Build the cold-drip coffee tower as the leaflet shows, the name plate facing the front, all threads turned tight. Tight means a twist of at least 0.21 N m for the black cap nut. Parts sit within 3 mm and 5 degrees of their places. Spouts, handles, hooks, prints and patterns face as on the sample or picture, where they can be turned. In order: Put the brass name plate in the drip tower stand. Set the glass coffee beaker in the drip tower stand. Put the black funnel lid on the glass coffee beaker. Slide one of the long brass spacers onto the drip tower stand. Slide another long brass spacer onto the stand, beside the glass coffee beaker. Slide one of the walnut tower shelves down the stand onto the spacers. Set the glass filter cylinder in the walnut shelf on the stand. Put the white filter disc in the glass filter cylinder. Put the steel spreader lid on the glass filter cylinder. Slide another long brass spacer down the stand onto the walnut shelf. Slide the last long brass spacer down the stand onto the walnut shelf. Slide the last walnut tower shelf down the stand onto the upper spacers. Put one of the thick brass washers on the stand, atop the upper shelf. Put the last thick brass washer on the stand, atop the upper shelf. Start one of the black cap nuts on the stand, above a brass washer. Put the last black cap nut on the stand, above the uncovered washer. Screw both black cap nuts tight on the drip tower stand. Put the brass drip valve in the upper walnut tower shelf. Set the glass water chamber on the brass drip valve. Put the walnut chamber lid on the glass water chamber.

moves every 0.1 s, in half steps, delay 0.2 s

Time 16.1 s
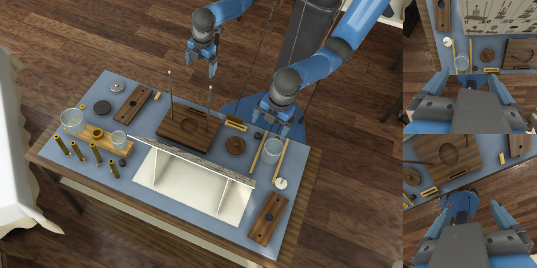C558 R510742472500600500419500559094e555702535 L565731399500600500419500559094e620695452

hold
R512510493498498501500
R530524484492496506490
R547540474485494508500
R562552466481492509500
R569558462480490511500
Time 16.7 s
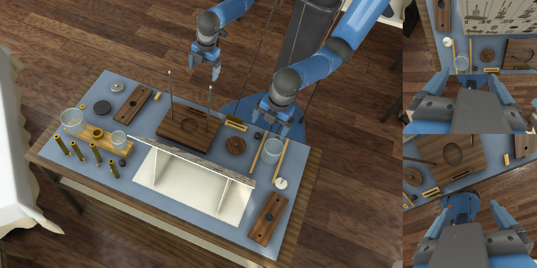C558 R517749467495600492417500556094e558702540 L565731399500600500419500559094e620695452

R569558462480490513500
R569558462478490512500
R570558460478488510500
R570558460478488510500
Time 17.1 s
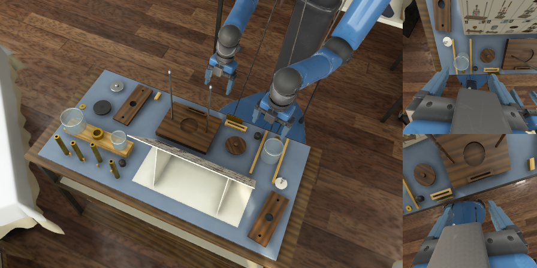C558 R531760460488597479414500551084e560701549 L565731399500600500419500559094e620695452

R570558460478490510500
R559556463481492509500
R535552466488494507500
R517540478493496502500
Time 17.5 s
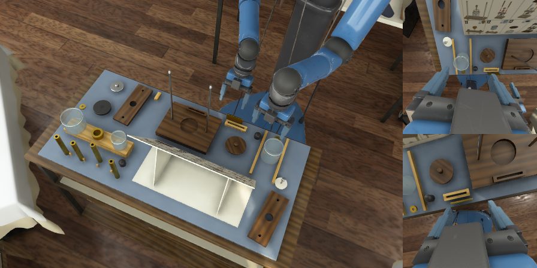C558 R546774450482591463410500543084e558701550 L565731399500600500419500559094e620695452

R505520489
hold
R498500499
hold
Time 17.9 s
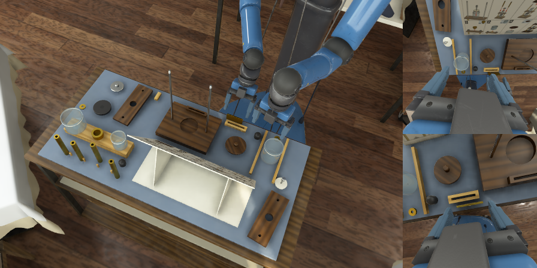C558 R547778448482590461409500542084e557701547 L565731399500600500419500559094e620695452

hold
hold
R498516491500498500500
R497530482
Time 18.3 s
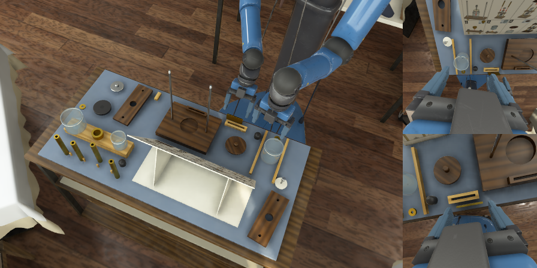C558 R547779448482590461409500542084e557701547 L565731399500600500419500559094e620695452

R495532482499498502500
R496526486
R497516495
R498506499
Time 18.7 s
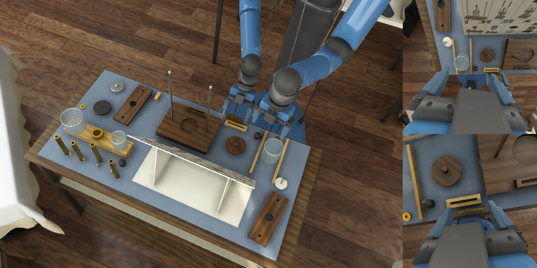C558 R546785444482590460409500541084e557702542 L565731399500600500419500559094e620695452

hold
hold
R500500500500500500460
R500500500500500500460
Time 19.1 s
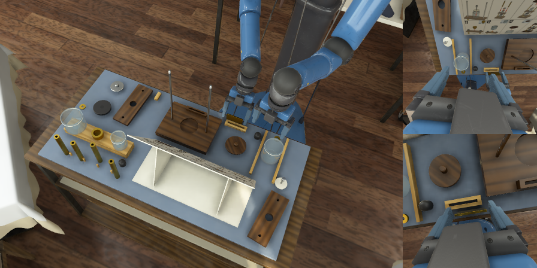C558 R546786444482590460409500541084e557702541 L565731399500600500419500559094e620695452

R500498500500500500460
hold
R500500500
R500500500500500500460
R500498500500500500490
R500486500501500498490
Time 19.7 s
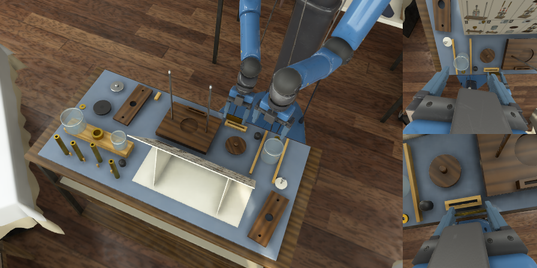C558 R546786444482590460409500541069e557702541 L565731399500600500419500559094e620695452

R500470500500500500490
R493458502500500500500
R482450503
R454456507
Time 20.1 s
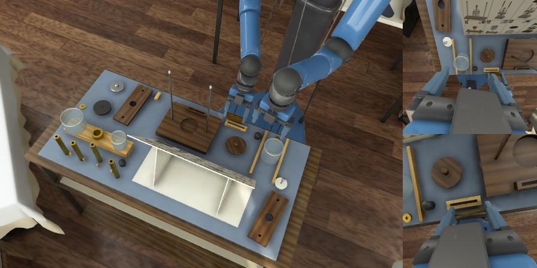C558 R545780444482590460409500541069e558702543 L565731399500600500419500559094e620695452

R426468512
R411474512
R407478513
R404486514
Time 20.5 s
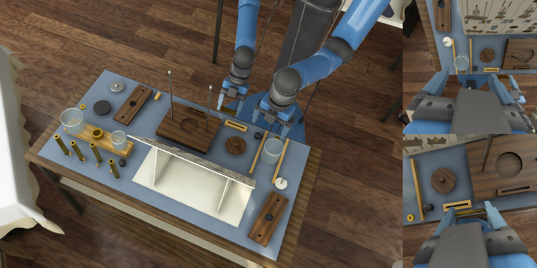C558 R533773446483590460409500541069e559702546 L565731399500600500419500559094e620695452

R409494513
R420506510
R437516509
R465516506
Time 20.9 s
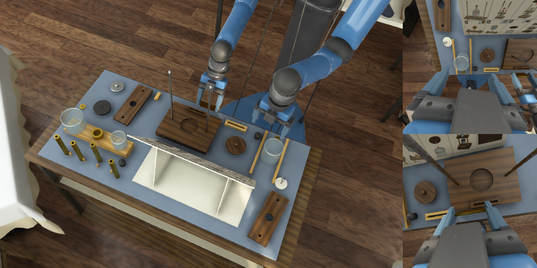C558 R513771449483590460409500541069e559702541 L565731399500600500419500559094e620695452

R489512503
hold
R502502501
hold
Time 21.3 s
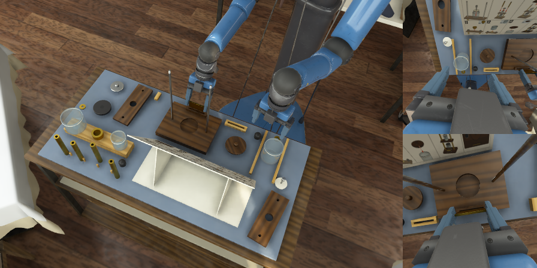C558 R506774450482590460409500541069e558702539 L565731399500600500419500559094e620695452

hold
hold
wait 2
R500500500499500498500
R501502498497500495500
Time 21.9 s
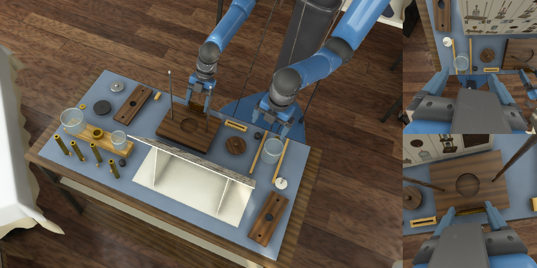C558 R506774450482590460409500541069e558702540 L565731399500600500419500559094e620695452

R501504498496500493500
R501506498495500490500
R500508500496500491500
R501510502
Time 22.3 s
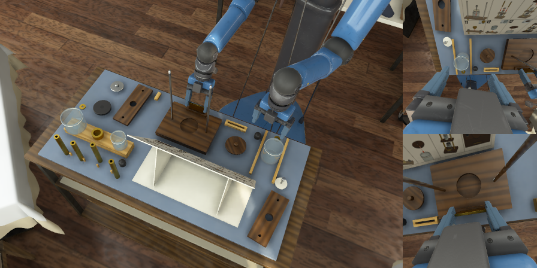C558 R506775450488590457409507541069e557702539 L565731399500600500419500559094e620695452

R499508502
R497504503
R495502503499500502500
R498502499502500507500
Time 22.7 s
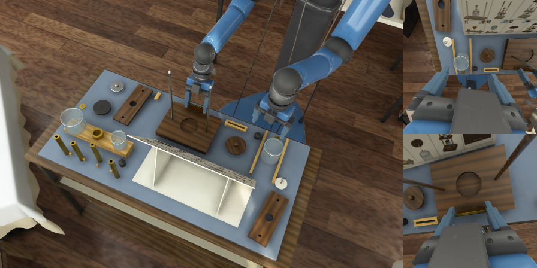C558 R506777450489590457409508541069e557702538 L565731399500600500419500559094e620695452

R501502498504500509500
R502504499504500509500
R502506499504500507500
R502508499
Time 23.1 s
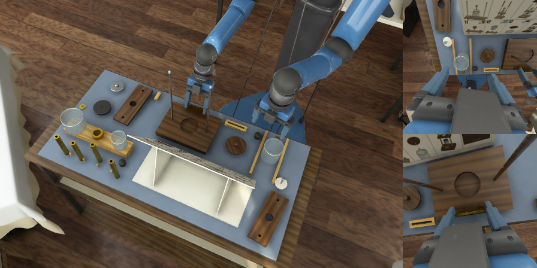C558 R506778450484590459409502541069e557702538 L565731399500600500419500559094e620695452

R500508500
R500508500
R500506500
hold
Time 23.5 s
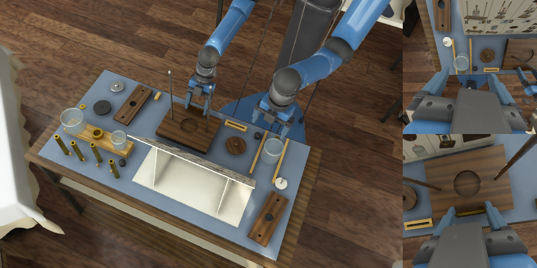C558 R506780450483590460409500541069e557702538 L565731399500600500419500559094e620695452

hold
hold
R500502500500500500513
hold
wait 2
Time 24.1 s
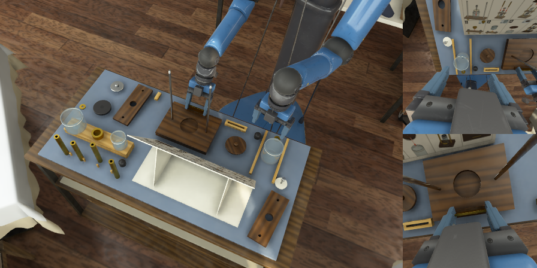C558 R506780450482590460409500541069e557702538 L565731399500600500419500559094e620695452

hold
hold
R503486505 L505508504497500503500
R506466514 L516526509492502506500
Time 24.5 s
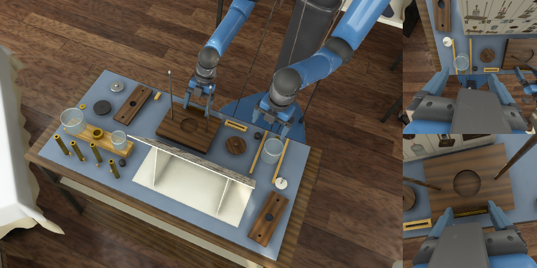C558 R506780450482590460409500541082e557702538 L565731399500600500419500559094e620695452

R503452526501502498500 L527544514487502509494
R489444536503506497500 L536558519482502513500
R472446548507512496500 L542568521479504517500
R453450555510518495500 L542570521479504517500
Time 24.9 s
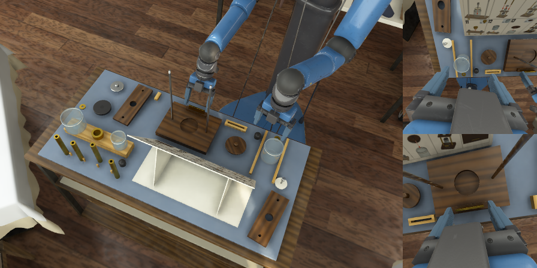C558 R506770455483591462410501543082e560702543 L570740402493599491420500560088e630700462

R443452559513522491500 L540570520479502517500
R440452557515524492500 L538570519479502517500
R437454559515524492500 L529566515482504513500
R439452559513522491500 L515558504487502509500
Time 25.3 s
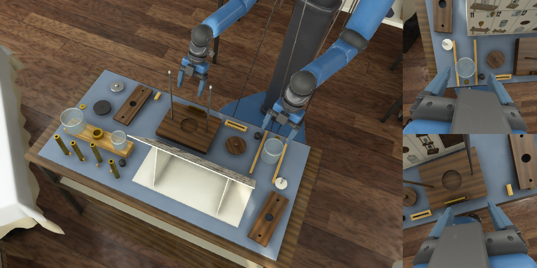C558 R496761467483594471416502554082e560702542 L578754406481596477421500562088e647702478

R445456555513520491500 L503542497
R451464546512518493500 L499522496498500501500
R466474532509514496500 L499506498
R483486516 L500502500
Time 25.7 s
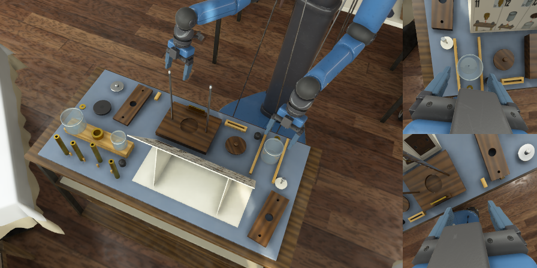C558 R484751479485597482426501567082e555702537 L581765407476592470422500563088e650701481

R496496505502502499500
R499498502
hold
hold
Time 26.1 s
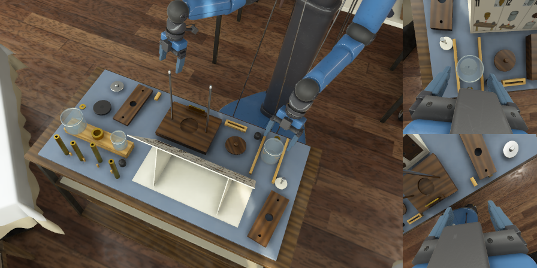C558 R480748482486598486429500571082e553702536 L581766407476592470422500563088e650701481

hold
L494522492
L487544486
L489546488
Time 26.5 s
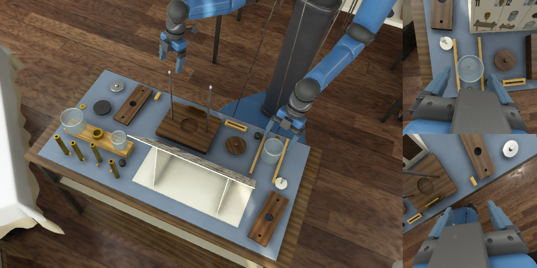C558 R480748483486598486429500571082e553702536 L580769405476592470422500563088e650701481

L490534491
L495520494
L499508498
hold
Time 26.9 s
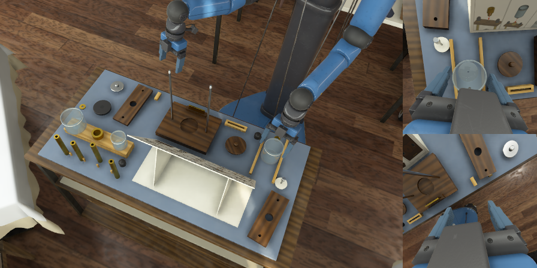C558 R480748482486598486429500571082e553702536 L578776404476592470422500563088e646702477

hold
L500498500500500500460
L500500500500500500460
L500500500500500500460
hold
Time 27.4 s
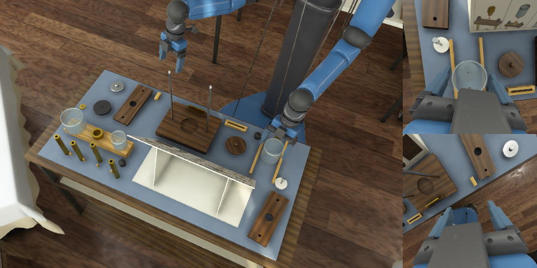C558 R480748482486598486429500571082e553702536 L578776404476592470422500563088e646702477

L500498500500500500460
L499500502500500500460
L500496500500500500490
L500476500500500500490
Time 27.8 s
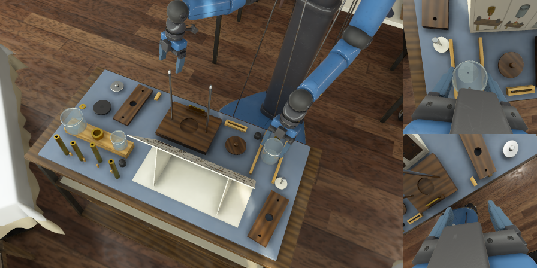C558 R480748482486598486429500571082e553702536 L578776404476592470422500563070e646702477

L503452503500500500490
L516442523
L529444542
L534456547
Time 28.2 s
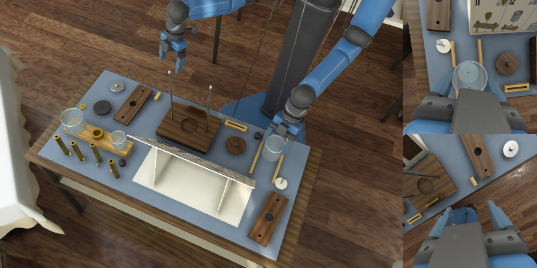C558 R480748482486598486429500571082e553702536 L580767406476592470422500563070e649702480

L528470539
L517484521
L505496506
hold
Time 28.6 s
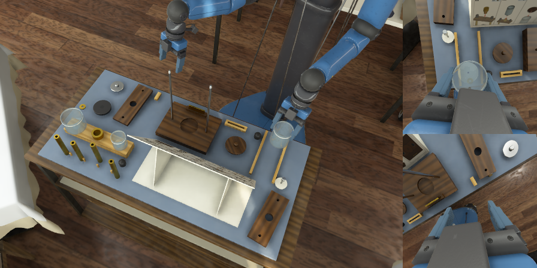C558 R480748483486598486429500571082e553702536 L586760414476592470422500563070e657700487

hold
hold
hold
B501498501
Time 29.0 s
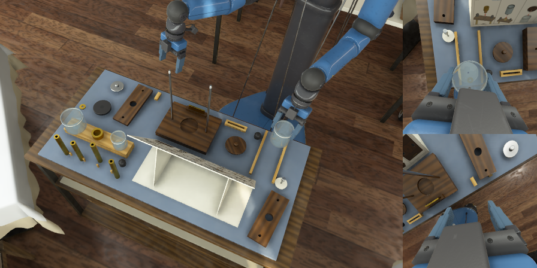C558 R480748482486598486429500571082e553702536 L585760414476592470422500563070e657700487

B506490504
B512480509
B518470514
B523461518
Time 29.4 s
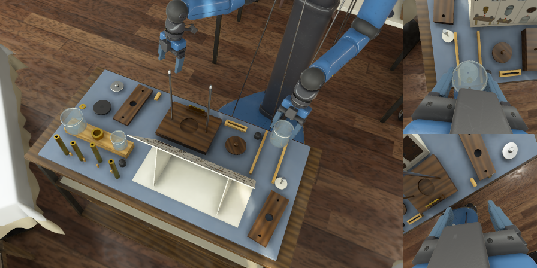C558 R477747481485598486428499570082e548702536 L583760414475592469421500562070e652700488

B528454521
B531450523
B533448525
B533446525
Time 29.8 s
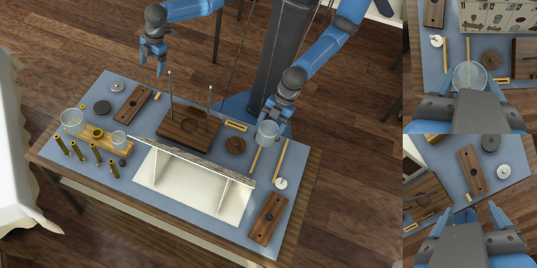C558 R456748474487598485424500565082e525702533 L566760414478592468418500557070e632700493

B533447525
B530451523
B527456521
B523462518
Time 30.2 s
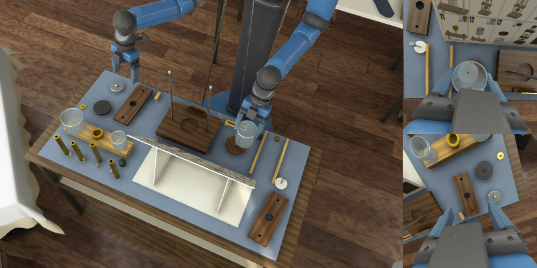C558 R430748463489598484419500559082e497702528 L545760412481592466413500550070e606700496

B518470514
B512480510
B506491505
hold
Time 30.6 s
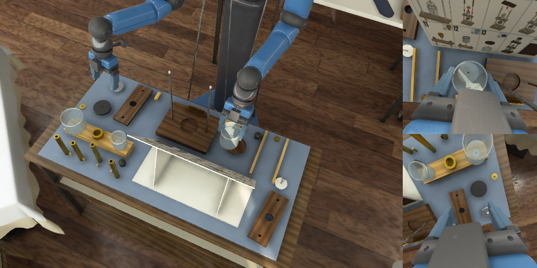C558 R418749457490598484417500555082e480702524 L535760411483592466411501546070e591700497

hold
hold
hold
hold
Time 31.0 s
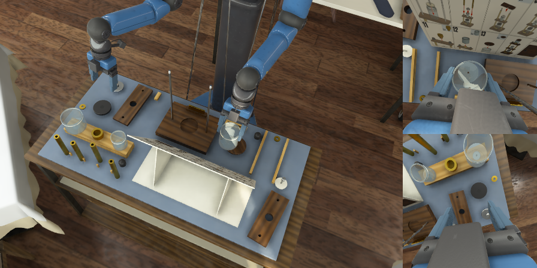C558 R420748457489598484417500555082e480702524 L537760411482592466411500546070e591700497

hold
hold
hold
hold
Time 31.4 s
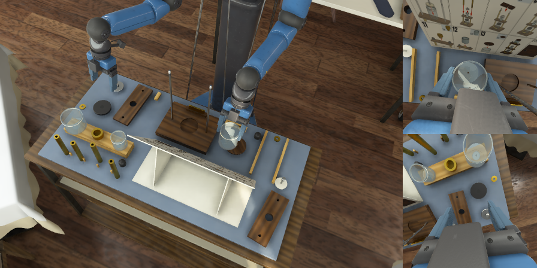C558 R419748457489598484417500555082e480702524 L535760411482592466411500546070e591700497

L488474492
L469448485
L454430478500498500500
L445418474
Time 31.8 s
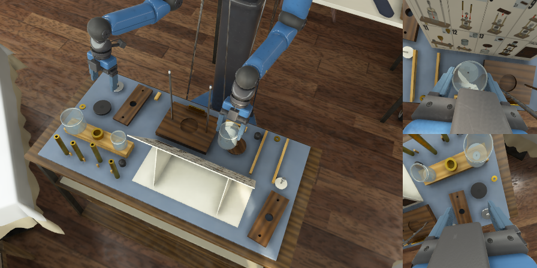C558 R419748457489598484417500555082e480702524 L532753408482592465411500546070e590701494

L444414471500498500500
L441418473
L426434483500498500500
L412458493
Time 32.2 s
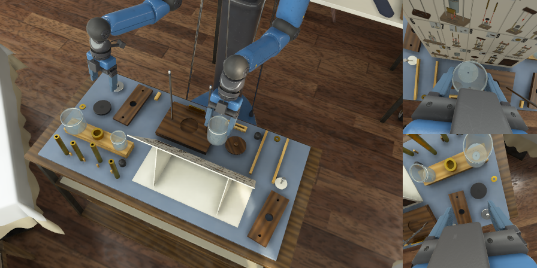C558 R419748457489598484417500555082e480702524 L520737403483592465410500545070e581702482

L405494510500498500500
L407526525
L427550543499498502500
L454562559
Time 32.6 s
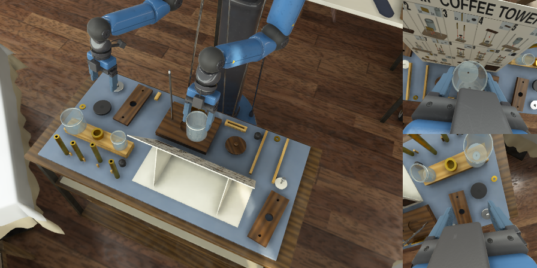C558 R419748457489598484417500555082e480702524 L498736406484592465410501543070e570701474

L485568573
L511570578
L523570579502498501500
L524570576
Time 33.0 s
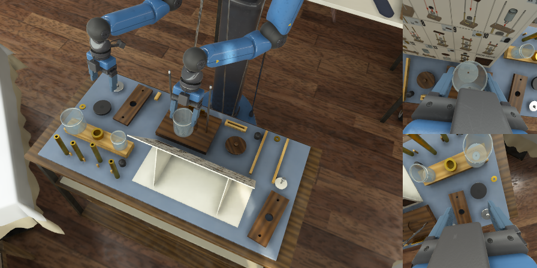C558 R419748457489598484417500555082e480702524 L495749419484592464409500542070e574701479

L519566564
L515560550500500500500
L509540528
L502516509
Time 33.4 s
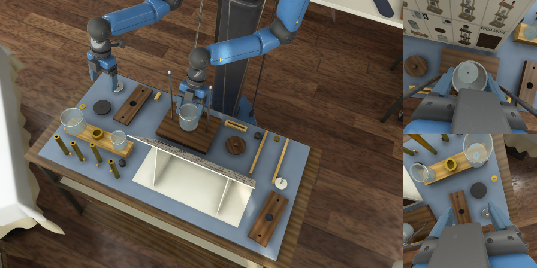C558 R419748457489598484417500555082e480702524 L499765435484592464409500541070e583702483

L499506502
L500502500
hold
hold
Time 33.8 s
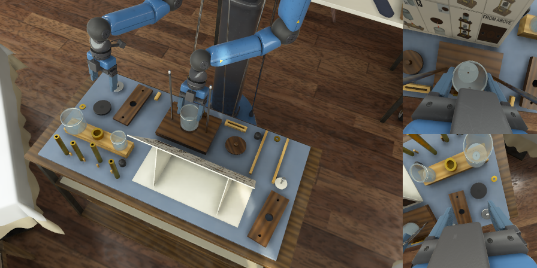C558 R419748457489598484417500555082e480702524 L499767435484592465409500541070e583702483

hold
L500502500
L500506500
L498508499
L500508500
L499506502
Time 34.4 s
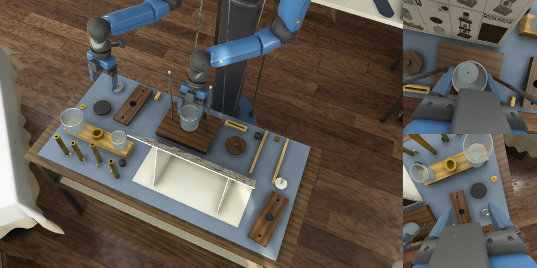C558 R419748457489598484417500555082e480702524 L499768435484592465409500541070e583702483

L499506502
L500506500
L500508500
L500508500
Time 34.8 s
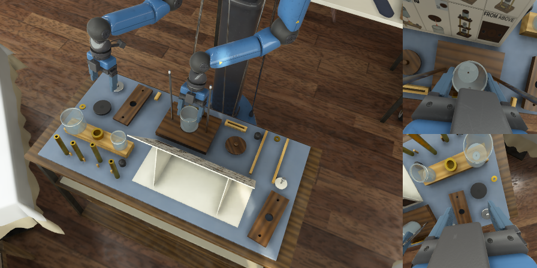C558 R419748457489598484417500555082e480702524 L499770435484592465409500541070e582702483

L500508500
L500506500
L500502500
hold
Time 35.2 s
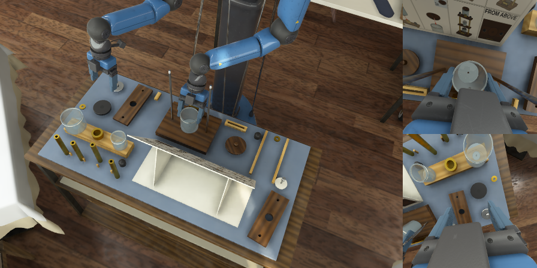C558 R419748457489598484417500555082e480702524 L499771435484592465409500541070e582702483

hold
L500502500500498500513
hold
L500502500500500500500
hold
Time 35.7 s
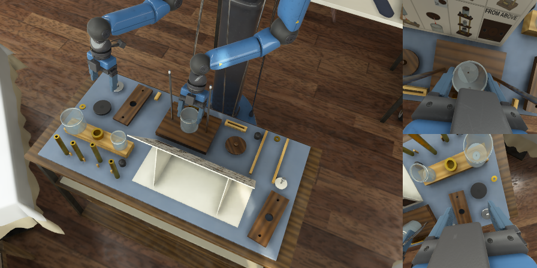C558 R419748457489598484417500555082e480702524 L499772435484592464409500540070e582702483

hold
hold
R497512503497502503500 L503488505
R488534505492504506500 L507466512
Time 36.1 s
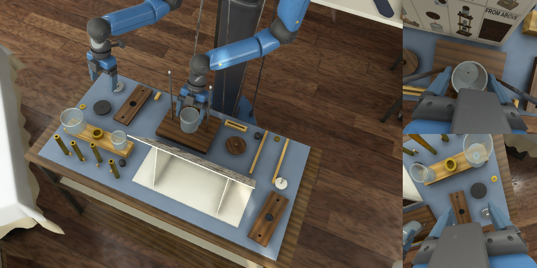C558 R419748457489598483417500555082e480702524 L499772435484592465409500541083e582702483

R481558509485506510507 L517452520
R478578512480506513500 L531450523
R475586514479508517500 L553464524502500499500
R473588513479508517500 L579484521505500497500
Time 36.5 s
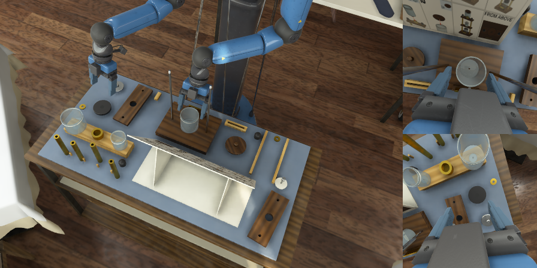C558 R415760458482595474419500558089e484702528 L503763439484592465409500541083e588702485

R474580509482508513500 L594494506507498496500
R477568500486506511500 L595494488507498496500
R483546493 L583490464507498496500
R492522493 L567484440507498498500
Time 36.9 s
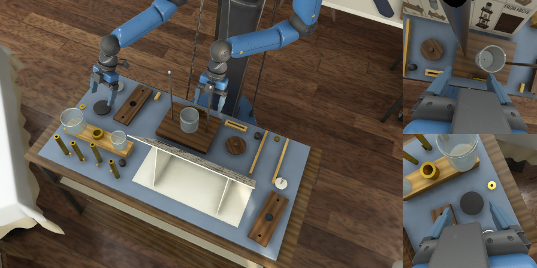C558 R409779460470588463422500563089e486702530 L525760439487594470408500540083e602699493

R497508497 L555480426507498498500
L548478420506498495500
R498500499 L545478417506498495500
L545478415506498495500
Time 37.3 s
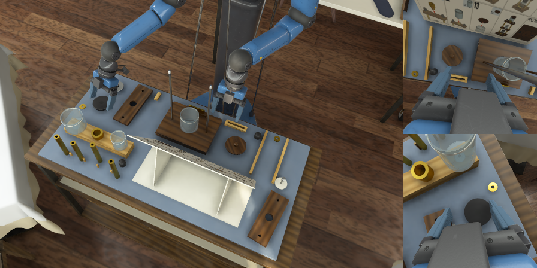C558 R409781459470588463422500563089e484702528 L535756425488596474408499539083e596699499

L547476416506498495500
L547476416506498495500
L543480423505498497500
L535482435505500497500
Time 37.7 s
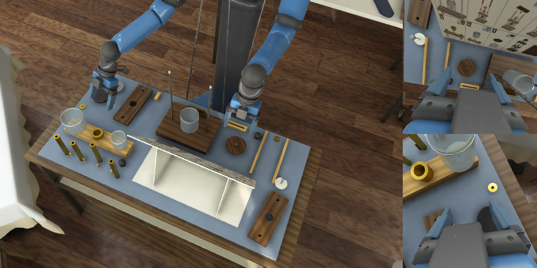C558 R408781459470588463422500563089e484702528 L546751407491597479407500538083e585701491

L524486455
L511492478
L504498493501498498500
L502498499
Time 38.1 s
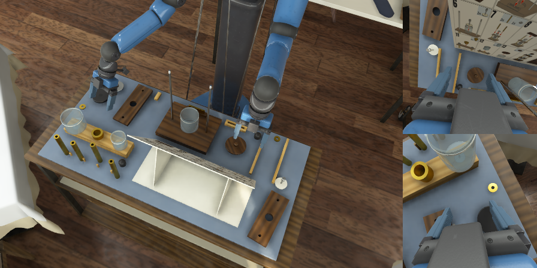C558 R408781459470588463422500563089e484702528 L551748396492598481407499538083e581702482

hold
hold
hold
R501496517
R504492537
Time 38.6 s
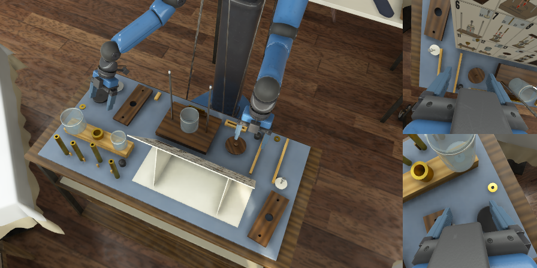C558 R408781459470588463422500563089e484702528 L551748396493598482407500537083e581702482

R503490555
R501492563
R493500554
R485510537499500502500
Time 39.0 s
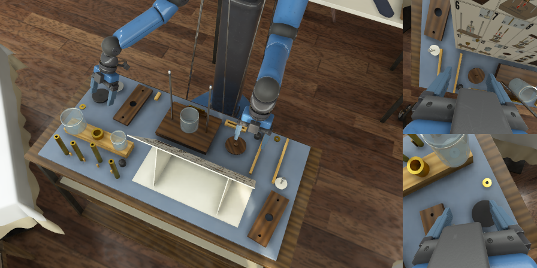C558 R409779468470588463422500563089e490701532 L551748396493598482407500537083e581702482

R486510519
R492506506
R498502501
R499500502
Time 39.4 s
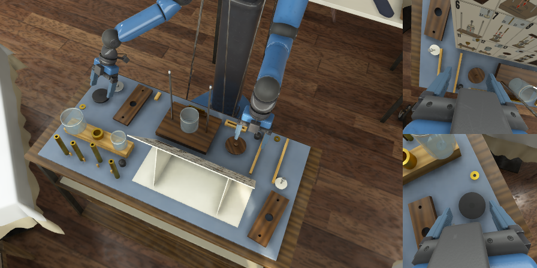C558 R406781475470588463422500563089e491701532 L551748396493598482407500537083e581702482

hold
hold
hold
hold
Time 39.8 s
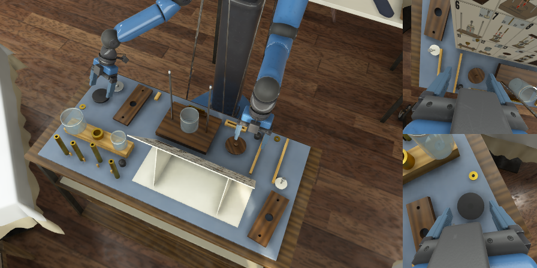C558 R406781475470588463422500563089e491701532 L551748396493598482407500537083e581702482

R496516493
R489530486
R489530486
R492522491
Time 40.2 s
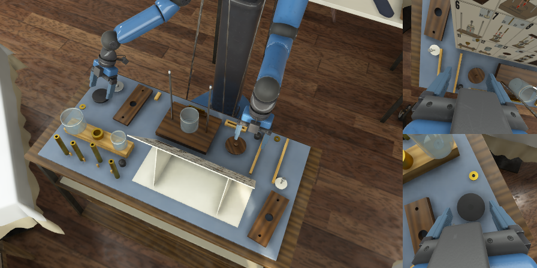C558 R405785474469588463422500563089e488702530 L552748396493598482407500537083e581702482

R495512494
R497506497
R500502500
hold
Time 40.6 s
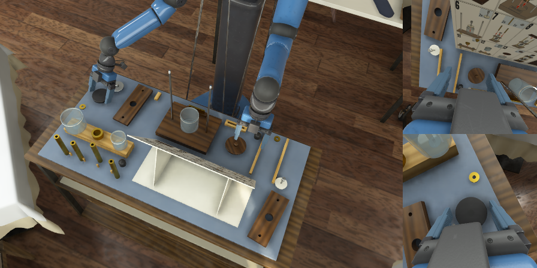C558 R404788472470588463422500563089e485702529 L551748396493598482407500537083e581702482

R500498500500500500460
R500500500500500500460
R500500500500500500460
R500500500500500500460
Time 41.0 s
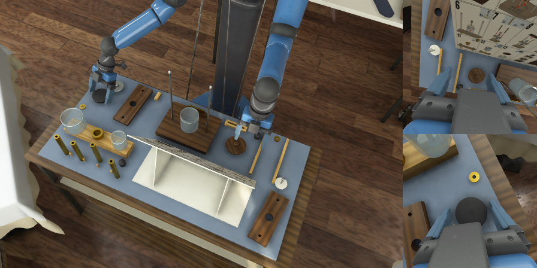C558 R404788472470588463422500563085e485702529 L551748396493598482407500537083e581702482

R500500500500500500460
R500500500500500500490
R500496500500500500490
R500474500500500500490
R502452499
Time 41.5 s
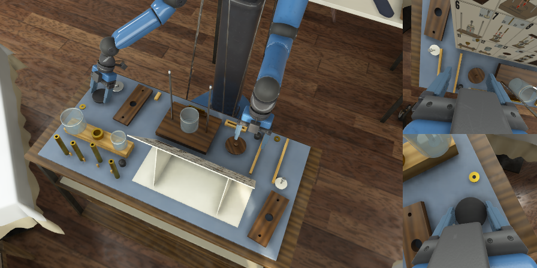C558 R404788472470588463422500563072e485702529 L551748396493598482407500537083e581702482

R516436488501498498500
R528426475500494500500
R539422466500492500500
R545420459498490499500
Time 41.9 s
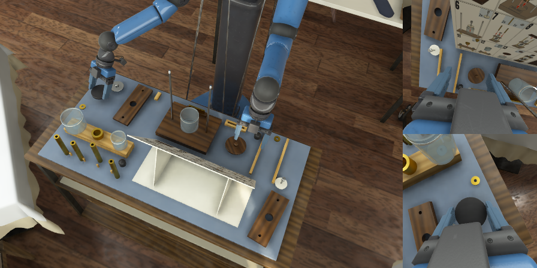C558 R407774470470588463421500561072e490701532 L551748396493598482407500537083e581702482

R549420454498490499500
R551422454500490500500
R553424453500490500500
R558428450499490498500
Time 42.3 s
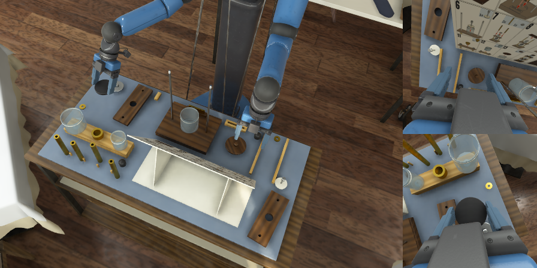C558 R416759461473588461418500557072e493701536 L551748396493598482407500537083e581702482

R564436450499490498500
R569442447500490500500
R574450446500492500500
R578456446500492500500
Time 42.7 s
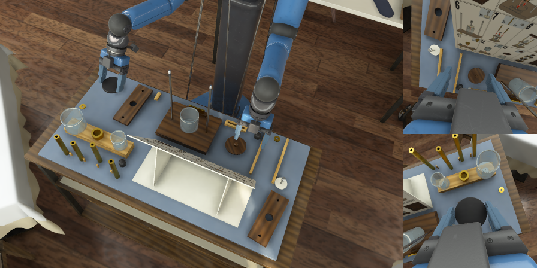C558 R430743451476588459414500550072e491701539 L551748396493598482407500537083e581702482

R580462446498492499500
R585470445499492498500
R586474446501492498500
R586476446500492500500
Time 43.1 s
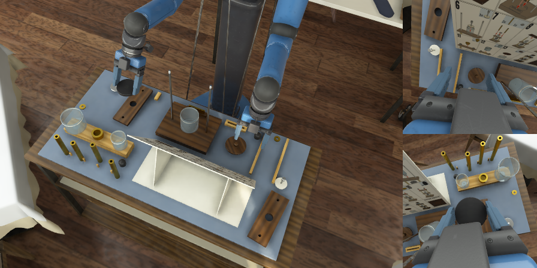C558 R450733437478588457411500545072e486701536 L551748396493598482407500537083e581702482

R586476446500492500500
R586476448501492498500
R590480449501492498500
R590490455500492500500
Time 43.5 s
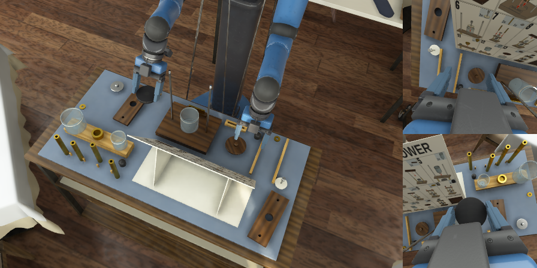C558 R467729426480588456409499540072e483702526 L551748396493598482407500537083e581702482

R589514474498492499500
R585540495499492498500
R564562523501492498500
R543576544500492500500
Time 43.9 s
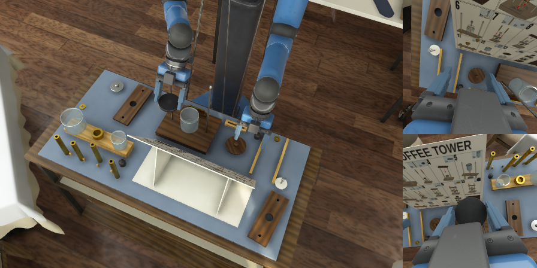C558 R486730419483588455406500535072e485702521 L551748396493598482407500537083e581702482

R531584553500494500500
R524584553500494500500
R518578545
R515568534501496498500
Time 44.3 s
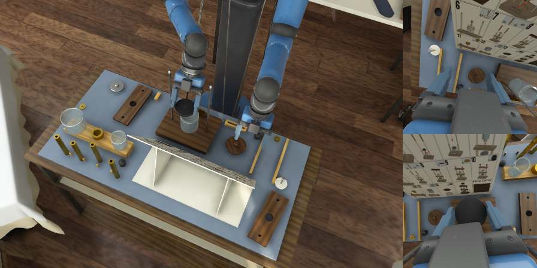C558 R496746427485588454405499531072e482702532 L551748396493598482407500537083e581702482

R509544519
R502520507
hold
R500502500
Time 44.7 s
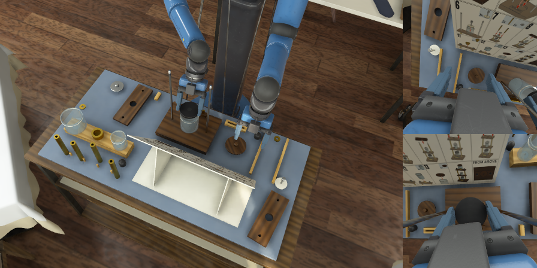C558 R499759434487588454404500528072e481701536 L551748396493598482407500537083e581702482

hold
hold
hold
R500502500
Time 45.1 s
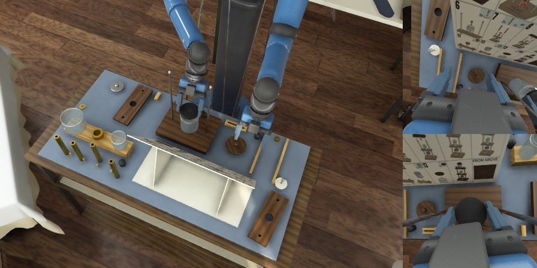C558 R499760434487588454404500528072e481701536 L551748396493598482407500537083e581702482

R501506498
R501508498
R501508498
R500508500
R499506502
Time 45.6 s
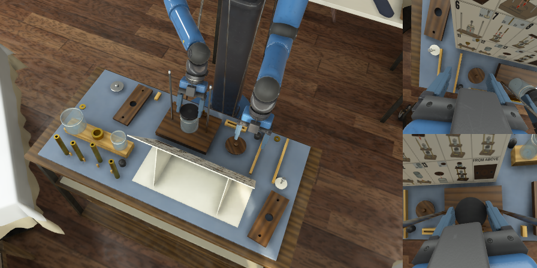C558 R499761433487588454404500528072e481701535 L551748396493598482407500537083e581702482

R499506502
R500508500
R500508500
R500508500
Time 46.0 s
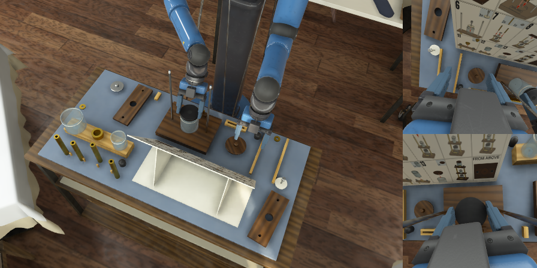C558 R499763433487588454404500528072e481701535 L551748396493598482407500537083e581702482

R500506500
R500502500
hold
hold
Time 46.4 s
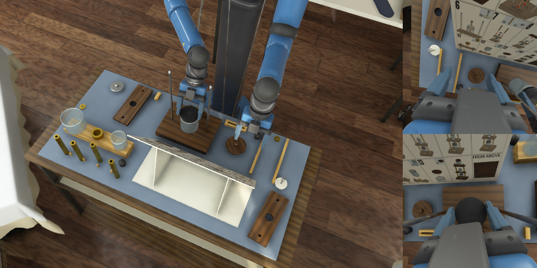C558 R499764433487588454404500528072e481701535 L551748396493598482407500537083e581702482

R500500500500500500513
hold
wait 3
R500500500
R502488507
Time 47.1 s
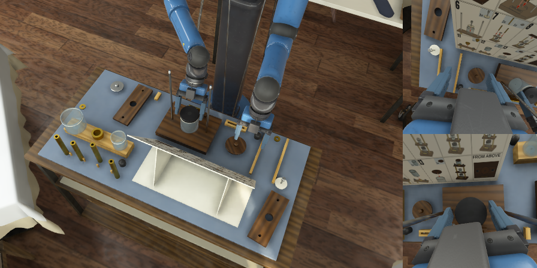C558 R499764433487588454404500528085e481701535 L551748396493598482407500537083e581702482

R505464518
R498450508
R485452473502502501500
R472464440504504499460
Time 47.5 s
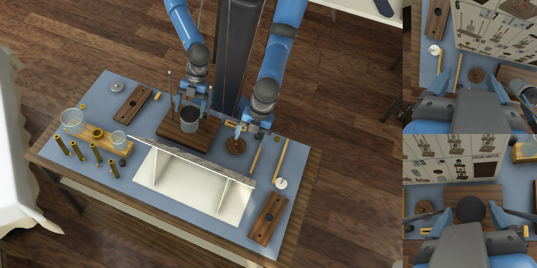C558 R499758435487588454404500528085e480701537 L551748396493598482407500537083e581702482

R464474417505504497460
R453480409507504498460
R444482413507504498460
R431486430507506498500
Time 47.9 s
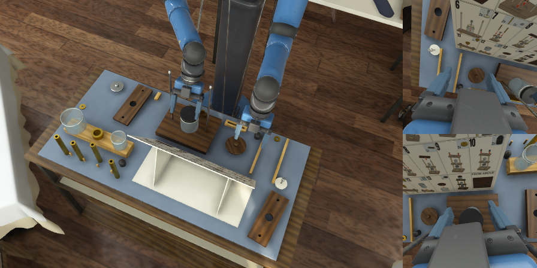C558 R493752421487589457405501531068e485702522 L552748396493598482407500537083e581702482

R414490450506506500500
R402494472504504499500
R398498493505504497500
R395502509505504497500
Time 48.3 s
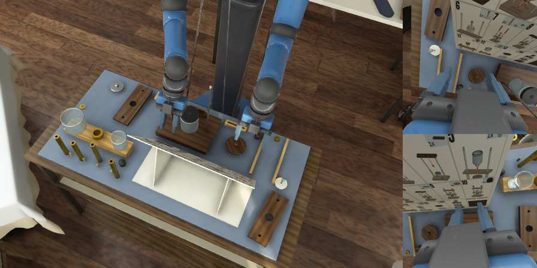C558 R473749407487592463406500534035e483700508 L552748396493598482407500537083e581702482

R396504515506504500500
R396504515506504500500
R396504515505506497500
R395504517504506499500
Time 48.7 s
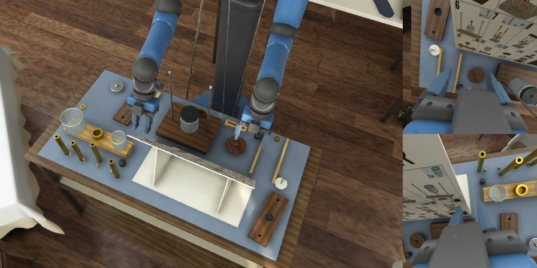C558 R452750409487594467407500537035e477699505 L551748396493598482407500537083e581702482

R395504517506504500500
R407510511504502499500
R426520495502502499500
R453522490502502501500
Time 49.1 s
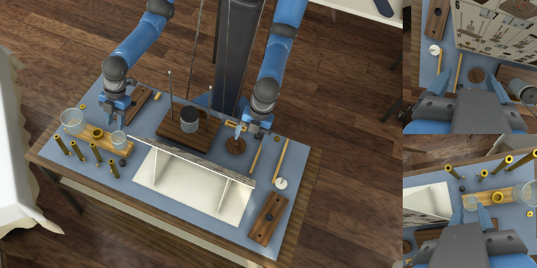C558 R427752413488595471408501540035e470697501 L551748396493598482407500537083e581702482

R481512493502502501500
R497504497
hold
R502500501
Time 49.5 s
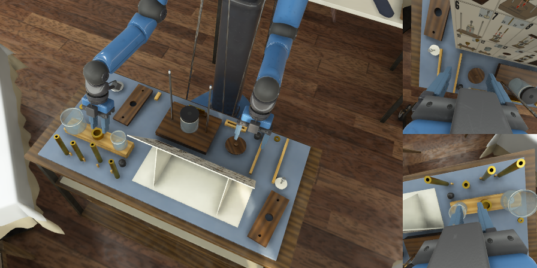C558 R420755411488596473409500541035e466695497 L551748396493598482407500537083e581702482

hold
R500500500
hold
hold
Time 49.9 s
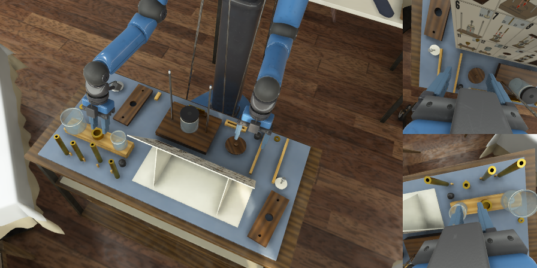C558 R420755411488596473409500541035e466695497 L551748396493598482407500537083e581702482

R493516481486500506500
R485532464471500513500
R483542458464500517500
R480544455461500518500
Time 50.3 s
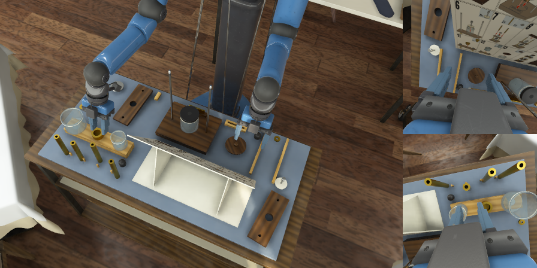C558 R419758408485593466409500541035e467695498 L551748396493598482407500537083e581702482

R483538464471500513500
R488524476483500508500
R496514486490500505500
R499506496496500501465
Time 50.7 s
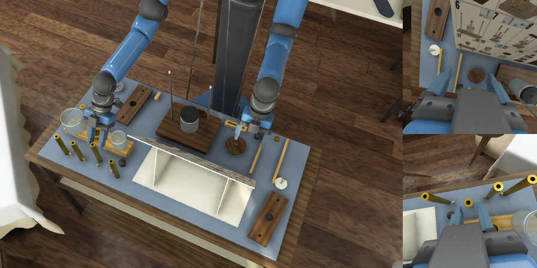C558 R415767399476580445409500541035e467695498 L551748396493598482407500537083e581702482

R500500500500500500500
hold
hold
hold
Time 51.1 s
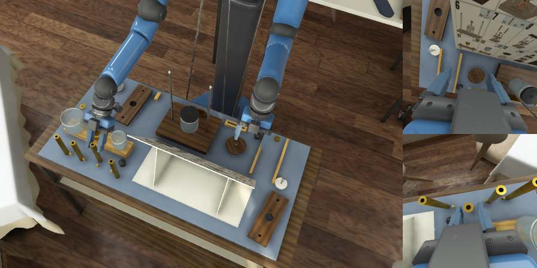C558 R415768398475579444409500541035e466695497 L551748396493598482407500537083e581702482

hold
R500498500
R500484500
R500468500
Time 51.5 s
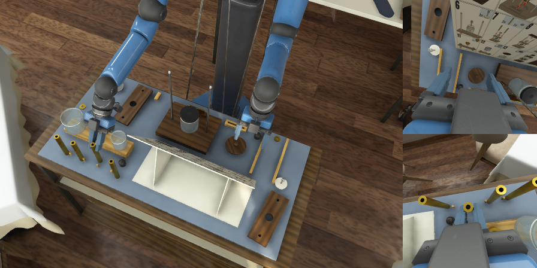C558 R415768399475579444409500541018e466695497 L551748396493598482407500537083e581702482

R500456500
R501450502
R502434507498494499500
R506420514498488499500
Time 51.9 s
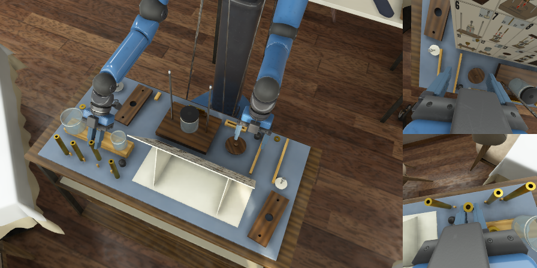C558 R415759399475579444409500541018e468696500 L551748396493598482407500537083e581702482

R522414523500482500500
R544416527499478502500
R567428528499480502500
R583438524500482500500
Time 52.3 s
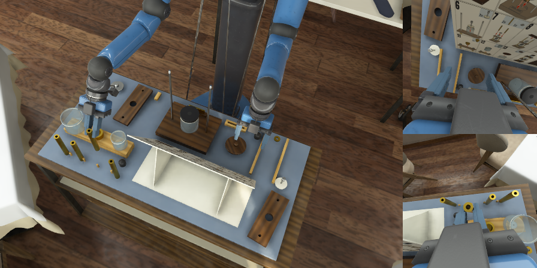C558 R420741403482579441404500529018e471698507 L551748396493598482407500537083e581702482

R589442524500482500500
R591444522498482499500
R589446522498482499500
R589446524501482498500
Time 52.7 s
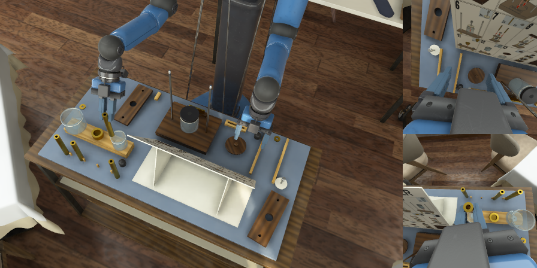C558 R439728409490579439401499516018e477701515 L552748396493598482407500537083e581702482

R589446524501482498500
R591444524500482500500
R591444524500482500500
R589444524498482499500
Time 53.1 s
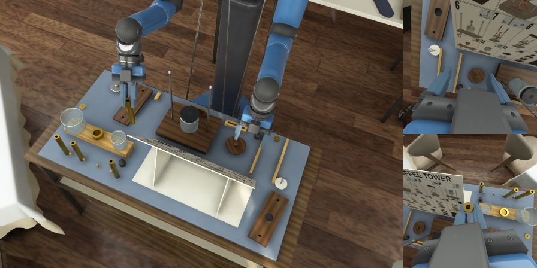C558 R458716414498579439400499503018e481701520 L551748396493598482407500537083e581702482

R589444524498482499500
R591446524500482500500
R591446524501482498500
R589444524501480498500
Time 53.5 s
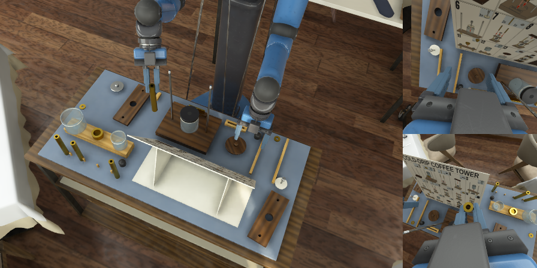C558 R475705419505579439400499492018e483702522 L551748396493598482407500537083e581702482

R589444524500480500500
R591442524500482500500
R591444524501482498500
R589448522499482498500
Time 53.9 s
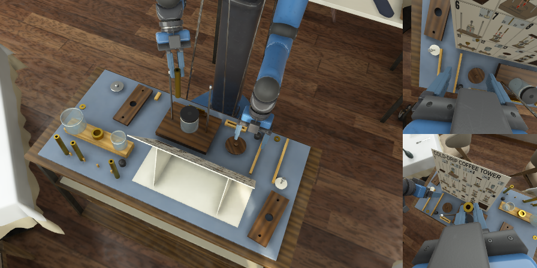C558 R495693424513579440402499478018e484701517 L551748396493598482407500537083e581702482

R583468516498484499500
R571490508500488500500
R543502502500492500500
R515506500
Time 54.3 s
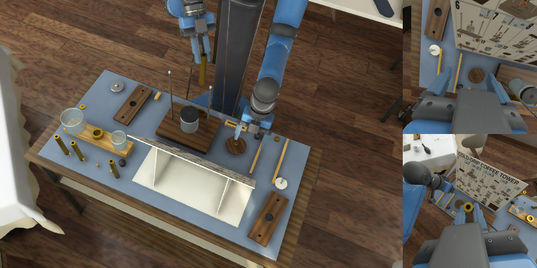C558 R515685428521579442406499466018e488700511 L552748396493598482407500537083e581702482

R500506500
hold
R500500500
hold
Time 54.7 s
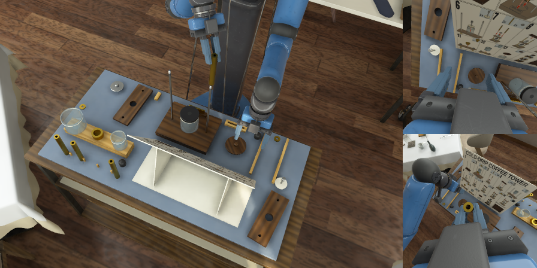C558 R517686428522579443407499464018e489700512 L551748396493598482407500537083e581702482

hold
hold
hold
hold
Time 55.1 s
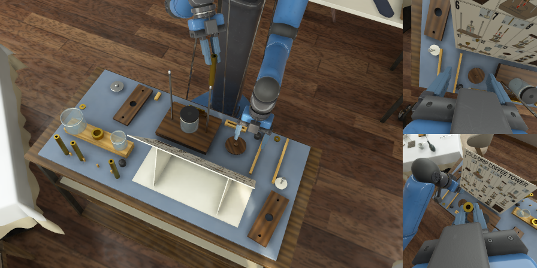C558 R517686428522579443407499464018e488700512 L551748396493598482407500537083e581702482

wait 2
R499502502
R499506502501500498500
R498508501
R498508501
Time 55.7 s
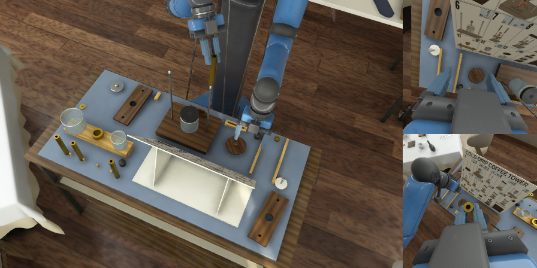C558 R517687428522579443407500464018e488700513 L551748396493598482407500537083e581702482

R500508500
R502508501
R501508502499500502500
R503508503497500503500
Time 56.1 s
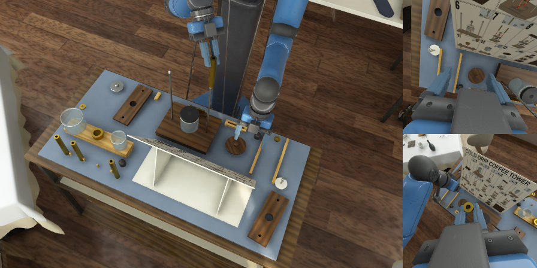C558 R517690428522579443407500464018e488701514 L551748396493598482407500537083e581702482

R506506502496500505500
R508504502498500508500
R507504504498500508500
R505506504
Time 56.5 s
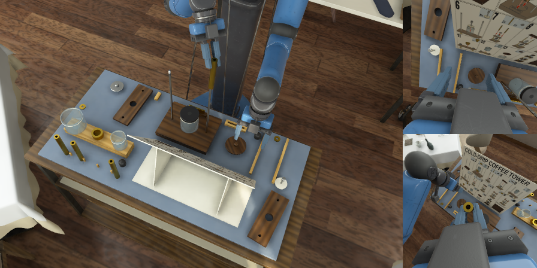C558 R518691429518579441407495464018e488701516 L551748396493598482407500537083e581702482

R503508503498500501500
R500508500499500498500
R496506499502500494500
R494504498502500492500
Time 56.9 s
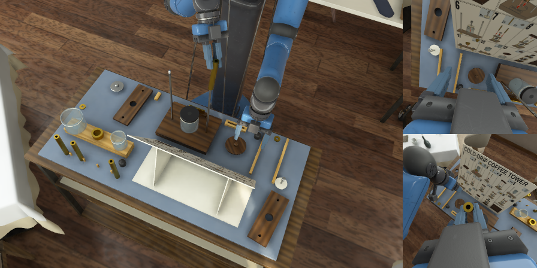C558 R518693429518579441407494465018e487701518 L551748396493598482407500537083e581702482

R496502499502500494500
R498500499
hold
hold
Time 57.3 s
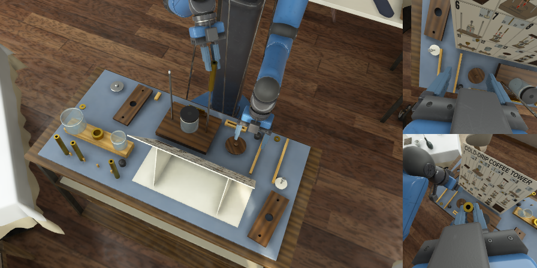C558 R517694428520579442407498464018e487701519 L551748396493598482407500537083e581702482

R498506499501500498500
R496518499502500494500
R496538499
R498556499
R499564502
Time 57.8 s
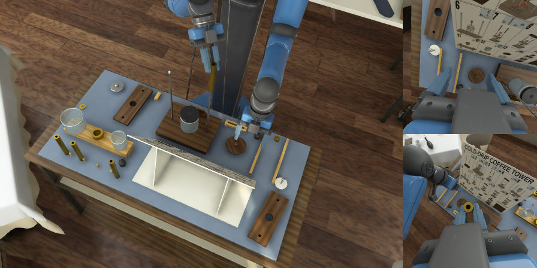C558 R517697428522579442407500464018e485702522 L551748396493598482407500537083e581702482

R499568502
R499568502
R499568502
R500570500
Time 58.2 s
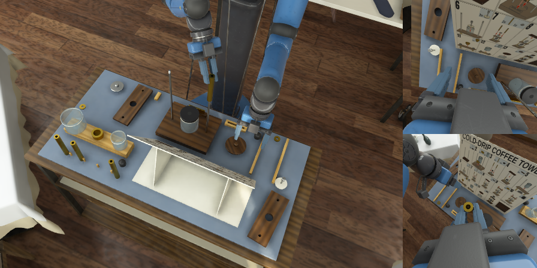C558 R516714428522579442407500464018e483702531 L551748396493598482407500537083e581702482

R500570500
R500568500
R500570500
R500568500
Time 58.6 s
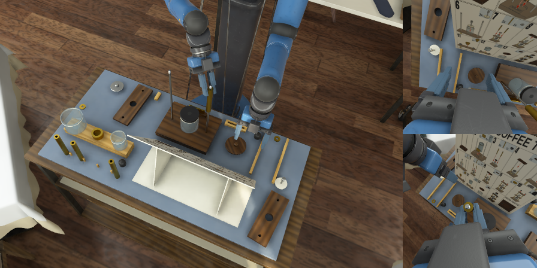C558 R516730428522579442407500464018e481701536 L551748396493598482407500537083e581702482

R500568500
R500570500
R500568500
R499568502
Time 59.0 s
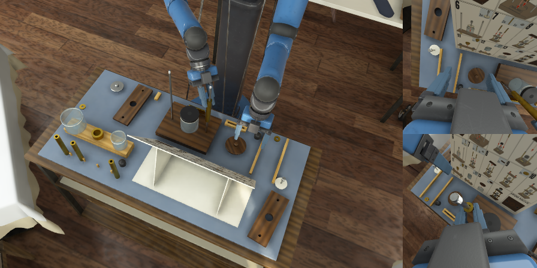C558 R516746428522579442407500464018e480701538 L551748396493598482407500537083e581702482

R501562502
R501548502
R499530502
R500514500
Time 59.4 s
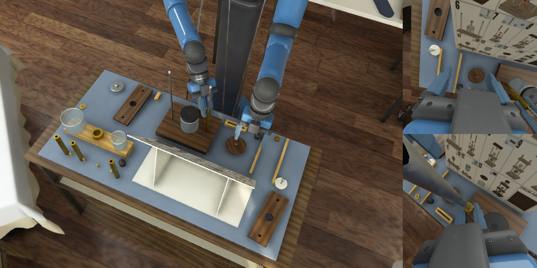C558 R517759428522579442407500464018e480701538 L551748396493598482407500537083e581702482

R500504500
hold
hold
R500504500502500501513
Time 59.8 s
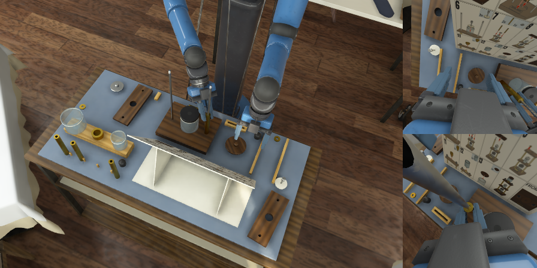C558 R517762428522579442407500464018e481701537 L551748396493598482407500537083e581702482

R499502504
R490496526
R480482546
R470460552504504501500
R469434537502508501505
R467416513504514501500
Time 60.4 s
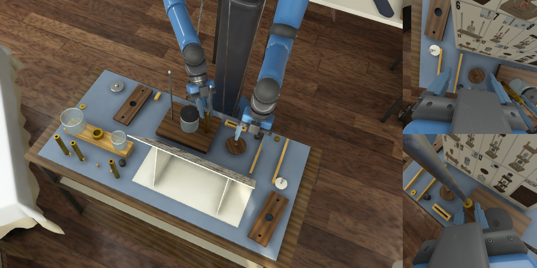C558 R514759434522579443406500465031e479700545 L552748396493598482407500537083e581702482

R467404492506518502500
R470398481506518502500
R469400478506520502500
R459406469506522502500
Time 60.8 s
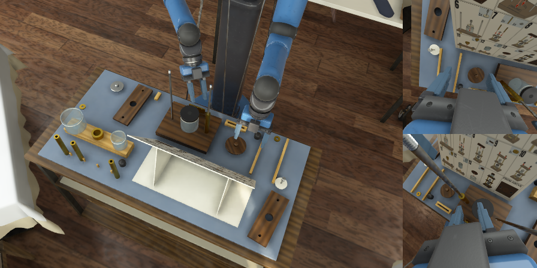C558 R506737436514581444403501476035e479700546 L551748396493598481407500537083e581702482

R446420457508522502500
R433452443508524502500
R424482432510524501500
R414504438510522501500
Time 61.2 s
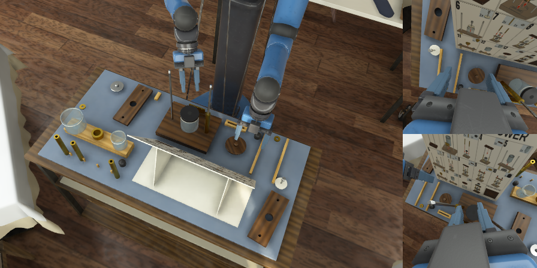C558 R496721429505584446400500491035e483702532 L552748396493598482407500537083e581702482

R405518454508520500500
R398528477508520500500
R395532495506518500500
R394534505506516500500
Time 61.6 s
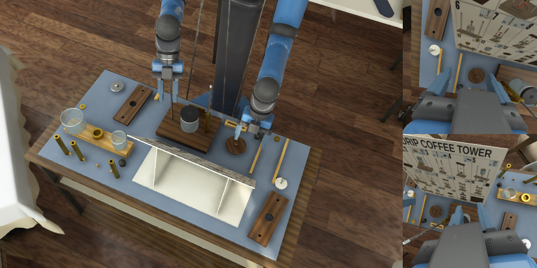C558 R474724417496588453400501510035e483701519 L552748396493598482407500537083e581702482

R396534507507518498500
R396534505507518498500
R396536505506516500500
R397536503506516500500
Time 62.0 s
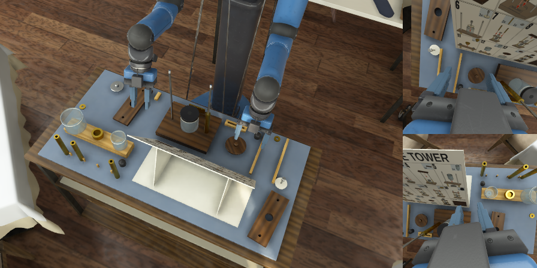C558 R453731418493590458402502521035e479701515 L551748396493598481407500537083e581702482

R396536505506518500500
R396534507506518500500
R398534508506516500500
R398534506506516500500
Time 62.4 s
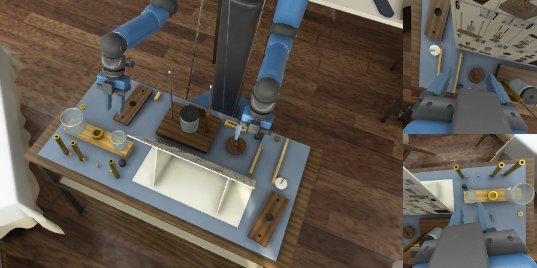C558 R427740419488593465406502535035e473699509 L551748396493598482407500537083e581702482

R396534505507516498500
R396534505509516498500
R401536505508516500500
R420538496504514501500
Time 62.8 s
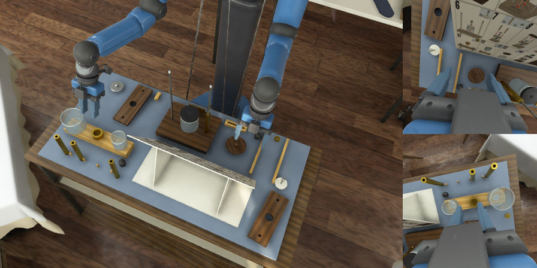C558 R404748421486595471411501546035e461695500 L551748396493598482407500537083e581702482

R443538488502508501500
R472524490502504501500
R492510493
hold
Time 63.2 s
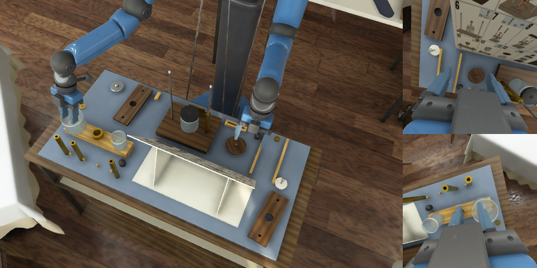C558 R391755420485596475415500552035e452689493 L551748396493598482407500537083e581702482

R502500499
hold
R500500500
hold
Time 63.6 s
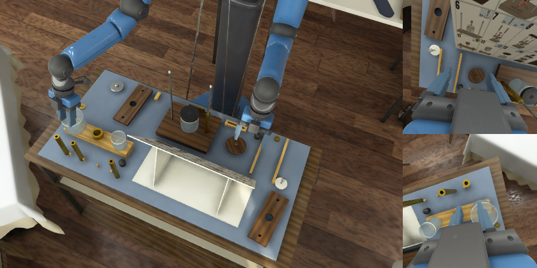C558 R390756419484596475415500552035e452689493 L552748396493598482407500537083e581702482

hold
R493512488490500505500
R486526475480500513500
R480538467472500517500
R476542462465500519500
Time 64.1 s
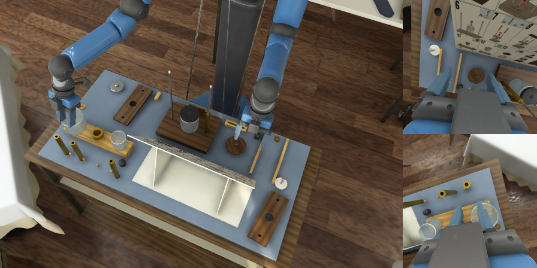C558 R389758417482594470415500552035e453689493 L551748396493598482407500537083e581702482

R476542462465500521500
R478538467467500520500
R483528474477500514500
R488518484487500509500
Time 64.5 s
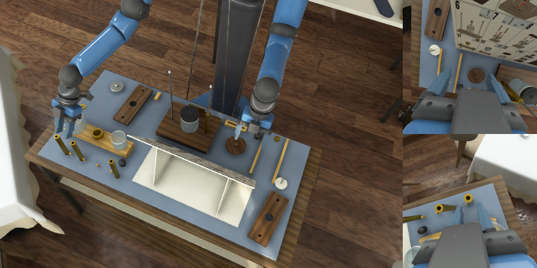C558 R384767409469580449415500552035e452689493 L551748396493598482407500537083e581702482

R495508490
R499504498500500500465
R500500500500500500500
hold
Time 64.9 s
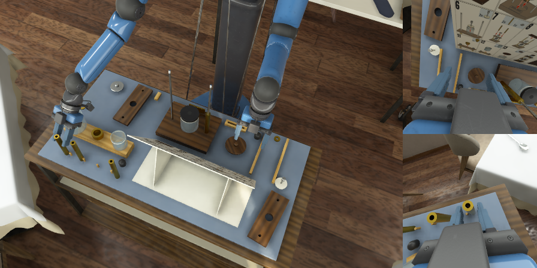C558 R382771406465574443415500552035e449686490 L551748396493598482407500537083e581702482

hold
R500498500
hold
hold
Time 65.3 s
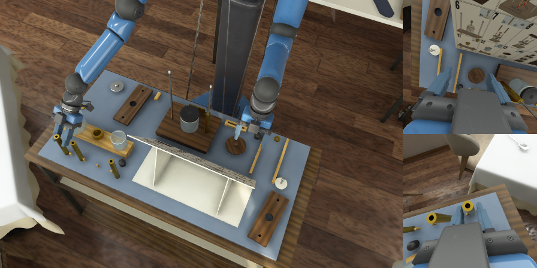C558 R382771406465574443415500552017e449686490 L551748396493598482407500537083e581702482

hold
R500496500
R500484500
R498466499
R500454500
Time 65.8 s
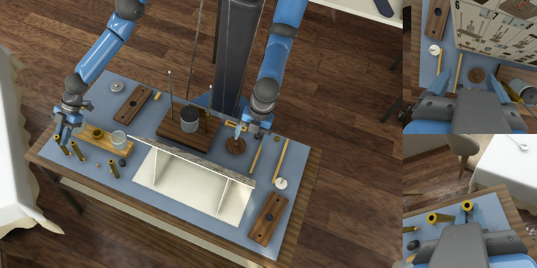C558 R382770406465574443415500552017e450687491 L551748396493598482407500537083e581702482

R503446503
R511432514
R517420526
R525412536
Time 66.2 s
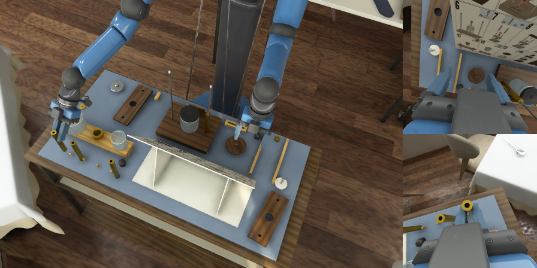C558 R382760406465574443415500552017e455692497 L551748396493598482407500537083e581702482

R528406539
R529406542
R531406542
R531408542
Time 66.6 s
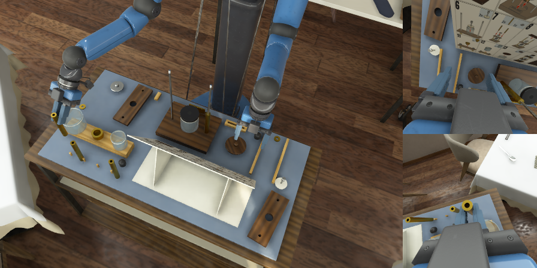C558 R388740415465574443415500552017e464697508 L551748396493598482407500537083e581702482

R529408542
R529406542
R529406542
R529408542500502500500
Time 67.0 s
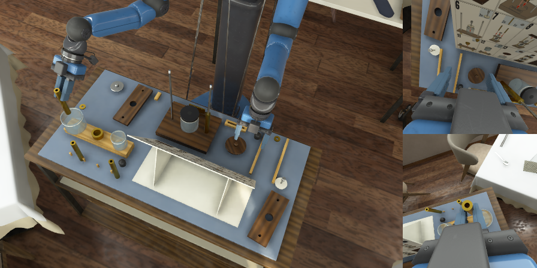C558 R396717426465574443415500552017e469700513 L551748396493598482407500537083e581702482

R529410542
R523426534
R517446521
R509470511
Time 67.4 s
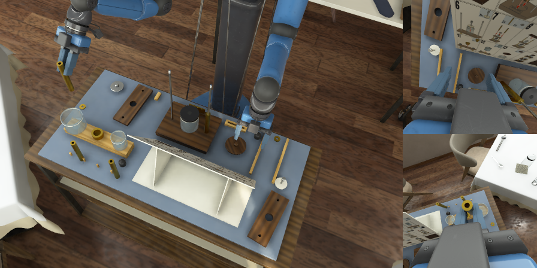C558 R402699435464574443415500553017e470700515 L551748396493598482407500537083e581702482

hold
hold
hold
hold
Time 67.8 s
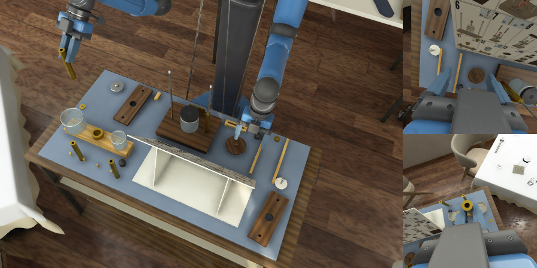C558 R404695436464574443415500553017e470700514 L551748396493598482407500537083e581702482

B499501500
B497506500
B493514500
B490521501
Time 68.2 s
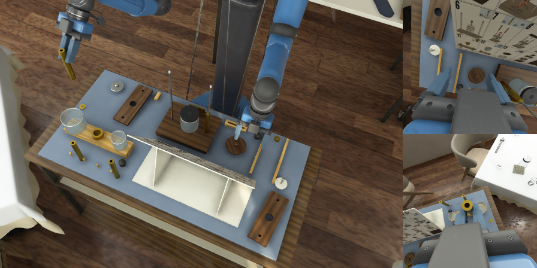C558 R404696436465574443415500553017e471700514 L552748396493598482407500537083e582702482

B486528501
B484533502
B481538502
B480540502
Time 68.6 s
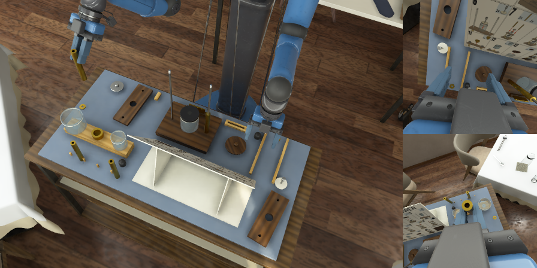C558 R420695436465574443415500553017e484700514 L568748397493598482407500537083e595702482

B479542501
B479543501
R500498500 B479542501
B479541502
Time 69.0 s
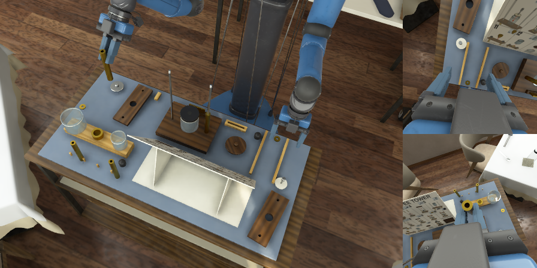C558 R442695436465574443415500552017e505700515 L590748398493598482407500536083e616702483

B480539502
B482536501
B485530501
B488524501
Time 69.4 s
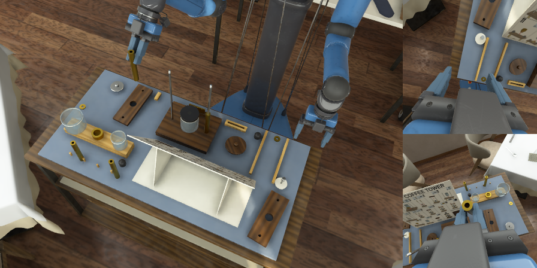C558 R460695436465574443415500552017e524700515 L608748398493598481407500536083e636702484

B491518501
B495511500
hold
hold
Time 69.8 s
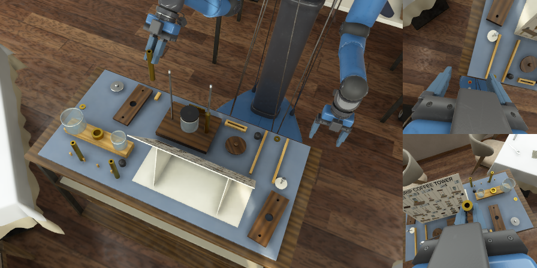C558 R470695436465574443414500552017e534700516 L618748399493598481407500536083e646702485

hold
hold
hold
hold
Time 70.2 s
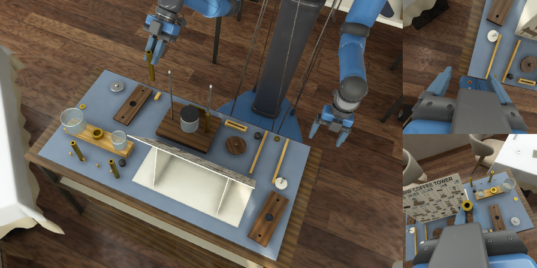C558 R468696436465574443414500552017e534700516 L616748399493598481407500536083e645702485

R525480515
R544466527
R558466531
R560476530
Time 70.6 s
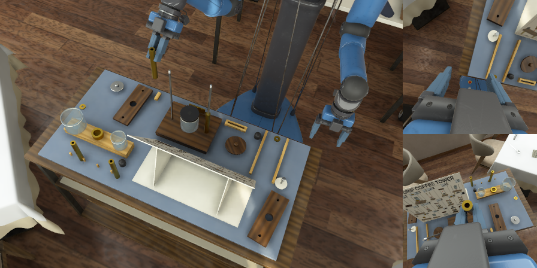C558 R473692439465574443414500552017e536700517 L617748399493598482407500536083e646702485

R543486519
R521496506
R508500500
hold
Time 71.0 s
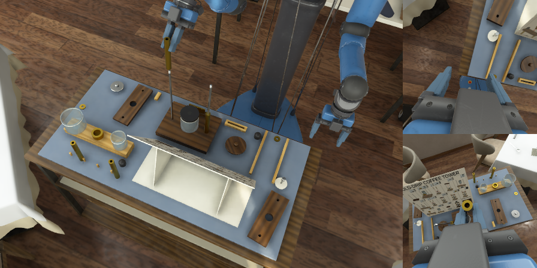C558 R483688443465574443414500552017e540701520 L617748399493598481407500536083e646702485

R502500501498502501500
hold
R501498502500500500500
hold
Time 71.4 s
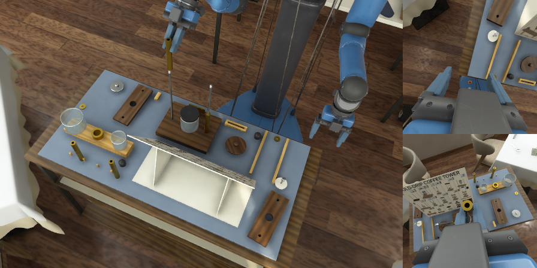C558 R483689443464573442415500553017e541701521 L617748399493598482407500536083e646702485

hold
hold
hold
hold
hold
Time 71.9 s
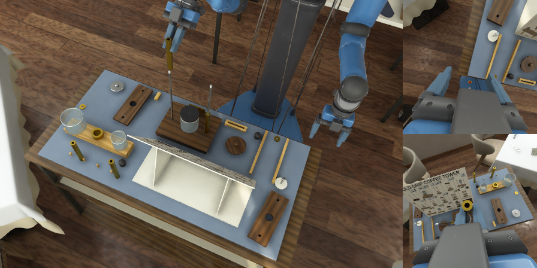C558 R483689443465574443415500552017e540701521 L617748399493598481407500536083e646702485

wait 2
R498500499
R498504501
R498506501
R498506501
R499506502
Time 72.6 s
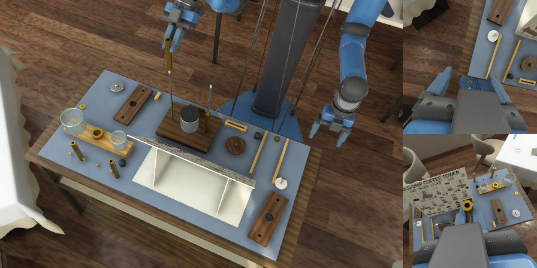C558 R482690443465574443415500552017e541701521 L617748399493598482407500536083e646702485

R502506501
R502506501
R502506501
R502506501499500502500
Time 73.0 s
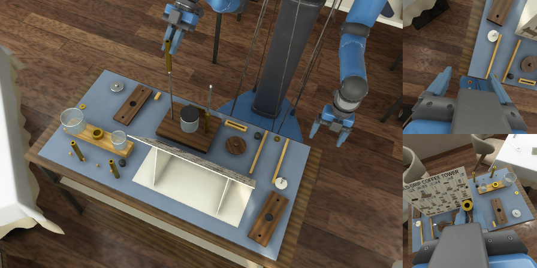C558 R482691443465574443415500552017e542701523 L617748399493598481407500536083e646702485

R502508499501500502500
R500498500500500500500
hold
hold
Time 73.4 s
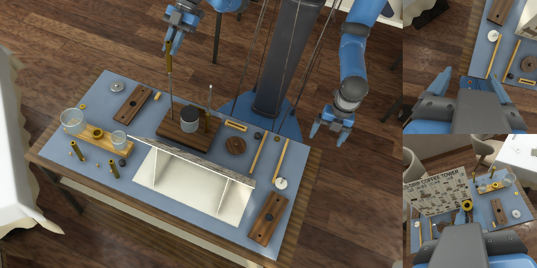C558 R483692443463573442415498552017e542701523 L617748399493598481407500536083e646702485

hold
hold
hold
R502496501
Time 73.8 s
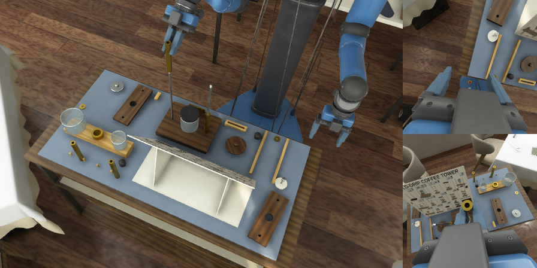C558 R482692443464574443415499552017e542701523 L617748399493598482407500536083e646702485

R500494500
hold
R499496502
hold
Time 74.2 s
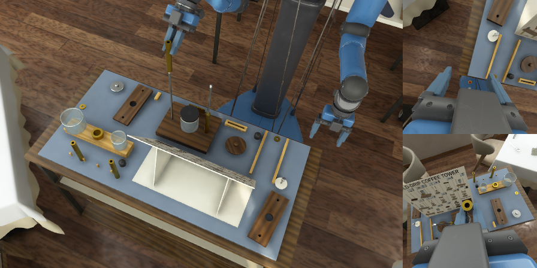C558 R482691443464573442415499552017e542701523 L617748399493598481407500536083e646702485

hold
R502498501
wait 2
R502498499
hold
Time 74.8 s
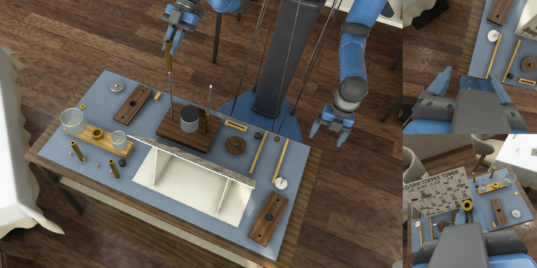C558 R482691443464573442415499552017e542701523 L617748399493598481407500536083e646702485

R502498501
hold
hold
R499498504
R496500505501500498500
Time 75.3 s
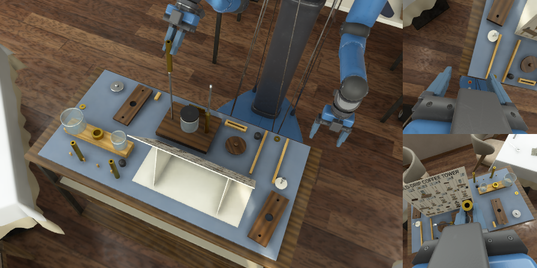C558 R483691443464573442415499552017e542701523 L617748399493598481407500536083e646702485

R498502506
R499504502
R499506502
R502506501
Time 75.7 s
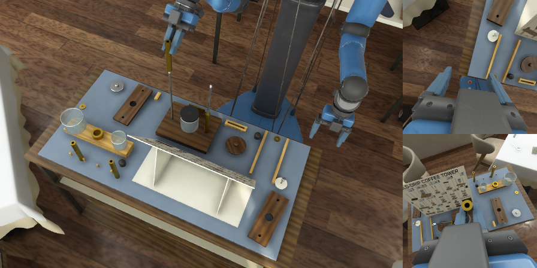C558 R482692444465574443415500552017e542701523 L617748399493598481407500536083e646702485

R502504501
hold
hold
hold
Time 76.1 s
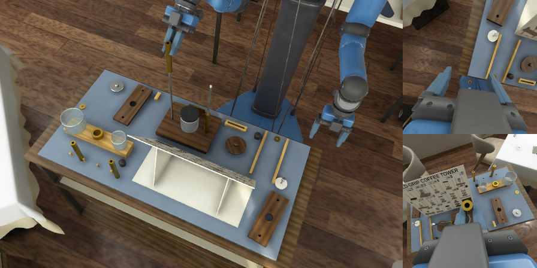C558 R482693444465574443415500552017e543701524 L617748399493598481407500536083e646702485

R502500501
R504502499503500505500
R507504498504500507500
R507506498504500507500
R505506497503500505500
R502506499
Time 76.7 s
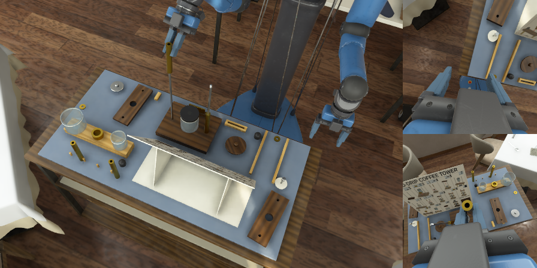C558 R483694443462574444415496552017e544702525 L617748399493598481407500536083e646702485

R502508501
R499508502499500498500
R497506503495500494500
R497502503495500494500
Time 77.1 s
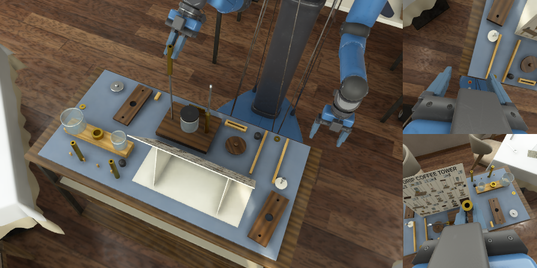C558 R483696443461574445415494552017e545702526 L617748399493598481407500536083e646702485

R499500504
hold
hold
R498506501499500498500
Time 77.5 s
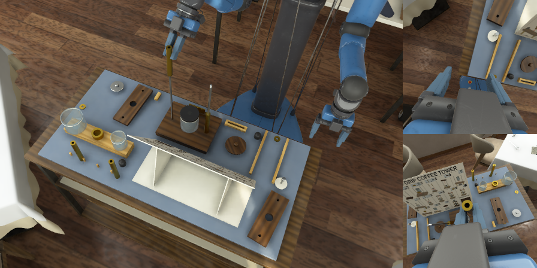C558 R483697444463574443415498552017e545702526 L617748399493598481407500536083e646702485

R497518503497500495500
R497538503
R500556500
R502564501
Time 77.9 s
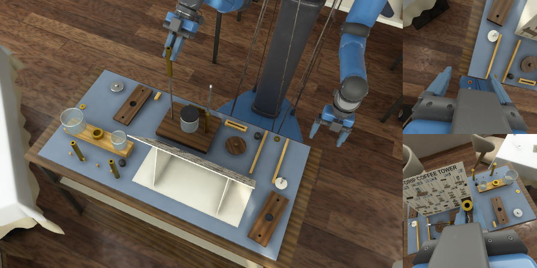C558 R482700444465574443415500552017e547702529 L617748399493598482407500536083e646702485

R501566502
R501568502
R502568501
R502570501
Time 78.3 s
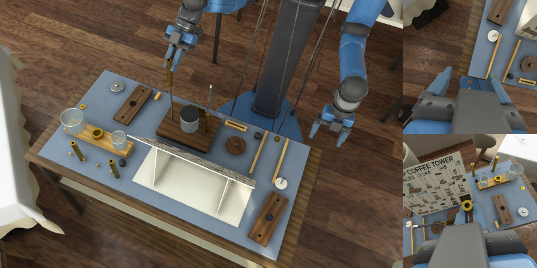C558 R482717444465574443415500552017e552702534 L617748399493598481407500536083e646702485

R501570502
R501568502
R502568501
R502568501
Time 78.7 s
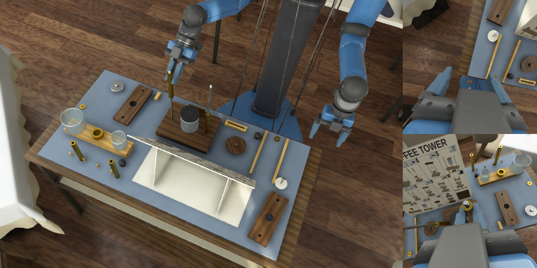C558 R482731444465574443415500552017e554701538 L617748399493598481407500536083e646702485

R501568502
R501568502
R502568501
R502566501
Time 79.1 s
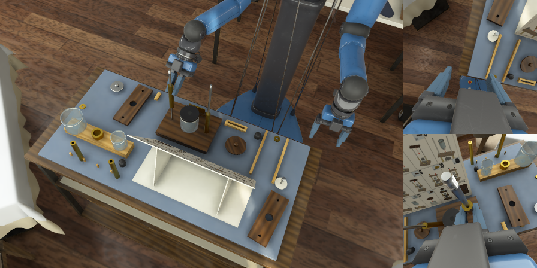C558 R482747444465574443415500552017e555701538 L617748399493598481407500536083e646702485

R501562502
R501548502
R501530502
R502514501
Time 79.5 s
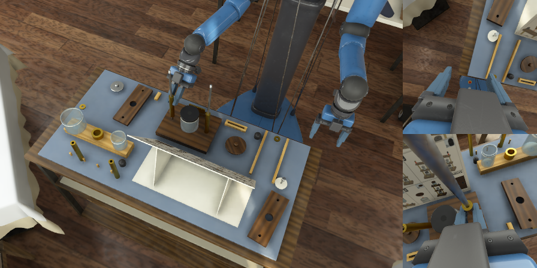C558 R482763444464574443415500552017e554701537 L617748399493598481407500536083e646702485

R502506501501500498513
hold
hold
hold
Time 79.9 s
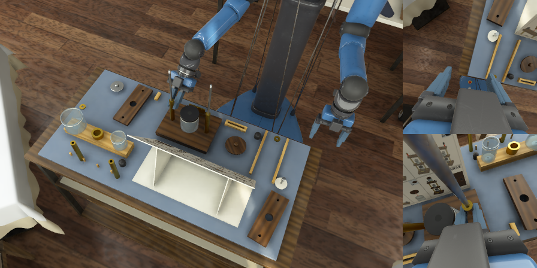C558 R482765444465574442415500552017e553701536 L617748399493598481407500536083e646702485

hold
hold
hold
hold
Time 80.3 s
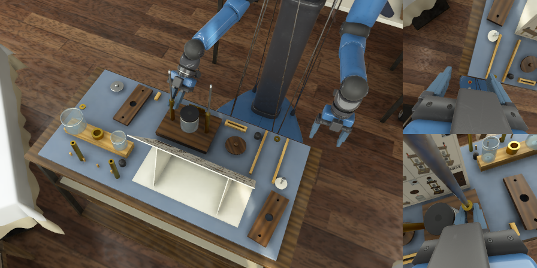C558 R483765444465574443415500552030e553701536 L617748399493598482407500536083e646702485

R501496504 L497498497
R512490522 L483488480500502500500
R524480540 L468478459500504500504
R523466548502504499500 L453468440500506500500
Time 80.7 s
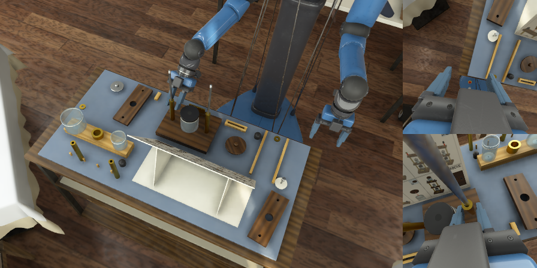C558 R483765445465574443415500552030e555701538 L616748398493598482407500536083e645702483

R514448546505508497500 L443462429500506500500
R498428535510514495500 L440460426500506500500
R484412527513518491500 L439460424500508500500
R475406528511516491500 L438460426500508500500
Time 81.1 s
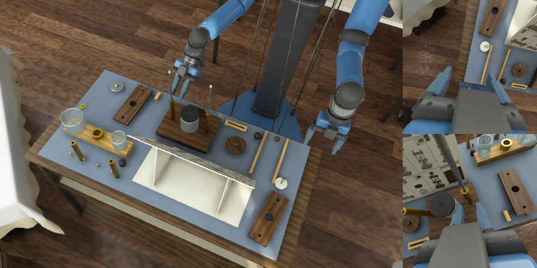C558 R487753456464577448418500558030e562699545 L604739382492598482409500540087e638699465

R473408534508512494500 L440458426500506500500
R471410542505506497500 L440458426499506502500
R470412545502502499500 L440458426499508502500
R468412547 L440458426500508500500
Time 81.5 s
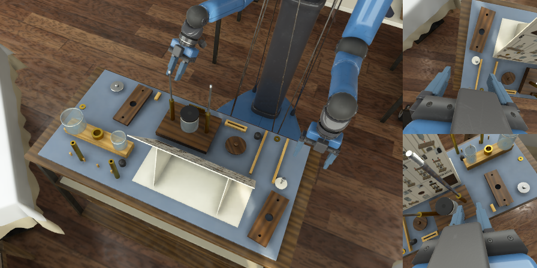C558 R481732463463582456424500565030e561700542 L590731366491598483411500545087e628691447

R468414547 L440458426498506499500
R468414547 L440460426498506501500
R468418545501502498500 L442462429499508502500
R473434536 L452468442500506500500
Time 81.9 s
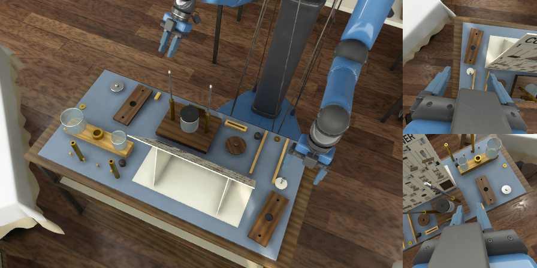C558 R475713474463582456424500565030e558701536 L577722349490598483413500550087e618677430

R480450525502500501500 L466476459498504499500
R490472514 L483488479
R498490506
hold
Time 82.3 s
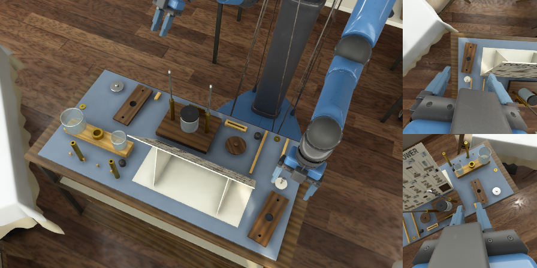C558 R471702480463583457424500565030e551702531 L569717340490598483415500553087e612664420

hold
hold
hold
R496502499
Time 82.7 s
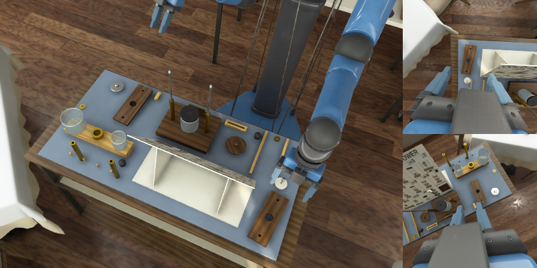C558 R471702480463583457424500565030e551702531 L569717340490598483415500553087e612664420

hold
hold
hold
R500502500
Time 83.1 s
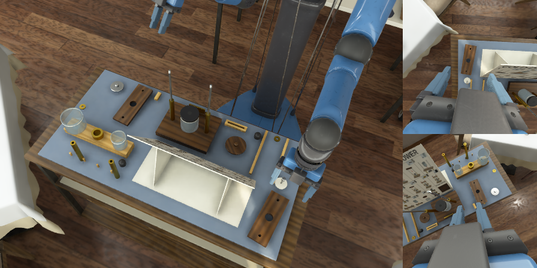C558 R470702480463583457424500565030e550702531 L569717340490598483415500553087e612664420

R500508500e500508500 L500506500e500508500
R500516500e498520499 L500518500e500518500
R500526500e498528499 L500528500e500528500
R500534500e500536500 L500534500e500534500
R500542500e502540501 L500542500e500540500
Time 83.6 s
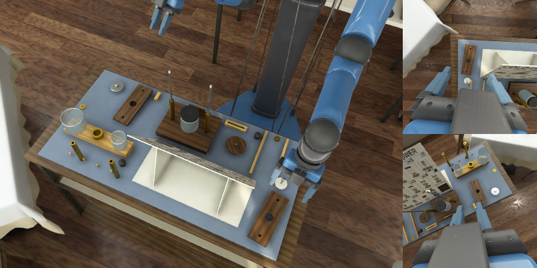C558 R470705480463583457424500565030e551705531 L569720340490598483415500553087e612668420

R500548500e506540502 L500548500e500542500
R500548500e506540502 L500546500e500540500
R500544500e504540501 L500544500e500540500
R502540501e502540501 L500540500e500540500
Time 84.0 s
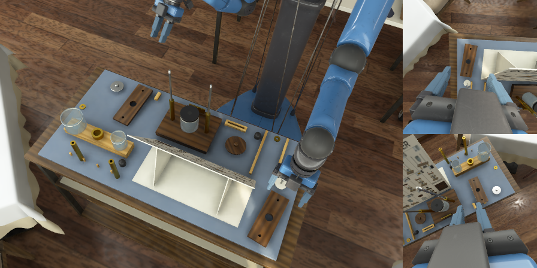C558 R470715480463583457424500565030e552714531 L569730340490598483415500553087e612677420

R502540501e500540500 L499540502e500540500
R499536502e498540499 L499536502e500540500
R499538502e498540499 L500538500e500538500
R500538500e498540499 L500538500e501538498
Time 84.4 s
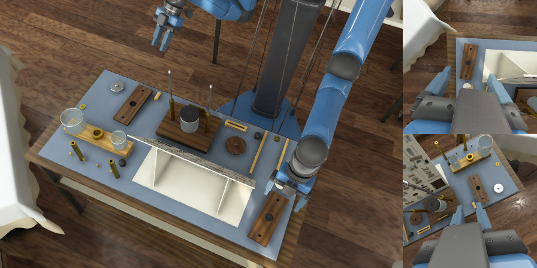C558 R470725480463583457424500565030e552723531 L569739340490598483415500553087e612686421

R500538500e498540499 L502536501e501540498
R500538500e500540500 L502538501e500540500
R502538501e500540500 L500538500e500538500
R502540501e500540500 L500540500e500540500
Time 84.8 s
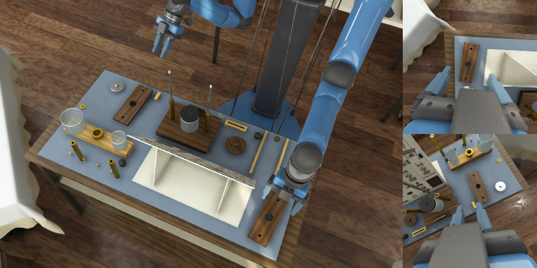C558 R470733480463583457424500565030e552732531 L569747340490598483415500553087e612695421

R500538500e498540499 L500538500e500540500
R500538500e498540499 L500540500e500540500
R500540500e500540500 L500540500e500540500
R500540500e500540500 L500538500e500540500
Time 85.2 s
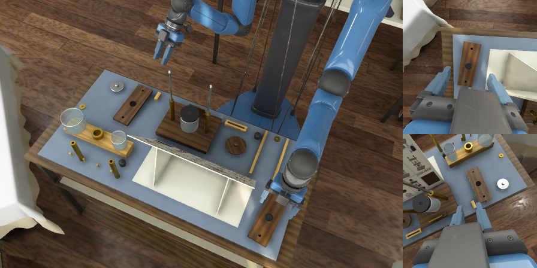C558 R470743480463583457424500565030e552741531 L569758340490598483415500553087e612704420

R500538500e500540500 L500538500e500540500
R499540502e500540500 L500538500e500540500
R499540502e500540500 L499540502e500540500
R500536500e498540499 L499538502e500540500
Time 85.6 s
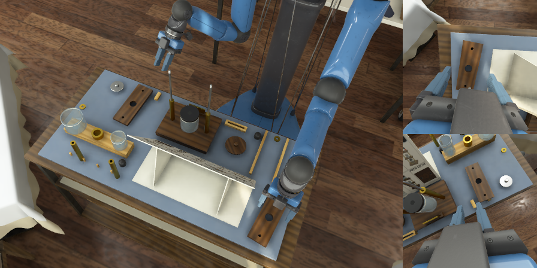C558 R470752480463583457424500565030e552750531 L569767340490598483415500553087e612713420

R500538500e498540499 L502538501e500540500
R502538501e500540500 L502538501e501540498
R502534501e496540499 L500534500e501538498
R500526500e491540495 L500526500e501538498
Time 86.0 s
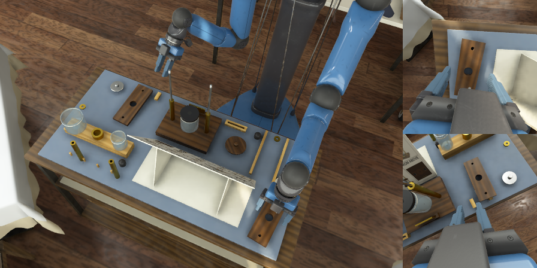C558 R470760480463583457424500565030e552759531 L569774340490598483415500553087e612722421

R500516500e493528496 L500516500e501526498
R500506500
R500502500
hold
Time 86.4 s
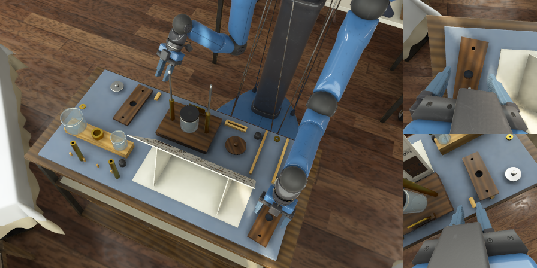C558 R470765480463583457424500565030e550765531 L569779340490598483415500553087e612727420

hold
hold
L499514498
L497524497502500501500
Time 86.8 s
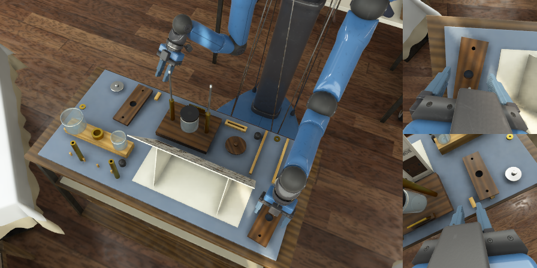C558 R470765480463583457424500565030e550765531 L569779340490598483415500553087e612727420

L499518498
L500508500
L500504500
hold
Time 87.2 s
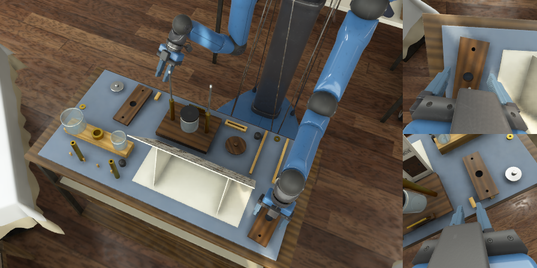C558 R470765480463583457424500565030e550765531 L568783339489598484415500553087e612726420

hold
L498516499
L497532497
L497530497
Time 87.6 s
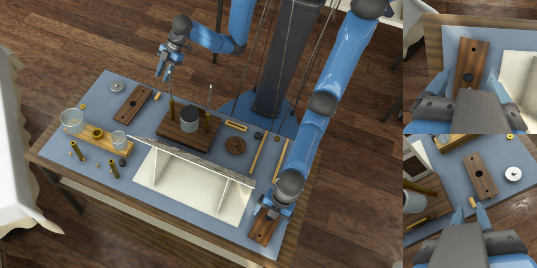C558 R470765480463583457424500565030e550765531 L568784339489598483415500553087e611726419

L497522497
L499514498
L500506500
hold
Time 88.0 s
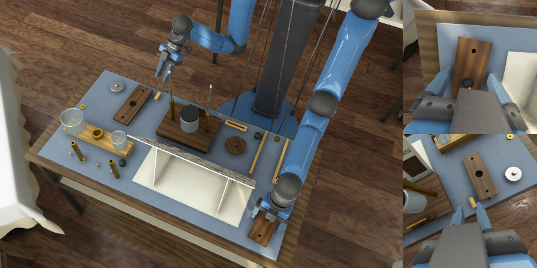C558 R470765480463583457424500565030e550765531 L568790338489598484415500553087e611724418

L500500500500498500460
L500500500500498500460
L500500500500500500460
L500500500500500500460
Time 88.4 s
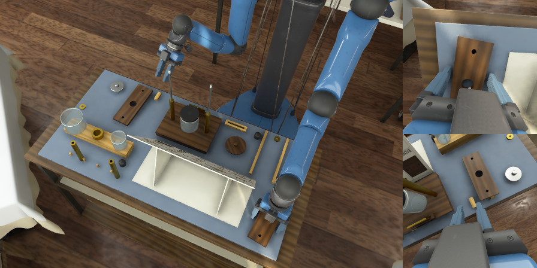C558 R470765480463583457424500565030e550765531 L568790338490598484415500552078e611724418

L500500500500500500490
L500500500500500500490
L500496500500500500490
L500480500
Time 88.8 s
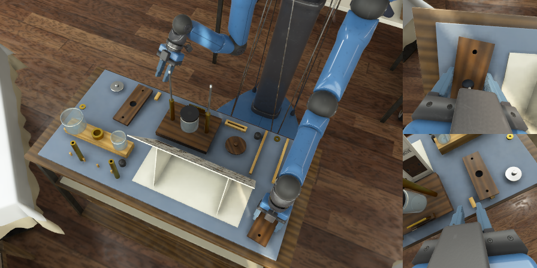C558 R470765480463583457424500565030e550765531 L568790338490598483415500552071e610724418

L500464500
L501458502
L501462502
L500476500
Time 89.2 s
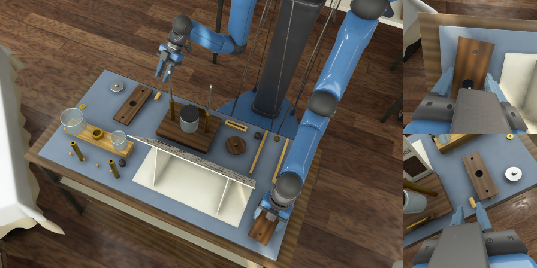C558 R470765480463583457424500565030e550765531 L568784338490598483415500552071e611725419

hold
hold
hold
hold
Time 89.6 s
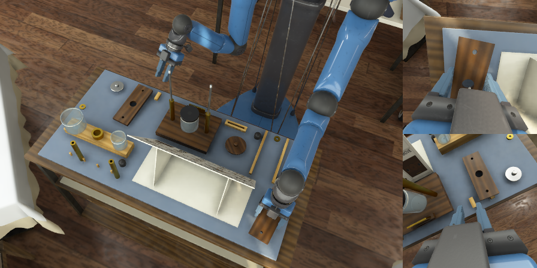C558 R470765480463583457424500565030e550765531 L567781338490598484415500552071e611724419

R499494502 L502494501
R499486502e500486500 L502486501e501490502
R500476500e502474501 L500476500e501476502
R502470501e504466501 L500466500e500466500
R502462501e500462500 L499460502e500464500
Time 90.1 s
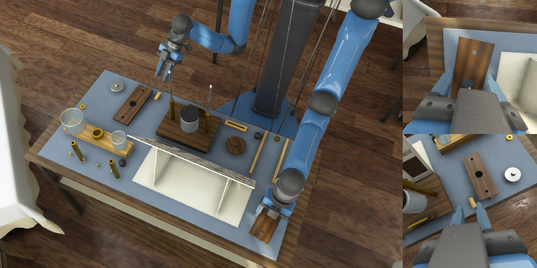C558 R470763480463583457424500565030e550762531 L568779338490598483415500552071e611722419

R500452500e494460498 L499452502e500462500
R500450500e493460496 L500450500e500462500
R500458500e498462499 L500456500e500462500
R500462500e500462500 L500462500e502464501
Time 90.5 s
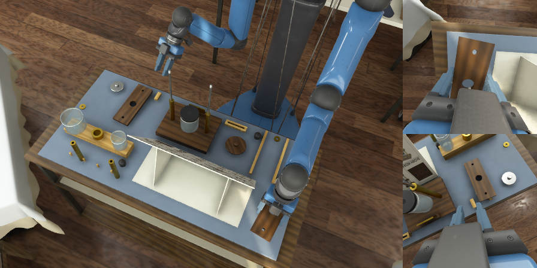C558 R470753480463583457424500565030e549753530 L568770338490598483415500552071e611713419

R499460502e500462500 L502460501e502464501
R499462502e502460501 L502462501e502462501
R502462501e502460501 L500460500e500462500
R502462501e502462501 L499460502e500462500
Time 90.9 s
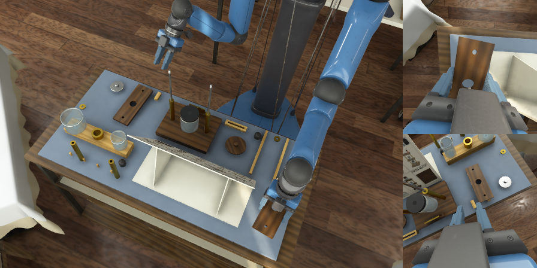C558 R470745480463583457424500565030e549745530 L568761338490598483415500552071e611705419

R500462500e502460501 L499462502e499462502
R500460500e500460500 L500460500e502460501
R500460500e500460500 L500460500e500462500
R499462502e502460501 L500462500e502462501
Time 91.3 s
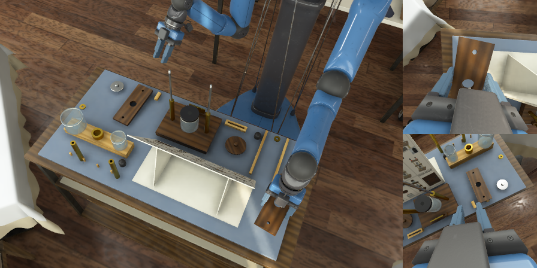C558 R470735480463583457424500565030e549736530 L568751338490598483415500552071e611696419

R499460502e500460500 L500460500e502462501
R500462500e500460500 L500460500e502462501
R500460500e500460500 L500458500e502462501
R502462501e502460501 L502462501e502462501
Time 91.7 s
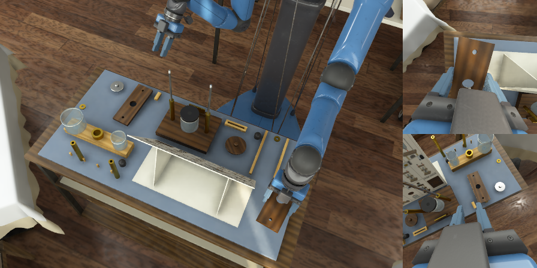C558 R470727480463583457424500565030e549727530 L568743338490598483415500552071e611687419

R500462500e502460501 L502462501e502462501
R500460500e500460500 L499458502e499462502
R500460500e500460500 L499458502e499462502
R499458502e500460500 L500458500e500462500
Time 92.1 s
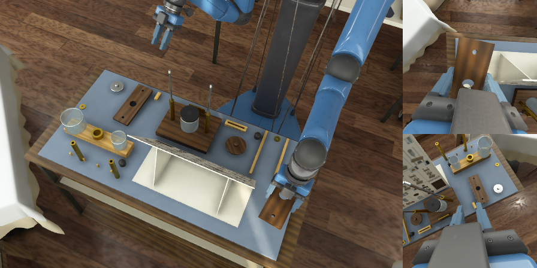C558 R470719480463583457424500565030e549719530 L568735338490598483415500552071e611679419

R501462502e502460501 L500462500e500462500
R502462501e502460501 L500460500e500462500
R500462500e502460501 L500462500e502462501
R500466500e506460502 L500466500e502462501
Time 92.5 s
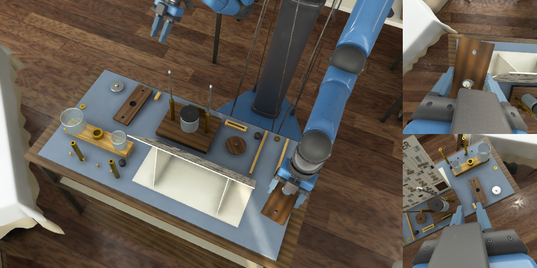C558 R470710480463583457424500565030e549710530 L568726338490598483415500552071e611670419

R500476500e509464505 L500476500e502466501
R500486500e506478502 L500486500e502480501
hold
hold
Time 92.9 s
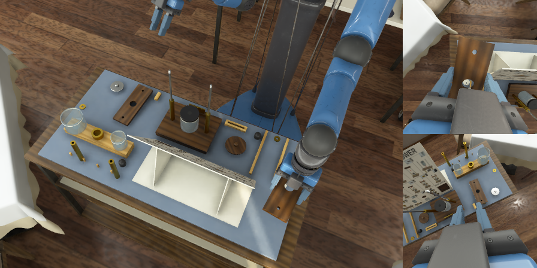C558 R470704480463583457424500565030e550703531 L568720338490598483415500552071e611663419

hold
hold
hold
L487490523500506500500
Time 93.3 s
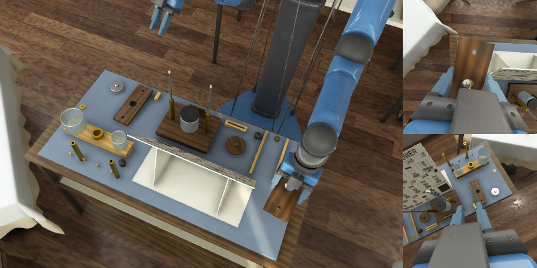C558 R470703480463583457424500565030e550703531 L567720338490598483415500552071e611663419

L470486547500514500500
L457484569500518500500
L449480581500520500500
L446478584500522500500
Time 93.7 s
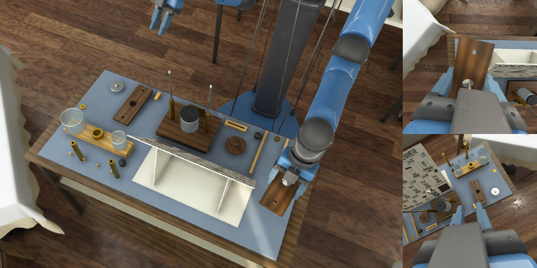C558 R470703479463583457424500565030e550703531 L562718347488598484420500560071e610669425

L444478584500524500500
L446480584500526500500
L446482584502528501500
L448484585502532501500
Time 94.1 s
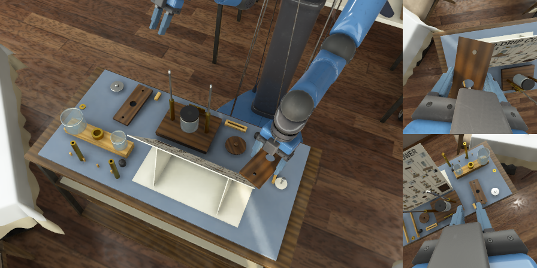C558 R470703480463583457424500565030e550703531 L550713366485598486432500573071e606676435

L448482587500536500500
L450484587500540500500
L451484590500542500500
L453486590502546499500
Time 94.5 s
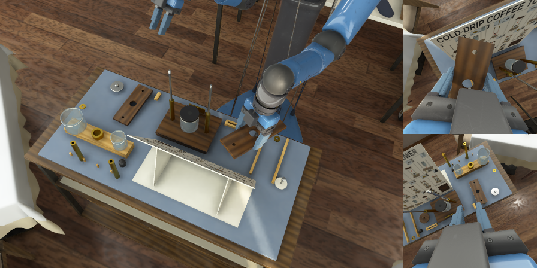C558 R470703480463583457424500565030e550703531 L538709385482598490454500589071e602680443

L453486590502550499500
L453486590500554500500
L455488591500556500500
L457486592500556500500
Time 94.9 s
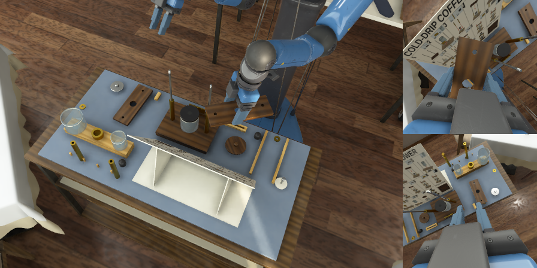C558 R470703480463583457424500565030e550703531 L529707403481598497486500599071e598681450

L457488590500554500500
L463498579502548501500
L470508562502538501500
L484510535500522500500
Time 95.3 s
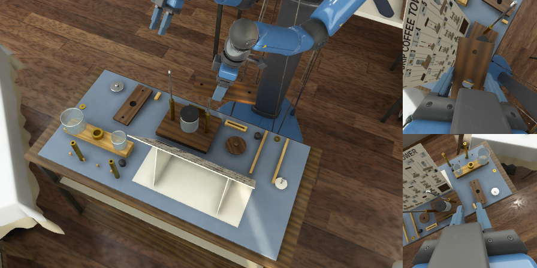C558 R470703480463583457424500565030e550703531 L519705425481598506532500595071e593680457

L495508511
R502500501
L502502499
hold
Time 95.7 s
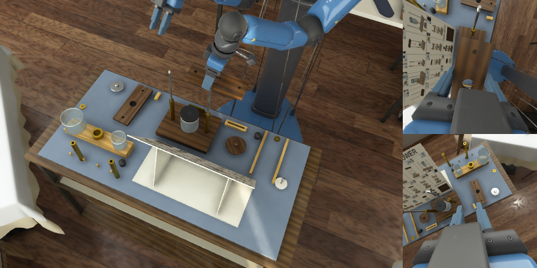C558 R470703480463583457424500565030e550703531 L516707430482598508541500591071e592681458

hold
hold
hold
L500500500
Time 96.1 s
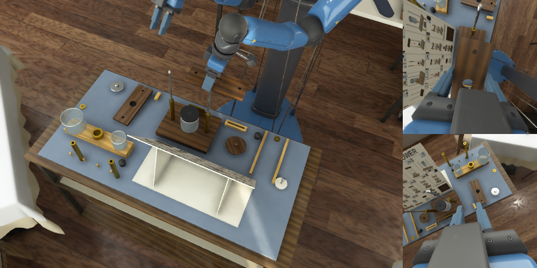C558 R470704480463583457424500565030e550703531 L516707429482598508541500591071e593681458

hold
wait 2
L481498509
L460500517
L445500524
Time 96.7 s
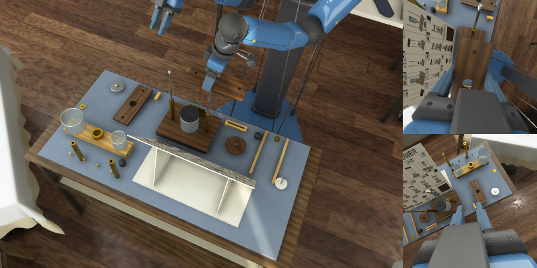C558 R471703480463583457424500565030e550703531 L513707431482598508541500591071e592680459

L440500526
L438500526
L443500523
L457504519
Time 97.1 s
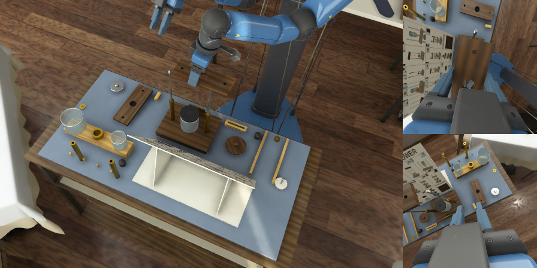C558 R470704480463583457424500565030e550703531 L502708436482598508541500591071e583673460

L473510513501498502500
L488506505
L498500501500500500500
hold
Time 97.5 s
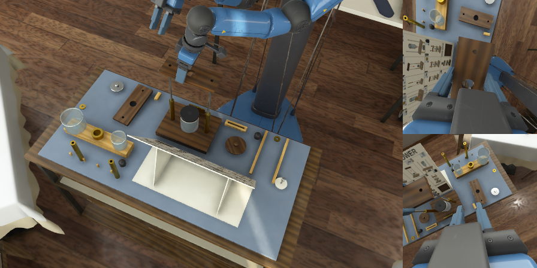C558 R470704480463583457424500565030e550703531 L495710439481598508540500592071e579669461

hold
L500500500
L501504498
L501506498
L502506501
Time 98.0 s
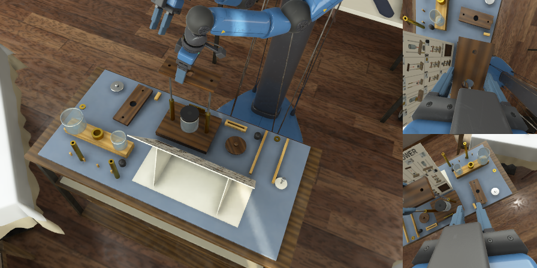C558 R470704480463583457424500565030e550703531 L495710439482598508540500592071e579669461

L502506501
L502506501499500502500
L502508501499500504500
L502508501495500511500
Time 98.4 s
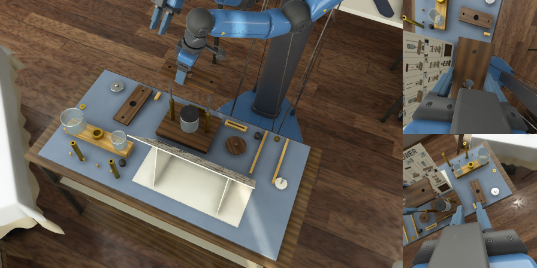C558 R470703480463583457424500565030e550703531 L495711438482598508540500592071e580669461

L504508501494500515500
L503508503495500509500
L502510501
L502514501
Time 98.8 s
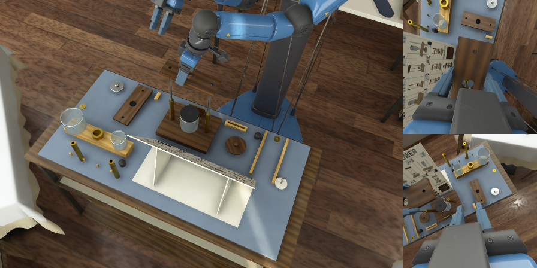C558 R470703480463583457424500565030e550703531 L495713438472596504539507592071e584675463

L504516501
L503512503
L503510503499502496500
L501510502498502491500
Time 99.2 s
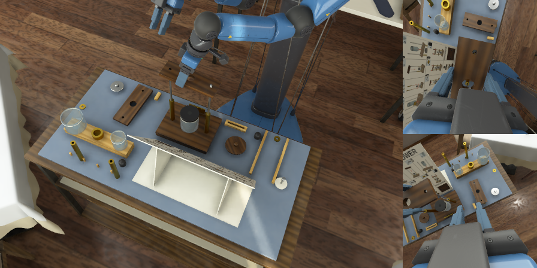C558 R470704480463583457424500565030e550703531 L495715438472596504539507592071e585675463

L501512502499502489500
L501508502498500491500
hold
hold
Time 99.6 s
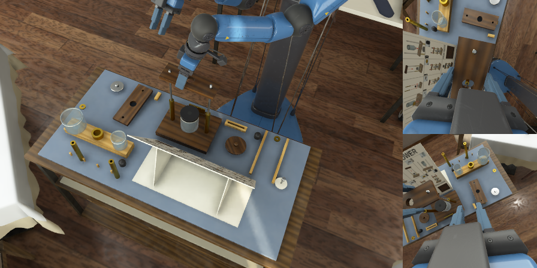C558 R470703480463583457424500565030e550703531 L495718438478598503540506592071e582673463

hold
R502500501 L501500502
R500510500e500510500 L501508502e498508499
R499524502e498526499 L501524502e498524499
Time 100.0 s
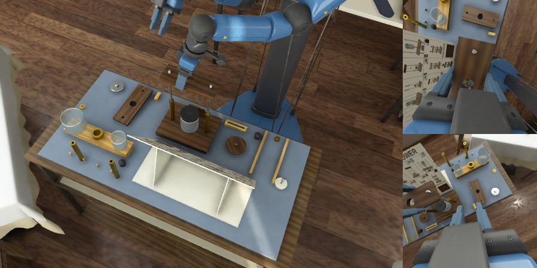C558 R470704480463583457424500565030e551703531 L495718438478598503539506592071e582673463

R499538502e502538501 L501540502e498536499
R500548500e507540504 L499550502e500540500
R500548500e506540502 L501550502e500540500
R502540501e502540501 L502540501e498538499
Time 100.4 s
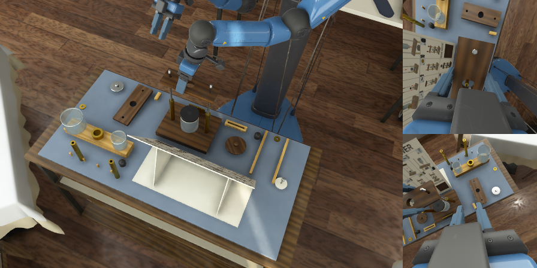C558 R470712480463583457424500565030e551710531 L495727438479598503539506592071e582680463

R502538501e500540500 L502536501e498536499
R502536501e498540499 L501536502e498538499
R501536502e498540499 L501536502e498538499
R499538502e500540500 L501538502e498538499
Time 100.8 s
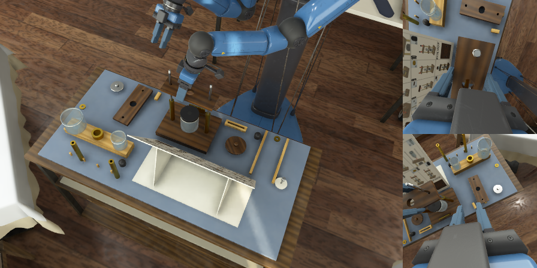C558 R470721480463583457424500565030e552719531 L495736438479598503539506592071e582689463

R500534500e496540499 L501534502e498536499
R502522501e491536495 L501522502e496532499
Re493520496
hold
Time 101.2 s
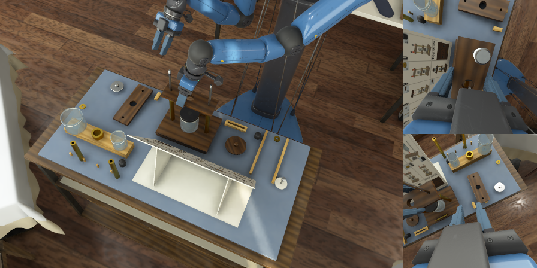C558 R470728480463583457424500565030e551727531 L495743438479598503539506592071e582697463

hold
hold
hold
L501514502501502498500
L501530502
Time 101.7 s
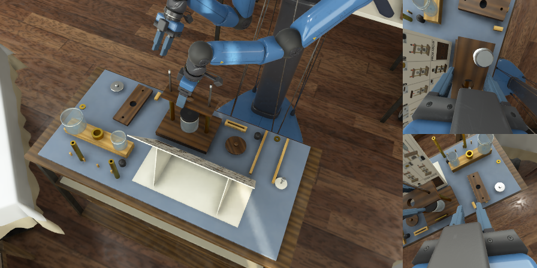C558 R470728480463583457424500565030e550728531 L495743438479598503539506592071e582698463

L501536502
L501534502
L501526502
L501520502
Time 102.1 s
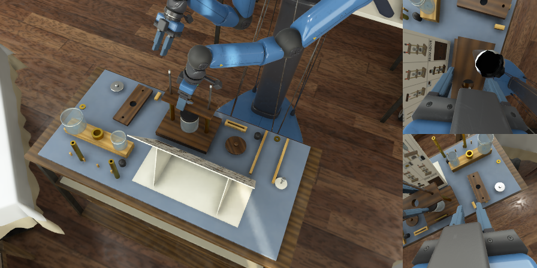C558 R470728480463583457424500565030e550728531 L495749438479598503540506592071e582698463

L501512502
L501508502502502501513
hold
hold
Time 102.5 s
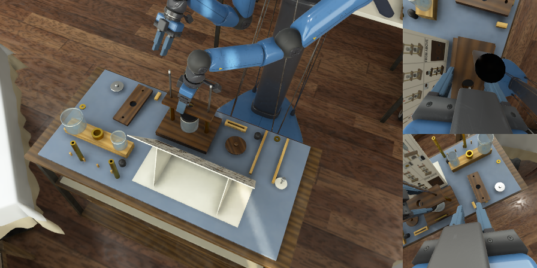C558 R471728480463583457424500565030e550728531 L495752438480598503540506592071e582698463

hold
R497500497 L500494500
R487510480500494500500 L500478500
R476522460498486499540 L500460500
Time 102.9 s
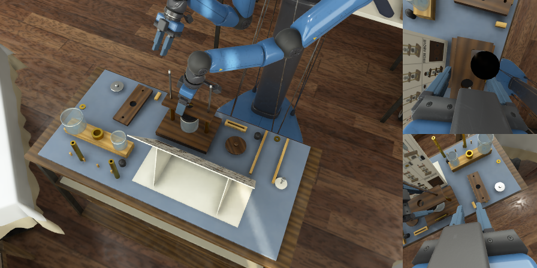C558 R470728480463583457424500565030e550728531 L495753439480598504541505591084e582698463

R463532439498480499540 L501450498
R456536429498476501540 L501446498
R453538424498474501540 L506438493500496500500
R453538424498474501539 L518430487501488502500
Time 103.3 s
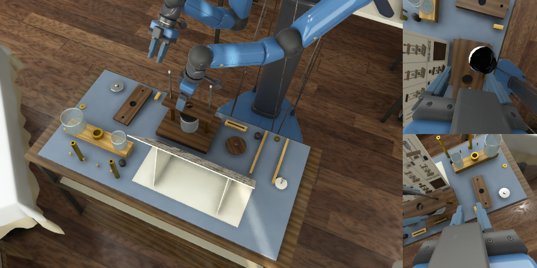C558 R463735467470582452416501554033e542728526 L495742439479598504540505591084e582697463

R454538422498474501500 L538426476503476505500
R456538423498474501500 L558428467502466507500
R455538425498476501500 L578446462502462509500
R455538425498476501500 L591468460502460509500
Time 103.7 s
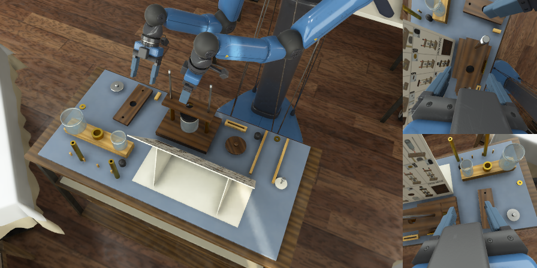C558 R453743452479581446408501538072e529725519 L501728435476597502528505596084e586701461

R455538425498474501500 L599490462500460508500
R453538426498474501500 L602506465498462508500
R453538426498474501500 L602512465496464507500
R457540427497476503500 L602512463496464507500
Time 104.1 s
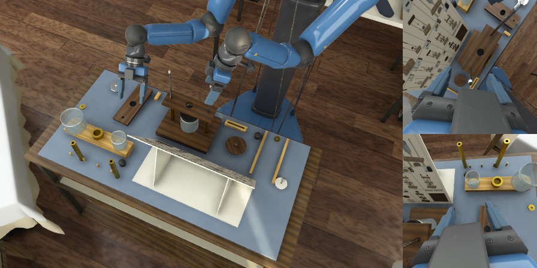C558 R443752435490580442402501519072e514719509 L521722426469595493498506600084e600712461

R468540439499484502500 L604512464497462510500
R480536455499490502500 L604510466497462510500
R493522473 L606510464496462507500
R498510491 L606510464496462507500
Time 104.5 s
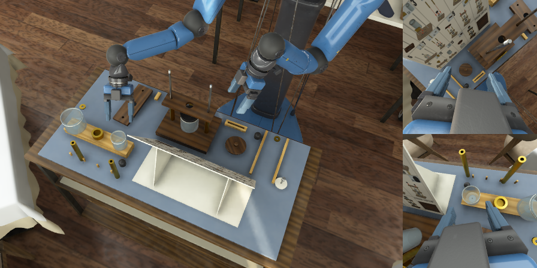C558 R435761421498580440400501504072e502710499 L544724418466592482470507595084e617721465

L606510466497464510500
R500500500 L606510466497464510500
R500500500 L604510466496462507500
L602510465496462507500
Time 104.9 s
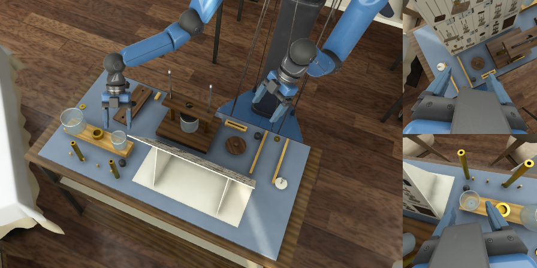C558 R434763418498579439400500503072e501709498 L567726410466589470444506583084e632726471

L604510466498464508500
L606510464498464508500
L606508464495462509500
L603506467496464507500
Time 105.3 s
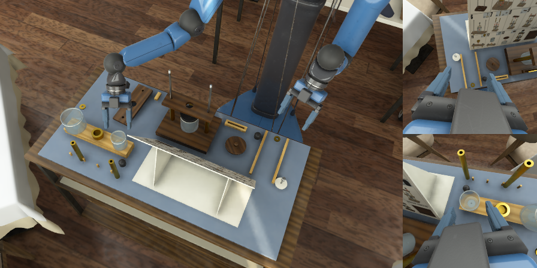C558 R434763418498579439400500503072e501709498 L593729402471586458421503561084e642728480

L591500472494468505500
L573494479495474503500
L543494488498484501500
L516498494
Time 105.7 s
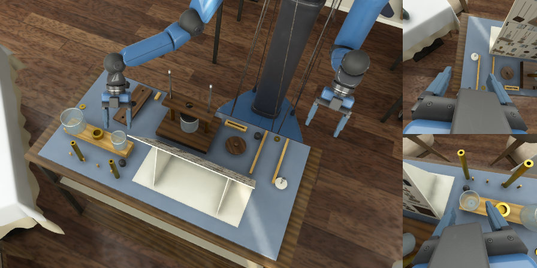C558 R434763418498579439400500503072e501709498 L611729396477583450409500542084e646728486

L504500499498498499500
hold
L502498501
hold
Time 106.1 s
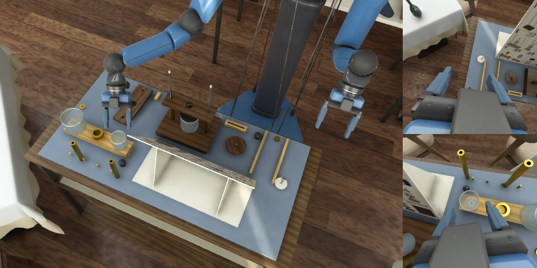C558 R434763418498580439400500503072e501709498 L615728395479583448407500537084e646728487

hold
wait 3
R502498501 L500500500
hold
hold
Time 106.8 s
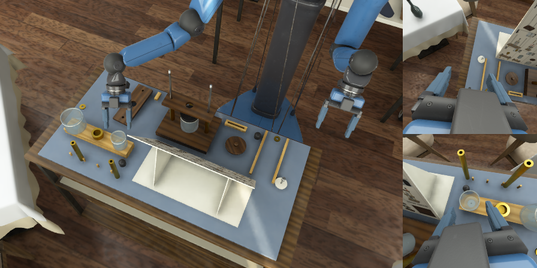C558 R434763418498579439400500503072e501709498 L615728395479583448407500537084e646728486

hold
R499514489
R500528479
R500534471
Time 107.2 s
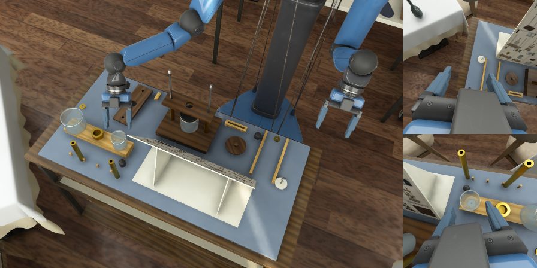C558 R434764417498579439400500503072e501709498 L615728395479583448407500537084e646728486

R499536468
R501528475
R500520485
R500510494
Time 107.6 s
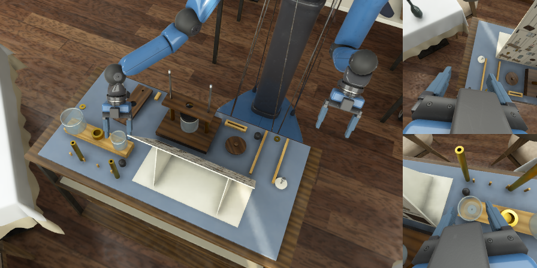C558 R434772411498579439400500503072e497703492 L615728395479583448407500537084e646728486

R501504498
R501500498
hold
hold
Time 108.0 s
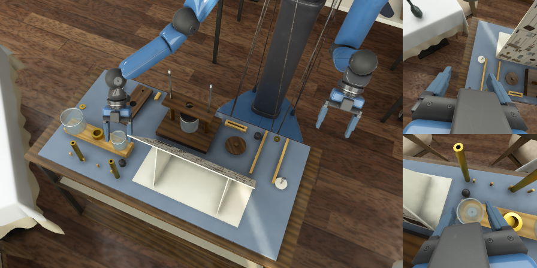C558 R434774410498579439400500503072e496702491 L615728395479583448407500537084e646728486

R500500500500500500460
R500500500500500500460
R500498500500500500460
hold
R499500502500500500460
R500500500500500500490
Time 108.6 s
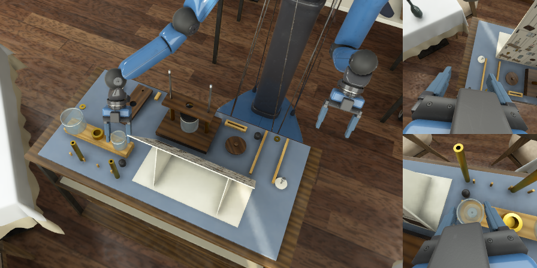C558 R434773410498580439400500503056e496701491 L615728395479583448407500537084e646728486

R500492500500500500490
R502476501500500500490
R500462500
R500456500
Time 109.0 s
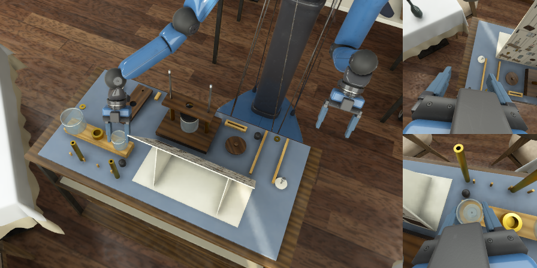C558 R434771410498580439400500503055e497703492 L615728395479583448407500537084e646728486

R509452511
R523448529
R538448549
R550448564498500499500
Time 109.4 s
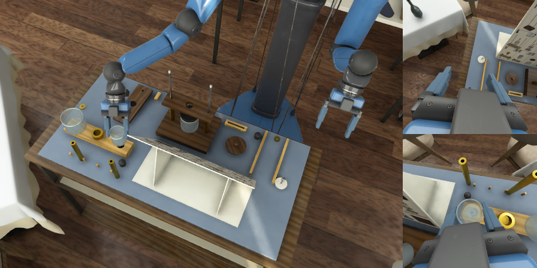C558 R435762412498580440400500503055e502708496 L615728395479583448407500537084e646728486

R556452572
R558454573
R558456571498498499500
R557456571
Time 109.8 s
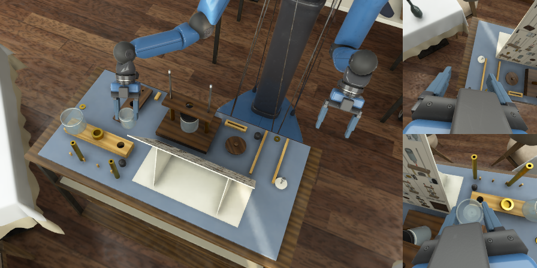C558 R448750428497579439400500504055e515719507 L615728395479583448407500537084e646728486

R557454571
R557454571
R558456571498500499500
R558454573
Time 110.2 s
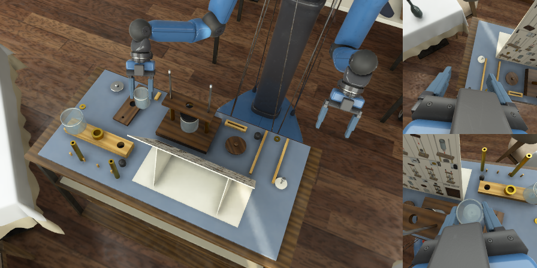C558 R461740443498579438400500503055e526725517 L615728395479583448407500537084e646728486

R559454569499498498500
R563456562499498498500
R572462538
R584472504
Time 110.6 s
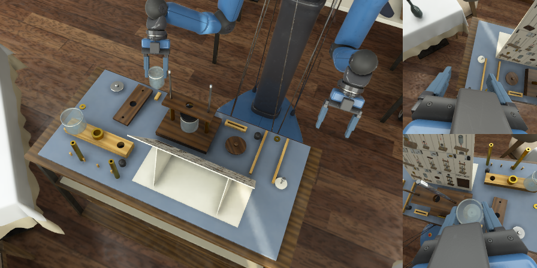C558 R474730459498578437400500503055e536727524 L615728395479583448407500537084e646728486

R589486472502498499500
R587500450
R575510436502500501500
R557516425502500501500
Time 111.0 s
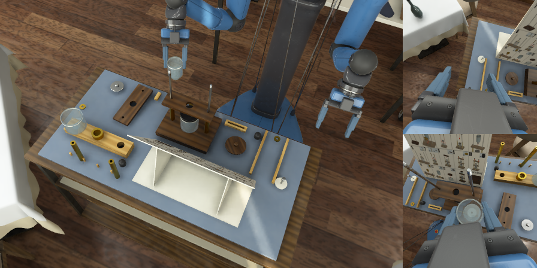C558 R491726456498579438400500503055e546728528 L615728395479583448407500537084e646728486

R531520422
R501520425
R487516444
R491512474
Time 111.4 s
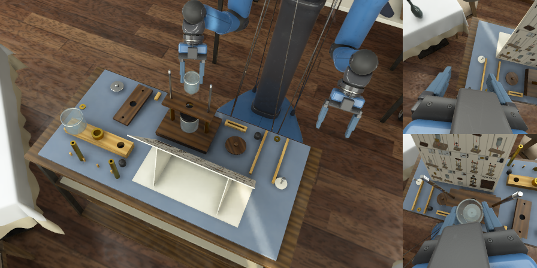C558 R501730440498580440400500503055e544728525 L615728395479583448407500537084e646728486

R497506495500500500500
R500502500
hold
hold
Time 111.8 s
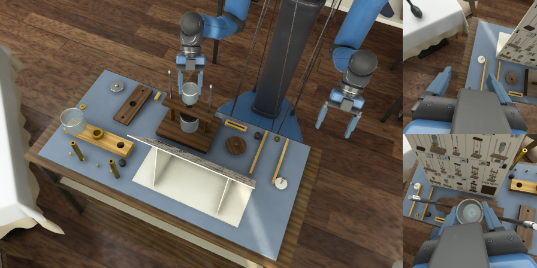C558 R500732435498580440400500503055e543728524 L615728395479583448407500537084e646728486

hold
hold
R500500500
hold
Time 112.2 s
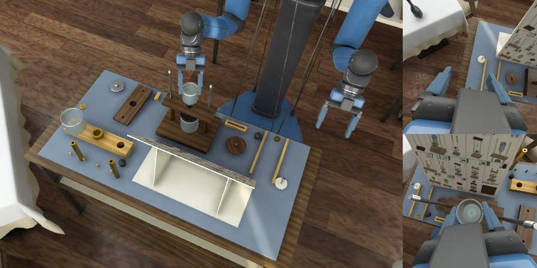C558 R500732435498580440400500503055e543728523 L615728395479583448407500537084e646728486

hold
R499502502
R500506500
R498508499
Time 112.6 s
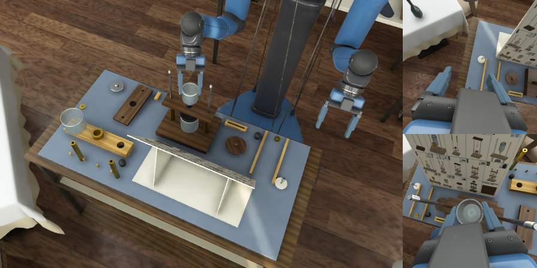C558 R500733435498580440400500503055e543728524 L615728395479583448407500537084e646728486

R500508500
R500508500
R500506500
R500506500
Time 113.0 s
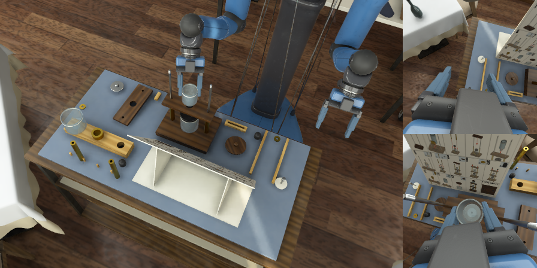C558 R499735434498580440400500503055e543728524 L615728395479583448407500537084e646728486

R502508501
R502508501
R500508500
R500508500
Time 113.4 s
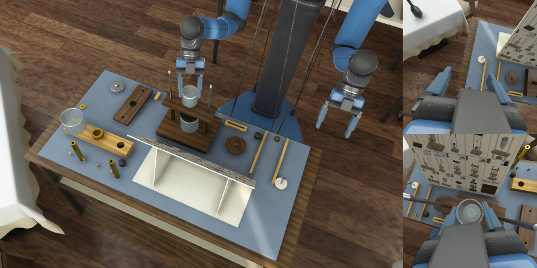C558 R500736434498580440400500503055e544728525 L615728395479583448407500537084e646728486

R499510502
R499510502
R500510500
R500508500
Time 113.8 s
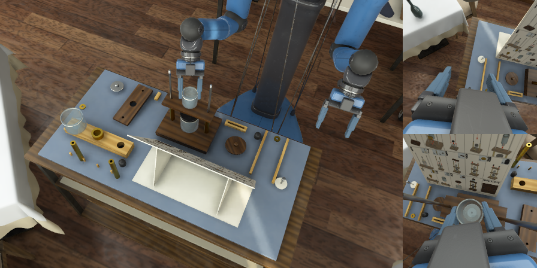C558 R499739435498580440400500503055e545728526 L615728395479583448407500537084e646728486

R500508500
R502508501
hold
hold
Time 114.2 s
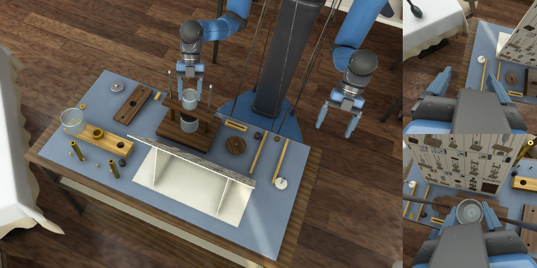C558 R500741434498579439400500503055e545728527 L615728395479583448407500537084e646728486

hold
R500502500500500500513
hold
hold
hold
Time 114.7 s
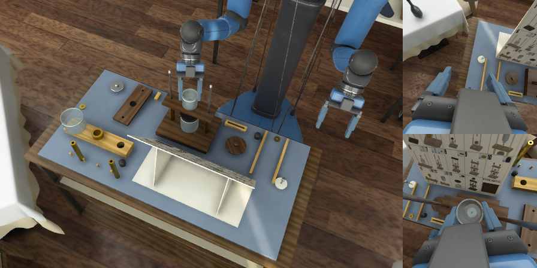C558 R500741435498579439400500503063e546728527 L615728395479583448407500537084e646728486

R500486508 L491510495504500499500
R500464523 L479530486512500495500
R500454542502504499500 L465550477519502491460
R500460558504510499500 L452566472526502489460
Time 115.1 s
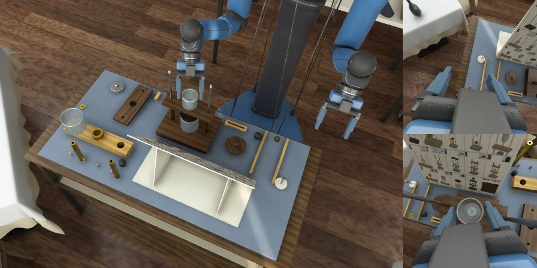C558 R500736438498579439400500503068e546728527 L612733393481586453407500537084e645728484

R491482572509520498500 L447574466528502489460
R475512586513532498500 L447574466528502489500
R458532594514542496500 L447572468529502487500
R445538595516544496500 L447572468529502487460
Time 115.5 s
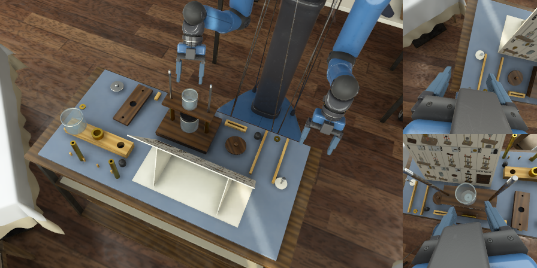C558 R496735455489584447403501522068e551728533 L600750385489596473408500539063e639726469

R433534587516544496500 L447572468528504489472
R421530579514544494500 L447572466528504489500
R420526566515540492500 L456570471524502490500
R426520554512536493500 L470564481516500494500
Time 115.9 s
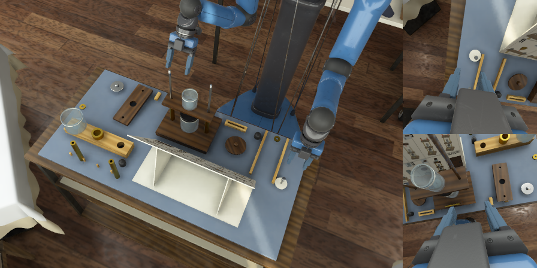C558 R483741472478589459413501549068e555728534 L590764379497600492409500541036e629720453

R448512537509526496500 L486548492507500498500
R475504520 L496524499502500499500
R493500508502504501500 L501506502
R499500504
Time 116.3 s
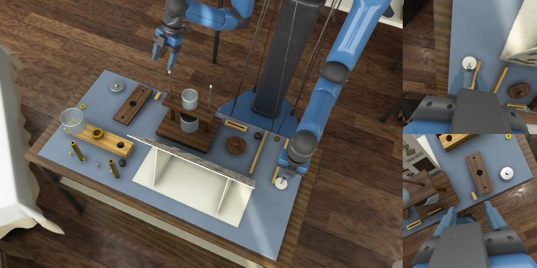C558 R472744480475592470424500565068e549728530 L586774376501600501409500541028e624716446

L500500500
hold
hold
hold
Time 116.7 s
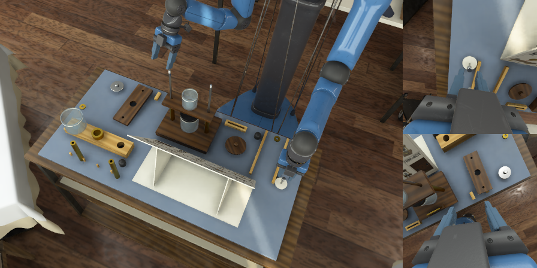C558 R472744481475592470424500565068e549728530 L586774376500600501409500541028e624716446

hold
hold
L502516501
L501532498
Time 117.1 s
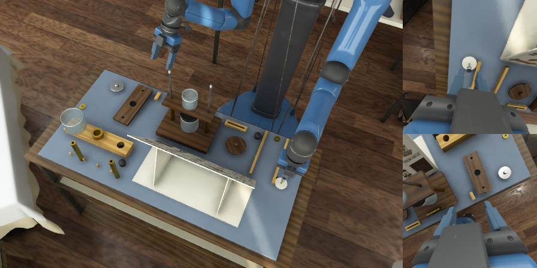C558 R472744481475592470424500565068e549728530 L586775376500600500409500541028e624716446

L501532498
L501522498
L500514500498500501500
hold
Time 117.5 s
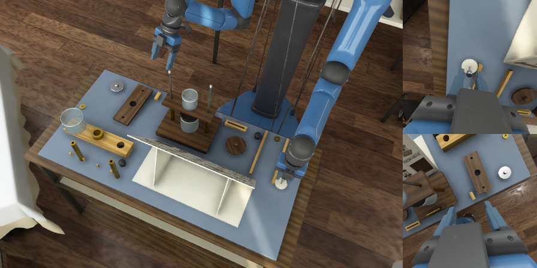C558 R472744481475592470424500565068e549728530 L586781376500600501409500541028e624716446

hold
L500500500
L500502500500500500472
L500500500
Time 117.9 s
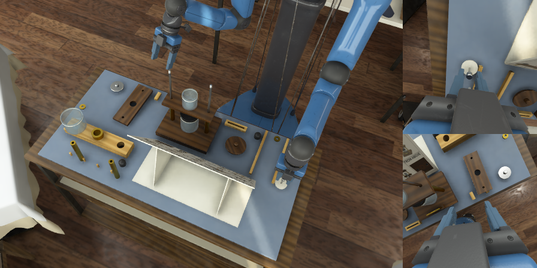C558 R472744481475592470424500565068e549728530 L586782376500600500409500541028e624716446

hold
hold
hold
hold
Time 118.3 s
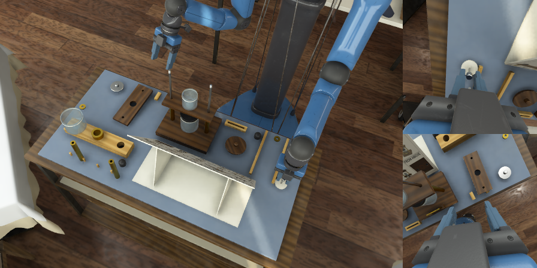C558 R472744481475592470424500565068e549728530 L586782376500600500409500541013e624716446

L500486500
L500462500
L485444508
L460438522
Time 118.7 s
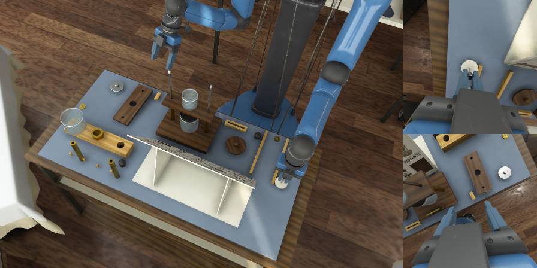C558 R472744481475592470424500565068e549728530 L586778376500600499409500541012e624716446

L439440532
L425444536
L418446539
L415446540
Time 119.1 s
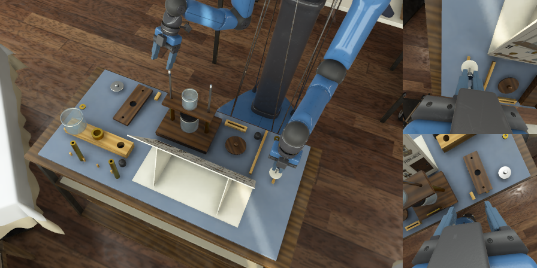C558 R472744481474592470424500565068e549728530 L574765382500600499409500541012e619715448

L417446543
L417446541
L417446541
L417446543
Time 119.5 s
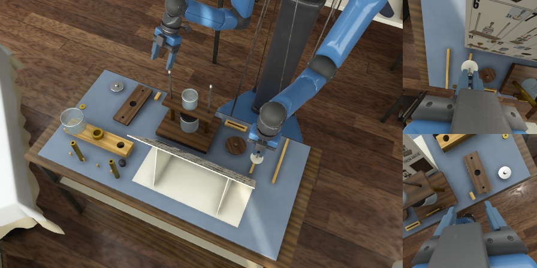C558 R472744481474592470424500565068e549728530 L553751393500600499409500541012e609711448

L417446543
L417448541
L415446540
L417446541
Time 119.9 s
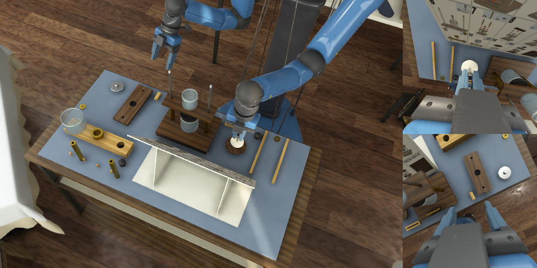C558 R472744481475592470424500565068e549728530 L536741401500600499409500541012e597704448

L417446541
L417446541
L419446543
L420448547
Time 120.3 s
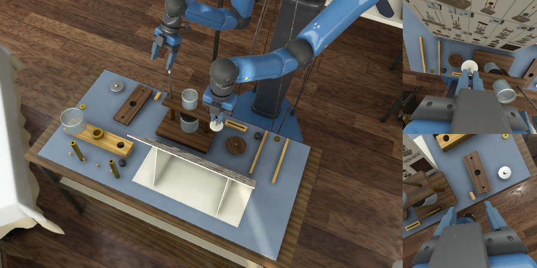C558 R472744481474592470424500565068e549728530 L518729410500600500409500541012e584693449

L430458561
L447470581
L467488586
L483508580
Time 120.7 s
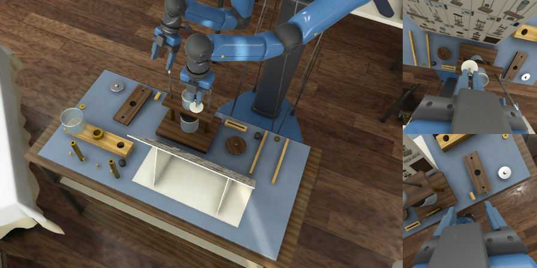C558 R472744481475592470424500565068e549728530 L502720426500600499409500541012e573683455

L493518558
L497512524
L501508504
L501506498
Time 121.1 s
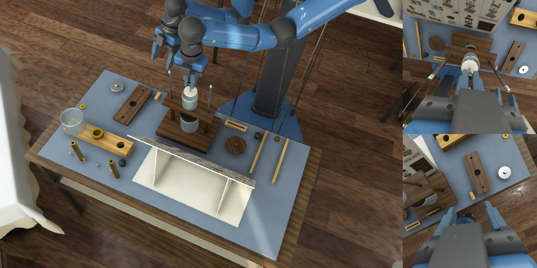C558 R472744481475592470424500565068e549728530 L500722437500600499409500541012e573686461

hold
hold
hold
hold
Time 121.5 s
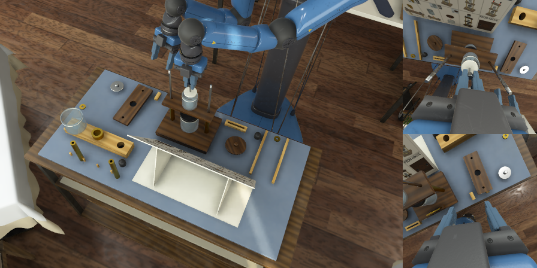C558 R472744481475592470424500565068e549728530 L500723436500600500409500541012e573686461

hold
L500500500
L500504500
L498506501
L498508501
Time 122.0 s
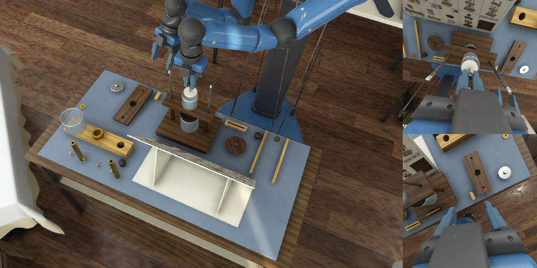C558 R472744481475592470424500565068e549728530 L500723436500600500409500541012e573686461

L499506502
L502506501
L500506500
L500508500
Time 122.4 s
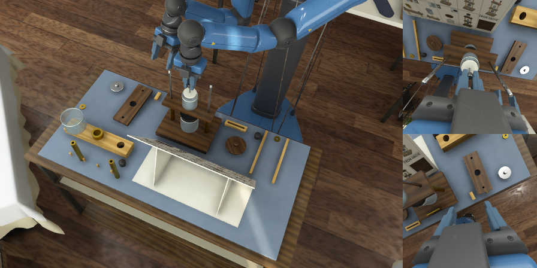C558 R472744481475592470424500565068e549728530 L500725437500600500409500541012e573686461

L500508500
L500508500
L500508500
hold
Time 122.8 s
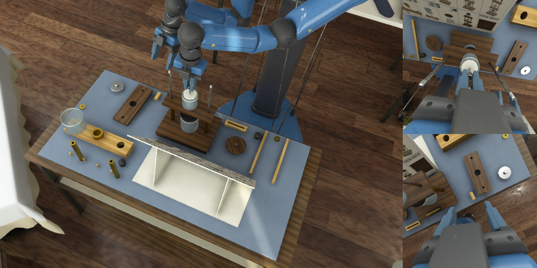C558 R472744481475592470424500565068e549728530 L500727437500600500409500541012e573687461

hold
hold
L502518501
L502538501
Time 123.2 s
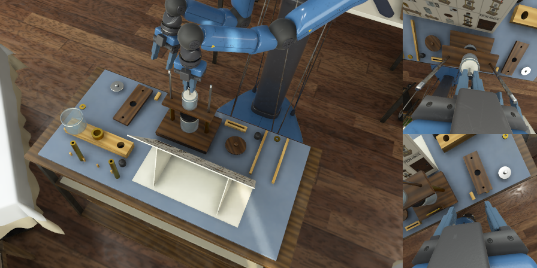C558 R472744481475592470424500565068e549728530 L500728437500600500409500541012e574687461

L500546500
L500544500
L500534500
L499522502
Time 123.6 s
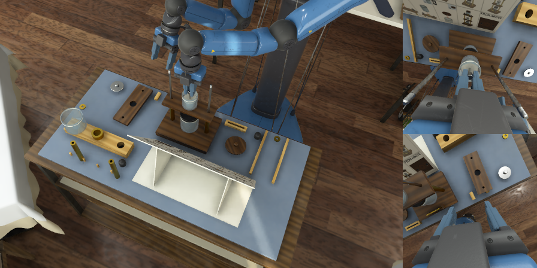C558 R472744481475592470424500565068e549728530 L500736437500600500409500541012e575689462

L499512502
L502506501502500501510
L502502501502500501504
hold
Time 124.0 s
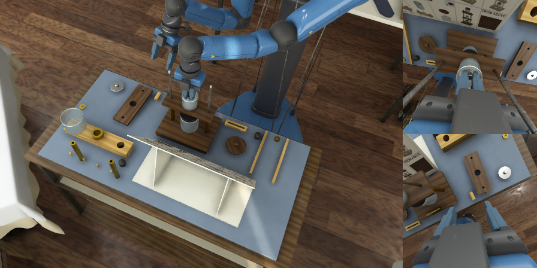C558 R472744481475592470424500565068e549728530 L500740437500600500409500541012e575689462

L500500500
hold
hold
R496502501 L500496500
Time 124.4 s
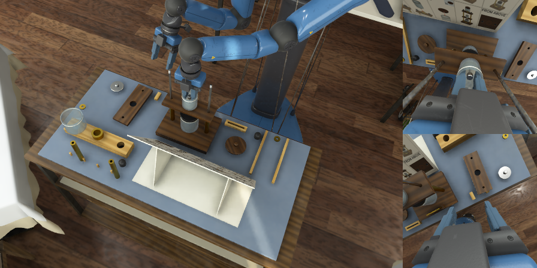C558 R472744481475592470424500565068e549728530 L500741437500600501409499541016e575689462

R478514504500504500500 L500478500
R454528509498508501463 L501458496498500499500
R432542513497510503500 L503448482493500502500
R418552516496510505500 L505444462488500505500
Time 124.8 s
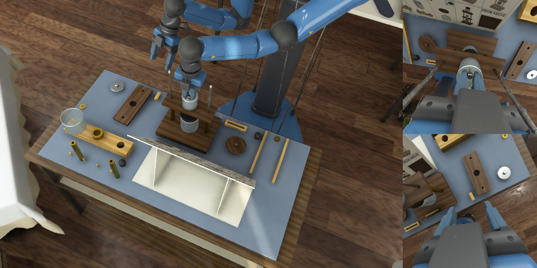C558 R466747482473592470426500568068e547728529 L500736436500600500409500541016e575689462

R416554517496512505500 L513448433479500508500
R414554517496512505500 L522452409469500512500
R414554517496512505500 L547464410469498512500
R414554517496512505500 L570474424474498511500
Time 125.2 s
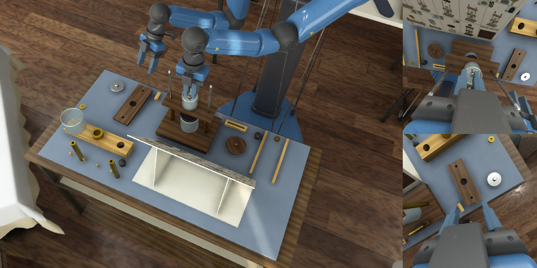C558 R448760485468590470432501573034e540728527 L502724423493599484409500541016e578691459

R416554517498512506500 L589490451481498507500
R418554518498512506500 L602502471488498505500
R433552510497510503500 L609508482491500504500
R452546501499506502500 L609510484491500502500
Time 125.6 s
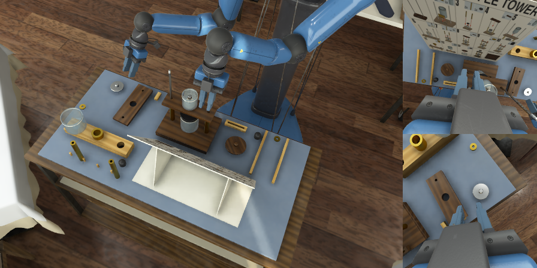C558 R429772489463588471439500579031e528726525 L521721410486594470408499539016e591705459

R474530497 L608510486491498502500
R490512497 L608510486493498502500
L611510484493498502500
L609510484493498502500
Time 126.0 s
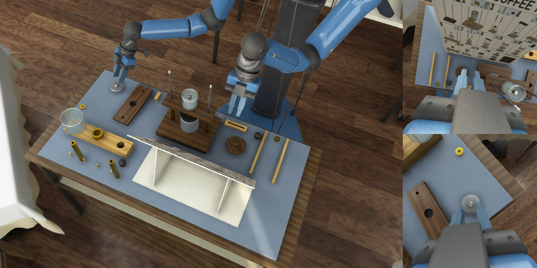C558 R422779489462588472441500581031e522724524 L542723407484592464408500539016e609717462

L608510486493498502500
L608510486493500502500
L606510485491500502500
R501500498 L606508485491498502500
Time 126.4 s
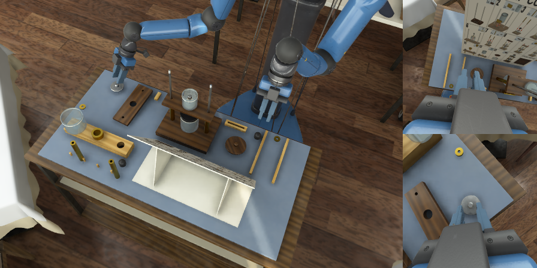C558 R422779489462588472441500581031e522724524 L566725403482589459408499538016e626724468

L607508483493498502500
L607508483493498502500
L607508483491498502500
L604508485491498502500
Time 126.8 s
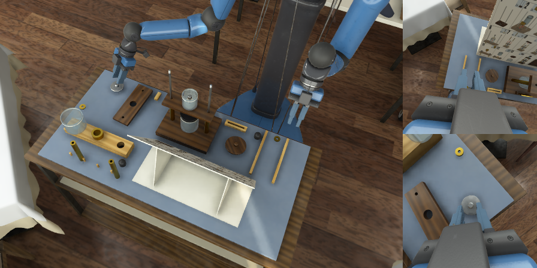C558 R422779489462588472441500581031e522724523 L593727399480586453407499538016e640727477

L593508487493498502500
L574506490493498502500
L543504494
L518502497
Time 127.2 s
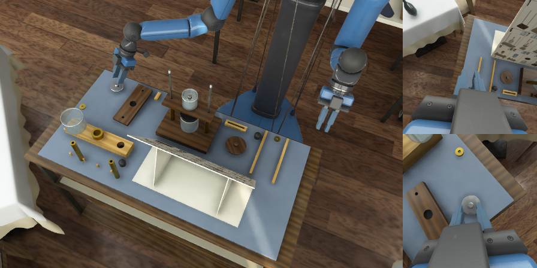C558 R422779489462588472441500581031e522724523 L612728396479583449407499537016e646728487

hold
L501500498
hold
hold
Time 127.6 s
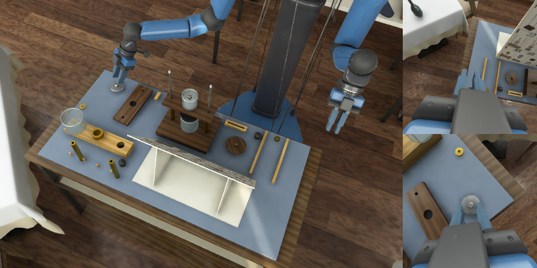C558 R422779489462588472441500581031e522724523 L615729395479583447407500536016e646728487

R493514496
R486530492
R486530490
R488522490
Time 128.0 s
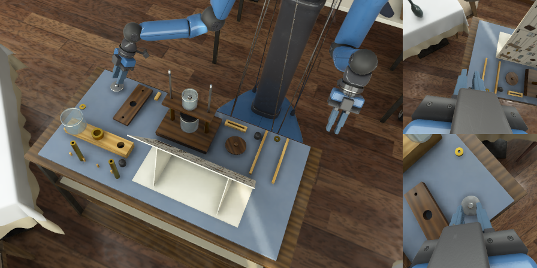C558 R421783488462588472441500581031e520724523 L616728395479583447407500536016e646728487

R493514494
hold
R500500500498500501500
R499498502498500501469
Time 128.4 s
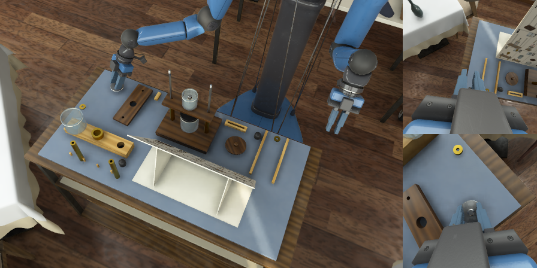C558 R419786486462588472441500581031e518723522 L615729395479583447407500536016e646728487

hold
R500500500
hold
hold
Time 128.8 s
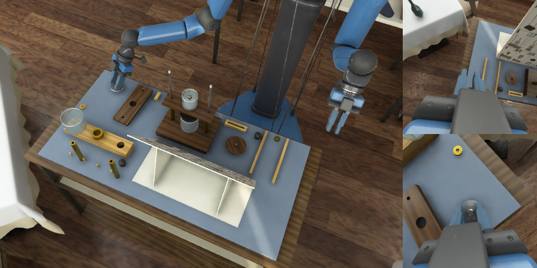C558 R419786487461587471441500581023e519723522 L616728395479583447407500536016e646728487

hold
R500496500
R500478500
R504458499
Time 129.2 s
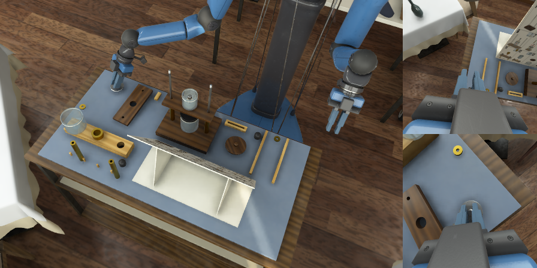C558 R419786487461587471441500581014e519723522 L616729395479583447407500536016e646728487

R519448491500498500500
R539446480500494500500
R558448471500490500500
R573454465500488500500
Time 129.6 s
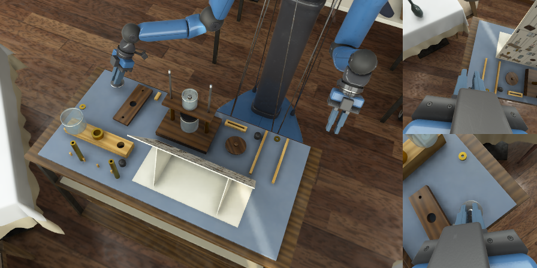C558 R423775484462587470439500580014e523724523 L615728395479583447407500536016e646728487

R578456462500488500500
R578458462501486498500
R575460464501486498500
R573460465500488500500
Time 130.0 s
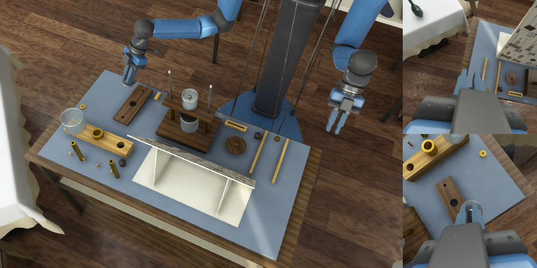C558 R442764475465588467431500573014e534727524 L616729395479583447407500536016e646728487

R558468471498490499500
R542478479498492499500
R522488490
R505496497
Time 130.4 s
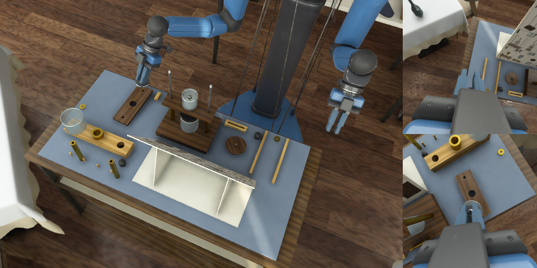C558 R454758470467588464427500568014e541728526 L616729395479583447407500536016e646728487

hold
R498500499
hold
hold
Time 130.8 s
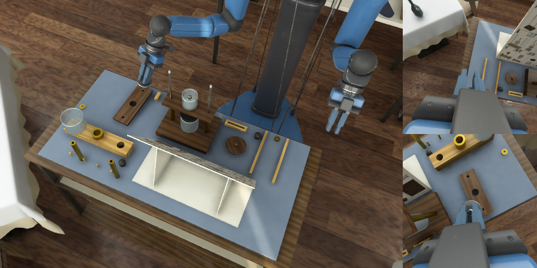C558 R454758470467588464427500568014e541728526 L616729395479583447407500536016e646728487

B500497500
B502489500
B504478500
B506467500
B507457500
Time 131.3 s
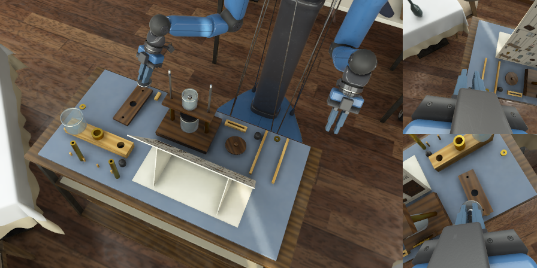C558 R452757470467587464427500568014e536728527 L614729396479582448407499536016e642728489

B508450499
B509445499
B510443500
B510444500
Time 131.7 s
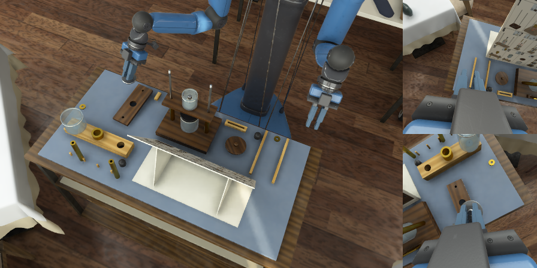C558 R431758476467588464427500568014e515728533 L593729401479583448407500537016e621728494

B509447500
B508452500
B506458500
B505467499
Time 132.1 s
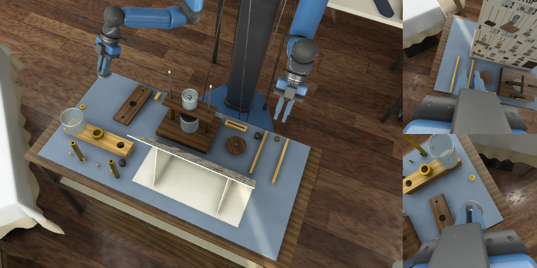C558 R406758482467588464427500568014e492728539 L568728407479583447407500536016e597728500

B504478499
B502489500
hold
hold
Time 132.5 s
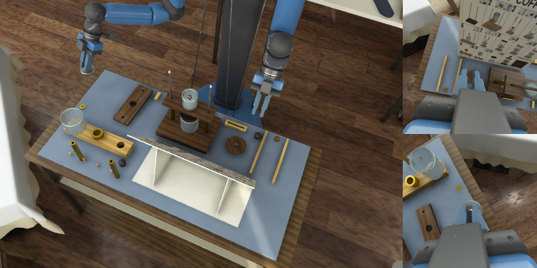C558 R393758486468588464427501568014e481728542 L554728411480583447407500537016e586728503

hold
hold
hold
hold
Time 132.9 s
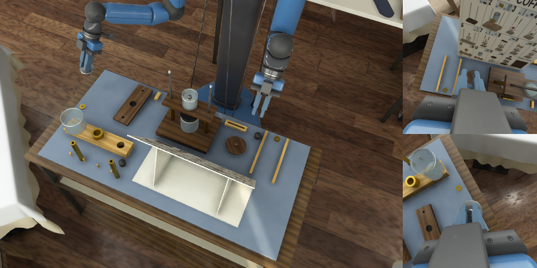C558 R395757485467587465427500568014e482728542 L557729411479583448407499537016e587728503

hold
hold
hold
R505496497
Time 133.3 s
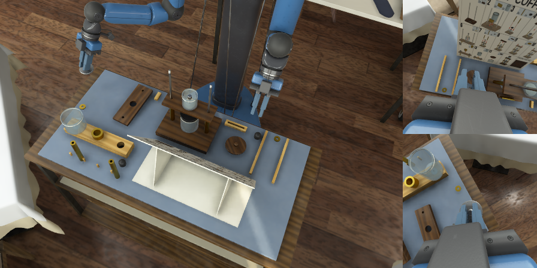C558 R393758486467588464427500568014e481728542 L555728411479583447407500537016e587728503

R521488483500496500500
R544478469500492500500
R565468454500490500500
R578460446500488500500
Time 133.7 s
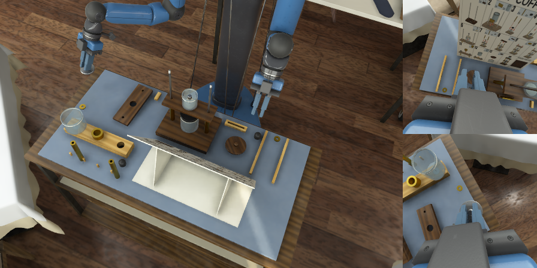C558 R397756483468587464425500567014e483728542 L555728411479583447407500537016e587728503

R583458443500488500500
R583458443499488498500
R582458440499488498500
R580458440500486500500
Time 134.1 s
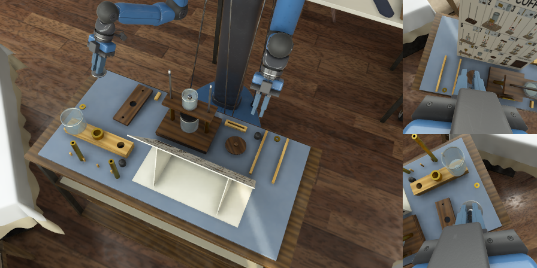C558 R414747471470587462420499560014e485728543 L556729411479583448407500537016e587728503

R579458442500486500500
R581458442498488499500
R582458440498488499500
R584456441501486498500
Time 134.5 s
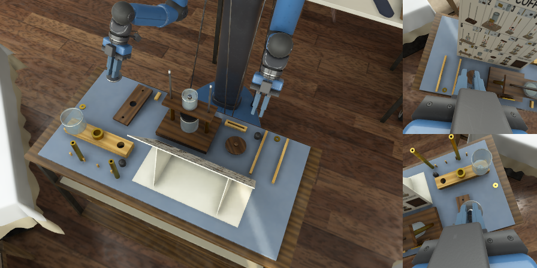C558 R434737456475587458414500552014e484728539 L555729411479583447407500537016e587728503

R582456440501486498500
R580458440500488500500
R581458442500488500500
R581458442498486499500
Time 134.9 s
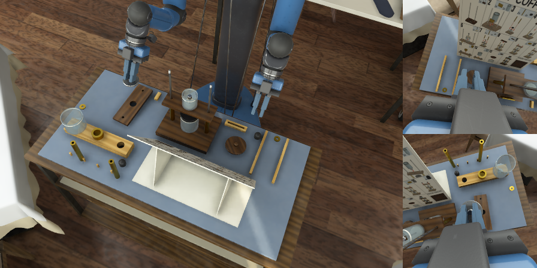C558 R450729445478587456410500544014e483726528 L556729411479583447407500537016e587728503

R581458442498486499500
R583460445500488500500
R590470455501486498500
R596484472501484498500
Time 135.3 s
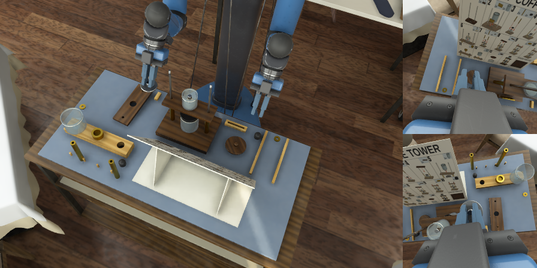C558 R469719432482587454406500535014e485723514 L556729411479583447407500537016e587728503

R595508503500482500500
R589530530500482500500
R574544538501484498500
R555546535501488498500
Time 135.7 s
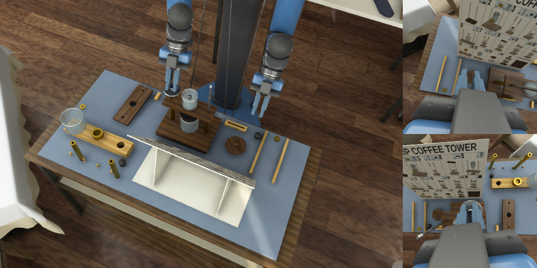C558 R490719428488588453403499523014e491723515 L556729411479583448407500537016e587728503

R528534519
R509518505500496500500
R500508500
hold
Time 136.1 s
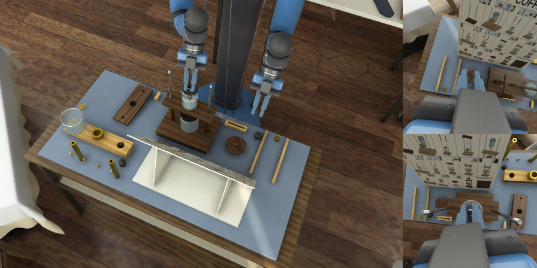C558 R500727434492588452401500516014e492725523 L556728411479583447407500537016e587728503

R500500500
hold
hold
hold
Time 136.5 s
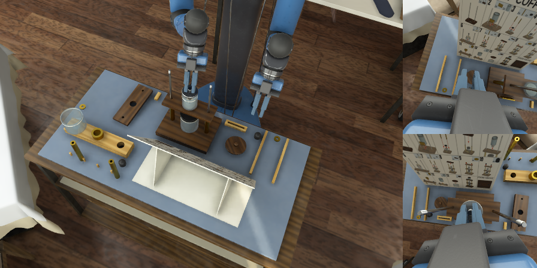C558 R499728434492588453401500515014e492725524 L556729411479583448407500537016e587728503

hold
R500502500
R499506502
R499508502
R500506500
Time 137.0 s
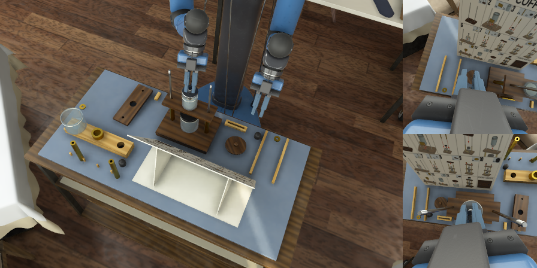C558 R499728434492588453401500515014e492725524 L556729411479583448407500537016e587728503

R500506500
R500508500
R500508500
R499508502
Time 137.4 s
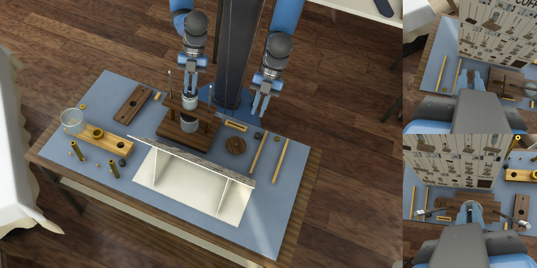C558 R499730434492588452401500515014e492726525 L556729411479583448407500537016e587728503

R499508502
R500508500
R500506500
R500502500
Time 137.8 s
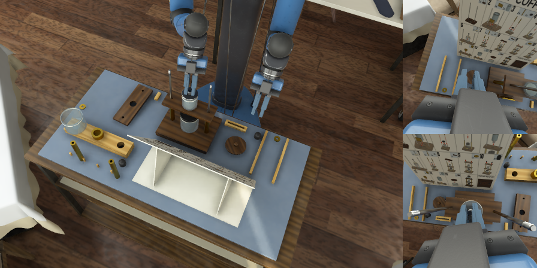C558 R499732434492588452401500515014e491726526 L556729411479583448407500537016e587728503

hold
hold
R500502500502502501513
hold
R500502500500500500500
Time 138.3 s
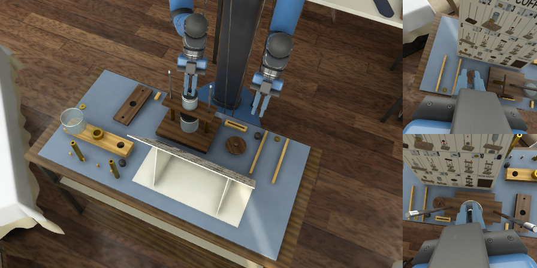C558 R499732434492588453401500516014e491726526 L556729411479583447407500537016e587728503

hold
hold
hold
R500486506
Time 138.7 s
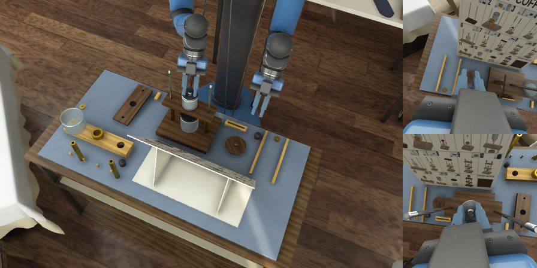C558 R499732434492588453401500516027e491726526 L556729411479583448407500537016e587728503

R503462520
R496450505
R482456470502500499500
R458472442504500499508
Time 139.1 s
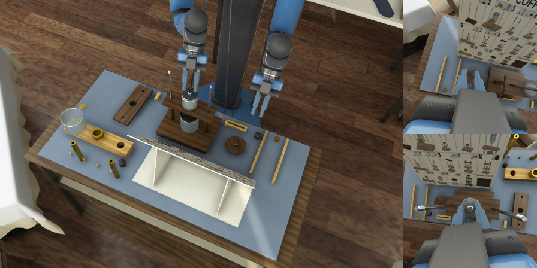C558 R499724435492588453401500516027e492725524 L556728411479582447407500537016e587728503

R437492432504500499500
R419512443504500499500
R406528466504500499500
R401536484504500499500
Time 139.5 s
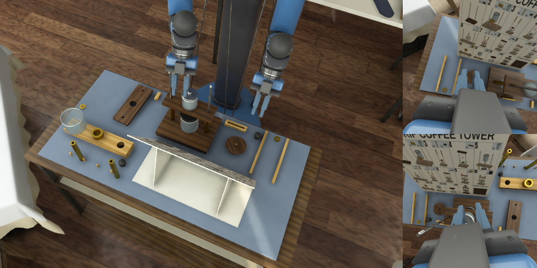C558 R486723423493589456401500516034e489721511 L556729411479583448407500537016e587728503

R398538491
R402540486504500501500
R405546477
R411548464504500501500
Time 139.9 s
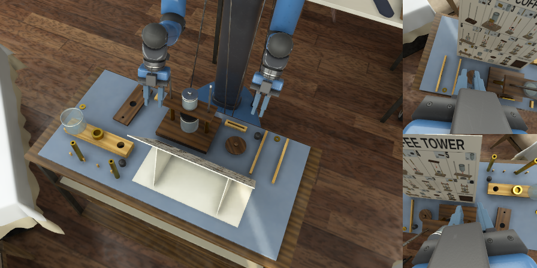C558 R464732419494591459401500516035e481721510 L555728411479582447407500537016e587728503

R418552453504500499500
R424554445504502499500
R432556439
R444554440502500501500
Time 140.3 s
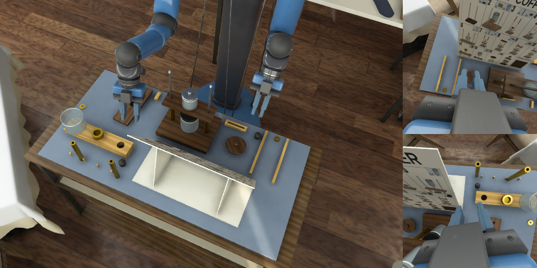C558 R443745408494593462401500516035e473716503 L556729411479583448407500537016e587728503

R461552449
R479540465
R492520483
R500504494
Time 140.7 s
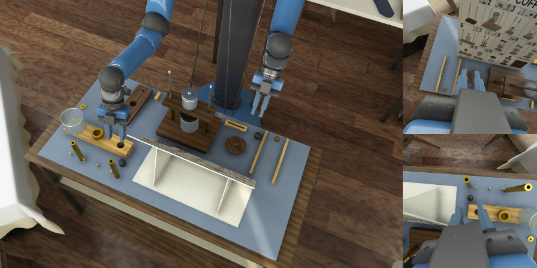C558 R435755399494593463401500516035e468710494 L555729411479583448407500537016e587728503

hold
R502500501
R500502500502500501500
R501500498
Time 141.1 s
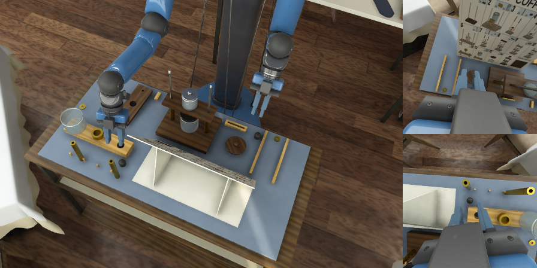C558 R435756398494593463401500516035e468709494 L556728411479583447407500537016e587728503

R501498498500500500500
hold
R500508494493500502500
R498522479480500503500
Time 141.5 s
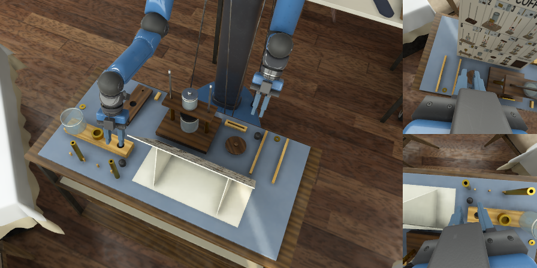C558 R435756397494593463401500516035e468709493 L556729411479583448407500537016e587728503

R495538465470500504500
R494546457461500505500
R493550452458500507500
R494548455458500507500
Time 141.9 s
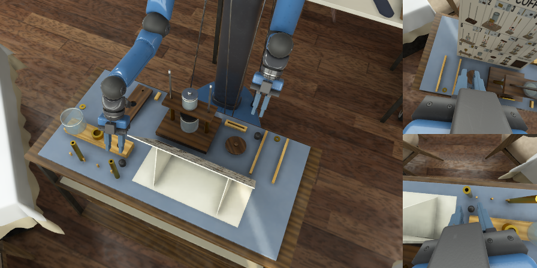C558 R434763391491583445401500516035e469712497 L556729411479583448407500537016e587728503

R496538463465500505500
R495528476478500504500
R496516484489500503500
R500508494
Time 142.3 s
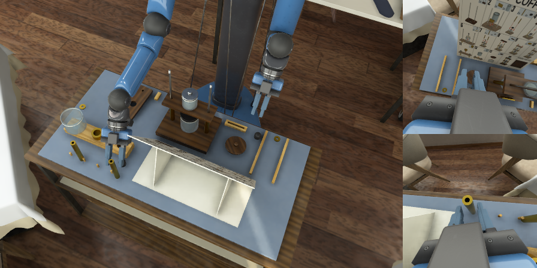C558 R433772382488567426401500516035e469712497 L556729411479583448407500537016e587728503

R501502498498500499465
hold
hold
hold
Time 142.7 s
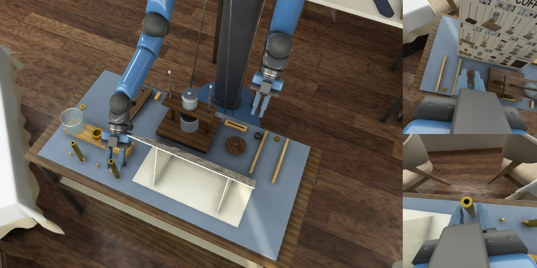C558 R433773381488566426401500516025e468711496 L556729411479583448407500537016e587728503

hold
hold
R500492500
R500476500
R500460500
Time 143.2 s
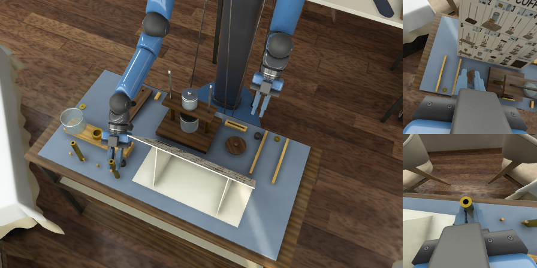C558 R433773381488566426401500516018e468712496 L556729411479583448407500537016e587728503

R499454502
R504446509500500500500
R507432521
R513424535500498500500
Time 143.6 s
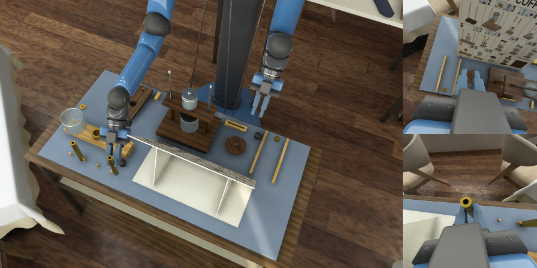C558 R433761383488566426401500516018e470714499 L555729411479583448407500537016e587728503

R516416546
R524414553498496499500
R533416551
R544420548500496500500
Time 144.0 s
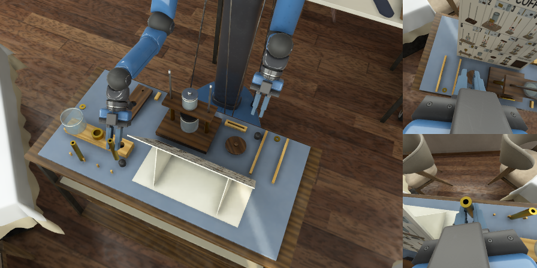C558 R437745392489566426401500514018e473719509 L555729411479583448407500537016e587728503

R554424543
R562428539500496500500
R569430537
R570430537500496500500
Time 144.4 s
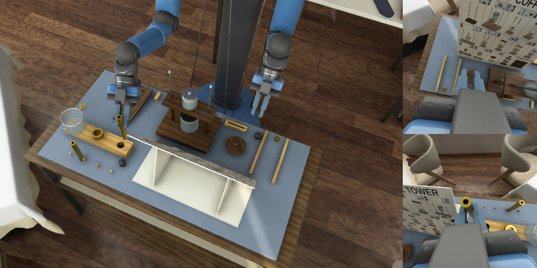C558 R448729402491566426401500512018e477722514 L556729411479583448407500537016e587728503

R570432537500496500500
R570432537498496499500
R570430537
R571430535500496500500
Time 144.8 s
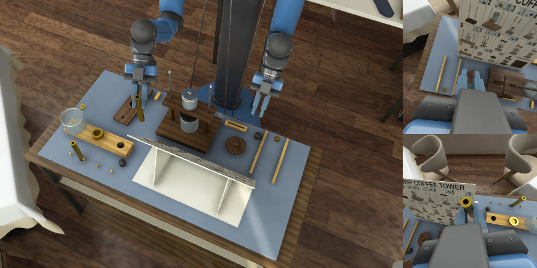C558 R463714410493566425400500510018e481723516 L556729411479583448407500537016e587728503

R571432535
R573436534500496500500
R580440534500496500500
R587448531500496500500
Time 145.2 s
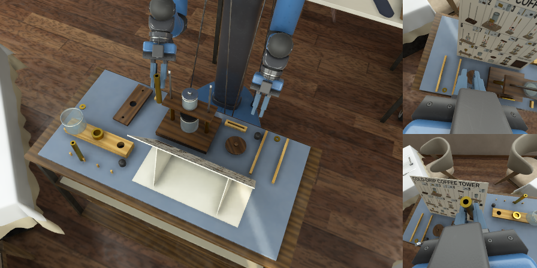C558 R481697419494566425400500507018e486722513 L556729411479583448407500537016e587728503

R594460527500496500500
R599472525500496500500
R602480521498496499500
R594492519500496500500
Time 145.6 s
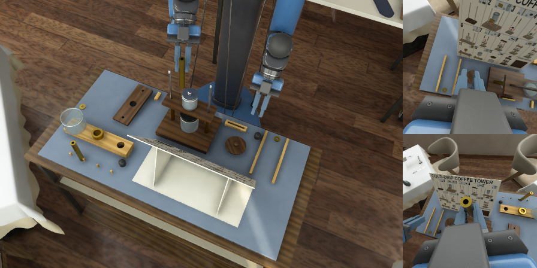C558 R499690425496566425400500505018e494720508 L556729411479583448407500537016e587728503

R581504515500496500500
R555510510
R524510505
R504506501
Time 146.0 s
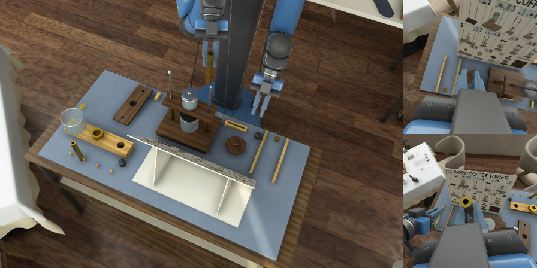C558 R517690428497566425400499503018e502720510 L556729411479583448407500537016e587728503

hold
hold
R499500502
hold
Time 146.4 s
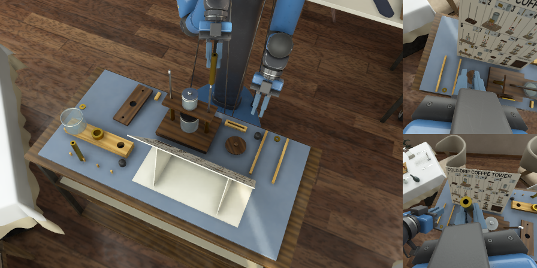C558 R517691428498566425400500503018e502720511 L555729411479583448407500537016e587728503

hold
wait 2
R500502500
R501506498
R501506498
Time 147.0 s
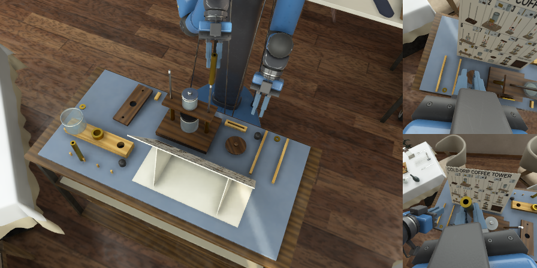C558 R517692428498566425400500503018e502720512 L556729411479583448407500537016e587728503

R500506500
R499506502
R499508502
R500508500
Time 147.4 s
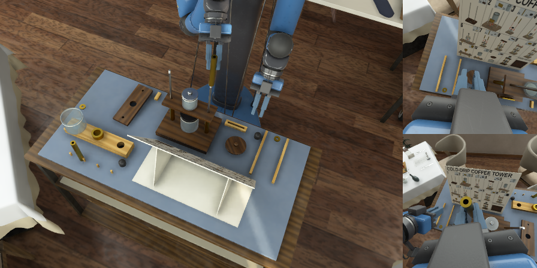C558 R517694427498566425400500503018e501721513 L556729411479583448407500537016e587728503

R502508501
R504508499499500504500
R506506500500500508500
R508504500500500508500
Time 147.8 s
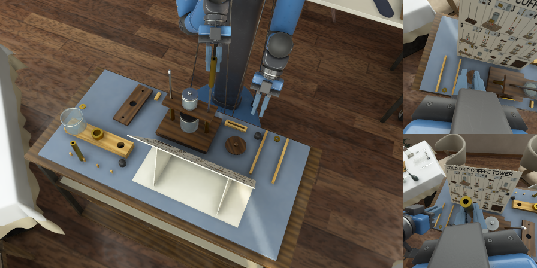C558 R517696428497566425400499503018e501722515 L556729411479583448407500537016e587728503

R506504500498500506500
R504508499499498504500
R502510501501498498500
R498508501500500494500
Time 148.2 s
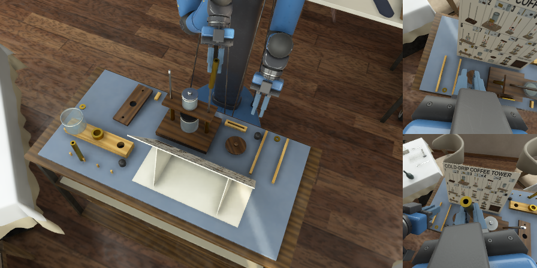C558 R518698428493566425400492503018e501722516 L556728411479583448407500537016e587728503

R496506501498500491500
R496504499500500494500
hold
hold
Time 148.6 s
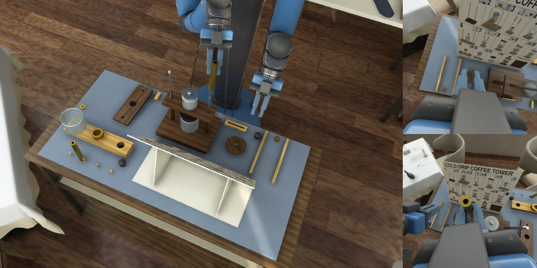C558 R517699428496566425400497503018e500723517 L555729411479583448407500537016e587728503

R499506502499500498500
R498518501498500493500
R498536499
R500550500
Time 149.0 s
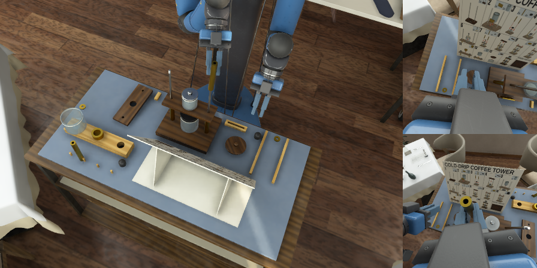C558 R517701428497566425400499503018e498724519 L556729411479583448407500537016e587728503

R499560502
R501566502
R502566501
R502566501
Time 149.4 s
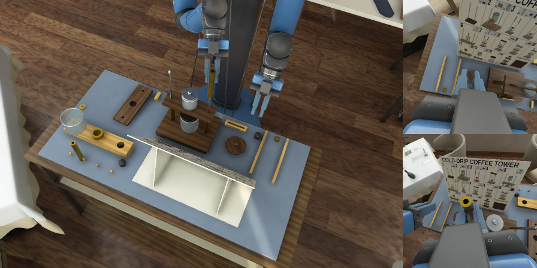C558 R517712428498566425400500503017e494726529 L556729411479583448407500537016e587728503

R500564500
R500560500
R500544500
R500528500
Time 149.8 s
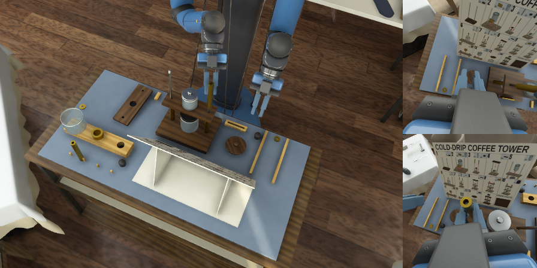C558 R517727428498566425400500503017e491728537 L555728411479583447407500537016e587728503

R501514498
R501506498502500501514
R501502498
hold
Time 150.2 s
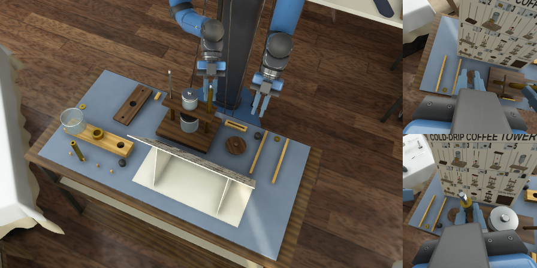C558 R517733428498565424400500503017e490728539 L556728411479583447407500537016e587728503

hold
hold
R500500500
R500498506
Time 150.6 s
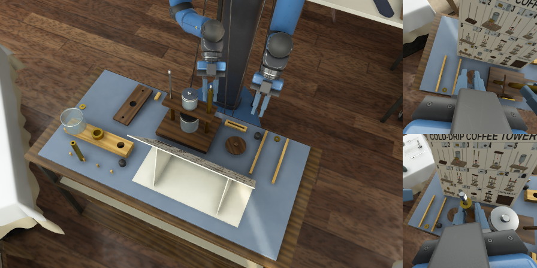C558 R517733427498566425400500503031e490728539 L556729411479583447407500537016e587728503

R500490527
R501480548
R493462554502502501500
R484446547504506499504
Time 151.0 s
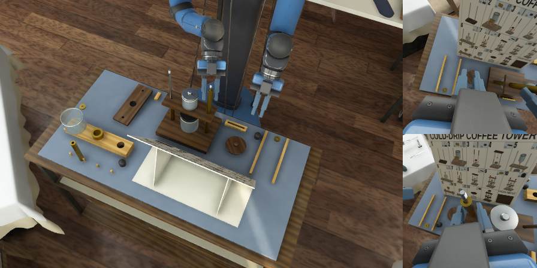C558 R517731433498566425400500503031e489728542 L556729411479583448407500537016e587728503

R469430527506510500500
R452422501508514500500
R431442474511516499500
R415472455511516499500
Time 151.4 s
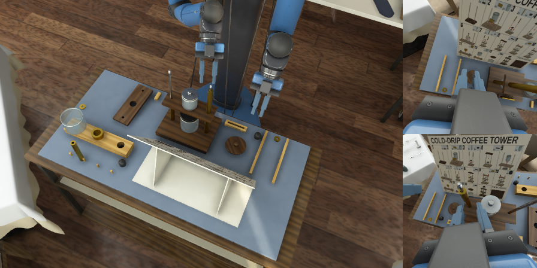C558 R512719440494569427400500508035e491728537 L556728411479582447407500537016e587728503

R410488445509516498500
R408494444507514498500
R408496444507514498500
R410496445507514498500
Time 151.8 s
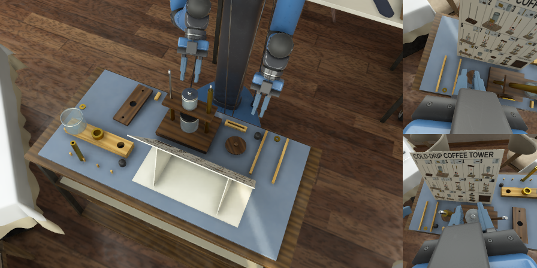C558 R491713428487574434402501521035e491725523 L556729411479583448407500537016e587728503

R412498445509514498500
R411502447509514498500
R408508452509514498500
R406516458507516498500
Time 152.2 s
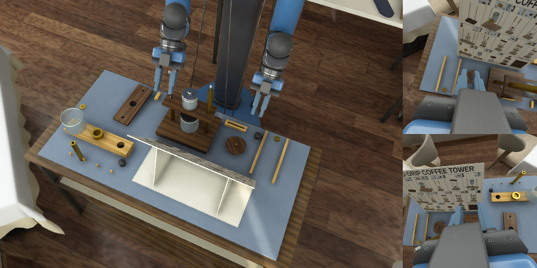C558 R473713417482578440405501530035e485721509 L556728411479583447407500537016e587728503

R405526468507516498500
R407534477509516496500
R408546486512516495500
R410554495510514495500
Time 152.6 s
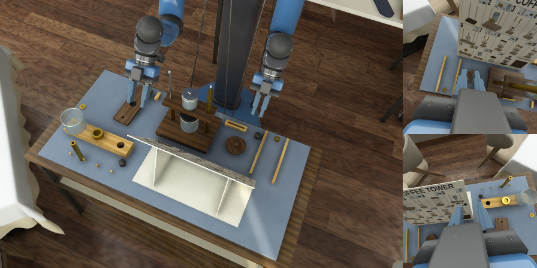C558 R450718409477583449409501542035e478716501 L556729411479583448407500537016e587728503

R413560504510514495500
R419566512510514495500
R423568515510514495500
R424570518510514495500
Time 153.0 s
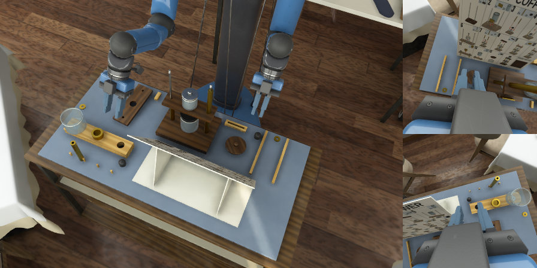C558 R430732409477588459415501552035e470714500 L556729411479583448407500537016e587728503

R425570520510514495500
R429570517509514496500
R440562506507510498500
R457552496505506497500
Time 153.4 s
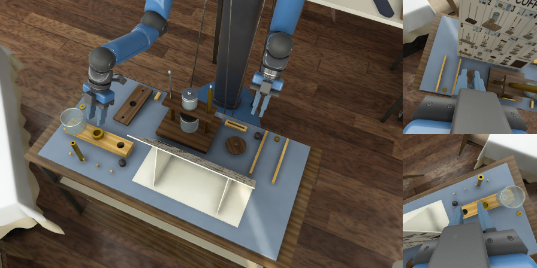C558 R414748413476592469421500561035e464712500 L556728411479583448407500537016e587728503

R479532494
R495510496
R500500500
R500500500
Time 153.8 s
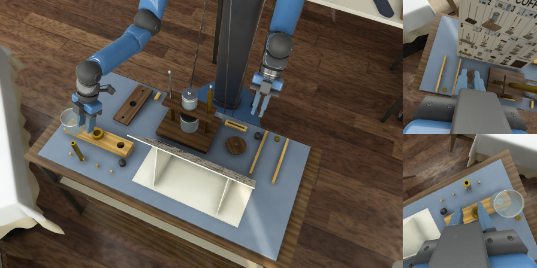C558 R407756412477593471422500563035e460710498 L555729411479583448407500537016e587728503

hold
hold
R491514487490500507500
R482532476479500517500
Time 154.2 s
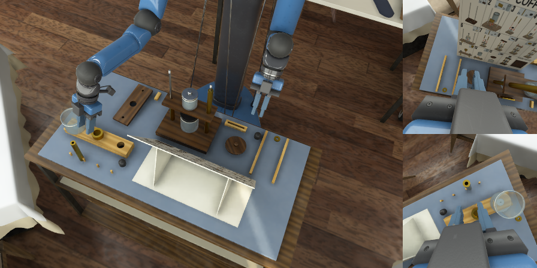C558 R407756412477593471422500563035e460710498 L556729411479583448407500537016e587728503

R475544470472500523500
R471548464467500526500
R471548464467500526500
R472544467470500525500
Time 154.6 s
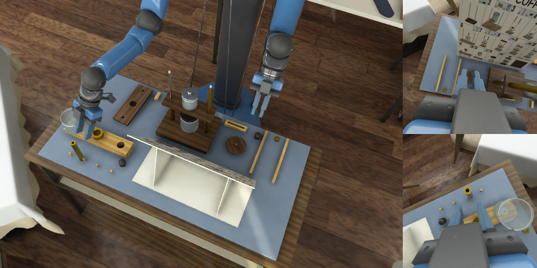C558 R403763406465583457422500563035e463713501 L556729411479583448407500537016e587728503

R480534475478500519500
R488522484486500511500
R494510492493500504500
R499504498498500501465
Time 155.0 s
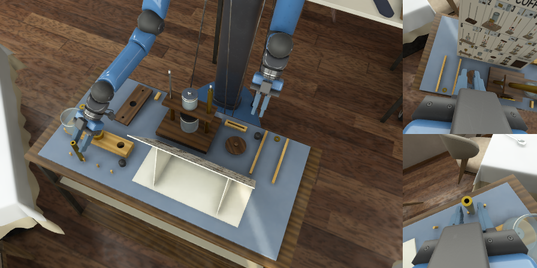C558 R398772400453568443422500563035e463713501 L555729411479583448407500537016e587728503

hold
hold
R500500500
hold
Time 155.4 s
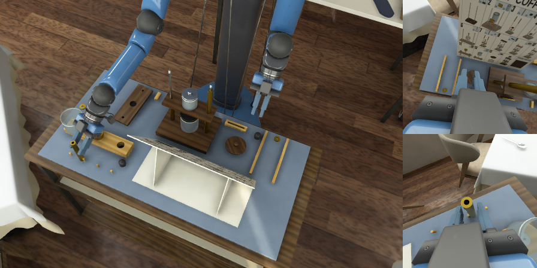C558 R397773399453566442422500563031e463712500 L556729411479583448407500537016e587728503

hold
R500498500
R500486500
R500470500
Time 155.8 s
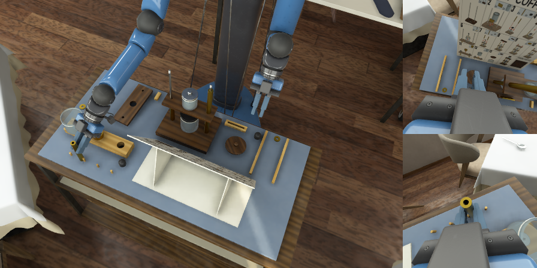C558 R397773399453566442422500563018e463712500 L556729411479583448407500537016e587728503

R500460500
R504454501
R514446508
R527438514
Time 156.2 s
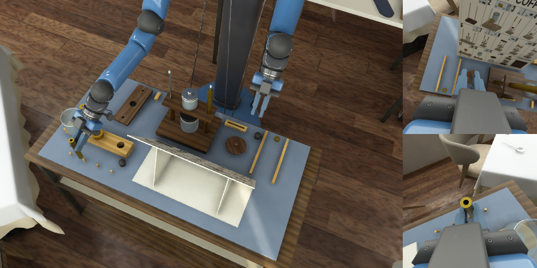C558 R398764399453566442422500563018e464714502 L555729411479583448407500537016e587728503

R545434524
R558434529
R563436533
R561438532
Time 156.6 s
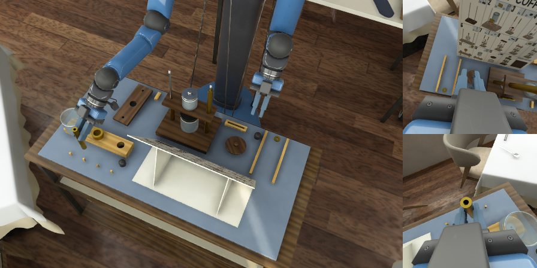C558 R408750405453566442422500563018e470719510 L555729411479583448407500537016e587728503

R551450525
R534464518
R516482509
R506494502
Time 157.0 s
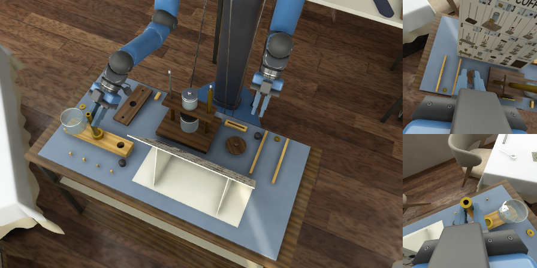C558 R418740410453566442422500563018e475722515 L556729411479583448407500537016e587728503

hold
hold
R500496500
R500486500e500490500 L502488501e500490500
R499472502e499474502 L500472500e500472500
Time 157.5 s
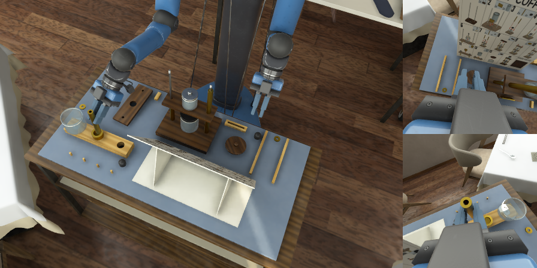C558 R418740410453566442422500563018e476722516 L555729411479583448407500537016e587728503

R501458502e499462502 L500458500e500460500
R501452502e500458500 L501454502e499458498
R502454501e500460500 L501456502e499460498
R500462500e500460500 L500464500e501460502
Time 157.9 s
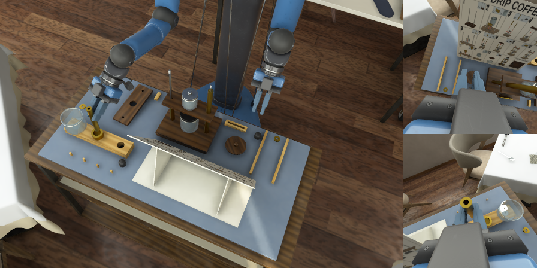C558 R418733410453566442422500563018e475715516 L555722411479583447407500537016e586721502

R500478500e501472502 L500480500e502472507
hold
hold
L500498500
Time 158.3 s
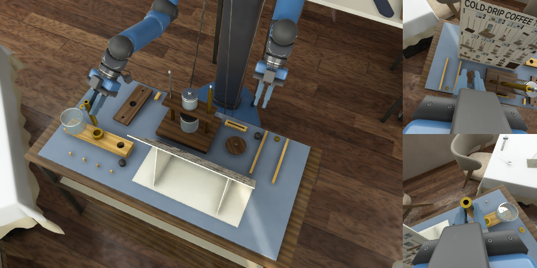C558 R418727410453566442422500563018e476709516 L556715411479583448407500537016e587715503

hold
hold
R514488508
R534476518
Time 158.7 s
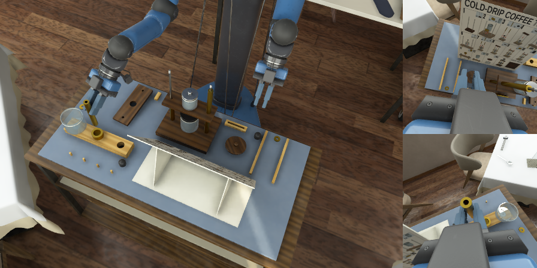C558 R418727410453566442422500563018e476709516 L555715411479583448407500537016e587715503

R554464528
R569452537
R578448541
R580448540
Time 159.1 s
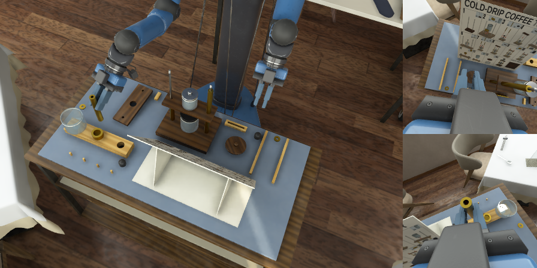C558 R427721415453566442422500563018e480711521 L555715411479583448407500537016e587715503

R578448539
R576448541
R578448541
R578448539
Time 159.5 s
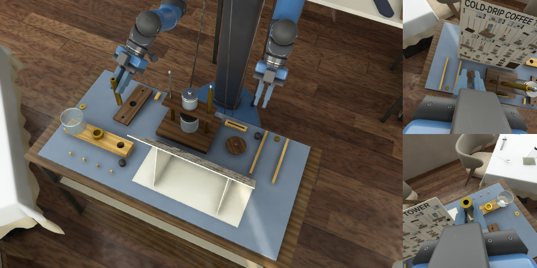C558 R446708425453566442422500563018e485713526 L556715411479583448407500537016e587715503

R578446539
R578448541
R578448539
R578448539
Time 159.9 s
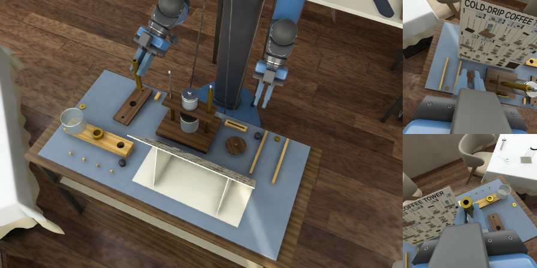C558 R462698432453566442422500563018e489713526 L556715411479583448407500537016e587715503

R572462538
R563488535
R543504525
R519508512
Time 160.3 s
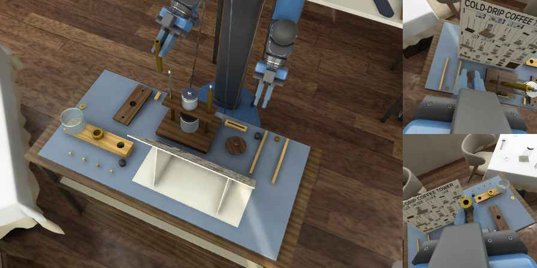C558 R478690441453566441422500563018e493713525 L556715411479583448407500537016e587715503

R503506503500498500500
R498504499
hold
hold
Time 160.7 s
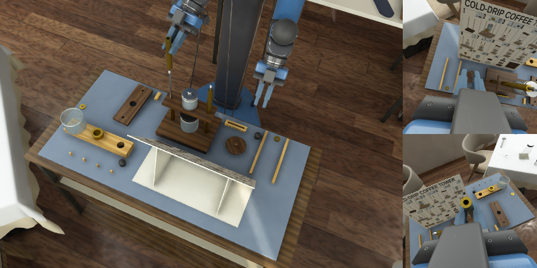C558 R482691443453566441422500563018e493713528 L556715411479583448407500537016e587715503

hold
hold
hold
R500500500
R501504498
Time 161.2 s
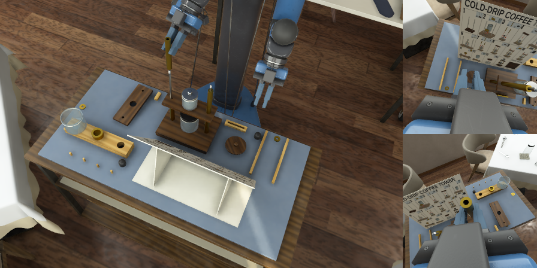C558 R482692443453566441422500562018e493713528 L556715411479583448407500537016e587715503

R501508498
R501508498
R500506500
R499506502
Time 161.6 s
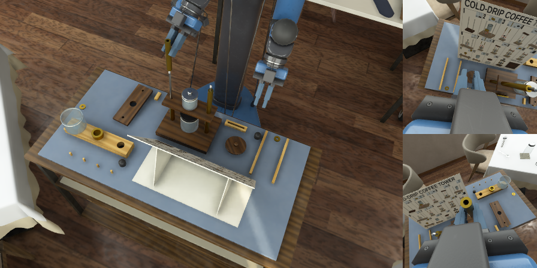C558 R482693443453566441422500563018e493713529 L556715411479583448407500537016e587715503

R502506501
R502506501499500502500
R502508499501500502500
R503508497503500505500
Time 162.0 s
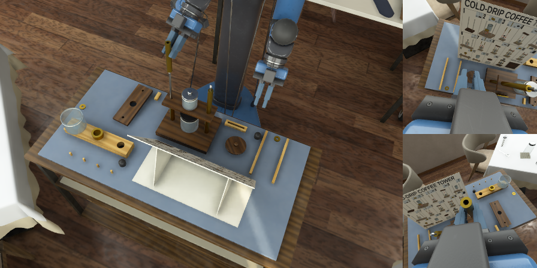C558 R482695443453566441422500562018e492713530 L556715411479583448407500537016e587715503

R506506495504500507500
R506506495504500507500
R505508497
R502508499
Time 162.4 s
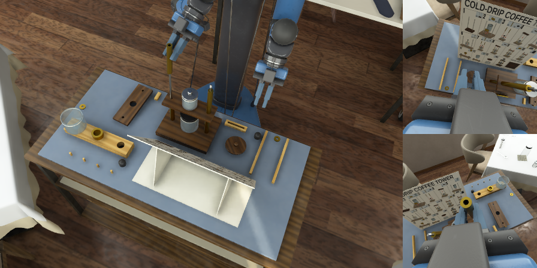C558 R483697442449565444422493563018e493713530 L556715411479583447407500537016e587715503

R498508499497500497500
R498508501495500494500
R498506501495500494500
R499502502497500497500
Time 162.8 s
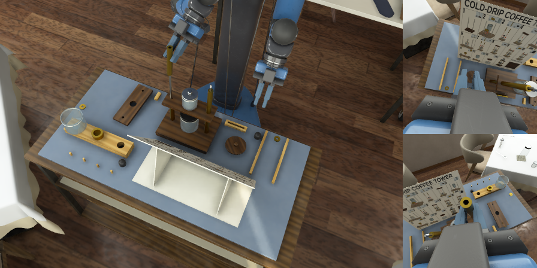C558 R482699442450566443422495563018e492714532 L555715411479583447407500537016e587715503

R500498500
hold
hold
R500506500497500497500
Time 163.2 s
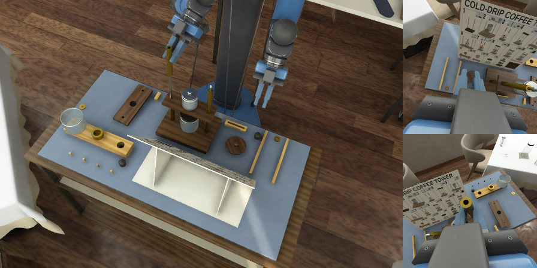C558 R482699443451566443422497563018e492714533 L556715411479583448407500537016e587715503

R498518501495500494500
R498536501
R500552500
R500560500
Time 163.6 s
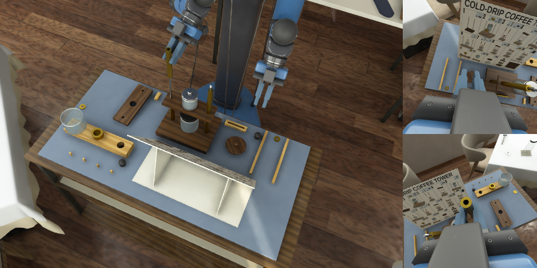C558 R482705443453566441422500563019e490714537 L556715411479583447407500537016e587715503

R500564500
R500566500
R501566498
R501564498
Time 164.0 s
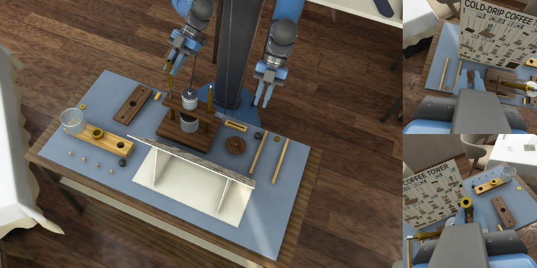C558 R482720443453566441422500563018e488715545 L556715411479583447407500537016e587715503

R501560498
R501546498
R501528498
R501514498
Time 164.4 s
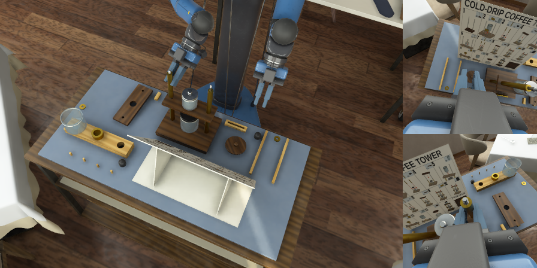C558 R482732443453566441422500563018e486715550 L556715411479583447407500537016e587715503

R499506498500500500513
hold
hold
hold
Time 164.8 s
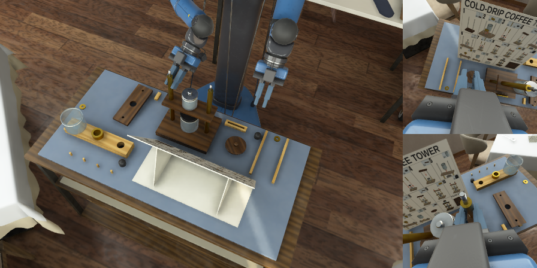C558 R482733443453566441422500563027e486715551 L556715411479582447407500537016e587715503

R501498502
R515490521
R528484541
R521488556505498497500
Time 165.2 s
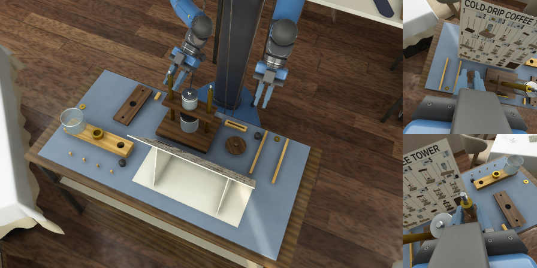C558 R483732444453566441422500563031e485715552 L555715411479583448407500537016e587715503

R502500565510496493540
R472518569516494488540
R446536565521494485540
R432550549523494484540
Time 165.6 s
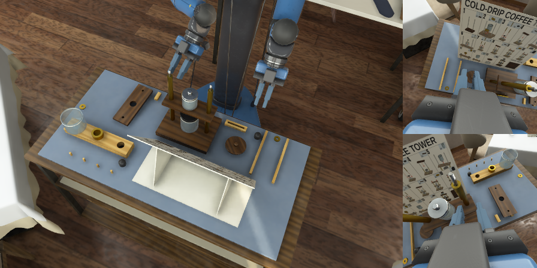C558 R482734460459574446420500560047e481713562 L556715411479583448407500537016e587715503

R428558531523494484533
R428564512523494484500
R428568498523494486500
R428568491523494486500
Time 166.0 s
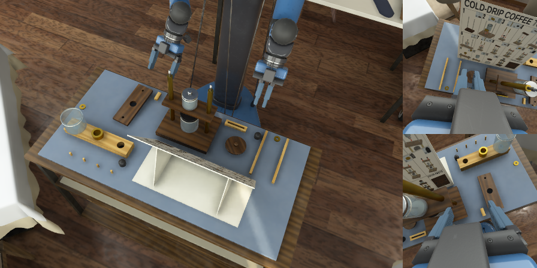C558 R468745466471585457418500557087e489712569 L555715411479582447407500537016e587715503

R428568491523492486500
R427566493525492486500
R427566493525494486500
R435570487523494486500
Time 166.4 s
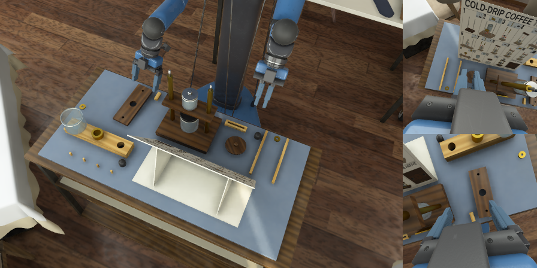C558 R450763464485595474414500551087e491714554 L556715411479583448407500537016e587715503

R447572482522494488500
R464566481517496492500
R480558482509498496500
R493536490
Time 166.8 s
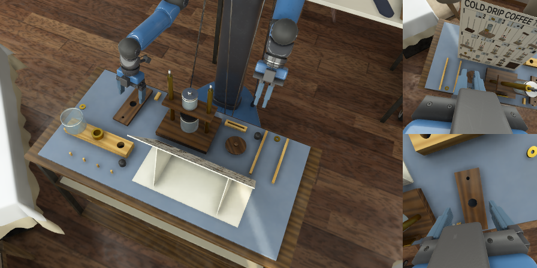C558 R439778460494599488412500548087e483714537 L555715411479583448407500537016e587715503

R497512497
R500502500500500500500
hold
hold
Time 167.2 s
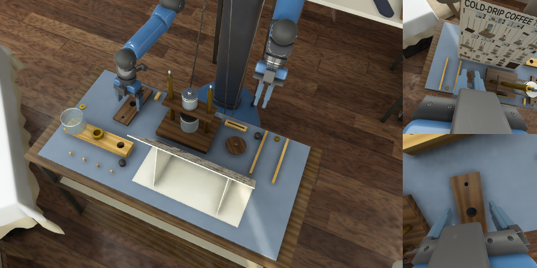C558 R438782459494599488412500548087e481714534 L556715411479583447407500537016e587715503

hold
R500516500
R500530500
R500530500
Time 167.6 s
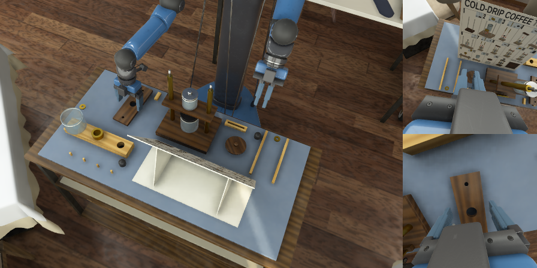C558 R438783459494599489412500548087e481714534 L556715411479583448407500537016e587715503

R499522498
R499514498
R499506498
hold
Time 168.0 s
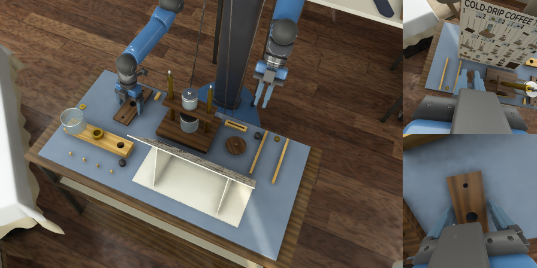C558 R438789458494599489412500548087e481714533 L556715411479583448407500537016e587715503

hold
R502498501500500500460
R502500501500500500460
R500500500500500500460
hold
R500498500500500500460
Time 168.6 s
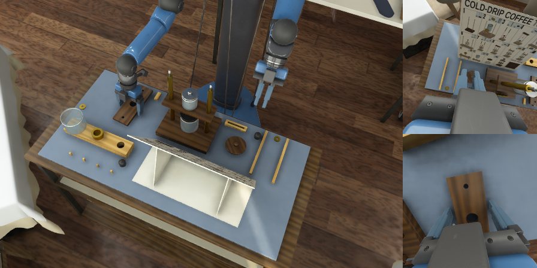C558 R438789458494599489412500548082e481714533 L556715411479583448407500537016e587715503

R500500500500500500490
R500494500500500500490
R500474500500500500490
R502448499500498500500
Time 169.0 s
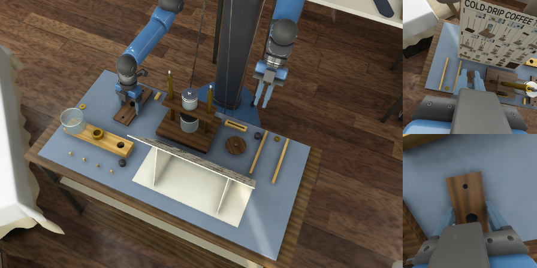C558 R438788458494599489412500548071e481714533 L556715411479583448407500537016e587715503

R510428486500490500500
R519416470500480500500
R526410460500474500500
R532408453498470499500
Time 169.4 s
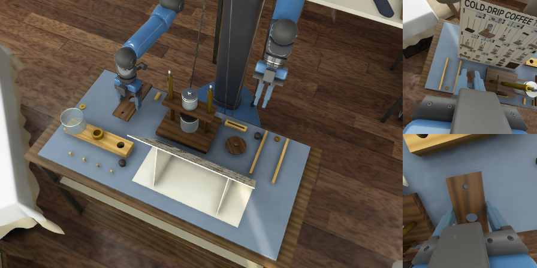C558 R440774455495599488409500541071e481714533 L556715411479583447407500537016e587715503

R533408451499468498500
R530410453501468498500
R526426462500472500500
R520446473498480499500
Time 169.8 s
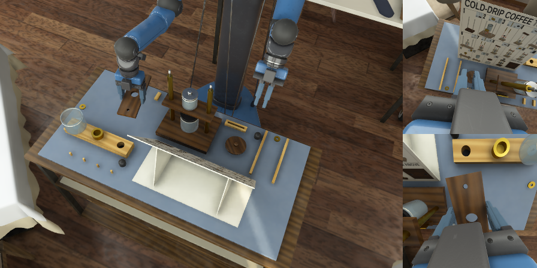C558 R448751443498599486401501515071e479712524 L556715411479583448407500537016e587715503

R510470486
R501490496500498500500
hold
hold
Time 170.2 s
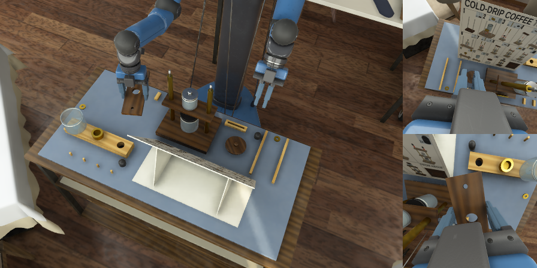C558 R450746441500599486400501508071e478711520 L556715411479583448407500537016e587715503

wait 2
B498499500
B490495500
B479490500
B468485500
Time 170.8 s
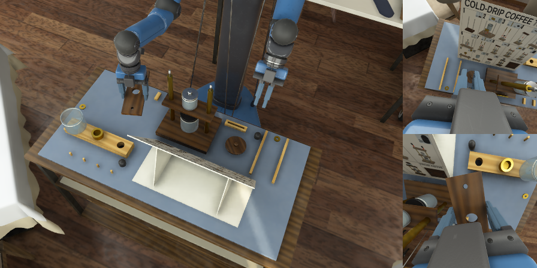C558 R450746442500599486400501508071e478711522 L556716412479583448407500537016e587715505

B460481500
B454478501
B451477501
B450477500
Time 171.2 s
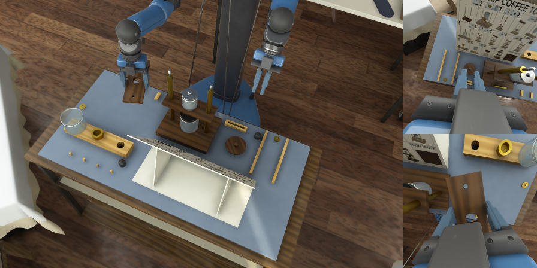C558 R449746461500599486400501508071e478711541 L555715431479583448407500536016e586715523

B452478500
B456479501
B462482501
R501500498 B470486500
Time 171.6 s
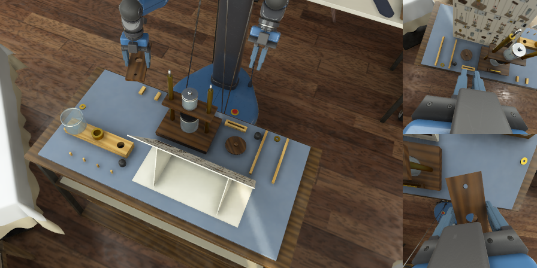C558 R449746485500599485400501508071e477711564 L555715455479582447407500536016e586715547

B479490500
B489495500
hold
hold
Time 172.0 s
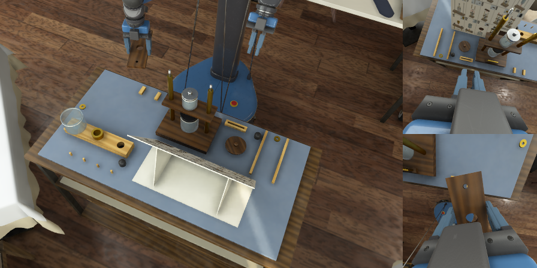C558 R449746497500599485400501508071e477711576 L555715467479582447407500536016e586715558

hold
hold
hold
R501494502498498499500 B500500500
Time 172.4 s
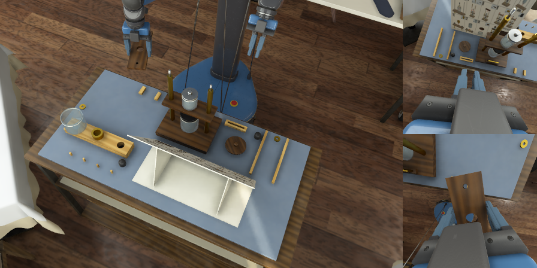C558 R449746495500599486400501508071e477711575 L555716465479583448407500536016e586715558

R507480483496488499500
R513462462492478498500
R521446443489468495500
R527434435487460494500
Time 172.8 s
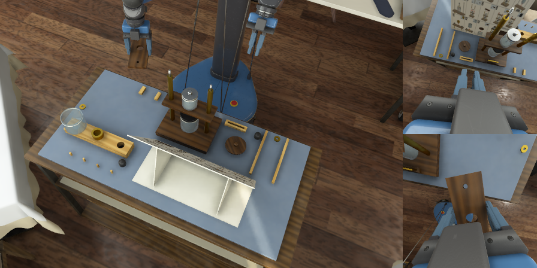C558 R451742491502598482400502499071e476710572 L555715466479582447407500536016e586715558

R528428433487458496500
R527428435485458496500
R527428435485458494500
R527428435485458494500
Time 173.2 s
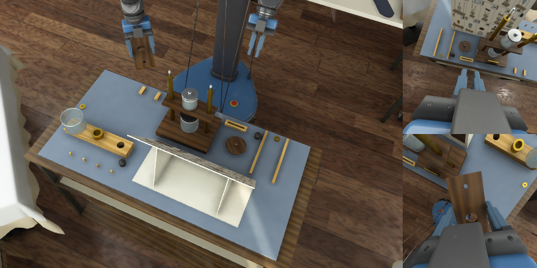C558 R456727476512596475405504468071e473704560 L555715466479583447407500536016e586715558

R530430434485456496500
R532432434487456496500
R541440437492456500500
R553450440498454506500
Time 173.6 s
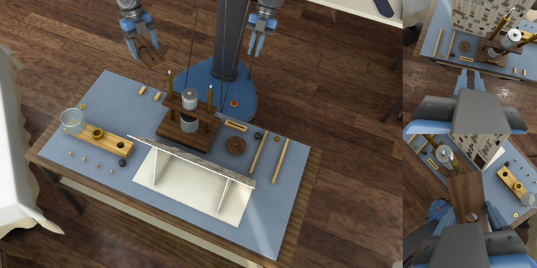C558 R463711462525592471422502438071e469695546 L555715466479583447407500536016e586715558

R566466446506454514500
R572482452511458520500
R566498459511464520500
R553508469510472517500
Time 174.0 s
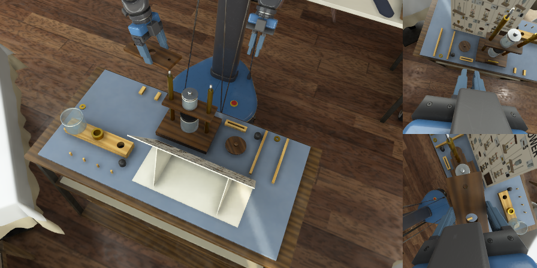C558 R476704449525596484448499415071e474681530 L555715466479583447407500536016e586715558

R528512483505484510500
R507510496
R498504501
R497502503
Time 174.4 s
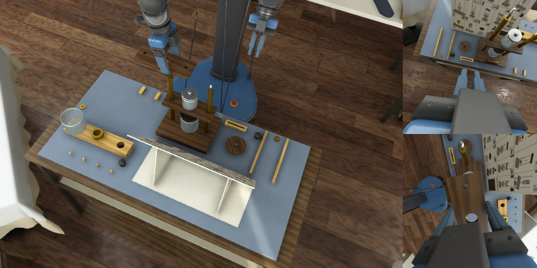C558 R484706444519598492460500408071e480675525 L555715466479583448407500536016e586715558

hold
hold
R501500498499500502500
R500500500
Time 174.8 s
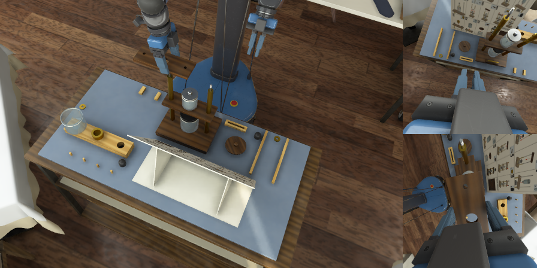C558 R484707445519598491460500408071e480675525 L555715466479583447407500536016e586715558

hold
R499498502
hold
hold
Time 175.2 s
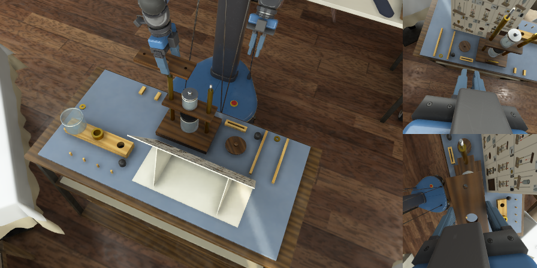C558 R484707445518598491460499408071e480676525 L555715466479583447407500536016e586715558

R519498491
R541500481
R553502474
R558502471
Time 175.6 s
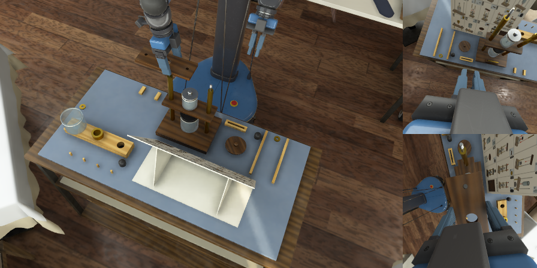C558 R488707443518598491460499408071e482674524 L555715466479583447407500536016e586715558

R561500470500500500500
R556500472
R543506479
R529510487500500500500
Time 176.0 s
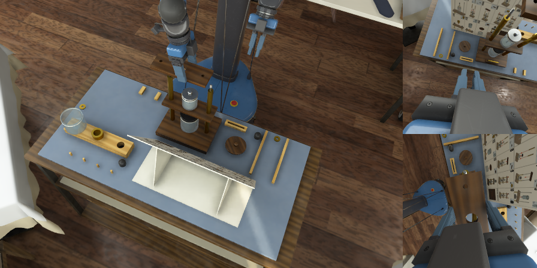C558 R502708435518598492460500408071e488666519 L555715466479583447407500536016e586715558

R512506493
R502500499
hold
hold
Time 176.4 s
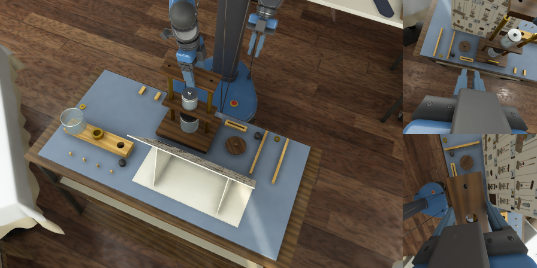C558 R505709434518598492460500408071e490663518 L555715466479583447407500536016e586715558

hold
R500502500
R500506500
R500508500
R499508502
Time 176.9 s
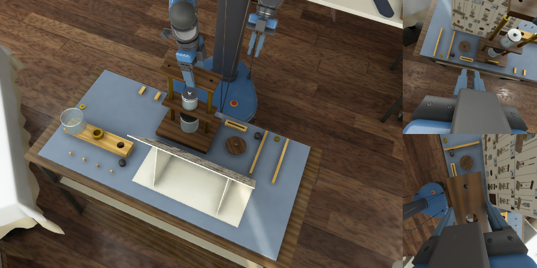C558 R505710434518598492460500408071e490663518 L555715466479583447407500536016e586715558

R499508502494500498500
R499508502491500495500
R499508504489500495500
R499506504489500495500
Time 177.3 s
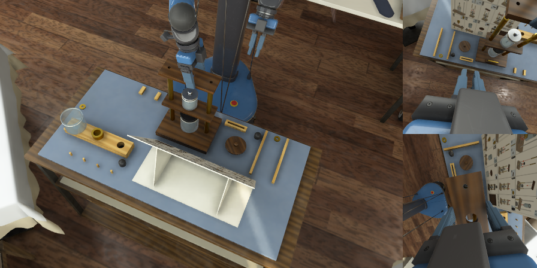C558 R504712434519598489460498408071e490667520 L555715466479583447407500536016e586715558

R499508502
R499512502
R499512502
R499512502502500501500
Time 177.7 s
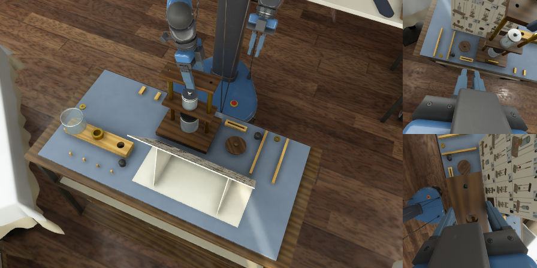C558 R504714434522596484460493409071e489672522 L555715466479583447407500536016e586715558

R499510502507500504500
R500510500511500505500
R500508500511500505500
R500508500507500504500
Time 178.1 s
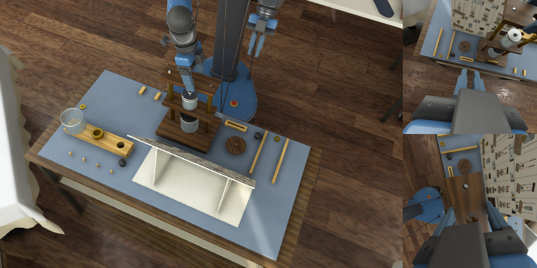C558 R505717434520597488460497408071e490669521 L555715466479583447407500536016e586715558

R500506500504500501500
R501502502502500501500
hold
hold
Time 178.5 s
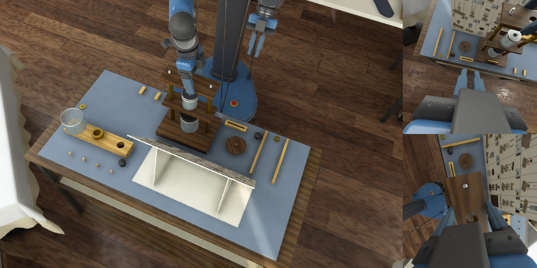C558 R504719434519598492460500408071e490665519 L555715466479583447407500536016e586715558

R500500500500500500513
hold
hold
hold
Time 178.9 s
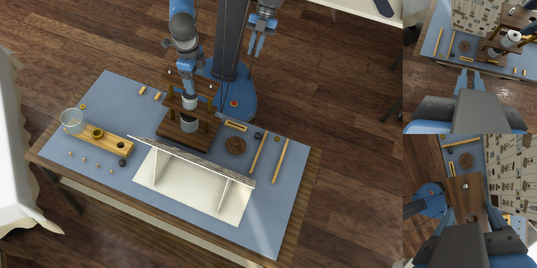C558 R505719434518598492460500408075e490665519 L555715466479583447407500536016e586715558

R499498502 L500500500
R498484501 L510518488502488501500
R493466502 L522540473506474502523
R483456510500506500500 L535560460510462503500
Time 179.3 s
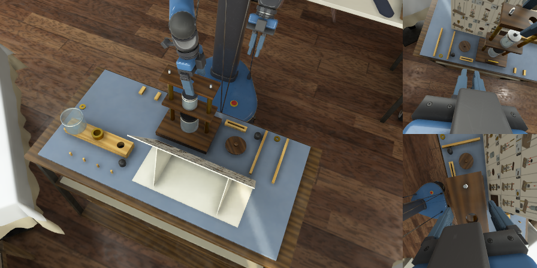C558 R504717434518598492460500408084e490665519 L556717465481583447406499533016e586715558

R469458520500512500500 L542572450512454503500
R447470532500526500500 L543578446512450503500
R426486547502538501500 L545580446512448503500
R418502560502546501500 L544580448512448503500
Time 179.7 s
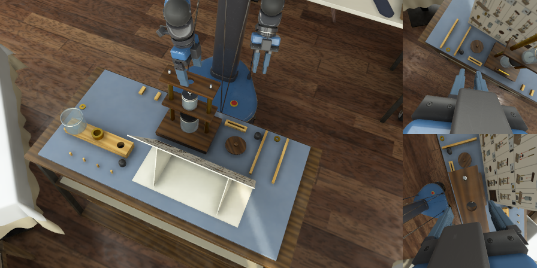C558 R497708438517598489450499413084e487671522 L564733454496587451400495500039e584715553

R420514562500548500500 L542578448512448503500
R423528563500548500500 L542578448512448503500
R429540565502546499500 L544580448511448505500
R434548564502546499500 L544580450511448505500
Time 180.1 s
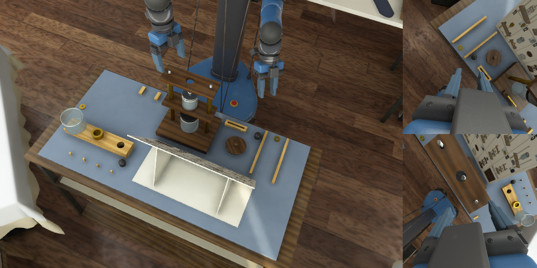C558 R478712454512598483420500440084e480686534 L575753441513592462410495456039e582714542

R436550563502546501500 L544578450512448503500
R436548563502544501500 L542576450512450503500
R437546561500544500500 L539576451512452503500
R436548563500544500500 L533570459510460503500
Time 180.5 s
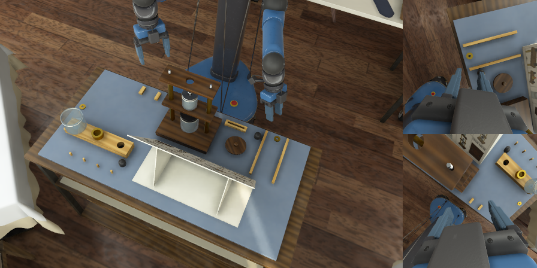C558 R465722466507598481406500466084e476698548 L583769431521595476430497428039e581709524

R436548563502544501500 L525562472506474502500
R435548565502546501500 L515542484502486501500
R435548566499546502500 L506518495
R435548566499544502500
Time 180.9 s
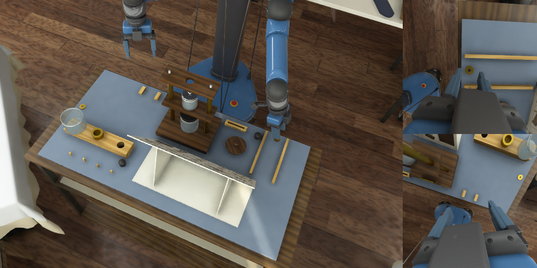C558 R451732480501598480400501501084e474706562 L589782424524596486448501415039e581701508

R437546567500544500500 L500498500
R441542560500540500500
R451536548502534501500
R470524531502522501500
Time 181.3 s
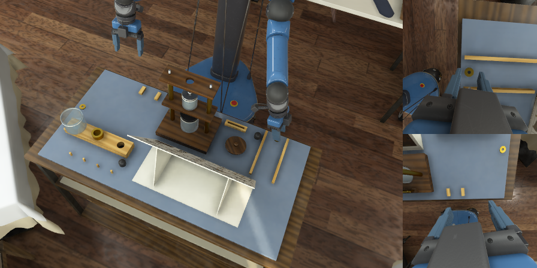C558 R435744496493598481407501537084e474710574 L589783424524596486448500415039e581701508

R488510513500510500500
R497502503 L502500501
R499500502
R499500502
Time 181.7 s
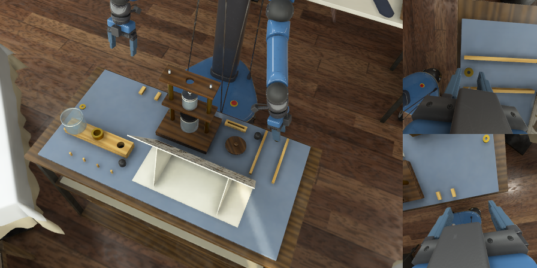C558 R433746499492598482410501543084e474711577 L589783424524596486448500415039e581701508

hold
hold
L502516501
L504532499499500502500
L507532498
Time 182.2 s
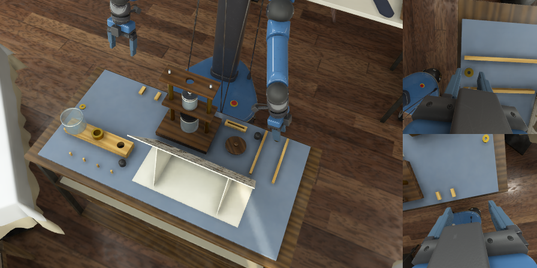C558 R433746499492598482410501543084e474711577 L589784424524596486448500415039e581701508

L505526497
L503514497
L502504499500500500461
hold
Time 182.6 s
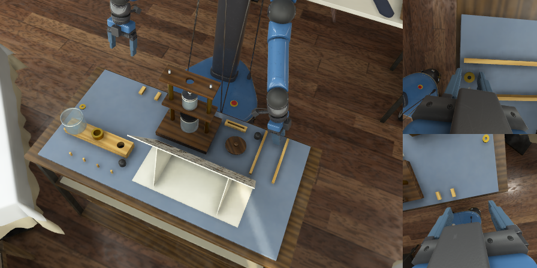C558 R433746499492598482410501543084e474711577 L591790423523596486448500415039e582698504

L499500502
hold
hold
hold
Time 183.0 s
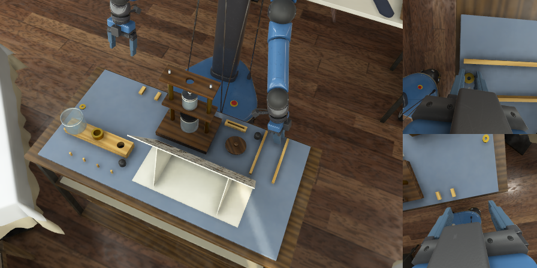C558 R433746499492598482410501543084e474711577 L591790424523596486448500415025e582698504

L500496500
L500476500
L496452499500502500500
L482436499500512500500
L463426498500522500500
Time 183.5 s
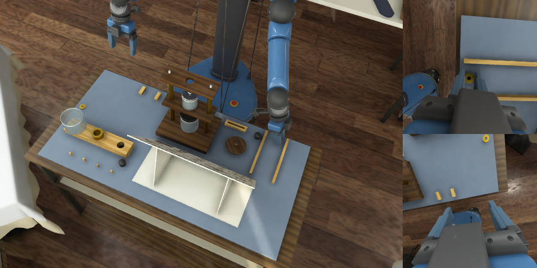C558 R433746499492598482410501543084e474711577 L590785423523596485447500415025e582700507

L447422497500532500500
L435420496500538500500
L431420494501540498500
L431418493500540500500
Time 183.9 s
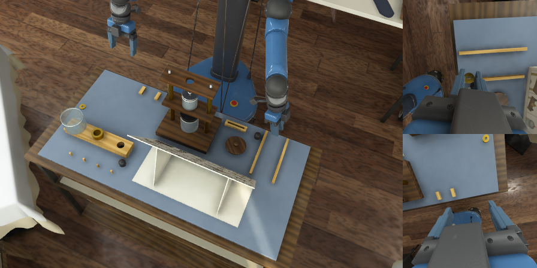C558 R433746499492598482410501543084e474711577 L579768423519596480430499429025e579704513

L431420494500540500500
L431420494500542500500
L433420495500540500500
L431420494502540501500
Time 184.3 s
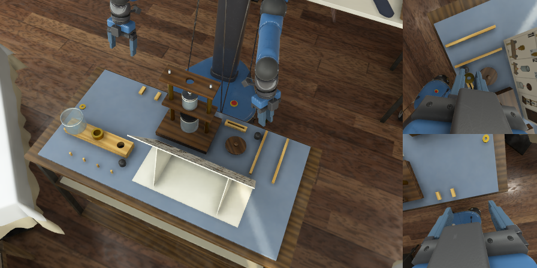C558 R433746499492598482410501543084e474711577 L564750422513596475411500455025e575704514

L431420494502540501500
L431420494500540500500
L432420497500540500500
L432418497500540500500
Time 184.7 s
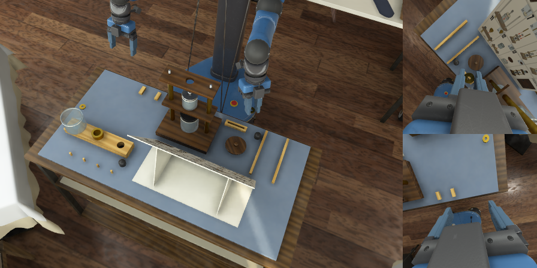C558 R433746499492598482410501543084e474711577 L549732421505596472401500484025e570700509

L432420497500540500500
L430422498500540500500
L425428501502534501500
L421442506502528501500
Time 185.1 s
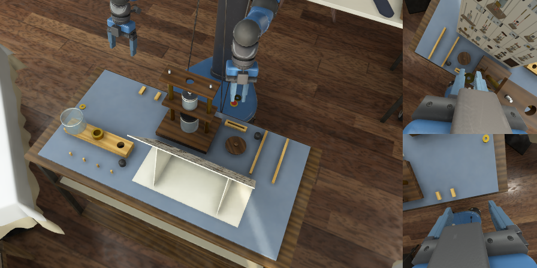C558 R433746499492598482410501543084e474711577 L533714420496596472401500515025e563694502

L423470513499518502500
L433498516
L461510512500500500500
L489508503
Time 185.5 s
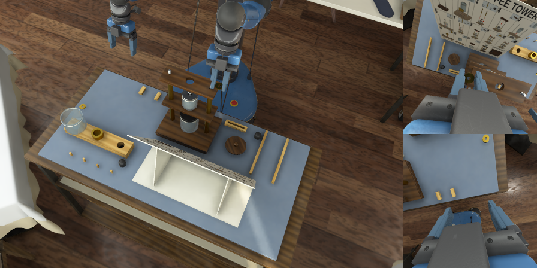C558 R433746499492598482410501543084e474711577 L518707422492596473404500529025e555689500

L500506500
hold
L502502501
hold
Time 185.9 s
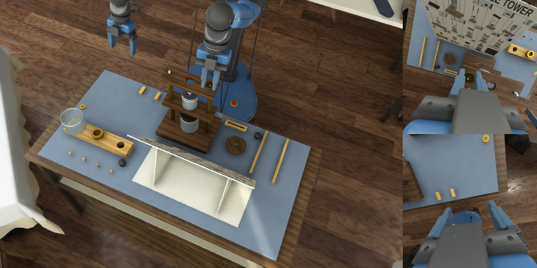C558 R433746499492598482410501543084e474711577 L515708423492596474404500529025e554689500

hold
hold
hold
hold
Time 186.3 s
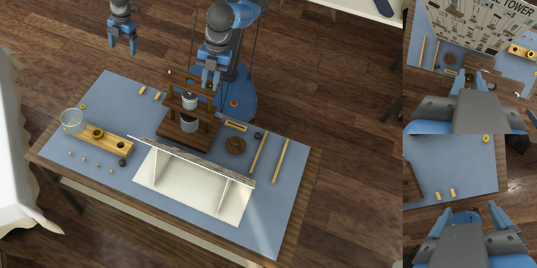C558 R433746499492598482410501543084e474711577 L515709423492596474404500529025e554689501

L501500502
L502500507
L504500509
L503500511
L503500511
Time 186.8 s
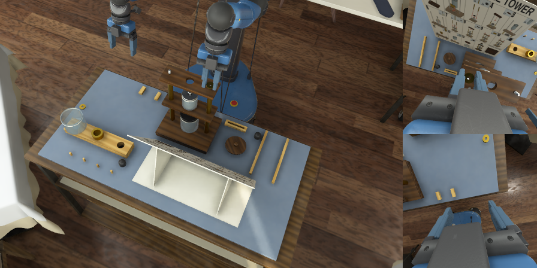C558 R433746499492598482410501543084e474711577 L516709424492596473404500529025e555690501

L503500511
L502502509
L501504504
L501504502
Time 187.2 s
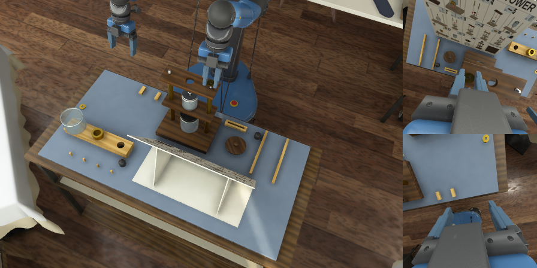C558 R433746499492598482410501543084e474711577 L516709426492596473404500529025e555691503

L501504502
L502506501
L500506500
L500506500
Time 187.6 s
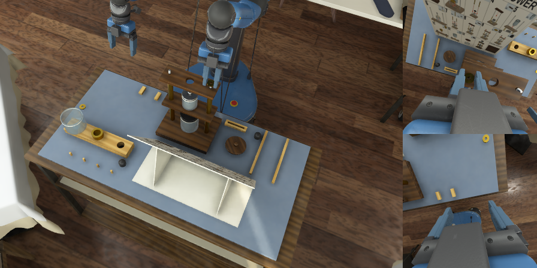C558 R433746499492598482410501543084e474711577 L516711427492596474404500529025e555692503

L500506500
L500506500
L500506500
L501506502
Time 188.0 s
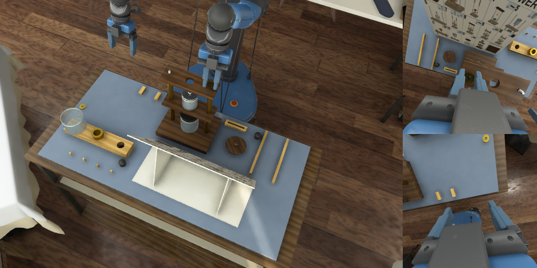C558 R433746499492598482410501543084e474711577 L516712427492596474404500529025e556692504

L501508502
L500508500
L500510500
L500510500
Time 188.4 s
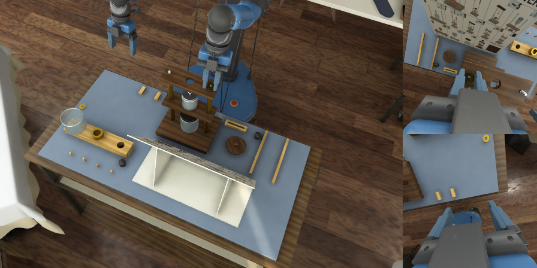C558 R433746499492598482410501543084e474711577 L516714427492596474404500529025e556693505

L500510500
L500506500
hold
hold
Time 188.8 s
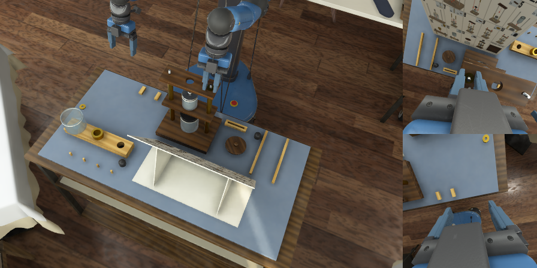C558 R433746499492598482410501543084e474711577 L516716427492596473404500529025e556693505

L500502500500500500513
hold
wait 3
L502502501
R498510493499502502500 L502488501
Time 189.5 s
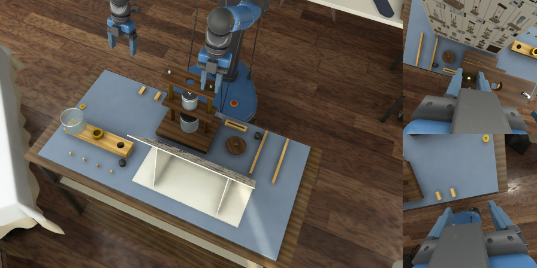C558 R433746499492598482410501543084e474711577 L516716427492596473404500529037e556693505

R492528483499500502500 L503464503
R486548471498498501460 L516452515493496502500
R481562459495498503460 L540464535484492504500
R479570457495498503460 L562490551484492504500
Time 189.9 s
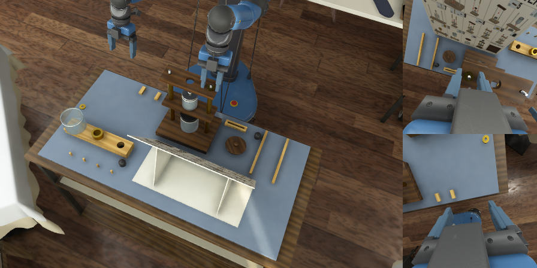C558 R431751496491598482410500543084e473710575 L517711427492596473404500528038e556694505

R481572457495498503500 L574514559
R482572455493498502460 L580528561
R480572453493498502473 L583534559500498500500
R481564459495498503500 L581536559
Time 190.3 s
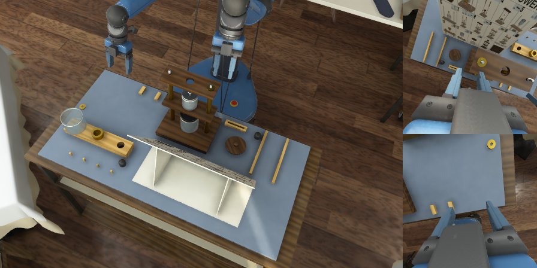C558 R427767487490597478409500542060e470708569 L531710439491593464403500524038e566704518

R486548469497498503500 L581534559498500499500
R493528481 L581532559
R498508493498500501500 L580532561
R500498500 L580532561500498500500
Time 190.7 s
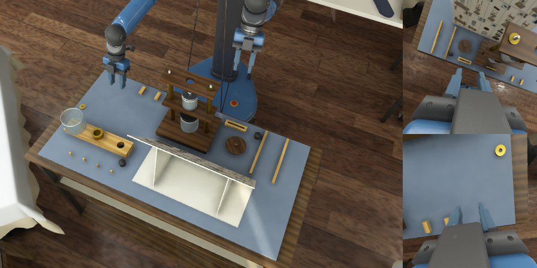C558 R423779478489596476409500541041e466704561 L549717451491592463403500524038e578712535

L580534561
L579534558
L577532558
L568528551498500499500
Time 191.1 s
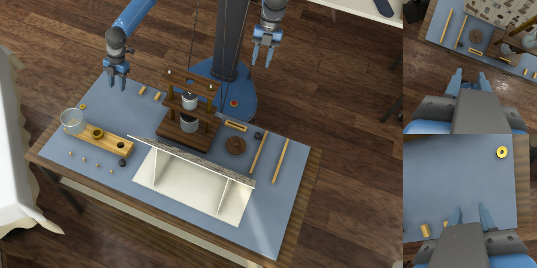C558 R423780478488596475409500541041e466704561 L567725465491592463403499523038e585715554

L555522541
R500500500 L535514525
L514506510
hold
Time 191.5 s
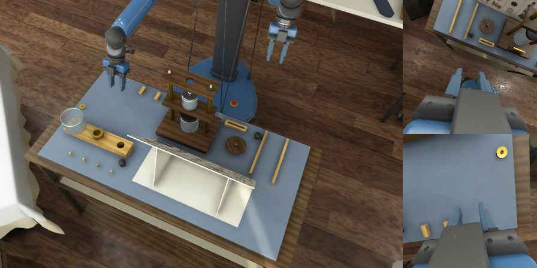C558 R423780478488596475409500541041e466704561 L580730475490592462403499523038e585714568

hold
hold
B502499500
B507494500
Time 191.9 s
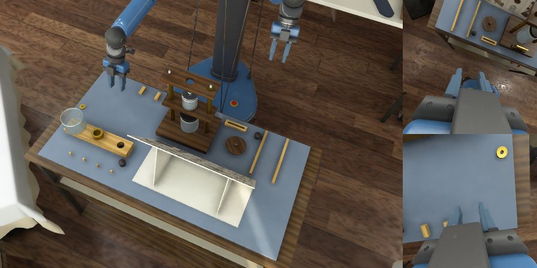C558 R423780478488596475409500541041e466704561 L581731475491592462403500523038e585714569

B514488500
B521482500
B527477499
B531474499
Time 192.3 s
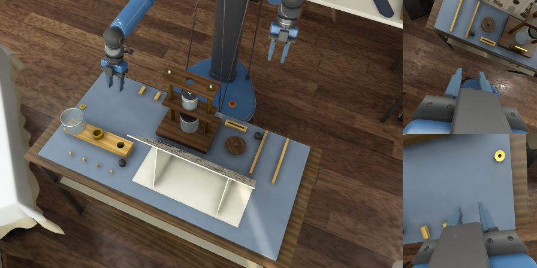C558 R417779475488596475409499541041e460704558 L576731473490592462403499523038e578714565

B533472500
B532473500
B530475499
B526478499
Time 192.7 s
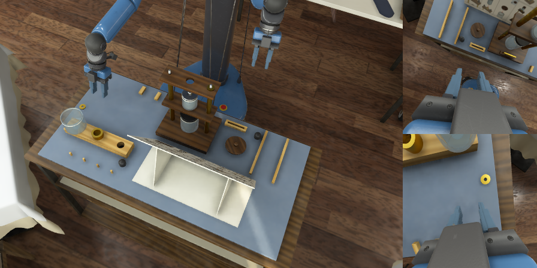C558 R399780467489596475409500541041e443704550 L557731464491592462403500523038e561714557

B521482500
B515487500
B508493500
hold
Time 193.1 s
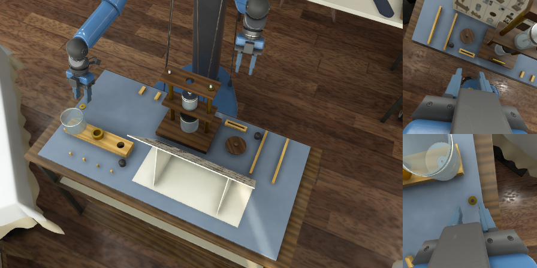C558 R388780462489596475409500541041e431704545 L546731458491592462403500523038e550714551

hold
hold
hold
hold
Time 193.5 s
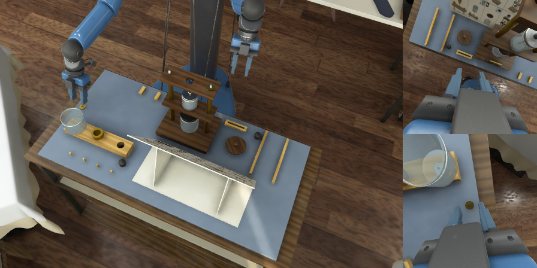C558 R387780461488596475409500541041e431704544 L545731458491592462403500523038e549714551

hold
R497514497
R497520495
R499514498
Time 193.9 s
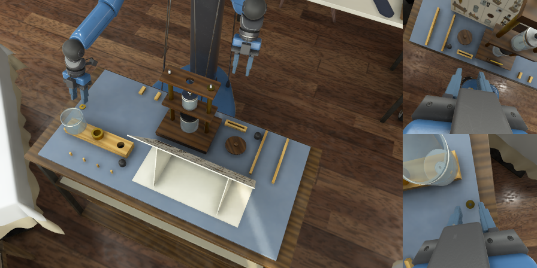C558 R387780461488596475409500541041e430703544 L545731458491592462403500523038e549714551

R500508500
hold
hold
hold
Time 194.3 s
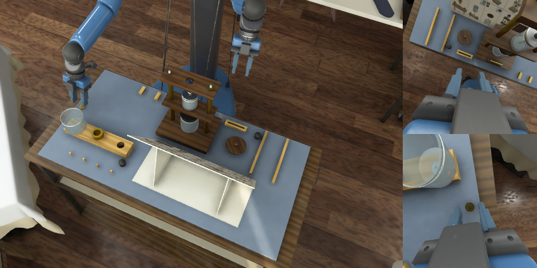C558 R387784461488596475409500541041e429702542 L545731458491592462403500523038e549714551

R503516497501498498500
R504530495
R502528494
R500522494
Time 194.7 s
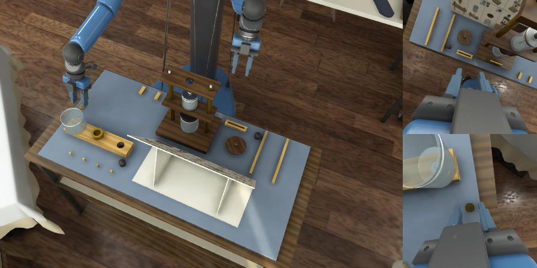C558 R387786460489596475409500540041e428701540 L545731458491592462403500523038e549714551

R499512498
R500504500
R500502500
hold
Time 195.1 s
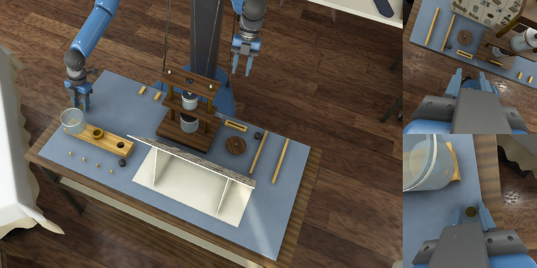C558 R387790459489596475409500540041e427699537 L545731458491592462403500523038e549714551

hold
R502502501500500500460
hold
hold
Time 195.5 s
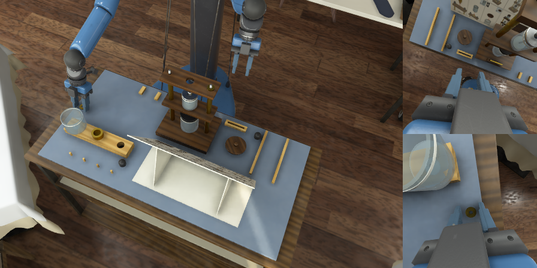C558 R387790459489596475409500540041e427699537 L545731458491592462403500523038e549714551

hold
hold
R500502500
R500498500
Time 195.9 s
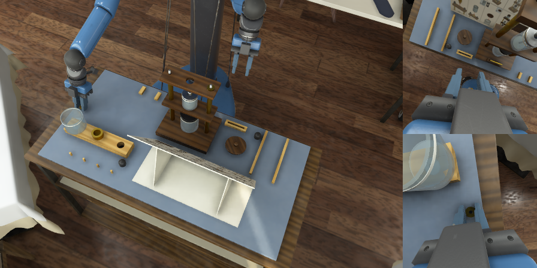C558 R387790459489596475409500540023e427699537 L545731458491592462403500523038e549714551

R500476500
R504450499
R523434494
R547428489500496500500
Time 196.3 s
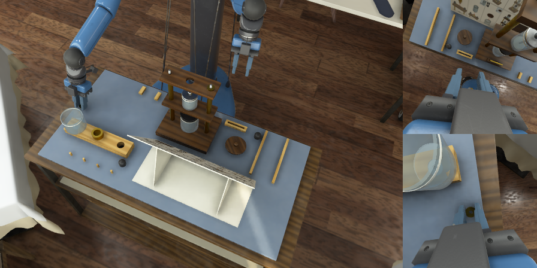C558 R387785459489596475408500540023e429701540 L545731458491592462403500523038e549714551

R565426484500494500500
R574428482500494500500
R577428479500494500500
R577428479500494500500
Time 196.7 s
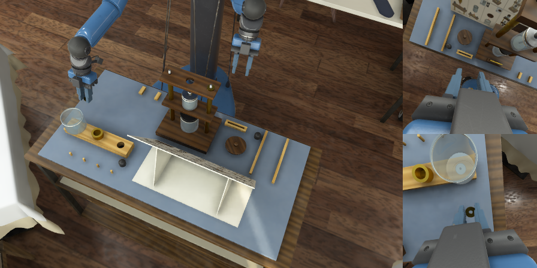C558 R400769456490596474407500537023e436705545 L545731458491592462403500523038e549714551

R577426479501492498500
R576428481501492498500
R579428479500494500500
R579428479500494500500
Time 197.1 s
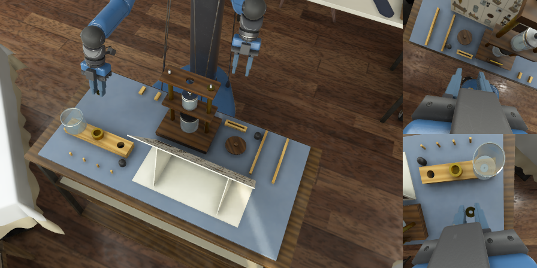C558 R417752451492596474405500532023e441705544 L545731458491592462403500523038e549714551

R577426479500494500500
R576428481500494500500
R576428481501494498500
R576428481501492498500
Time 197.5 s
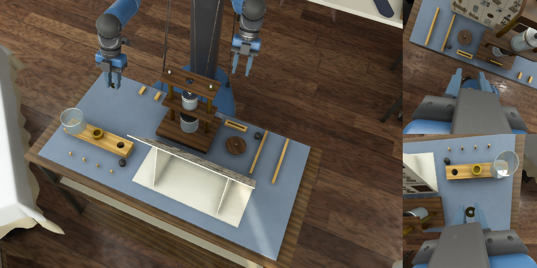C558 R437734446492596473404500527023e447703538 L545731458491592462403500523038e549714551

R576428481500492500500
R576428481500494500500
R579426479500494500500
R579430479500494500500
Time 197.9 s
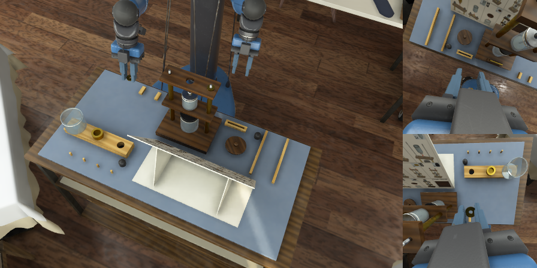C558 R452720442494596473403500523023e453698530 L545731458491592462403500523038e549714551

R584440483500494500500
R589452488501492498500
R585478493
R573502498500496500500
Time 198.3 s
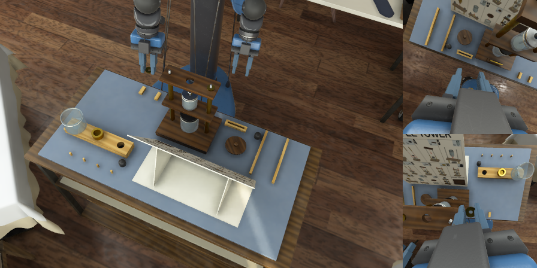C558 R473706438496596473402501517023e462691522 L545731458491592462403500523038e549714551

R544510500500496500500
R513510500
hold
R496504501
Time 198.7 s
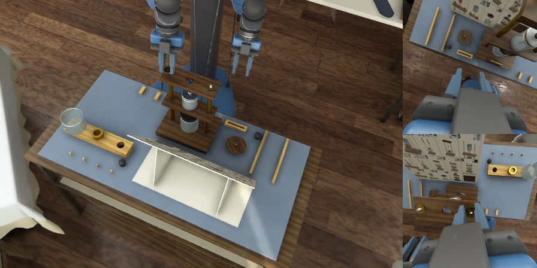C558 R481708438496596473401500516023e466690522 L545731458491592462403500523038e549714551

hold
hold
R502500501
hold
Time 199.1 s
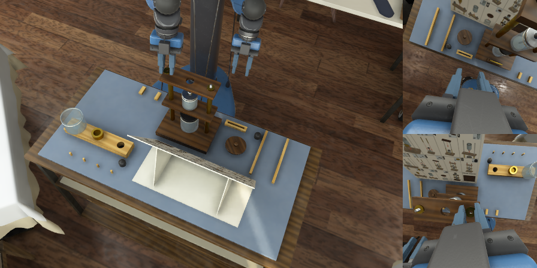C558 R481708438496596473401501516023e466690522 L545731458491592462403500523038e549714551

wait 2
R499500502
R502500507
R504500509
R504500509
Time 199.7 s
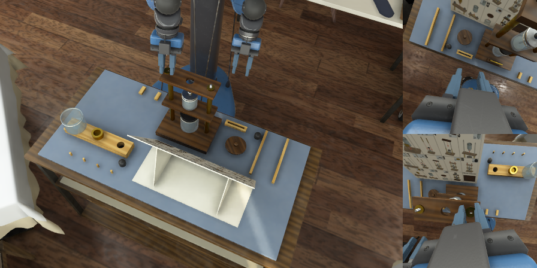C558 R481709438496596473401501516023e466690522 L545731458491592462403500523038e549714551

R504500509
R503500511
R504502509
R502504507
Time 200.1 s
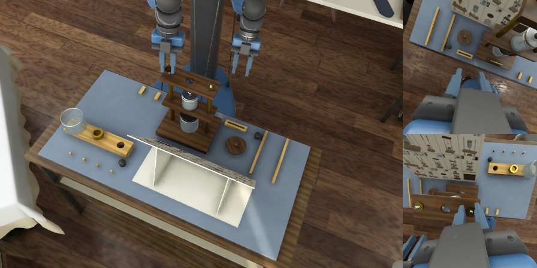C558 R482709440496596473401501516023e466692524 L545731458491592462403500523038e549714551

R501504504
R501504502
R502504501
R500506500
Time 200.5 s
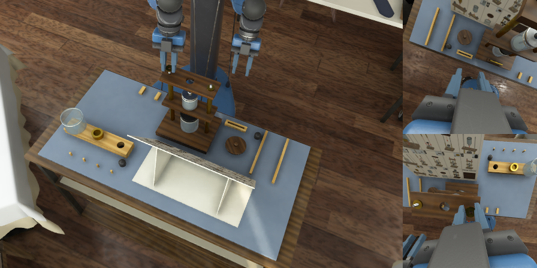C558 R482710441496596473401501516023e466692525 L545731458491592462403500523038e549714551

R500506500
R500506500
R500506500
R500506500
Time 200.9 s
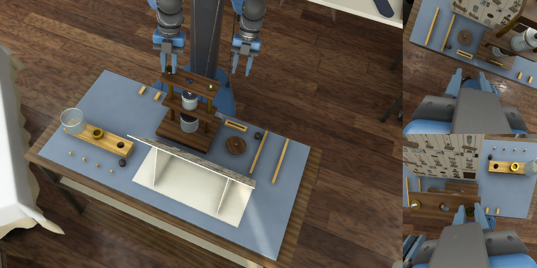C558 R482711441496596473401501516023e466693525 L545731458491592462403500523038e549714551

R500508500
R500508500
R500510500
R500510500
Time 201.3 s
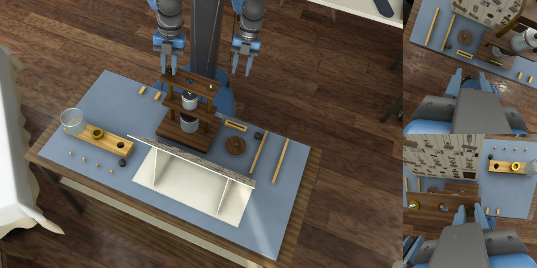C558 R482713441496596473401501516023e466693526 L545731458491592462403500523038e549714551

R500510500
R500510500
R500510500
hold
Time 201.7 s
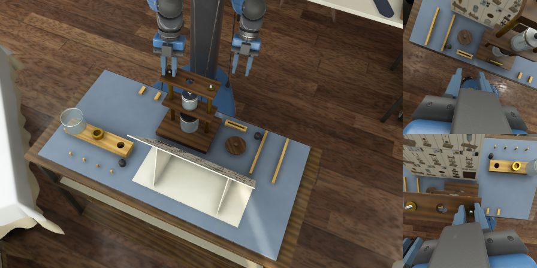C558 R482715441496596473401501516023e466694526 L545731458491592462403500523038e549714551

R500500500
R502500501
hold
hold
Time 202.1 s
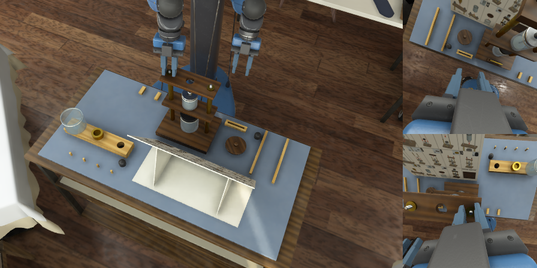C558 R482715441496596473401501516023e466694526 L545731458491592462403500523038e549714551

hold
hold
R502500501500500500513
hold
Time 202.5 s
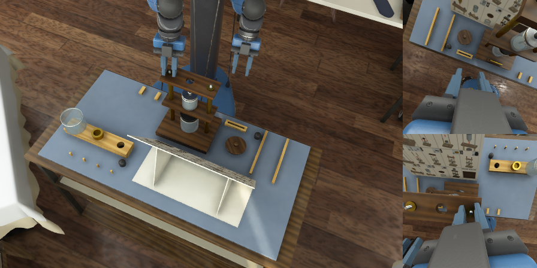C558 R482715441496596473401500516023e466694526 L545731458491592462403500523038e549714551

hold
hold
hold
hold
R498490501 L503504497502496501500
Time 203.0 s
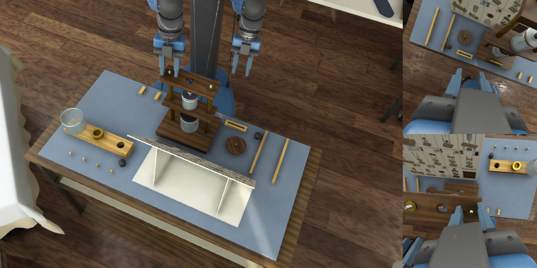C558 R483715441496596473401500516036e466694526 L545731458491592462403500523038e549714551

R495466503498500501500 L513522485505480504500
R483450510493502502500 L523540471509464505503
R456458529489504501500 L530556461513452506500
R430482546487508502500 L534564454517444507500
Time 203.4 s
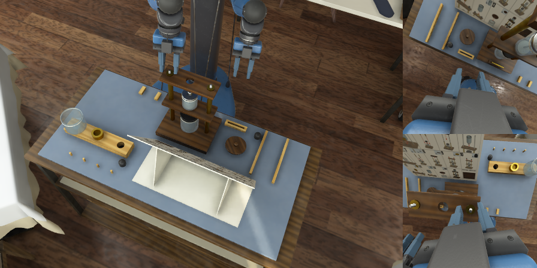C558 R481708443495595470401500516036e466694526 L548736455494593465400497509038e549714548

R418518551493510502500 L536568454516442509500
R417546551500510500500 L536566454516442509500
R417554551504508499500 L536566454517442507500
R417554551504508499500 L536568454517442507500
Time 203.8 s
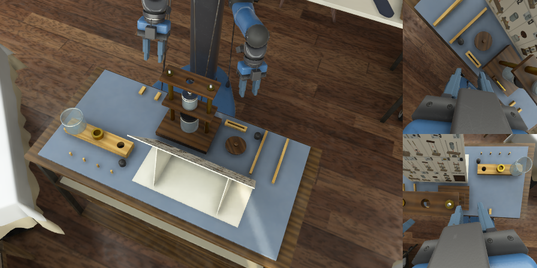C558 R464711453493594465403501522036e458702537 L556751444501597476407492465041e550715535

R419554549504510499500 L534568454517442507500
R421554550504510499500 L534566456517442507500
R420554552504510499500 L534566456514440508500
R418554551504510501500 L531566459514446508500
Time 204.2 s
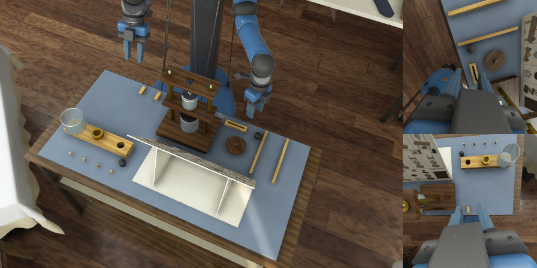C558 R444724466491595470405501530036e451709551 L565768433503600492436496423041e552713519

R415552548504510501500 L521562471511460505500
R412550543504508499500 L511554482506476502500
R408546536507508498500 L506534493502488501500
R406542531507510498500 L502512499
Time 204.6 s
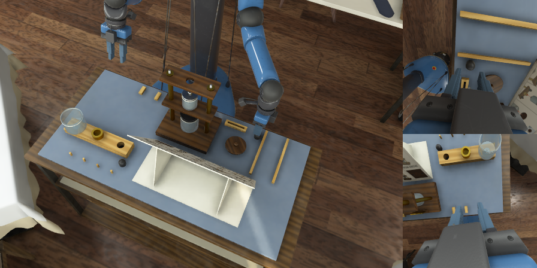C558 R425736476490596473407501536036e447712562 L569781427500600500459500409041e555708505

R402536523507508498500
R403532518509508498500
R416528511507508498500
R435520508505506497500
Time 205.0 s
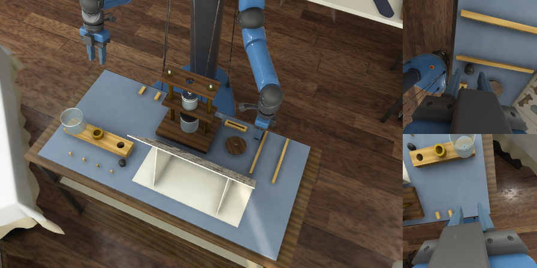C558 R404744481491597480409501542036e442712562 L569782427500600500460500408041e555708504

R465510506 L500500500
R487502500
R498500501501500502500
hold
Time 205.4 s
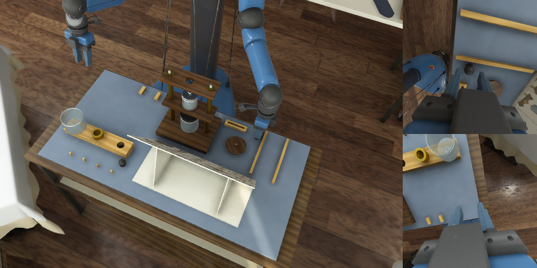C558 R397746482492598481410501544036e439711560 L569782427500600500460500409041e555708504

hold
hold
L499518502
L499536502
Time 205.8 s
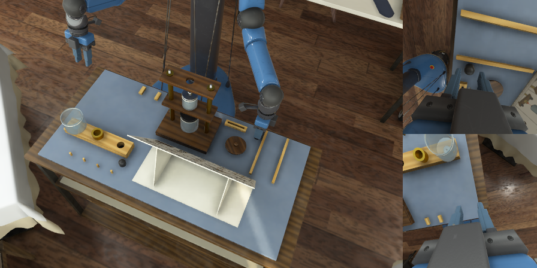C558 R397746482491598482410500544036e439711560 L569782427500600500460500409041e555708504

L499536502
L499526502
L499516502
L500506500500500500460
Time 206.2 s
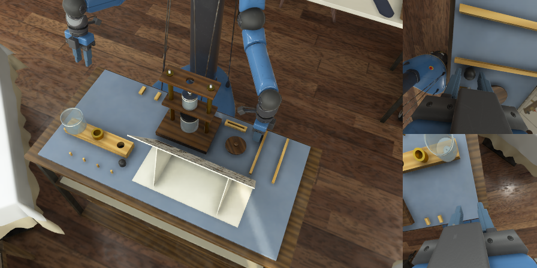C558 R397746482491598482410500544036e439711560 L569789427500600500460500409041e556707502

hold
hold
hold
hold
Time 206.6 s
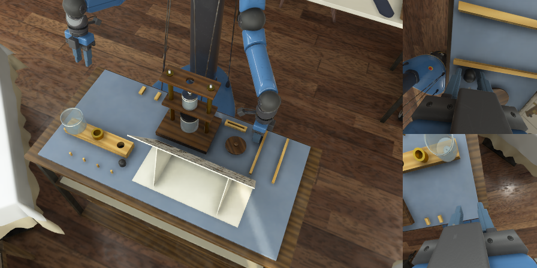C558 R397746482491598482410500544036e439711560 L569790427500600500460500409027e556707502

hold
L502496501
L501476502
R500498500 L498454501500504500500
L486436506494518498500
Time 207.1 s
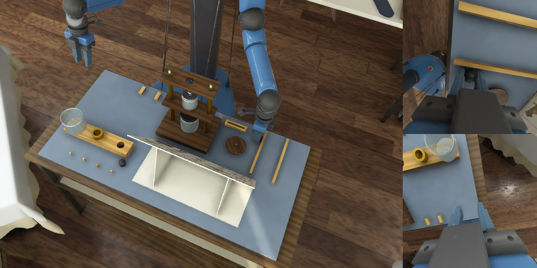C558 R397746482491598482410500544036e439711560 L569789427500600500460500409026e556707503

L475426514491534495500
L465426519487548494500
L459426519485556494500
L456428523484558491500
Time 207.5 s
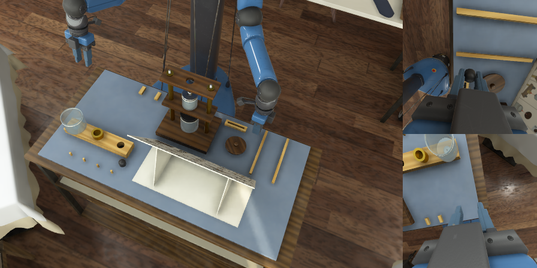C558 R397746482491598482410500544036e439711560 L565774429502600494443496418026e553711513

L456428523484560491500
L457428521486560492500
L455428520483560493500
L454428522483558493500
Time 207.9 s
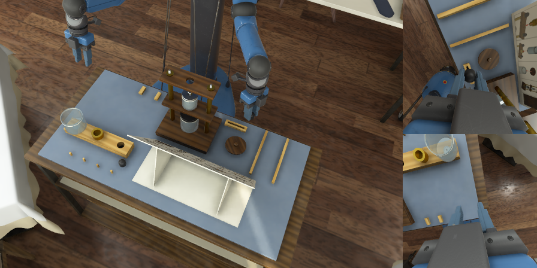C558 R397746482491598482410500544036e439711560 L554756434502598479410493456026e550714525

L454426522484558491500
L454428522486558492500
R500500500 L455430520485556494500
L464444517487546494500
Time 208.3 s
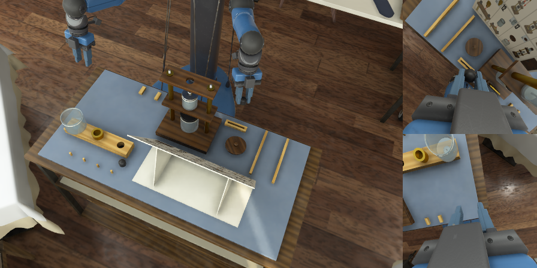C558 R397746482491598482410500544036e439711560 L544740439496594467400496500026e549715532

L473460513491534495500
L486480506496518499500
hold
hold
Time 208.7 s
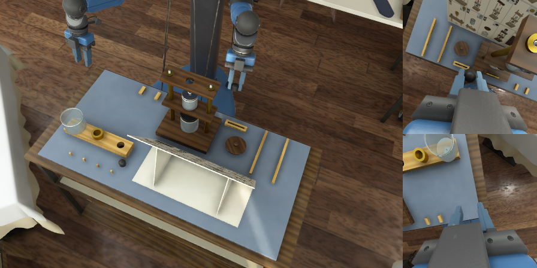C558 R397746482491598482410500544036e439711560 L538731442490592462403500526026e549715534

hold
hold
B503503500
B509509500
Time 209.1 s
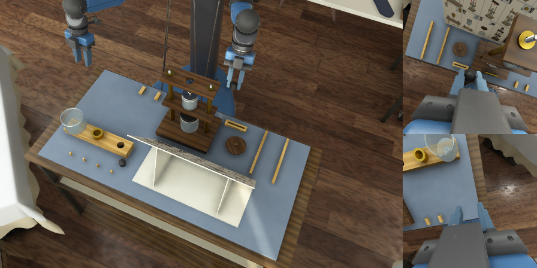C558 R397746482491598482410500544036e439711560 L538731442490592462404500526026e549715534

L501500498 B516515500
B522521501
B527526501
B531529501
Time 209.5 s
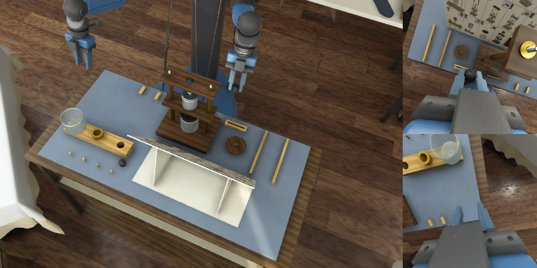C558 R399746475491598481410500544036e442711552 L541730435490592462403500526026e552715526

B533531500
B534532500
B533533501
B532531501
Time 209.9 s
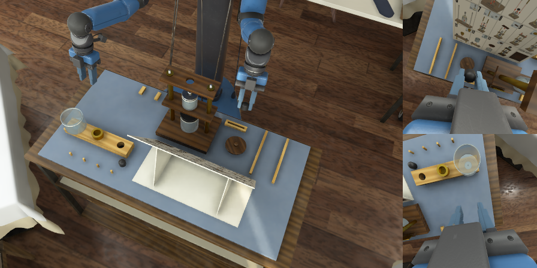C558 R407746452491598482410500544036e448711533 L549731413490592462403500526026e559715507

B530529501
B527525500
B522521500
B516515500
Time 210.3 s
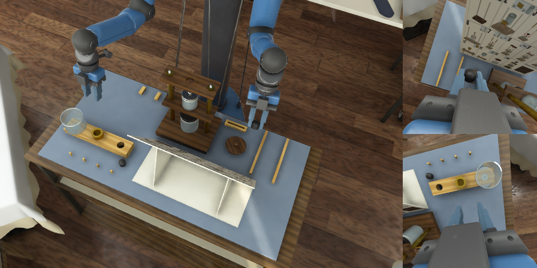C558 R414746435491598482410500543036e455711515 L556731395490592463403500526026e565715490

B510510501
hold
hold
hold
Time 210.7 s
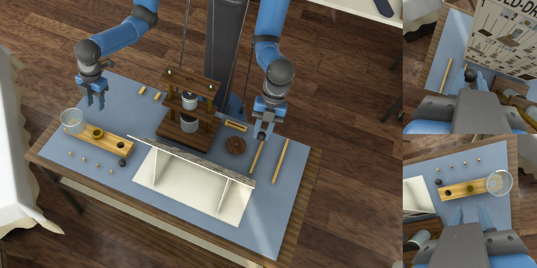C558 R416746430491598482410500543036e457711508 L558731391490592463403500526026e568715483

hold
hold
hold
hold
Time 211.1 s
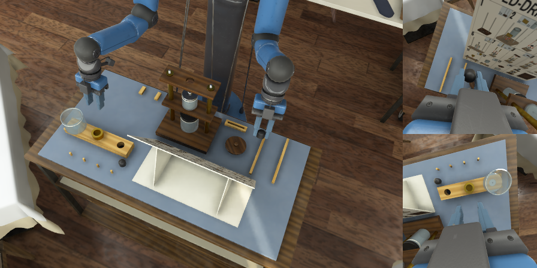C558 R415746431491598482410500543036e457711509 L557731392490592462403500526026e568715484

hold
hold
hold
R514516481498498499500
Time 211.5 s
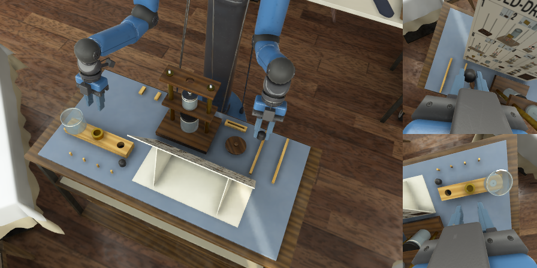C558 R416746430491598482410500543036e457711508 L557731391490592462403500526026e568715483

R528534460498494501505
R541546443495492503500
R548554435493490502500
R549558431493490502500
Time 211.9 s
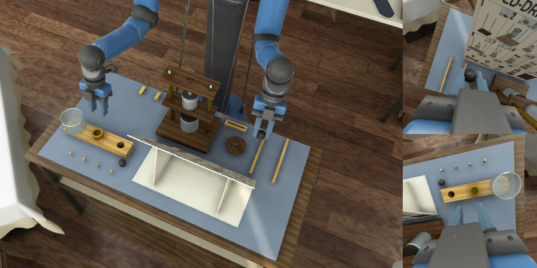C558 R422755421491597479408500539039e458711506 L557731391490592462403500526026e568715484

R550558429493490502500
R552558430493488502500
R548558435493488502500
R535556445494492500500
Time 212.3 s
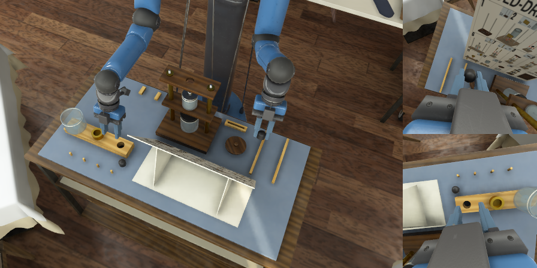C558 R432766407491596475405500532041e460708498 L557731391490592462403500526026e568715484

R520550460496496501500
R508532479
R502512494
R498502499
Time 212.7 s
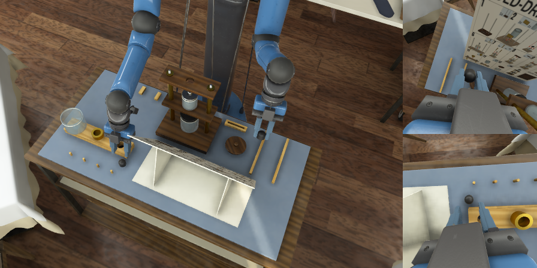C558 R437777398491596472404500529041e460705491 L557731391490592462403500526026e568715484

hold
R500500500
hold
hold
hold
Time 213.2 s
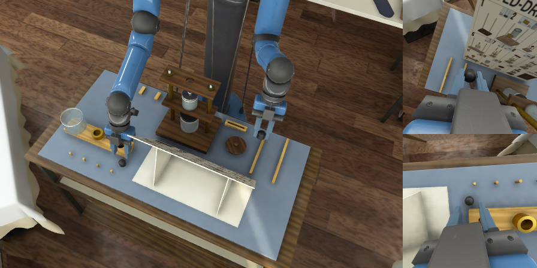C558 R437778398491596472404500529041e460705491 L557731391490592462403500526026e568715484

R499514496
R499530489
R498538485
R498540485
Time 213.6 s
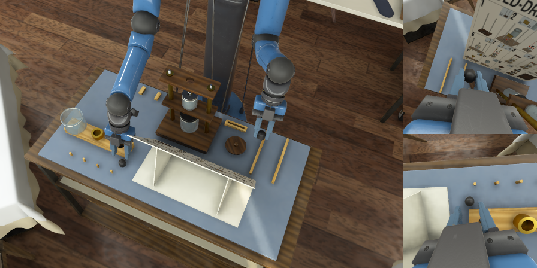C558 R437780397491596472404500529041e459703488 L557731391490592462403500526026e568715484

R497534489
R498524493
R499512496
R501504498
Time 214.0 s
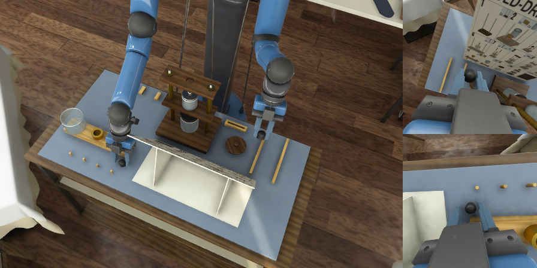C558 R436788394491596472404500529041e458699482 L557731391490592462403500526026e568715484

hold
hold
R500500500500500500460
hold
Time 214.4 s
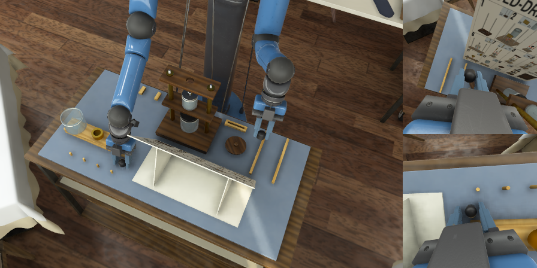C558 R436789394491596472404500529041e458698481 L557731391490592462403500526026e568715484

hold
hold
hold
hold
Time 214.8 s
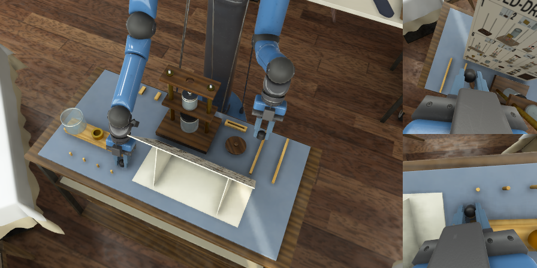C558 R436789394491596472404500529027e458698481 L557731391490592462403500526026e568715484

R500496500 L496498499
R500476500 L478492491498496501500
R498454499 L453484482498494501500
R495436494500496500500 L433476474496492501500
R492424485500492500500 L419472470493490502500
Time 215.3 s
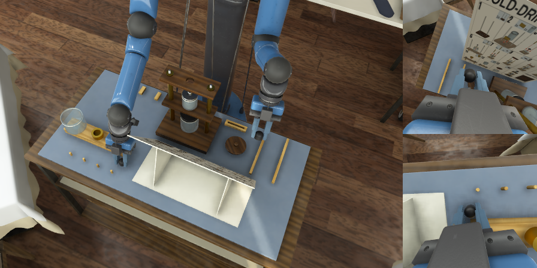C558 R436782393491595472404500528027e458700483 L550728389491592461403500522026e567715481

R486414477500490500500 L412472466493488502500
R484408470500490500500 L412472466495488503500
R485406466501488498500 L414470467494490505500
R489408468501486498500 L418472468493490504500
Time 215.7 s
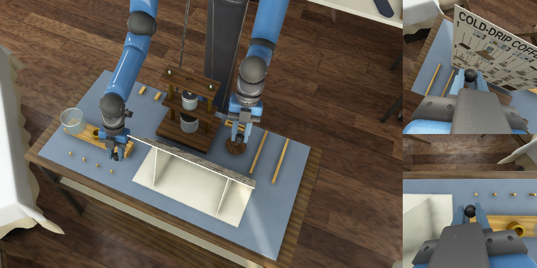C558 R434765389493595471402500522027e457700483 L533723382493590456401500514027e562713471

R493408467500486500500 L434478477495492503500
R500406465500488500500 L454484485498494501500
R507406462500488500500 L478490491
R512410460500488500500
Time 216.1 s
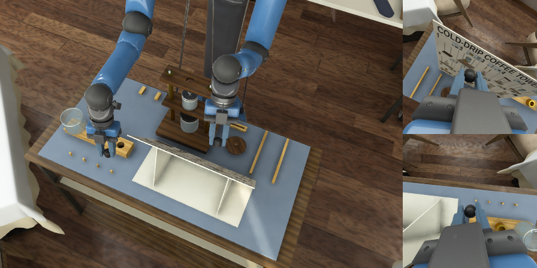C558 R432745381497595470401501512027e455694476 L519718377495588453400498508027e554710463

R514412458502488501500
R516416461502488501500 L502500501
R513430468500490500500
R509450478498492499500
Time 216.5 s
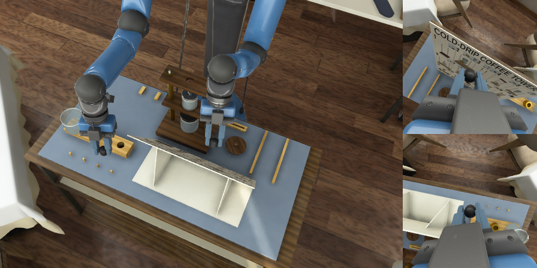C558 R435723371500596471400500501027e454685466 L518718376495588453400498508027e554710462

R503474488
hold
R502500501
hold
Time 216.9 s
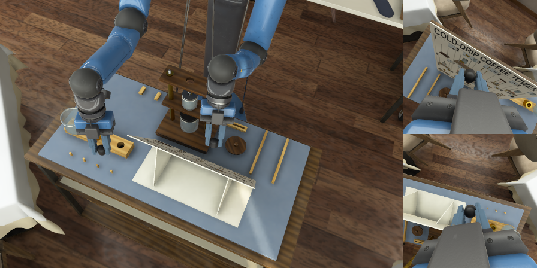C558 R436718369501595470400500499027e453681462 L518718376495588453400498508027e554710462

hold
hold
R499494502 L500494500
R499482502e501480498 L499480502e499482502
R500466500e501462498 L499464502e501464502
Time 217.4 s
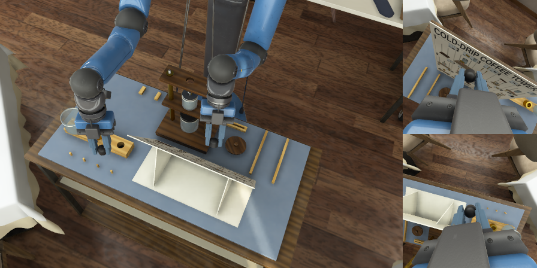C558 R436718369501595470400500499027e453681462 L518717376495588453400498508027e553710462

R500454500e501454498 L500456500e499456502
R499456502e501456498 L502458501e500458500
R499462502e500460500 L502464501e501462502
R500478500e500476500 L499478502e501478502
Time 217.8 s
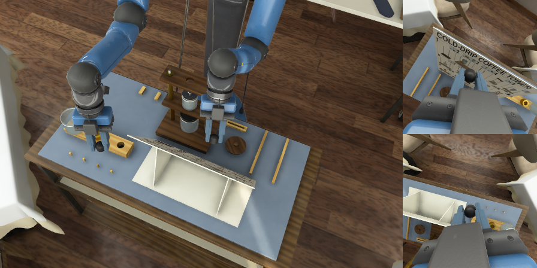C558 R436710369501595470400500499027e453672462 L518710376495588453400498508027e553701462

hold
L500500500
hold
hold
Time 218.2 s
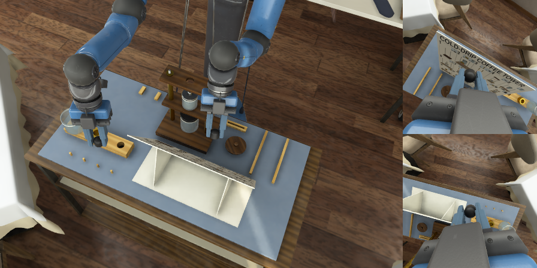C558 R436707369501595470400500499027e453669462 L518706376495588453400498508027e554698462

hold
B497501500
B489502500
B478504500
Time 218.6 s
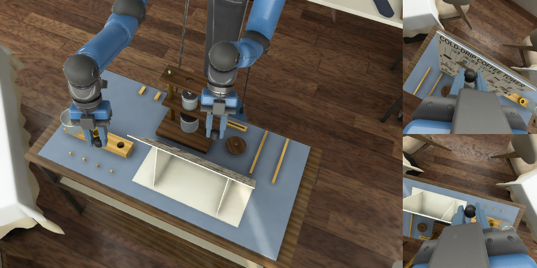C558 R436707369501595470400500499027e454669463 L518706377495588453400498508027e554698463

B466506500
B455508499
B447510499
B442511499
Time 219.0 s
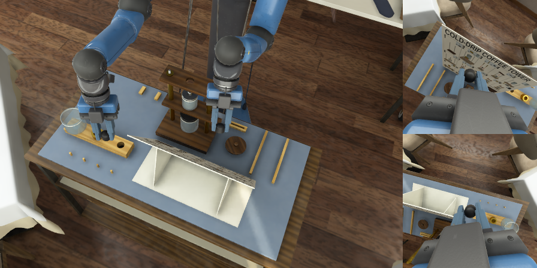C558 R443708380501596471400501499027e461669474 L525707387495588453400498508027e562698474

B439511500
B439511500
B440511499
B443510499
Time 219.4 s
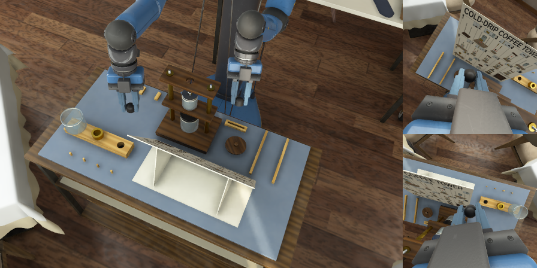C558 R459706404500595470400500499027e477669497 L541706411494588453400498508027e577698497

B449509499
B457508500
B466506500
B477504500
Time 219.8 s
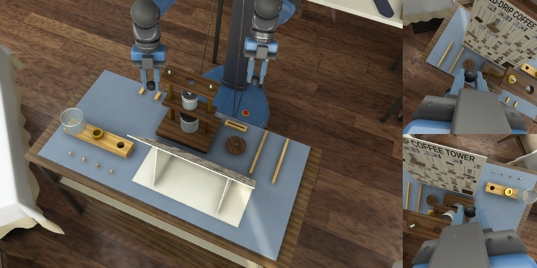C558 R473706426500595470400500499027e490669517 L555705433494588452400498508027e590698516

B489502499
hold
hold
hold
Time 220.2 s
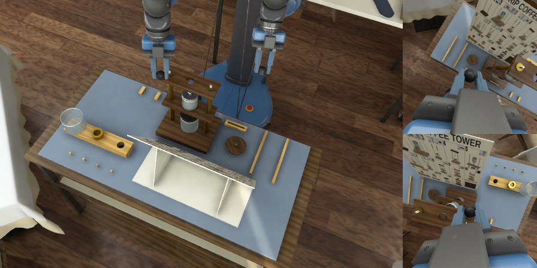C558 R475706429500595470400500500027e493669522 L557706436494588453400498509027e594698522

hold
hold
hold
hold
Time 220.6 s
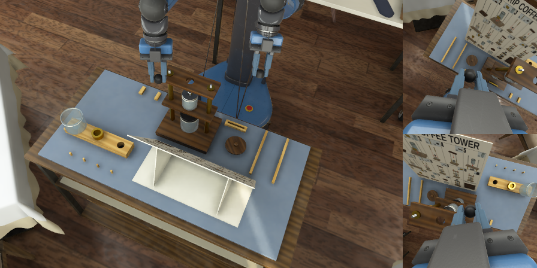C558 R475707428500595470400500499027e493669522 L557706435494588453400498508027e593698521

hold
hold
R500502500 L495500496
R511502514500496500500 L479500494508498500500
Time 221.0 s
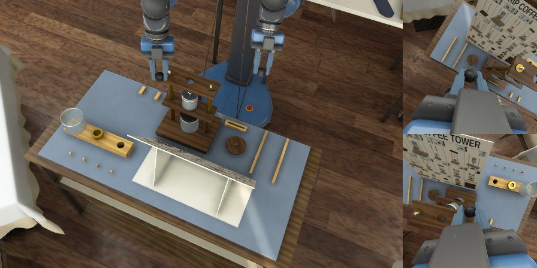C558 R475707429500595470400500499027e493669522 L557706436494588453400498508027e593698522

R523502528500492500500 L457498490516494501500
R529506536500488500500 L436496484523492500500
R529508537502488501500 L421496477527490500500
R518506524502492501500 L414498473530488498500
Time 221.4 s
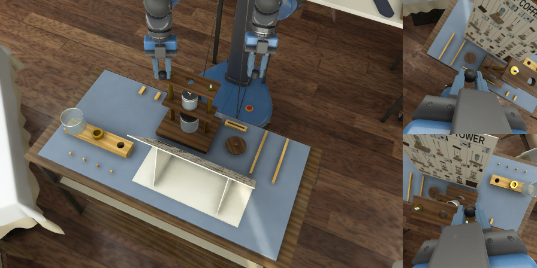C558 R480708435502595470400500493027e495674526 L546706432496594465400497503027e586693513

R509502511 L412498472530490498500
R505502504501498498500 L414496473531490501500
R503500503 L417496476529490502500
L431504480525490501500
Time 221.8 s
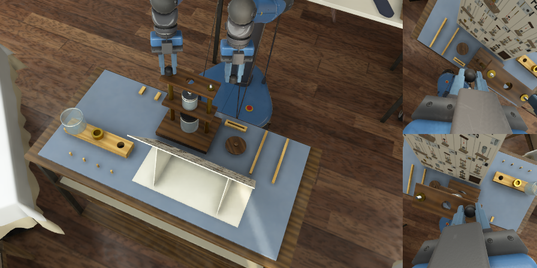C558 R482708437503596471401500490027e496677529 L529706427500599485400499495027e572678496

L444512486518492501500
L469514493510496501500
L490510497
L500506500
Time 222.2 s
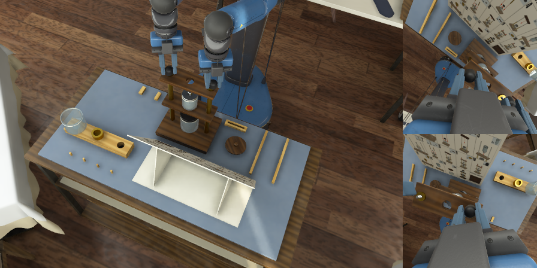C558 R482708438503596471401500490027e496677529 L516708424501600500401501489027e563663487

hold
L502502501
hold
hold
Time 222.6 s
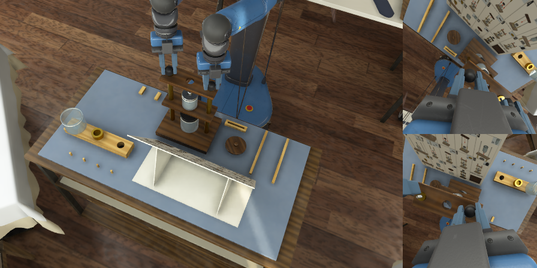C558 R483708438503596471401500490027e496677529 L517709424500600500401500489027e563664487

hold
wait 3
R502498501 L501498502
hold
hold
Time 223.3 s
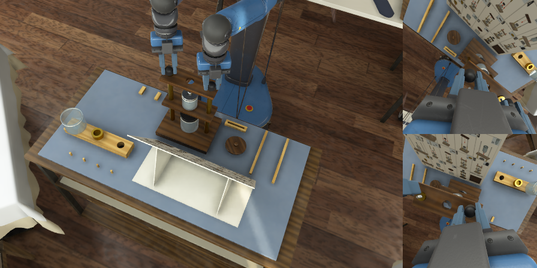C558 R483708438503596471401500490027e496677529 L517709424500600500401500489027e563664487

R501500502
hold
hold
R501498504 L501498504
R500498508 L501498511
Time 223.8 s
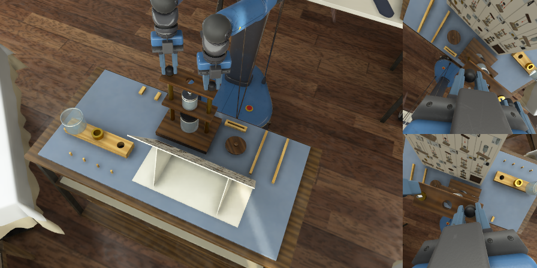C558 R483708438503596471401500490027e496677529 L517709424500600500401500489027e563664487

R499500512 L500500513
R500500513 L500500513
R500498513 L501498511
R499498510 L499500510
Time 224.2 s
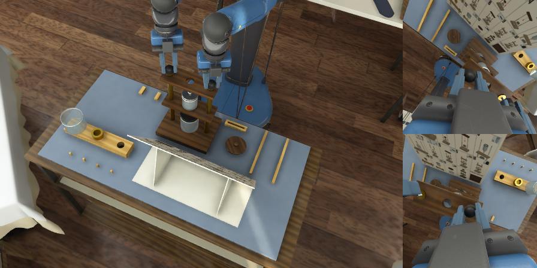C558 R483708440503596471401500490027e497679531 L517709426500600500401500489027e564666489

R499500510 L499500510
R499502510 L501500511
R500502506499500502500 L502502509
R501504502 L501504504
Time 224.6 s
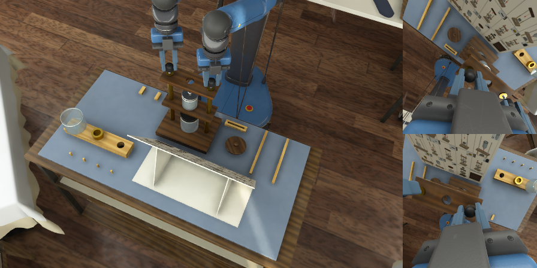C558 R483709442503596471401500490027e497680532 L517709428500600500401500489027e564668490

R502504501 L500504500
R500506500 L500506500
R500506500 L500506500
R499506502 L500506500
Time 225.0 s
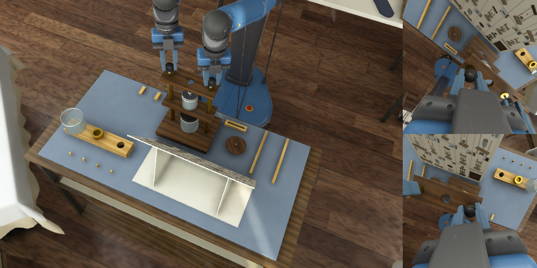C558 R483709442503596470401500490027e497681533 L517710429500600500401500489027e564668491

R499506502 L500506500
R500506500 L499506502
R500506500 L499506502
R500506500 L500510500
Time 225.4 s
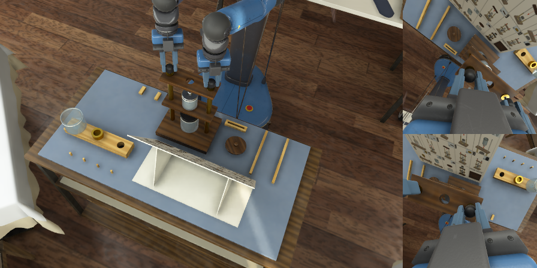C558 R483711442503596471401500490027e497681533 L517711429500600500401500489027e564669491

R500508500 L500510500
R500508500 L502508501
R501506502 L500504500
R502504501
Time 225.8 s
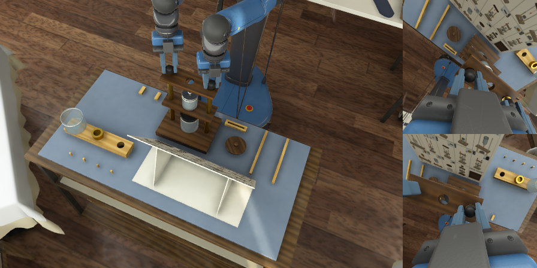C558 R482713442503596471401500490027e497682534 L517713429500600500401500489026e565669491

hold
hold
R500500500
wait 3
R501500498500500500510
hold
hold
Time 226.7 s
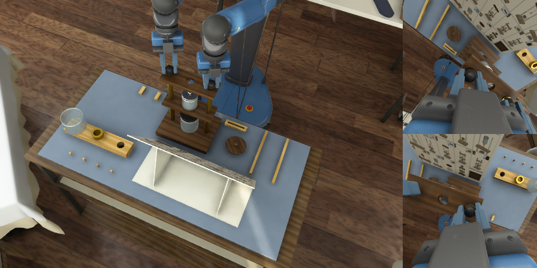C558 R482713442503595470401500490027e497682534 L517713429500600500401500489026e565669491

hold
R499502502506500500500
R501504504520500502500
R501502504532500503500
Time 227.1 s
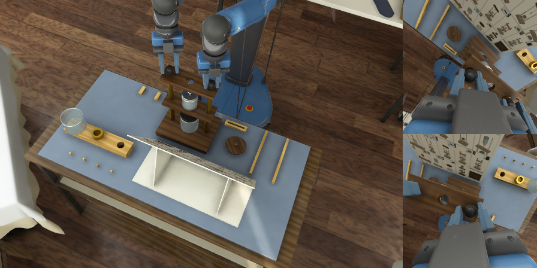C558 R483713443503596472401500490037e497681533 L517713429500600500401500490026e565669491

R501500504536500504500
R499498504532500505500
R499498504518500503500
R499498502506500500500
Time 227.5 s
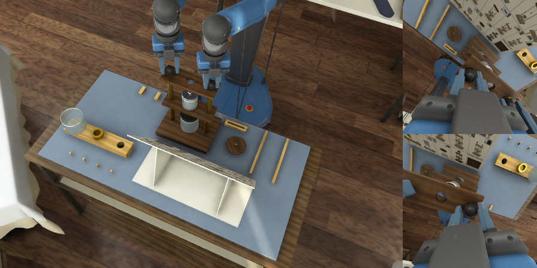C558 R483713444500600497401500490037e497671523 L517713429500600500401500490026e565669491

hold
hold
R500502500502500501463
hold
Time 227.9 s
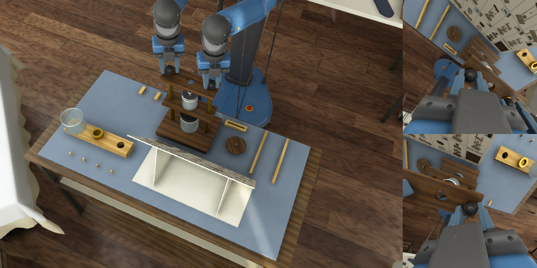C558 R483713444500600500401500490037e497669521 L517713429500600500401500489026e565669491

hold
hold
hold
hold
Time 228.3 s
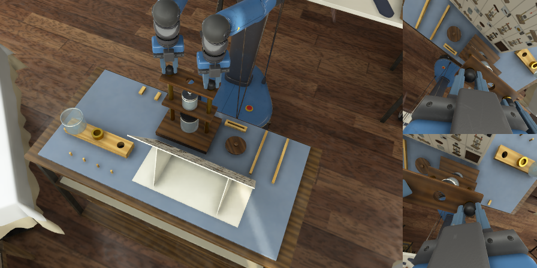C558 R482713444499600500401500490027e497669521 L517713429500600500401500489026e565669491

R502500499498544499500 L500504500501544502500
R502500499498588499500 L500504500502590501500
R502500499500602500500 L500504500500604500500
R501500498500604500500 L500504500499604502500
R500500500500604500500 L499504502500606500500
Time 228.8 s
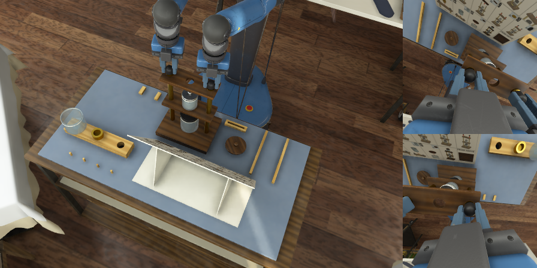C558 R482713444500600500409500541027e497669521 L517713429500600500409500541026e565669491

R500500500500604500500 L499504502500606500500
R500500500500604500500 L499504502502606501500
R500500500500606500500 L499504502502606501500
R499500502500606500500 L499504502500606500500
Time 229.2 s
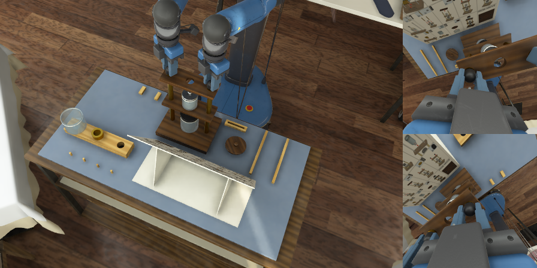C558 R483713444500600500457500590027e497669521 L517713429500600500457500590026e565669491

R499500502500604500500 L499504502500606500500
R499500502500604500500 L499504502502606501500
R499500504500604500500 L499504502500606500500
R499500504500604500500 L499504504500606500500
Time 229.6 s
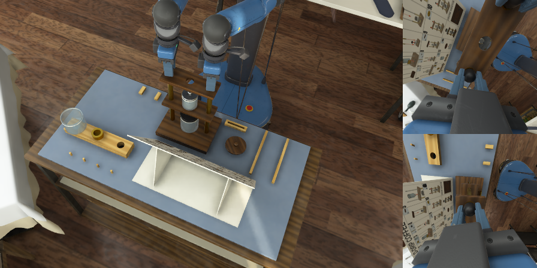C558 R483713443500600500544500590027e497669521 L517713429500600500544500590026e565669491

R501500504500606500500 L499504504500606500500
R500500506500606500500 L501504504500606500500
R500500506502598501510 L501504504500598500510
R502500507502560501509 L501504504500562500509
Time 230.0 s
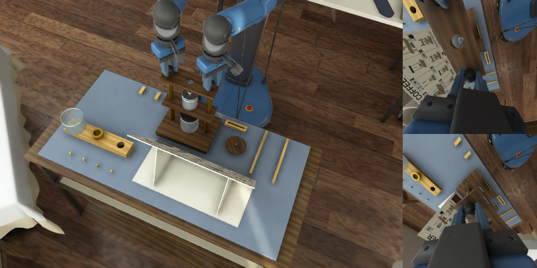C558 R482713443500600499595500530027e497669521 L517713429500600500595500531026e565669491

hold
hold
R501498504500500500500 L499500502500502500500
L499498502
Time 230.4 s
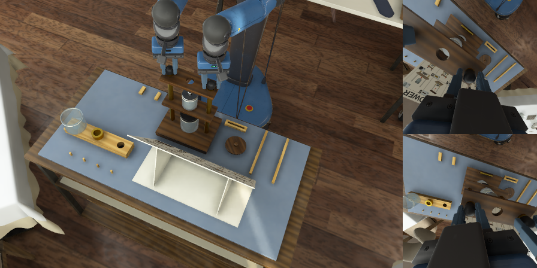C558 R482714444500600500600500504036e497669521 L517714429500600500600500504036e565670491

L500498500500500500500
hold
hold
hold
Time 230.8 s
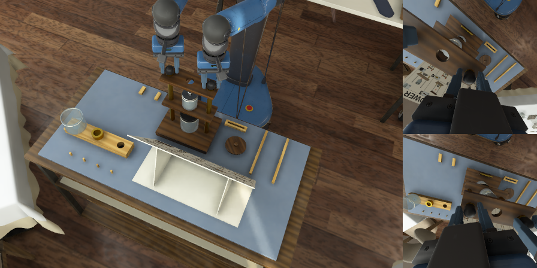C558 R483713444500600500600500504036e497669521 L517714429500600500600500504035e565669491

hold
hold
R501500502500450500500 L501498502500450500500
R502500501500400500500 L500500500500400500500
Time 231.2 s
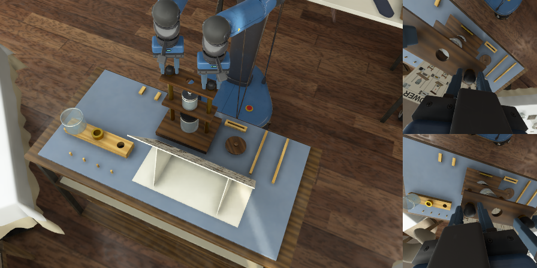C558 R483713444500600500600500504036e497669521 L517714429500600500600500504035e565669491

R500500500500386500500 L500500500500384500500
R500500500500384500500 L500500500500384500500
R500500500500382500500 L500500500500384500500
R499498502500384500500 L499500502500384500500
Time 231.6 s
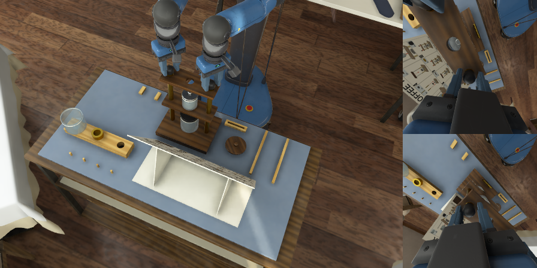C558 R483714444500600500565500576036e497669521 L517714429500600500566500576035e565670491

R499498502500384500500 L501498502500384500500
R500500500500384500500 L501498502500384500500
R502500501500384500500 L500500500500382500500
R502498501500382500500 L500500500500382500500
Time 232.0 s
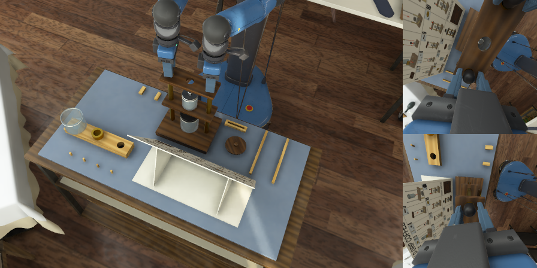C558 R482713444500600500493500600036e497669521 L517714429500600500494500600035e565670492

R500500500500384500500 L500498500502384501500
R500500500500384500500 L500498500502384501500
R499500502500382500500 L500500500500384500500
R499498502500382500500 L500500500500384500500
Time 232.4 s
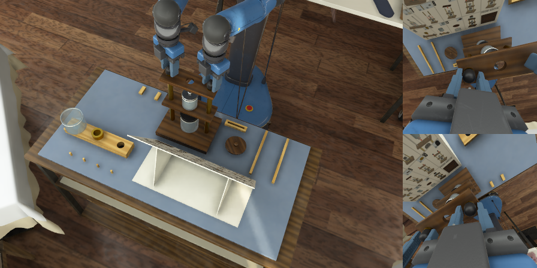C558 R483714444500600500412500548036e497669521 L517714429500600500412500548035e565669491

R499498502502384501500 L501500502500384500500
R500500500502384501500 L502498501500382500500
R502500501500384500500 L500500500500382500500
R502498501500382500500 L500500500500382500500
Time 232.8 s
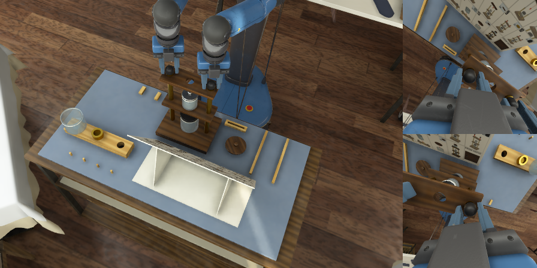C558 R482713444500600500404500472036e497669521 L517714429500600500404500472035e565670491

R500500500500384500500 L499500502500384500500
R500500500500384500500 L499498502500384500500
R500498500500384500500 L500498500500384500500
R500498500500384500500 L500498500500384500500
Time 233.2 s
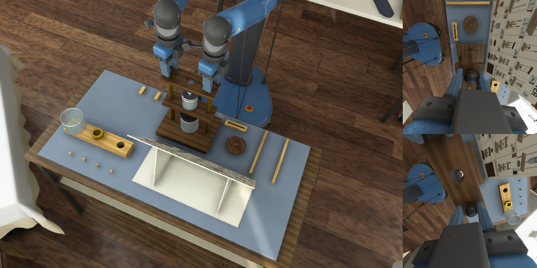C558 R483714444500600500462500407036e497669521 L517714429500600500462500407035e565670491

R500500500500382500500 L502500501500384500500
R499500502500392500464 L500500500500392500465
R501498502500434500500 L500500500500432500500
R502498501500476500500 L499498502500476500500
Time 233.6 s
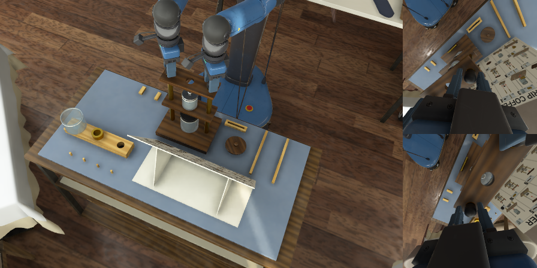C558 R483714444500600500548500412036e497669521 L517714429500600500547500412035e565670491

R500500500
hold
hold
hold
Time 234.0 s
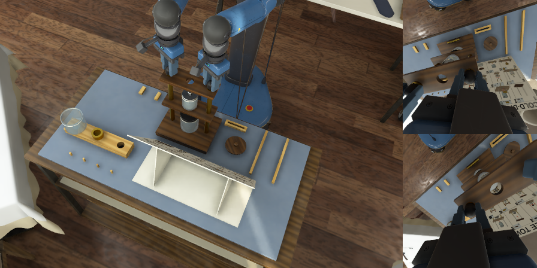C558 R483713444500600500564500424027e497669521 L517714429500600500565500424027e565669491

hold
R500500500500550500500 L499500502500550500500
R500500500500600500500 L499500502500600500500
R499500502500614500500 L499500502500616500500
R499500502500616500500 L499500504500618500500
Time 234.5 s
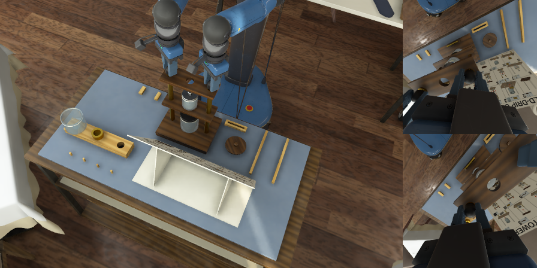C558 R483713444500600500532500405027e497669521 L517714429500600500532500405027e565669491

R499500502500618500500 L499500504500618500500
R499500504500618500500 L499500504500618500500
R499500504500616500500 L499500504500616500500
R501500504500616500500 L499500504500616500500
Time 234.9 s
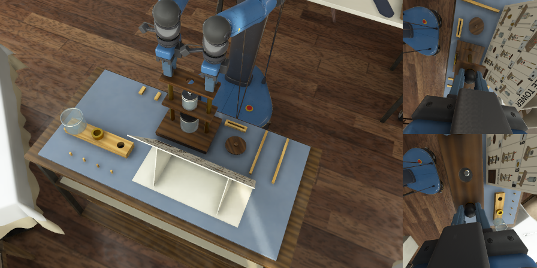C558 R483713443500600500446500416027e497669521 L517714429500600500446500416027e565670491

R500500506500618500500 L499500504500618500500
R500500506500618500500 L499500504500618500500
R502500507500616500500 L501500504500616500500
R502500507500616500500 L501500504500616500500
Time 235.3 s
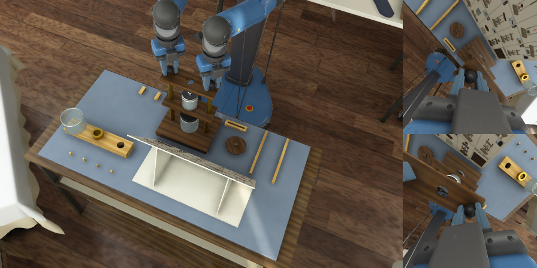C558 R482713443500600500401500490027e497669521 L517714428500600500401500490027e565670491

R502500507502616501500 L501500504500616500500
R504500507502618501500 L501500504500618500500
R504500507500618500500 L501500504500618500500
R505500506500616500500 L501500504500616500500
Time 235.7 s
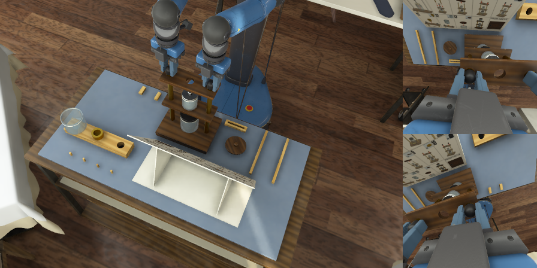C558 R482713443500600499438500579027e497669521 L517714429500600500438500578027e565670491

R505500506501616498500 L501500504500616500500
R505500506501616498500 L501500504500618500500
R505500504500616500500 L501500504500618500500
R505500504500616500500 L501500504500616500500
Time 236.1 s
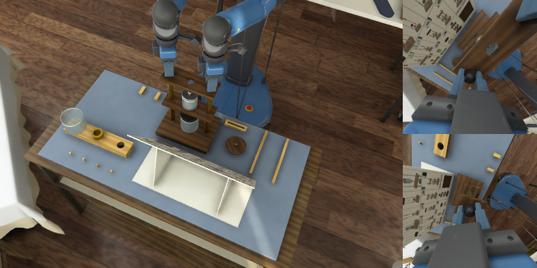C558 R482714444499600500523500597027e497669521 L517714429500600500523500597027e565670491

R506500502500616500500 L501500502500616500500
R506500502500616500500 L501500502500618500500
R506500502500616500500 L501500502500616500500
R504500499500610500510 L501500502500608500510
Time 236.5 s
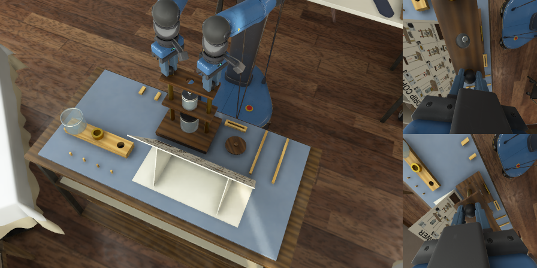C558 R482714444499600500584500554027e497669521 L517714429500600500585500553027e565670491

R504500499500568500509 L501500502500568500509
R502500499498524499500 L499500502500524500500
R502500501
L500498500500500500500
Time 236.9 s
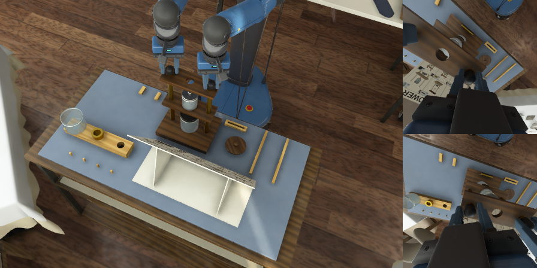C558 R483714444500600500600500503037e497669521 L517714429500600500600500503037e565670491

hold
hold
hold
hold
hold
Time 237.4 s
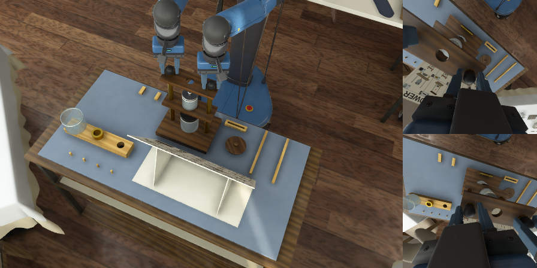C558 R483714444500600500600500503036e497669522 L517714429500600500600500503036e565669491

hold
R498500499
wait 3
R502498501500450500500 L501500502500450500500
R502498501500400500500 L501500502500400500500
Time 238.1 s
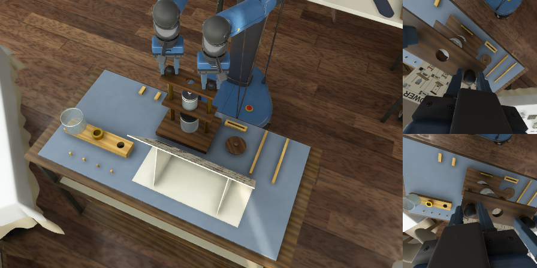C558 R482714444500600500600500509036e497669521 L517714429500600500600500509036e565669491

R500498500500384500500 L500500500500386500500
R500500500500384500500 L500498500500384500500
R500500500500384500500 L500498500500382500500
R499500502500384500500 L500500500500384500500
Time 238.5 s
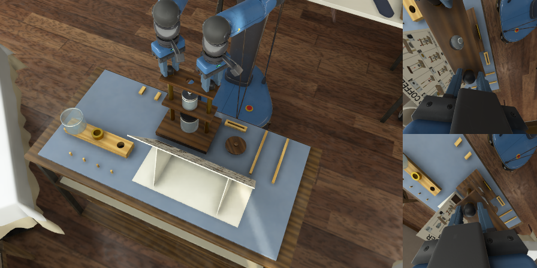C558 R482714444500600500566500575036e497669521 L517714429500600500566500575036e565670491

R499498502500382500500 L500500500500384500500
R500498500500382500500 L499498502500384500500
R500500500500384500500 L501498502500382500500
R502500501500384500500 L502500501500382500500
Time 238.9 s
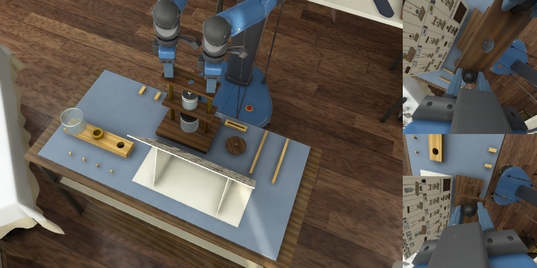C558 R482714444500600500472500596036e497669521 L517714429500600500472500596036e565670491

R502500501500382500500 L500500500500382500500
R500498500500384500500 L500500500500384500500
R499498502500384500500 L500500500500384500500
R499500502500382500500 L500498500500384500500
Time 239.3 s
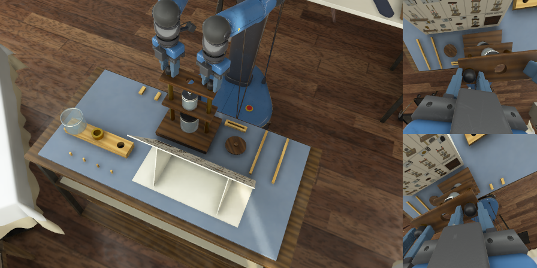C558 R482714444500600500407500538036e497669521 L517714429500600500407500538036e565670491

R500500500500382500500 L500498500500384500500
R500500500500384500500 L499500502500384500500
R500498500500384500500 L499500502500382500500
R499498502500384500500 L502500501500384500500
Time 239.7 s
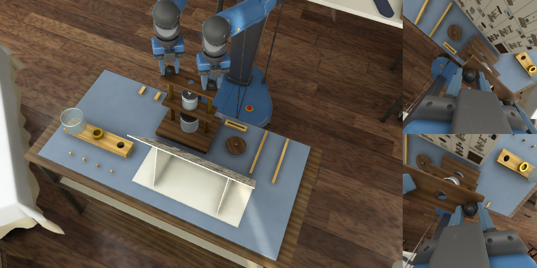C558 R482714444500600500408500461036e497669521 L517714429500600500408500462036e565669491

R500498500500384500500 L502498501500384500500
R502500501500384500500 L500498500500382500500
R502500501500382500500 L500500500500382500500
R499500502500382500500 L500500500500384500500
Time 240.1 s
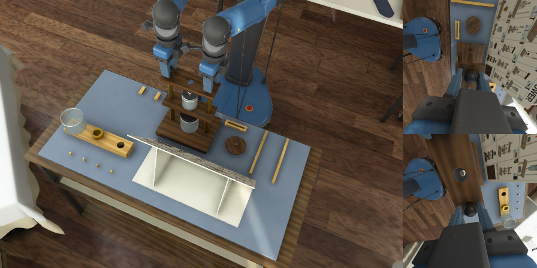C558 R482714444500600500472500404036e497669521 L517714429500600500472500404036e565669491

R500498500500384500500 L499500502500384500500
R500498500500392500464 L499498502498392499464
R500500500498432499500 L501498502498432499500
R499500502498476499500 L502500501500476500500
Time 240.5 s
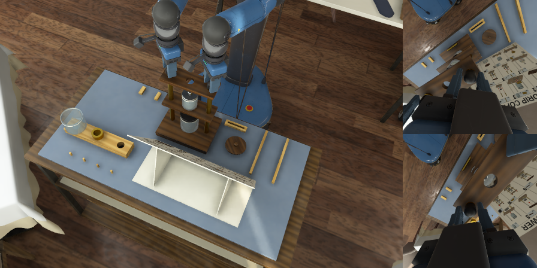C558 R482714444500600500561500420036e497669521 L517714429500600500560500420035e565669491

L499500502
hold
hold
hold
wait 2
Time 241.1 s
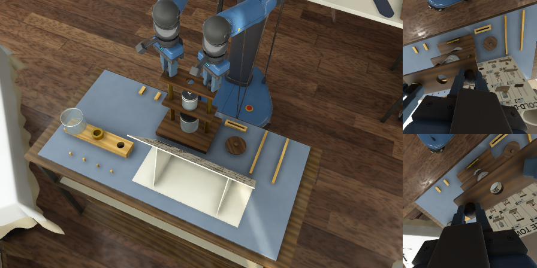C558 R482714444500600500564500423027e497669521 L517714429500600500564500423027e565670491

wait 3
R499498502500550500500 L499500502500550500500
R499498502500600500500 L499500502500600500500
R499498502500614500500 L499500502502614501500
R499498502500616500500 L499500504502616501500
R499498502500618500500 L499500504500616500500
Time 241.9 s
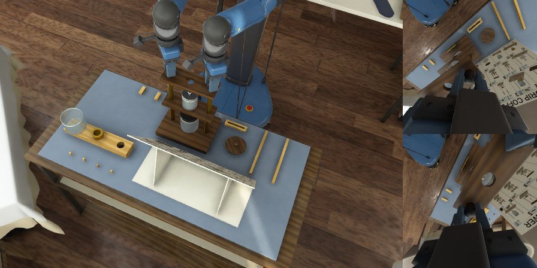C558 R482714444500600500510500401027e497669521 L517714429500600500510500401027e565670491

R499498504502618501500 L499500504502618501500
R501498504500616500500 L499500504502618501500
R501498504500616500500 L499500504500618500500
R501498504502616501500 L499500504500616500500
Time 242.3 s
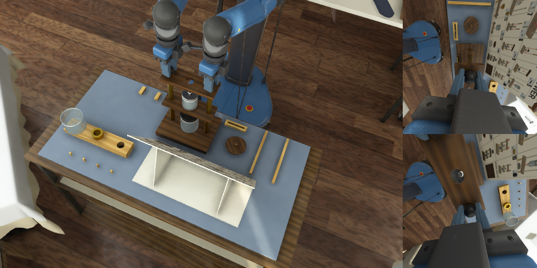C558 R482714444500600499429499430027e497669522 L517714428500600500429500430027e565670491

R501498504500618500500 L498500506502616501500
R501498504500618500500 L500500506502618501500
R501498504500616500500 L500500506500618500500
R501498504500616500500 L500500506500616500500
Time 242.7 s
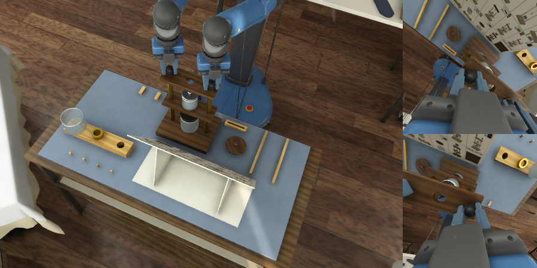C558 R482714443500600500403500523027e497669521 L517714428500600500403500523027e565670491

R501498504500618500500 L501500504500616500500
R501498504500616500500 L501500504500616500500
R501498504500616500500 L501500504500616500500
R501498504500618500500 L501500504500618500500
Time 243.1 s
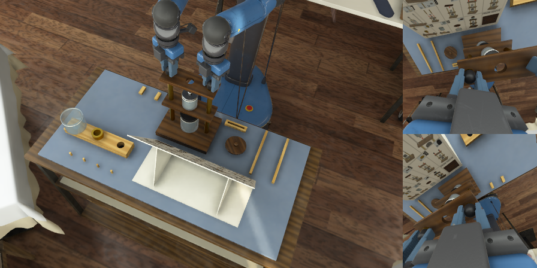C558 R482714444500600500447500585027e497669521 L517714429500600500447500585027e565670491

R501498504500618500500 L501500504500618500500
R501498502500616500500 L503500503500616500500
R501498502500616500500 L501500502500616500500
R501498502500616500500 L501500502500618500500
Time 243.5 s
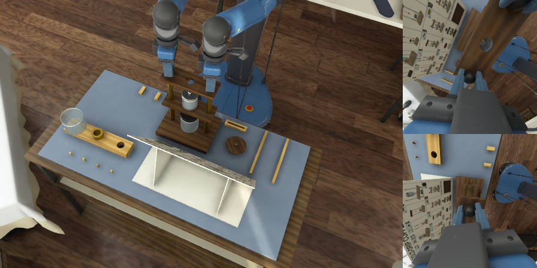C558 R482714444500600500533500594027e497669521 L517714429500600500533500594027e565669491

R501498502500616500500 L501500502500618500500
R501498502500618500500 L501500502500616500500
R501498502500610500510 L501500502500608500510
R501498502500568500509 L501500502500568500509
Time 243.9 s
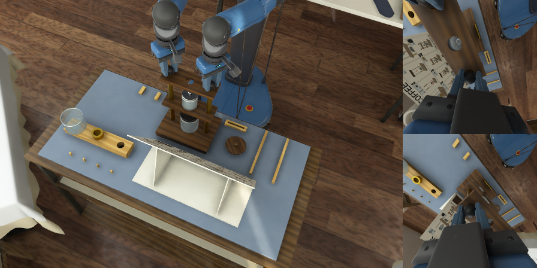C558 R482714444500600500597500523027e497669521 L517715429500600500597500523027e565669491

L499500502500524500500
R501498502500504500500
hold
hold
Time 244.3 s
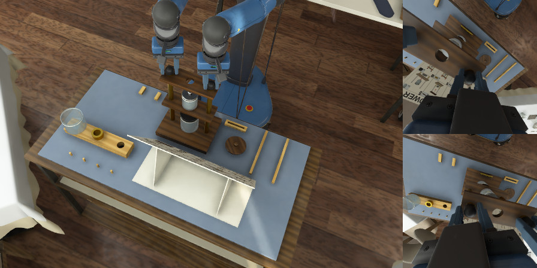C558 R482714444500600500600500503036e497669521 L517715429500600500600500503036e565670491

hold
hold
hold
hold
R500498500500450500500 L502498501500450500500
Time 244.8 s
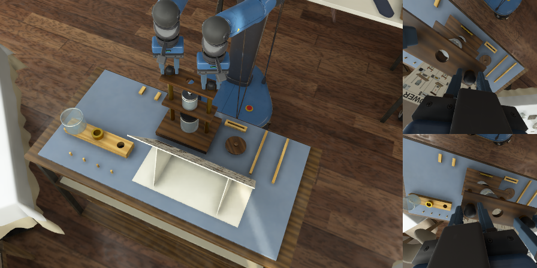C558 R482714444500600500600500503036e497669521 L517715429500600500600500503036e565669491

R500498500500400500500 L502498501500400500500
R500500500500384500500 L500500500500384500500
R500500500500384500500 L500500500500384500500
R500498500500384500500 L500500500500384500500
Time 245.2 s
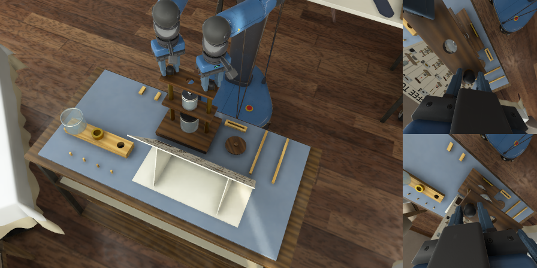C558 R482714444500600500574500568036e497669521 L517715429500600500574500568036e565670491

R499498502500382500500 L500500500500384500500
R501500502500382500500 L500498500500384500500
R501500502500384500500 L501498502500382500500
R500500500500384500500 L501498502500382500500
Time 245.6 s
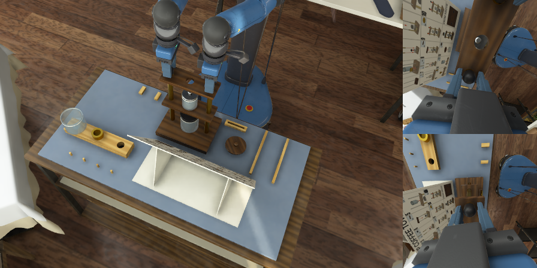C558 R482714444499600500493500600036e497669521 L517715429500600500494500600036e565670491

R500500500501384498500 L500500500501384498500
R500498500501384498500 L500500500501384498500
R500498500500382500500 L500500500500382500500
R500500500500382500500 L499500502500384500500
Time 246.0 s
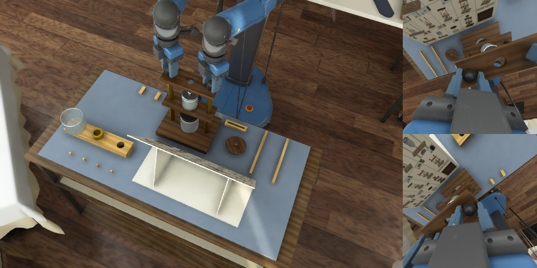C558 R482714444500600500418500557036e497669521 L517715429500600500418500557036e565669491

R501500502500384500500 L500498500500384500500
R499498502500384500500 L500498500500382500500
R500498500500384500500 L502500501500384500500
R500500500500382500500 L501500502500384500500
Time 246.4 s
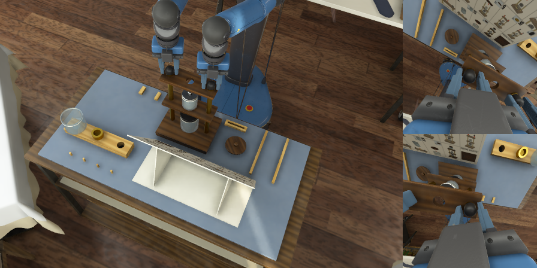C558 R482714444500600500401500483036e497669521 L517715429500600500401500483036e565669491

R500500500500382500500 L500500500500382500500
R500500500500384500500 L500498500500382500500
R500498500500384500500 L500498500500384500500
R502498501500382500500 L499500502500384500500
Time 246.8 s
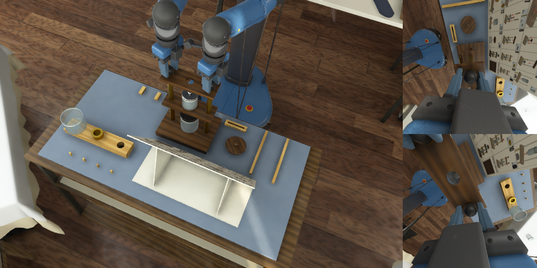C558 R482714444500600500462500408036e497669521 L517715429500600500462500407036e565669491

R502498501500384500500 L499500502500384500500
R499500502500384500500 L500498500500382500500
R499500502500392500464 L500498500500390500464
R500500500500432500500 L500500500501432498500
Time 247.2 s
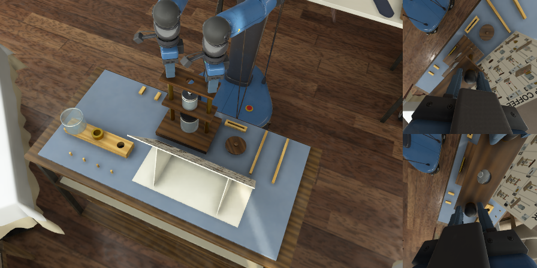C558 R482714444500600500547500412036e497669521 L517715429499600500548501412036e565670491

R500498500500476500500 L502500501501478498500
hold
hold
hold
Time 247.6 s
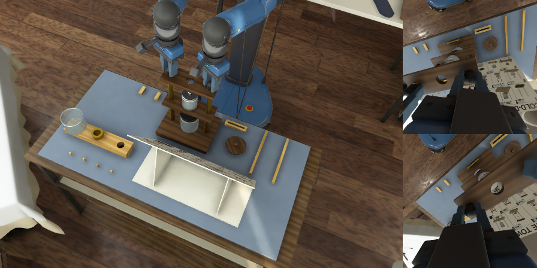C558 R482714444500600500564500423027e497669521 L517715429500600501564500423027e565669491

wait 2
R499500502500550500500 L499498502500548500500
R499500502500600500500 L499498502499598502500
R499500502500614500500 L499498502499616502500
R499500502500616500500 L499498502500618500500
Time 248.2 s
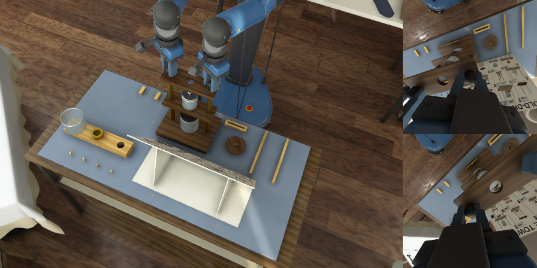C558 R482714444500600500542500409027e497669521 L517715429500600501542500409027e565669491

R499500502500616500500 L499498504500616500500
R499500504499618502500 L499498504500616500500
R499500504499618502500 L499498504500618500500
R501500504500616500500 L499498504500618500500
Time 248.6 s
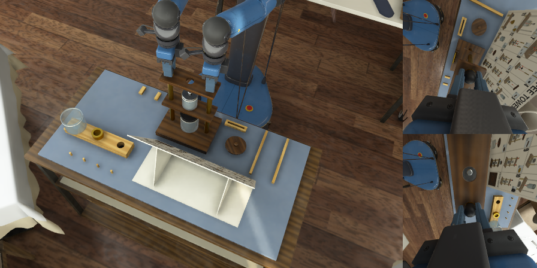C558 R482714444500600500446500416027e497669521 L517715429500600500446500416027e565669491

R501500504500616500500 L499498504500616500500
R501500504500616500500 L499498504500616500500
R501500504499616502500 L501498504502618501500
R501500504499618502500 L501498504502618501500
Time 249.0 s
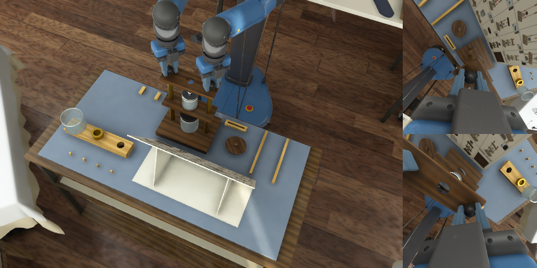C558 R482714443500600500402500478027e497669521 L517715429500600500402500478027e565670491

R501500504500618500500 L501498504500616500500
R501500504500616500500 L501498504500616500500
R501500504500616500500 L501498504502616501500
R501500504500618500500 L501498504502618501500
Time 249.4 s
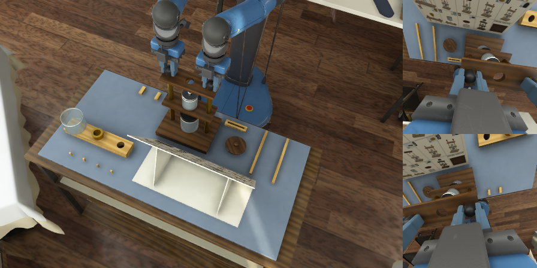C558 R482714444500600500429500571027e497669521 L517715429500600500429500571027e565670491

R501500504500616500500 L501498504502618501500
R501500504502616501500 L501498504502616501500
R501500502502618501500 L501498504502616501500
R501500502500618500500 L501498502502618501500
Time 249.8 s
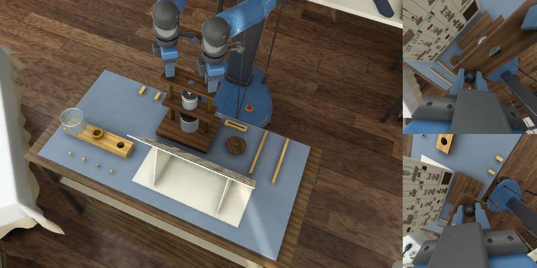C558 R482714444500600500500500600027e497669521 L517715429500600500500500600027e565670491

R501500502500616500500 L501500502502616501500
R501500502500616500500 L501500502502616501500
R501500502500616500500 L501500502500618500500
R501500502500608500510 L501500502500610500510
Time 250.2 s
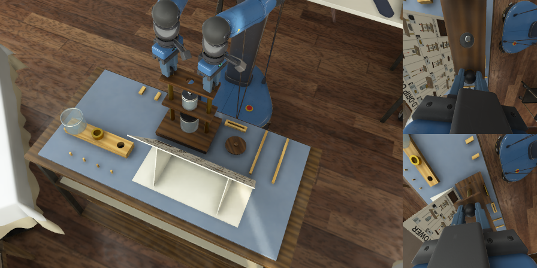C558 R482714444500600500585500553027e497669522 L517715429500600500585500553027e565670491

R501500502500568500509 L501498502500568500509
R501500502500524500500 L501498502500522500500
hold
R500498500500500500500 L499498502500500500500
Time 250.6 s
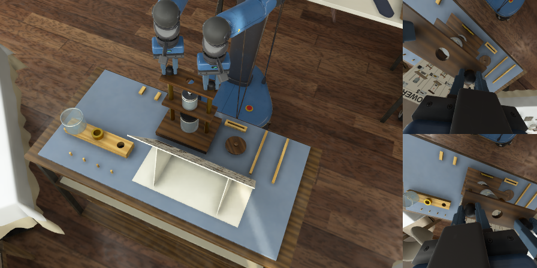C558 R482715444500600500600500503037e497670522 L517715429500600500600500503036e565670492

hold
hold
hold
hold
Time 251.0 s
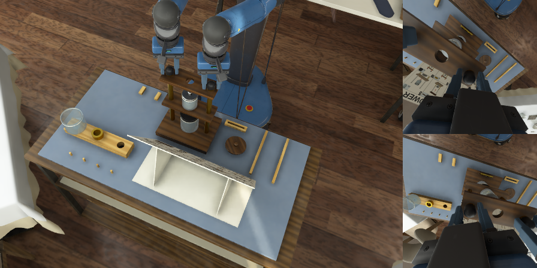C558 R482714444500600500600500503036e497669522 L517715429500600500600500503036e565670492

L500500500
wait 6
L500500500
R502500501
L500498500
hold
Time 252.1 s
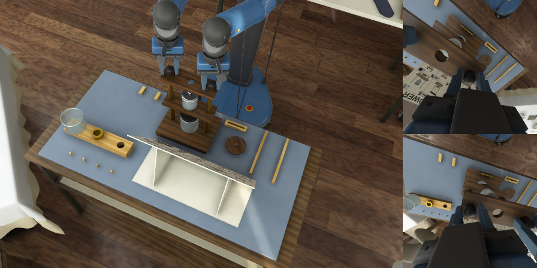C558 R482714444500600500600500503036e497669521 L517715429500600500600500503036e565670491

R500500500500474500500 L500498500500474500500
R500498500500426500500 L500500500500426500500
R500498500500394500500 L500500500500394500500
R500500500500384500500 L499500502500384500500
R500500500500382500500 L499500502500382500500
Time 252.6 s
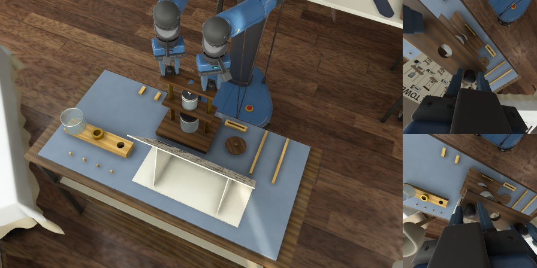C558 R482714444500600500592500539036e497669521 L517715429500600500592500539036e565669491

R500498500500384500500 L500500500500384500500
R499498502500384500500 L500498500500384500500
R499500502500382500500 L502498501500384500500
R500500500500384500500 L501500502500384500500
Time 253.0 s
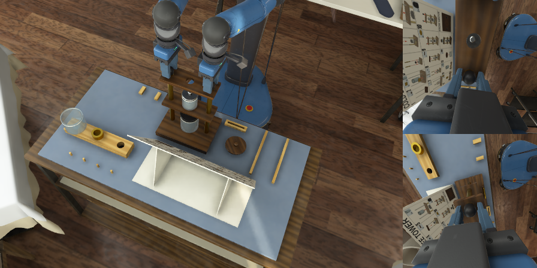C558 R482714444500600500516500599036e497669521 L517715429500600500516500599036e565670491

R502498501500384500500 L500500500500382500500
R502498501500384500500 L500498500500382500500
R500500500502384501500 L500498500500384500500
R500500500502384501500 L499500502502384501500
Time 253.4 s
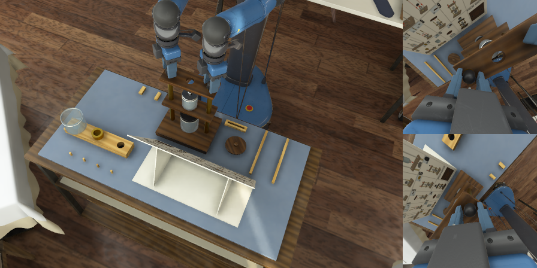C558 R483714444500600499433500574036e497669522 L517715429500600500433500574036e565670491

R500500500500382500500 L500500500500384500500
R499500502500382500500 L502498501500384500500
R499498502500384500500 L499498502500384500500
R502498501500384500500 L500500500500384500500
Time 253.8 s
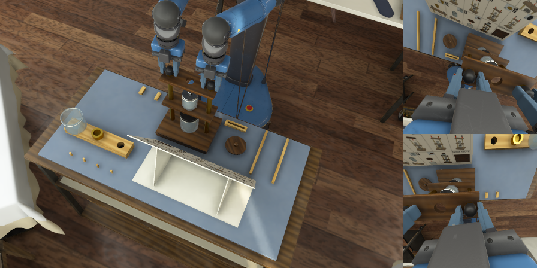C558 R482715444500600500400500505036e497669521 L517715429500600500400500505036e565670491

R500500500500384500500 L500500500500382500500
R500500500500384500500 L502500501500382500500
R500498500500382500500 L500500500500384500500
R500498500500382500500 L499500502500384500500
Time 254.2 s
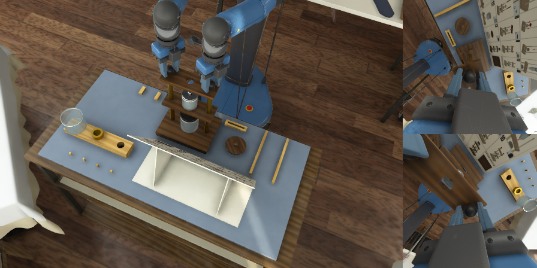C558 R482715444500600500433500426036e497669521 L517715429500600500434500425036e565669491

R499500502500384500500 L499498502500384500500
R501500502500384500500 L500498500500382500500
R502498501500384500500 L500498500500384500500
R500498500500410500464 L502500501500410500464
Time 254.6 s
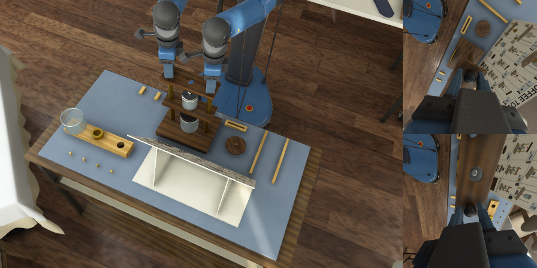C558 R482715444500600500517500401036e497669521 L517715429500600500516500401036e565669491

R500500500500458500500 L502500501500456500500
R500500500500488500500
hold
hold
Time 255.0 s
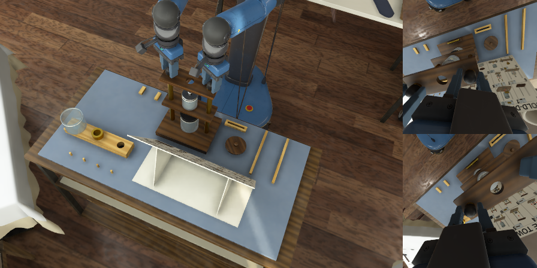C558 R482714444500600500564500423027e497669521 L517715429500600500564500424028e565669491

hold
hold
R500500500500550500500 L499498502500550500500
R500500500500600500500 L499500502500600500500
R500500500500616500500 L499500502500616500500
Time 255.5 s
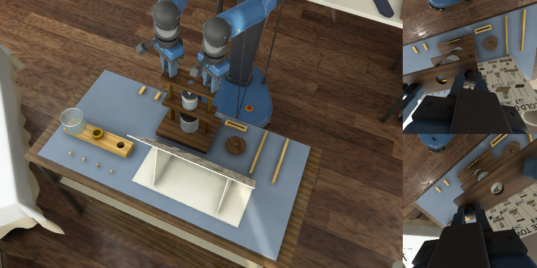C558 R482714444500600500560500420026e497669521 L517715429500600500560500420026e565669491

R499500502500618500500 L499500502500618500500
R499500502500618500500 L499500502500618500500
R499500502500616500500 L499500502500616500500
R499500502500616500500 L499500502500616500500
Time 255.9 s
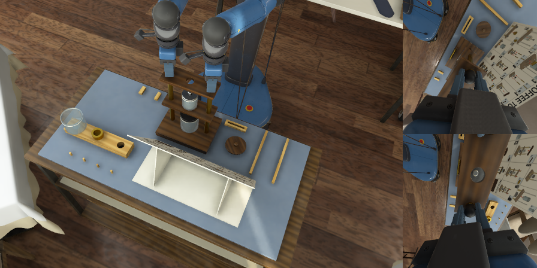C558 R482714444500600500477500403026e497669521 L517715429500600500476500403026e565669491

R499500502500616500500 L499500502500616500500
R501500502500618500500 L499500502500618500500
R501500502500618500500 L499500502500618500500
R501500502500616500500 L499500502500616500500
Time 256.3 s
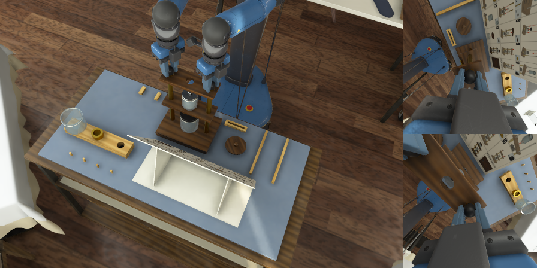C558 R482715443500600500405500468026e497669521 L517715429500600500405500468026e565669491

R501500502500616500500 L499500502502616501500
R501500502500616500500 L499500502502616501500
R501500502500618500500 L499500502499618502500
R501500502500618500500 L499500502499618502500
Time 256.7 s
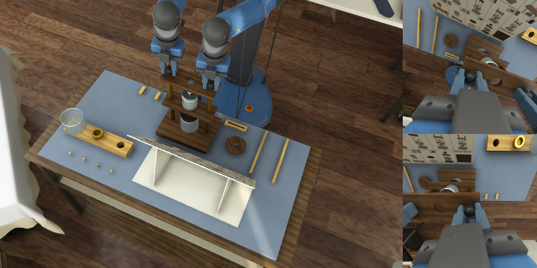C558 R482715443500600499415500553026e497669521 L517715429500600500415500553026e565669491

R501500502500616500500 L499500502502618501500
R501500502500616500500 L499500502502616501500
R501500502500618500500 L499500502502616501500
R501500502500618500500 L499500502502618501500
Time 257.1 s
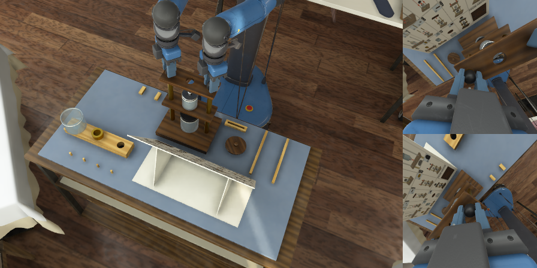C558 R482715444500600500478500598026e497669521 L517715429500600500479500598026e565670491

R502500501500616500500 L499500502502618501500
R502500501500616500500 L499500502502616501500
R502500501500618500500 L499500502502616501500
R502500501500618500500 L499500502502618501500
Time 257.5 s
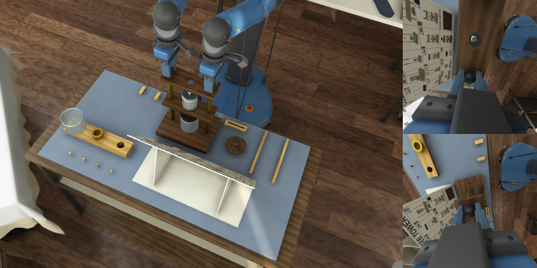C558 R482715444500600500571500571026e497669521 L517715429500600500571500571026e565670491

R502500501500608500510 L499500502500610500510
R502500501500566500509 L499500502500568500509
R502500501500524500500
hold
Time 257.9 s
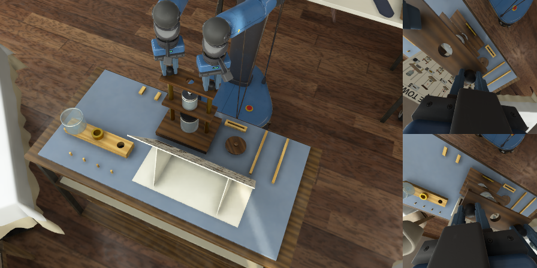C558 R482715444500600500600500508026e497669521 L517715429500600500600500507026e565670491

L500498500500500500500
hold
hold
hold
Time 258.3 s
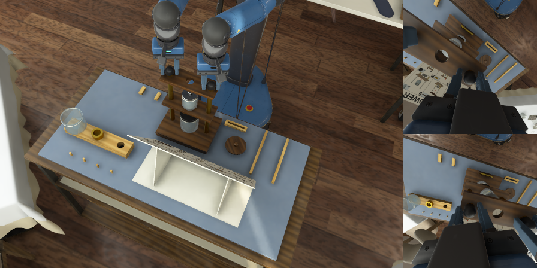C558 R483715444500600500600500503035e497669521 L517715429500600500600500503035e565670491

hold
R500498500500452500500 L499500502500452500500
R500498500500404500500 L499500502500404500500
R500498500500388500500 L500498500500388500500
R499500502500388500500 L500498500500388500500
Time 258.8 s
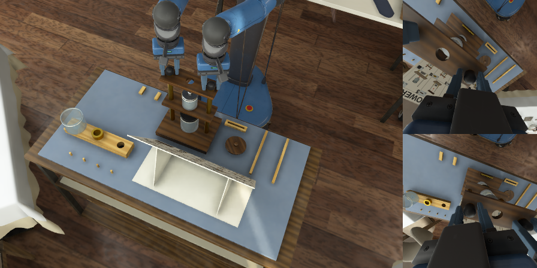C558 R482715444500600500592500538035e497669521 L517715429500600500592500538035e565670491

R499500502500388500500 L502500501500388500500
R500500500501386498500 L502500501500386500500
R500498500501386498500 L500498500500386500500
R500498500500388500500 L500498500500386500500
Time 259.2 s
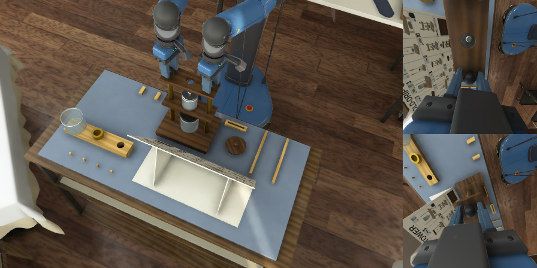C558 R482715444500600500541500591035e497669521 L517715429500600500541500591035e565670491

R500500500500388500500 L499500502500388500500
R502500501500386500500 L499500502500388500500
R501498502500386500500 L500500500500386500500
R499500502500388500500 L500498500500386500500
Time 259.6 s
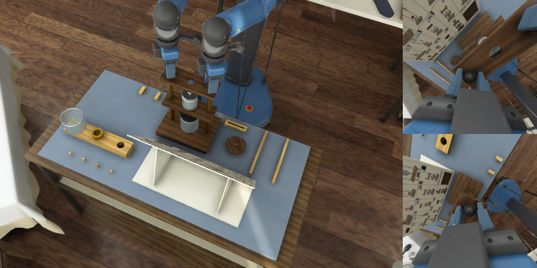C558 R482715444500600500447500585035e497669521 L517715429500600500448500585035e565670491

R500500500500386500500 L502498501500386500500
R500500500500386500500 L500500500500388500500
R500498500500388500500 L500500500500388500500
R500498500500388500500 L499498502500388500500
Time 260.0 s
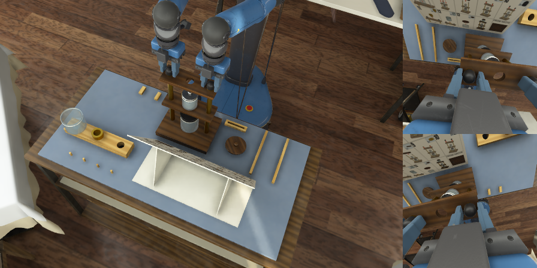C558 R482715444500600500401500515035e497669521 L517715429500600500401500515035e565669491

R500498500500386500500 L501500502500386500500
R501500502500394500465 L502500501500394500465
R501500502500434500500 L500500500500434500500
hold
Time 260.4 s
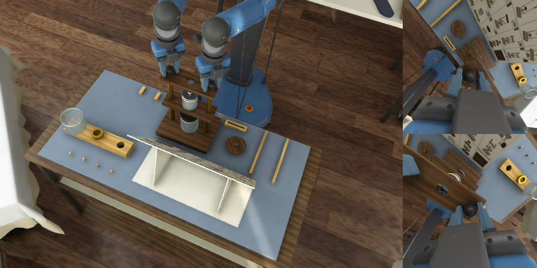C558 R482715444500600500423500436035e497669521 L517715429500600500423500436035e565669491

hold
L500498500499500502500
L501498502
L501498502500500500500
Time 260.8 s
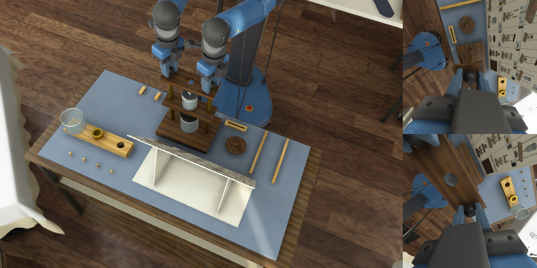C558 R482715444500600499430499429027e497669522 L516715429500600500430500429035e565669491

hold
hold
R501500502500550500500 L500498500500550500500
R501500502500600500500 L500498500500600500500
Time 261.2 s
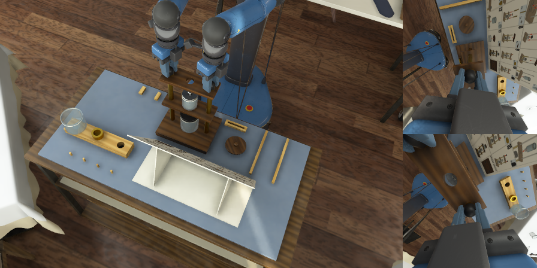C558 R482715444500600499430499429026e497669522 L517715429500600500430500429026e565670491

R502500501500616500500 L500500500500616500500
R502500501500616500500 L500500500500616500500
R502500501500600500500 L500500500500600500500
R501500502501582498500 L498500499500582500500
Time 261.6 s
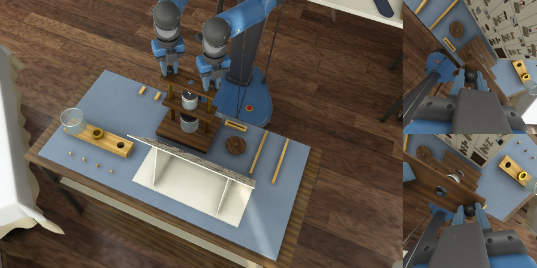C558 R482715444499600500400499500026e497669521 L517715429500600500400500500026e565670491

R501500502501566498500 L498500499500566500500
R502500501500554500500 L498500499499552502500
R500500500500538500500 L498500501499536502500
R500500500500524500500 L499498502500524500500
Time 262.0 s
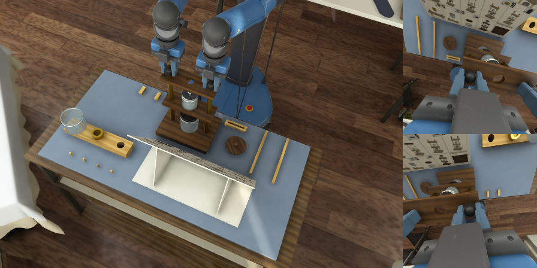C558 R482715444500600500410500544027e497669521 L517715429500600500410500544027e565669491

L499498502500514500500
hold
hold
R500498500500504500513 L498498501500502500513
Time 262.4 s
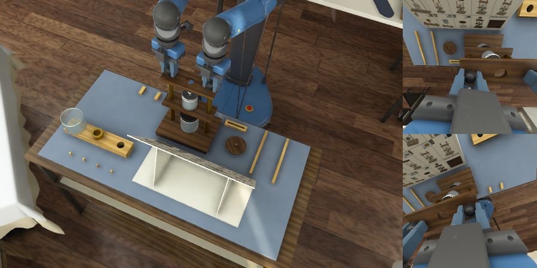C558 R482715444500600500417500556027e497669521 L517715429500600500417500556027e565670491

hold
hold
hold
R499496502 L500496500500502500500
R499472502 L502476499
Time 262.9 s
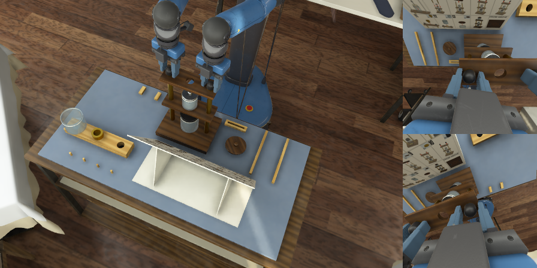C558 R482715444500600500418500557040e497669521 L516715429500600500417500556040e565670491

R493446504498500499510 L507452496
R466436511495498503500 L522438481498496501500
R436446519490496507500 L540440470497494503500
R417486513482496511500 L559476477495494503500
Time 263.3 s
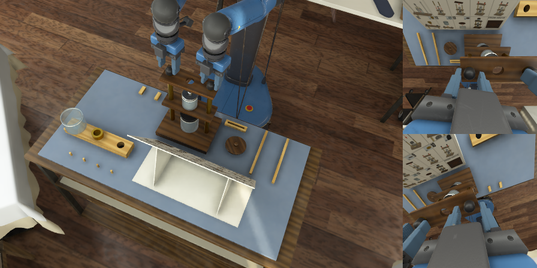C558 R479705445499600498417500556050e495669521 L519706427499600499417500556040e565668490

R412530508475494514500 L571518493493492502500
R438566520477494514500 L572550510493492502500
R469586537482494511500 L567566521493492504500
R485594546485496510500 L565572527494492505500
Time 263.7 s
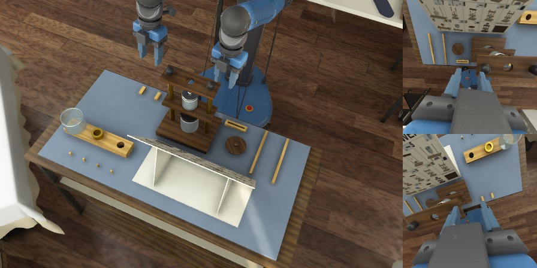C558 R463707447491598484415501553050e491678531 L531706424497600495414500552040e574676492

R489590545485496508500 L565570527495492503500
R491576537488498505500 L564572525493494502500
R492556527491498504500 L562572524493494502500
R494530515 L564572525495492503500
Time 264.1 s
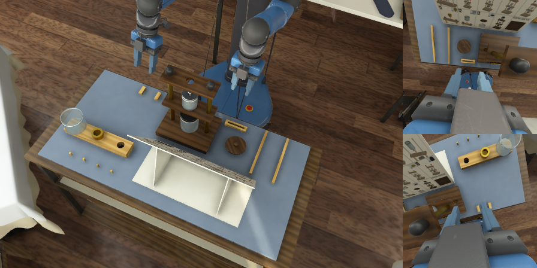C558 R460727457486595472413501550050e494690548 L545722430495599490412500547040e586689504

R499508504499500502500 L564572525495492503500
L564572525495494503500
L560568524493494502500
L548554520495494503500
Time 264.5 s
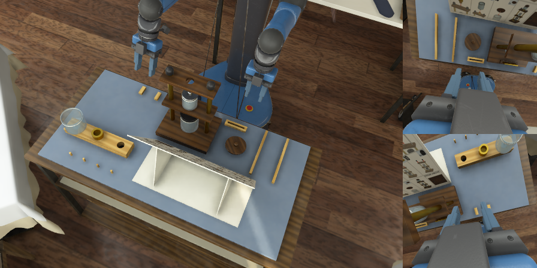C558 R459733459484594470413501550050e495692551 L561740436493599485409500542040e596697517

L535538514496496501500
L519520507498498499500
hold
hold
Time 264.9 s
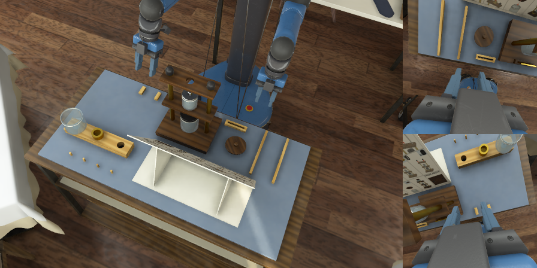C558 R459733459484594470413501550050e495692551 L569749439492598482408500539040e600700525

L500500500
R500500500
B502500500
B507500500
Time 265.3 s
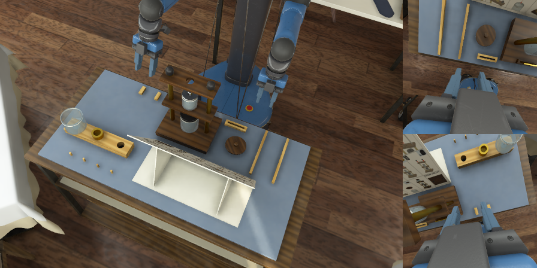C558 R459733459484594470413501550050e495692551 L569749439492598482408500539040e600700524

B512500500
B516500500
B520500500
B524500500
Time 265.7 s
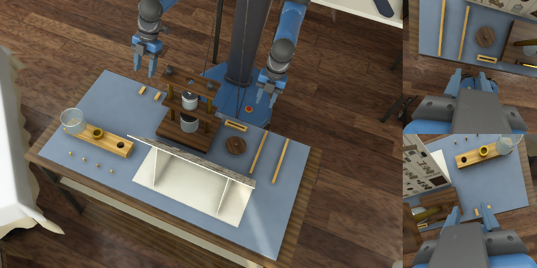C558 R457732457484594469413501550050e493692547 L568749436492598482408500539040e598700520

B527500500
B530500499
B531500499
B532500500
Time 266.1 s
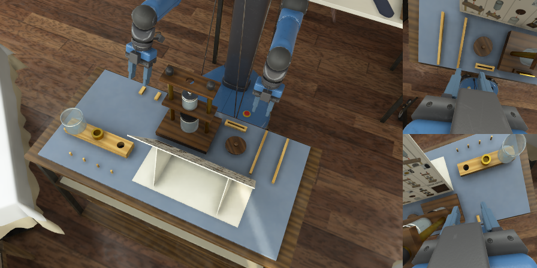C558 R453733446484594470413501550050e488692536 L563749425492598482408500539040e593700509

B533500500
B533500500
B532500500
B531500500
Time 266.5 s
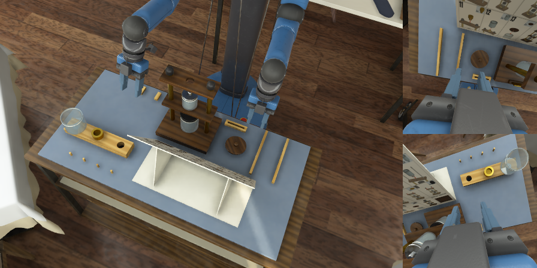C558 R446733431484594470413501550050e482692523 L556749410492598482408500539040e587700496

B529500500
B525500500
B522500499
B518500499
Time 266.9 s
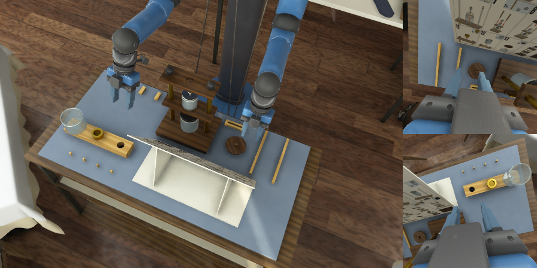C558 R441733420484594470413501550050e477692511 L552749400492598482408500539040e582700484

B514500500
B510500500
B505500500
hold
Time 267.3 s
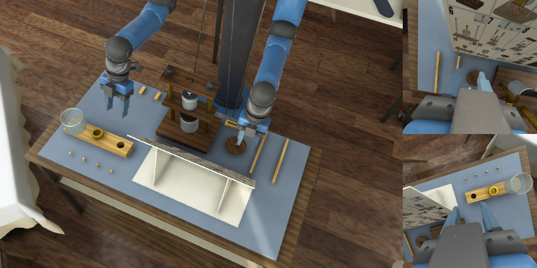C558 R438733413484594470413501550050e474692505 L548749393492598482408500539040e579700478

hold
hold
hold
hold
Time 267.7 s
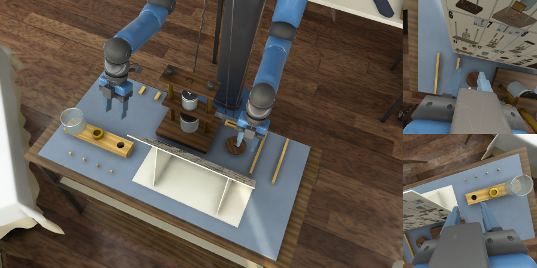C558 R438733413484594470413501550050e474692505 L548749393492598482408500539040e579700478

hold
R485524508495498503500
R469546520488496507500
R458566529483496508500
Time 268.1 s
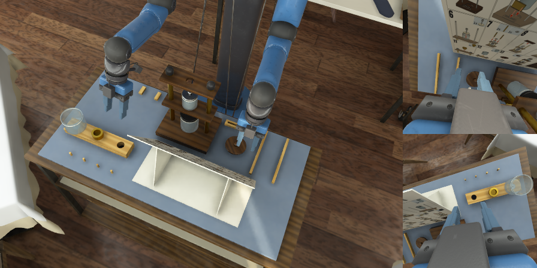C558 R437733413484594469413501550050e474693506 L548749392492598482408500539040e579700478

R451576534481494509500
R448580535480492511500
R449582533480494513500
R449584533480494513500
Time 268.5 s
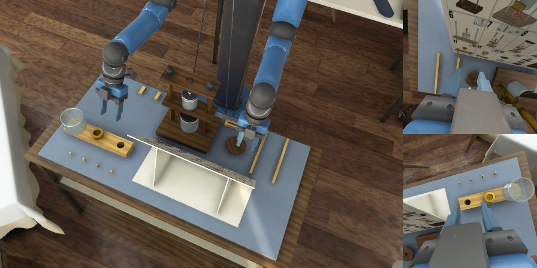C558 R426751420479587455411502545050e475698518 L548749393492598482408500539040e579700478

R449580531480494511500
R458570517485496508500
R468560501490498505500
R481534494
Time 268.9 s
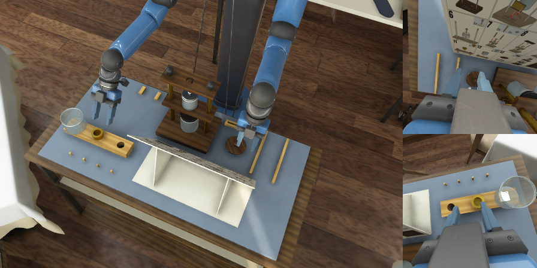C558 R416767426475579444409500542050e473699523 L548749392492598482408500539040e579700478

R493514496
hold
R502500499
hold
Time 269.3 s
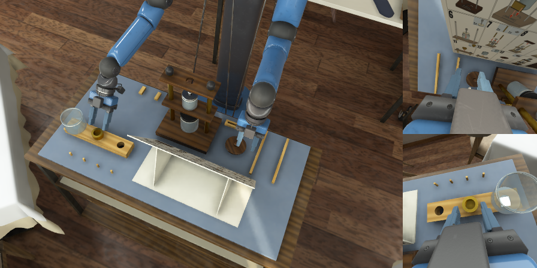C558 R413774425474577441409500541050e471698520 L548749392492598482408500539040e579700478

hold
hold
R494516486
R489530474
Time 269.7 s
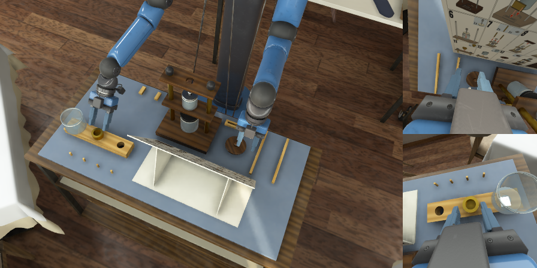C558 R413773425474577441409500541050e471698520 L548749392492598482408500539040e579700478

R490530476
R492524483
R495512490
R497504495
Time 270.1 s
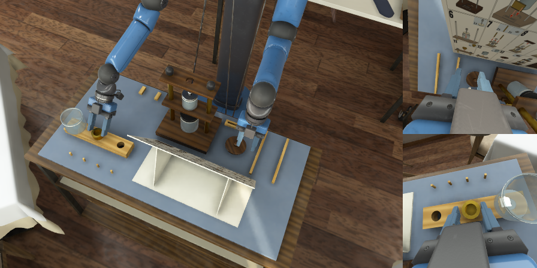C558 R411779421474577441409500541050e465693511 L548749392492598482408500539040e579700478

hold
hold
hold
R500500500500500500460
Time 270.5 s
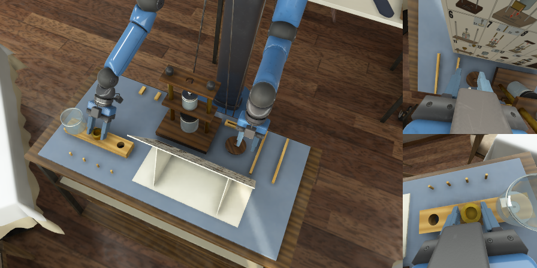C558 R410780420474577441409500541050e464692509 L548749392492598482408500539040e579700478

R500500500500500500460
R499498502500500500460
R499498502500500500460
R500498500500500500490
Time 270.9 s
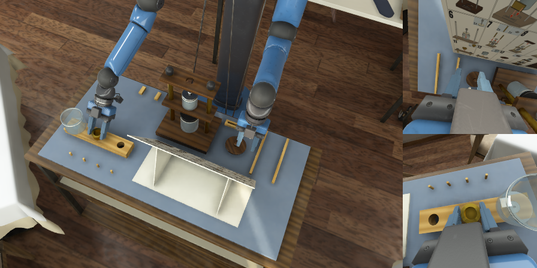C558 R410781420474577441409500541043e464692509 L548749392492598482408500539040e579700478

R500498500500500500490
R500490500500500500490
R500474500
R500462500
R502460501
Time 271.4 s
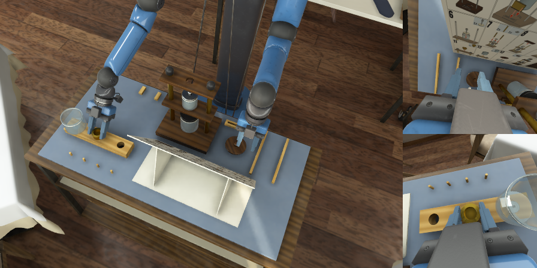C558 R410779420474577442409500541043e465693511 L548749392492598482408500539040e579700478

R506452502
R516440503498498501500
R532432503
R555424504500498500500
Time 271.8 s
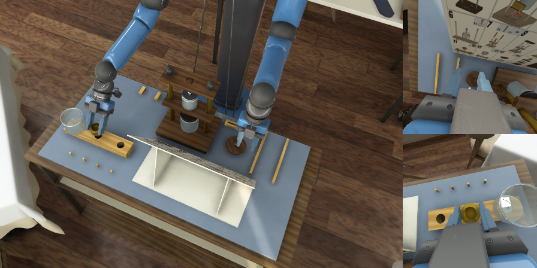C558 R412767420474576441409500540043e470697517 L548749392492598482408500539040e579700478

R567420505500496500500
R571420506498496501500
R571422506498496501500
R571422506498496499500
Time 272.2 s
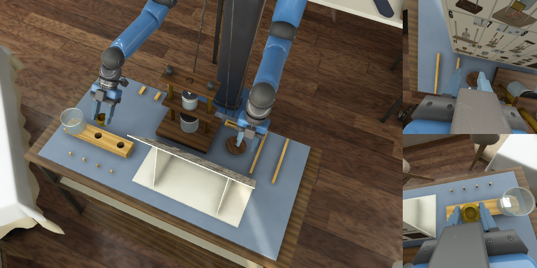C558 R423752421475576441408500539043e479701526 L548749392492598482408500539040e579700478

R572420504498496499500
R572422504498496499500
R572422504498494499500
R572422504
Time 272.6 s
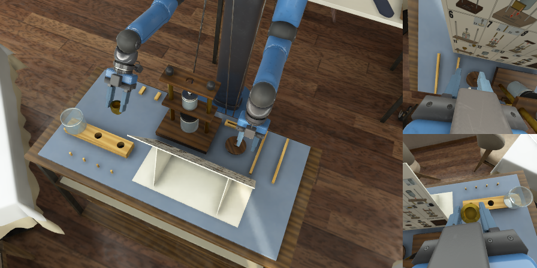C558 R439735422476575439407500536043e484702532 L548749392492598482408500539040e579700478

R572420504498496501500
R572422504498496501500
R575424507500496500500
R577426508500494500500
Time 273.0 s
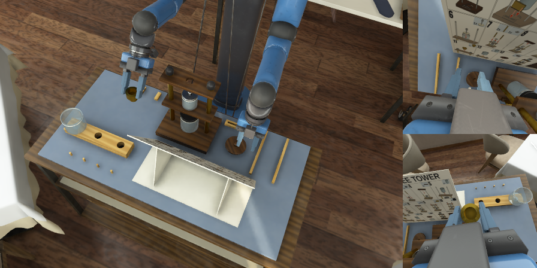C558 R457715424477574437406500533043e486702533 L548749392492598482408500539040e579700478

R584438512
R591452516501496498500
R598468522502496499500
R602486528502496499500
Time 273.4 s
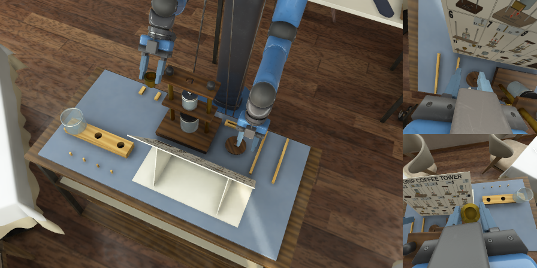C558 R475702427479575437405500531043e489702531 L548749392492598482408500539040e579700478

R595502530502496499500
R582514526504498499500
R555518518502498499500
R525514507
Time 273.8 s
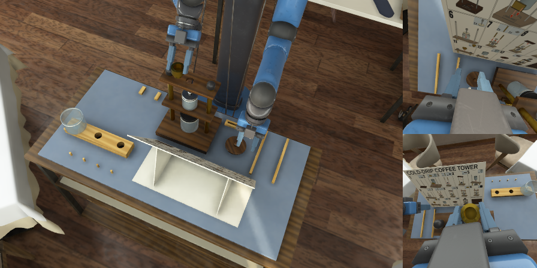C558 R494701433481576438404500529043e492702533 L548749392492598482408500539040e579700478

R506508502
R500504500
hold
R500500500
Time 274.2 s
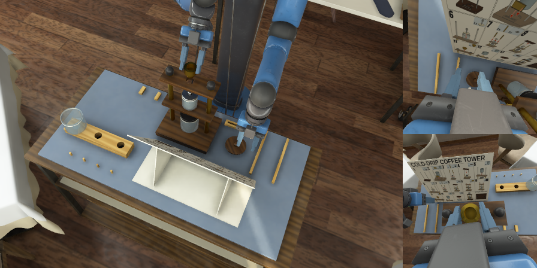C558 R499703434482576438404500528043e492702535 L548749392492598482408500539040e579700478

R500500500
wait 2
R500502500
R501506498
R502508499
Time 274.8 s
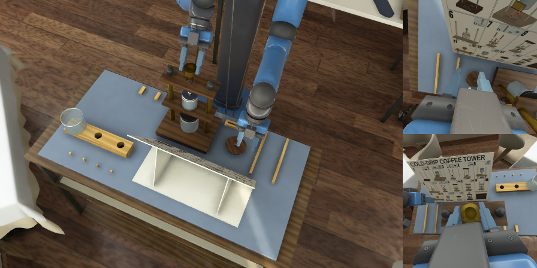C558 R499704434482576438404500528043e491702535 L548749392492598482408500539040e579700478

R502508501502500501500
R499508502
R499506502
R500506500
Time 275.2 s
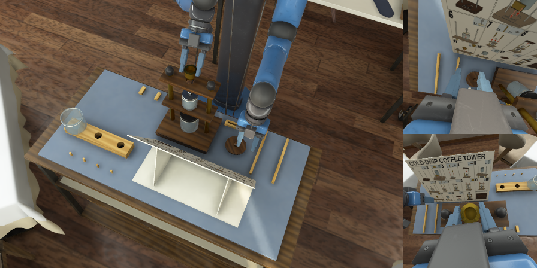C558 R499706434482577439404500528043e491702536 L548749392492598482408500539040e579700478

R500508500
R499510502
R499510502
R502508501
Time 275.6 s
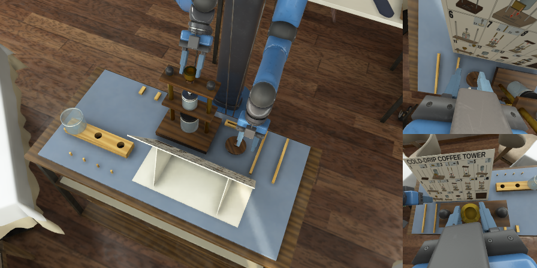C558 R499708434482577439404500528043e491703537 L548749392492598482408500539040e579700478

R502508501
R500508500
R500510500
R499510502
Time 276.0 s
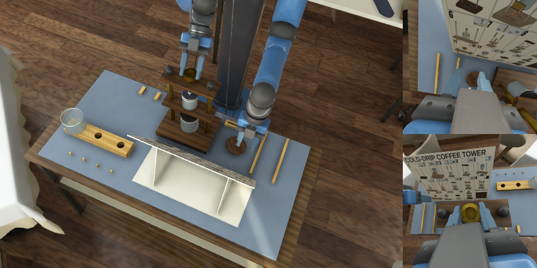C558 R499710434482577439404500528043e491703538 L548749392492598482408500539040e579700478

R499510502
R500510500
R500508500
R499506502
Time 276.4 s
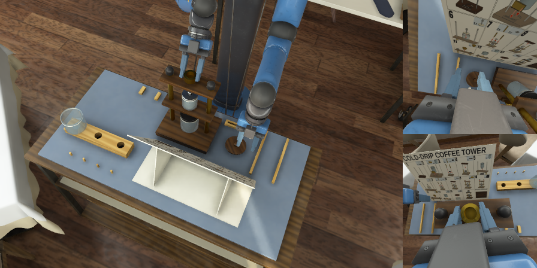C558 R499713434482577439404500528043e490703539 L548749392492598482408500539040e579700478

hold
hold
R502500501
hold
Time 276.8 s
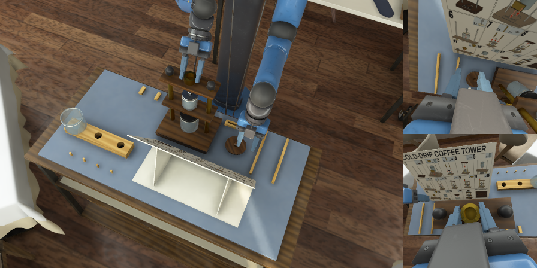C558 R499714434482577439404500528043e490703540 L548749392492598482408500539040e579700478

R500500500500500500513
hold
hold
R500500500
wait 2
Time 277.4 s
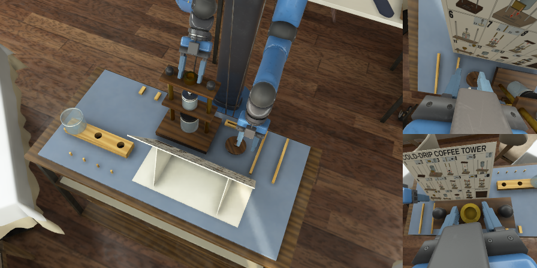C558 R499714434482577439404500528056e490703540 L548749392492598482408500539040e579700478

R502488507
R507466521
R497450526
R475442516500502500500
R448444500500504500538
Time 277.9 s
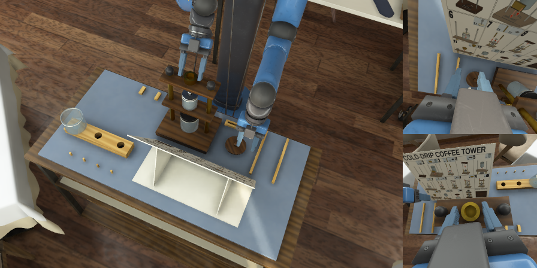C558 R500709437482577438404500528056e490703540 L548749392492598482408500539040e579700478

R423454486502506501500
R407476481502508501500
R403504484500508500500
R404530493500510500500
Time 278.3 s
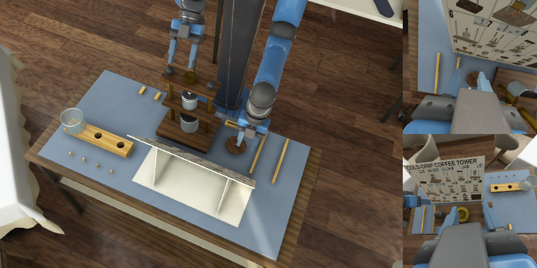C558 R486698436480577439405500531065e490702533 L548749392492598482408500539040e579700478

R410548503500510500500
R413558506500510500500
R415562507502510501500
R417562505502510501500
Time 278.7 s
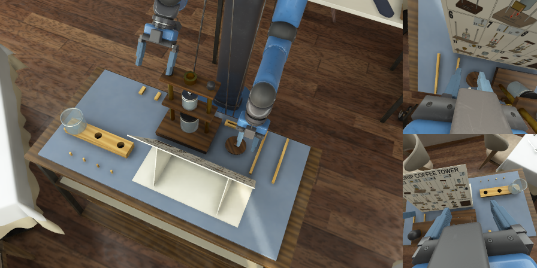C558 R463707435476577442408500539094e488703537 L548749392492598482408500539040e579700478

R415564505500512500500
R415564505500512500500
R415562505502510501500
R415562505502510501500
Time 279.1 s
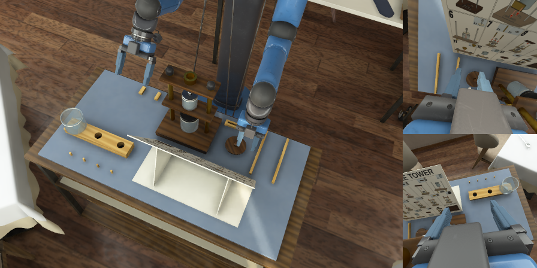C558 R446719436472578444411500545094e487703539 L548749392492598482408500539040e579700478

R417562507500510500500
R417562505500510500500
R415562505502510501500
R415562505502510501500
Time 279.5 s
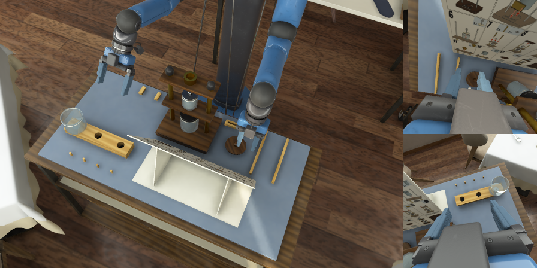C558 R427733437468579447414500552094e484702536 L548749392492598482408500539040e579700478

R416562503500510500500
R415562505500510500500
R415562505502510501500
R427558500502510501500
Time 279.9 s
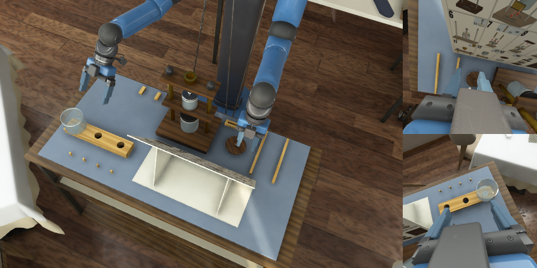C558 R406749439464579450419500559094e477701530 L548749392492598482408500539040e579700478

R444554492
R466540488500504500500
R486520492
R499506496
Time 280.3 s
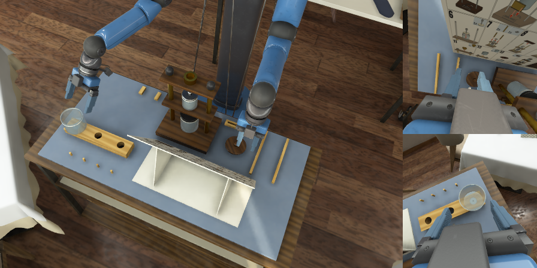C558 R393759438462579453422500562094e468698523 L548749392492598482408500539040e579700478

R502502499
hold
hold
hold
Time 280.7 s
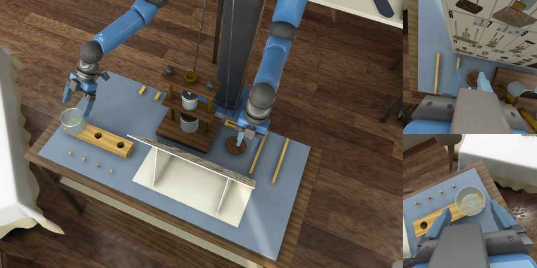C558 R392761437462579453422500563094e468698522 L548749392492598482408500539040e579700478

R494514492
R486528483
R483534479
R483536479
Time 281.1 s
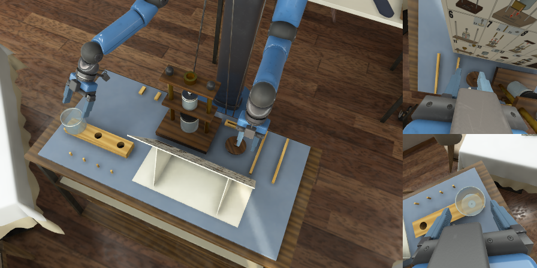C558 R391763436462579453422500563094e466696519 L548749392492598482408500539040e579700478

R487530482
R491520487
R495510494
hold
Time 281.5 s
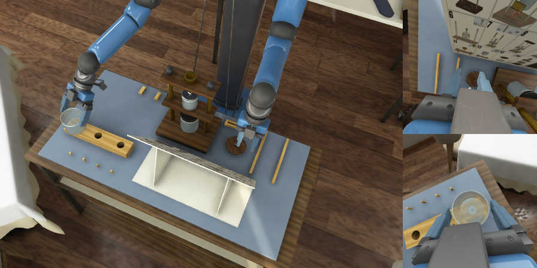C558 R388771431462579453422500563094e460692513 L548749392492598482408500539040e579700478

R500500500
R500500500502500501460
R500498500502500501460
R500500500500500500460
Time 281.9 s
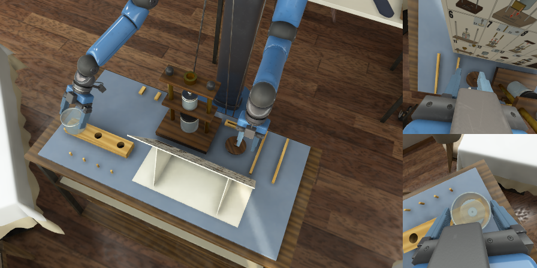C558 R388772431462579453422500563094e459691512 L548749392492598482408500539040e579700478

hold
hold
R500498500500500500460
R502496501500500500490
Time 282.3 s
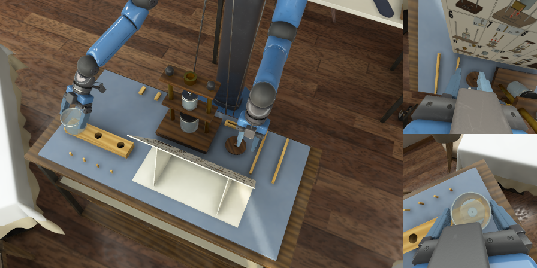C558 R387772431461580453422499563082e459691512 L548749392492598482408500539040e579700478

R502482501500500500490
R500466500500500500490
R502452499
R507442498
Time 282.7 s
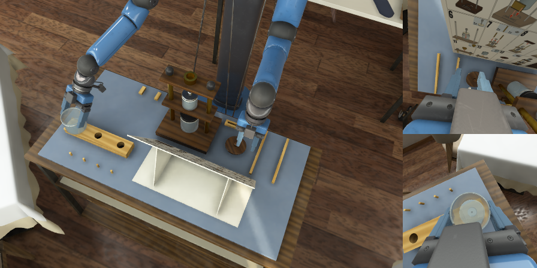C558 R387769431462580453422499563081e460693513 L548749392492598482408500539040e579700478

R524432495500498500500
R539422486500496500500
R549416483500494500500
R553414482500494500500
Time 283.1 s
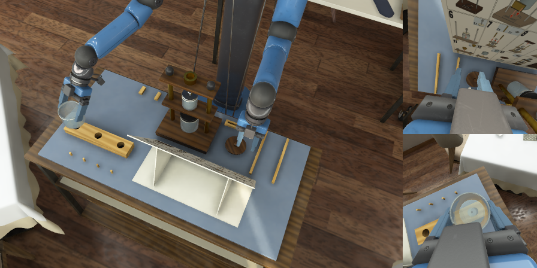C558 R393753429462580453421499562081e466696517 L548749392492598482408500539040e579700478

R555414483498496499500
R553418482498496499500
R542432485500496500500
R530452490500496500500
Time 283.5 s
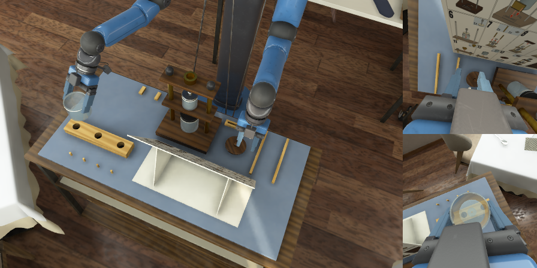C558 R403737426464580451420500559081e471697519 L548749392492598482408500539040e579700478

R514474494
R505492497
hold
hold
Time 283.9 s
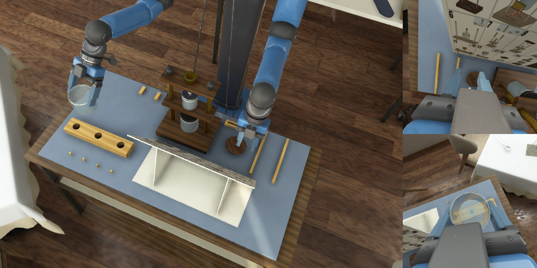C558 R408728424465580451418500558081e472697519 L548749392492598482408500539040e579700478

B496501500
B486504500
B472509501
B459513502
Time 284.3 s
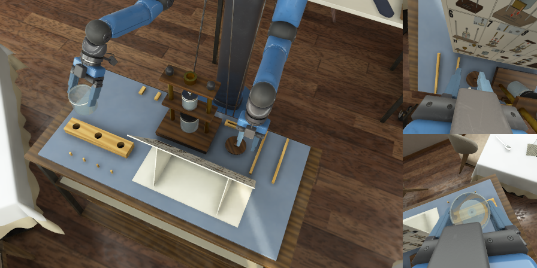C558 R409729425465580451418500558081e473697520 L549750394493598482408500539040e581700480

B450516502
B446517501
B448517501
B455515502
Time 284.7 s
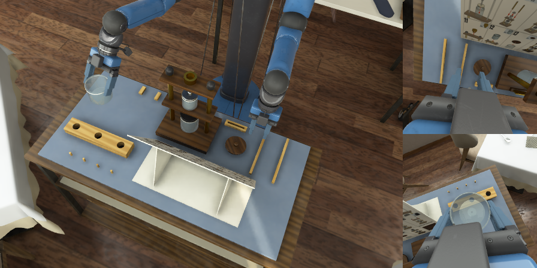C558 R425728442465580450418500557081e488697536 L565749411492598482408500538040e595700496

B465511502
B478507501
B492502500
hold
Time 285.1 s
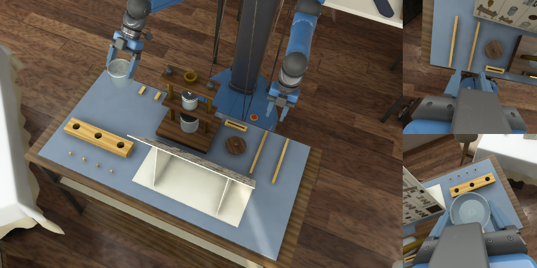C558 R438727455465579450418500557081e500697549 L578749424492598482408500538040e607700509

hold
hold
hold
hold
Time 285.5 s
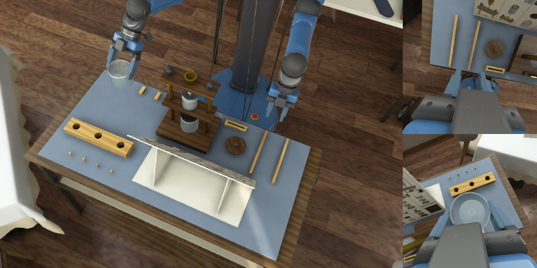C558 R436729453466580451418500557081e499697549 L576750423493598482408500538040e607700509

R523472500498498501500 B500500500
R538452492498496501500
R549440483498496501500
R558430479495494503500
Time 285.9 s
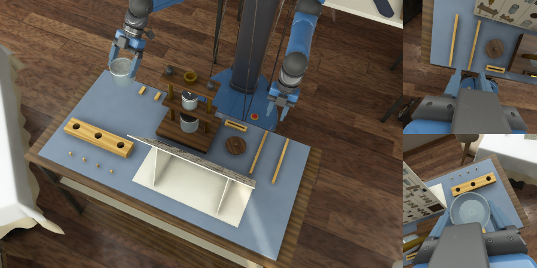C558 R442721453466579449417500555081e500698549 L577749424492598482408500538040e607700509

R564422481495494503500
R567418484495494503500
R567416484495494503500
R567420484495494503500
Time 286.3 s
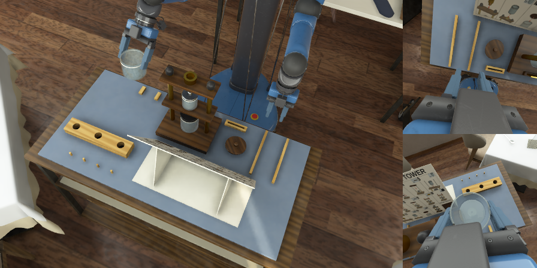C558 R455707449466577445415500552081e503697546 L577749423493598482408500538040e607700509

R568424480495494503500
R571430479497494503500
R580448475500492500500
R591468472502492499500
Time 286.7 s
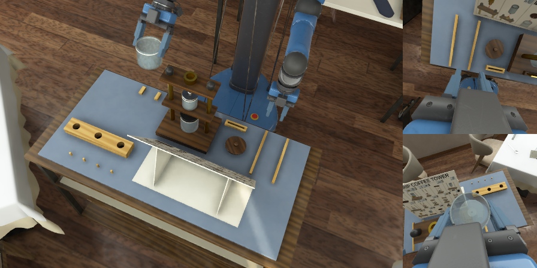C558 R470690445467574441412499548081e506695540 L577749423492598482408500538040e607700509

R596488472505492497500
R597506474508492494500
R584520476508494494500
R564528481507494496500
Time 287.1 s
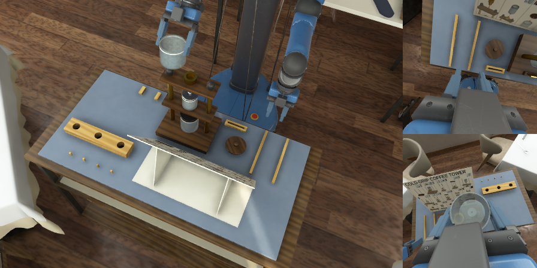C558 R491687438472577442410500543081e512693533 L577749423492598482408500538040e607700509

R534522489
R511512497
R501506502
R499502502
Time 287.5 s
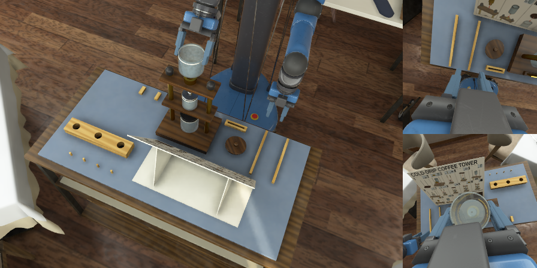C558 R500692435475579444409500541081e515692532 L577749423492598482408500538040e607700509

hold
R500500500
hold
hold
hold
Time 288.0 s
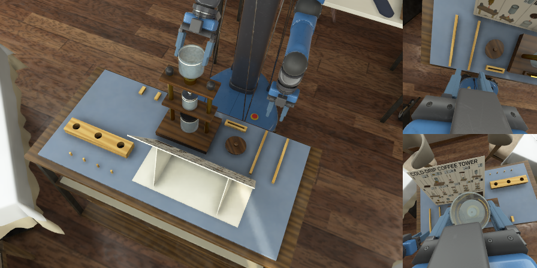C558 R500692435475579444409500541081e515692533 L577749423492598482408500538040e607700509

R499500502
R498504499
R497508497
R499508498
R500508500
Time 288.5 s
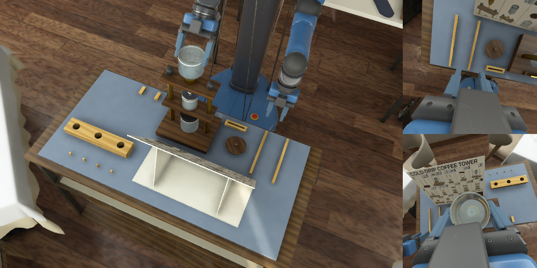C558 R499693435475579444409500541081e515693533 L577749423492598482408500538040e607700509

R500508500
R499506502
R499506502
R500508500
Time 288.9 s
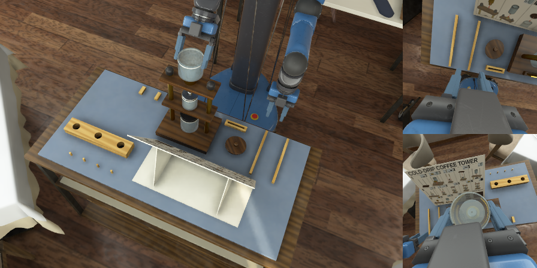C558 R499695435475579444409500541081e515693534 L577749423492598482408500538040e607700509

R500508500
R499508502
R500512500502500501500
R500514500
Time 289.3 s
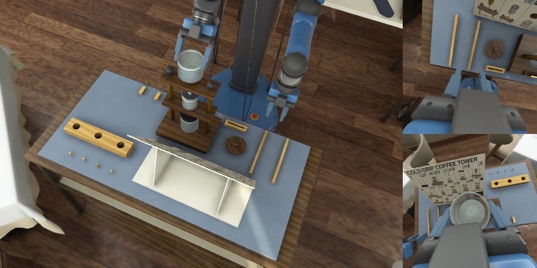C558 R499697435475579444409500541081e515694535 L577749423492598482408500538040e607700509

R500516500
R500514500
R500512500
hold
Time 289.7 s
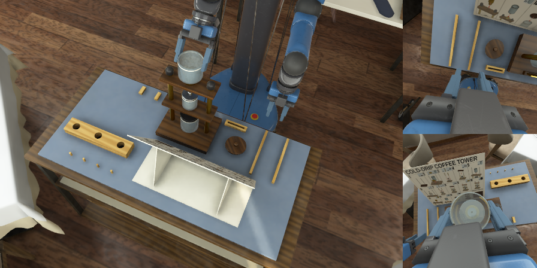C558 R499698435475579444409500541081e515694535 L577749423492598482408500538040e607700509

hold
hold
R500510500
R500514500
R500518500
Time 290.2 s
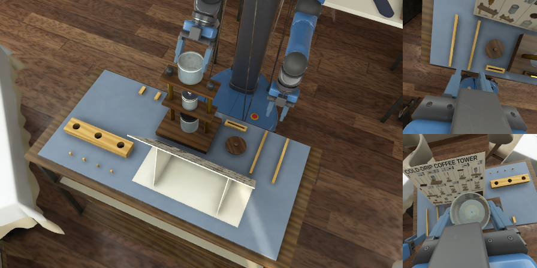C558 R499699435475579444409500541081e515694536 L577749423492598482408500538040e607700509

R502518501
hold
hold
R500520500
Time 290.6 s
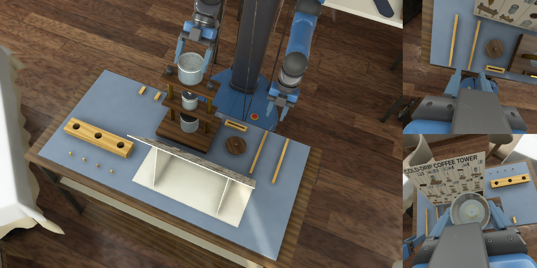C558 R499699435475579444409500541081e515694536 L577749424492598482408500538040e607700509

R500524500
R500528500
R500532500
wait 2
R501516498
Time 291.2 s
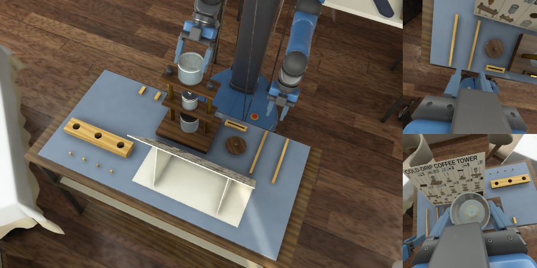C558 R499699435474578443409500541081e515694537 L577749424492598482408500538040e607700509

R501500498
R500498500
R502496501500500500513
R501496502
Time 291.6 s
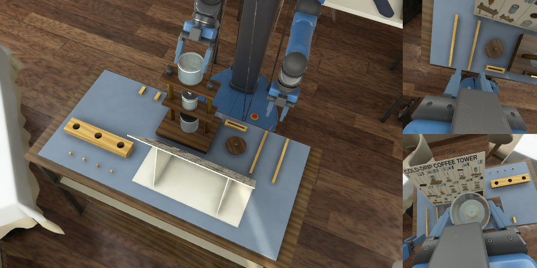C558 R499699435475580445409500541081e515694535 L577749423492598482408500538040e607700509

hold
hold
hold
hold
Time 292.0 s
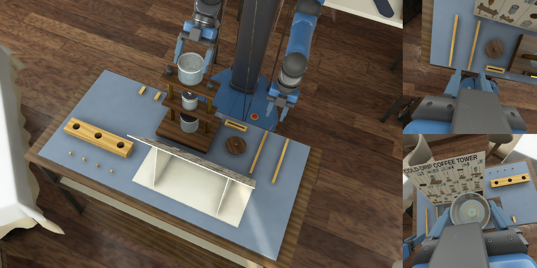C558 R499699435475579445409499541094e515694536 L577749423492598482408500538040e607700509

R501498502 L496504499
R506480514 L482516497495502503500
R511462526 L466530494490506505491
R510454538 L450544494486508506500
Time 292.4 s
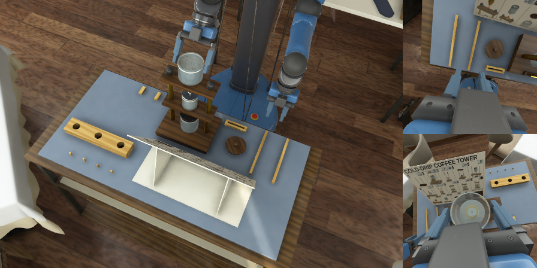C558 R500698435475579445409499541094e516694536 L576750423492598482408500538040e607700509

R506456550 L438554492483510508500
R493472567502500499500 L432560491481512509500
R479490581502502499500 L429560488480512511500
R463508585502502499500 L431560488480510511500
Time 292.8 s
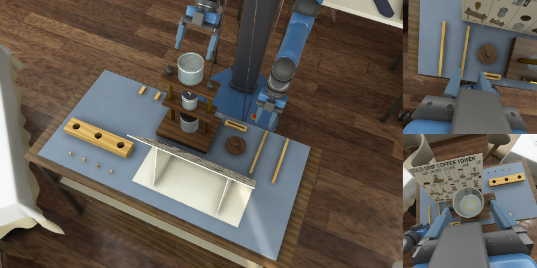C558 R501688447475580445409500541094e516695539 L562763421484594470411500546031e605700511

R451520582502502499500 L435558487483510510500
R446528580502502499500 L450552486488508507500
R445530576502502499500 L467544486493504504500
R445530574 L484528489
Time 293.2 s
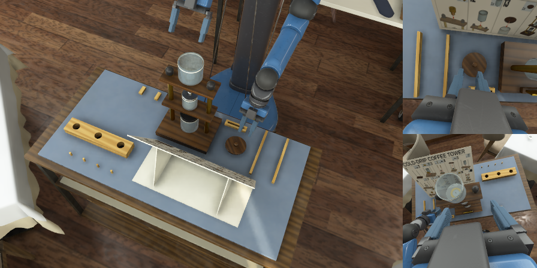C558 R493691463475580446409500542094e513700554 L550774418477589461414500551031e600698507

R445528574504504501500 L493510494
R445528576 L499502498
R447528574502502499500
R454524564
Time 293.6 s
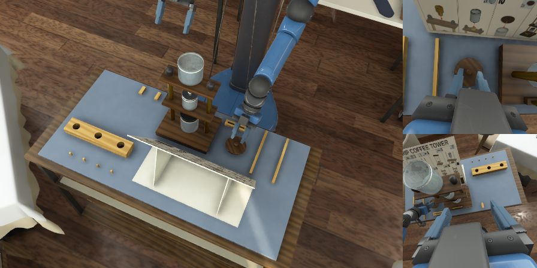C558 R479698482475582448410500543094e514703569 L546779416475588460415500552031e598697504

R465518550502502501500
R480510527502502501500
R491506510
hold
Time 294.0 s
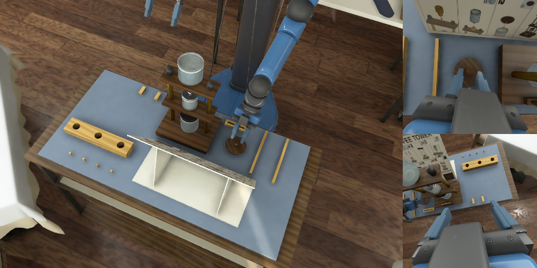C558 R471702493475582449410500544094e518703578 L546779417475588460415500552031e598697504

hold
hold
hold
L497516497
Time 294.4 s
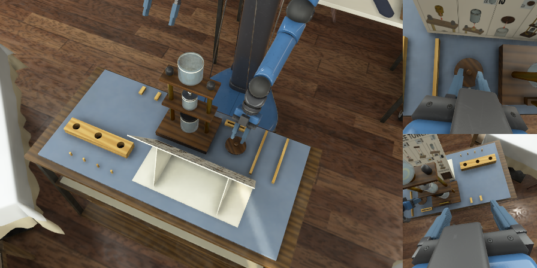C558 R471703493475582449410500544094e518703578 L546779416475588460415500552031e598697504

L494530492498500501500
R500500500 L493530490
L495524490500500500500
L496512493
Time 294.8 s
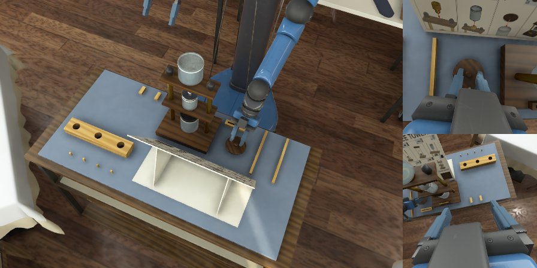C558 R471703494475582449410500545094e518703578 L545785415475588459415500552031e596695500

L499504498
hold
hold
L500500500500500500469
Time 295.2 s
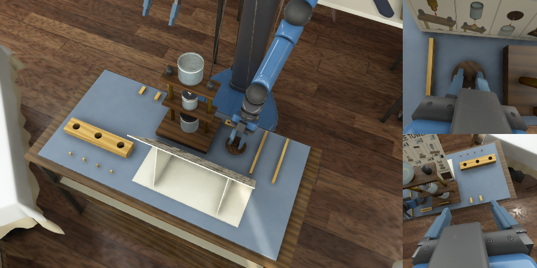C558 R471703494475582449410500545094e518703578 L545786414475588459415500552031e594694497

hold
hold
hold
hold
hold
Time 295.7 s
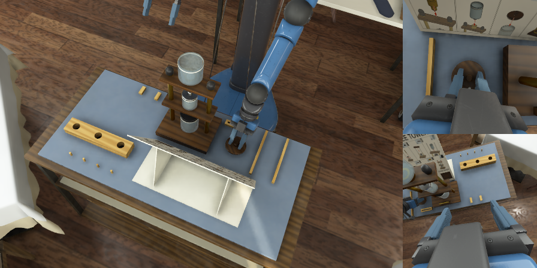C558 R471703494475583450410500545094e518703578 L545786414475588459415500552020e594694497

L500494500
L500474500
L500448500
L497426495
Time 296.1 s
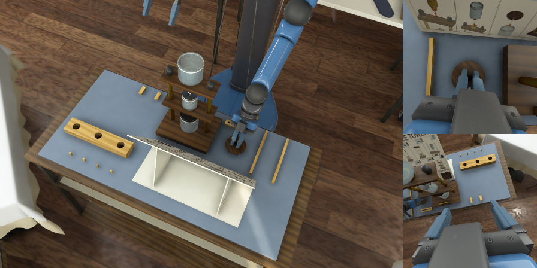C558 R471703493475583450410500545094e518703578 L545784414475588459415500552014e595694499

L495410488500502500500
L495400482500504500500
L494396477
L492394477500502500500
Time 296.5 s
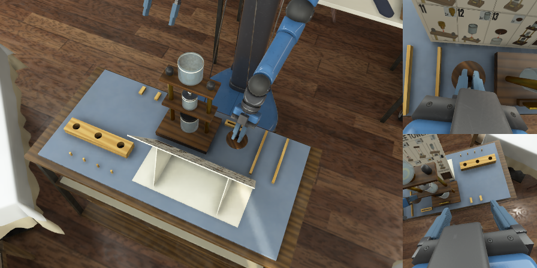C558 R471703494475582449410500545094e518703578 L544768412474588459415500553014e598697503

L490394478500504500500
L486392485500504500500
L481392493
L473394499500502500500
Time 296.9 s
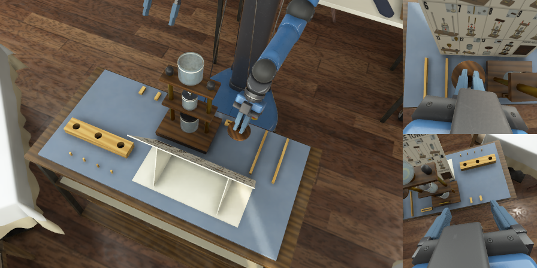C558 R471703493475583450410500545094e518703578 L542741408473588460417500556014e597696500

L468396503500504500500
L462398510500504500500
L458400515500504500500
L457404521
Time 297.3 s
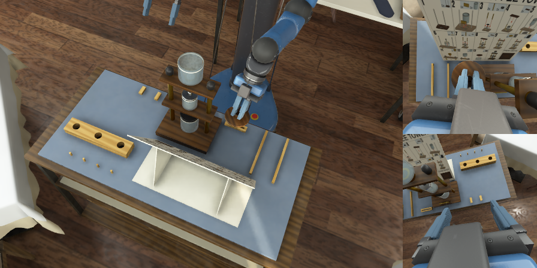C558 R471703494475582449410500545094e518703578 L536720408472588460418500557014e592692495

L454404522502504501500
L452404523
L450406527500504500500
L443420538
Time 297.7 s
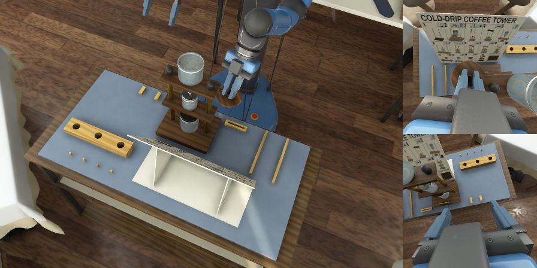C558 R471703494475582450410500545094e518703578 L525696413471588462420500559014e583686490

L434434548500504500500
L424462559
L422488567500504500500
L432510563
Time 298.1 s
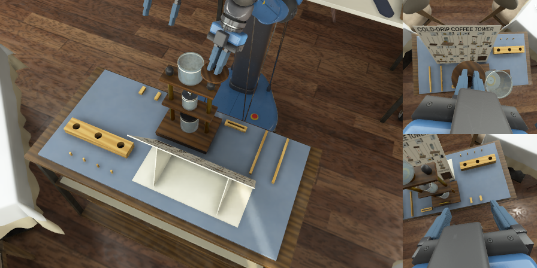C558 R471703493475583450410500545094e518703578 L513682422470588462421500561014e572680490

L446520551
L469518528
L491512508
L502506501
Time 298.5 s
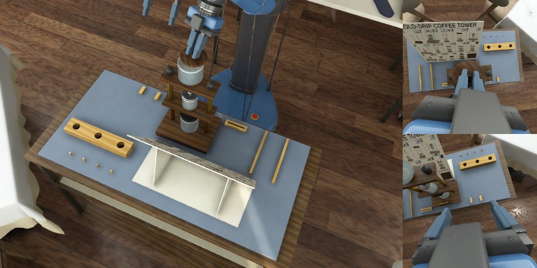C558 R471703494475582449410500545094e518703578 L499685434470588462422500563014e567681496

L502504499
hold
hold
hold
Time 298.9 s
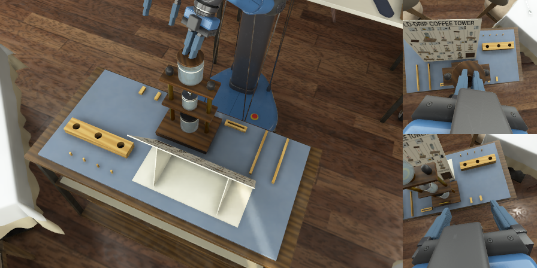C558 R471703493475583450410500544094e518703578 L499686434470588463422500563014e568681496

L499502502
L500506500
L500508500498502501500
L502508501
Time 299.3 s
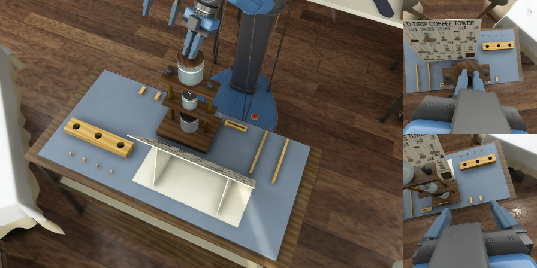C558 R471703494475582449410500545094e518703578 L498687435470588463422500563014e568681496

L501506502500500500500
L500506500
L498508499
L500508500
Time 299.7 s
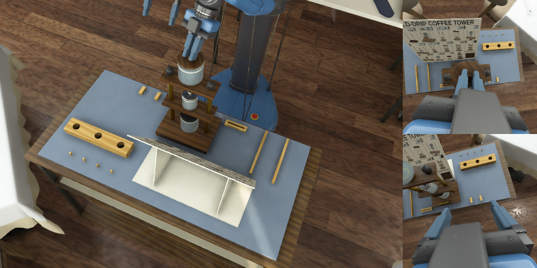C558 R471703494475583450410500545094e518703578 L498689435469587462422500563014e569682497

L502508501
L500510500
L500508500
hold
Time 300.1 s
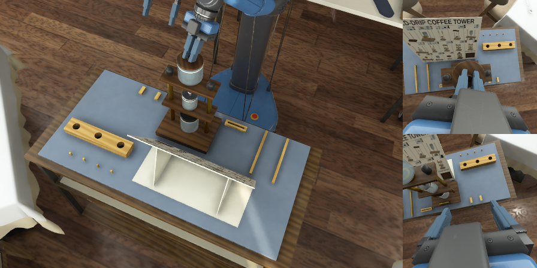C558 R471703494475582449410500544094e518703578 L498690435469587462422500563014e569683497

L498506499
hold
hold
L500500500
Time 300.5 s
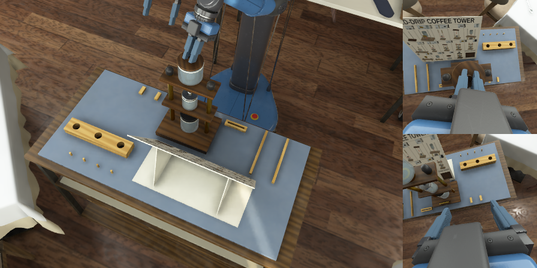C558 R471703494475582449410500545094e518703578 L498691435469587462422500563014e570683497

hold
hold
hold
L500500500500500500513
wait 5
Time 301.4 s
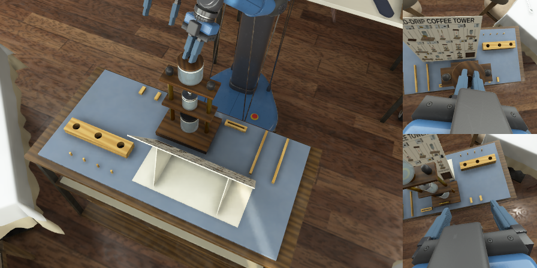C558 R471703494475582449410500545094e518703578 L498691435469587462422500563025e570683497

L501494502
L506482508
L513468514500500500540
L517460521500500500540
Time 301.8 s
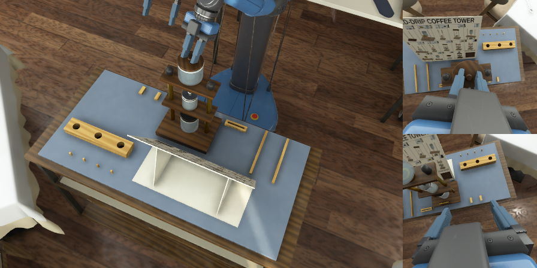C558 R471703493475583450410500545094e518703578 L499689436469587462422500563027e569683498

L521460527500500500529
L523472529
L520484525
L513492514
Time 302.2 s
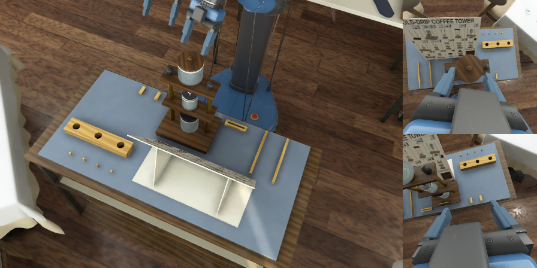C558 R471703494475582449410500545094e518703578 L504681442469587462422500563067e569684498

L507498506500500500500
L501500502
hold
hold
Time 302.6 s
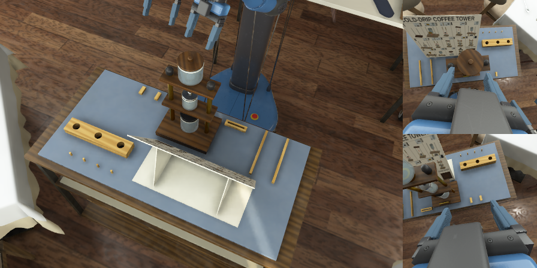C558 R471703494475583450410500545094e518703578 L505681443469587462422500563070e570684499

hold
hold
hold
hold
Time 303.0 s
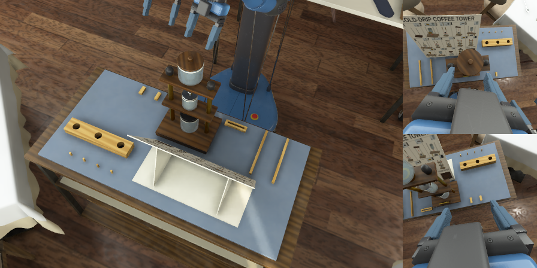C558 R471703494475582449410500545094e518703578 L505681443469587462422500563070e570684499

hold
hold
hold
hold
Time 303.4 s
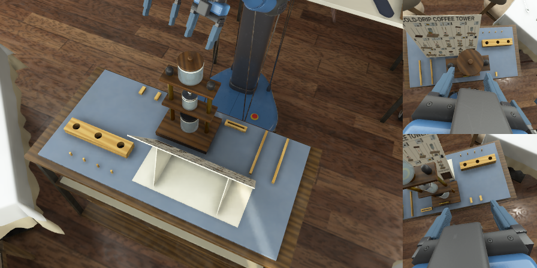C558 R471703494475583450410500545094e518703578 L505681443469587462422500563070e570684499

done
